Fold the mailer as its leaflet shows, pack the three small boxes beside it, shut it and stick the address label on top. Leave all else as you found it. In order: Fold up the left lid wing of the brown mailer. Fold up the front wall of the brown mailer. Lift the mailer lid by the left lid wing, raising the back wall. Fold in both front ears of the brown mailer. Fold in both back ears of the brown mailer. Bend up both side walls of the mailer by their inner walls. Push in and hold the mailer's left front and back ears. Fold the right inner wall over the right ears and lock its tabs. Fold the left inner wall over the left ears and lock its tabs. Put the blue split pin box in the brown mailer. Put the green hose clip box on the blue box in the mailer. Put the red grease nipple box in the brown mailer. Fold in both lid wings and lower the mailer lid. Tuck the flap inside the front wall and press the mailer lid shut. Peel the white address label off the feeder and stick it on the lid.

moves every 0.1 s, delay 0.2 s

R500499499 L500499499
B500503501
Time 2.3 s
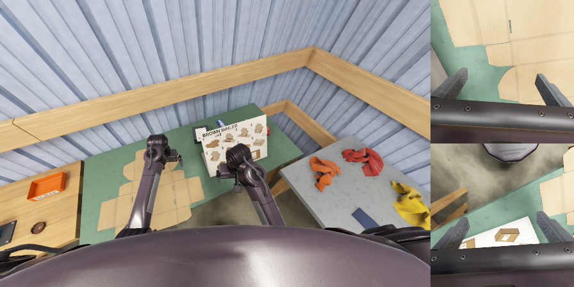C555 R516662309500600500400500494110e551630229 L436683339500600500400500494110e440629248

B500511504
B500521507
B500532511
B500541514
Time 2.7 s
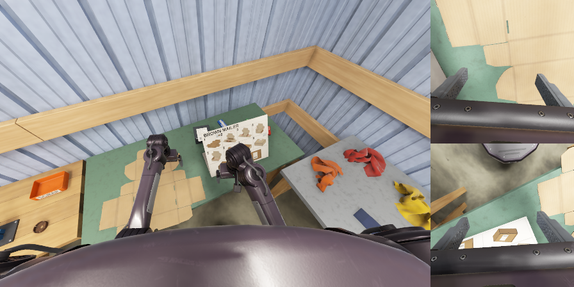C555 R515662309500600500400499494110e550630229 L435683339499600500400499494110e439629248

B500548517
B500553518
B500556519
B500557520
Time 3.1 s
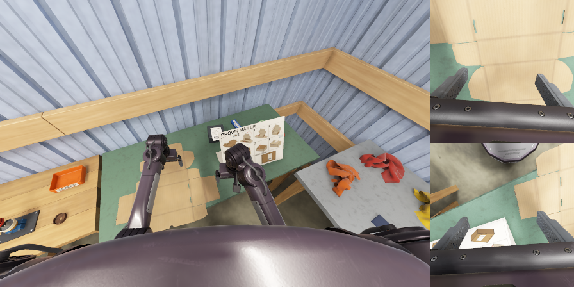C555 R515661309500600500400500494110e551630229 L436683339500600500400500494110e440629248

B500556520
B500554519
B500549517
R502500499 L502499499 B500543515
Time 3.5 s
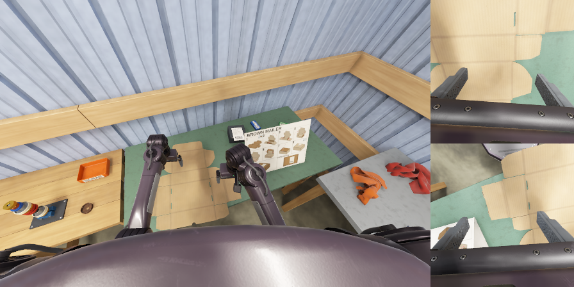C555 R516661309500600500400500494110e554630229 L436683339500600500400500494110e443629248

B500534512
B500525508
B500514505
hold
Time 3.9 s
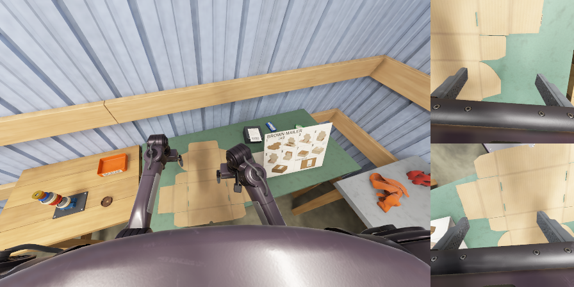C555 R517662309501600500400501494110e554630229 L437683339500600500400500494110e443629248

hold
hold
hold
hold
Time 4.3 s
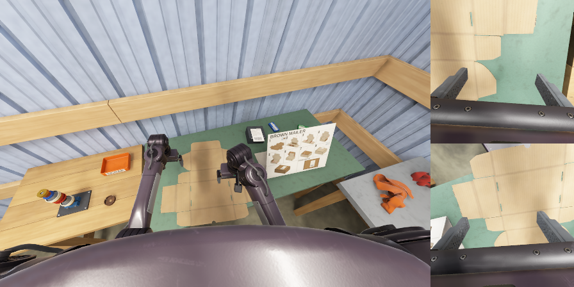C555 R516662309500600500400500494110e551630229 L436683339500600500400500494110e440629248

hold
hold
hold
hold
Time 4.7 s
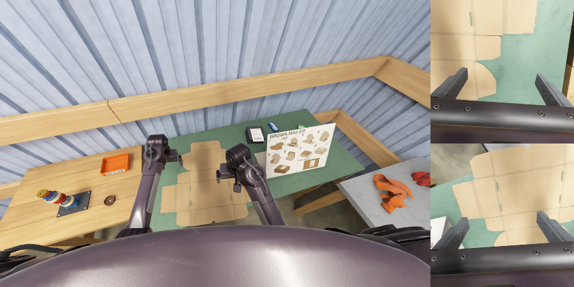C555 R516662309500600500400500494110e551630229 L436683339500600500400500494110e440629248

hold
L501499500
L501497505502503501500
L503495512505506502500
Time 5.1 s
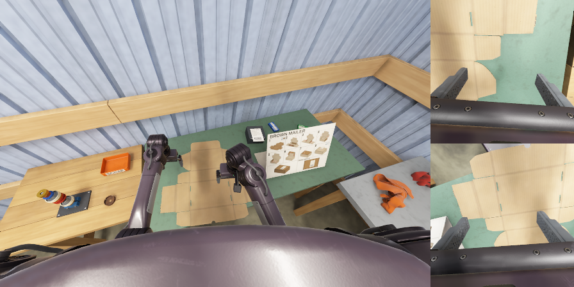C555 R515662309500600500400500494110e551630229 L436683339500600500400500494110e439629248

L506492519507509504500
L510488526509513505500
L513485533511517506500
L517483537514520507500
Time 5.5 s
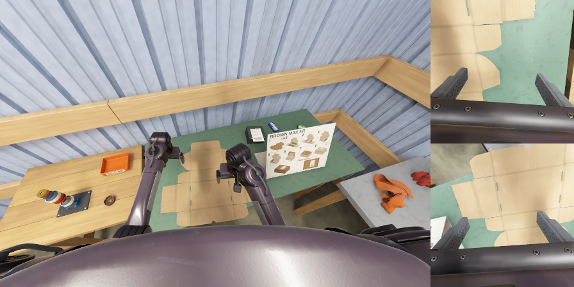C555 R516662309500600500400500494110e551630229 L438681346496600508400496505110e438628250

L522479541516523508500
L527476543517527510500
L532475542517530511500
L538475539518533512500
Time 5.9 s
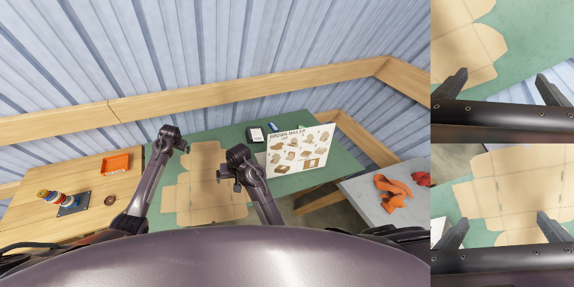C555 R516662309500600500400500494110e551630229 L446673363491595531408480534110e434626256

L542477535518535513500
L544481529517537514500e482485523
L546486521515539514500e481482524
L543494511513540515500e481480522
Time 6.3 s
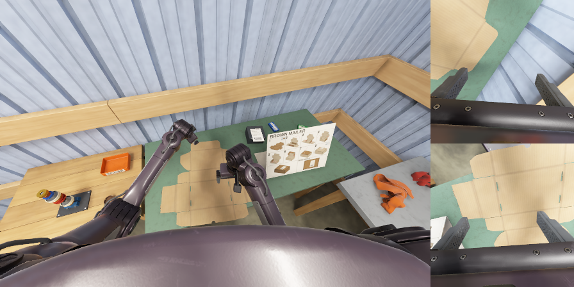C555 R516662309500600500400500494110e551630229 L466662381499579561448448567110e425620267

L538503502512541515500e480479520
L530512493509541516500e479478519
L519521484505540516500e479476519
L505529478502538516500e479474517
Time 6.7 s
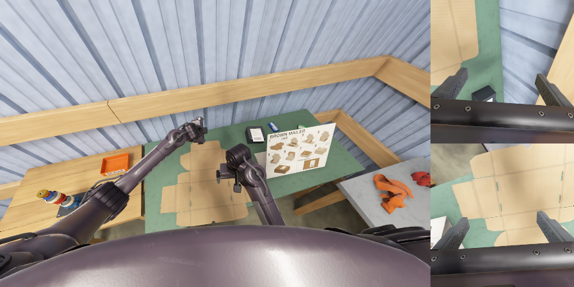C555 R516662309500600500400500494110e551630229 L481662384519571568499431572110e418613274

L492533472499536515500e481473515
L481534468495534514500e484472515
L474532467493532514500e488472516
L469527469491529514500e494472518
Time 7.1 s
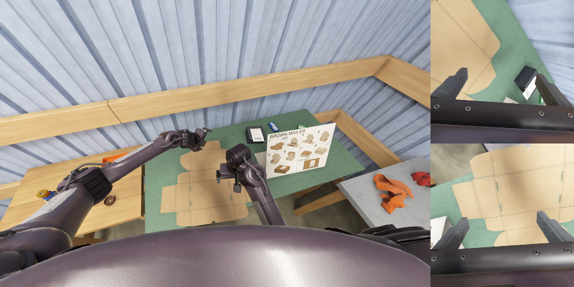C555 R516662309500600500400500494110e551630229 L482675374536577553553436556110e409603281

L468518474489525514500e502471521
L468507480489522514500e508469523
L468496488489520515500e515468524
L468486495490516516500e520468524
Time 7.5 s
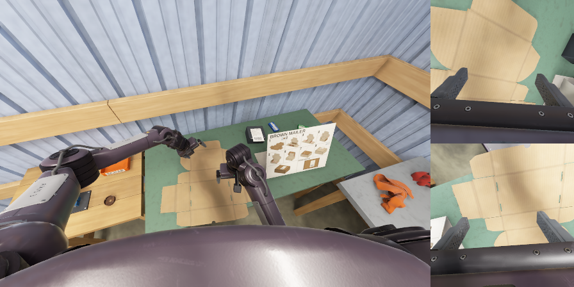C555 R516661309500600500400500494110e551630229 L468686362535590526584457534110e406590288

L469479502492512516500e522469521
L469474506493509515500e523471518
L470470508495507515500e522473516
L471467509496504514500e521475513
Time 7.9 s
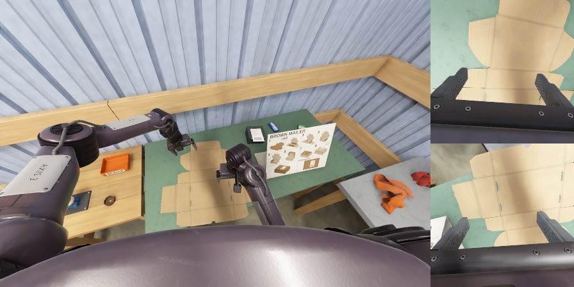C555 R516662309500600500400500494110e551630229 L453680361517598507597482518110e411576297

L474468509497502512500e519478510
L478470508498502510500e517481508
L482474506498501508500e516485506
L486479504499500506500
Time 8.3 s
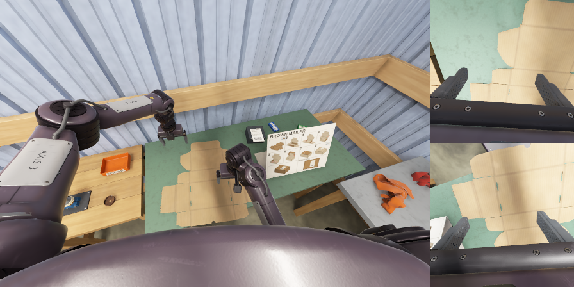C555 R516661309500600500400500494110e551630229 L440666365498600500599502513110e418564302

L491485502499500504500
L495492500500500503500
L498497499
L500499498500500500500
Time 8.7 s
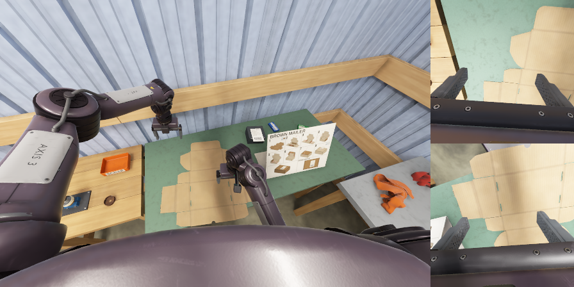C555 R516662309500600500400500494110e551630229 L435658368490600499599510512110e421558304

hold
hold
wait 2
L501499497
L501498496
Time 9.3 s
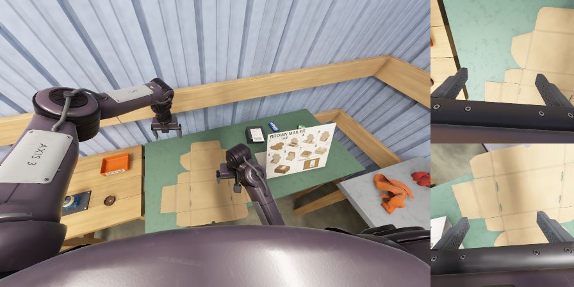C555 R516662309500600500400500494110e551630229 L435658368490599499599510512110e421558304

hold
hold
hold
R500499500
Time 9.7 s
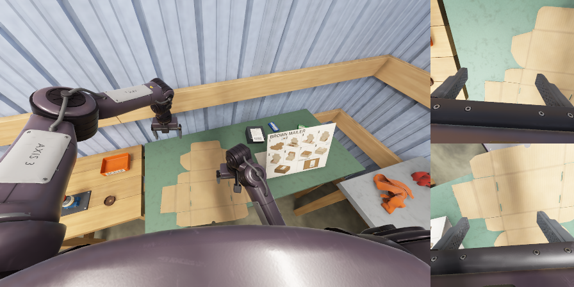C555 R516661309500600500400500494110e551630229 L435658367490599499599510512110e421557303

R497499503502498500500
R492498508504495501500
R485497514507492501500
R478496520509489502500
R472494525512486502500
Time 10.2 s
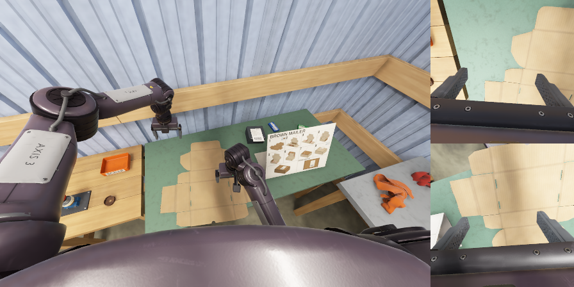C555 R514661311500600503400500491110e551630230 L435658367490599499599510512110e420557303

R465492528514482503500
R459490529516479503500
R453489529517476502500
R449488528518473502500
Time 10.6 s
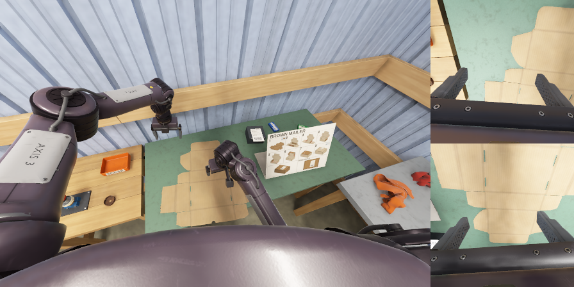C555 R499658323493597522406501466110e553631242 L435658367490599499599510512110e421557303

R446488524519470502500
R444490519519468501500
R446494513518466499500e506486543 L501499498
R451499508517465498500e507482545
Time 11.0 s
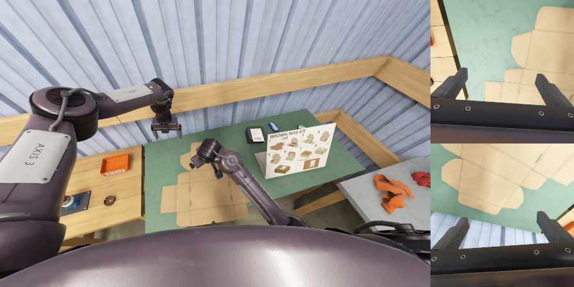C555 R479654334480590539424511436110e554629254 L435658367490599499599510512110e421557303

R458505504516464496500e507480544
R468511501514464494500e506477542
R479515499512464492500e505473541
R490518499511464489500e504469540
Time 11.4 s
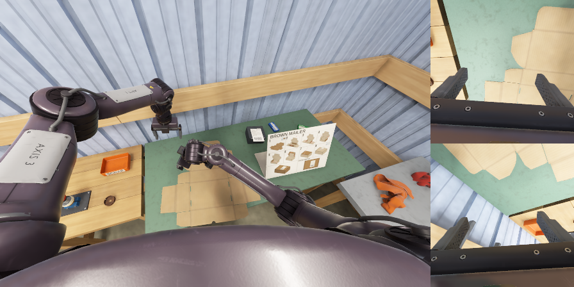C555 R457654339461580546467534412110e557621273 L435658367490599499599510512110e421557303

R499518501511464486500e502466538
R507516504511465485500e499463535
R514513508511467483500e497462532
R520510512511468481500e495461529
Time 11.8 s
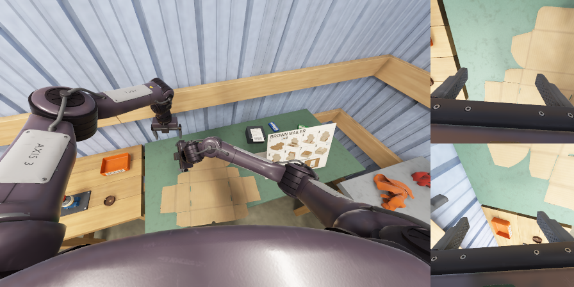C555 R451662339452580536522550417110e559608290 L435658367490599499599510512110e420557303

R524506515511469481500e493462525
R528502519511471481500e493462521
R532498522511473480500e492462518
R535495525510476480500e491463515
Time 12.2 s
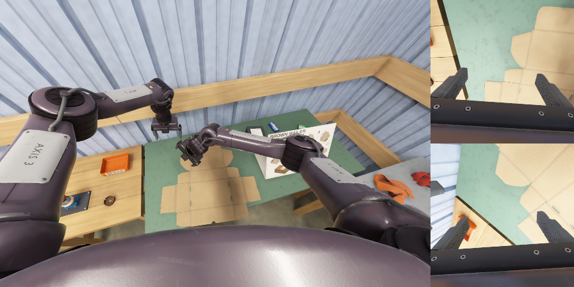C555 R459667345460587528571549449110e558592302 L435658367490599499599510512110e420557303

R537492527508480482500e492466512
R537489527506483483500e492469509
R536487526505486484500e493473506
R533486524505488486500e495477504
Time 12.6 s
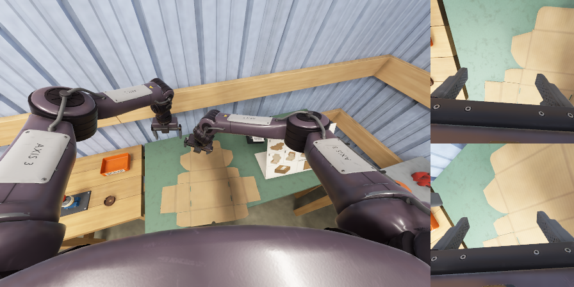C555 R474666356476593529595529487110e556576309 L435658367490599499599510512110e420557303

R528486520504490489500e495481503
R524487516503493491500e494484502
R519489512502495493500e493488502
R513493507501497495500
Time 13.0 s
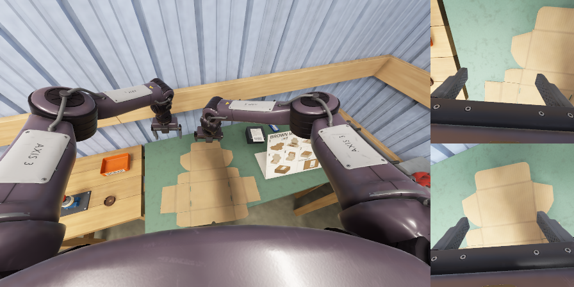C555 R488660367490594532599508507110e555565311 L435658367490599499599510512110e420557303

R507496503
hold
hold
hold
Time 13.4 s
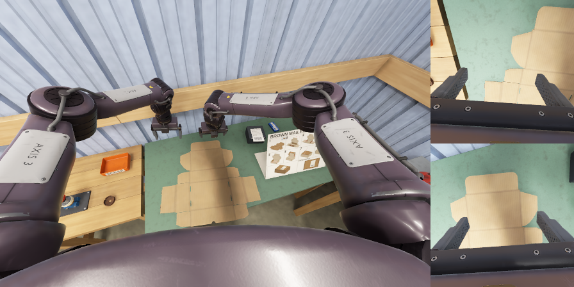C555 R494657371496594534599500512110e555560312 L435658367490599499599510512110e420557303

hold
hold
R501498497
hold
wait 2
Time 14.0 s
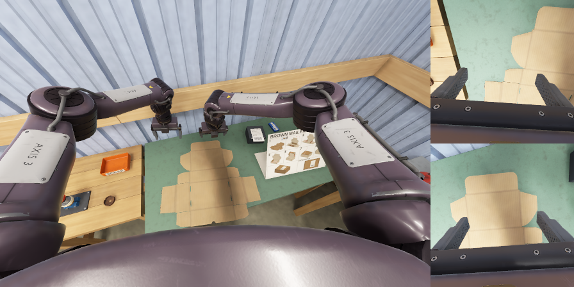C555 R494657371496594534599500512110e555560312 L435658367490599499599510512110e420557303

R501500498 L500500498
R501504498e495506500 L500503498e507507502
R501510498e495512500 L501509498e507513502
R500515499e496518500 L501516498e507520502
R501520499e496523500 L500520498e507524502
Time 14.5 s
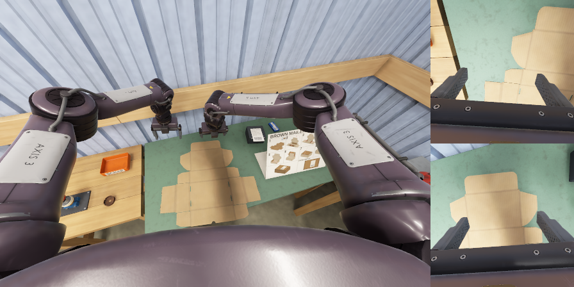C555 R494657371496594534599500512110e555560312 L435658367490599499599510512110e420557303

R501522499e495522500 L500521498e508523502
R501518499e495519500 L501518497e507520502
R501515498e496518500 L501515497e506519502
R501513498e497516501 L500512497e505518502
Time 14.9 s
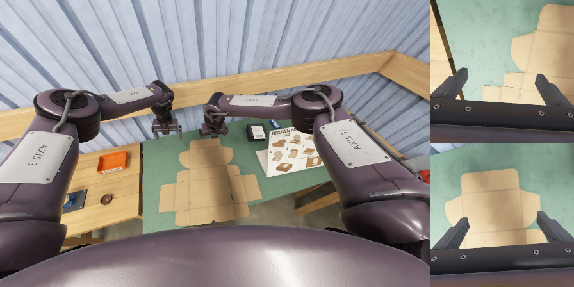C555 R494659371496594534599500512110e555560312 L435660367490599499599510512110e421558303

R501515498e497519500 L500515498e506521502
R500518499e496522500 L500518498e507523502
R501517499e496520500 L501517498e507521502
R501515498e497518500 L501515498e506519502
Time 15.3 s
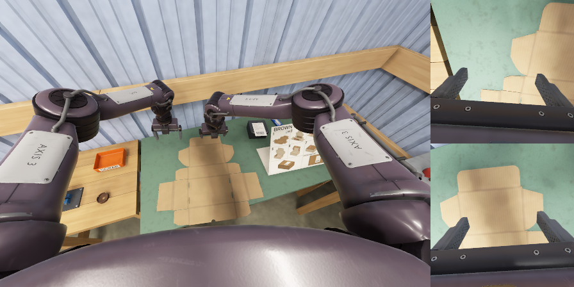C555 R494659371496594534599500512110e555560312 L435660367490599499599510512110e421557303

R501514498e497517500 L501514498e506519501
R501513498e496517500 L500513497e505518502
R500514499e496517500 L500514498e506518502
R501517499e496520501 L500516498e506521502
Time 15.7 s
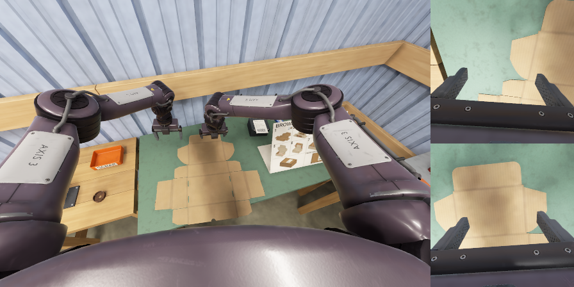C555 R494659371496594534599500512110e555561312 L435660367490599499599510512110e421558303

R501518499e497522500 L501518498e506523501
R501517499e497520500 L501517498e506522501
R501515498e496518500 L500515498e506519502
R501514498e496517500 L500514498e506518501
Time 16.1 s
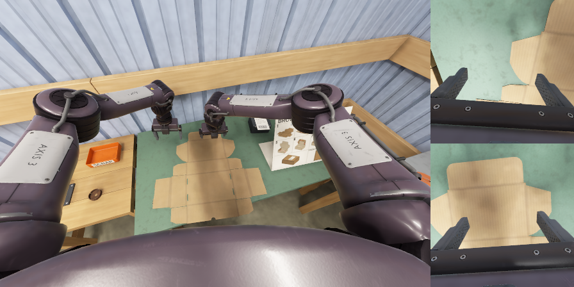C555 R494659371496594534599500512110e555560312 L435660367490599499599510512110e421558303

R501513499e497517500 L501513498e506518501
R501515499e496518500 L501514497e505518502
R501514499e497518500 L500514498e504519501
R500510499e498516501 L500510498e504517502
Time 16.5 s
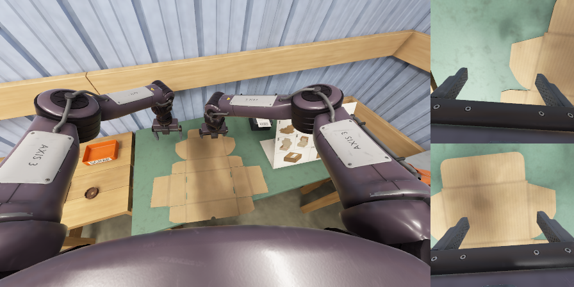C555 R494659371496594534599500512110e555560312 L435660367490599499599510512110e421558303

L501504498
hold
R501499498
hold
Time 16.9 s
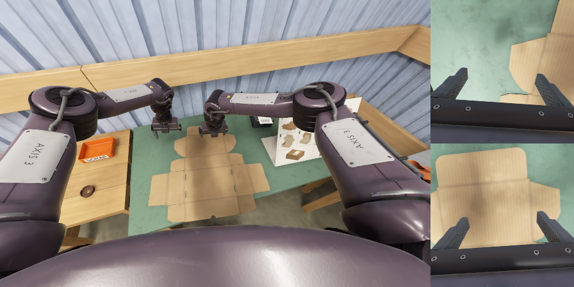C555 R494657371496594534599500512110e555560312 L435658367490599499599510512110e421557303

L500500498
R501501499500500500496 L500500498500500500479
R501512498 L500503497
R500526497501500500491 L500508497500500500460
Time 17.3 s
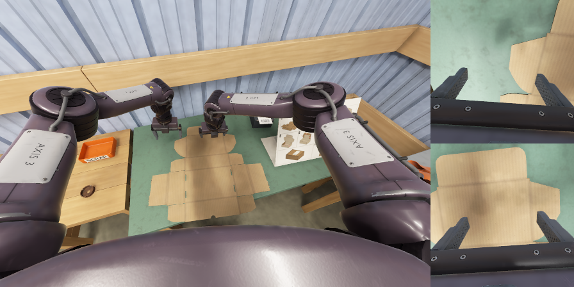C555 R494657371496594534599500512110e555560312 L435658367490599499599510512110e421557303

R499533497 L499510497500500500460
R500534497500500499491 L500510497500500500460
R500528497 L500510497500500501460
R500521497 L500510497500500501460
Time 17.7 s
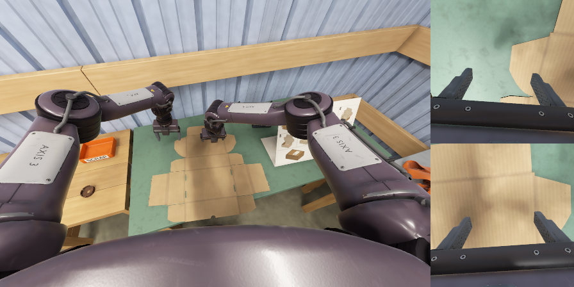C555 R493669371496594534599500512100e552566311 L434662367490599499599510512087e421559303

R501516498 L500510497500500500460
R501511499 L500510497501499500460
R501508498 L500511496500499500460
L499513498500500500500
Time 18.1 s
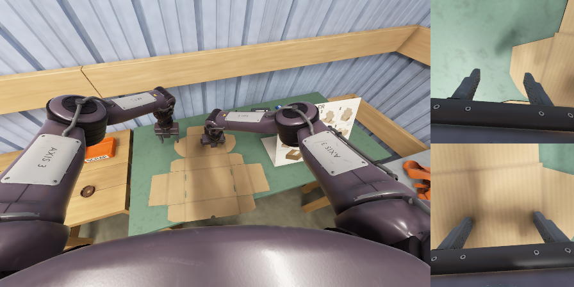C555 R493677371496594534599500512100e549572310 L434667366489599499599511512070e422562304

L499517500500500500460
L500522499500500500460
L501520499500500500470
L501514499
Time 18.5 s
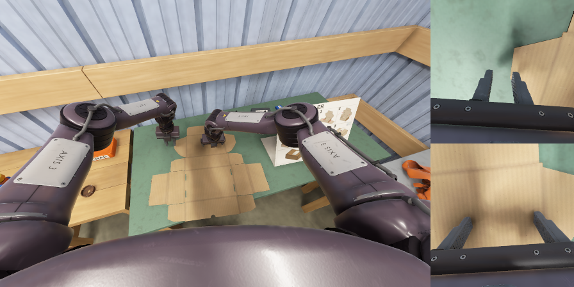C555 R493677371496594535599500512100e549573311 L434674366489599498599511513030e424567304

L501506499
L497505498
hold
hold
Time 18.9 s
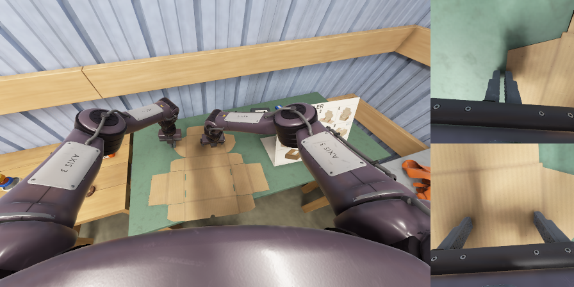C554 R492677372496594535599500512100e547573311 L435678367491600499599509512000e427571304

hold
hold
R502508499 L492503498
R501508499
L494503498
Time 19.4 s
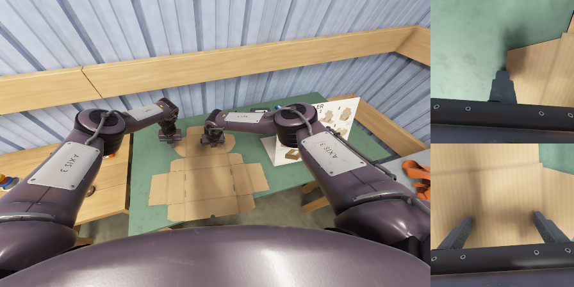C554 R492677372496594535599500512100e548573311 L435678367491600499599509512000e427571304

R500509499 L498503499
R499509499 L501503499
R498509499 L503503499
L503503499
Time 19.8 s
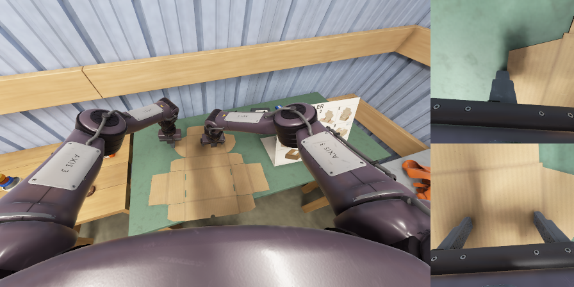C554 R493677372496594534599500512100e548573312 L435678367490600499599510513000e429572305

R497509499500499500500 L503502499
L503498499
L504494499
L503488500
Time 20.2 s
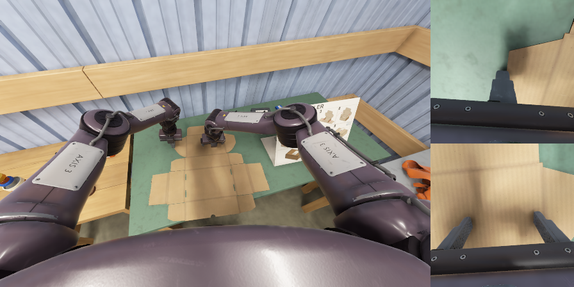C554 R493677372496594534599500512100e548573312 L436678368489599499599511513000e430572305

L503483500
L506480500
R499508499 L511479501500500499500
L519481502500500495500
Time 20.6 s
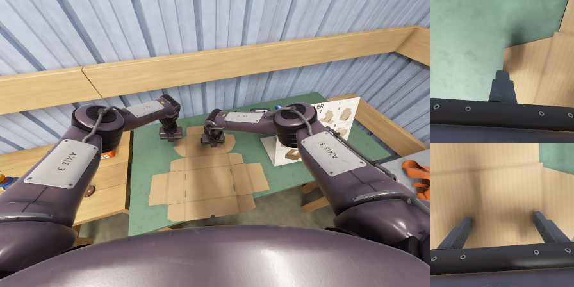C554 R493677372496594534599500512100e548573311 L438672367489599499599511513000e427567305

R500507499 L527486503501500490500
L531494503502500483500
R501506499 L531499503503500479500
L519501502502500485500
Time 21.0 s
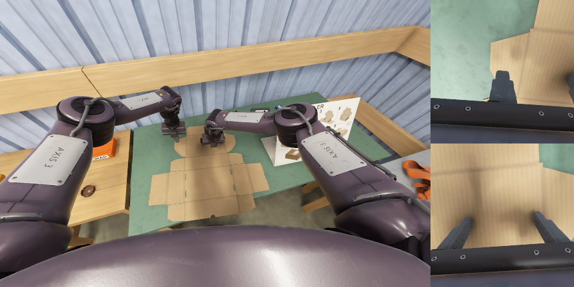C554 R493677371496594534599500512100e548573311 L446665368497600500599503513000e425563305

L505501500500500496500
L489499498499500509500
R501501499500500500484 L477497496498500519510
R500478497500501500500 L471493496498500519509
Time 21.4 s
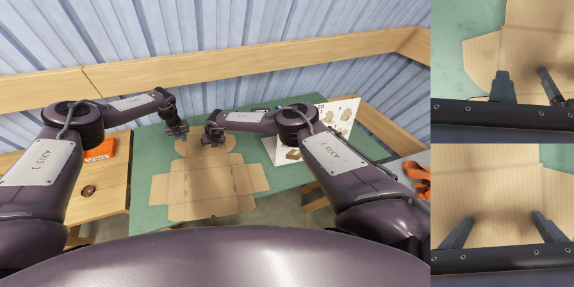C555 R493677371496594534599500512100e549573311 L454665369517599502598483513000e420565303

R499454490499504500467 L472489494497500514528
R496453469497515501500 L486484484495500506500
R493470446494526502460e503491501 L504482474491500500539
R491486434492532503464e494502500 L515488466487499496500
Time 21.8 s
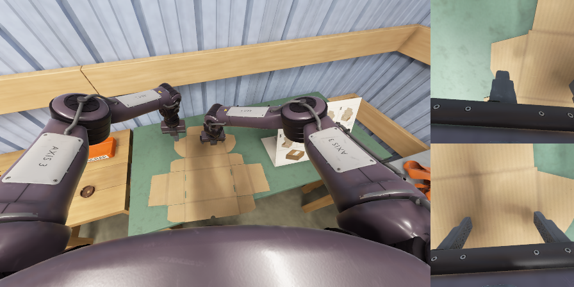C555 R493668368497594534600500509100e552567311 L443663367492600498599508513002e425561303

R490496432491535503464e489505499 L523496461483499494531e518501503
R491500431491536503500e484498500 L526501459482500493500e521500504
R491500431491536503480e482488500 L526500460483499494517e519501503
R491500430491536503500e482484500 L528503456486499495500e510500503
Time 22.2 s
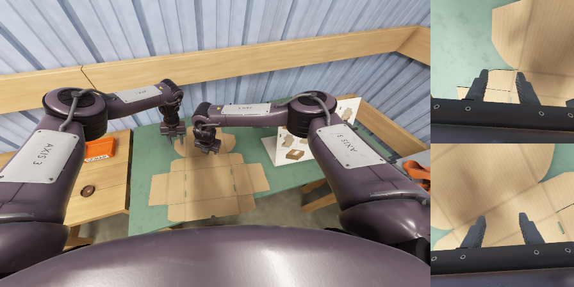C555 R489659344505597523594503465046e552565312 L448657354497598480599506512051e426558305

R492500429491536503486e484487500 L530507454490499496517e500501500
R491500429491535503500e487492499 L531511453494500498500
R491502429490535503488e493504499 L534514453498500499518
R494504430491532503500e500516499 L535515454
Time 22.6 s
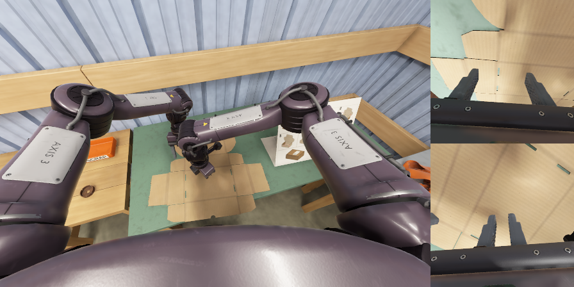C555 R485660314508599507562500422012e545560312 L460659336505592460599501513082e428557305

R496506432493527502500 L533514458500500500500
R500512436495517501500 L521507474
R504517442497508501500 L508502491
R504513465
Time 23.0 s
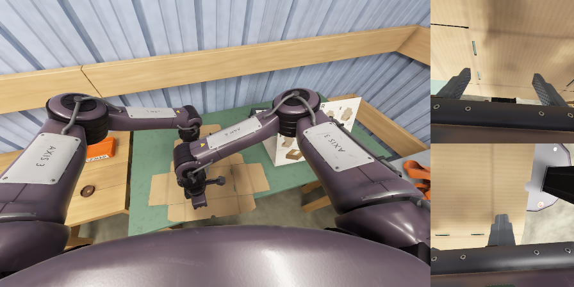C555 R482661284503600492519491402000e544565311 L475666316505591458599500512100e424562304

R501504488
hold
L500499499
hold
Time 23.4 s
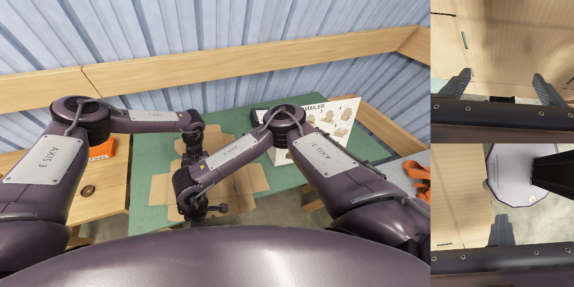C555 R483666268502599489512489401000e541573310 L477666315505591458599500512100e424563304

hold
hold
R500500500 L500500500
hold
R501500500
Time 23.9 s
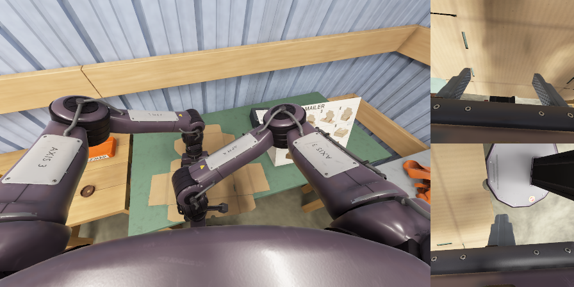C555 R483666268502599489513489401000e541573310 L477666314505591458599500512100e424563304

hold
hold
hold
R498491523501499500523 L492495510500500500477
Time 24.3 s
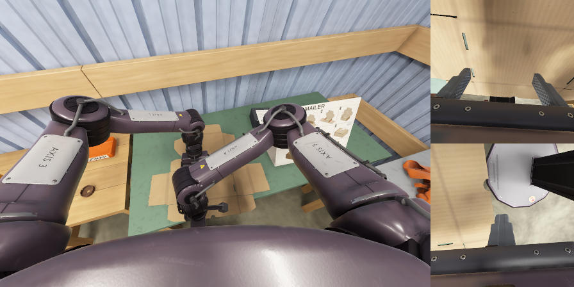C555 R483666269502599489513489401000e541573310 L476666315505591458599500512100e424563304

R497482547501497500539e512477506 L483491521500500500460
R499484559502489499500e510471506 L480490526500500500460
R503490562505479498540 L480491525500500500460
R507494562507472497540 L480491525500500500460
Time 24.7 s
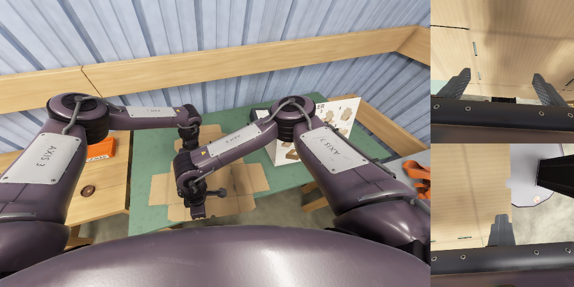C555 R482662283502600490517490402000e543568311 L472664321505591458599500512099e424561304

R509497561508469497540 L480491524500500501460
R510499562508467497534 L478490527502500501460
R510499562508467497531e498481500 L475492531504500501460
R509498563509467498500e497481499 L469498536509500504466
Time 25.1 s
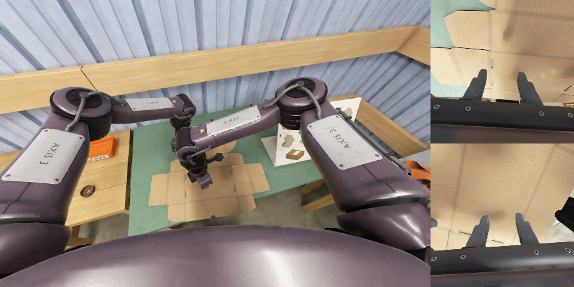C555 R485660310508600503556498417049e544557312 L463660332505591458599500512042e427559305

R509498563509466498513 L465504540514501506500
R509498562509466497500 L461508542518501507500
R509498562509467497511e508502501 L462510542520501507500
R509500561508467497500e515516503 L465516538519501507500e489515496
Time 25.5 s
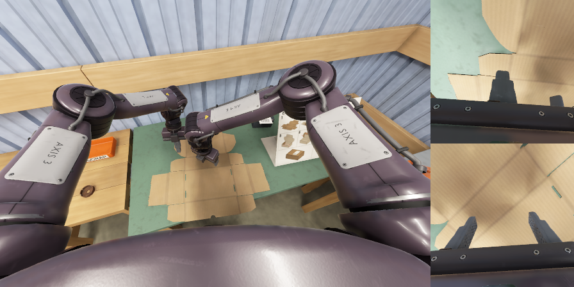C555 R489660338507598519589502455084e543549311 L448660350499596473599504512000e429557305

R510504557507469497505e515522502 L471521532516501506500e495524498
R509516546506476498500e508528501 L484528517509500504500e506529498
R506528530505483499500e501534498 L497530505e515530498
R503534514503491500500e496536496 L502524498e516525498
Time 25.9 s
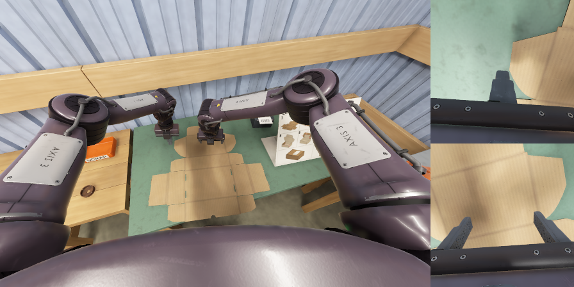C555 R492661365499595531600500501100e548553312 L434669366490599497599510513000e423562304

R501534502 L502514497
R500526496 L502506497
R500516496
R499507498
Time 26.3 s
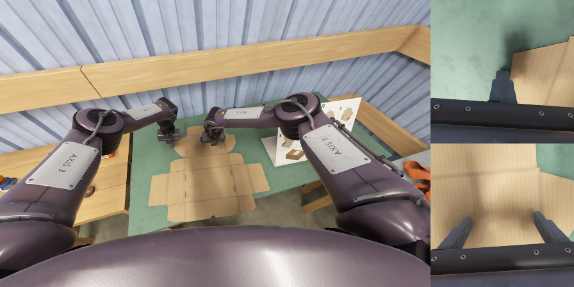C555 R493676370496594534599499513100e547566311 L434678366489599498599511513000e427571303

hold
hold
hold
R501508499 L499500499
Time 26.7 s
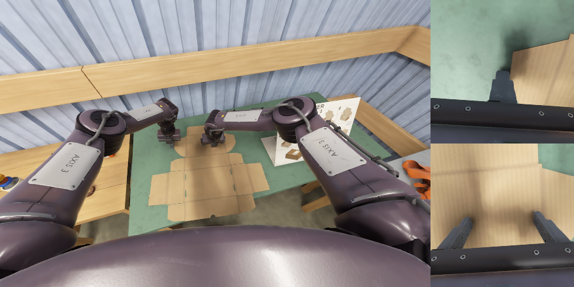C555 R493677372496594535599500513099e546569312 L434678367489599498599511513000e428572304

R501509500 L499501500
L501501500
R500509500 L504501500
R499509500 L507501501
R498509500 L508501501
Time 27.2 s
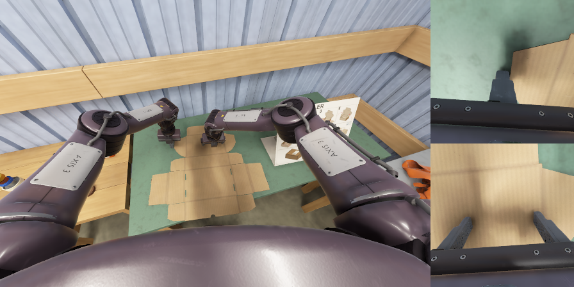C554 R493677372496594534599500512099e546569312 L434678367489599498599511513000e429572305

hold
L506500500
L506496500
L506492500
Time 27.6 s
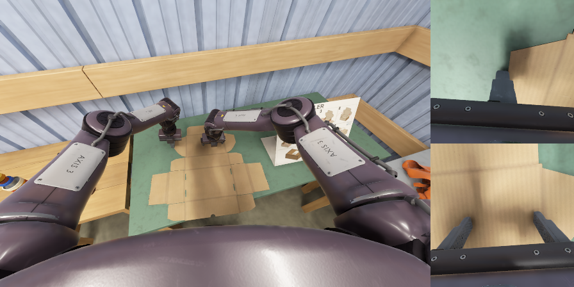C554 R493677373496594534599500512099e546569312 L435678368488599498598512513000e431573305

L508487500
L510483501
L514479501
L518478501500501497500
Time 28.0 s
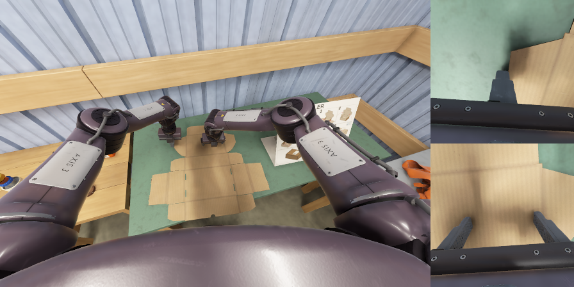C554 R493677372496594534599500512099e546569312 L435675367488599498598512513000e429570305

R499508499 L526481503501501494500
R500508499 L534487503501500489500
R500507499 L541496504502500480500
R501506499 L542504504503501476500
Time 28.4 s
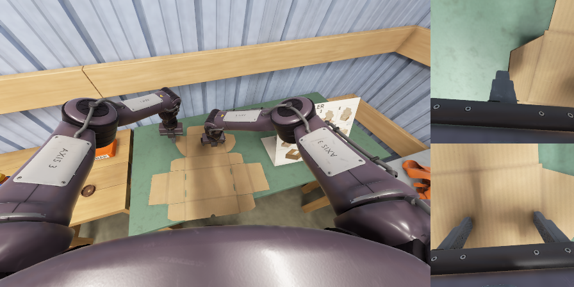C554 R493677372496594534599500512099e546569312 L440666368490600499599510513000e427564306

L522502503502500484500
L506499500501500495500
L490497498499500509500
R502502499500500500486 L478496496498500519510
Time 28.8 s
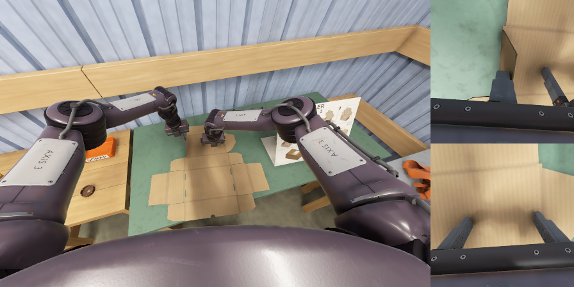C555 R493677372496594534599500512099e546569312 L454665369516599501598484513000e420565303

R501481498 L472493496498500519509
R499459493500503500470 L472488494498500514528
R495455475498512501500 L486482485495500506500
R493466454495521502460 L503481474491499500540
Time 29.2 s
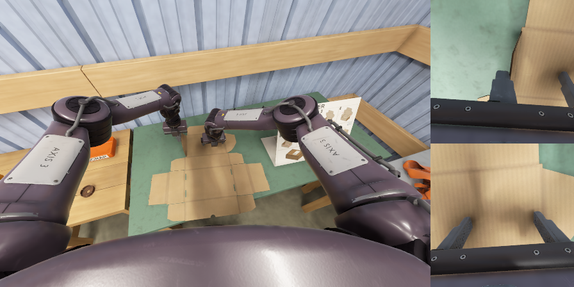C555 R493674371496594534599500513100e548567311 L446664368497600499599504513000e425563304

R493483443493527502466e499498500 L516488467487499496500
R493495440492530502468e493506499 L523497461483499494537e519502502
R492501439492532503500e491512499 L525501459482499494500e522500503
R492502438492532503485e489506499 L525501459483499494524e519497503
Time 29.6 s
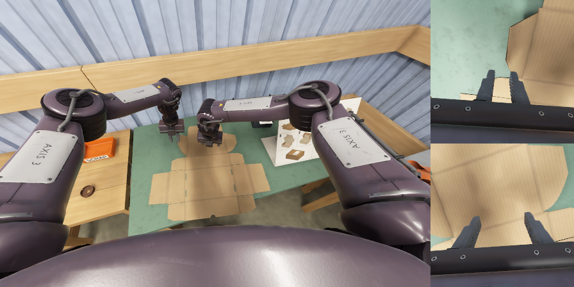C555 R491659355502596529599503485063e552560312 L445657359494599487599507512031e425559304

R492501437492531503500e486498499 L527503456486499495500
R491500437492532503488e485491500 L530506454490500496517
R491501437491532503500e485492499 L532511453494500498500e493506499
R493501438491531502488e491498499 L533514452497500499517e492506498
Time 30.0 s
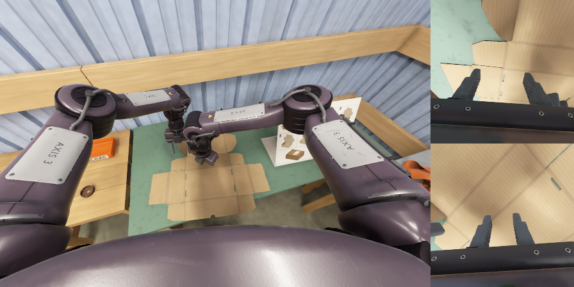C555 R487660329508599515581503441033e548562311 L457659341503593463599502513069e429558305

R493499438492531503500e493500499 L535513454e494510498
R493501438492531503492e497509499 L533514458e498513498
R495504439493527502500e501518499 L520508474
R497508442494522502500 L508502491
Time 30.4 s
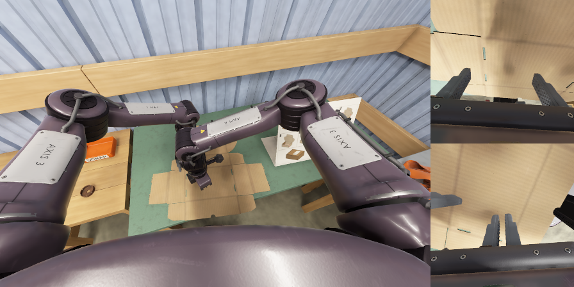C555 R483660302507600500544497410008e544559312 L471664321505590458599500512100e425560304

R500513444496513501500
R503516450498505500500
R503511469
R502504489
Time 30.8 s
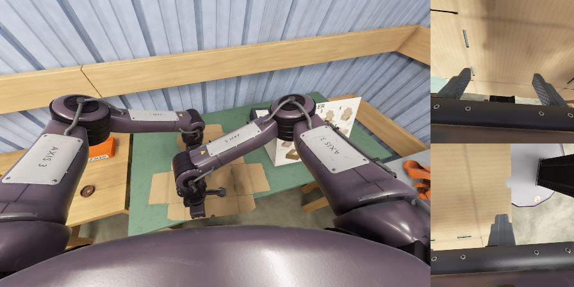C555 R482663277502599490514489402000e542568311 L476666314505590458599500512100e424562304

hold
hold
hold
hold
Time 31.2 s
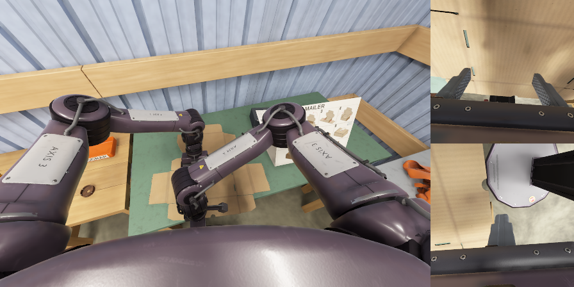C555 R482666269502599489513489401000e540572310 L476666315505590458599500512100e424562304

R500509500500501501500 L501513500
R500519500 L502526501501501500500
R501523501500501500500 L502525501
R501520501 L502516500
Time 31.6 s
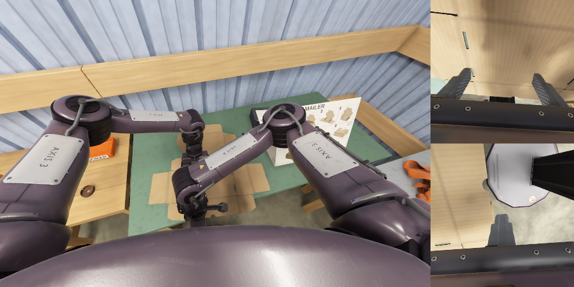C555 R482668269502599489512489401000e541573310 L477668315505590458599500512100e426564304

R500515500e498504498 L500511499
R500510499 L500509499
R500505502 L500509498
R500501506
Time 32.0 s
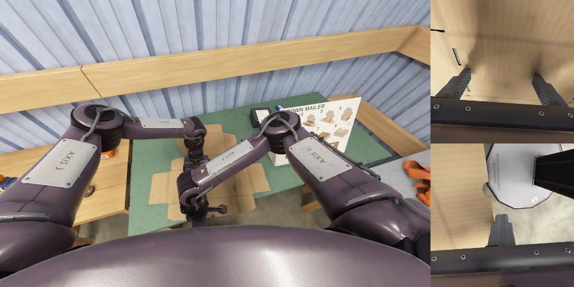C555 R482678270502599489511489401000e540578308 L477677316505591458599500512100e429569305

R500499508 L500509497
R499499507 L500509496
R499499506
hold
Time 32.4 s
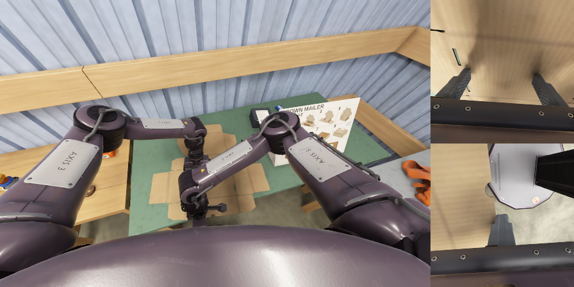C554 R482679272502599488511488401000e540578309 L477677316505591458599500512100e429569305

R500494506
R500489506
R499484508
R499481511
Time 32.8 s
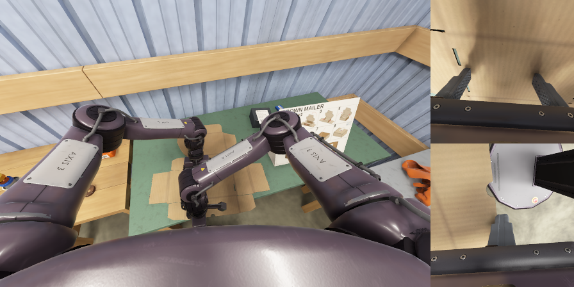C554 R482678272502599488512488401000e541577310 L477677316505591458599500512100e429569305

R499477514
R498474517503500500500
R498477525505500501500 L500508497
R497482531508500501500 L500507497
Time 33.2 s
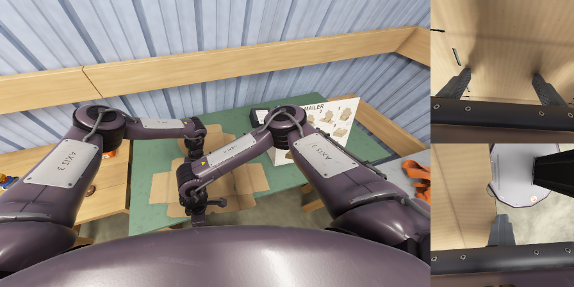C554 R482670274502599487511487401000e542573311 L477677317505591459599500512100e429569305

R496491537516501502500e495482502 L500507498
R496500540522500502500 L500507498
R496507538524500503500 L500506498
R497511535525500503500
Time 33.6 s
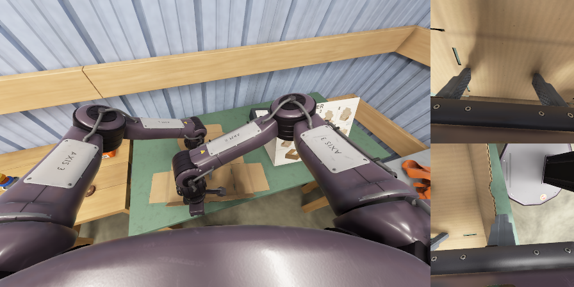C554 R480662287500600503511503401000e541564312 L477677317505591458599500511100e429569305

R498516531525500503500
R498519526524500502500
R499514515515500501500
R500504504504500501500
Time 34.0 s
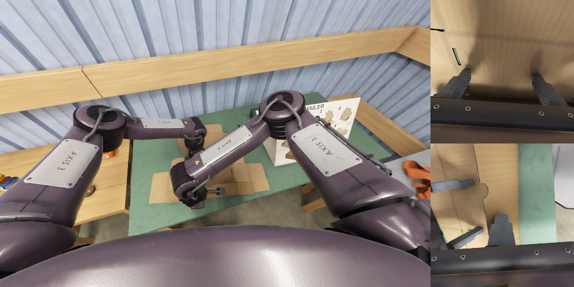C554 R479667301496592538510538408000e532566310 L477677316505591458599500511100e429569305

R502495494492500500500
R503486483482500498500e520488507
R504483476479500497500e520487507
R504483473479500498500
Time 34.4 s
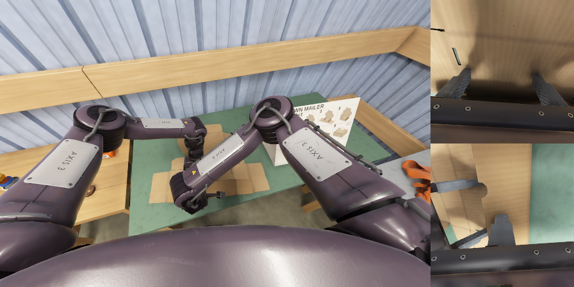C554 R479668302496591541510542410000e533566310 L477677317505591458599500512100e430569305

R504486471479500498500e518495504
R504489471482500499520e509489502 L500502498500500500484
R504488480493499503500e509486502 L499480499
R504486492505499508540 L495457503502500498471
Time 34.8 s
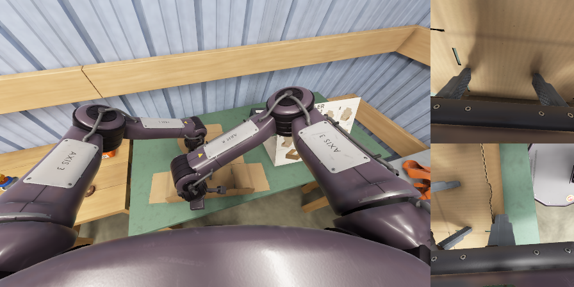C555 R480661290499599511511511401000e540562312 L477677316505591458599500511100e429569305

R505491501509499514500 L483458517508498491500
R506499507509498518536 L470475531514496483466
R502511509505498514500 L461490540517495479500
R496521509501499508500 L459498544517495478485
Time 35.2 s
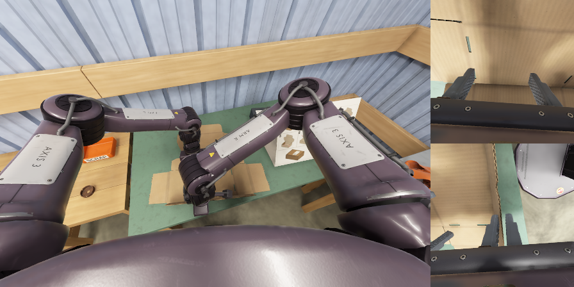C555 R482657286487599511511512401017e548558312 L473664319511592463599494512080e418561303

R493526508500500504492 L459501544518494477500
R494524505499500501477 L460501544518494478494
R496514501 L467502545515496482500
R499505500499500500482 L478505547511497487497
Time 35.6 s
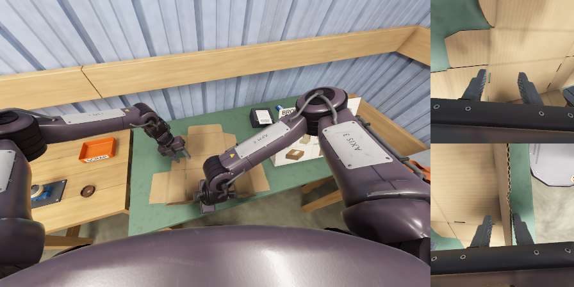C555 R481665290473595515511518402032e559564312 L456662338543589489590458514051e392561288

L493509546506498493500
L505513542502499498484
L513518531
R503502498 L516520517501499500485
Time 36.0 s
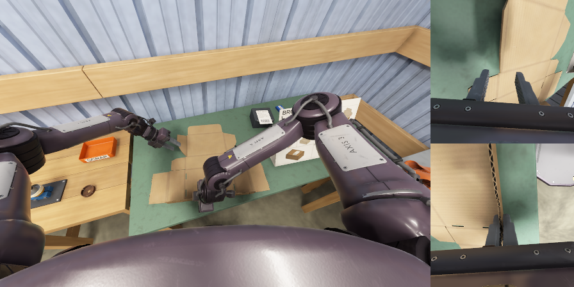C555 R480668291473595514511517402002e559566312 L446664359561579506579439509042e393568288

R503502498500500500500 L512513506
hold
L502499499500500501500
L501499498500500501487
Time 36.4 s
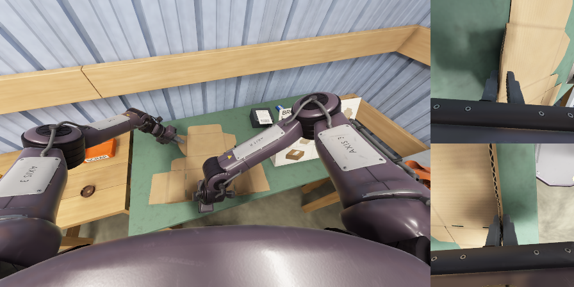C555 R480668291473595514511518402002e558566311 L450672368562579507578438509013e406575295

hold
hold
hold
hold
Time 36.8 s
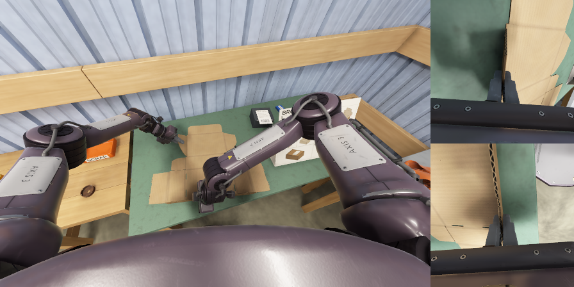C555 R480668291473595514511518402002e558566312 L451672368561579507578439509002e406575295

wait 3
R502503497503500500500e495499501 L500489493512502494500
R502503496506500500500 L499476489525503489500
R501503497505500500500 L498469485531505487500
R501502498 L499468483533507487500
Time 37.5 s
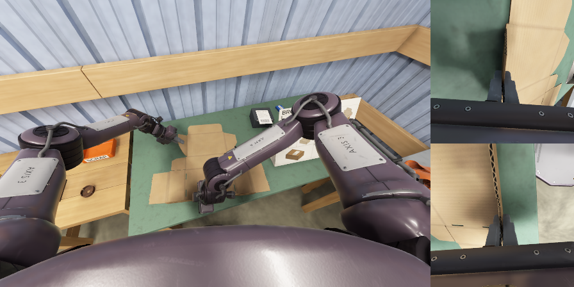C555 R479668290472595516511519402002e556566311 L450670367563576512577436504002e400574291

L501470481533509487500
L501472479532512487500
L502475477532515488500
L503478474531517489500
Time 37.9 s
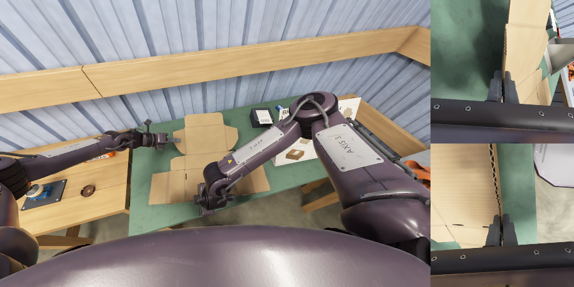C555 R480668290472594520511523403002e557566312 L450657362578550538562430466002e381576272

L503480471530520489500
L504482468528522490500
L505485466528524493500
L505486465528524496500
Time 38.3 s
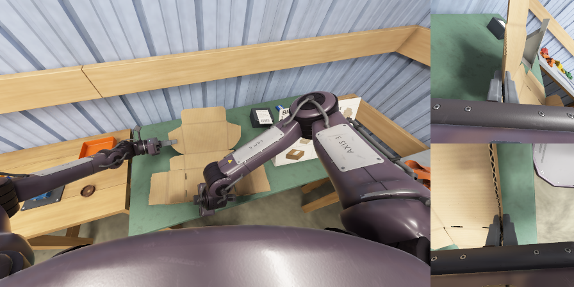C555 R480668290472594519511523403002e557566312 L450646353592516536539448424002e379582265

L506489463527524499500
L506492463526525501500
L507496463523525503500
L508499463521524504500
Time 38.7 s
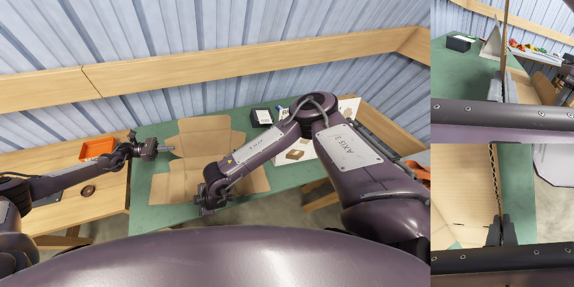C555 R480668290472594519511523403002e557566312 L451640339600499507507484401002e381584267

L508505463517522505500
L508511463514520506500
L508518465510518506500
L507522470508515506500
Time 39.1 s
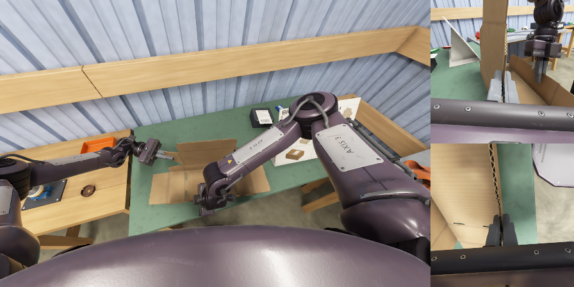C554 R480668290472594519511523403002e557566313 L453639325596507474473517405002e383576276

L504518481505509504500
L502509493
L501506497499501501500
hold
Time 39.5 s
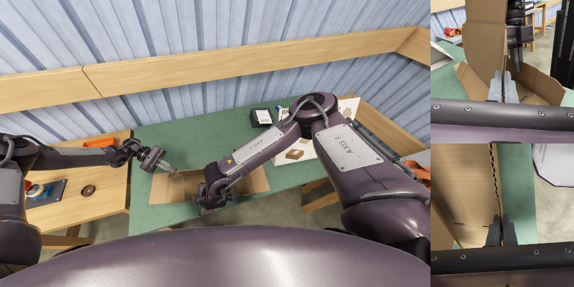C554 R480668290472594519511523403002e556566313 L455645313588518456453528416002e388568284

L500499506493492498500
L498492517487481494500
L496489527482476494500
L495489533478477496500
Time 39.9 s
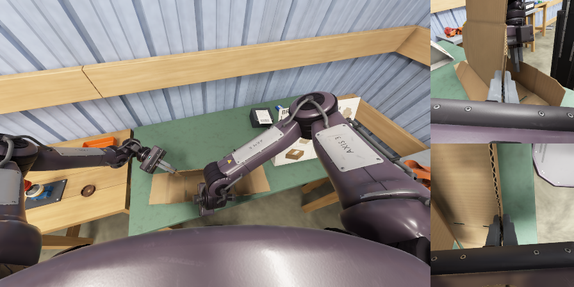C554 R480668290471594519511523403002e556566313 L455644314590516460457525413002e386570282

L495494535476479498500
L496497535474480499500
L496501534473481501500
L496504534472481502500
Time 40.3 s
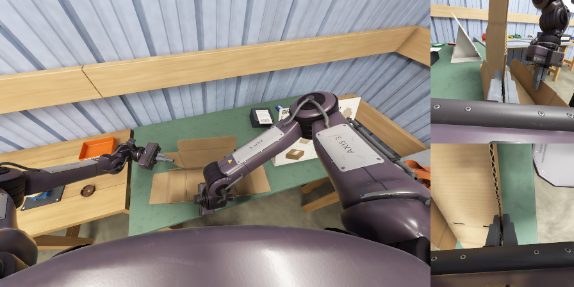C554 R480668290472594520510523403002e557566313 L453639326599500488488499401002e381580270

L496508534472483503500
L497510533473485504516
L498508522482490503500
L500503509493496502500
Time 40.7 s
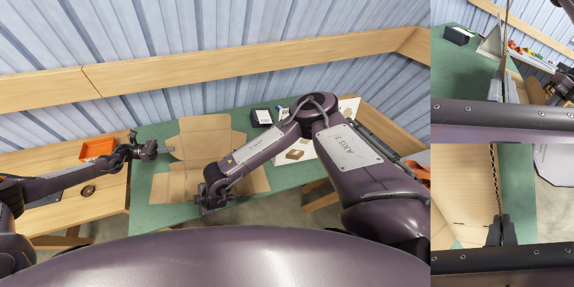C555 R480668290472594520511523403002e557566312 L451641341599502515514459410002e379583265

hold
L501499499500499500518
L500499499
hold
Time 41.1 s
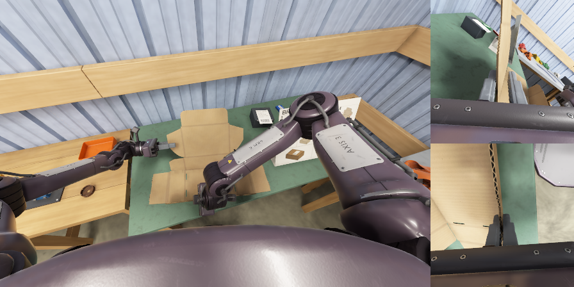C555 R480668290471594520511524403002e557566312 L450643347597508522523446419018e380583266

hold
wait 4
L502499499
hold
hold
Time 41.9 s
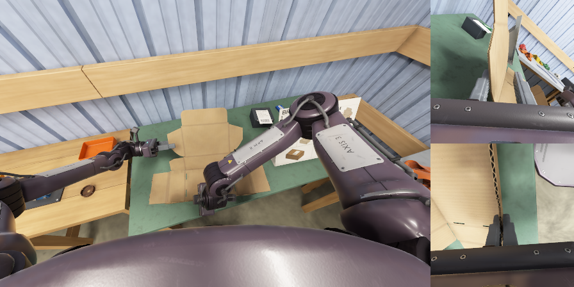C555 R480668290471594520511524403002e557566312 L450643347597508523523446419036e380583266

hold
L482494496499499500500
L465490491497496501500
L468492484490487503500
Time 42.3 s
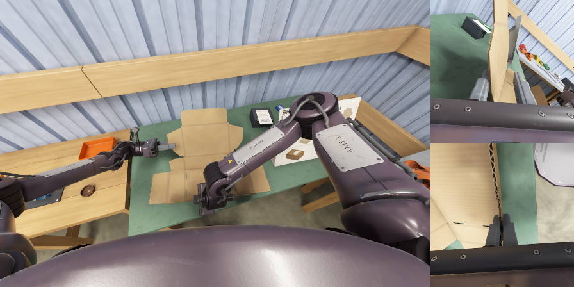C555 R480668290471594520510524403002e557566312 L450642347597507523523445419036e379583266

L482496478482477505500
L492499475478472505500
L497501475477471505500
R502502501496500498500 L499502477477472506500
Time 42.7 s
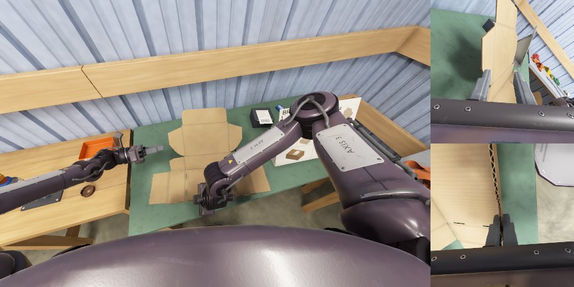C555 R480668290471594520511524403002e557566312 L438640340588519544545433440036e371573252

R502501502491500498500 L499501477478472506500
R502501503489500498500 L499501477478471505500
R501501503490500498500 L500502476478471505500
L501503475478471506500
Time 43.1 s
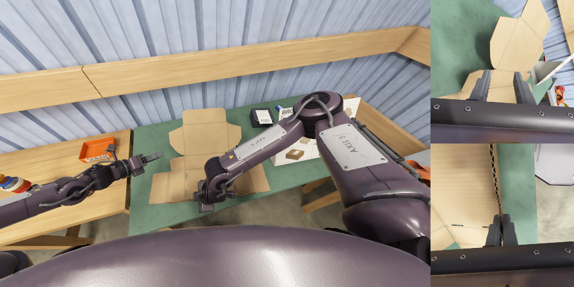C554 R480668291472595510511514402002e560565312 L436641328556548567567426498036e366559231

L502504475479472506500
R502502499500500499500 L504505477481474505500
L505505479483476505500
L505505480485479505500
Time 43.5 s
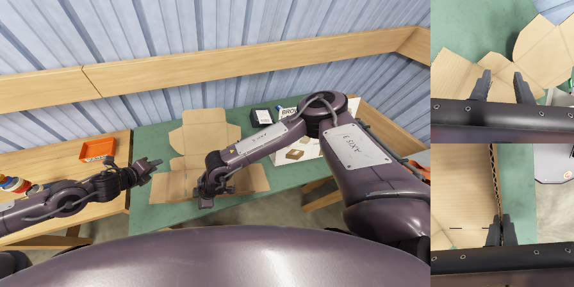C554 R480668292472596506511509401002e561565312 L437642319526570566564436543036e366557229

L506505483488482504500
L507505485490484503500e510520551
L507506485490485503500
L506505487491486503500
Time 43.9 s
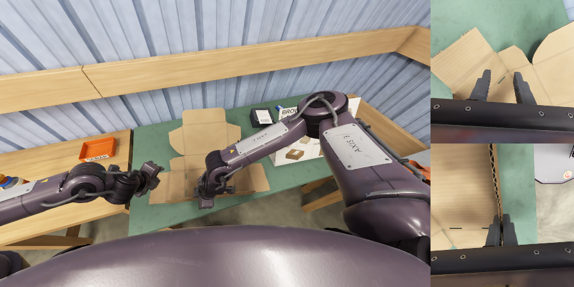C554 R480668292472596506511509401002e561565312 L439645310504584554549451572036e367564241

L507505489492488503500e527508560
L510505490494490502500e531485561
L507504490494491503500e533469557
L503504490494491504500e534466549
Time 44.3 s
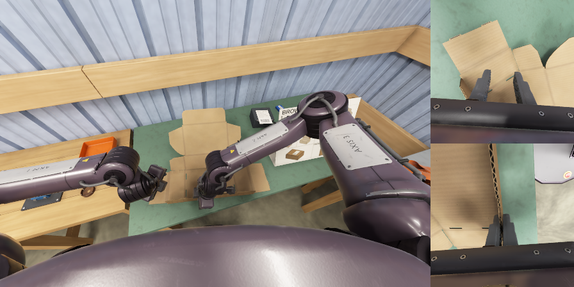C555 R480668292472596506511509401002e561565312 L442647305492590544536462585036e375570265

L503504490495490503500e534472538
L505504489495490502500e531479531
L507504488494490502500e531484526
Re498501500 L513508481490484504500e547486532
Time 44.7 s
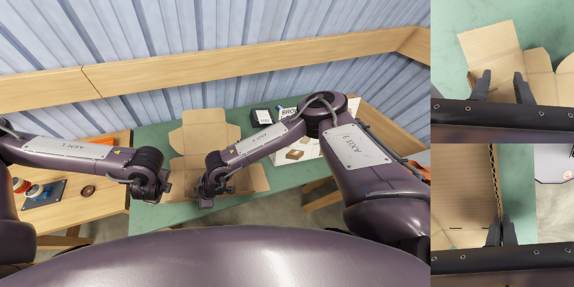C555 R480668292472596506511509401002e560565312 L444649300483592535525469592036e389558286

L519512472486476506494e561484535
L515518473487477505500e553489524
L506524482492484503488e535494513
L497526491496492501500e518503506
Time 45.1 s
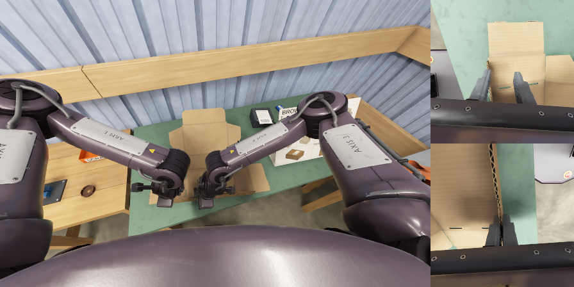C555 R480668292472596506511509401002e560565312 L450653291470594514500486599036e409551300

L493526497498497500500
L494518500
L498506500500500500476
L500500499
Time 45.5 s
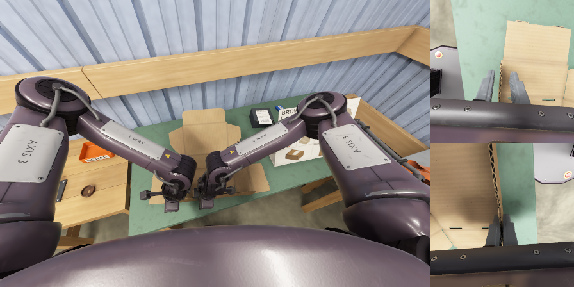C555 R480668292472596506511509401002e560566312 L448665288467594504489491599024e419552303

hold
hold
hold
hold
R501502499500500498516
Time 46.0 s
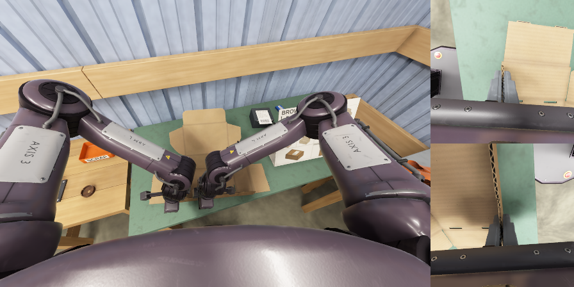C555 R480668292472596506511509401002e560566312 L448666288466594505489491599002e419554303

hold
hold
hold
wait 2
R500499499500500500517
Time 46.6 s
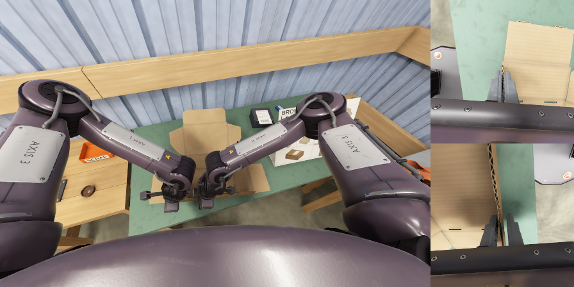C555 R480669292473596505511509401018e560566312 L448666288466594505489491599002e419554303

hold
R501499499
hold
hold
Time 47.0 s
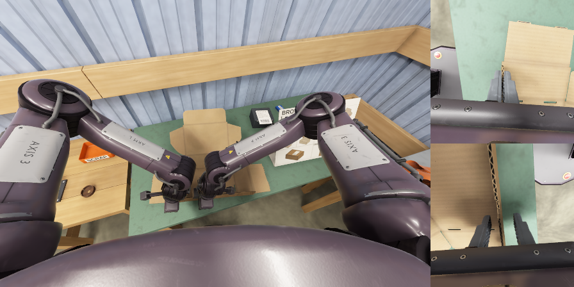C555 R480669291473596505511508401035e560566312 L448666288467594505489491599002e419554303

R506485500
R515466501
R527462501500500496500e520468500
R539471502501501490500
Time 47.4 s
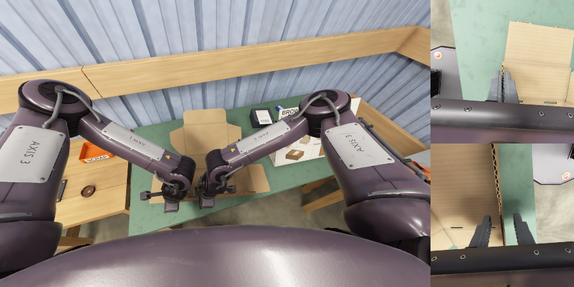C555 R482664292473596505511509401035e561564312 L448666288467594505489491599002e419554303

R548483503502501484500
R554493504502502480500
R557499504502502479500e494485499
R558501504502502478500e492488500
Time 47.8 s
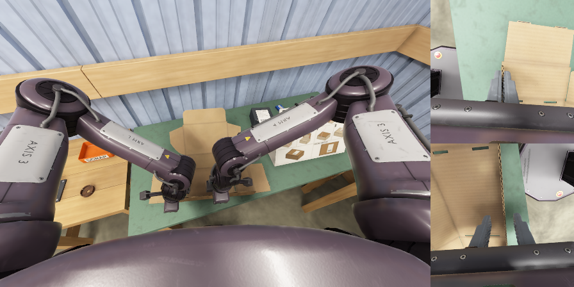C555 R502652294494599508511509401035e568550311 L448665288466594505489491599002e418553303

R556503503502502479500e491488501
R553505503502502480494e484486501
R542512504502501485500e487495502
R528519504501501492488e493508501
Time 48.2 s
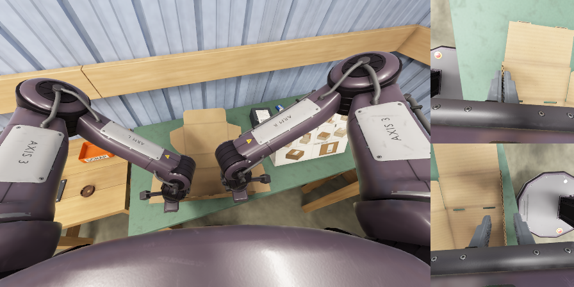C555 R524654295521597510510508401035e566545311 L448665288467594505489491599002e418553303

R517523503500500496500e499516502
R511524502e501517502
R507517501
R503507499500500500476
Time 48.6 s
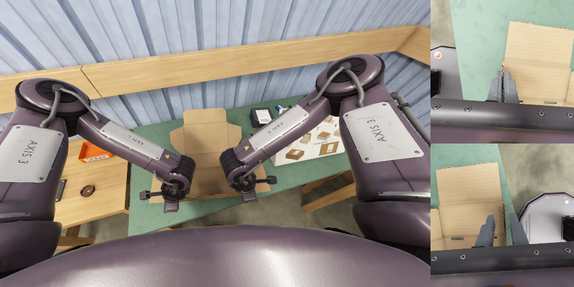C555 R535662297532594511511508401023e562547312 L448665288466594505489491599002e418553303

hold
R499499499
hold
hold
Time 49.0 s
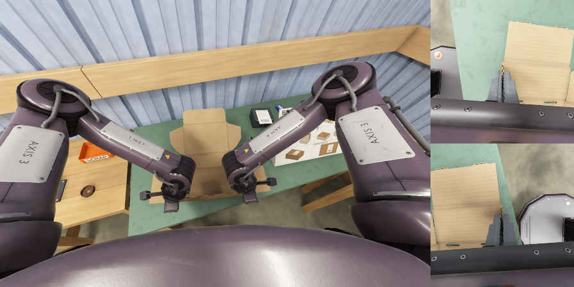C555 R536665297532594511511508401002e562550312 L448665288467594505489491599002e418553303

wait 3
R497499506500485499500 L501499508500516501500
R495498513500468498500 L502498516500532502500
R492497515501462497500 L505498518500538503500e513490503
R490498514501462497500e499499500 L508498517500538503500e515490503
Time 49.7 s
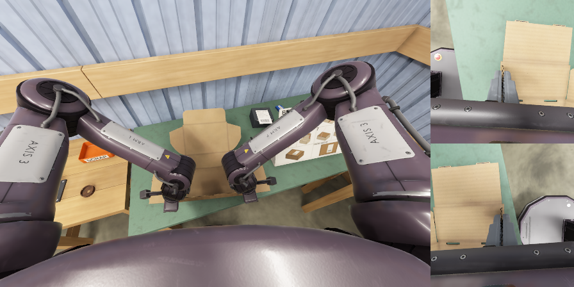C555 R536665299532594514520508402002e561550312 L448665290466594507499492600002e419553303

R488498513500462497500e513507499 L511498516500538503500
R486498511500462497500e520512498 L514498515500538503500e499499500
R484498509501462497500e523512497 L516498513500538503500e483509496
R482498507501462497500e530516495 L517499511500538503500e474517494
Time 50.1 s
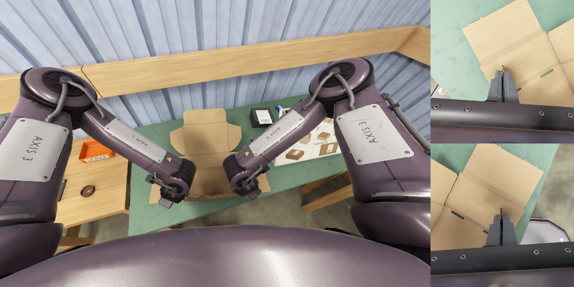C555 R532664306521592532575506434002e564550312 L451664298473592527559494580002e423548304

R481499504501463497500e537521491 L518499509500538503500e469519490
R481499502500463497500e541521487 L519499506500538503500e464520486
R481499500500462497500e539515486 L520499503500537503500e460522482
R482499497501462497500e534509485 L520499501500537503500e463517481
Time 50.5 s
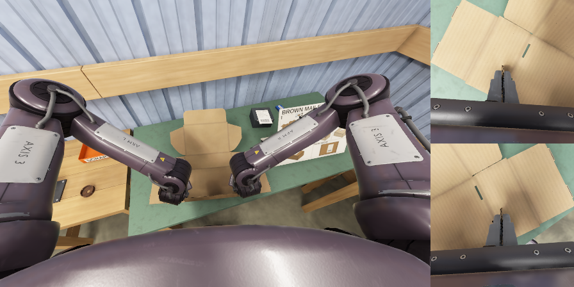C555 R526664309507591540598502479002e574556310 L457664303485592537591498541002e414554302

R482499494501462497500e530505485 L519500499500538503500e469509482
R483499493500462497500e526505485 L519500496499538503500e472506481
R485500491500462497500e523505485 L518500493499538503500e475508481
R486500488501462497500e519505487 L517501490499538503500e481506485
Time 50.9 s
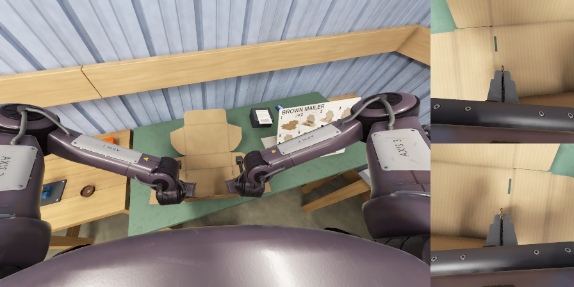C555 R517664308486591538591497542002e591562302 L466664304506591540598503479002e396562292

R488500486501462497500e513503490 L515502487500539504500e486505488
R491500487501466497500e503493498 L512501487500534503500e492500493
R499500496500491499500e498495501 L502501496499509501500
R506499506499517501500e498501501 L491500505499483499500
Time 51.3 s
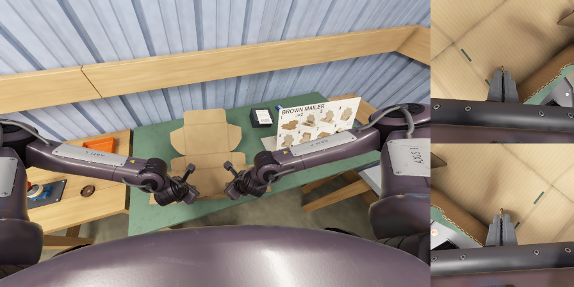C555 R511665304472592527555493583002e596562298 L474664300522592532571507430002e390563287

R511499510500530502500 L486500508500470498500
R513499510500532502500 L485500507500468498500
R514499508500532502500 L484500506500468498500
R514499507500532502500 L483499504500468498500
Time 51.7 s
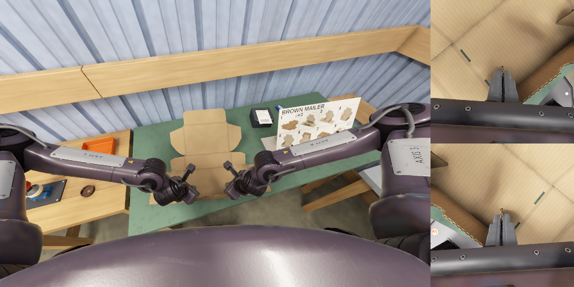C555 R513664306477592532574495567002e596565298 L471664302516592536586505450002e390567286

R514499505500532502500 L483499503500468498500
R515499504500532502500 L484500501500468498500e515508511
R515499503500532502500e486512506 L484500499500468498500e519504514
R514499501500530502513e485510507 L485500498500470498513e520498516
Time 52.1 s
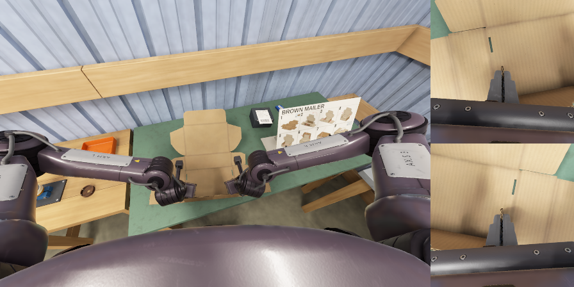C555 R518664309489591539595498530002e594569299 L464664304503592540600501490002e392571287

R509499500501519501500 L491500498501481499500e515497512
R503499499501507500500 L497499499e507498506
hold
R499500498500500500500
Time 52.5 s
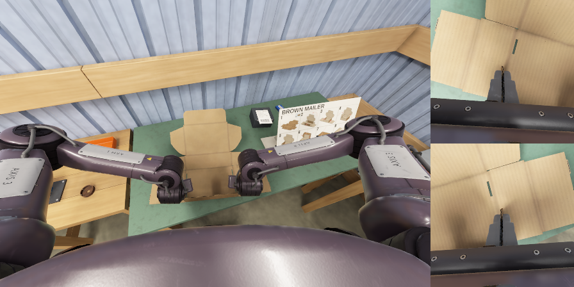C555 R524664310503591541600501491002e589573301 L458664304490591539595498530002e399571292

hold
R500500499500500500515 L500500499500499500515
hold
hold
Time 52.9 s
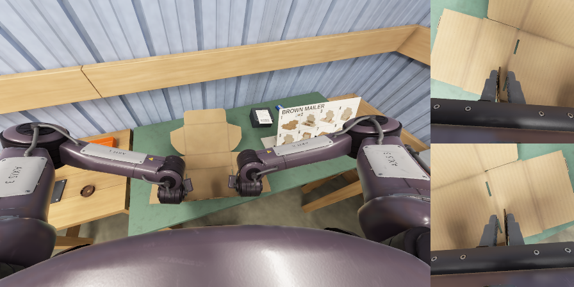C555 R524664310503591541599502489015e589573301 L458664304489591539595498531015e400571293

L501499499
R500496498 L501496498500501500500
R500479491500499500500e494479509 L502479492e507479510
R501464487500498501485e491460513 L501465487501501499485e511458515
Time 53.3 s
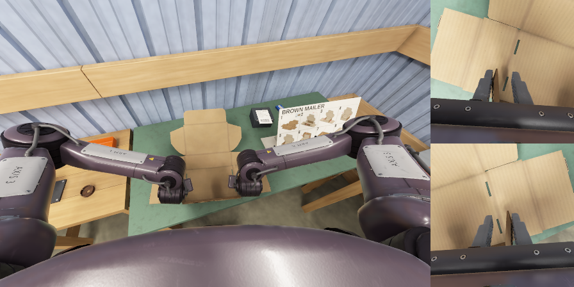C555 R524664310503591541599502489030e589573301 L458664304489591539595498532030e400571293

R508471498502495503500e517461496 L492472495502505497500e486459495
R515486511503492506500e550475470 L483486506504508495500e450474466
R517492518503491507500 L479492512505510494500
R516492520504490508500 L479492514505510493500
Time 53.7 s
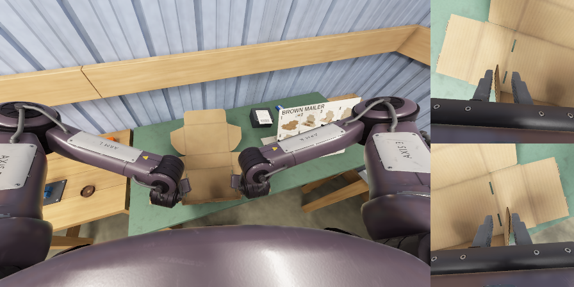C555 R525654307499591542600504494030e590561302 L457654301493591541596496527030e400558295

R516495522505490508491 L479495517506510493491
R517498526505490508500 L478498521506510493500
R518501528504490508500 L477501524506510493500
R518504531504490508495 L477504527506510493495
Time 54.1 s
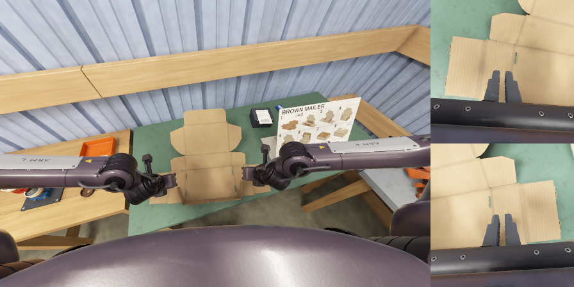C555 R533651316483588545599515508002e615557280 L448651308507588547598485513002e374554267

R515513540504492506500e503507493 L477513536505508495500e495509481
R512523550503495503500 L478523545503505497500e503514509
R508530554 L481530550e508515528
R504529551500499501500 L485529548
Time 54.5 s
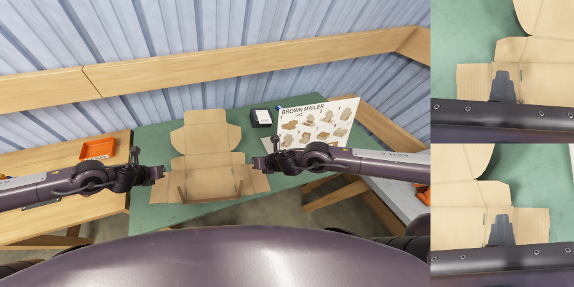C554 R540654332468582547594524523000e621559269 L438654321522582552597475498000e367558249

R502517529 L492517528
R501504507 L498504506
hold
hold
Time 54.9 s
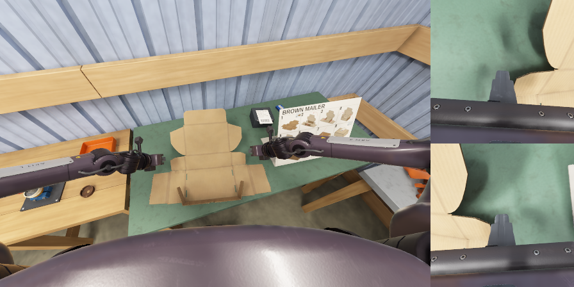C555 R542665350465582546593526526000e614562279 L432665338524582552597474496000e371562258

hold
hold
L500501501
R499500500 L499501500
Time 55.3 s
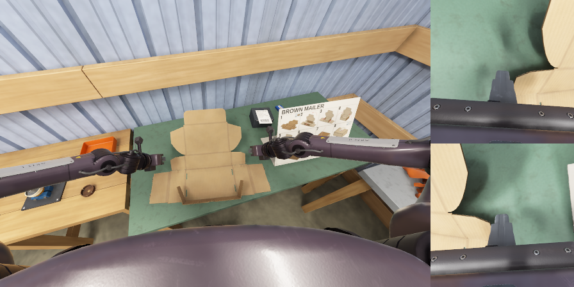C554 R542665351465581547593525525000e614562281 L432665339524582553597474496000e371563260

hold
L500499499
hold
R500500500
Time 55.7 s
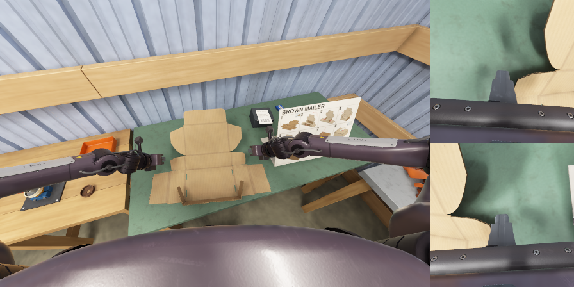C555 R542665351465581547593525525000e614563280 L431665339524582553597474496000e371563259

R499501500 L501501500
R496507498 L505508500
R493514496500501500500 L509514500
R491518496 L511517500500501500500
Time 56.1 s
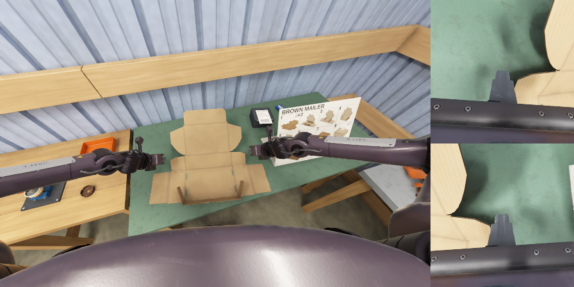C555 R542666352465581547593525525000e614563281 L432666340524582553597474496000e371563260

R491515497 L511515500
R494507496 L508507498
R497499495 L504499496
R498496495 L503496496
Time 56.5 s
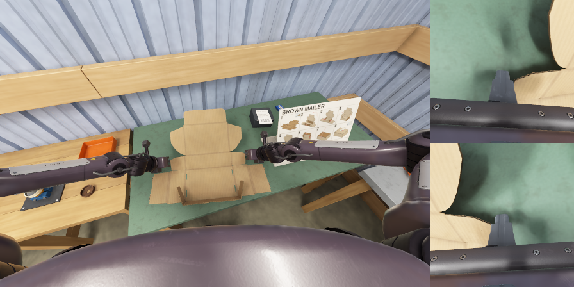C555 R538673350466581547594525524000e610566284 L436673340524582552597474495000e374566265

R498496495 L503496495
R498494494 L503494494
R498491491 L504491491
R497489489 L505489490
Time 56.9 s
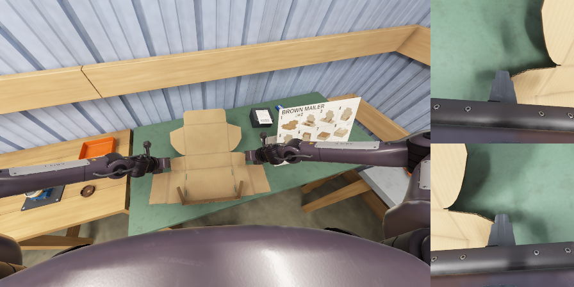C555 R537672348466581547594525524000e611567284 L438672338524582552597475495000e374567265

R496488487 L507488489
R494488487 L509488488
R491488486 L511487488
R488487485 L515487488
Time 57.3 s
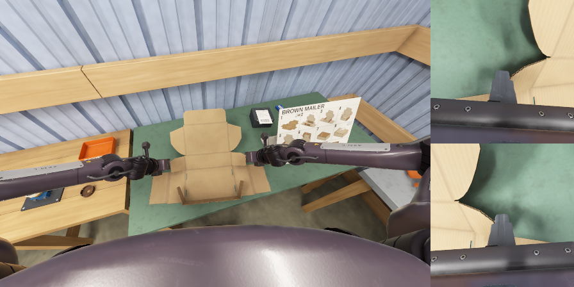C555 R536667343466581547594525524000e614564281 L440667334524582552597475495000e372565261

R485487484e498495503 L518487488
R482489486 L522489489
R479491487 L524490492
R476493489 L525493495e509500519
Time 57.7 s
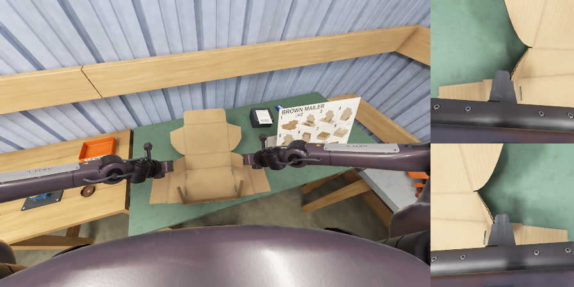C555 R531662338466581547594525524000e614563280 L445662329524582553597475495000e371564260

R475495492 L526495498
R476498496 L524499501
R478501500 L522502503
R480504502 L518504506
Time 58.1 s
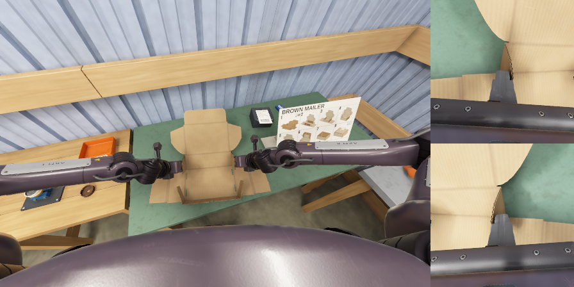C555 R521659334466581547594525525000e611563285 L457659328524582552597474495000e375564267

R484505503 L515505507
R491504502 L508503504
R500500499 L500500499
R514495496 L487496493
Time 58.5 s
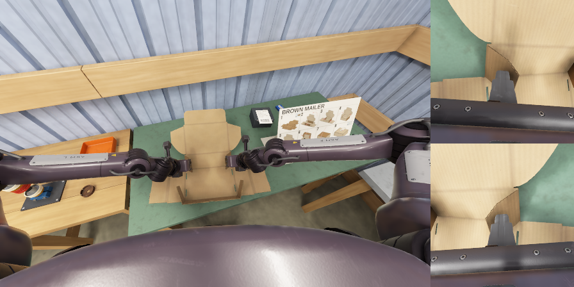C555 R513661336466581547594525524000e604566291 L464661330524582552597474495000e380567275

R526493495e519489483 L476493490
R530496498 L471495492
R530500503 L470500496
R528505508 L471505503
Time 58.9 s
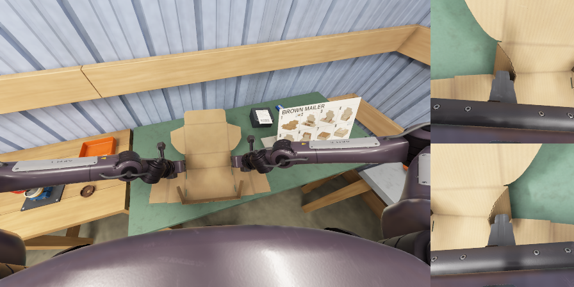C555 R520660335466581547594525524000e608564287 L457660328524582552597474495000e377566270

R529507510 L470507504
R536502504 L465502497
R541497495498501498500 L460497487497499502500
R542500484491502492500 L462500476490498506500e493488481
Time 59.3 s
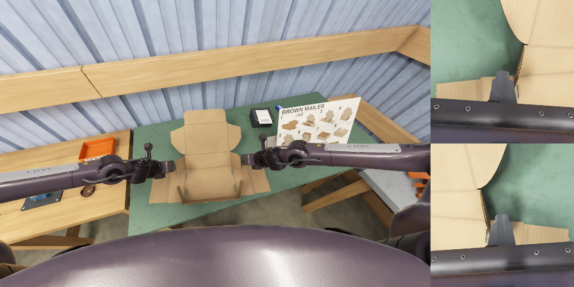C555 R533662338466581547594525525000e615563279 L444662329525582552597474495000e371564260

R539507478484503486500e502496498 L466507470482497511500
R536514477480504481500e491499517 L469514469476496514500
R534519474477505479500e482498532 L472518469474495516500
R533517474476505478500 L473518468473495517500
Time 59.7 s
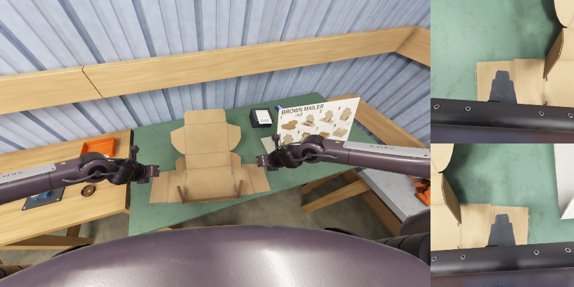C554 R551664332480592534597515518000e620560272 L427664319513592536599485502000e368560252

R530515475479505480500 L475515470475495515500
R517507484488503488500 L485507481485497509500
L496501492495499504500
R501499497
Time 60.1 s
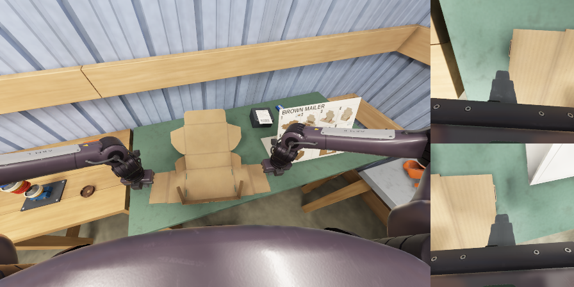C555 R565671320509600502599490510000e610560285 L416671305491600499599509510000e374560266

R500499499500500499500
hold
hold
hold
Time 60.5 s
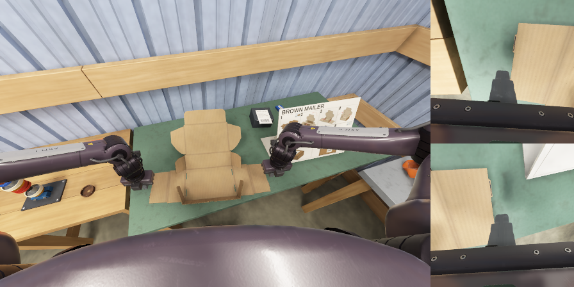C555 R565671320511599502599489510000e610560286 L416671305490599499599511510000e375560268

hold
R501499498 L500498498
R501498497 L500498497
hold
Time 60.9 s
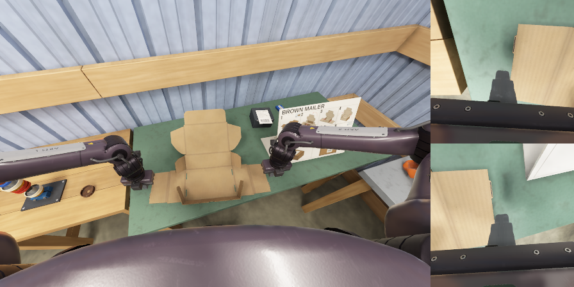C555 R565671320511599501599489510000e610560286 L416671305490599499599511510000e375560268

hold
R500510498 L500510499
R500520498 L501520499
R500519498 L501519499
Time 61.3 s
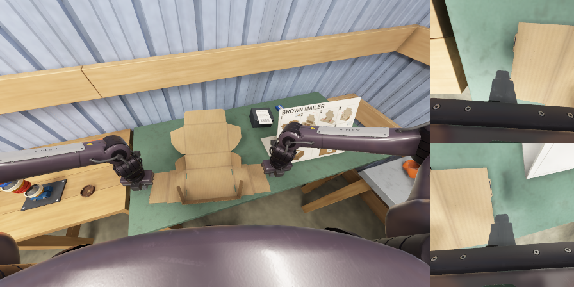C555 R565671320511599502599489510000e610560286 L416671305490599499599511510000e375560268

R499512499 L501512499
R497505498 L503505499
R495501498 L505501499
R494501498 L506500499
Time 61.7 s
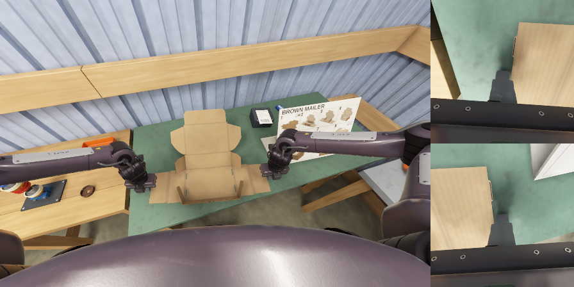C555 R565678319511599501599489510000e608564288 L416678304489599499599511510000e376563270

R493501498 L507500500
R494501499 L505500500
R494500499
R494496499 L504495500
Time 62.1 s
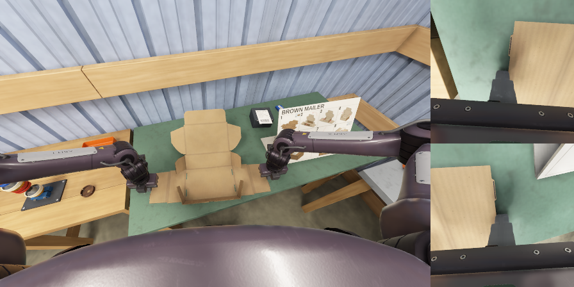C555 R564678319512599502599488510000e607564289 L418678305489599499599512510000e377564272

R494490498 L505490500
R493483498 L506484500
R489479498 L510479500e499489501
R485476498 L515475501
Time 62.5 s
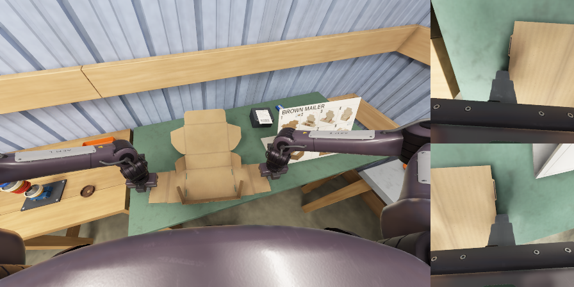C555 R563674319513599501599487510000e608563288 L418674304488599499599512510000e377562271

R482474498 L518474502
R478477498500500503500e494489507 L522477502500500497500
R475483497499500505500e494491507 L525483503501500496500
R472491497499500510500e500498500 L527491503501500491500
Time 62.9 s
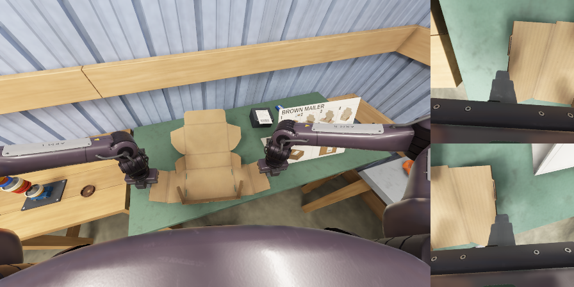C555 R558665319512599502599488510000e607560289 L423665305488599499599512510000e377559272

R470498497499500514500e506504494 L530498503502500485500
R472501497498500516500 L529502502502500483500
R475500496498500516500 L527501501502500484500
R486499497500500510500 L517500500501500490500
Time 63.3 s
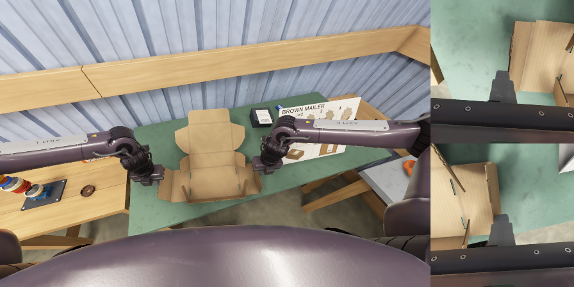C555 R546662317494600499599506510000e608558288 L435661306506600500599494510000e376558270

R497499498 L505500499
R513501501501500495500 L488502498500500504500
R527505503501500489500 L473505497499500511500
R532509503501500490500 L468509497499500511500
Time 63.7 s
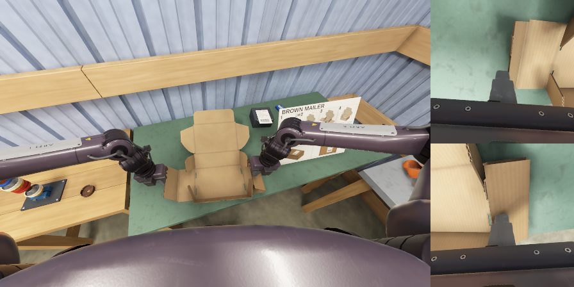C555 R543662317487599499599513510000e610559286 L438662307513599501599487510000e375559268

R531514502500500493500 L469514496499500507500
R529519501500500497500 L472519495500500502500e495503490
R526520501500500502513 L475519497501500497513e492502484
R526513502499500511500 L476505499501500489500e485498467
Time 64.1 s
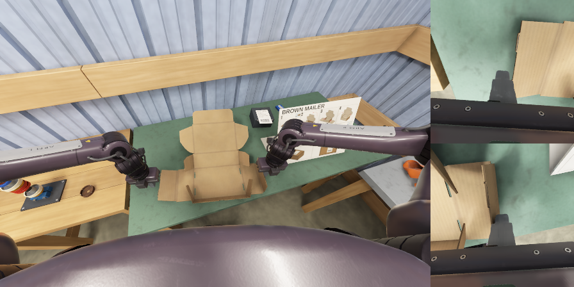C555 R556666318499600500599501510000e611560285 L425667305500600499599500510000e374559267

R522498503497500519534 L480488501501500481534
R512476504498501524500 L489475501503500476500
R501469500498501527540 L499471499504500473540
R488473498498500527540 L511474500503500473540
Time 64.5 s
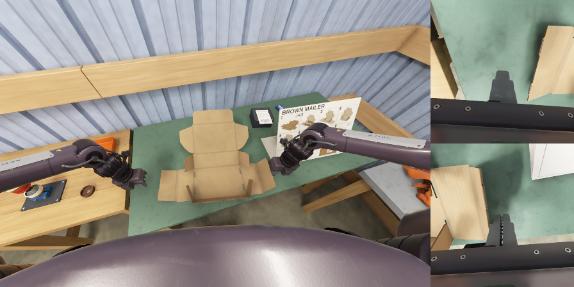C555 R566667320479598497597521510009e618560273 L415667305521598501597479510004e368559253

R481481498498500524500 L519481502502500475530
R486491499498500515500 L514490503501500485500
R495497500 L505497501500500495500
R499499499
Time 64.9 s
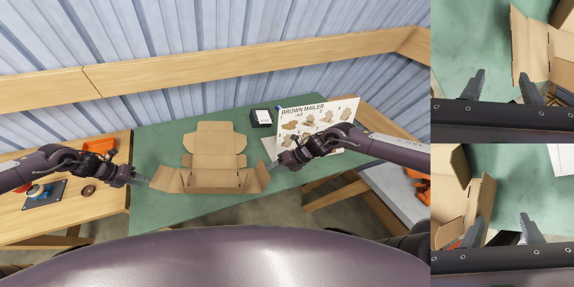C554 R560657320444583495582556508056e623559263 L420657306556582505582443508056e366559240

hold
hold
hold
R504488501494502496497 L500503508490500493500
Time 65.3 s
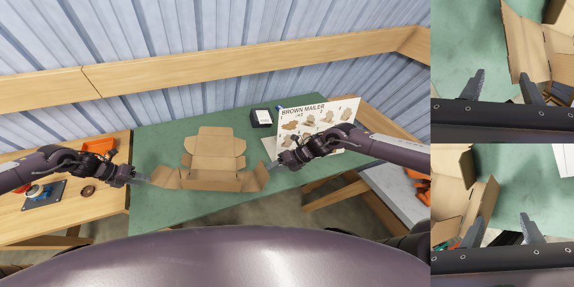C555 R560657320443582495582557508056e623559263 L421657306557582505582443508056e366559240

R506477502488504491494 L499505517480501485497
R502475506484505487500 L499506522476501483500
R496478507481506486493e481488540 L499506521476501483496e533514572
R485485506481506486500 L500505520476500483500e545516573
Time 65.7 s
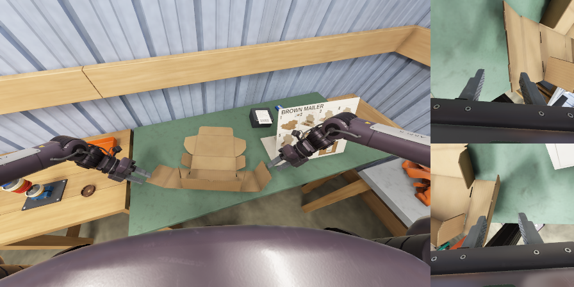C554 R562651321450586487587550498050e622558266 L420659311568572489573434520056e368560253

R477493506482505486489 L500503520478500484500e553523565
R478506498487504490500 L507501512486501489494e539521539
R484517488495502496489 L516500502495501496486
R489523481 L520500495
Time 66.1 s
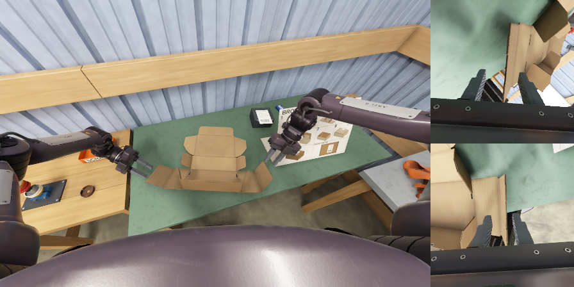C555 R554646323466588466594528480032e612554283 L420661319582547468557430543046e386567281

R490523481 L521499494501499500484
R493516489 L519501497
R497507497500500500478 L518502499500500500476
L512501499
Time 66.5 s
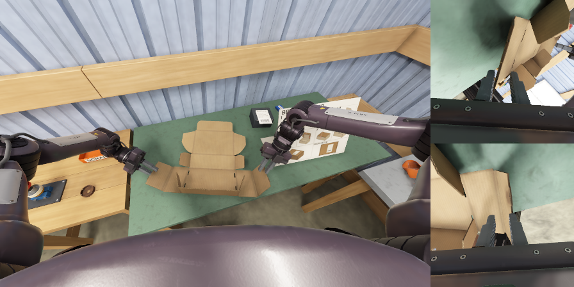C554 R549656317468588465594526478021e609558287 L429662319583544467555429544022e388570284

hold
hold
hold
hold
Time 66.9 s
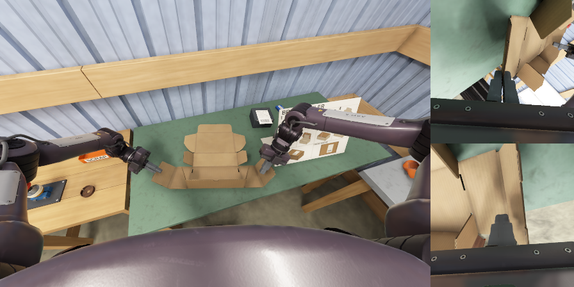C555 R549657317468588465594526478000e609559287 L433661319584543467554428543002e387571282

hold
hold
R501491500500500500510 L499503496503502505500
R502482501 L500503494509503507500
R503478502501499501500 L501503492511503509500
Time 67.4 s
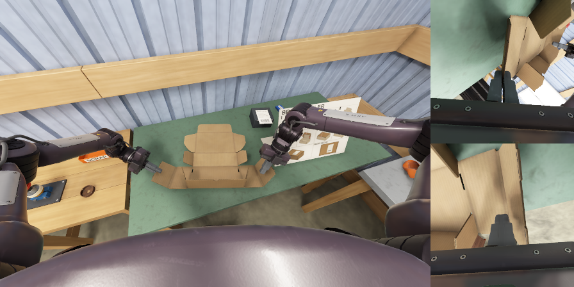C555 R549657317468588465594526478000e609559287 L433661319584543467554427543002e387571282

R504479502503499502527 L500503492511502510500
R506483502508498505500 L498503490512501511500
R508489502514496509527 L496503488513501512500
R510498502517494511500 L496503487514500513500
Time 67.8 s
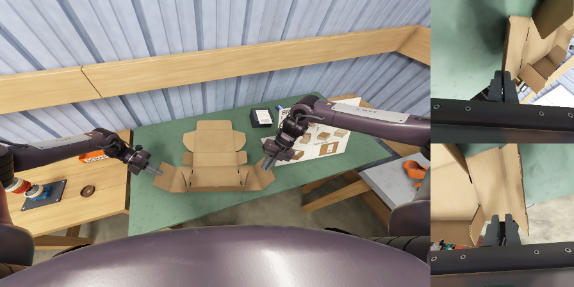C555 R550648318466588466594528479016e612556284 L434662316578557472563428529002e381566276

R510506503518494512508 L497503488514499512500
R509512502515495510500 L498503490513499511500
R507515502511497507505 L498503491511499511500
R506516503509498506500 L498501494506499509500
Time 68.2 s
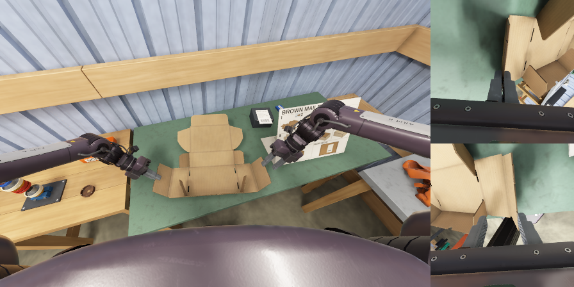C555 R554647320455588484589545495049e620557270 L433664312566574486575436514002e372562263

R505515503508498505500 L498499496501499507500
R503509501 L499498497499499505500
R501503499501500501500
hold
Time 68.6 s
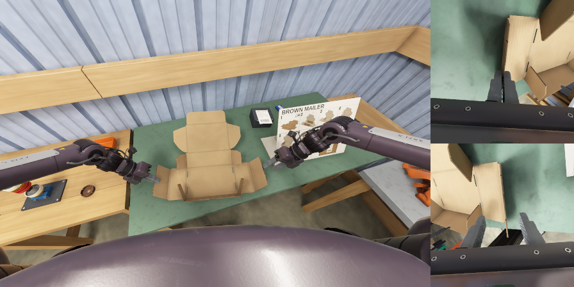C555 R557654321447585495584553507054e623559264 L432664309555583495583445509002e369560256

L500499499500500501500
hold
hold
R490515500500499501489
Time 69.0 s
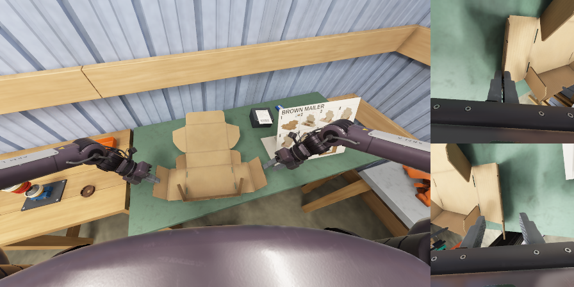C555 R557655321446584495584554507054e623559264 L432664309553584495584447510002e369560256

R480529500500499502468
R478529499500499501500
R483520499e491506517 L499500499
R491510499
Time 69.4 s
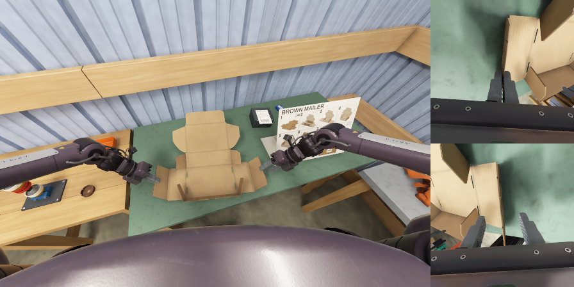C555 R552663321445583495583556508053e620563270 L432664309553584495584447510002e369560256

hold
hold
R500499499500500501478
hold
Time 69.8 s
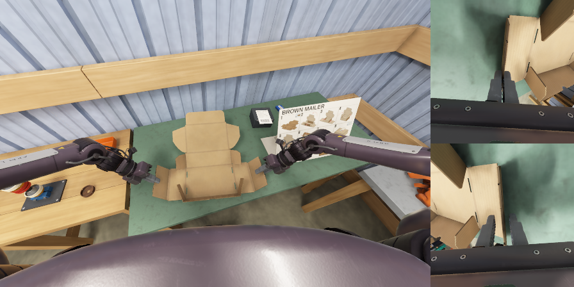C555 R549667321445583495583555508022e619563272 L432664309554584495584447510002e369560256

hold
hold
hold
hold
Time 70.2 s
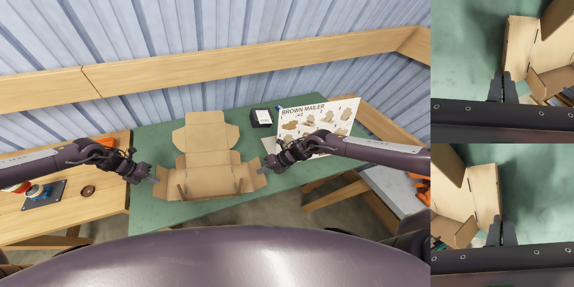C555 R549667321445583495583556508002e619563272 L432664309553585495585448510002e369560256

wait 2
R495489499501500493500 L505489500499500505500
R490479499502500486500 L510479500499500511500
R487475498502500486500 L514475500499500513500
R485476497501500488500 L516477500498500512500
R482477498501500488500 L519478501498500511500
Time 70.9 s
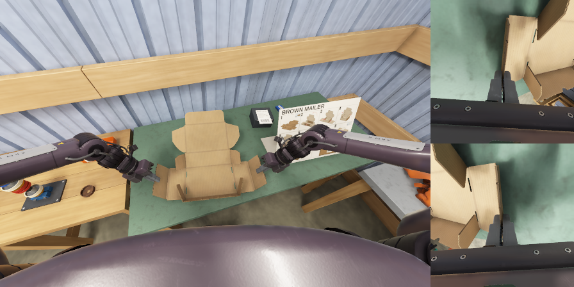C555 R547663321455589496589545509002e618561273 L433660309545589494589456510002e370558257

R479480498501500489500 L522480502498500511500
R478482497501500490500 L524482502499500510500
R478483496501500490500 L524484501499500509500
R476485496501500491500e472489531 L525486501499500509500e525490534
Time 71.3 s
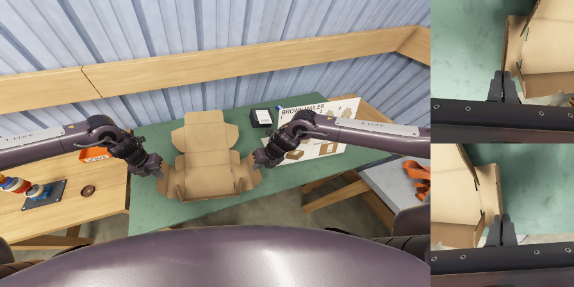C555 R540653321474597498596526510002e614557282 L440650310526596492596475511002e374554267

R474488496501500491500 L526488501499500508500e528489534
R474491496501500492500 L527491502499500507500e529491532
R473493496500500494500 L528494502499500506500e534489531
R472497496500500494500e462492524 L529497502499500506500e537487530
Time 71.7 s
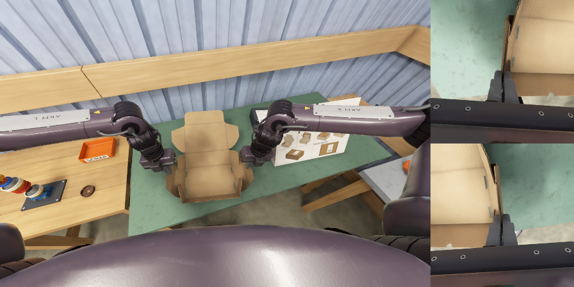C555 R531647319491600500599509510002e602553294 L450644311511599491599490511002e384549281

R474501496500500494500e459489522 L527500501499500506500e536491526
R484502497500500497500e472493513 L517501500
R494503499
hold
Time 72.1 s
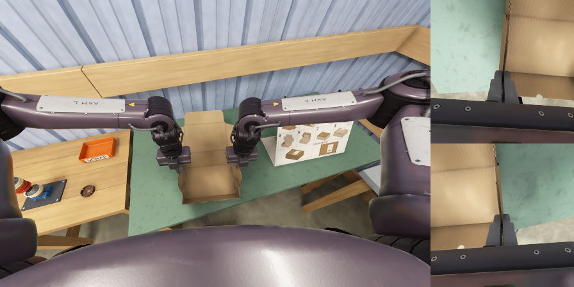C555 R519645318502600501599498510002e585548305 L462643312499599490599502511002e400544294

hold
R503503500499500504500 L502499500499499499500
R506504500499500507500 L502499500499499499520
R508504500499500508500
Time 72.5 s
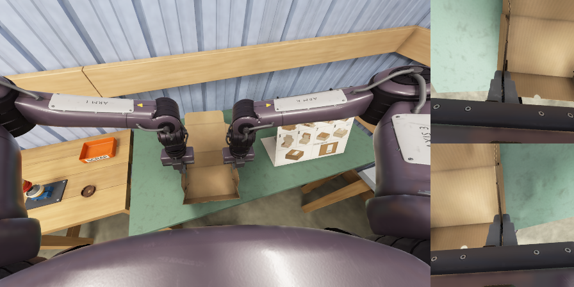C555 R518646318502600502599498511002e583548306 L463644312498599490599503511002e402545295

R509505501499500508500 L499500499500500497525
R509505501499500509500 L486500498500500488500e467502476
R509505500499501509500 L471500497501500479528e440507451
R504505500499501505500 L462502495502500475500
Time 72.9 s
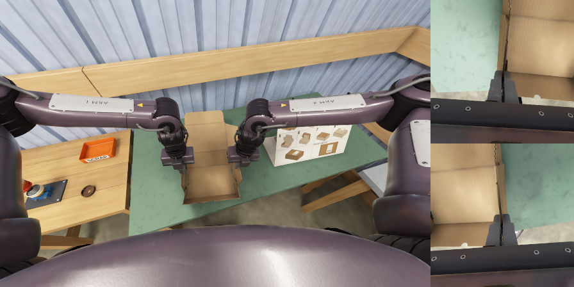C555 R521646319491600501599508511002e593550301 L463644312499600490599502511002e401545295

L461505494503499474500
R499505499500500500500 L463509495503499474500
L464510497502500475500
L463500498502500480500
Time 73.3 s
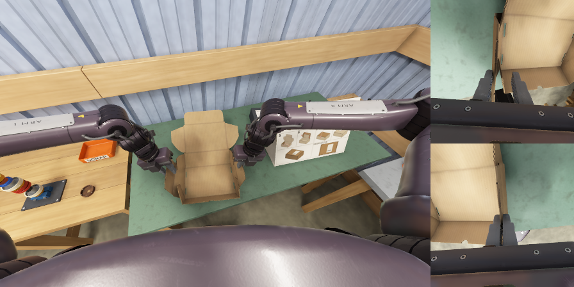C554 R523645319483599500598517511002e600551296 L449644311533594493594468511030e375550269

L463487499501499486512
L472479501497492492500
L484478503491483498529
L498483505485475502500
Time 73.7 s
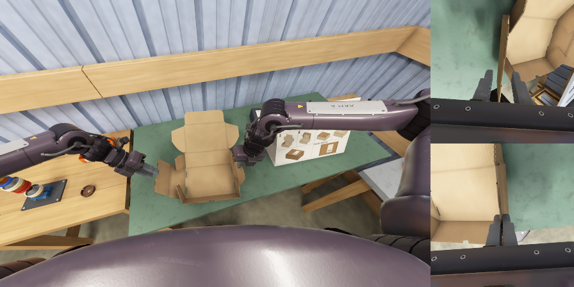C554 R523645319483599500598517511002e600551296 L432644310560580496580440511030e367555248

L509489506481471505540
L514495506480469506530
L517498508480468506529
L521503511480467505500e506493523
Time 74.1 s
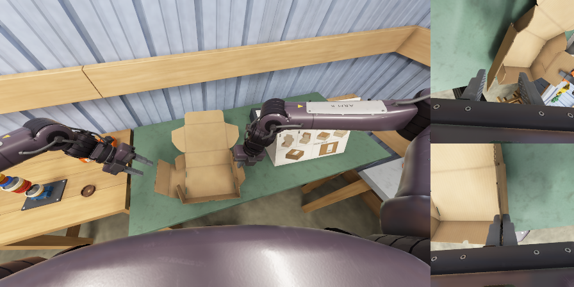C554 R523645319483599500598517511002e600551296 L430637312560580501570447548059e366555243

L525509514481467505511
L529515519481468506500
L532520521480468505510
L534521522480467505500
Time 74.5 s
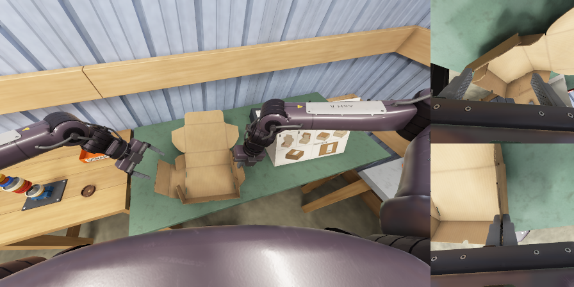C554 R523645319483599500598517511002e600551296 L438639317552585504538473588099e368553252

L533520520481469505500
L522512512488480503500
L508503504
hold
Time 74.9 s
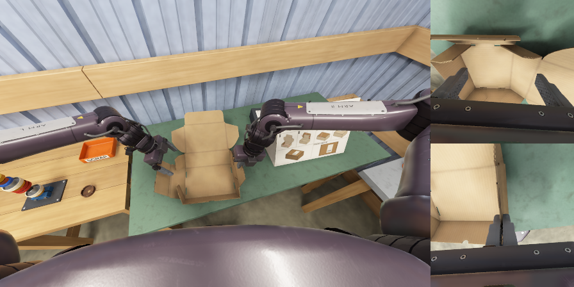C555 R523645319483599500598517511002e600551296 L453648326544590500493504600109e378556273

L499499499501500500500
hold
hold
L498513497498500500500e503502506
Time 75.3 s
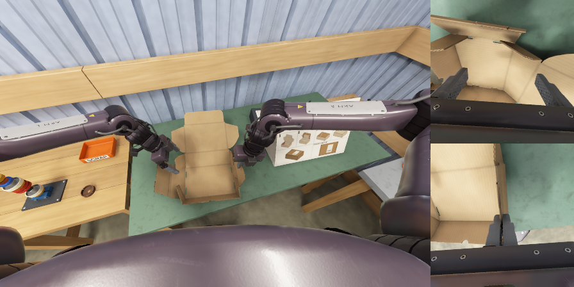C555 R523645319483599500598517511002e600551296 L454649327543590500486507599109e379556276

L497525495496500500500e507505510
L498522497497500500500e506509509
L499513498e503507504
L503504492501501500500
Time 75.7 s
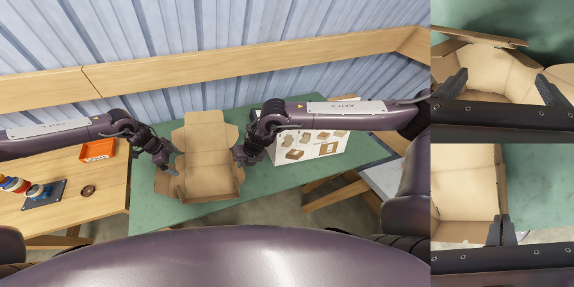C555 R523645319483599500598517511002e600551296 L454654327543590497486510599109e381557277

L506501483502503500500
L508501479501505500500
L508502479499506499500
L508504479497507499500
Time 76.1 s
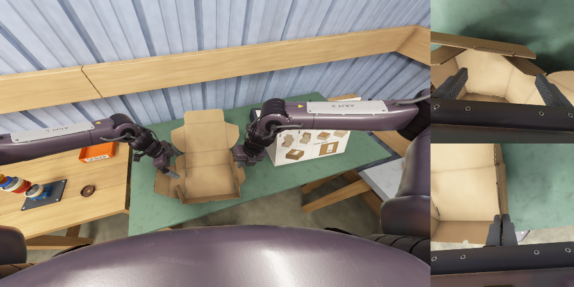C555 R523645319483599500598517511002e600551296 L454656325543590500487507599109e380558276

L507505478495507499500
L507507477493508499500
L506508478492508499497
L504509479490506500500
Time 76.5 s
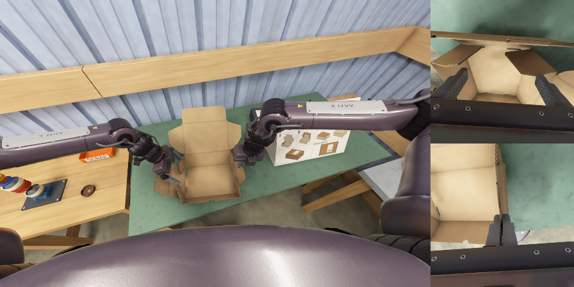C554 R523645319483599500598517511002e600551297 L457655318544590497495505600109e378558274

L502510481489504500485
L500511487495502500500
L499510494501500501480
L500507499502497502500e501501502
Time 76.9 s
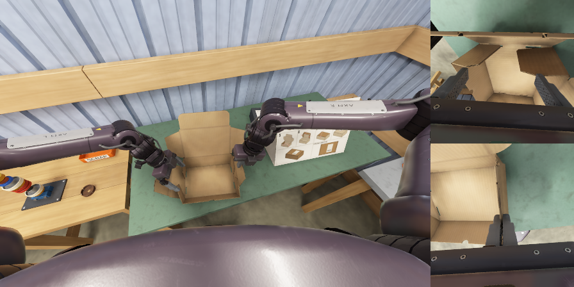C554 R523645320483598500598517511002e600551297 L459656310544589486505513599101e379559276

L503507501500494502488e503501504
L505508503501492501500e502503503
L505507504502492501488e500503499
L503509504503492502500
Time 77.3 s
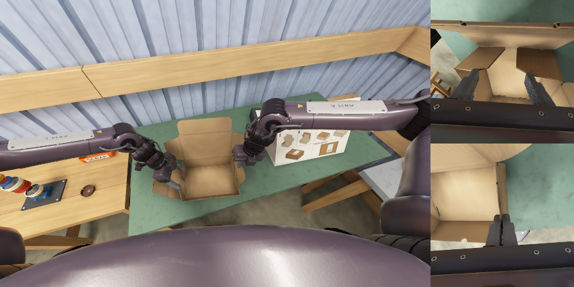C554 R523645319483599500598517511002e600551296 L459657310543589489501512599068e379559275

L503507504504492501500
L501508504506495501500
L499510504507498502500
L498509503505500502500
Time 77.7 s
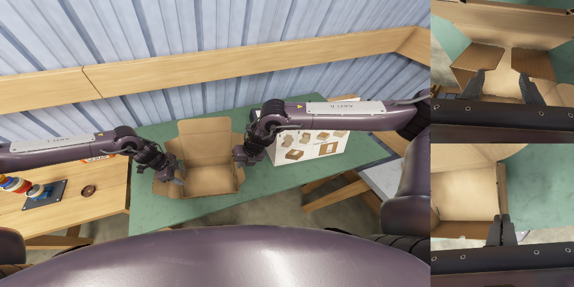C554 R523645319483598500598517511002e600551297 L460659313543590497489508599055e378560274

L498509501502500501500
hold
hold
L499510500501500501481
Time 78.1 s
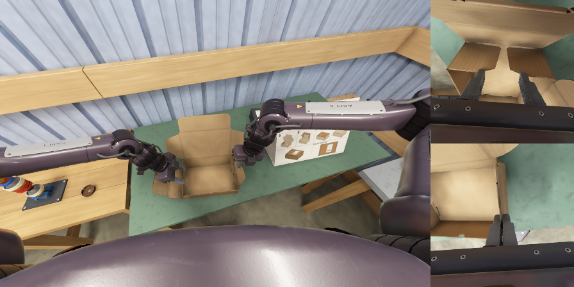C554 R523645320483598500598517511002e600551297 L460659314543590505488501599054e377561273

L500511499503500501500
hold
R501505499500500500520 L499511498
hold
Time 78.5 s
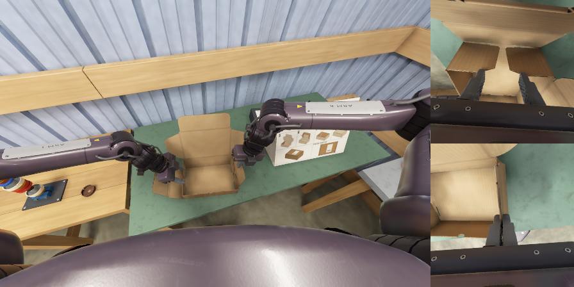C554 R523645320483598500598517511002e600551297 L461659315543590508488497599054e376561272

hold
hold
hold
R500500500
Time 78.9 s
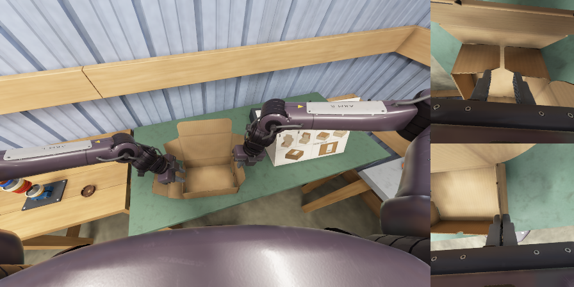C554 R523646319483598500598517511006e600551296 L461660314543590508488497599035e377561272

R503499500500500501508
R515501501499500507500
R528504503498501515500
R534508503497501521500
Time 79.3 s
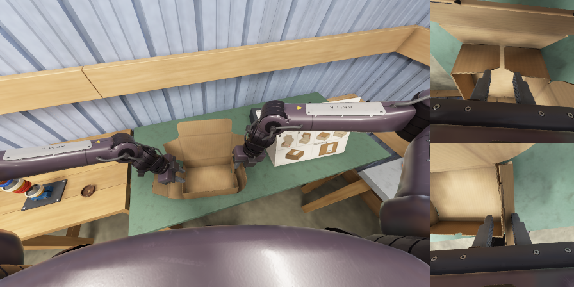C554 R524646319482598500598518511030e601552296 L461660314543590507488497599035e377561271

R535510503497500524500
R535504503498500522500
R536494504499500518500
R536482504500501513500
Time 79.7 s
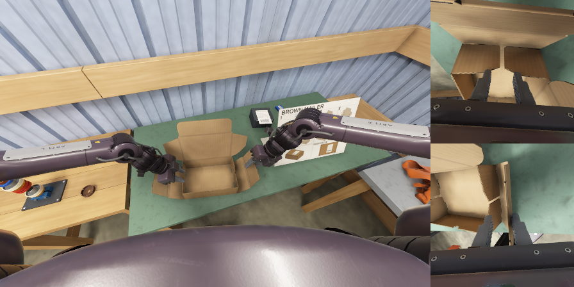C554 R539650321451587495587549509030e619557271 L460660314543590508488497599035e376561271

R536478503503503507500
R533498503514509503500
R528520502522515501500
R516519500516512500500
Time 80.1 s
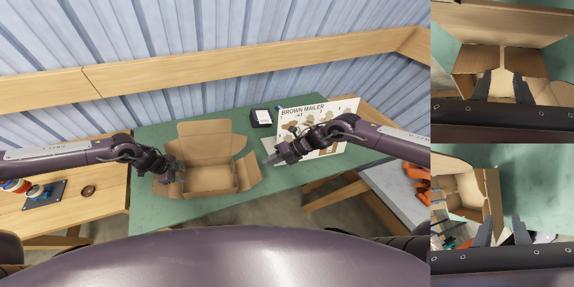C555 R555643323437578502578562509030e626558254 L460660314543590508488497599034e376561271

R505507500506505500500
hold
hold
R498500499
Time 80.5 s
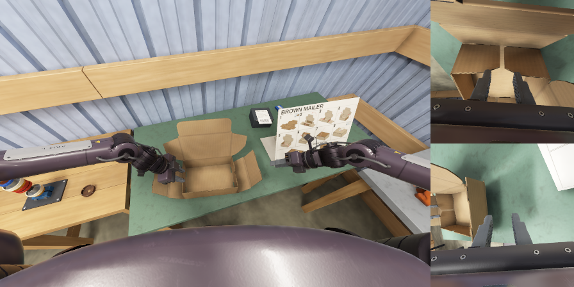C554 R561649324438575524578561510030e627558246 L460660314543590508488497599035e376561272

hold
hold
R498500499
hold
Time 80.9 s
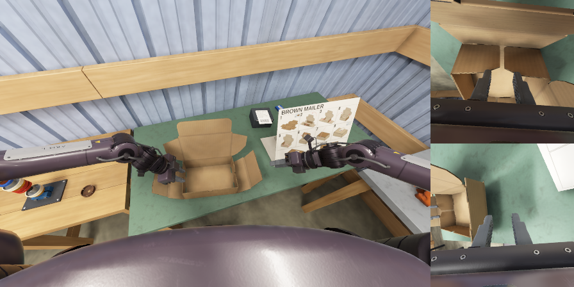C554 R561650323439575524579561509030e627558245 L460660314543590508488497599034e376561272

R498499499
hold
hold
R487498498500501495500
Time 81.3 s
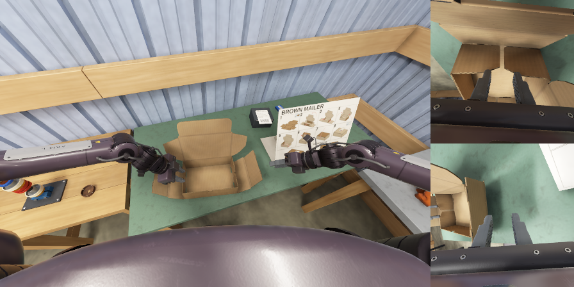C554 R560650323439575524579561509030e627558245 L460660314543590508488497599034e376561272

R476497496501501490500
R476504496501500492500
R480511497501500497508
R477503497501500496500
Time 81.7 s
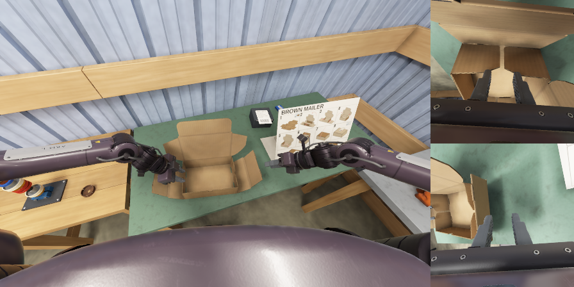C554 R554649322446580525584554509030e627558247 L460660314543590508488497599034e376561272

R471490496501500493519
R466484496501500490500
R464486495501500489529e489495540
R463490496501500489500
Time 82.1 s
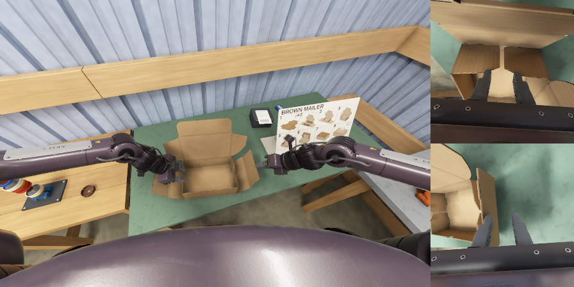C554 R543649321452584526588547510038e625559254 L460660314543590508488497599035e376561272

R464496496501500489510
R464505495501500490500
R466512495501500491506
R472520496501500492500
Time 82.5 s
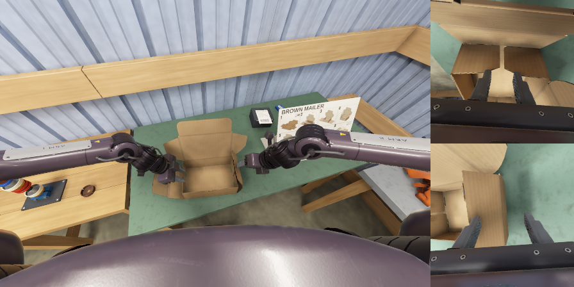C554 R527645319467590528594531511069e619556274 L460660314543590508488497599034e376561271

R479527497501500492487
R486529497501500489500e457510537
R492528498501500486472
R498525499501500484500
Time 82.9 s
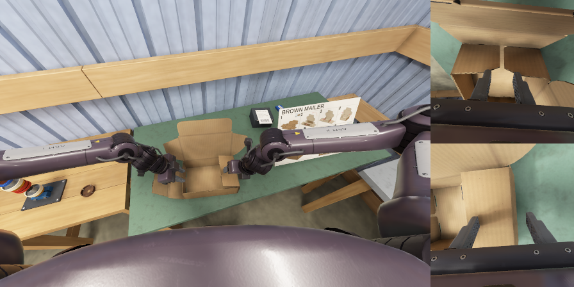C554 R516655318479593530598518511075e602559294 L461660314543590508488497599034e377561271

R503522500501500484460
R509517500502500485500
R513514500502500487467
R510511500500500493500
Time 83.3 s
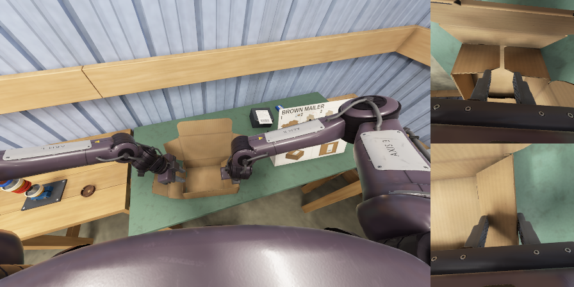C554 R517666318502595532599495511038e582564307 L461660314543590508488497599035e377561271

R508509500499500498490
R506509500499500499490
R506508499499500498491
R505508499500500498492
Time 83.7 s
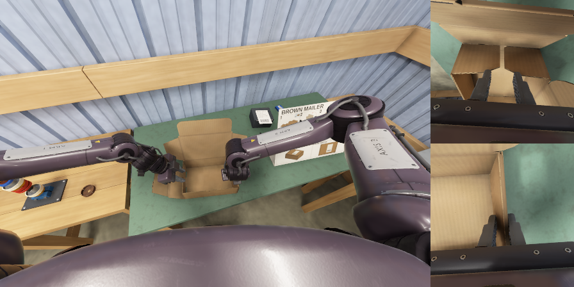C554 R520667319508594533599487511017e577565309 L461660314543590508488497599035e377561272

R504507499500500498492
hold
R503507499499500498500
R503507499499500501500
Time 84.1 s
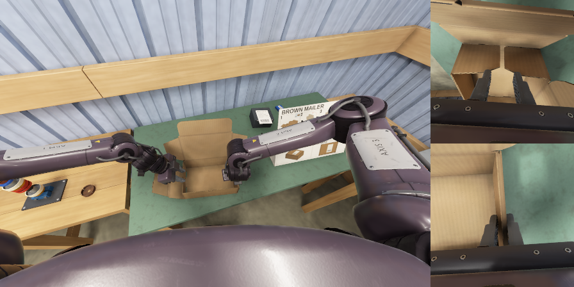C554 R520668319508594533599488511013e578565309 L461660314543590508488497599035e377561272

R502506499498500505500
R502506499498500506500
R502505499499500506500
hold
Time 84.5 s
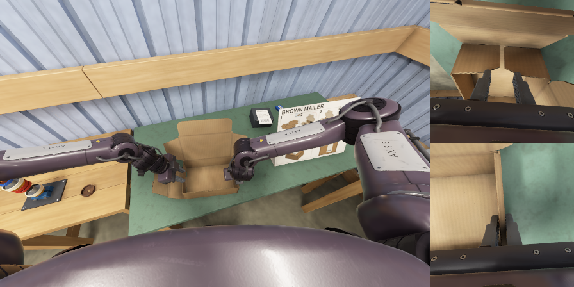C554 R520668319501595532599496511010e583565307 L461660314543590508488497599035e377561272

R502505499499500500497
R502505499499500499500
hold
hold
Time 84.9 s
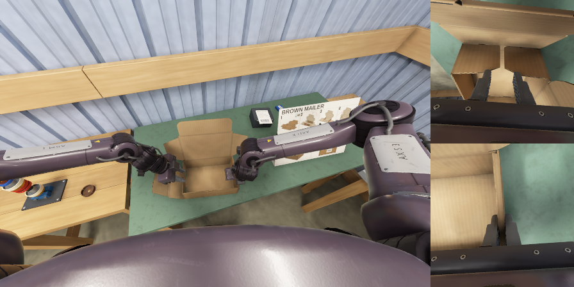C554 R520668319496595532599500511009e588565304 L461660314543590508488497599035e377561272

hold
hold
R500500500500500500500
hold
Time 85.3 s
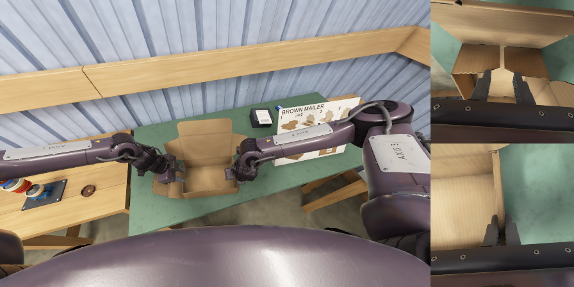C554 R520668319497595532599500511008e588565304 L461660314543590508488497599035e377561272

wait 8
R500501500
R501509500501500500500
R502517501502500500500
R502523502503500500500
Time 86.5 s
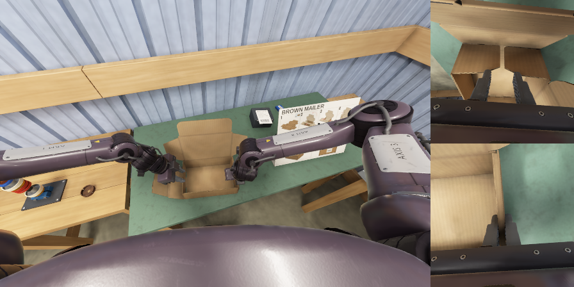C554 R520668318497595532599500511008e587565304 L461660314543590508488497599035e377561271

R502527503502500500500
R502527502500500500500
R502524502499500500508
R502522501
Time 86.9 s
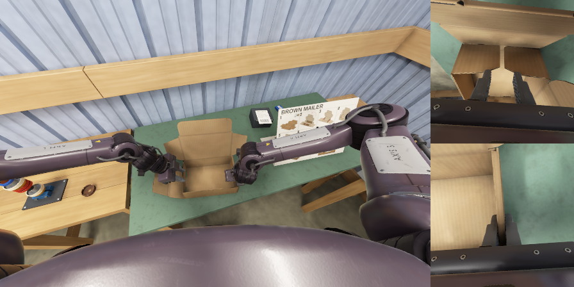C554 R520671320496593537599500511009e588568305 L461660315543590508488497599035e377562273

R502522500
R502522500
R502520500
hold
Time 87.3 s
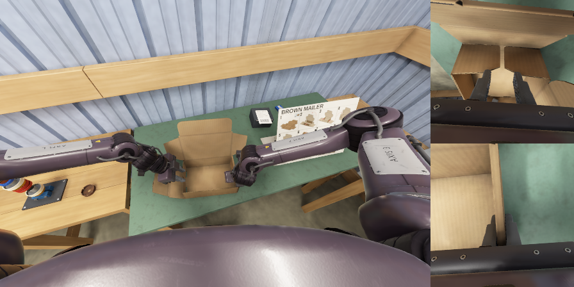C554 R520674321496593537599500511009e587569305 L461660315543590508488497599035e377561273

R501514501
R501509502
R501505502
R501504502
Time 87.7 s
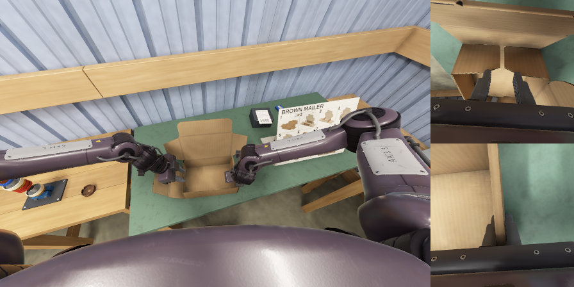C554 R520676320496594533599500511009e587570305 L461660315543590508488497599035e377561273

hold
hold
R501505504506500500500
R501507506509500501500
R501508507510500501500
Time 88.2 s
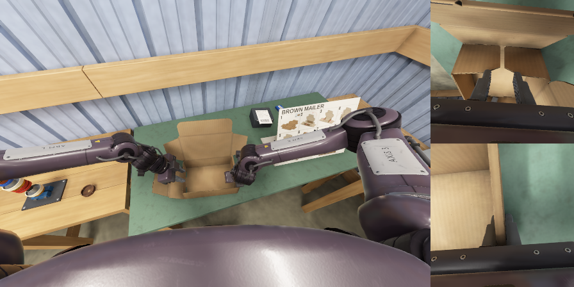C554 R520676319496594533599500511009e587570304 L461660314543590507488498599035e377561272

R501510507510500501500
R501511507510500501500
R501513508511500501500
hold
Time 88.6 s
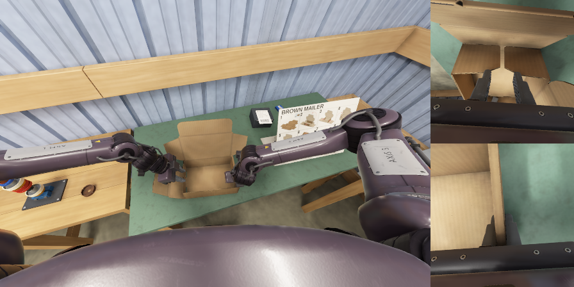C554 R520676320496593535599500511009e588570304 L461660315543590508488497599035e377561273

R501513507
R501511505508500500500
R501509503505500500500
R501508502503500500500
R501506500501500500500
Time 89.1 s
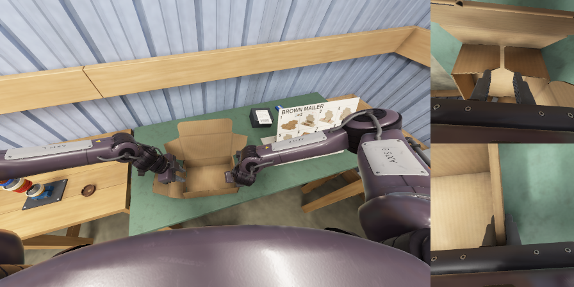C554 R520675320496593536599500511009e588570304 L461660315543590508488497599035e377561273

R501505500500500500500
hold
hold
R501501501
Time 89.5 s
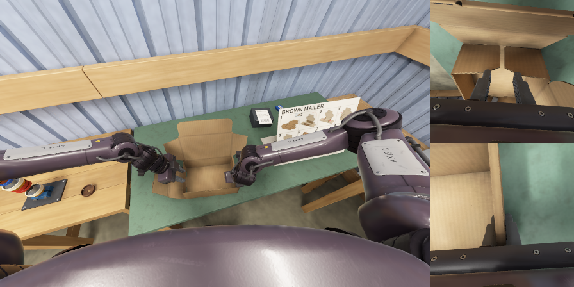C554 R520675320496594535599500511009e587570304 L461660314543590507488498599035e377561272

R501497501501500500510
R501497501502500500503
R501498500
hold
hold
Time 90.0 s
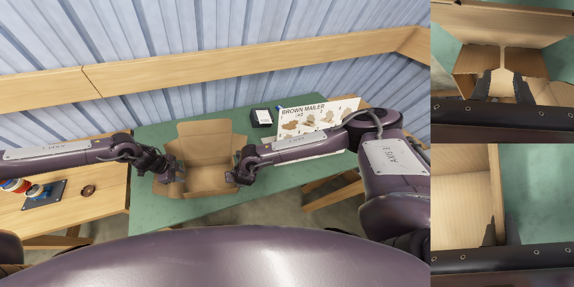C555 R520675319496594535599500511009e588569303 L461660314543590507488498599035e377561271

R501504500
R501508500
R501508499
R501507499500500500494
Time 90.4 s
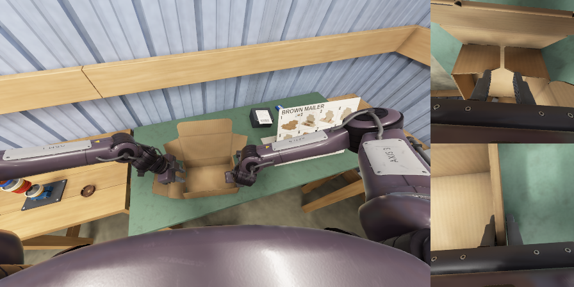C554 R520675319496593536599500511012e588570303 L461660314543590508488497599035e377561271

hold
hold
hold
hold
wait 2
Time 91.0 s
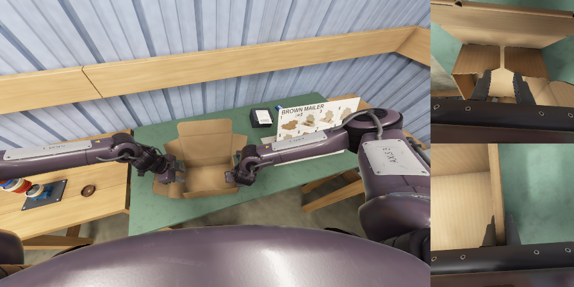C554 R520675320496594535599500511009e588570304 L461660314543590508488497599035e377561272

hold
hold
hold
R500500500500500500500
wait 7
R500502500501500500500
R500507501503500500500
R501511502505500500500
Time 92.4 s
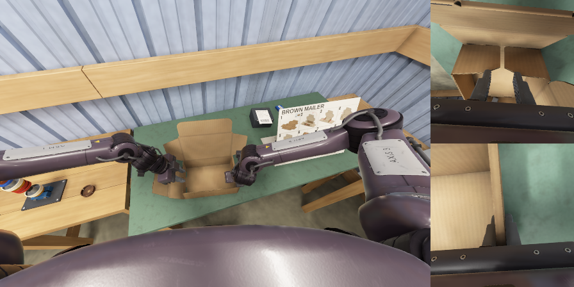C554 R520675319496594535599500512009e588570303 L461660314543590508488497599035e377561271

R501514503506501500500
R501515503506501500500
hold
R501515503506500500500
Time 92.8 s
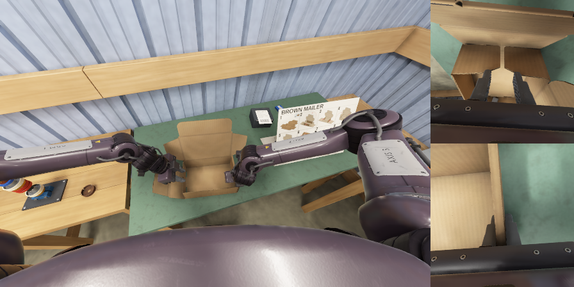C554 R520675321496593536599500511009e588570304 L461660315543590508488497599035e377562273

hold
hold
R501515503506500500503
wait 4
R501514503506501500500
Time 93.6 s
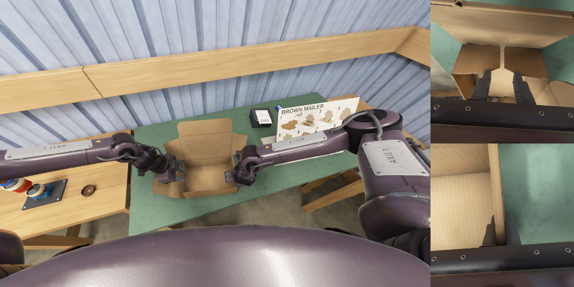C554 R520675321496593536599500511009e588570304 L461660315543590508488497599035e377562273

hold
hold
R501508503506500500500
R501503503505500500500
R501498505504501499500
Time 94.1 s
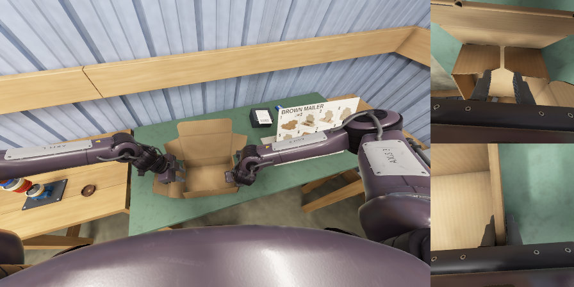C554 R520675320496594535599500511012e588570304 L461660315543590508488497599035e377561273

R500495508
R499496511503500500500
R499498512502500500497
R499500508
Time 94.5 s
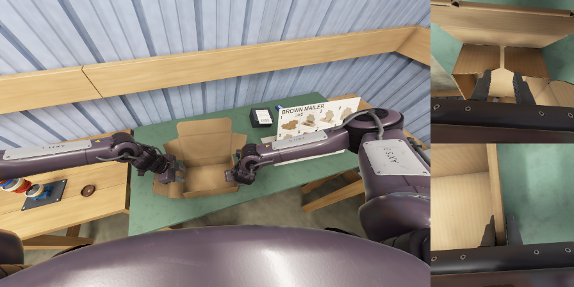C554 R520674321496593536599500511012e588570303 L461660314543590507488498599035e377561272

R500502503 L499506498500500501500
hold
hold
R501505500
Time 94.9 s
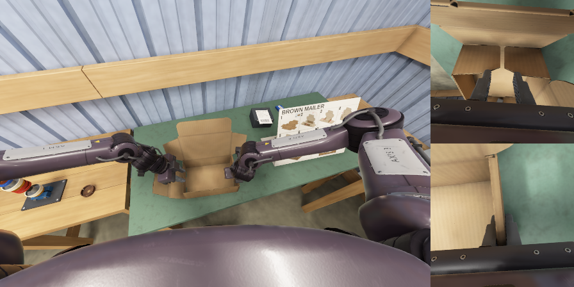C554 R519674324496593537599500512009e588569303 L461660314543590508488497599035e377561271

R501507501502501500500
R501510501
R501512501502500499500
R501514501503500499500
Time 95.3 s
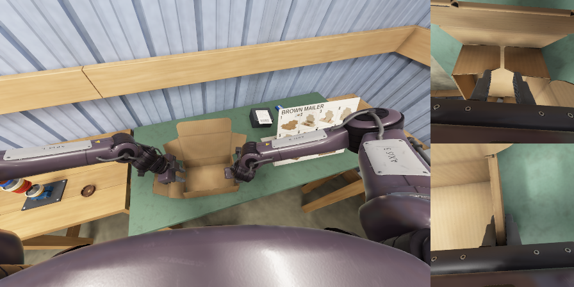C554 R519674325495592538599500511009e588570304 L461660314543590508488497599035e377561272

R501515502
R501515502503501500500
hold
R501514502
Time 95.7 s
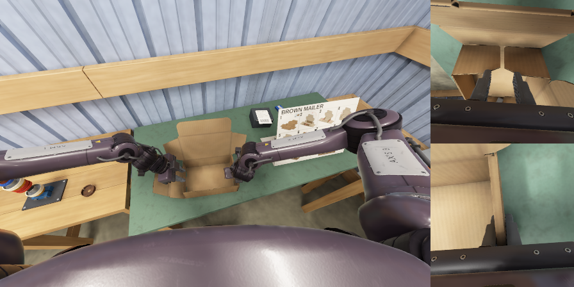C554 R519675325496593538599500512010e587570304 L461660315543590508488497599035e377562273

hold
hold
R501515502
R501516502
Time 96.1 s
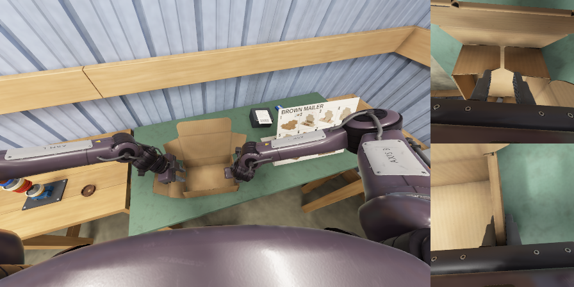C554 R519675325495593537599500511009e588570304 L461660315543590508488497599035e377562273

R501518501
hold
R501518501
hold
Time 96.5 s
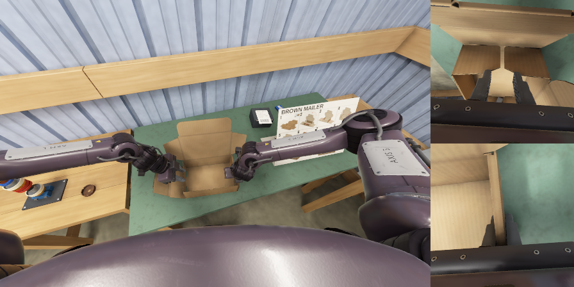C554 R519675325495593536599500511010e588570304 L461660315543590508488497599035e377562273

hold
R501514502506500500504
R501509502
R501505502
R501502502 L498505498
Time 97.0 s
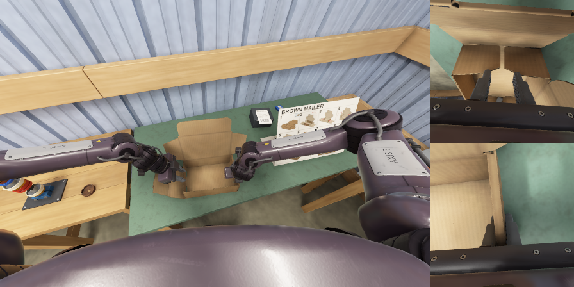C554 R519675325495593536599501511009e588570304 L461660315543590508488497599035e377562273

R500502502
R500503501505500500497
hold
R501505500
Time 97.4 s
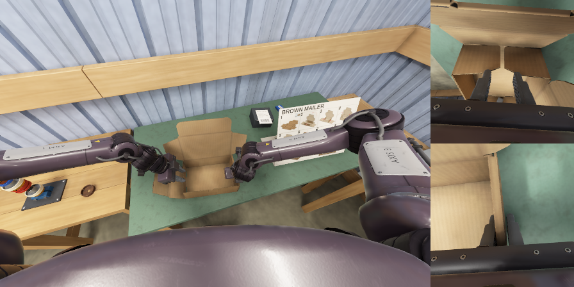C554 R519674325496593538599500511014e588570303 L461660314543590508488497599035e377561272

hold
R501506500
hold
hold
R501508500
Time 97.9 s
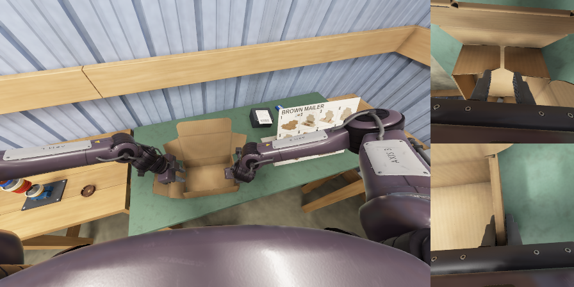C554 R519674325495592539599500512011e588570303 L461660314543590508488497599035e377561272

R501510500
R501512500
R501514500
R502516500503501499500
R502517501
R501519501
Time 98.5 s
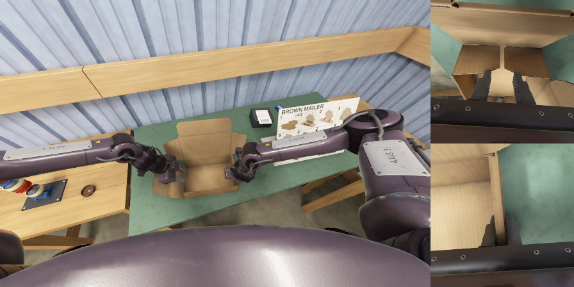C554 R519675325495593538599501512011e588570303 L461660315543590508488497599035e377561272

R501520502
R501520502
hold
hold
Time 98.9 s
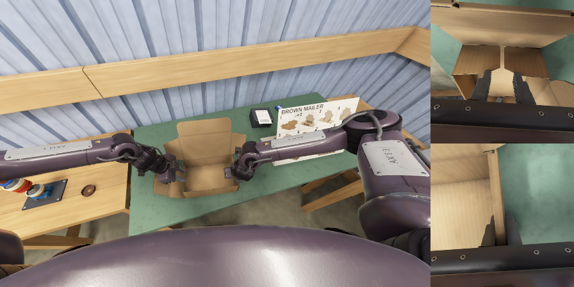C554 R519676325495594535599501512011e588571304 L461660315543590508487497599035e377562273

R502518503
R503518503
R505518504
R506518504
R507518504e498507499
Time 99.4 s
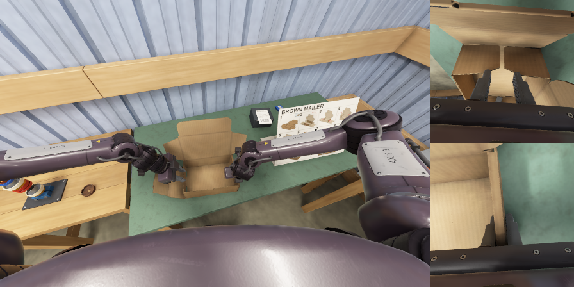C554 R520676325495594534599500512011e588571304 L461660315543590508488497599035e377562273

R507518504e498505500
R508518504
R509518504
hold
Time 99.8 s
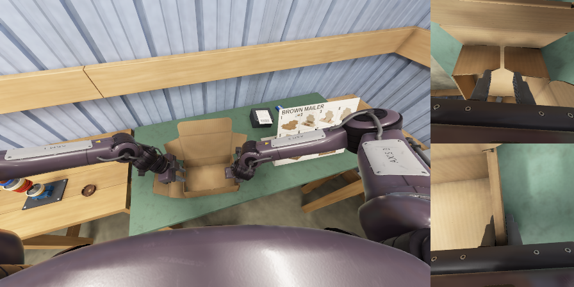C554 R520676325496594534599500511011e588570304 L461660315544590508488497599035e378562273

hold
R507518504508500500497
R505518504
R504518504
hold
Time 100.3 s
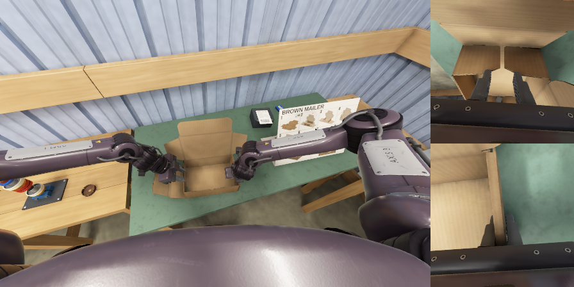C554 R521676325496594534599500511012e588570304 L461660315544590508488497599035e378562273

hold
hold
hold
hold
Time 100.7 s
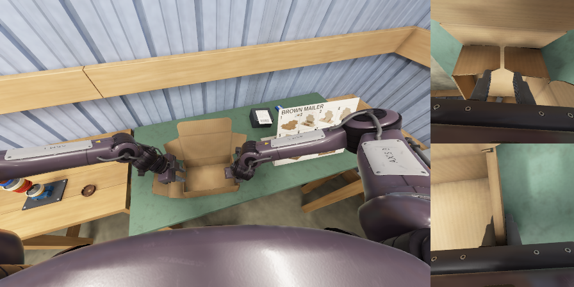C554 R520676325496594534599500511010e588570304 L461660315543590508488497599035e377562273

hold
R504511504
R503505503 L500502498
R502504503 L497484498
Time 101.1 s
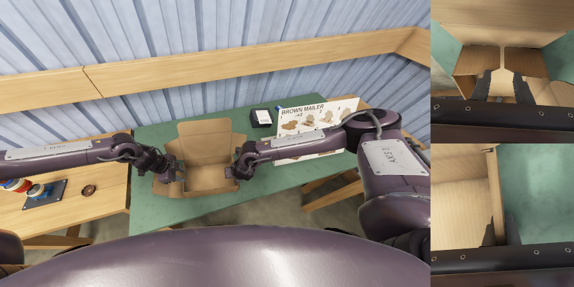C554 R520676325496594534599500511010e588570304 L461660315543590508488497599035e377562273

L493464497501501501497
L486456495508508502500
L478462493514517504495
L473475492518523505500
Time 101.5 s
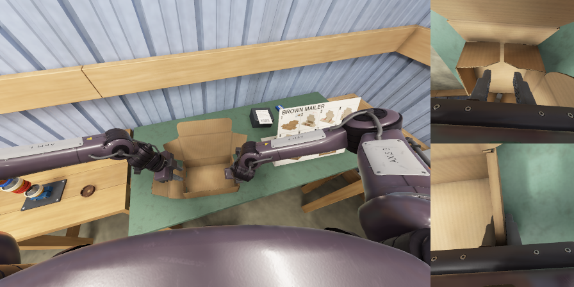C555 R520675323496594535599500511010e588570303 L459652313543590508489497599035e375558267

R502506503506500500500 L472486493520525505500
L471492493522526505500
L471494493522527505500
L471498492522527505500
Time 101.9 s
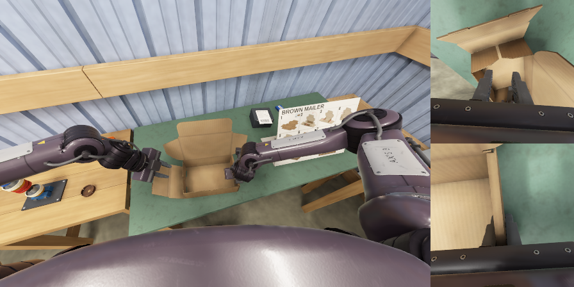C554 R520675324496593536599500511009e588570303 L448640311541589519520471594030e368555249

L472504494522527505500
L471513495522527505500
L471519497522527505500e505505470
L470524498522526506500
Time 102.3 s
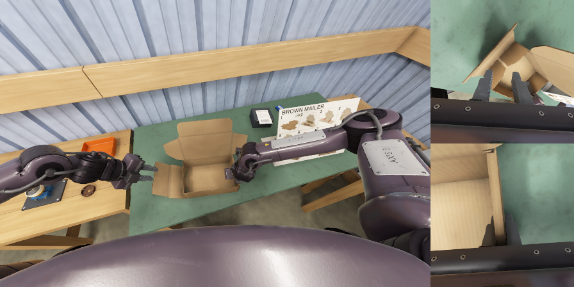C554 R520675324496593537599500511009e588570304 L434639308545584531556447563030e366558226

L473524498521524505500
L484516497513516503500
L495505499505506502500
hold
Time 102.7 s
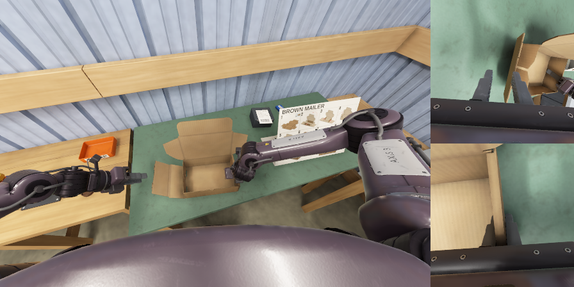C554 R520675324496593536599500511009e588570304 L421648307553576538576438518030e367558217

hold
hold
hold
L502500500
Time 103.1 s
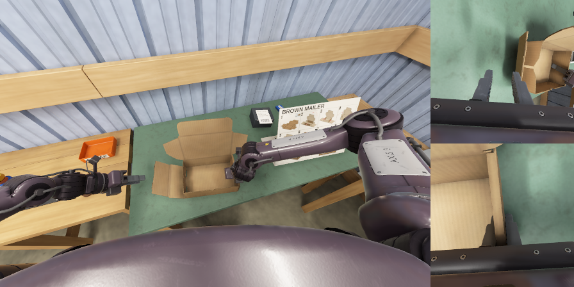C554 R520675324496593536599500511009e588570304 L420650307554575539578439511030e367558217

L503500501
hold
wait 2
L505508501500500501500
L511515502500500502500
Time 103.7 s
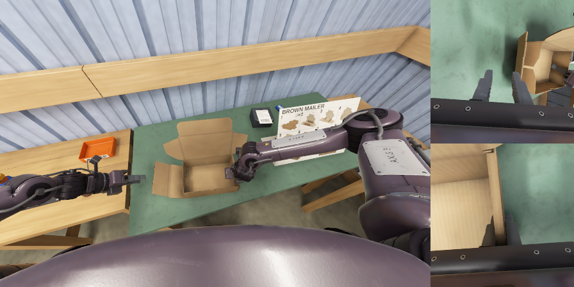C554 R520675324496593536599500511009e588570304 L420650307554575539578439511030e367558217

L515517503
L518513503500500501500
L523499502499500504500
L528483503499500507509
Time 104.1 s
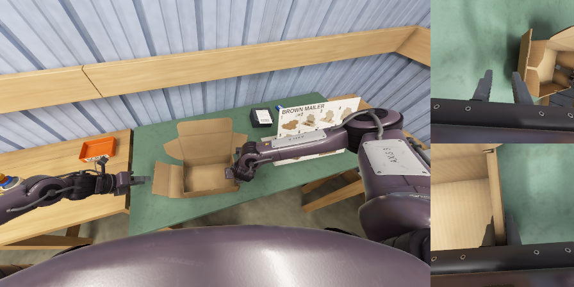C554 R520675324496593536599500511009e588570304 L424655308552576538579440511030e366558223

L530477503499500510500
L531479503498500512520
L533483505499500512500
L535487505499500511531
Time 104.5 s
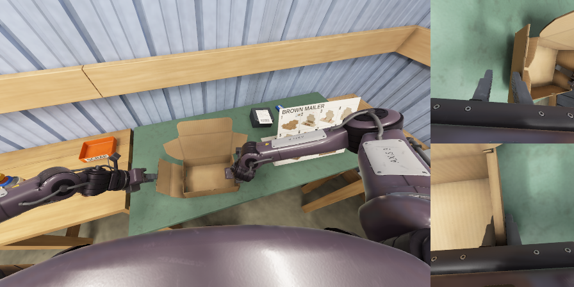C554 R520675324496593536599500511009e588570304 L435651309545581537585448512030e366558229

L536492505498500511500
L537498505498500511515
L536506504499500509500
L533513503499500508504
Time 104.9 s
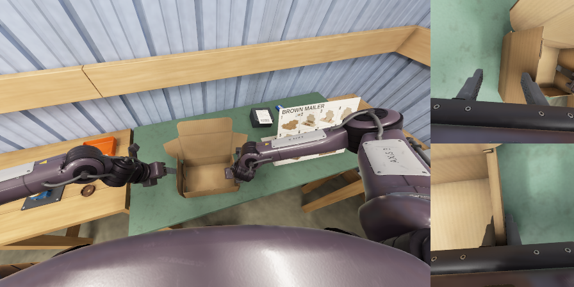C554 R520675324496593536599500511009e588570304 L450645311530589535592464513061e368558251

L527521502499500508500
L521527502499501508487
L514529500498501510500
L509527499497500514473e544510540
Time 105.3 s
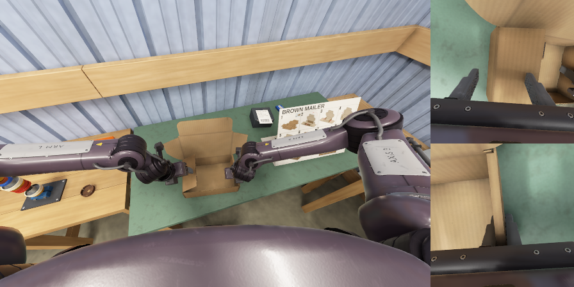C554 R520675324496593536599500511009e588570303 L464652313516593534597478513075e385561282

L503524499497500516500e546509535
L497522499498500516461e543510526
L491518498498500515500
L492515497498500511466
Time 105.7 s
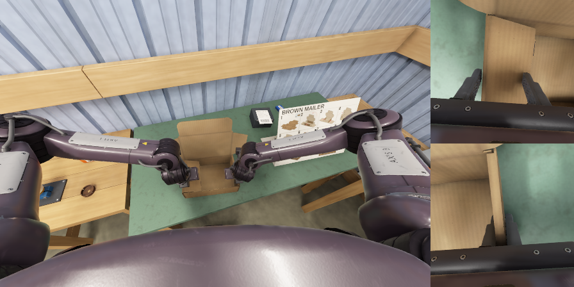C554 R520675324496593536599500511010e587570303 L466663313496595531599500513052e404565297

L494512497499499506500
L498510498499499501490
L501509498499500499492
L501508498
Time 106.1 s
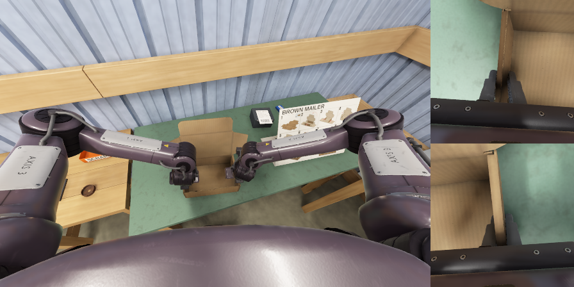C554 R521675325497593536599500511010e589570303 L461667313482594530598514513015e410567300

hold
hold
hold
hold
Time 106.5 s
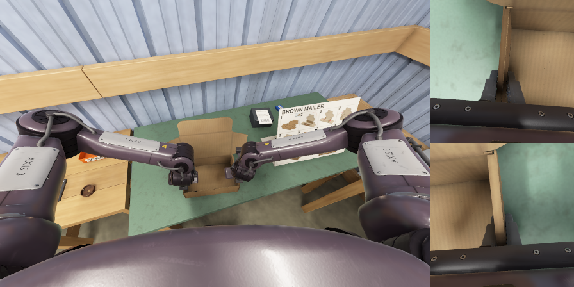C554 R520675324496593536599500511009e588570303 L461668313484594530598513513013e408567299

hold
hold
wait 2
L502505498499499499500
L503505499500499495500
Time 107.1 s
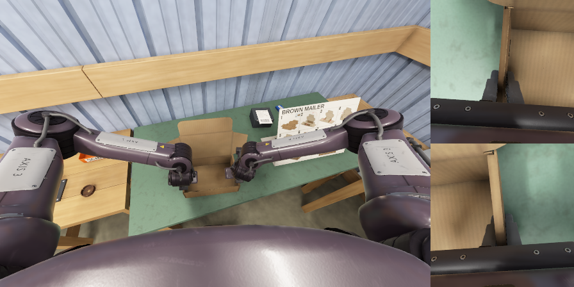C554 R520675324496593536599500511009e588570303 L461668313485594530598512513012e407567298

L503505499500500493500
L503504499500500493500
hold
hold
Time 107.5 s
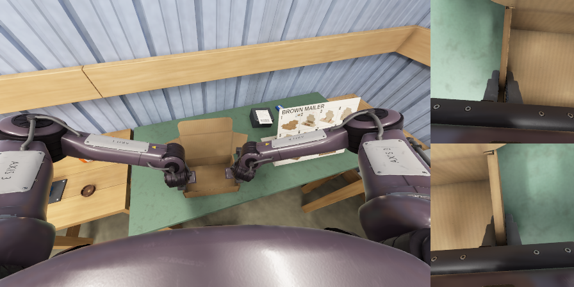C554 R520675324496593536599500511009e588570303 L461668313493595531599503513009e401566295

L502503499499500500497
hold
hold
hold
hold
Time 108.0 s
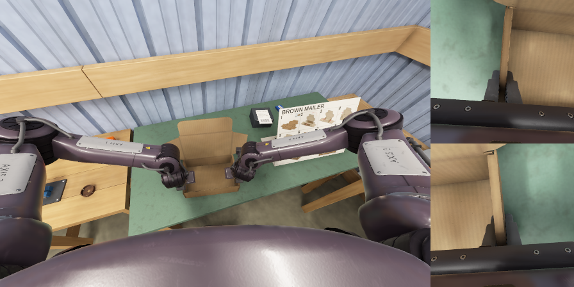C554 R520675324496593536599500511009e588570303 L461668313495595531599500513008e398566293

hold
hold
L501500500500500500500
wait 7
L501500499500500500506
hold
hold
hold
L501501500500500500506
L499506502501500500496
L498510504503500500500
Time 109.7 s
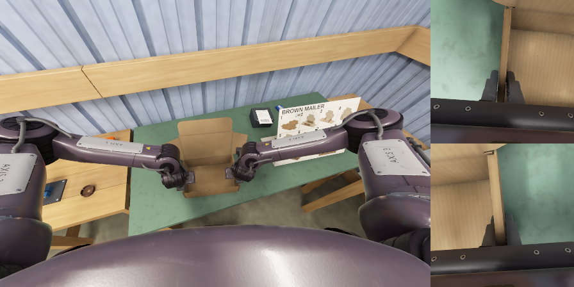C554 R520675324496593537599500511009e588570303 L461668312496595531599500513014e398566293

L498511505504499500500
L498510506504499501500
L498510507503500501500
L498509507503500500500
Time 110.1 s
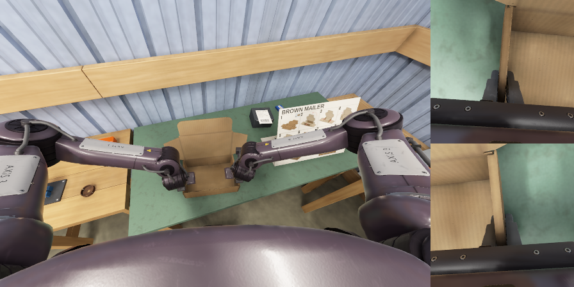C554 R520675324496593537599500511010e588570303 L461671314496594535599500514011e398568293

L498509504503500500500
L498510503
L498513502
L498516503502500500500
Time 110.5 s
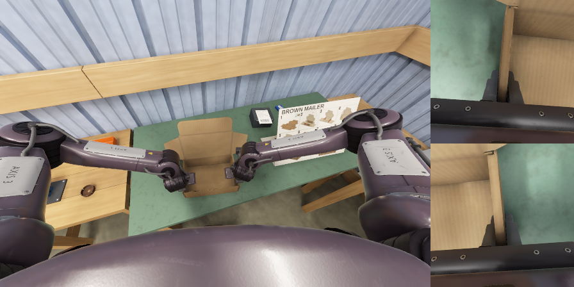C554 R520675325496593537599500511009e587570304 L461674316495592538599500514011e399570293

L497518503
L497520503504500501497
L497520504
hold
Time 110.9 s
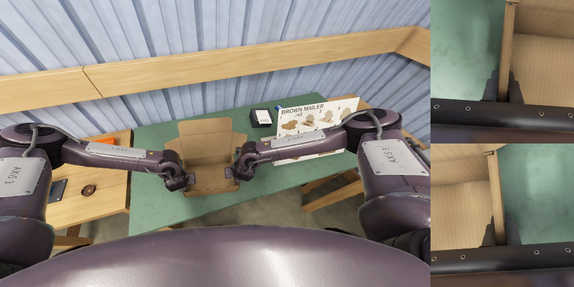C554 R520675326496593537599500510009e587570304 L461675317496593537599499513012e398571294

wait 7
L497518505
L496517504
L495516504
L495515503
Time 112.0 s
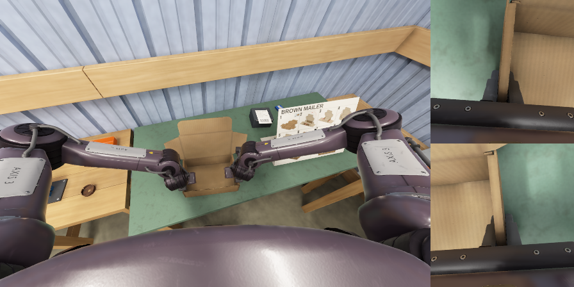C554 R520675326496593537599500510009e587570305 L460675317495593536599500514011e398571294

L494514503
L494513503
hold
hold
L494514503
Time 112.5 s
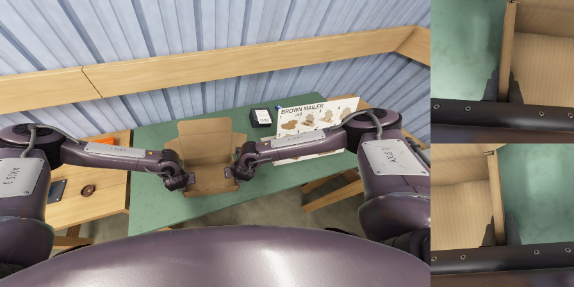C554 R519675325496593537599500510009e587570304 L460675316496593535599499514011e398571293

L495516503506501502495
hold
hold
hold
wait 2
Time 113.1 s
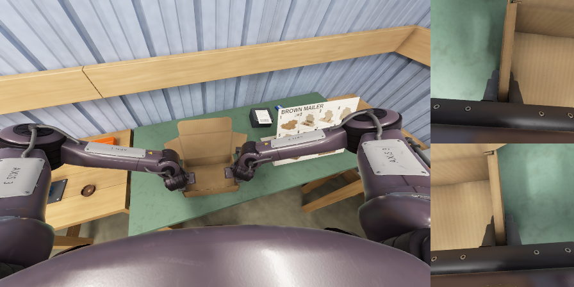C554 R520675325496593537599500510009e587570304 L460675316496593535599499514010e398571293

hold
hold
hold
hold
L496517503506501502508
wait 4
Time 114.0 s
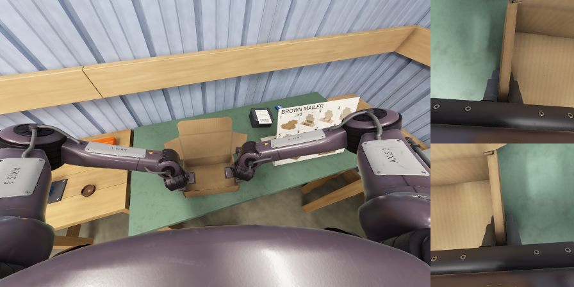C554 R520675325496593537599500510009e587570304 L460675316495593535599499514010e398571294

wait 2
L497518503506501503510
L497518503506501505503
L497518503505501507500
L497518503505501508500
hold
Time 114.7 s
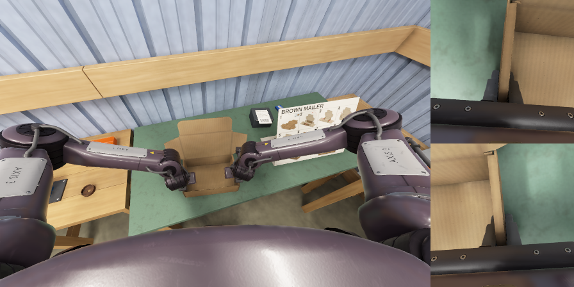C554 R520675325496593537599500510009e587570304 L460676316494593535599501514014e399571294

L498517504508499504500
hold
hold
hold
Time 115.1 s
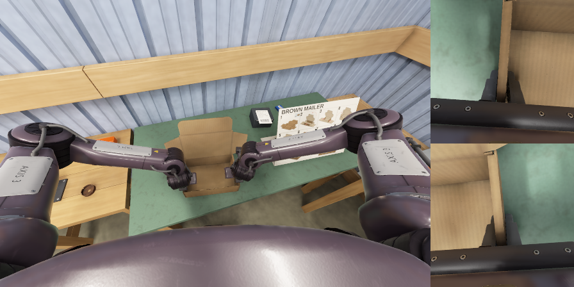C554 R520675325496593537599500510009e588570304 L460676316491594533599506511014e402572295

L498513505
L499510505508498503500
L499507506
L499504506508498503493
L500504506507498503493
L500505505506498502486
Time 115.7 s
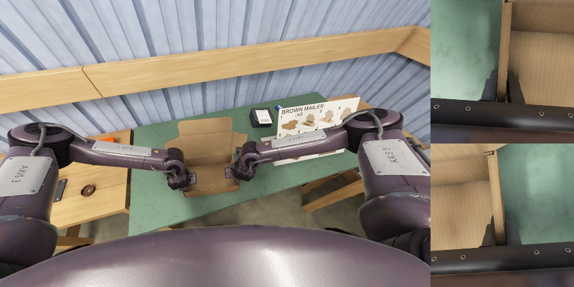C554 R520675325496593537599500510009e588570304 L461675316491594534599505511014e402572295

hold
hold
hold
hold
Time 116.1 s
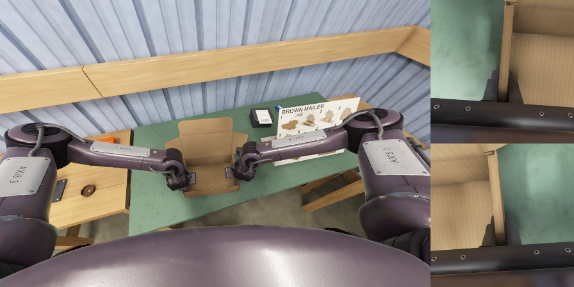C554 R521675325497593537599500510009e588570304 L461675316492593536599503512010e401572294

hold
hold
L500507504505499503500
L500507504505499499500
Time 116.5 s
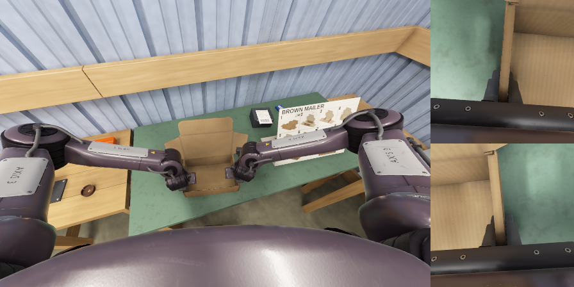C554 R521675325497593537599500510009e588570304 L461675316494593536599502513009e400571294

L500506504
hold
hold
L501506504505500500509
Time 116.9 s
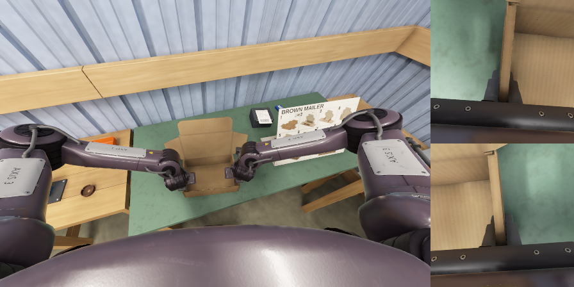C554 R520675325497593537599500510009e587570304 L460675316495593536599500513009e398571293

hold
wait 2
L500508504
L500511503
L500515503504500501500
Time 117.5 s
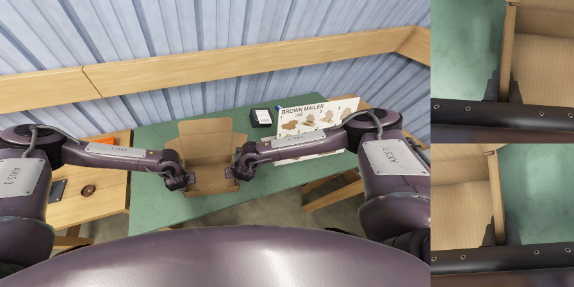C554 R520675325497593537599500510009e587570304 L461675316495593537599500513010e398571293

L500518503
L500518503
L500518504
hold
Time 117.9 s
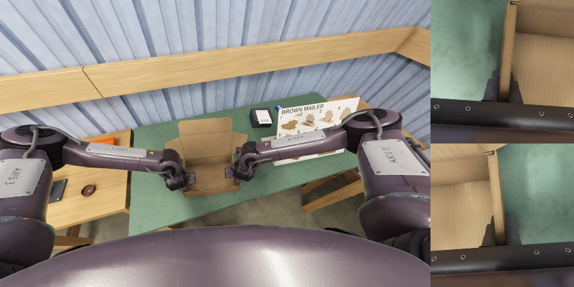C554 R520675325497593537599500510009e587570304 L461676317495593536599500513010e399572294

hold
hold
hold
R499504501505499501520 L500508504507500502520e506503504
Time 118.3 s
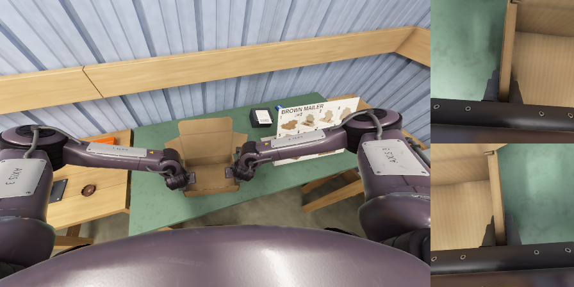C554 R520675326497593537599500510009e587570305 L461676317495594535599500513010e399572294

R498502501 L500501503
R498501501505499500500 L500499503507500501500
R499498500 L501497501
R500481492 L502481492
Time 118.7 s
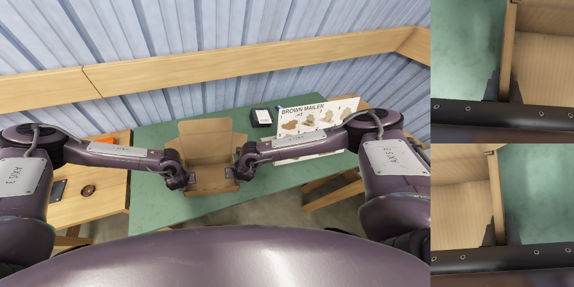C554 R520675325496593537599500510010e588570303 L461675316495594535599501513014e399571293

R501461482 L503462483
R502450478 L503452479e503480506
R504450480501501500508 L499453477e506469509
R510449494501503501500 L482461479497499500500e484467492
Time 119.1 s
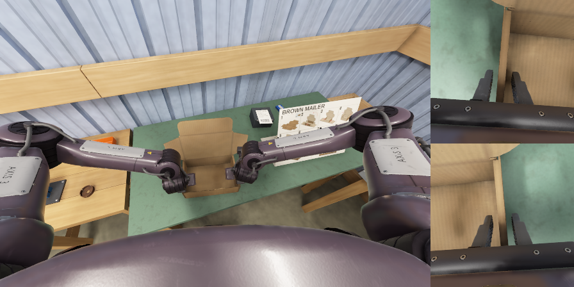C555 R520666320496592540599500511029e590567301 L461666312494592539599500513030e398568291

R515448510500506502508e518467489 L463470481493498500504e458473468
R517448519500507502500e520459485 L451477481492497499500e445481446
R518447522500508502508e521459480 L446481482491497498505e442486430
R520447522500508502500e517458477 L446482481491498498500
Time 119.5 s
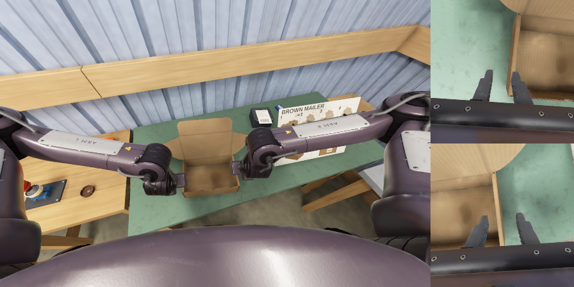C555 R525641320496591541600503505045e598550297 L451648302494594534599501515030e383554280

R520448523500508502508e516463476 L448481481491498498500
R521449523500508503500e513470475 L448482482491497499500
R520452522500507503508e511474476 L451483484491497499504
R514467516500505502500e505483485 L466488489493498499500
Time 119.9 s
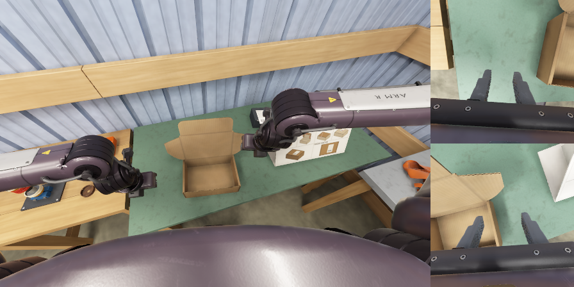C555 R533620329497591542600506495061e605537289 L431641296496597522598500518035e369552253

R507483508 L481494494
R505491505500502500500 L489497497498500500500
R504491504e500494497 L491497497498500500500
R504491503501501500500e499492496 L491497496498499500500
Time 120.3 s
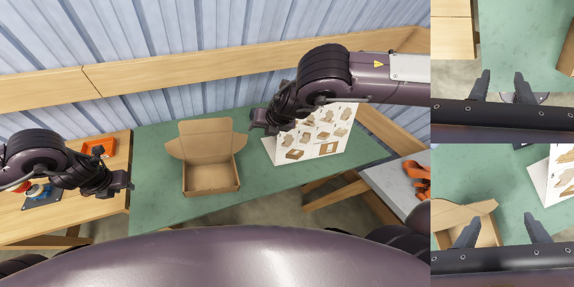C554 R539605336497591542599509488069e608529282 L415635291498599513598499520039e365556232

R504490503501502501500e500493496 L491497496e500497495
R504490503e500494496 L490497495499499500500e500494495
R505491503500501500500e498493497 L491497495498499500500e500494496
R505491503500501500500e498493497 L491496497498500500500e500495496
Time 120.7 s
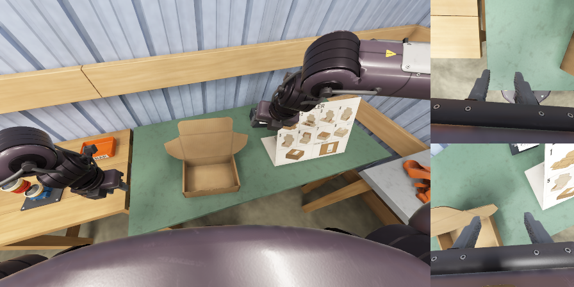C555 R540601338498591542598510485069e608526280 L411634290498599511598499521039e365557228

R504490504500502501500e499493496 L491496497498500500500e500495496
R504491503e499494496 L487496495498499500500e501493493
R502495501 L474491490496499499500e503486484
L462486487494498499500e504478480
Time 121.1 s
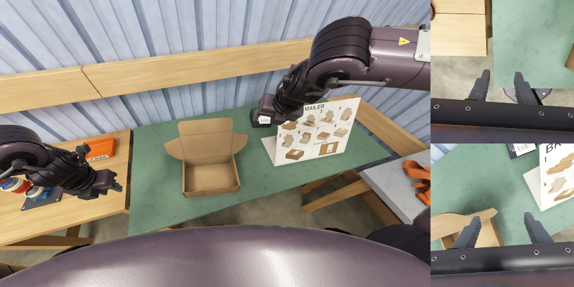C555 R542597340498591542598510483069e608523277 L407632289499600507598500522039e366554225

L470489489495499499500e504482489
L489495495
hold
hold
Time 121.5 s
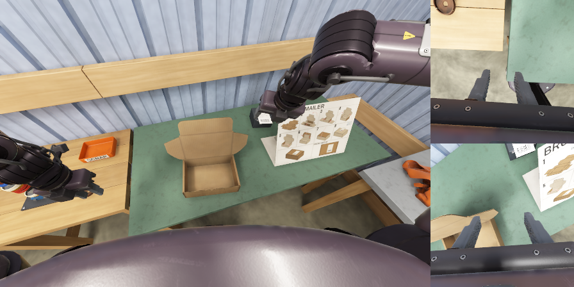C554 R542595341498591542598510483069e608522277 L393628284500600500597500523039e367546218

L501500499
hold
R502499498
R503500499 L500500497
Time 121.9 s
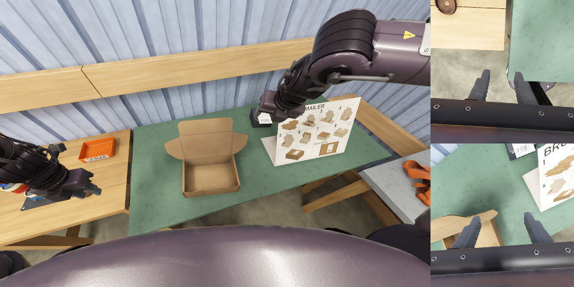C555 R542595341498591542598510483069e608522277 L393628284500600500597500523039e367546217

R503500499
hold
hold
hold
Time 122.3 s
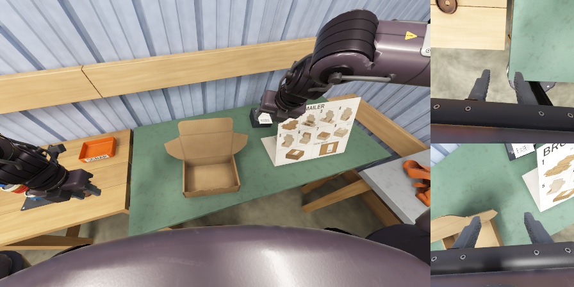C555 R543595341498591542598510483069e608523277 L393628284500600500597500523039e367546217

B501498501
B502491506
B505481514
B509471522
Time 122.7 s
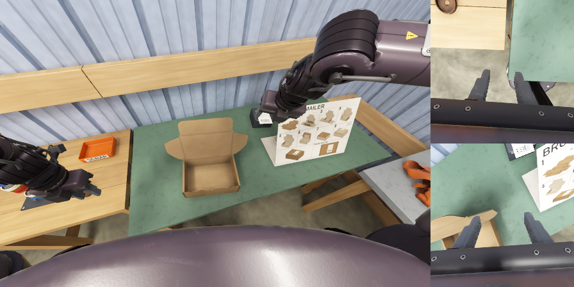C554 R543595341498591542598510483069e609523276 L393628284500600500597500523039e368546217

R506501500 B512462528
B515454533
B517447538
B518442542
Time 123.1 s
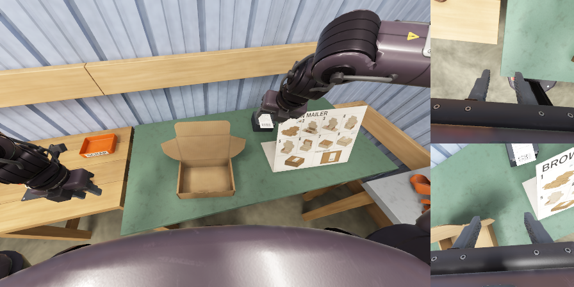C554 R544595341498591542598510482069e608523274 L394628285500600500597500523039e366546219

B519439544
B520438545
B521439546
B520441544
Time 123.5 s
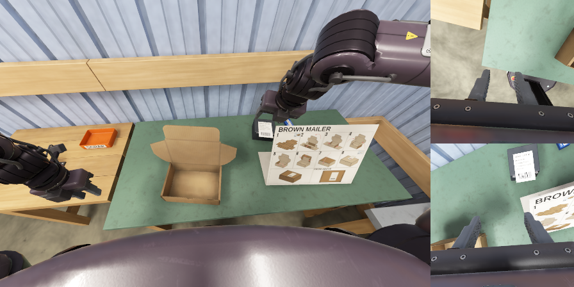C554 R543595341498591542598510482069e606523274 L393628284500600500597500523039e364546219

B518444541
B516449537
B514456533
B512464527
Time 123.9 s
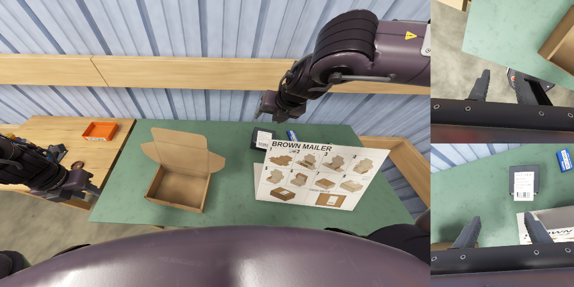C555 R543596341498591542598511483069e606523274 L393628284500600500597500523039e364546218

B508472520
B505482513
hold
hold
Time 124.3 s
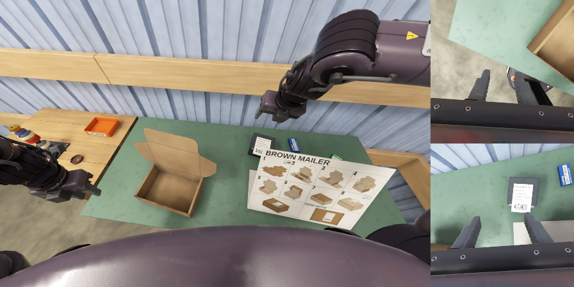C555 R543596340498591542598511482069e607523275 L393628284500600500597500523039e365546217

hold
hold
hold
hold
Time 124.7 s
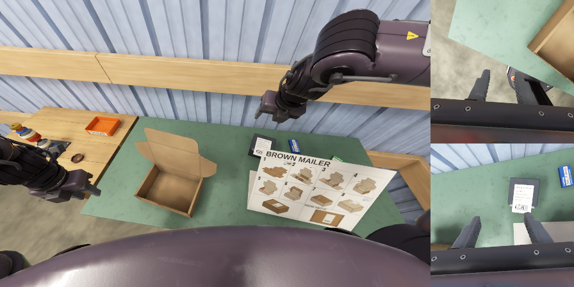C554 R543595341498591542598510483069e609523277 L393628284500600500597500523039e368546217

hold
hold
hold
hold
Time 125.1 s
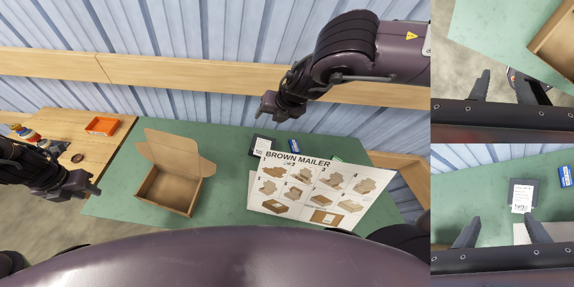C555 R543596341498591542598511482069e608523276 L393628284500600500597500523039e367546217

R501504499e499505501 L501504499e499506502
R501512499e499512501 L501511499e499513502
R501517499e499517501 L501516500e499519502
R501515499e499516501 L501515500e499518502
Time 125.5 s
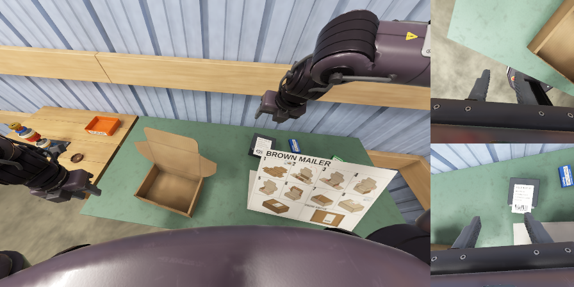C554 R543596341498591542598510483069e609522277 L393628284500600500597500523039e367545217

R501509499e500511501 L501509499e500512502
hold
hold
hold
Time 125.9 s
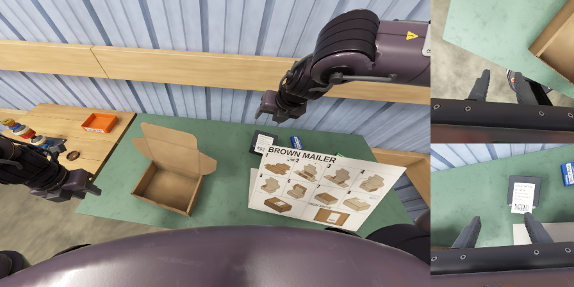C555 R543595341498591542598510483069e609523276 L393628284500600500597500523039e367546217

L500500499
hold
R510508502498499500500
R527521506495499500500
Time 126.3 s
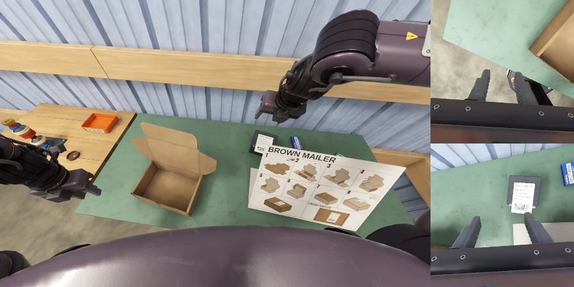C555 R543596341498591542598510483069e608523277 L393628284500600500597500523039e367546217

R540531510493498499503
R544534511492497499500
R543534511492498499505e509515496
R542533510492498499500e505511499
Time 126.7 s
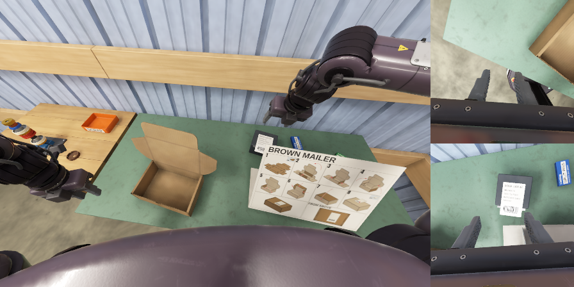C555 R555606344498594535598508484069e613529275 L393628284500600500597500523039e367546217

R541533510492498499506e503514503
R541533510493498499500e501518507
R542533511493498499507e500517508
R542533511492497499500e496515513
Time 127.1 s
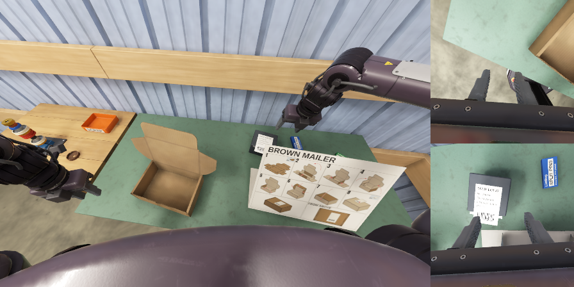C555 R574621349498598522599505487074e616536274 L393628284500600500597500523039e367546217

R542533511492497499500
R541532511493498499500e489514520
R541533510493498498503e486516523
R541532510493498498500e481518527
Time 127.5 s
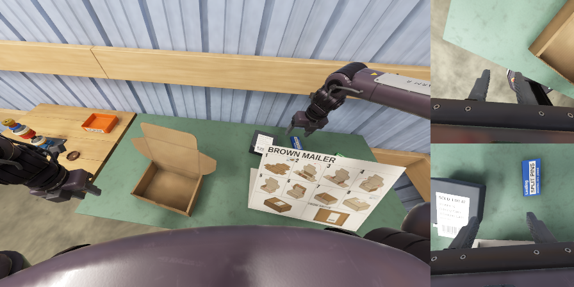C555 R592636354498600510599503490076e614543279 L393628284500600500597500523039e367546217

R532524508494498499500e483518523
R515511503
R503501500
hold
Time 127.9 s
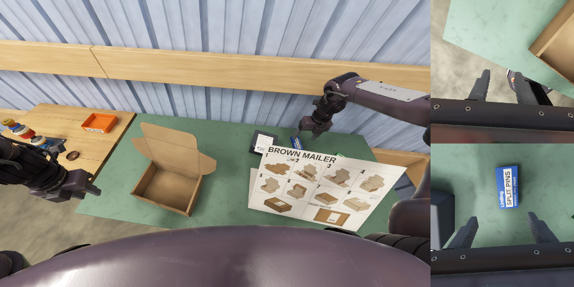C555 R607648358500600499600500493079e607550288 L393628284500600500597500523039e367546217

hold
hold
hold
R500500500
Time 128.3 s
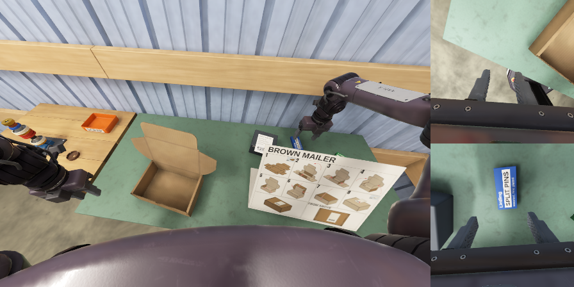C555 R607648359500600500600500493079e607551289 L393628284500600500597500523039e367546217

hold
R499499499
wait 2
R505517508500500500497
R509534517
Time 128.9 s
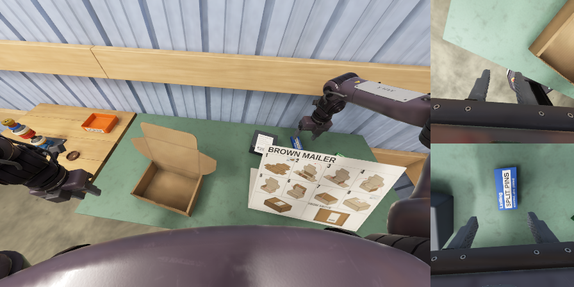C555 R607648359500600500600500493079e607551290 L393628284500600500597500523039e367546217

R508538517
R506533512
R503527504501500500497
R501522499
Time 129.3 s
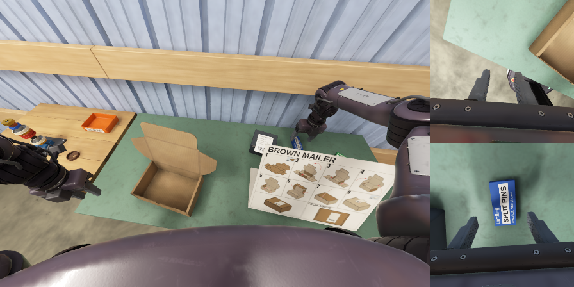C555 R610660364500600499600500493076e598559297 L393628284500600500597500523039e367546217

R500512498501500500497
R500503499
hold
R499500499500500500497
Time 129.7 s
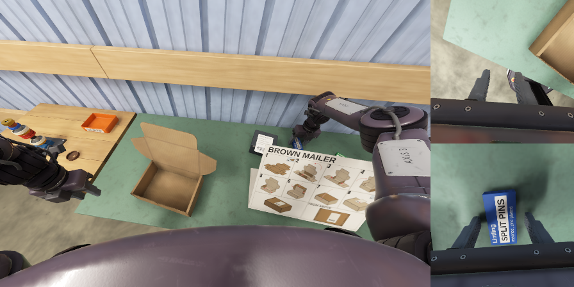C555 R611670366500600500600500493070e594566300 L393628284500600500597500523039e367546217

hold
R500499498500500500497
hold
R501498498500500500497
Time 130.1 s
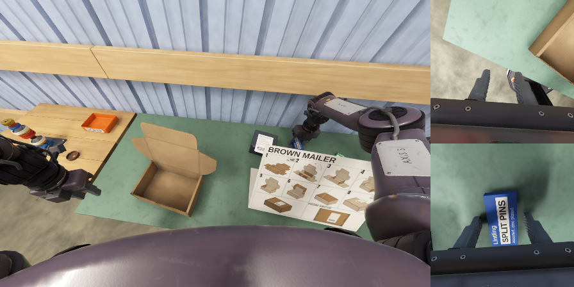C555 R610670366500600500600500493067e593566300 L393628284500600500597500523039e367546217

hold
R500499499500500500497
hold
R500499498500500500497
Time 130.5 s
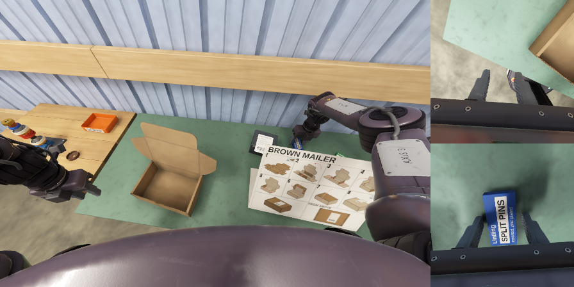C555 R611670366500600500600500493061e593566300 L393628284500600500597500523039e367546217

R500499498
R500499498501500500497
hold
R500499499500501500497
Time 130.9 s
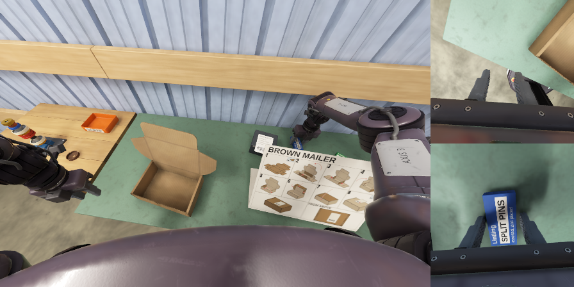C555 R611670366499600499600500493055e593566300 L393628284500600500597500523039e367546217

hold
R499500498500500500497
R500499498
R500499499500500500497
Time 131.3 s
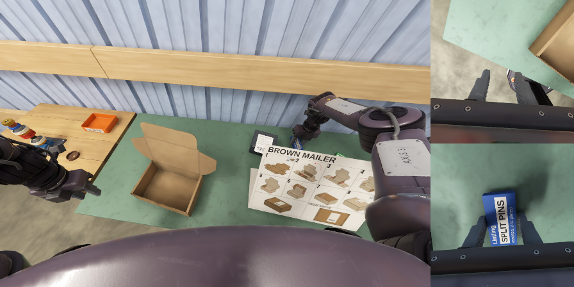C555 R611670366499600500600500492049e593566300 L393628284500600500597500523039e367546217

hold
R499499498500500500497
R500499498
hold
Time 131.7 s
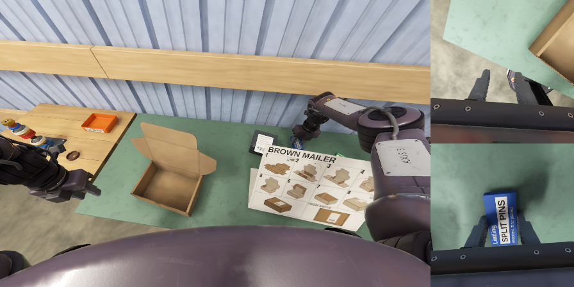C555 R611670366500600500600500493044e593566300 L393628284500600500597500523039e367546217

hold
R500497498
R500488498
R499476497
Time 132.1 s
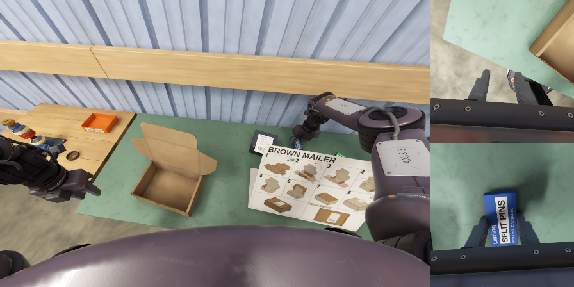C555 R611670366500600500600500493044e593566300 L393628284500600500597500523039e367546217

R497465492
R496458486
R496455482
R495458483
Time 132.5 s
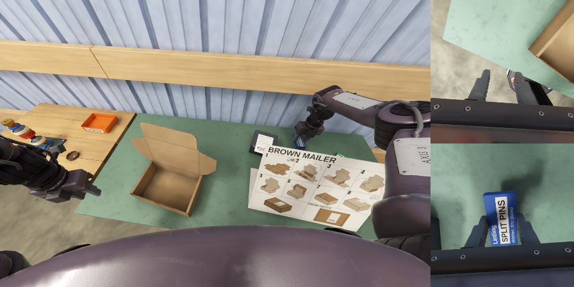C555 R610661364500600500600500493044e599559297 L393628284500600500597500523039e367546216

R496474489
R499491496
hold
hold
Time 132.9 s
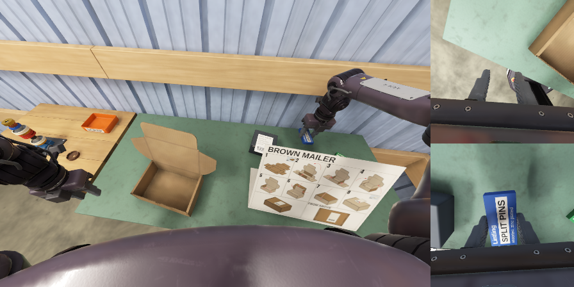C554 R608645359500600500600500493044e608550289 L393628284500600500597500523039e367546217

R475490494504495498500e508492490
R450480490508491497500e513487483
R439475489510490498500e511488484
R440478489509490498500
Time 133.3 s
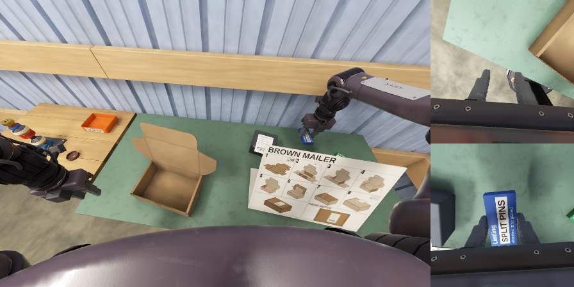C555 R604643358501600502600499495044e609549286 L393628284500600500597500523039e367546216

R440481490507490499500
R440483491505490500500
R440485490503490500500
R440486489502490501500
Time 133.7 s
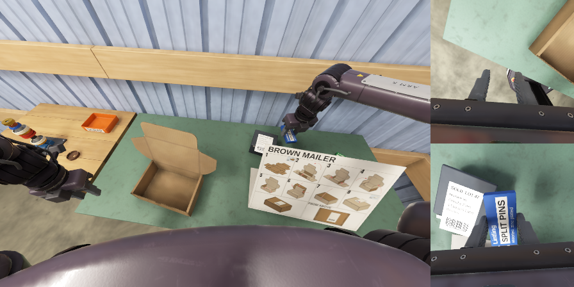C554 R578634354503599516599495511044e612544282 L393628284500600500597500523039e367546217

R439486487502490501500e479489520
R441486485502489501500e477488520
R443484480502487502500e480490516
R447482474502485502500e483490512
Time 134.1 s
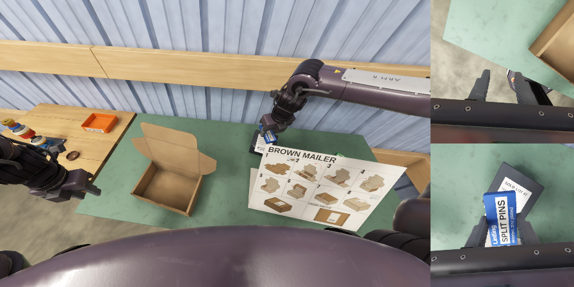C555 R551627349500598520597495525044e606541289 L393628284500600500597500523039e367546217

R452480468504483501500e484488509
R456478462505481501500
R461476457505479501500
R466476454506478501500
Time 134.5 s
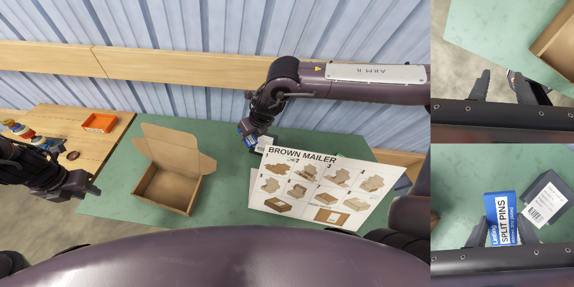C555 R527620339493597524589495546044e598536294 L393628284500600500597500523039e367546217

R467478451506477501500
R467481450505477500500e481482504
R463491453503478498500e467482512
R457502458500479497500e452487518
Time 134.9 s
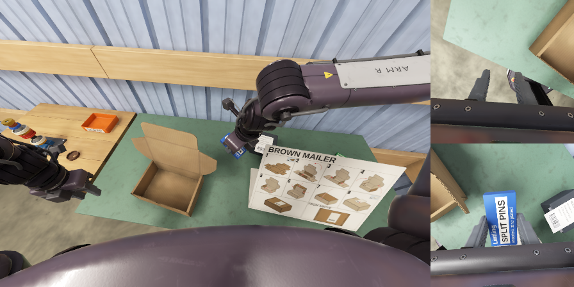C555 R511610319484594529569490572044e594530296 L393628284500600500597500523039e367546217

R454516466496483495500
R453528474494487494500
R455537483492492493500
R458542490492495492500
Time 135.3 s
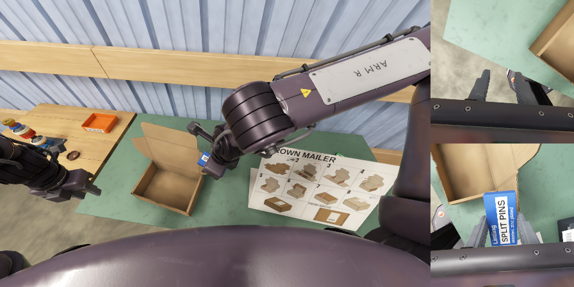C554 R492611301481595524543487589044e574524303 L393628284500600500597500523039e367546218

R460545494491496492500
R460546496491497492500
R465547497492498493500
R472548497494498494500
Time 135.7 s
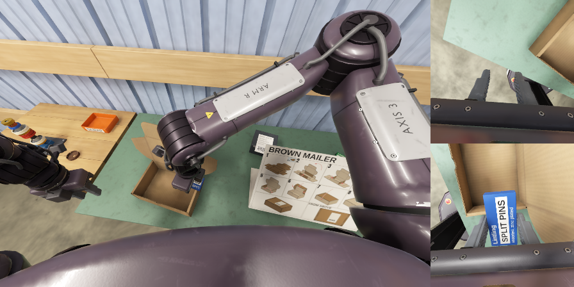C555 R471632296493599508532495595044e538537309 L394628284500600500597500523039e368546217

R485548499497499497500e468527493
R496547500
R502544501e492531499
R503539501e497536500
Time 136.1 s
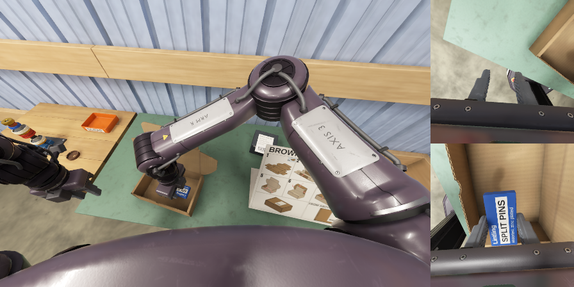C555 R460650294500600500529500596044e525546307 L394628284500600500597500523039e368546217

R502528500500500500500e499530499
R501516499500500500517e501520499
R501506499e499507499
Re498501499
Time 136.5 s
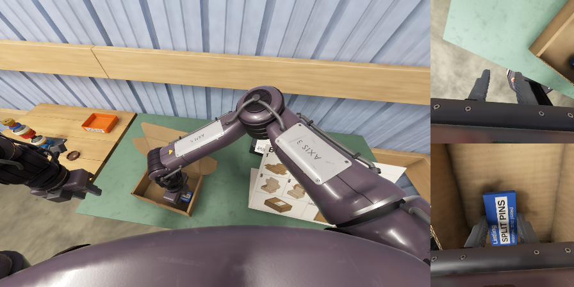C555 R460668295500600500529500596044e523560306 L394628284500600500597500523039e368546217

hold
hold
hold
hold
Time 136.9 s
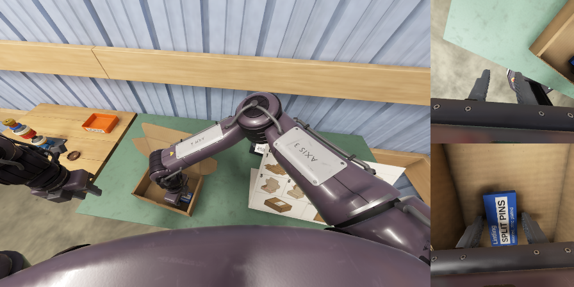C554 R460670295500600500529500596061e523563306 L394629284500600500597500523039e368546218

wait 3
R502499500
hold
R501499499
hold
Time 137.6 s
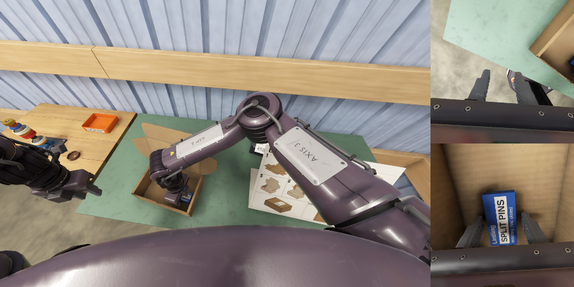C555 R461670295500600500530500596061e523562306 L394629284500600500597500523039e368546217

R501499499
R501495499
R501476499e505492503
R501456499e510482505
R502448499
R503447499500501501504
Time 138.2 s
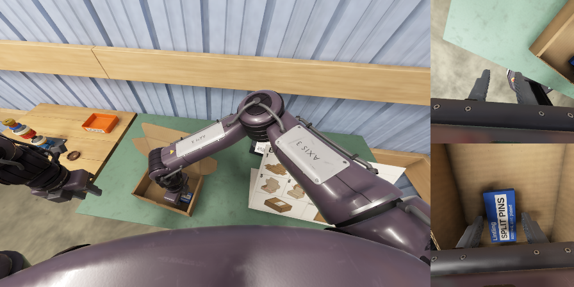C555 R461665295500600500530500596061e525561307 L394629284500600500597500523039e368546217

R513447497502504504500e522461504
R525448494505507507509e537453504
R534449492506509509500e548462503
R538451493506510510513e554467499
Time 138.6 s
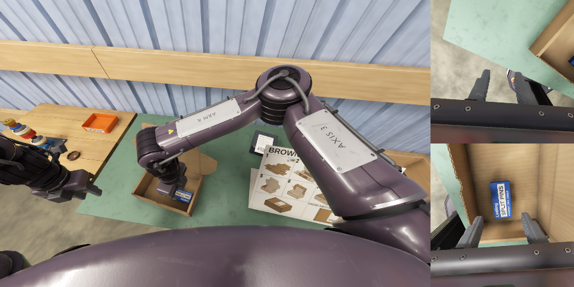C555 R463642295497600501532500595061e532547309 L394629284500600500597500523039e368546217

R542456501506510509500e558471494
R544461510506509507500e561479490
R546469520506507504500e562487486
R548477529505506502503e561490480
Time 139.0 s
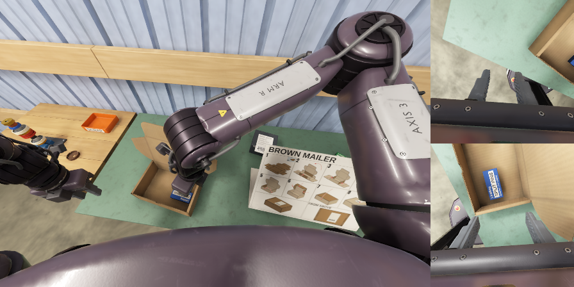C555 R479620293484598513546496589074e556530309 L394628284500600500597500523039e368546217

R548484536505504500500e555487474
R546490540504503498500e546493475
R544494542504503497500
R543497543504502496500
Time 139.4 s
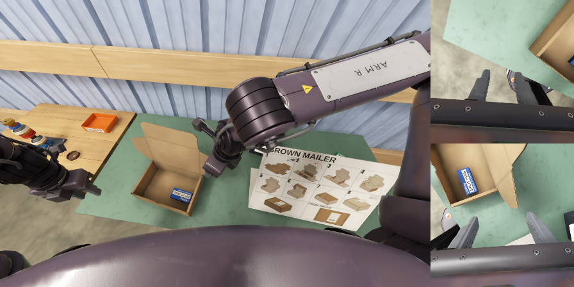C555 R499610305481596522554491584077e582524300 L393628284500600500597500523039e367546217

R544499543503501495500
R545501543503501495500
R547503541503502495500e519508487
R548505537503502495500e517507487
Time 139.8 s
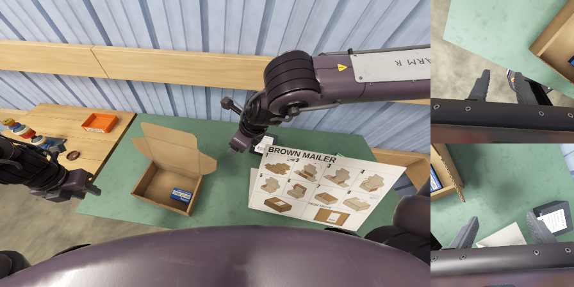C555 R518608324487595528555484582077e598527291 L393628284500600500597500523039e367546217

R551507533502501496500e517509486
R554509529501501496500
R556512523500501495500
R557515517500502495500
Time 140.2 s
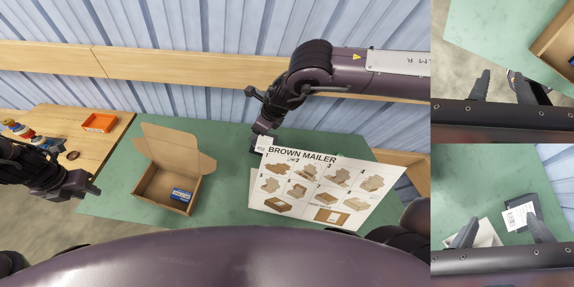C555 R539610341494595531556478580077e606531285 L393628284500600500597500523039e367546217

R558517510499502496500
R558519503498501496503
R558521498497501496500e514513482
R557522494497502497500e512511482
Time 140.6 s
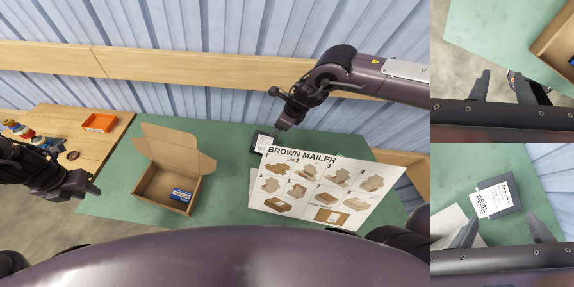C555 R564617350501595530556475579077e614538277 L393628284500600500597500523039e367546217

R557521492497502498500
R557521491496502498500
R557520490495503498500
R557520490495503499504
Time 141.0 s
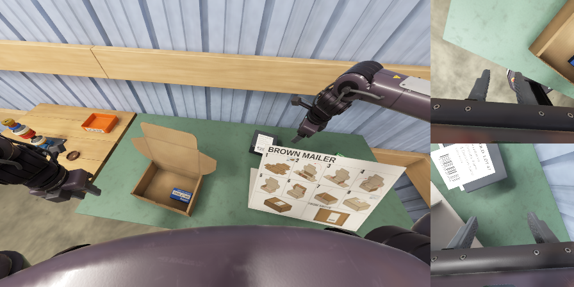C555 R589627348505597525556477579080e621544268 L393628284500600500597500523039e367546217

R557519491495503500500
R558517491495504501500
R558516491495505501500
R559515490495505502504
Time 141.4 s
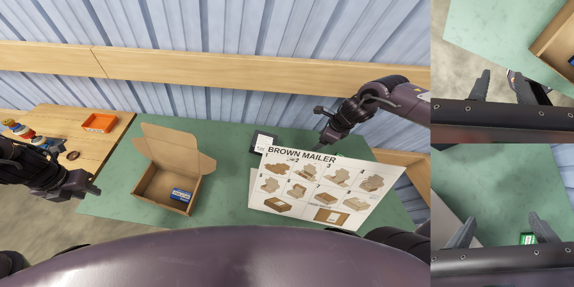C555 R614636344507598517560482578084e623549263 L393628284500600500597500523039e367546217

R559514490495505503500
R557513491494505503503
R547510493495505502500
R537507494496504502500
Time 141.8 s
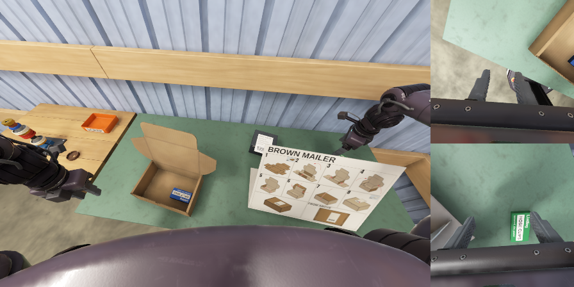C555 R641643340504600508566491575088e622550266 L393628284500600500597500523039e367546217

R533506494497504502500
R527504496498503501500
R513501498
hold
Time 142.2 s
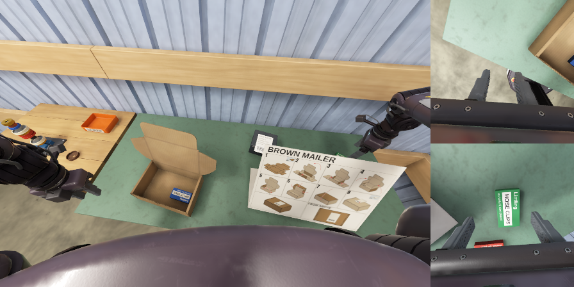C555 R659648337500600501571500571091e614555280 L393628284500600500597500523039e367546217

R500498498
hold
hold
hold
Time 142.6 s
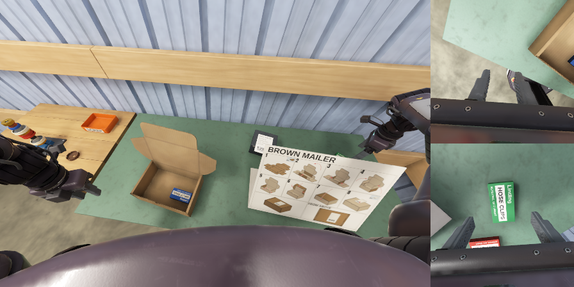C555 R662648337500600500571500570091e611558284 L393628284500600500597500523039e367546217

hold
R497499498
hold
hold
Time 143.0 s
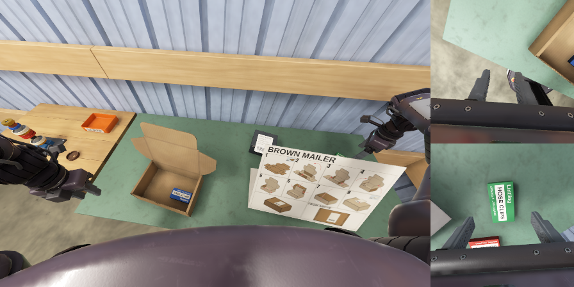C555 R662648337500600500571500570091e611558285 L393628284500600500597500523039e367546217

hold
R500518499502500498497
R500536499503500497500
R501538499503500497500
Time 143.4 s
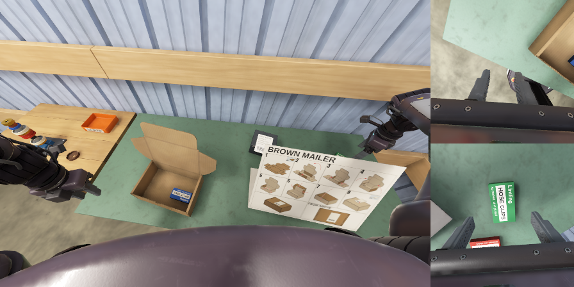C555 R662648337500600500571500570091e612557284 L393628284500600500597500523039e367546217

R500531500
R499525500501500499497
R499520499
R499511498501500500497
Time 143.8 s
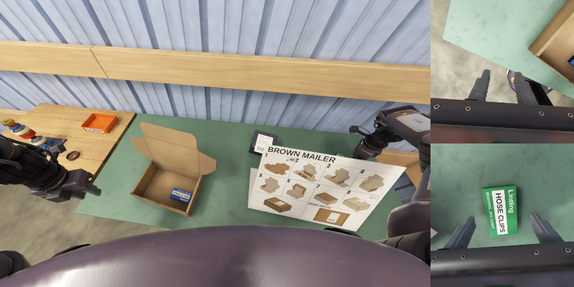C555 R662664337503600503571496570088e612564283 L393628284500600500597500523039e367546217

hold
R500498499500500500497
R499498499
R498499499500500500497
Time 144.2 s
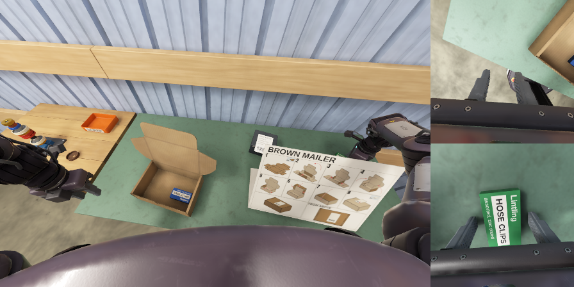C555 R662670337504600504571495570082e611569283 L393628284500600500597500523039e367546217

hold
R500499499500500500497
hold
R499498499500500500497
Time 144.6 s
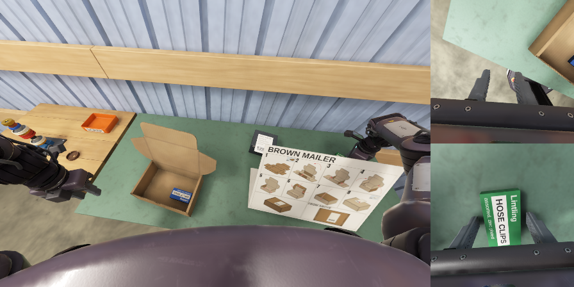C555 R662670337503600503571495570073e610569284 L393628284500600500597500523039e367546217

hold
R499499498500499500497
hold
R499499499501500500497
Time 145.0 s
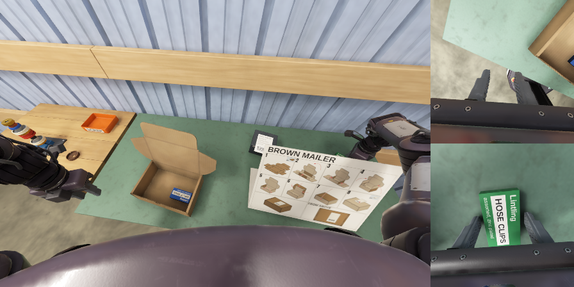C555 R662669337503600503571495570070e610569284 L393628284500600500597500523039e367546217

hold
R499498499500500499497
hold
R499499498500500500497
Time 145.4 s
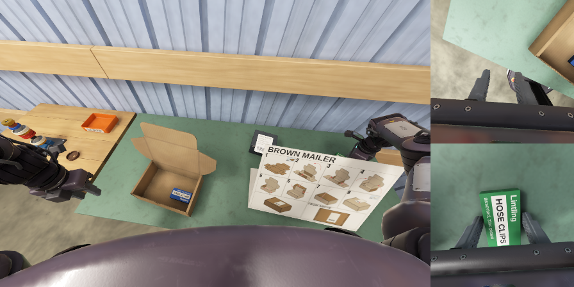C555 R662670337503600504571495570064e610569284 L393628284500600500597500523039e367546217

hold
R500499499500500500497
hold
R499499499500500500497
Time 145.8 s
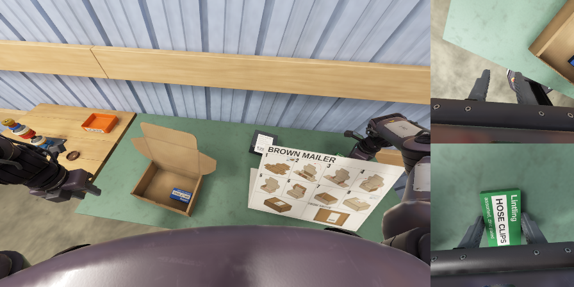C555 R662670337504600503571495571058e610569284 L393628284500600500597500523039e367546217

hold
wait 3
R499497499
R499488499
R499477498
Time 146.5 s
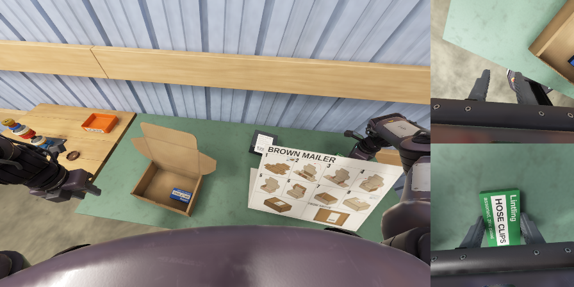C555 R662670337504600503571495571054e610569284 L393628284500600500597500523039e367546217

R499466498499501501500
R499458498498501502500
R499454499498500502500
R498457499498500502500
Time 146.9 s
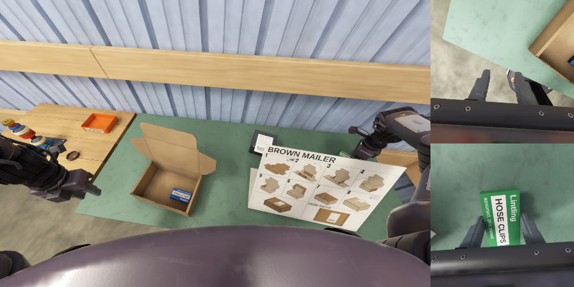C555 R662661337503600503571496570054e612563282 L393628284500600500597500523039e367546217

R498473499498500502500
R499490498
hold
hold
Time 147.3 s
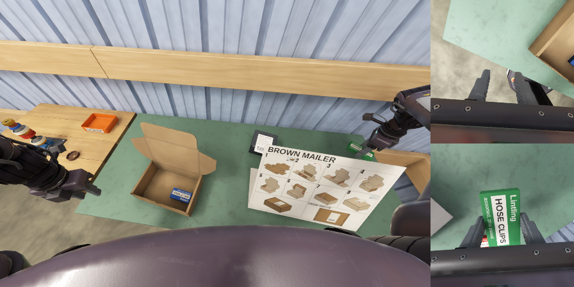C555 R662644338500600500571500570054e612556284 L393628284500600500597500523039e367546217

hold
hold
hold
hold
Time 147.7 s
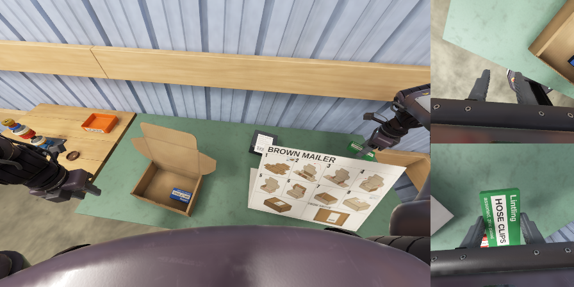C555 R662644337500600500571501570054e611556284 L393628284500600500597500523039e367546217

hold
R478498502501499500500
R458496507502498499500
R449492511504497498500
R443493512504497499500
R438494514503497499500
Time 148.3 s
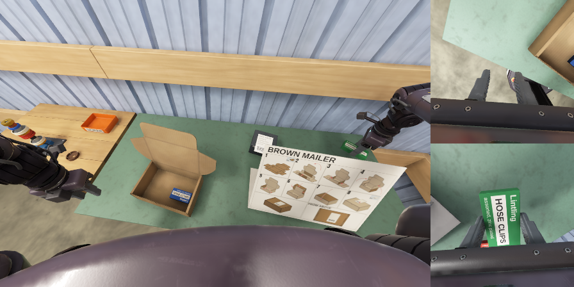C555 R653644339500600501570499571054e616552277 L393628284500600500597500523039e367546217

R437494514503498499500
R437494514503498499500
R438493512503497500500
R437492511503497500500
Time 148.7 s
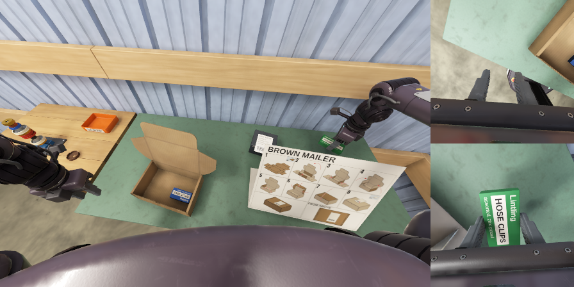C555 R628642346503600506567493574054e620551271 L393628284500600500597500523039e367546217

R438491510503498500500
R438490509503499501500e489494518
R438488508503499501500e486492521
R439486507503499501500e484492522
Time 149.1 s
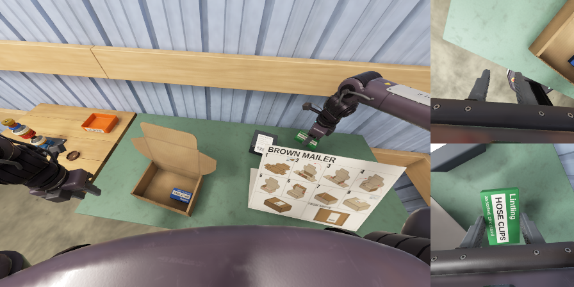C555 R601639351504599511565489576054e618550275 L393628284500600500597500523039e367546217

R440485506503500502500e482493523
R440484505503501503500e480492523
R439483503503501503500
R440481501502500503500
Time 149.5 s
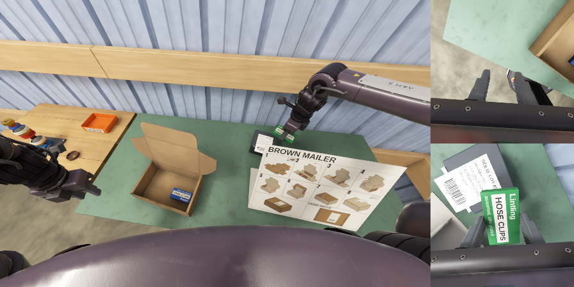C555 R574633355502599516564487576054e611546284 L393628284500600500597500523039e367546217

R440480498502500503500e474488522
R442479491503500503500e475481517
R444478483503498504500e478479512
R448478474503496504500e483484508
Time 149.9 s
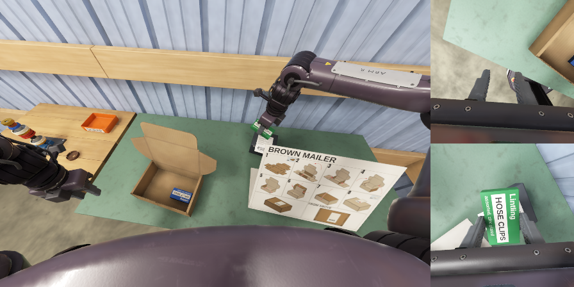C555 R547625356498598519565487574054e601542293 L393628284500600500597500523039e367546217

R453479466503495504500e488489505
R460480458503494504500e492489501
R467480452503492504500e495482496
R473483446503491503500e496480494
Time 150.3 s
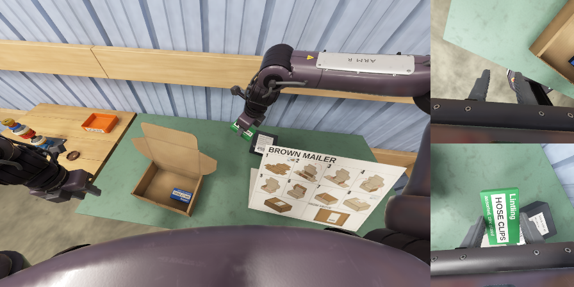C555 R523616345492597524562486577054e594535297 L393628284500600500597500523039e368546217

R477486443502491503500e496484495
R476490443501490502500
R472495444500490501500
R467504449499491500500
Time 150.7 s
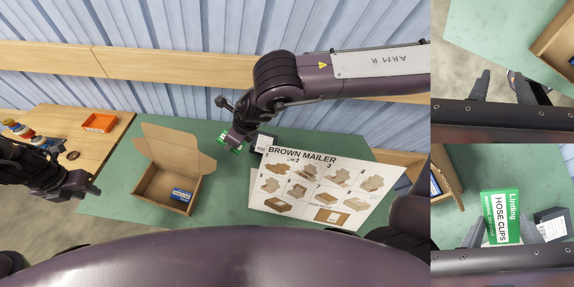C555 R510609323484595527553485584054e592527295 L393628284500600500597500523039e368546217

R461515457497491498500
R456525466494492496500
R454533478493494494500
R455539488492496493500e431517514
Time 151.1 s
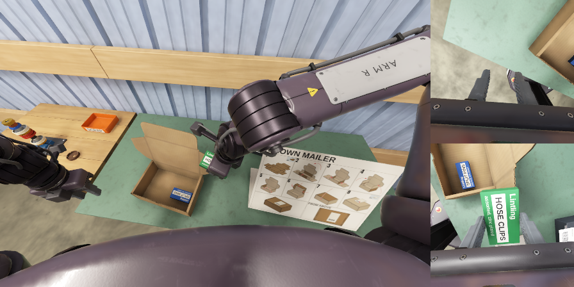C554 R495611301482596523540486590054e576523302 L393628284500600500597500523039e367546218

R457542495492497493500
R457543498492497493500
R457543499492497493500
R465544499493498494500e451536495
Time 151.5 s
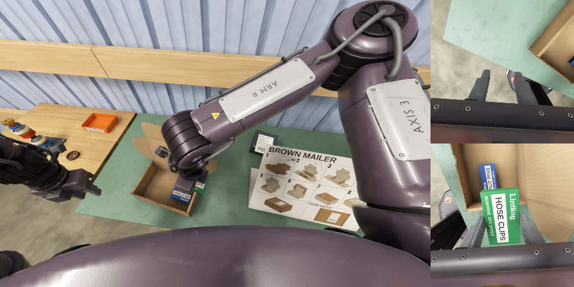C555 R475628295491599510533493594054e546530308 L394628284500600500597500523039e368546217

R480547500496499497500e468537496
R494547501
R501544501500500500500
R502535500e493529499
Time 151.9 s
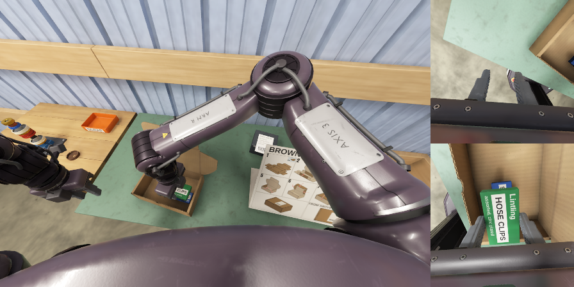C555 R460648294500600500530500595054e526545307 L394628284500600500597500523039e368546217

R501522500e498525500
R501511500501500501517e500513500
R502505500e499505500
R502504500500500500500e499505500
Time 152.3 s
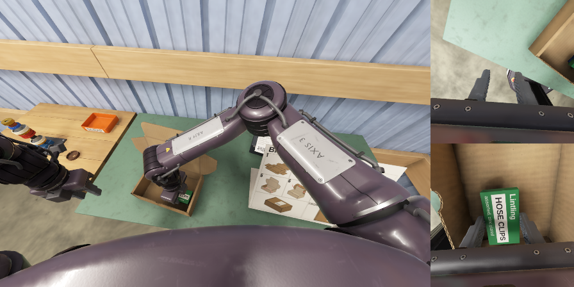C555 R459663294500600500530500595054e522557306 L394628284500600500597500523039e368546217

R502503500e499504500 Le500503502
hold
hold
hold
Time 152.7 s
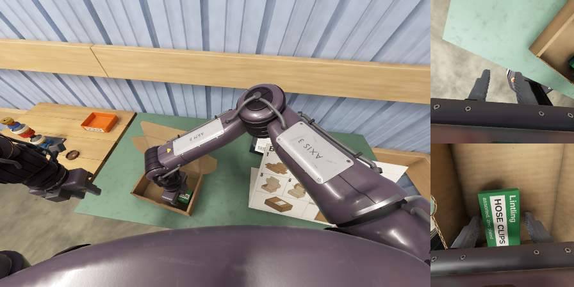C555 R460664294500600500530500596071e523558307 L394628284500600500597500523039e368546217

hold
hold
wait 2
R502499500
R503499500
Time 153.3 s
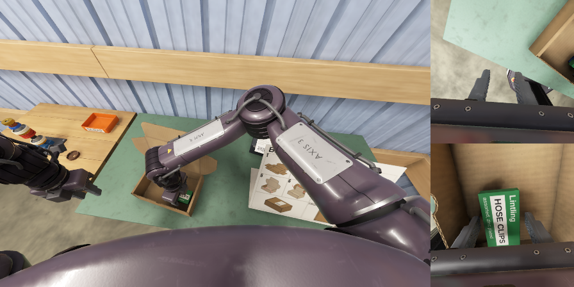C555 R460665295500600500530500595071e523558307 L394628284500600500597500523039e368546217

R503499500
hold
hold
hold
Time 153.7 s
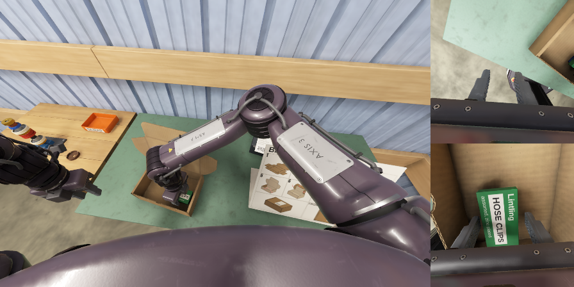C555 R460665295500600500530500595071e523558307 L394628284500600500597500523039e368546217

R501477499
R501455499
R503447499500500501500
R508447497501502502500
R518447495503506506500e531468505
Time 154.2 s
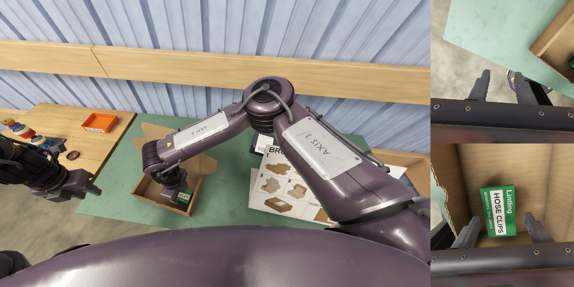C555 R461652295500600500530500595071e527550308 L394628284500600500597500523039e368546217

R529449493505509510500e546462504
R536451493507511511500e553465501
R539454497507512510503e556474498
R543461506506514509500e560482494
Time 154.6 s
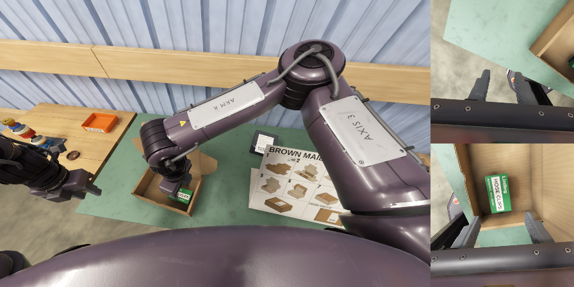C555 R468632293491599505537499593071e541538310 L394628284500600500597500523039e368546217

R548469517505515507500e564486488
R550478525504516504500e561481480
R550484530503516503503e557485475
R549488533503516502500e554499477
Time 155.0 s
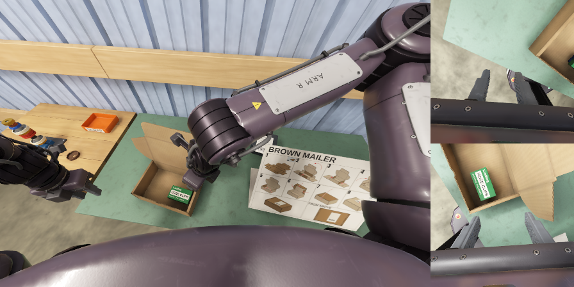C554 R486615297480596518556496583072e567529307 L394628284500600500597500523039e368546218

R549492535502516501500e548507477
R549495536502516500500e541509477
R548497537502516500500
R548499537502516500503
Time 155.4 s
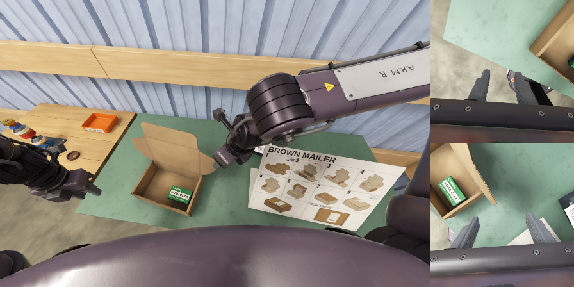C554 R510609313482594528576495564075e596527293 L393628284500600500597500523039e367546217

R549500536501515499500
R552502532501515499500
R553505529500515499500
R555507525500515500500e519512479
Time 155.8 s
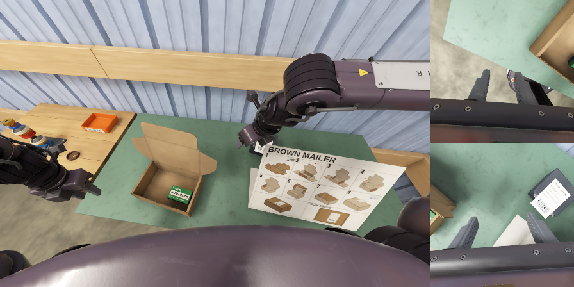C555 R531609330490594533589494545078e609534284 L393628284500600500597500523039e367546217

R556508521499515500500
R557509517499514500500
R558512512498514499503
R558514507497513499500
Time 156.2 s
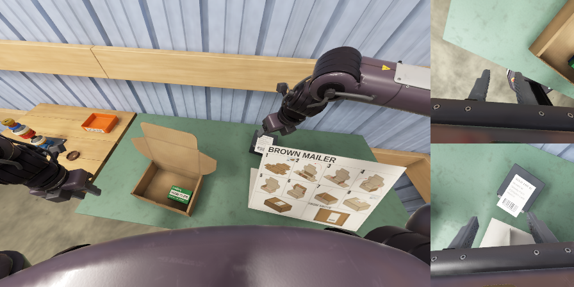C555 R552612339496594533596495526078e615538276 L393628284500600500597500523039e367546217

R558516503497512500500
R558518498497512500500
R557519494496511500500
R556520491495510501500
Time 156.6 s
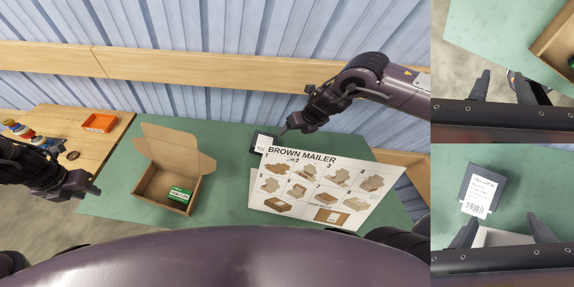C555 R578618343503596529600495507078e621546267 L393628284500600500597500523039e367546217

R555520488495510501500
R555520486496510500500
R555520485496510500500
R555520483495510501500
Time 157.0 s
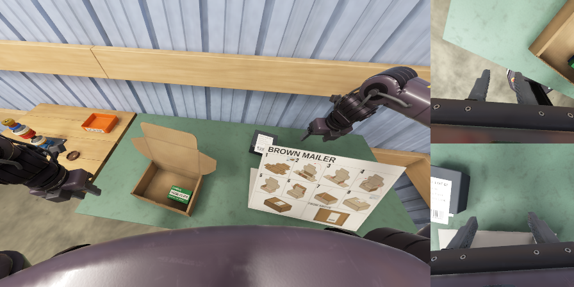C555 R602627340505598521600496491081e625551258 L393628284500600500597500523039e367546217

R554519482495511501503
R553518480496511501500
R553517478496512502500
R553515475496513502500
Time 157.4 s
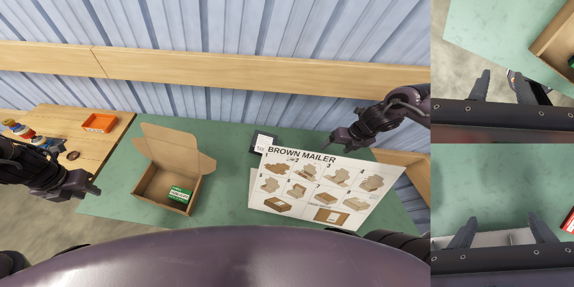C554 R627637333507599513597497475081e626555252 L393628284500600500597500523039e367546217

R551513472496514502504
R549511468497516502500
R548509465497517503500
R547508462497517503500
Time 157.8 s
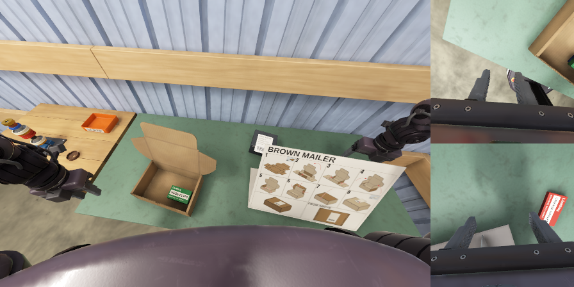C555 R650644322504600505590498457085e626556251 L393628284500600500597500523039e367546217

R543507465498516503500
R526503478499510501500
R508499493
hold
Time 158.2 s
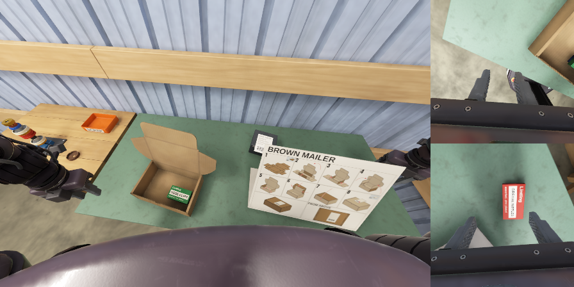C554 R671648307500600500576501435085e626557252 L393628284500600500597500523039e367546218

hold
R499499499500500500500
hold
R500510499500500500497
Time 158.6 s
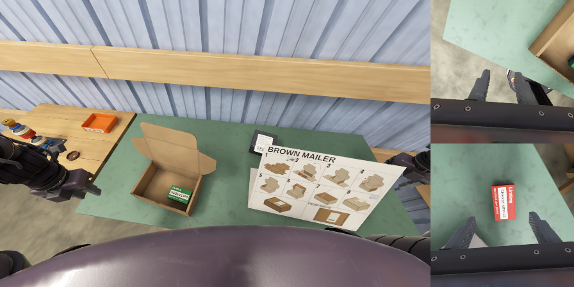C554 R673648305500600500575500433085e626557253 L393628284500600500597500523039e367546218

R501528498
R501537497500501500500
R500534498500501500497
R500528498
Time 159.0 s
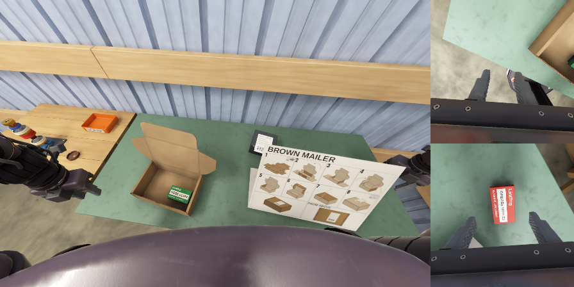C554 R674654305500600500574500433082e625558256 L393628284500600500597500523039e367546218

R499523498501500500497
R499516498
hold
R500500500500500499500
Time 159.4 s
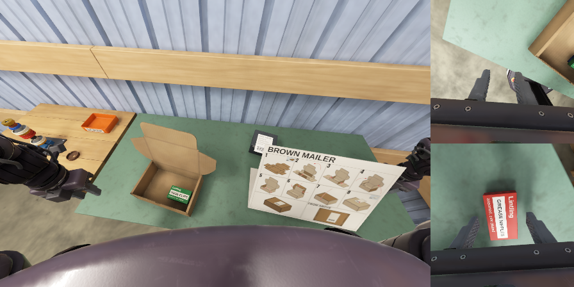C555 R674669304499600500574501433076e623563261 L393628284500600500597500523039e367546217

hold
R499499499500500500497
hold
R499498499500500500497
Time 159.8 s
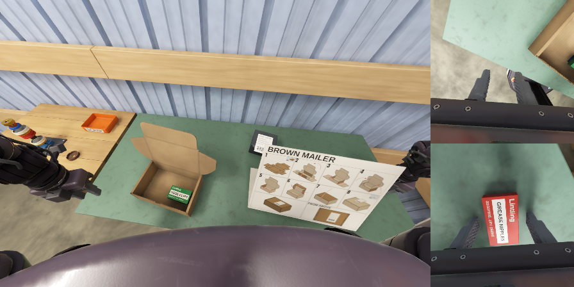C554 R674670305500600500574500433076e623563261 L393628284500600500597500523039e367546217

hold
R499499499500500500497
hold
R499499499500500500497
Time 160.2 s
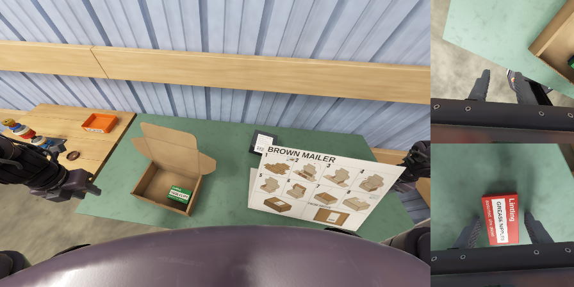C554 R674670304500600500574500432070e623563261 L393628284500600500597500523039e367546217

hold
R499499499500500500497
hold
R499499499501500499497
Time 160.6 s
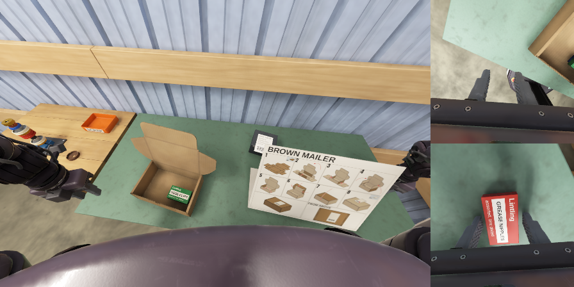C554 R674670304499600500574500432064e623563261 L393628284500600500597500523039e367546217

hold
R500498499500500500497
hold
R499499499500500500497
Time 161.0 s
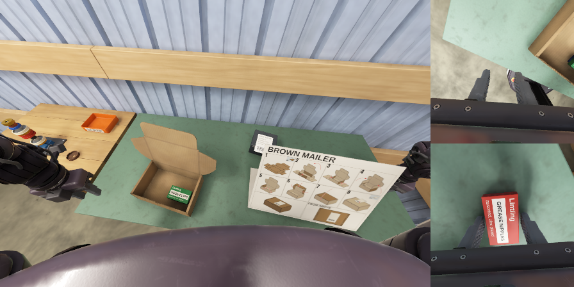C554 R674670304500600500574500433058e624563260 L393628284500600500597500523039e367546217

hold
R500498499500500500497
hold
R499499499500500500497
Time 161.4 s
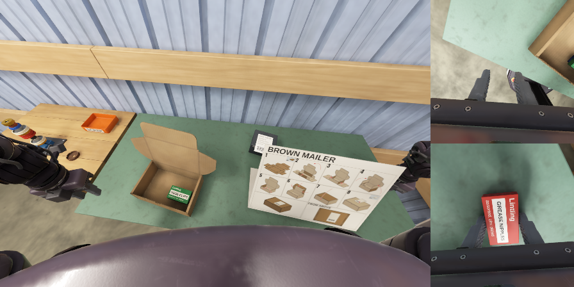C555 R674670304500600500574500433049e623563261 L393628284500600500597500523039e367546217

hold
hold
hold
R500493499
R500482499
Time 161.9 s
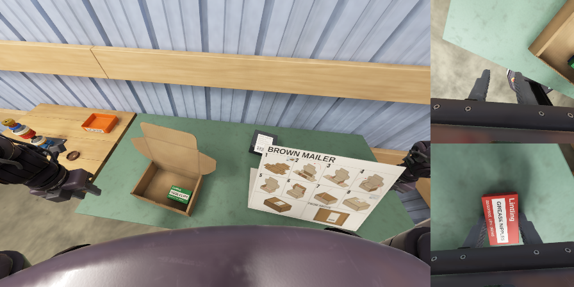C554 R674670304500600500574500433049e623563261 L393628284500600500597500523039e367546217

R499470499
R498461499
R499456499
R499454499
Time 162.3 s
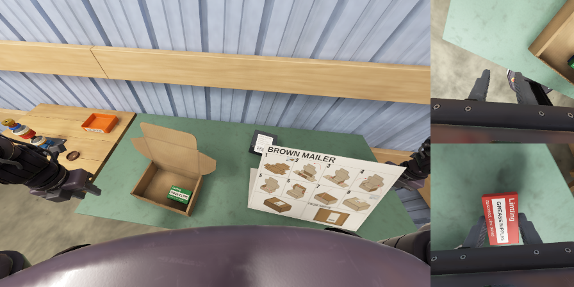C555 R674661304500600500574500433049e624560258 L393628284500600500597500523039e367546217

R499464499
R498483499
R499496499
hold
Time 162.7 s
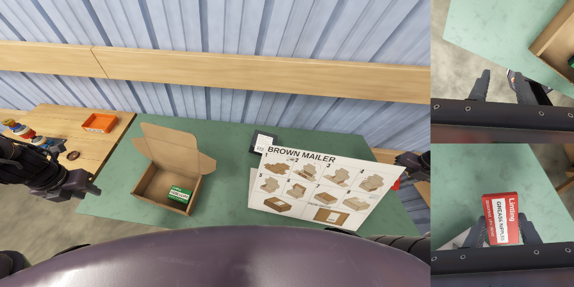C554 R674645305500600500574500432049e626557252 L393628284500600500597500523039e367546218

hold
hold
R498498499
R497498499
hold
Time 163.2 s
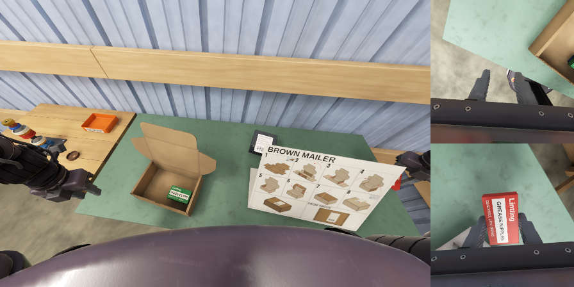C555 R674645304499600500574500433049e626557252 L393628284500600500597500523039e367546217

hold
hold
R481493516501500500500
R463487534503501499500
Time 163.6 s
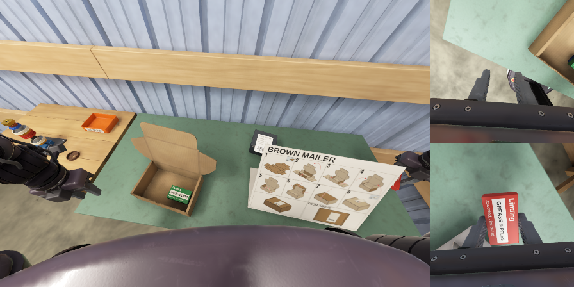C554 R673644304499600500574500433049e626557252 L393628284500600500597500523039e367546218

R455484540503501499500
R455484537503501500500
R453483534504501500500
R451482529504501501500
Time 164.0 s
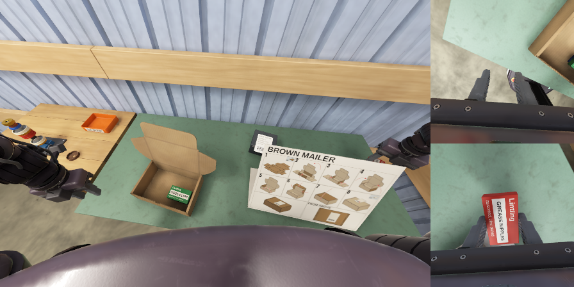C554 R658640318500600503573502432049e626556252 L393628284500600500597500523039e367546218

R449480522504501501500
R447478517504501500500
R446476513505501500500
R445475512506502501500
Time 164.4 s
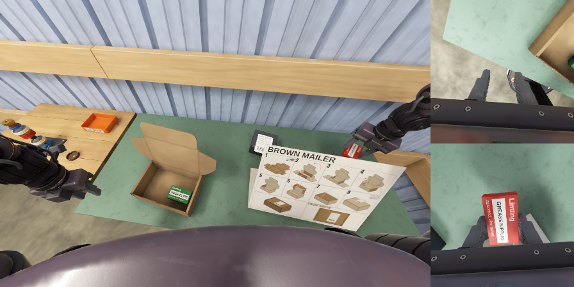C555 R637632331500600509572506431049e626555252 L393628284500600500597500523039e367546217

R446475511508502501500
R447475510510502501500
R447474509511503501500
R446473507511503501500
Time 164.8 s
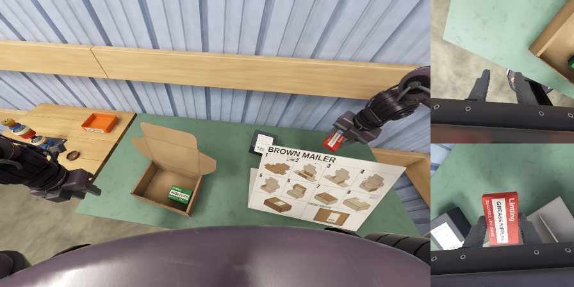C555 R610620337501598522570515430049e626554251 L393628284500600500597500523039e367546217

R445475504509502502500e498492510 Le501501502
R445477501506502502500e496488517
R445478500505502502500
R444480498504502502500
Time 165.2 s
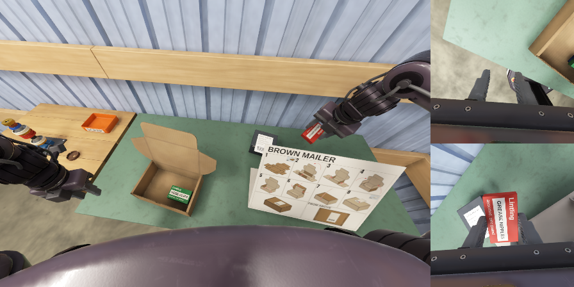C554 R589610339500594534567525430049e626553253 L393628284500600500597500523039e367546218

R443480497503502502500e487480533
R443480496503502503500e483471532
R443479496503502503500e478463531
R448481496502502502500e474458528
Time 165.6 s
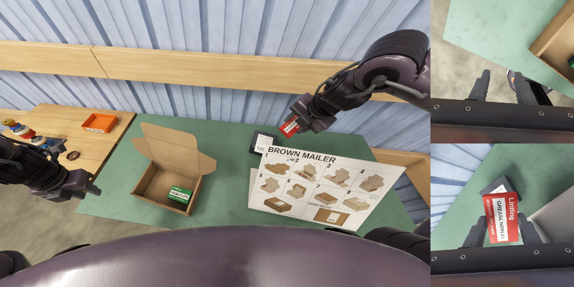C555 R564602339499592540564531430049e622546264 L393628284500600500597500523039e367546217

R469488497e483471515
R491496498e494490504
hold
R503500499
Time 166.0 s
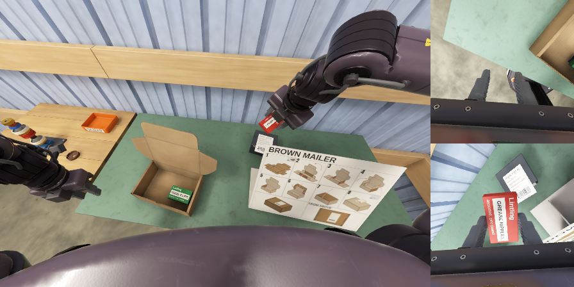C555 R547595338498591542562534429049e614530275 L393628284500600500597500523039e368546217

hold
R500494499e500495500 L500495499e499496502
R500485499e500487500 L500486499e499488502
R500478499e500481500 L500479498e499482502
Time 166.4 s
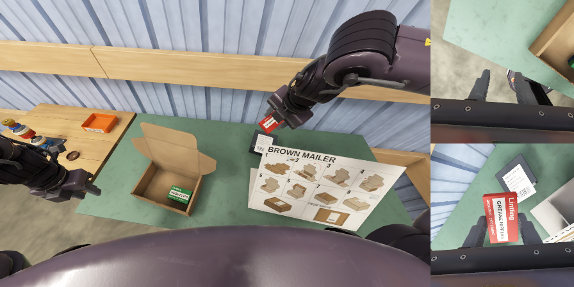C555 R547596338498591542562534429049e613530275 L393628284500600500597500523039e367546217

R501476498e500480500 L501475498e500481501
R501478498e500481500 L501478499e499483502
R501481499e500482500 L501481499e499484503
R501486500e500484501 L501487499e499485503
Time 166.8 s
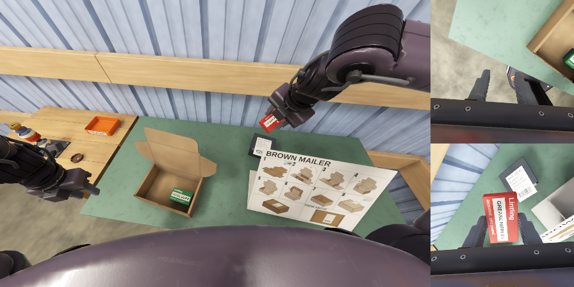C555 R547594338498591542562534429049e613531275 L393626284500600500597500523039e367546217

Re501490502 Le499490503
hold
hold
hold
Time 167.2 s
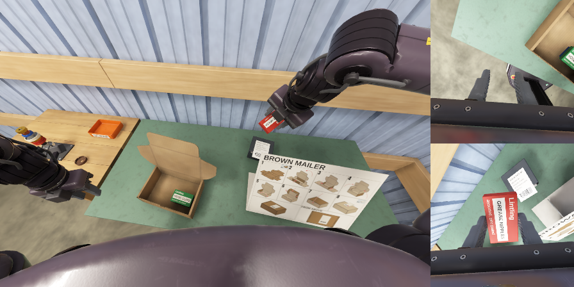C554 R547596338498591542562534429049e613531275 L393628284500600500597500523039e367546217

L500498499
B499501499
B497506496
B492514491
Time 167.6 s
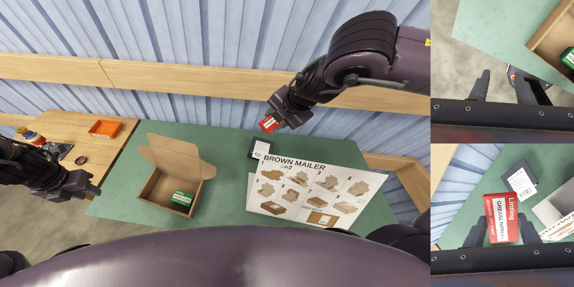C555 R547596338498591542562534429049e613530275 L393628284500600500597500523039e367546217

R498498498501500500500 B487523485
R496497496 B482532480
B478539475
B474545471
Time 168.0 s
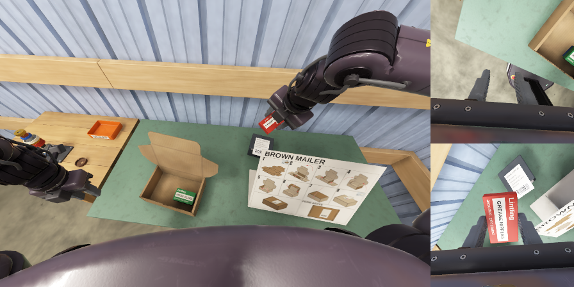C555 R546596337497591542562535429049e613530276 L393628283500600500597500523039e368546216

R499499499 B472550468
B470554465
B469557463
B468559462
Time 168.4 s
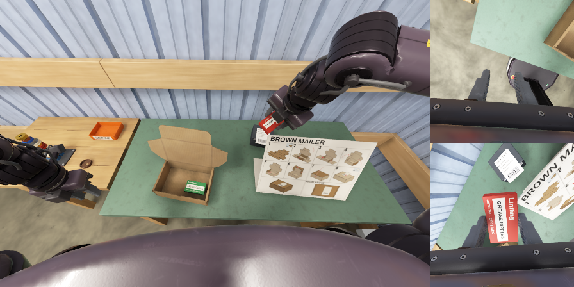C554 R547596338497591542562535429049e615531278 L393628284500600500597500523039e370546217

B469558463
B469556463
B471554465
B473549468
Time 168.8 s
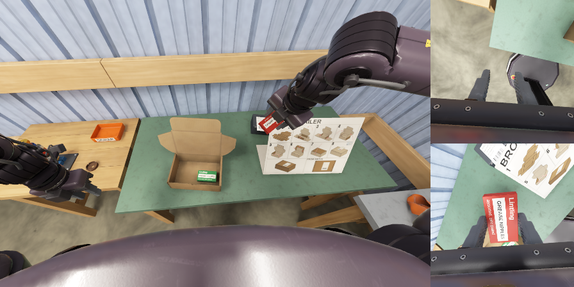C554 R547596338498591542562535429049e616531279 L393628284500600500597500523039e370546218

B476544472
B479537476
B483530480
B487521486
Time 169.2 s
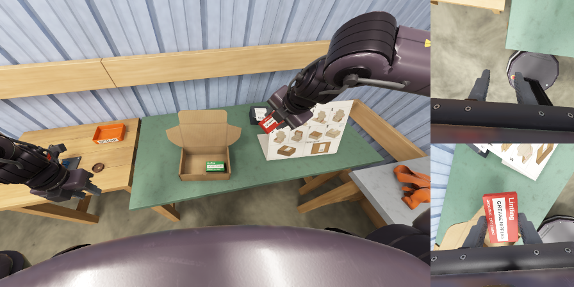C554 R547596338498591542562535429049e616531278 L394628285500600500597500523039e370546218

B492513492
hold
hold
L502499500
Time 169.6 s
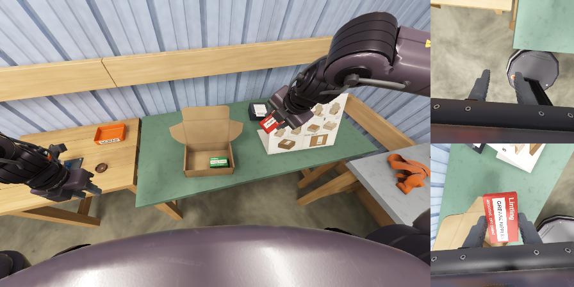C554 R548596338498591542562535429049e615531276 L394628285500600500597500523039e368546219

hold
hold
R496500497500497499500
R483512498499484496500e492493508
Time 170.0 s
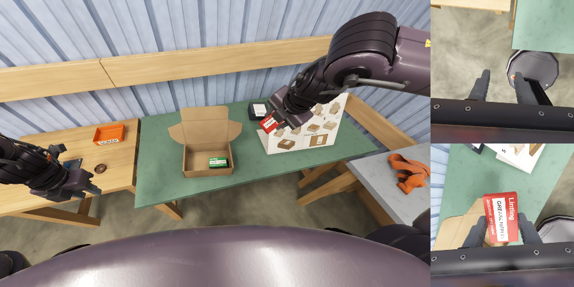C555 R547596338497591542562535429049e613531274 L393628284500600500597500523039e367546217

R470525500499470494500e486493515
R464531501498464492500e482497523
R463532500498463492500e480504528
R462531499498463492500
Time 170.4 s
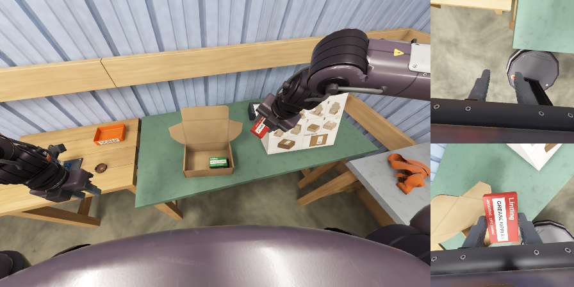C554 R538603338491592539582529451049e610529278 L393628284500600500597500523039e367546218

R462530499498462492500
R462530499498462492500 L501499498
R462531499498462492500
R462531499498463493500e459504527
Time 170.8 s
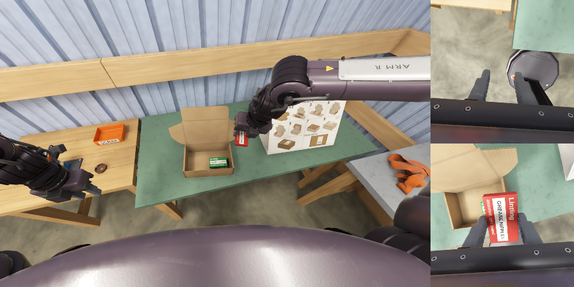C555 R521617338484595528599515504049e600530291 L393628284500600500597500523039e367546217

R463530499499463493500e455502524
R464530499499463492500 L501499499
R463530499498463492500
R463530499498462492500
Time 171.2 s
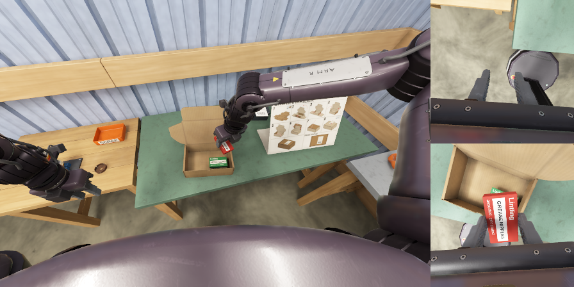C555 R504631338484597516582505557049e582531303 L393628284500600500597500523039e368546217

R463530499499462492500
R463529500499463493500
R464530500498464493500
R468533499499467493500e441529497
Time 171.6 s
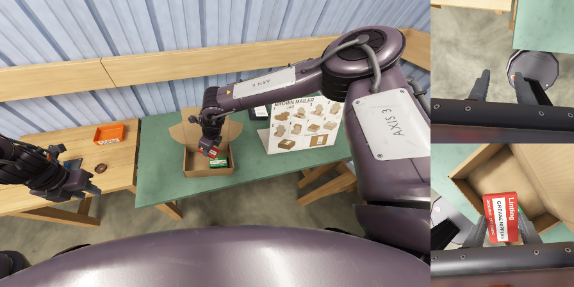C555 R485647339492600504531499595049e550538311 L394628284500600500597500523039e368546217

R473537499499473494500e452543495
R486542499500485497500e473549497
R497545499e489549497
R503544500e495547495
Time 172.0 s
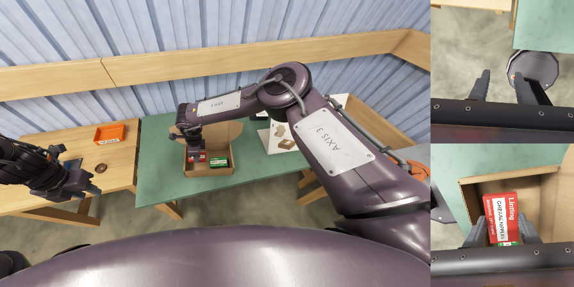C555 R474662339500600499494501600049e533549310 L394628284500600500597500523039e368546217

R503538500500500500500e492540491
R502526499e492528492
R500514498501500500517e495515494
R501506499e496506497
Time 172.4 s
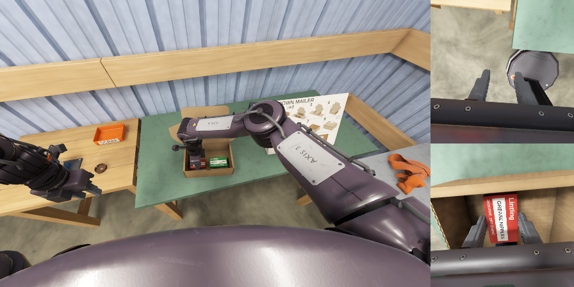C555 R473680339500600499492501600049e529569307 L394628284500600500597500523039e368546217

hold
hold
hold
hold
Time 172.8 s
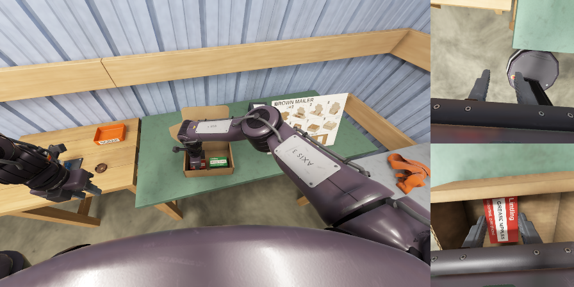C554 R473682339500600500492500600049e528572307 L394628284500600500597500523039e368546218

hold
hold
hold
hold
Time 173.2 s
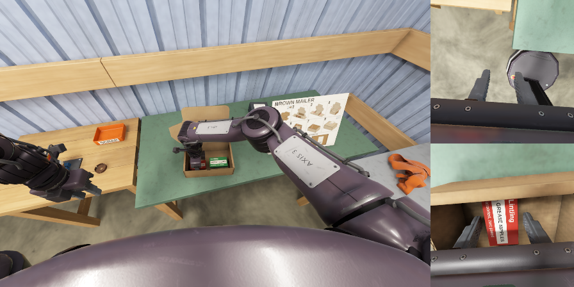C555 R474683339500600500492500600066e528572306 L394628284500600500597500523039e368546217

hold
hold
hold
R503499499
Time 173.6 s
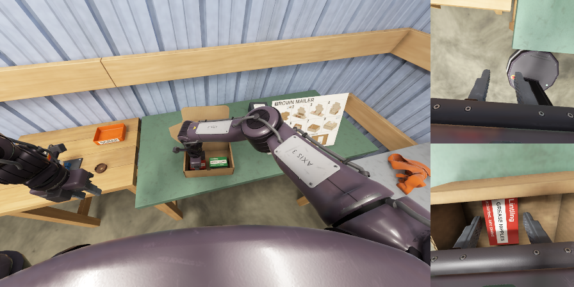C555 R474683339500600500492500600066e528572306 L394628284500600500597500523039e368546217

R504499499
hold
hold
R501495499 L504501501500502499500
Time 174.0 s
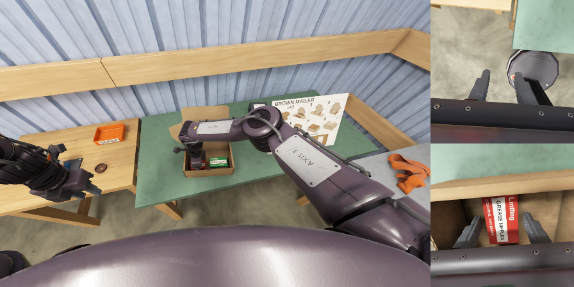C555 R474683339500600500492500600066e528572307 L394628284500600500597500523039e368546217

R501477499 L519509513500509492500
R502458499 L535516525499517485500
R502449500 L543518532499521483500
R503449500499500500500 L545516534500522484500
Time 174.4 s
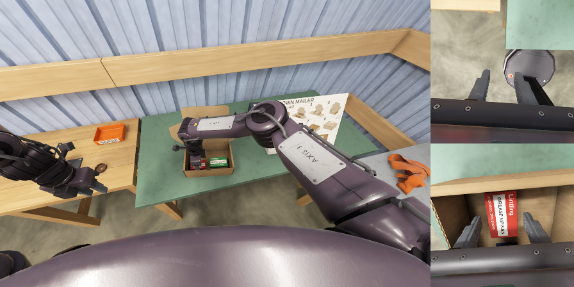C554 R474676339500600500492500600066e530569308 L399631288509600499599492514039e367548220

R514452503 L544512534500523487500
R526455506499499499500 L543508533500525489500e510524558
R536461508 L542502532501525491500e514507558
R541466509500500499500 L539496533502526493500e518495557
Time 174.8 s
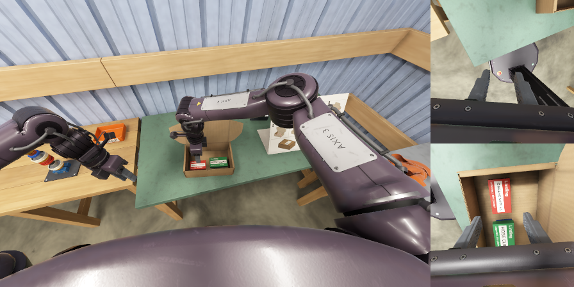C555 R480652341500600500492500600066e542552312 L421638305531594489591467475039e369564247

R546470509501500500500 L537491534502528496500e526488562
R549470508502500501500 L534484539504530498500e533476564
R552471510503500501500 L529480543506531501500e540466560
R552473514503500501500 L523478545508531505500e549458554
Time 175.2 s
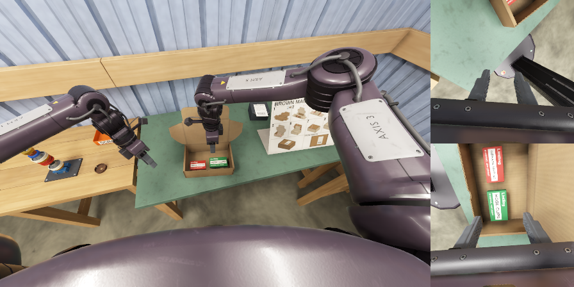C555 R496640344500600501491499600066e555544312 L435636319532592479573462444039e375562266

R548473521503500500500 L516480548509530508500e558454548
R545475527502500499500 L509485552510529510500e563458539
R535485531498500497500e496491498 L505493550511525510500e560468529
R522501532493499495500e465496508 L502501543510521510500e552481521
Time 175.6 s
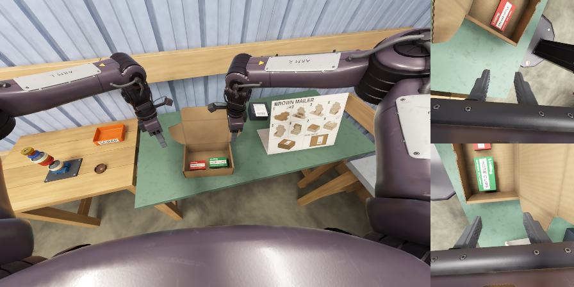C555 R517628352499600506491494599066e573536307 L443627340514597479542475413039e394544289

R512509531490498493500e444505513 L500506538509518509500e544494517
R505506522493499495500e453509510 L499506526507512506500
R500501508 L499503509
hold
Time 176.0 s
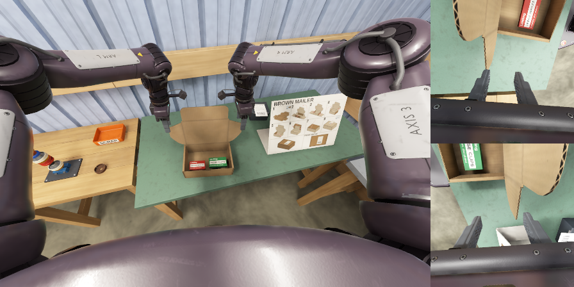C555 R526628366506600495490506599066e563534308 L444628359495599491515492401039e417534299

hold
hold
hold
L500502500
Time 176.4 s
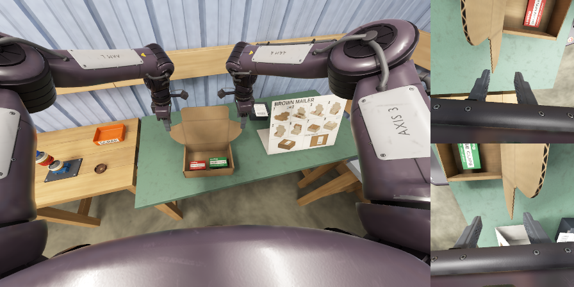C555 R527628367507600494490506599066e559534309 L444628360494600493513494401039e419534300

R499502499 L499502500
hold
hold
hold
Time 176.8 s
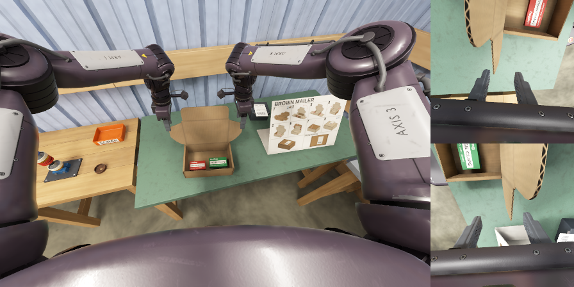C555 R526629367507600494490507599066e558535309 L444629360494600493513494401039e419534299

hold
R502507498500501500496 L500508498500500500510
R502516498500501500491 L500516497500499500519
R503520497500502500500 L500519497
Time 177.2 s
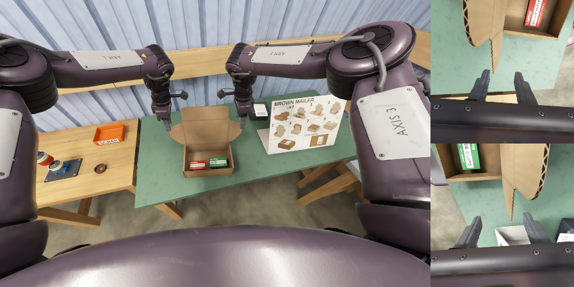C555 R526629367507600494490506599066e558535309 L444629360494600493513494401039e419534300

R503517497 L500517497
R502510497 L500510497
hold
L500499498
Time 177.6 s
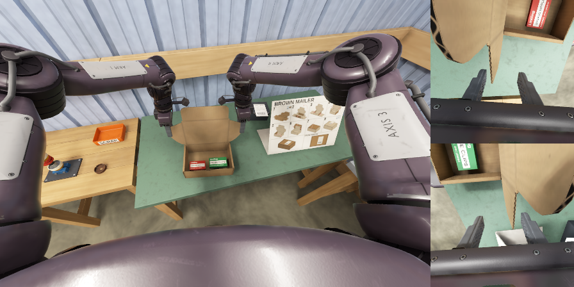C555 R528637367507600494492507599057e559539310 L443637359494600493514493401056e419538300

R500499498500500500481 L500499498500499500481
hold
hold
hold
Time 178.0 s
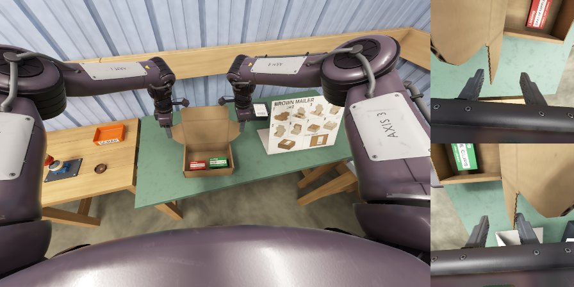C555 R527637367507600494492507599038e559539310 L443637360494600493515494401058e419539301

hold
hold
R501499498501500500481 L500499499500500500481
hold
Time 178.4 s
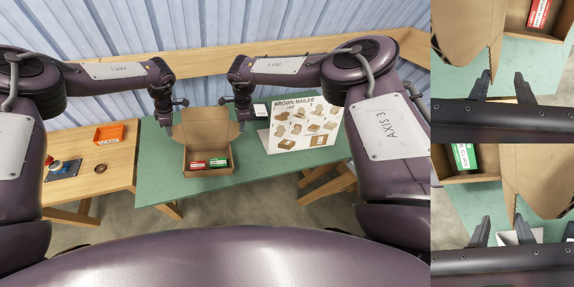C555 R527637367507600494492507599038e559539310 L444637359494600493515493401039e419539301

hold
hold
hold
R500499498
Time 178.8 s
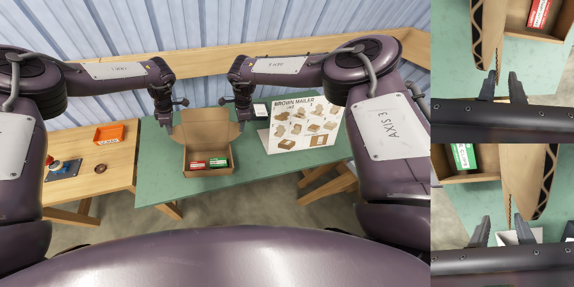C555 R528637367507600495492506600034e560539310 L443637360494600492515493401019e419539301

R500499498500500500481 L500499498500500500480
hold
hold
hold
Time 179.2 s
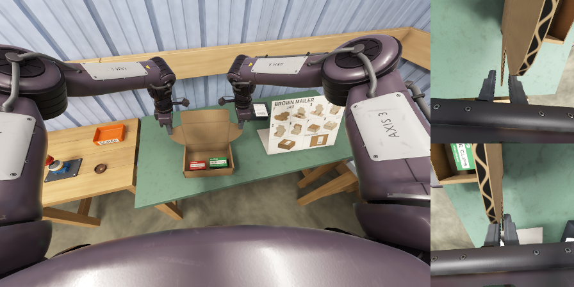C555 R527637367507600495492506600002e560539310 L443637360494600492515493401019e419539301

hold
hold
hold
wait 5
R500498497 L500497497
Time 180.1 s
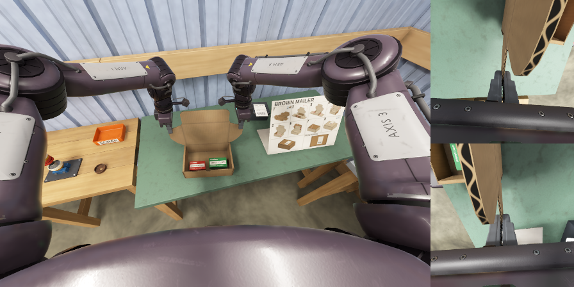C555 R527637367507600495492506600001e560539310 L443637360494600493515494401002e419539300

hold
hold
hold
R500499487503517499500 L503499488503485501500
R499499477506533499500 L506499477506469502500
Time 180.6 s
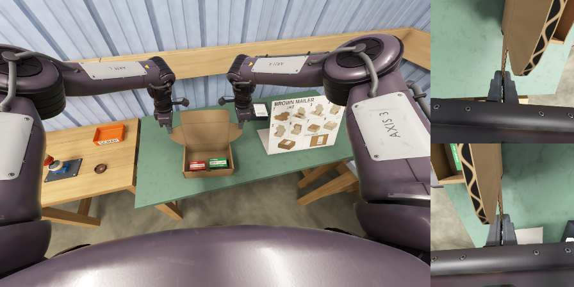C555 R527637366507600495492506600001e560539310 L443637359494600493515494401002e418539300

R497499472507538500500 L509498474507463501500
R494500473507538502500 L511500475507463500500
R491503475506538503500 L513502478507463499500
R489504478506539504500 L515504480507463497500
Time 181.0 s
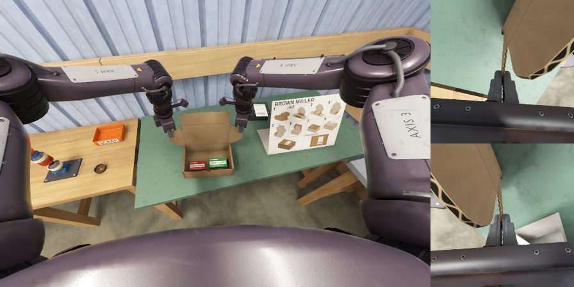C555 R527637359507600499531498595001e570539308 L445637352494600498550501414002e409539297

R487505480506539505500 L516504483507463496500
R485505481506538506500 L517504485507463495500e494509498
R484505483506538507500 L518504487507463494500
R484506485507536508500e504512500 L518505488508465494500
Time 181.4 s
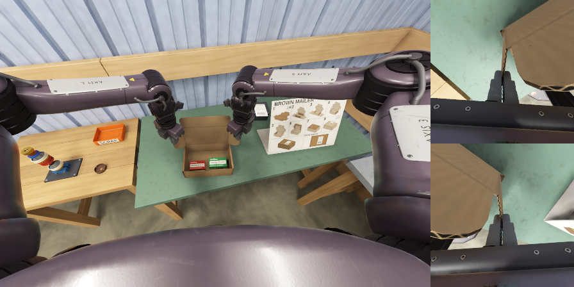C555 R522638350503600507579493561001e579544307 L451638344496600507589507455002e402544294

R486511483512531509500e508512498 L516511486514471494500
R490517481519525509500 L513517483522478494500
R495524479526514508500 L508523480528488497500
R499528479531505505500e500520501 L504527480532496500500
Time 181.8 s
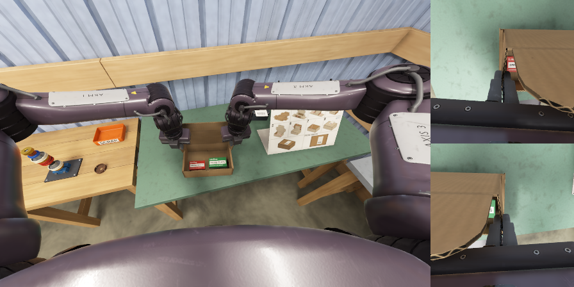C555 R516641343499598521599498512001e582549306 L459642339498598521600501505002e399548293

R501529483530500503500e491519503 L502528484530501502500
R501528488528497501500e483520506 L501527489527502504500e515517509
R502524491523497499500 L499521492522502504500e525504516
R502512495512498499500 L499509496511502503500e518497511
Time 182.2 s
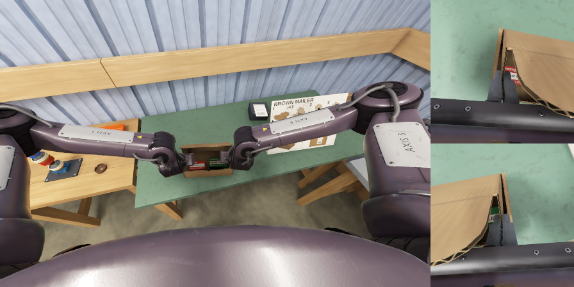C555 R515654336495576565600506502001e581560308 L461655331496576565599494513002e399560294

L499501499
L500499500500500500500
L500499499
hold
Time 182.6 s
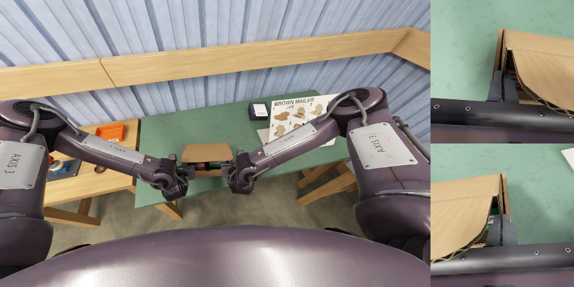C555 R515659333494565576600504504001e577561308 L460659329495565576599496510002e403560296

hold
hold
L500498501
hold
R500500499
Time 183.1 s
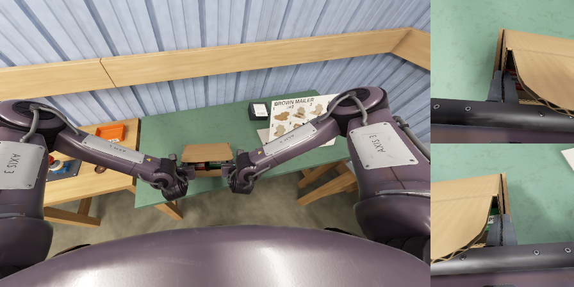C555 R515659333494565576600504505001e576561309 L460659330495565576599496510002e403560297

hold
hold
L500499499500500500516
hold
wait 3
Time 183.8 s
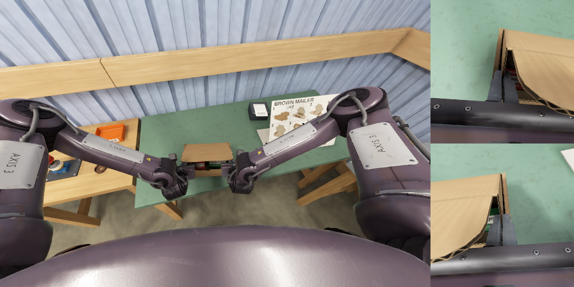C555 R515659334494565576600504505001e576561309 L460659330495565576599496510002e403559297

hold
L501498498500500499504
L500495494500502499500
L498493491499503498500
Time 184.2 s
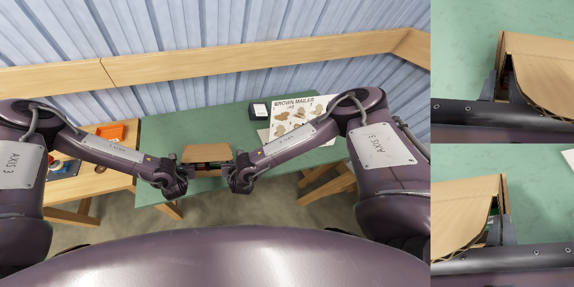C555 R515659333494565576600504505001e576561309 L460659330495565576599496510018e403559297

L497492491499503498500e496481497
L497492491499503498500e486488492
R500499499 L499495488498504497500e471501482
Re499498500 L499493489498504497513e457517469
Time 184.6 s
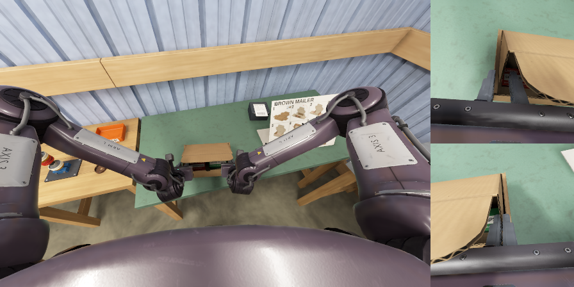C555 R515659334494565576600504505001e576561309 L460656327499566575600494506022e403552297

L492491495498506496500e446522453
L485493502496510493500e447511442
L482494505496513491500e456501441
L484495504495515489500e466497444
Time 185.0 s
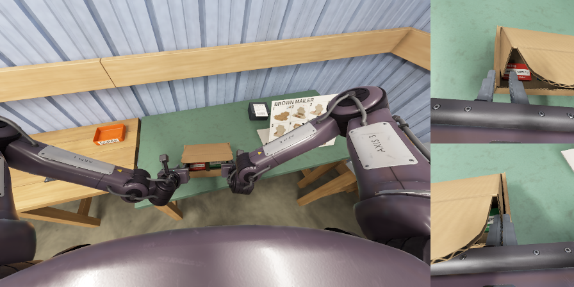C555 R515659333494565576600504505001e576561309 L458654324507568573599489500022e386557283

L485497507493517488515e475498448
L486498513491520486500e485502461
L487498519489522483518e495503483
L496499529488523483500e507508517
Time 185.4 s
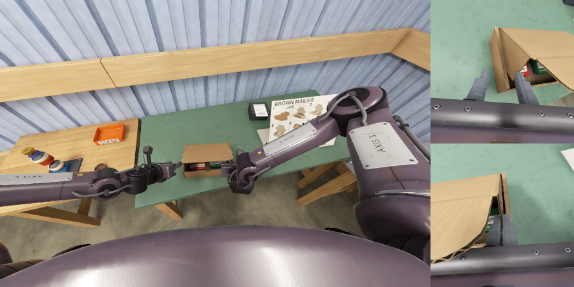C555 R515659334494565576600504505001e577561309 L451652327533571562594473480049e370557258

L508501540489524483500
L516502543490522484517
L517502540492518486500
L515502536493516488500
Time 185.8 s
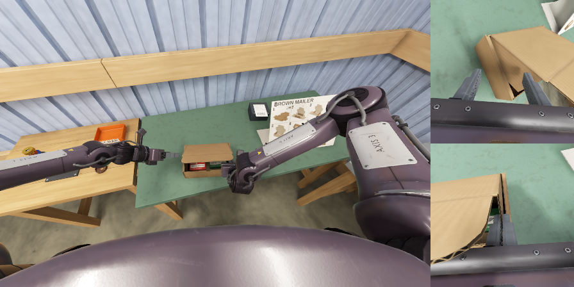C554 R516660334494565576600504505001e577561309 L449653340568566533573446458067e373560263

L516504530494514490503
L524509519496509493500
L529515507498504497500
L525516498500501499500
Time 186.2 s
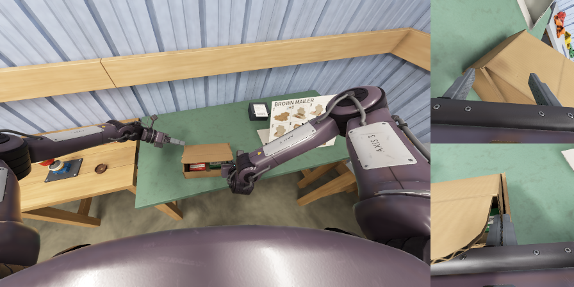C555 R515660333494565576600504505001e576561308 L455654356584553506549429449087e389568284

R501499499500501501516 L517513495
L508507496
R500500499501500500500
hold
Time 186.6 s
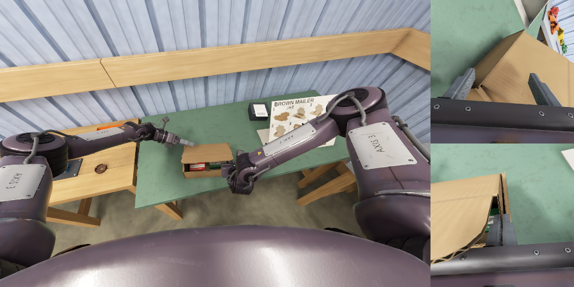C555 R515659333494565576600504504001e576561308 L465661357586551502544427449087e397576289

R501496494500500501500
R503485480499502504500
R505479472498503506492e532513485
R506484479498503507500e523500490
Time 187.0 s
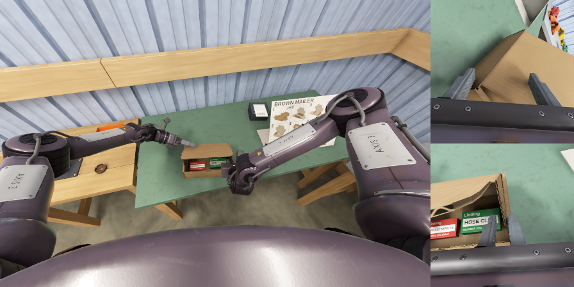C555 R515659332494565576600504504017e577561308 L466662357586551502544427449087e397576289

R505491490498503508500e507482498
R504494495498502508500e500471502
R503495496497502507500e497472502
R504495495497502507500e497473500
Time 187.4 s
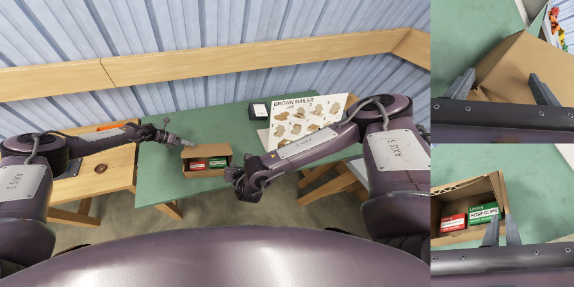C555 R517652324490567574599516499009e586557305 L466661358586551503545427449087e397576289

R505495494497502508500e503476498
R504496493497502508500e516489490
R502496492496502508500e540512477 L501499498
R506492493495504513497e559525460
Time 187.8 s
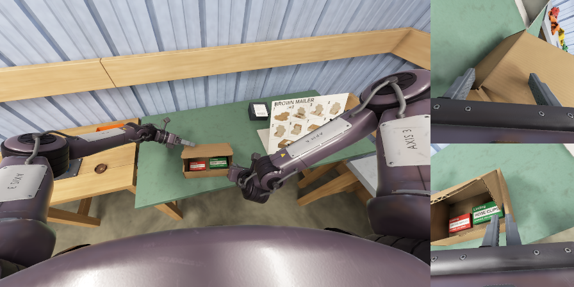C555 R519650323485568572596526495009e587549304 L466661357586550502544427449087e397576289

R511486491493507522500e564522442
R508481487491509529490e558516434
R496478484490509533500e544516435
R482478484489510534500e527517450
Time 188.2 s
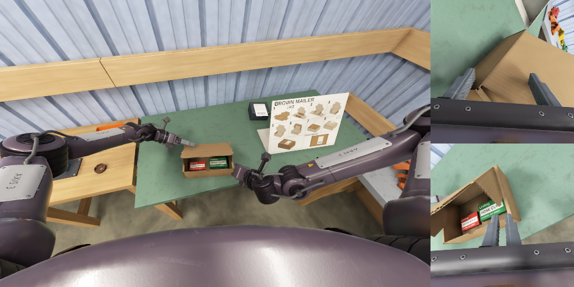C555 R522647319475570567588545486009e608556287 L466661357586551502544426449087e397575289

R468478486488510534500e510520475
R457478487487509534500e498522497
R452478487487509534500
R450479487489509531500
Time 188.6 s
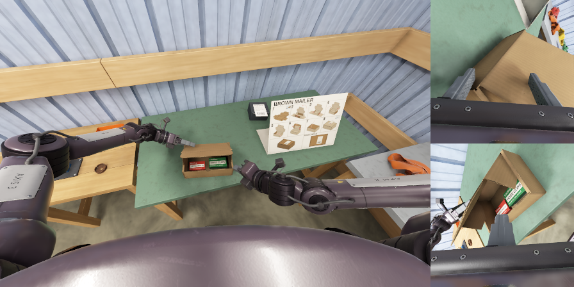C554 R514637314451562561552577464000e621564267 L466661358586551503545427449087e397576290

R447483490492507523500
R443487494495505515500
R440492499498502507500e446532545
R447496500e449522537
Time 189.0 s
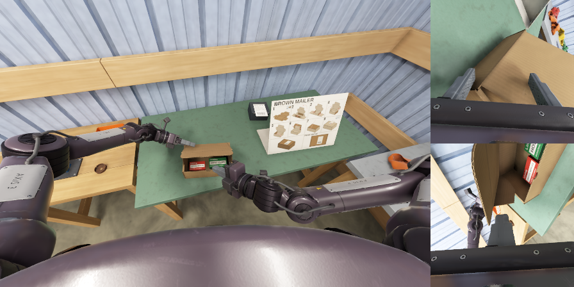C555 R493629309434546559510584446000e612576278 L466661358586551502545427449087e397576289

R470497500500500500500
hold
R502499497
hold
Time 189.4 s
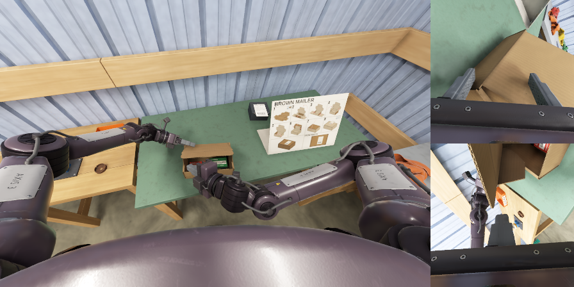C555 R472626309432543560503583444000e594587292 L466661357586550502544426449087e398576289

R501499502
R500494513500499500500
R500492520500498500500
R500498515
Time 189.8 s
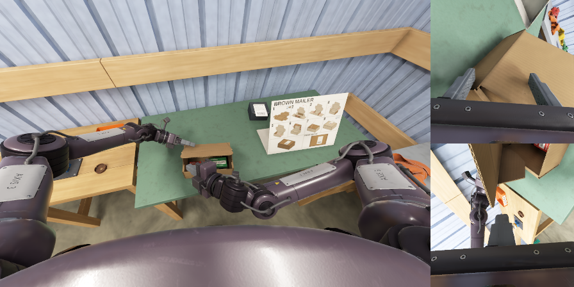C555 R472626310432543560503583444000e595585292 L466661358586551503545427449087e397576289

R500503508 L501499498
R500503503 L500499496
R500503499 L499499495
R501503498 L500500495502500501500
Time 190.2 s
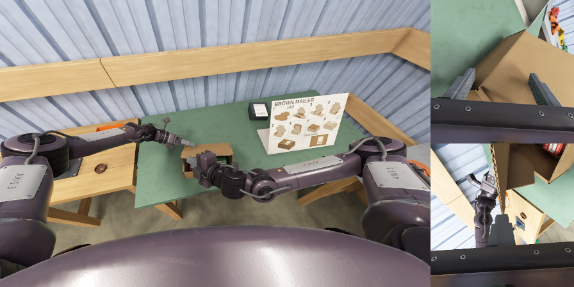C555 R471625317431543559504583444000e596583292 L466661357586550502544427449087e397575289

R501503499 L500500495
R501503500 L500500494
R501504499 L500501494501501500500
R501508497
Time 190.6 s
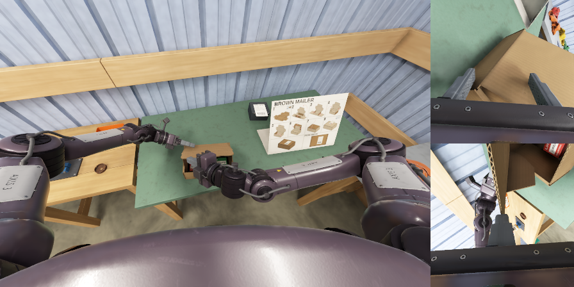C555 R471626317431543558504583444000e596583292 L466661356586551504545428448087e395575288

R501512496
R501514495e495505501
R501515495501501499500
R501517496
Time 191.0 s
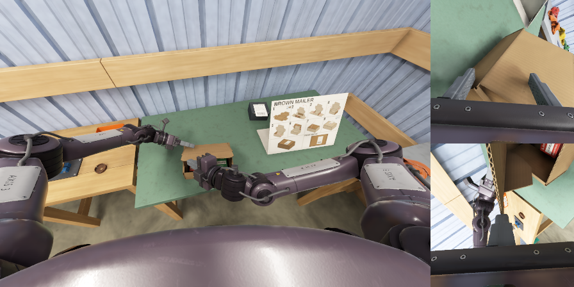C555 R471629315431543558504583444000e596585292 L465661356586550504544428446087e395575288

R501519496502501500500
R501519498
R501519499502501499500
R500520502
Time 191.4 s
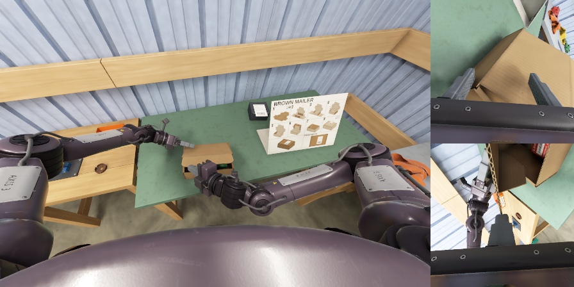C554 R472634312431541559504584445000e593589292 L465661357586551505545429446087e395575288

R500520503501501499500
R500520504e493505502
R500519506
R500519506
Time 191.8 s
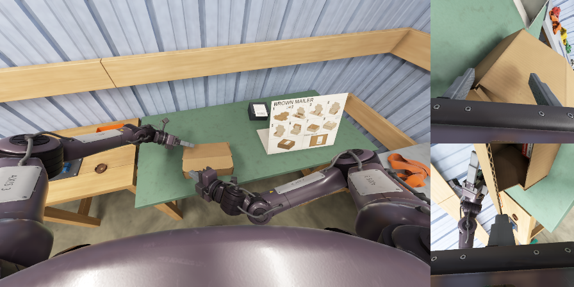C555 R472642309430541559504584447000e591594290 L465661357586551505545430445088e395575288

R501517504
R501515506
R500512510499501500500
R500510514
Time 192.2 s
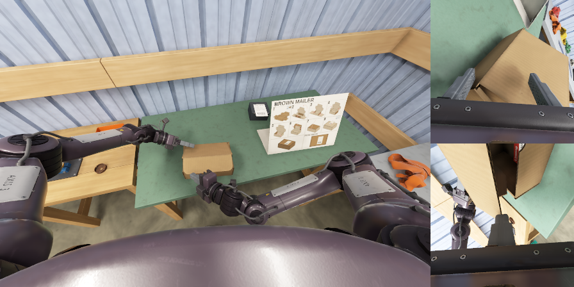C555 R472649310431541560504585447000e589596289 L465661356586551505545429445087e395574288

R499509516
R499507516502500500500
R499505516504500500500 L502501495498500500500
R500504517506500500500
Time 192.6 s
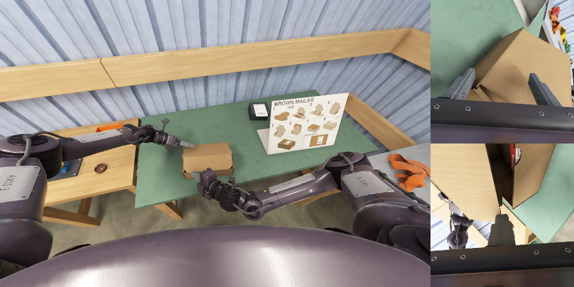C555 R472654315431541560504584446000e589596290 L465661356586551505545429446087e395575288

R500503514506500500500e492501504
R500502508504501500500
hold
hold
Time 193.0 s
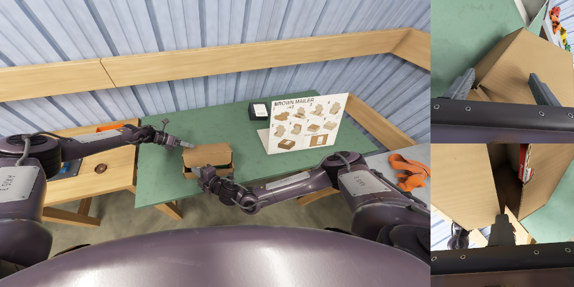C555 R471657322431537562504588452000e586597291 L465661356586551505545429446087e394574287

R501500497487498499500 L499502496502501500497
R501500495473496498500 L498503495505501500500
R501499496468498497500 L497504494507503501500
R501499497468500497500e505476511 L498505494509505502494
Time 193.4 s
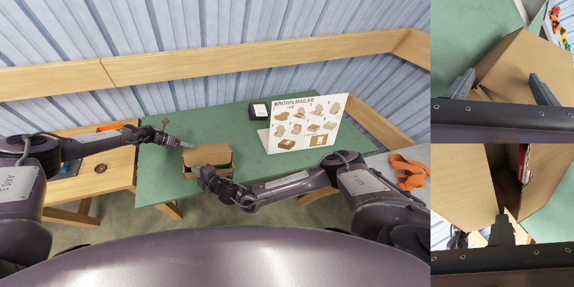C555 R471657322430545556506581442000e590592292 L465661356586550506544430444087e393575287

R501500498470500497500 L499505494508505502500
R502501499473500496500 L499505494506505502500
R502502498480500497500 L499505494505504502500
R502503499487500498500 L499505494505504502496
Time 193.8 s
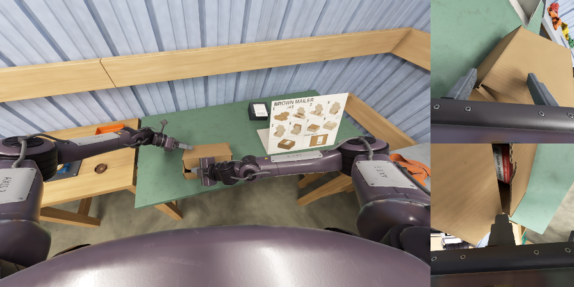C555 R471658321431566532509551414000e591585295 L464661355586550507542436436081e393574286

R501504498493500499500 L499506494505504502500
R501504498497501500500 L499506495505504502500
R501503497 L499506494505504502500
R502499496500500500500 L499506495505504502496
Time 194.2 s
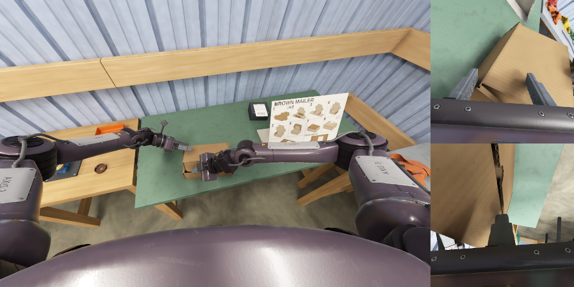C555 R471660320434573516511530405000e588583297 L464662354587549507539441429077e393574286

R505487491 L499505496507504502500
R511475489e512485499 L499504495508505502500
R519470499500500498500 L499503496
R525473512500500494500
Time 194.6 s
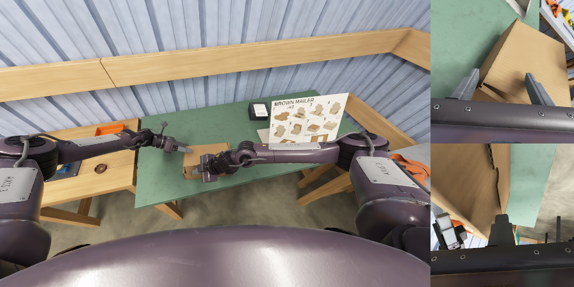C555 R473659318434573515510529405000e590583296 L464663353587550507536447423074e393574286

R524489526500500490500 L500502498501501501500
R520508532499501487500
R512518523499501489500
R506520509500500494500 L498500499500500501500
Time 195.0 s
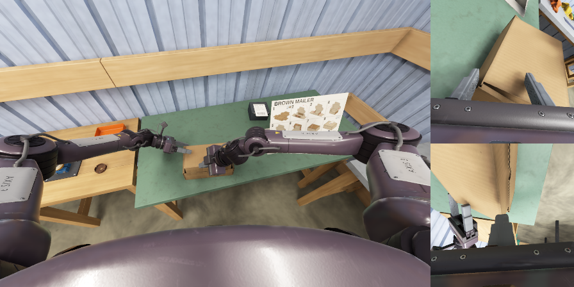C555 R482649323440579516512529405000e594574297 L463663353586550506534451420073e393574287

R504519500 L491491500498499501500
R503517497 L482479502497498500503
R502515497500500499500 L470472502498498500500
R501513498e494503502 L463471501
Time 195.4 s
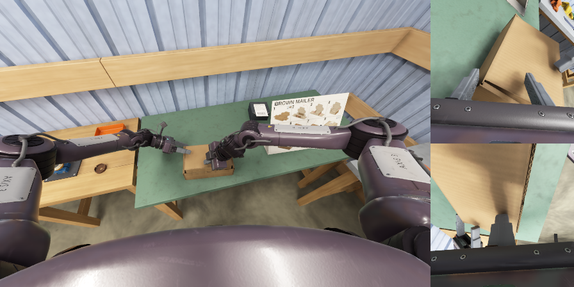C555 R485657329449584515515526405000e591574299 L461662353586551506535450421073e392573286

R501511498e495502502 L475480500
R501509499 L493493499
R501506499
R501500499
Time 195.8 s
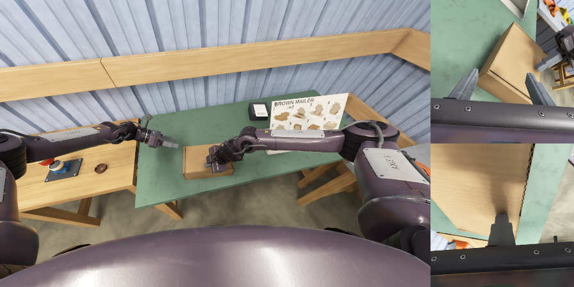C555 R486663329450585515515526405000e589577300 L449652354586551507536449422076e386566282

R501487499
R501474499
R501467499
R500469498
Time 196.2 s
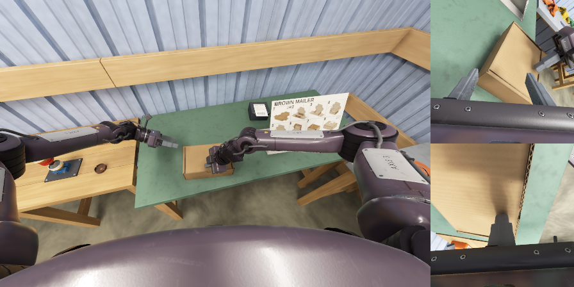C555 R486660328450585515515526405000e590575300 L449652354586551506536448422076e386566281

R500481498
hold
hold
hold
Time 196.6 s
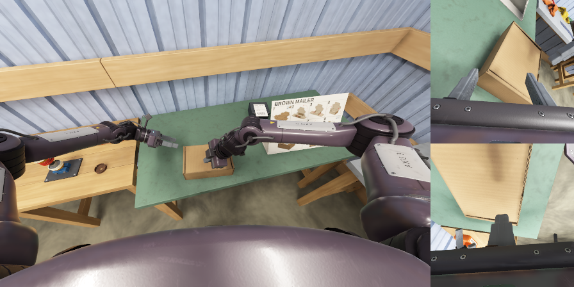C555 R485650328450585515515526405000e591571300 L448652354586551506536449422076e386566282

R501499499
hold
hold
R502499500 L501499498
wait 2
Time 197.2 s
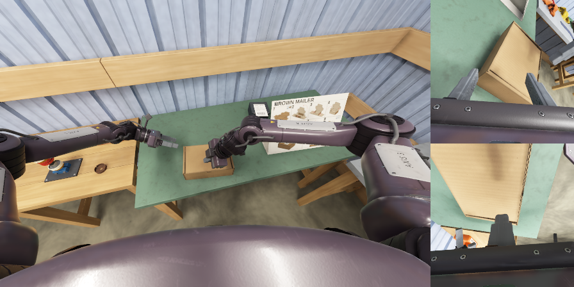C555 R485650328450585515515526405000e591571300 L449652354586551506536448422076e386566282

hold
B502498500
B508495499
B516491497
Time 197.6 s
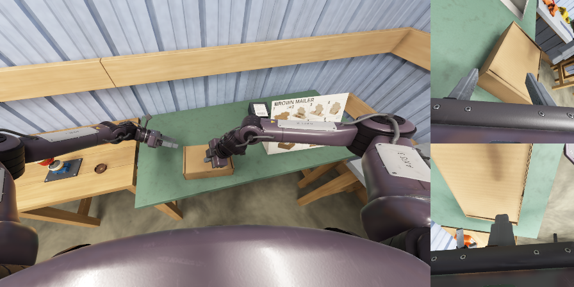C555 R486650328450585515515526405000e591571300 L449652354586551506536448422076e386566282

B524486496
B531481495
B537478494
B541476493
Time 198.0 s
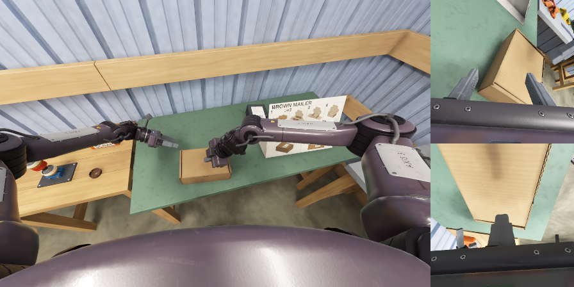C554 R486650329450585515515526405000e591571300 L449652355586550506536449422076e386566281

B543474493
B544473493
B543474493
B541475493
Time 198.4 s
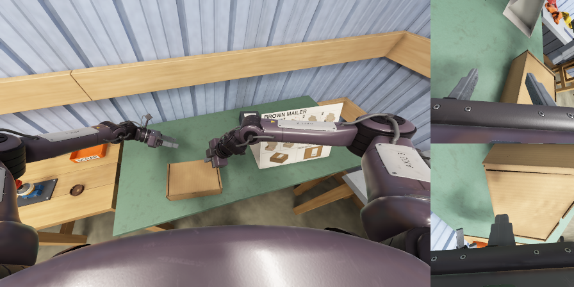C555 R486650328450585515515526405000e590571297 L449652354586551506536448422076e385566279

B538478493
B533481494
B526485495
B518489497
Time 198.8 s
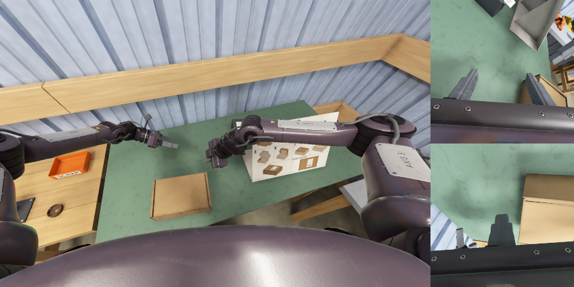C555 R486650328449585515515526405000e590571297 L448652353586551506536448422076e384565278

B510493499
hold
hold
hold
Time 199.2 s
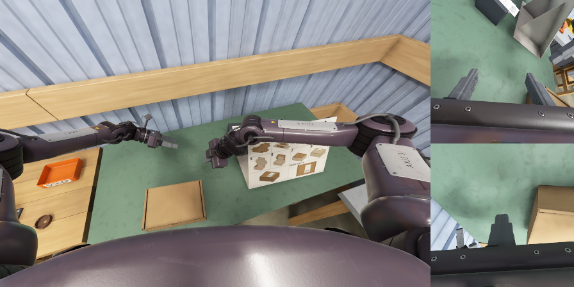C555 R486650327449585515515526405000e591571298 L448652353586551506536448422076e385565280

hold
hold
hold
hold
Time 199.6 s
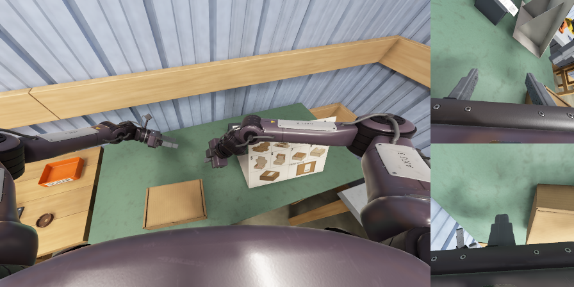C555 R486650328450585515515526405000e592571300 L449652354586551506536449422076e386566282

hold
hold
hold
R514498485502486496510 L528500501492490493490
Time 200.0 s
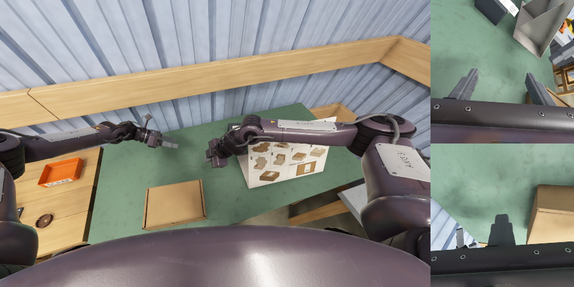C555 R486650328449585515515526405000e591571300 L449652354586551506536448422076e386566282

R527496471504472491500 L555501502483479486481
R532495466504468489500 L564502501480476484500
R532496466504467489516 L563500502480475484472
R531496466504467489500e504482500 L563501503479475484500
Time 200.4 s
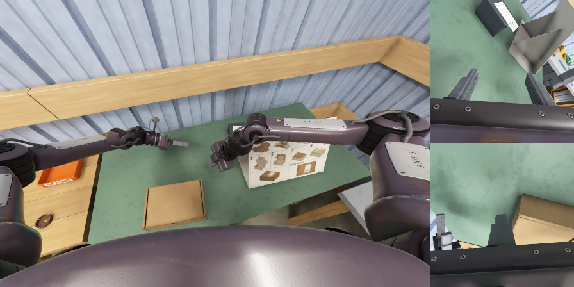C555 R493649320454589506542527413000e594568299 L464652354590541516542432440070e386572280

R531496466504467489505e502480501 L563501503480475483491
R532496466504467489500 L564501503480475483500
R532496466504467489506 L563501502479474484491e530537500
R531496466504467489500 L563500502480474484500e537536501
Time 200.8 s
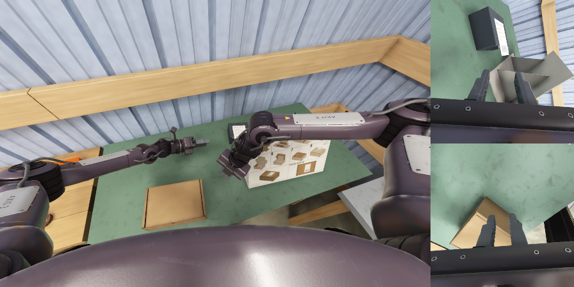C555 R508647304473596492585520452021e597558298 L494653357587526542535408485039e393591277

R531496466504467489505 L564501502480475483491
R531496466504467489500 L563502503480475483500
R528496469504469489500e488486508 L558501502481476485500
R517497480502481493500e491488506 L536500500488485491500
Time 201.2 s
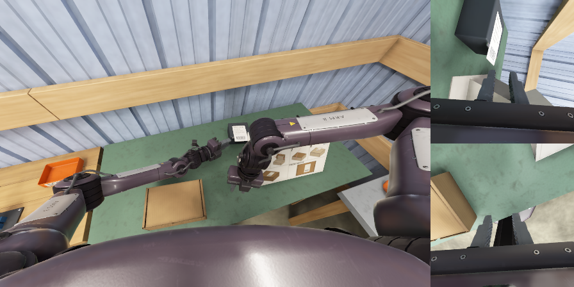C555 R520646292491599489599508495032e596554299 L518654358575522562513403519021e406604277

Re497495502 L512500499495494496500
R499500499
L498499499500500500500
hold
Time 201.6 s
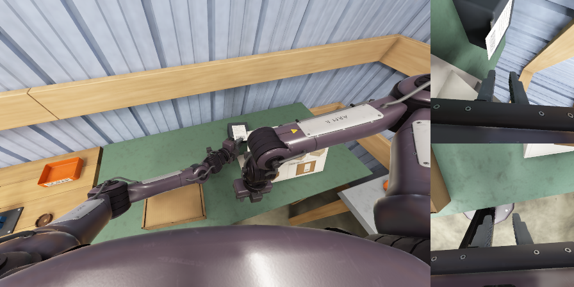C555 R526644285501600491598500518032e592549301 L530654359566524572497406535021e420613276

hold
R499499498
R498500497
R498500498 L499499499
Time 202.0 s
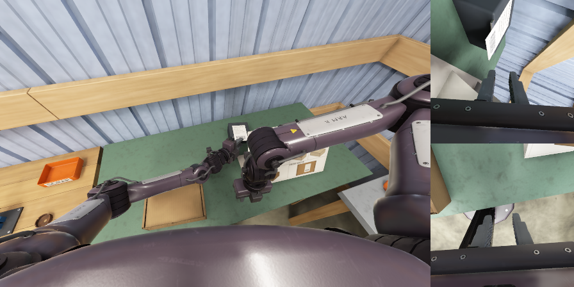C555 R526644285501600491598500518032e592549301 L530654359566525571498406534021e421613276

hold
hold
hold
L502516505504500500500
L504530512508501500500
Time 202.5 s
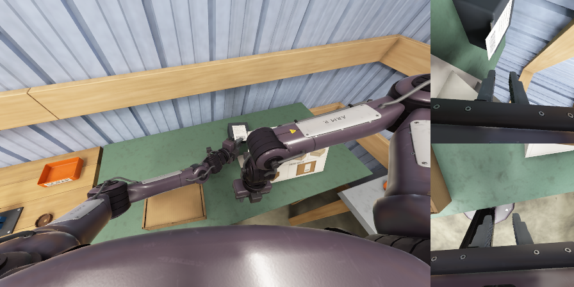C555 R526645285501600491598500518032e592549301 L530654359566525571498406534021e421613276

L506528517507501501500
L505515520505500501500
L504506518503500500500
L502501513
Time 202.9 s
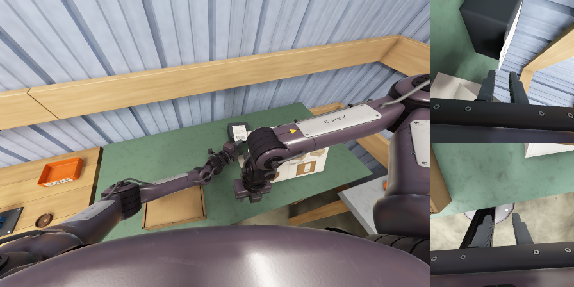C555 R526645285501600491598500518032e592549301 L533664365566518573499403526021e433615276

L499500508
hold
L500499499
L500499498500500500478
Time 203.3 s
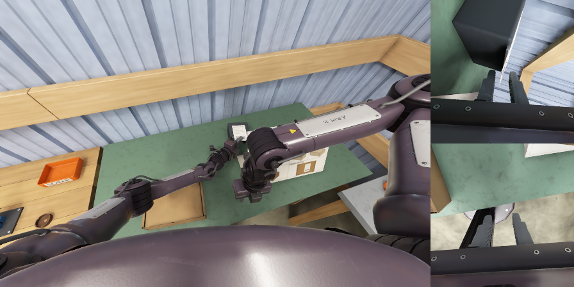C555 R526645285501600491598500518032e591549301 L533665370566517573499403524021e437615278

hold
hold
hold
hold
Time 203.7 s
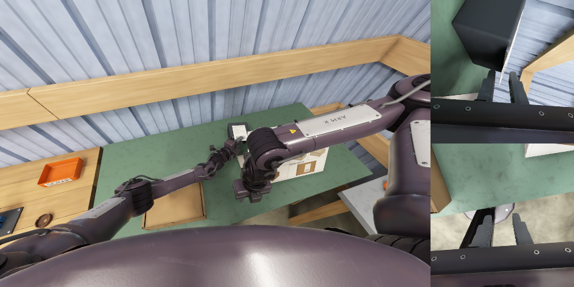C555 R526645285501600491598500518032e592549301 L534665370566517573499403524021e437615278

hold
hold
hold
L499503498
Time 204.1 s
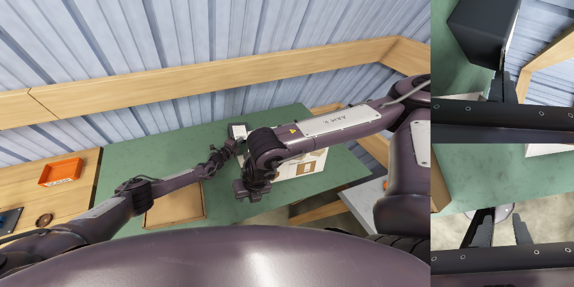C554 R526645285501600491598500518032e592549302 L534664371566516573498403523000e437615278

L498498496496500500500e494495503
L498491493493500500500
L497483488492500500500
R498499497501500500500 L495477485492500499500
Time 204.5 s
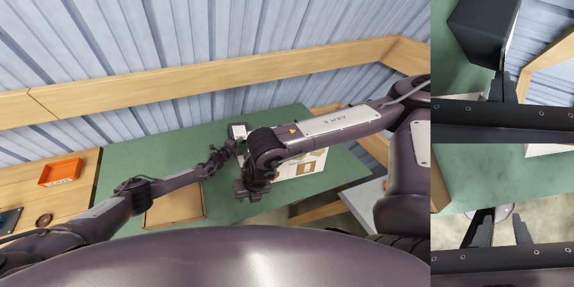C555 R526645285501600491598500518032e591550301 L534664370566517573498403525000e436614278

L493471487492500499500
L492467490491500500500
L490462494491500500500
L489461495492501499500
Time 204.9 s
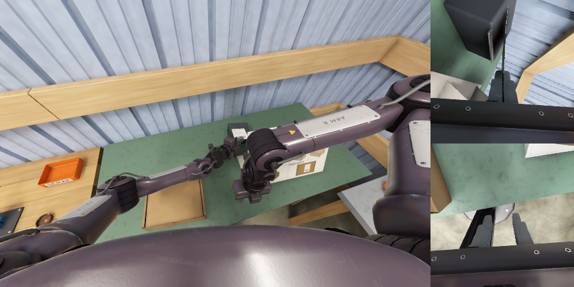C555 R526645285501600492598500518032e592550302 L532655365566526570497407536000e425612279

L493475496495501499500
R499499498 L497491498
hold
hold
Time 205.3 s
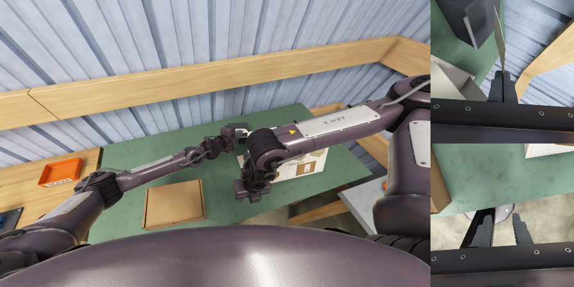C555 R526645285501600491598500518032e592550301 L528641363567533567497412547000e415607280

hold
hold
hold
L499500499
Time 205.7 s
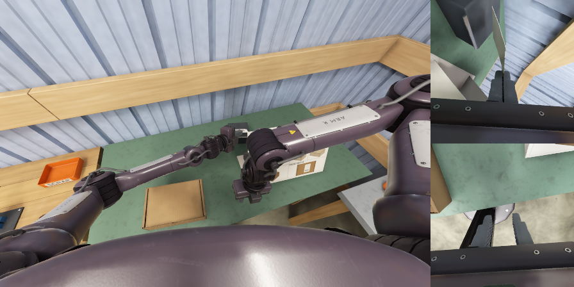C555 R526645285501600491598500518032e592550301 L528641363567533567497412547000e415607280

hold
hold
hold
L482499479500499500500
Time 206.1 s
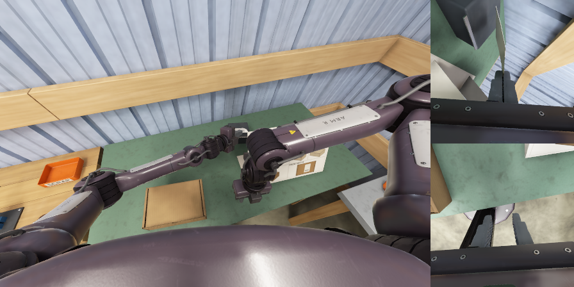C555 R526645285501600491598500518032e592550301 L528641363567533567497412547000e415607280

L464499458500498500500
L456498449500498500500e452494468
L456497449500498500500e455489468
L457499450499498500500
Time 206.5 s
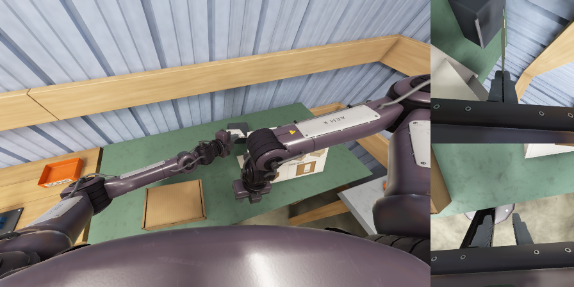C555 R525645285501600491598500518032e591550301 L520641354566534568497412547000e406607274

L459499451
L459499450500498500500
L458498450500498499500
L458499449500498499500
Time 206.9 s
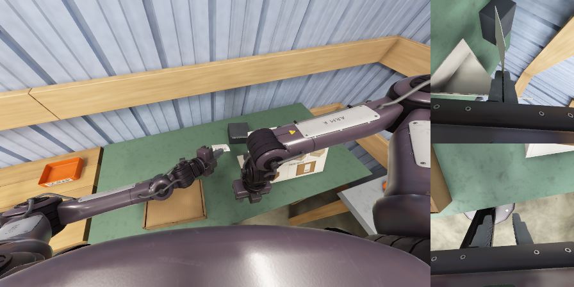C555 R526645285501600491598500518032e592550302 L502640333564535569495413548000e387601259

L458499450500498500500
L459499450500498500500
L459498451500498500500
L458498451499498500500
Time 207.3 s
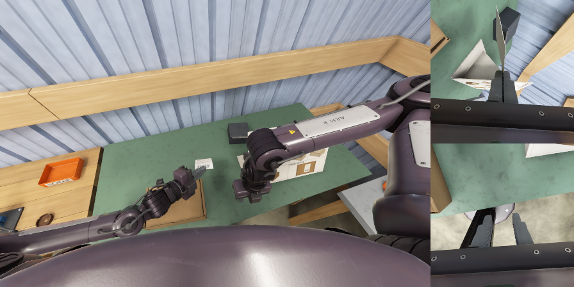C555 R526645285501600491598500518032e592550302 L483640312562535571493413549000e374588241

L460500452
L469508462500498500500
L479516474
L490520485
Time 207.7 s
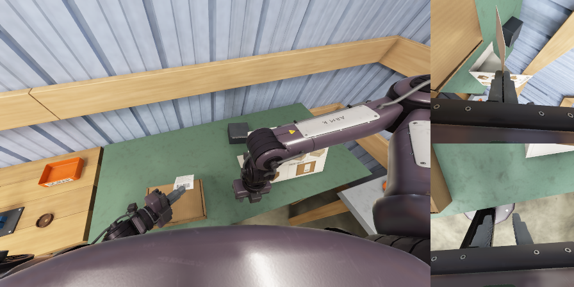C554 R526645285501600491598500518032e592550302 L465640291560536572492414550000e366568230

L498520493
L501517495
L502514492
L502513491500500500500
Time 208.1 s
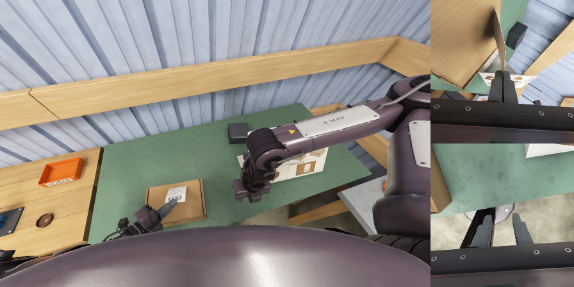C554 R526645286501600491598500518032e592550302 L459648284559536573492413549000e367570228

L502513491
L502513491
L503513492
L502513493
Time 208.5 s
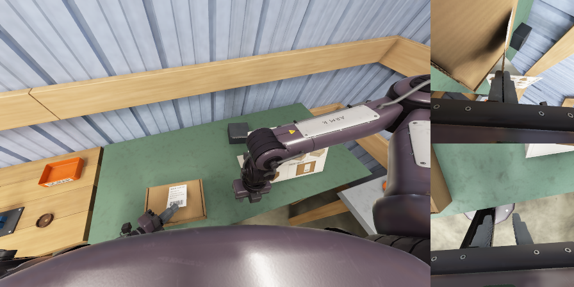C554 R526645285501600491598500518032e592550302 L460655280559535573491413549000e368576228

R497501500 L501512494e503510503
R479504503 L501507496
R460507507 L501503498
R450509509
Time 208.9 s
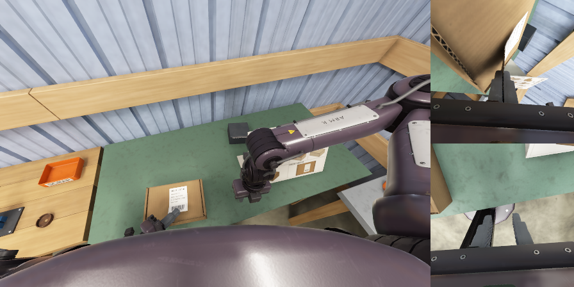C554 R524646286501600491598500517032e587551305 L460660278559535573492413549000e369581229

R449509509
R450509508e449508512
R451509508e450507508
R451509508e449499504
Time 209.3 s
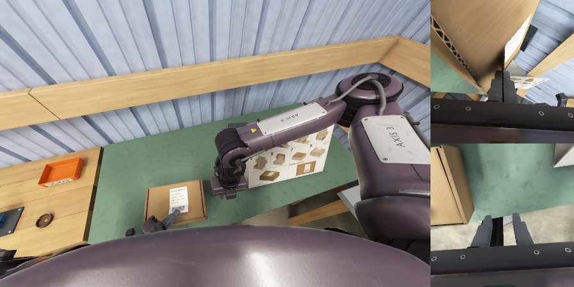C555 R505649289502600491598500518032e571554311 L461661277559536572491414549000e370581229

R451508509e449495500
R451508510e451501496 L501499499
R451509509e452507494
R451509509
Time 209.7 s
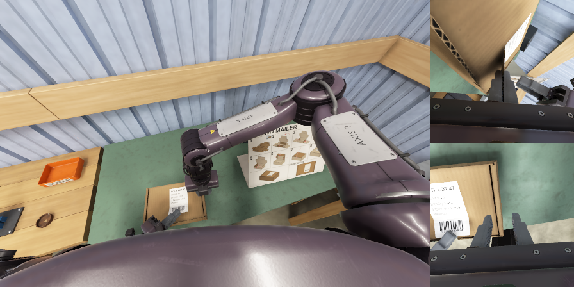C555 R483654294502600491598500518032e548554313 L461661277559535573491413549000e370581229

R454510508
R468515505
R485519503e483517492
R496516502
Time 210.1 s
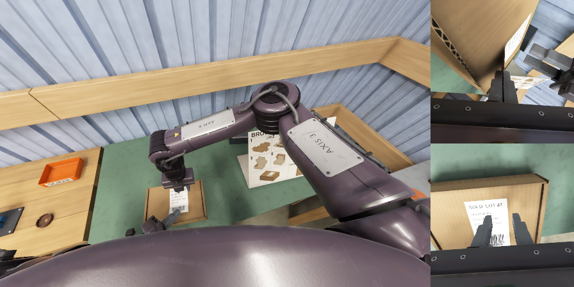C555 R461658298502600491598500518032e527558308 L461661277559535573491413549000e370581229

R501509500
R502504499
R502503499
hold
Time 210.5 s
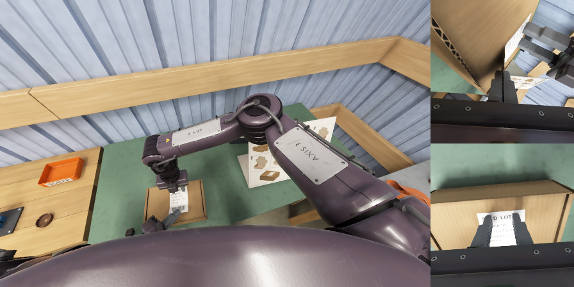C554 R457664299501600491598500518032e523563306 L461661277559536573491413549000e370581229

hold
L501499499500500500516
hold
hold
hold
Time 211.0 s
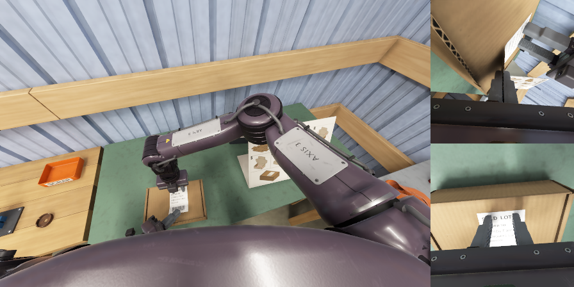C554 R457664299501600492598500518032e523563306 L461661277559536573491414550000e370581229

hold
hold
hold
hold
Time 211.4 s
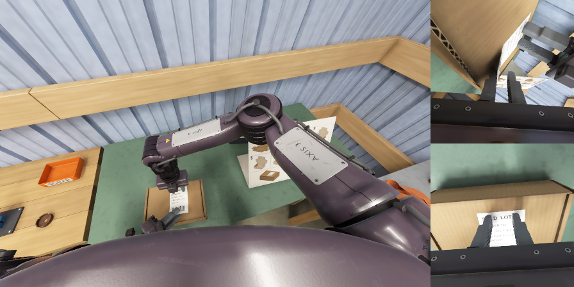C554 R457664299501600492598500518032e522563306 L461660277559535573491413549016e370581229

L501500498
L502499492
L503499485
L504499483
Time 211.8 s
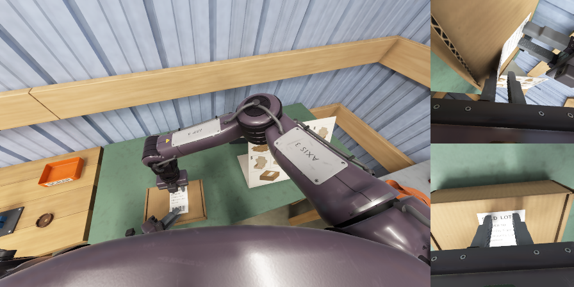C554 R457664299501600492598500518032e522563306 L461660277559535573491413549016e370581229

L505500482500500500494
L509501479499500500500
L513504477498500500491
L514510477497501499500
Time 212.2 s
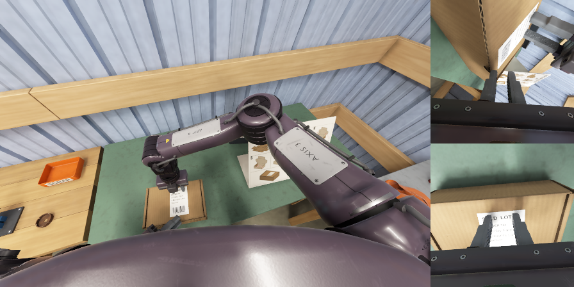C554 R457664299501600492598500518032e522563306 L462660270559536573491413549015e371582227

L512518480496501499485
L507521490
L502525498
L499514512
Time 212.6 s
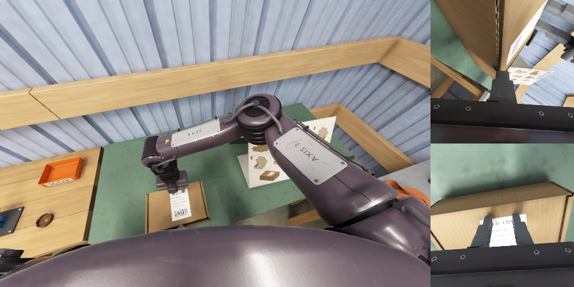C554 R457664298502600491598500518032e522563307 L467663264559534573489414550000e373588226

R502503503 L498504513
R502503504 L498501510
R502502502 L499501506500500501500
R503502492
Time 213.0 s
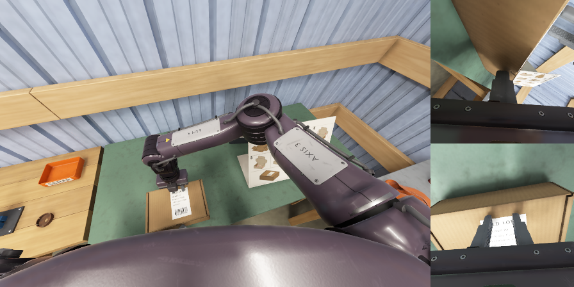C554 R456664300501600492598500517032e522563307 L467669266560537571490415552000e375590226

R505503482
R506503474
R507503471
R506503473
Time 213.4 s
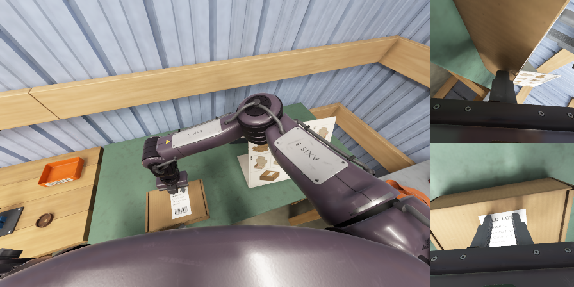C554 R457664296501600493598500518032e523563306 L467669266560537571491415553000e374590226

R506503472
R506503472
R506503473
R506503473
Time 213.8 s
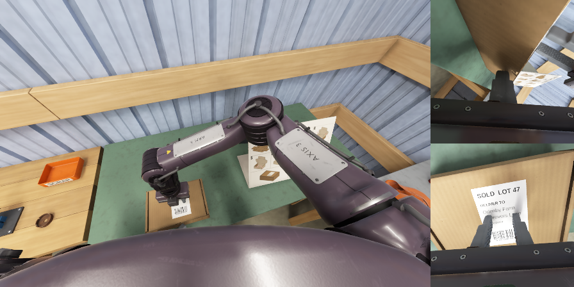C554 R459664286501600493598500517032e524564307 L467669266560538571491416553000e374590226

R506503475
R504503483
hold
hold
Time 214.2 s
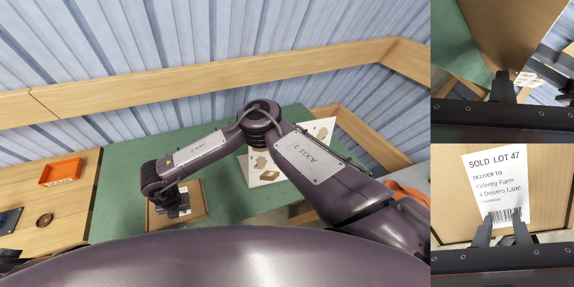C554 R461665277501600493598500517032e523566306 L466669266560538571491415553000e374590226

hold
R503490498
R506477499499500500506 L500496499501500500514
R518473504 L496484489
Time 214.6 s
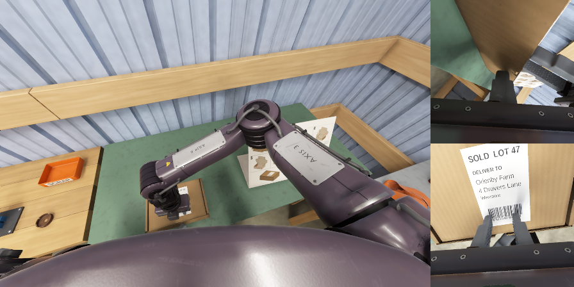C554 R461664276501600492598500518032e523567306 L466669266559538571491415553000e374590226

R532475506500500500514e529482512 L489473478500500500529
R540478507e533471512 L475472476
R543480507499500500521 L460476479500500500526
R543481507 L452479481
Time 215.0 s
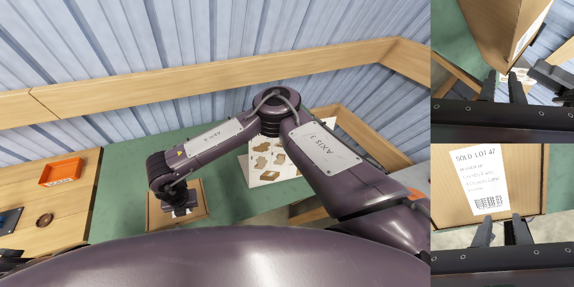C554 R471654278501600492598500517039e531561310 L463662261559537571491415552026e372585225

R543481507500500499507e541477504 L451479482501500500517
R544481507e540473500 L451479482
R540483506e540480498 L454481483
R525490503 L472488489
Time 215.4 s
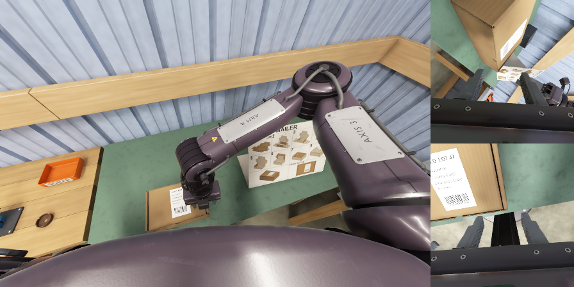C555 R489645281501600492598500517060e549550313 L442652253559538571491415552060e367565225

R509497500500500500500
L500500499
hold
hold
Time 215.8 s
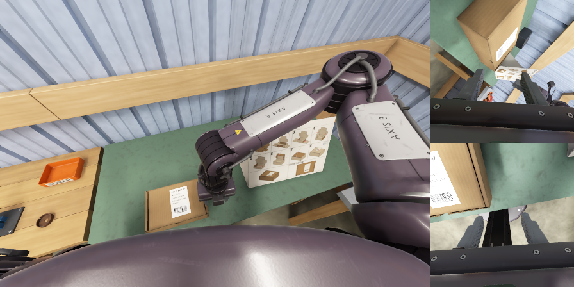C554 R498642283501600492598500517060e560545312 L431648249559537571491415552060e366556226

R502499499
hold
L503500500
hold
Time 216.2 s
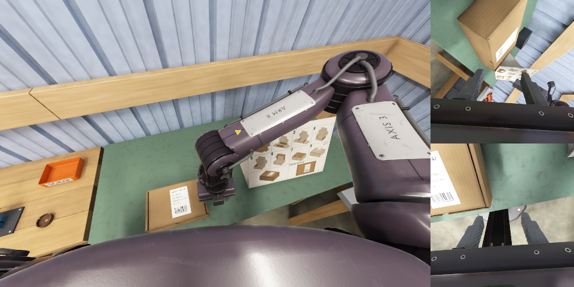C554 R498642283501600491598500517060e561545312 L431648249559537571491415552060e366557226

hold
hold
hold
R501500499
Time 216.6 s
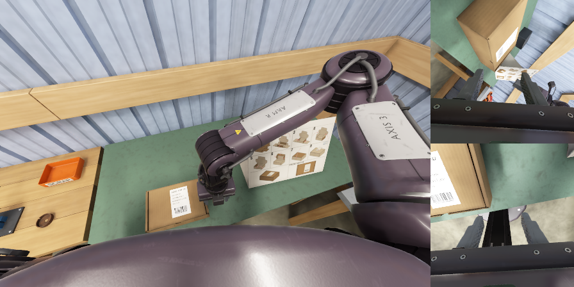C554 R498642283501600491598500517060e561545312 L432649249559537571491415552060e366557226

hold
hold
hold
hold
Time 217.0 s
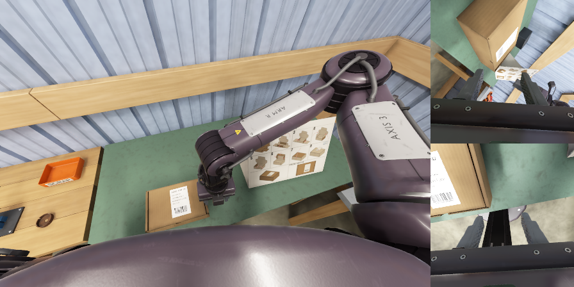C554 R498642283501600491598500517060e561545312 L432649249559537571491415552060e366557226

hold
hold
hold
hold
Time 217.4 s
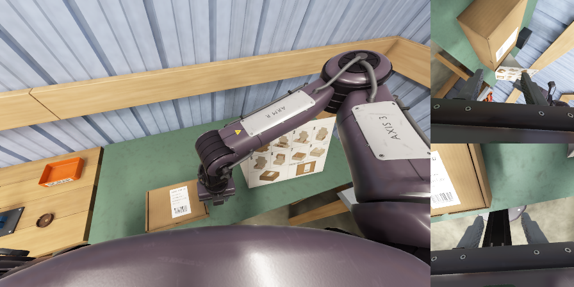C554 R498642283501600491598500517060e561545312 L432649249559537571491415552060e366557226

done
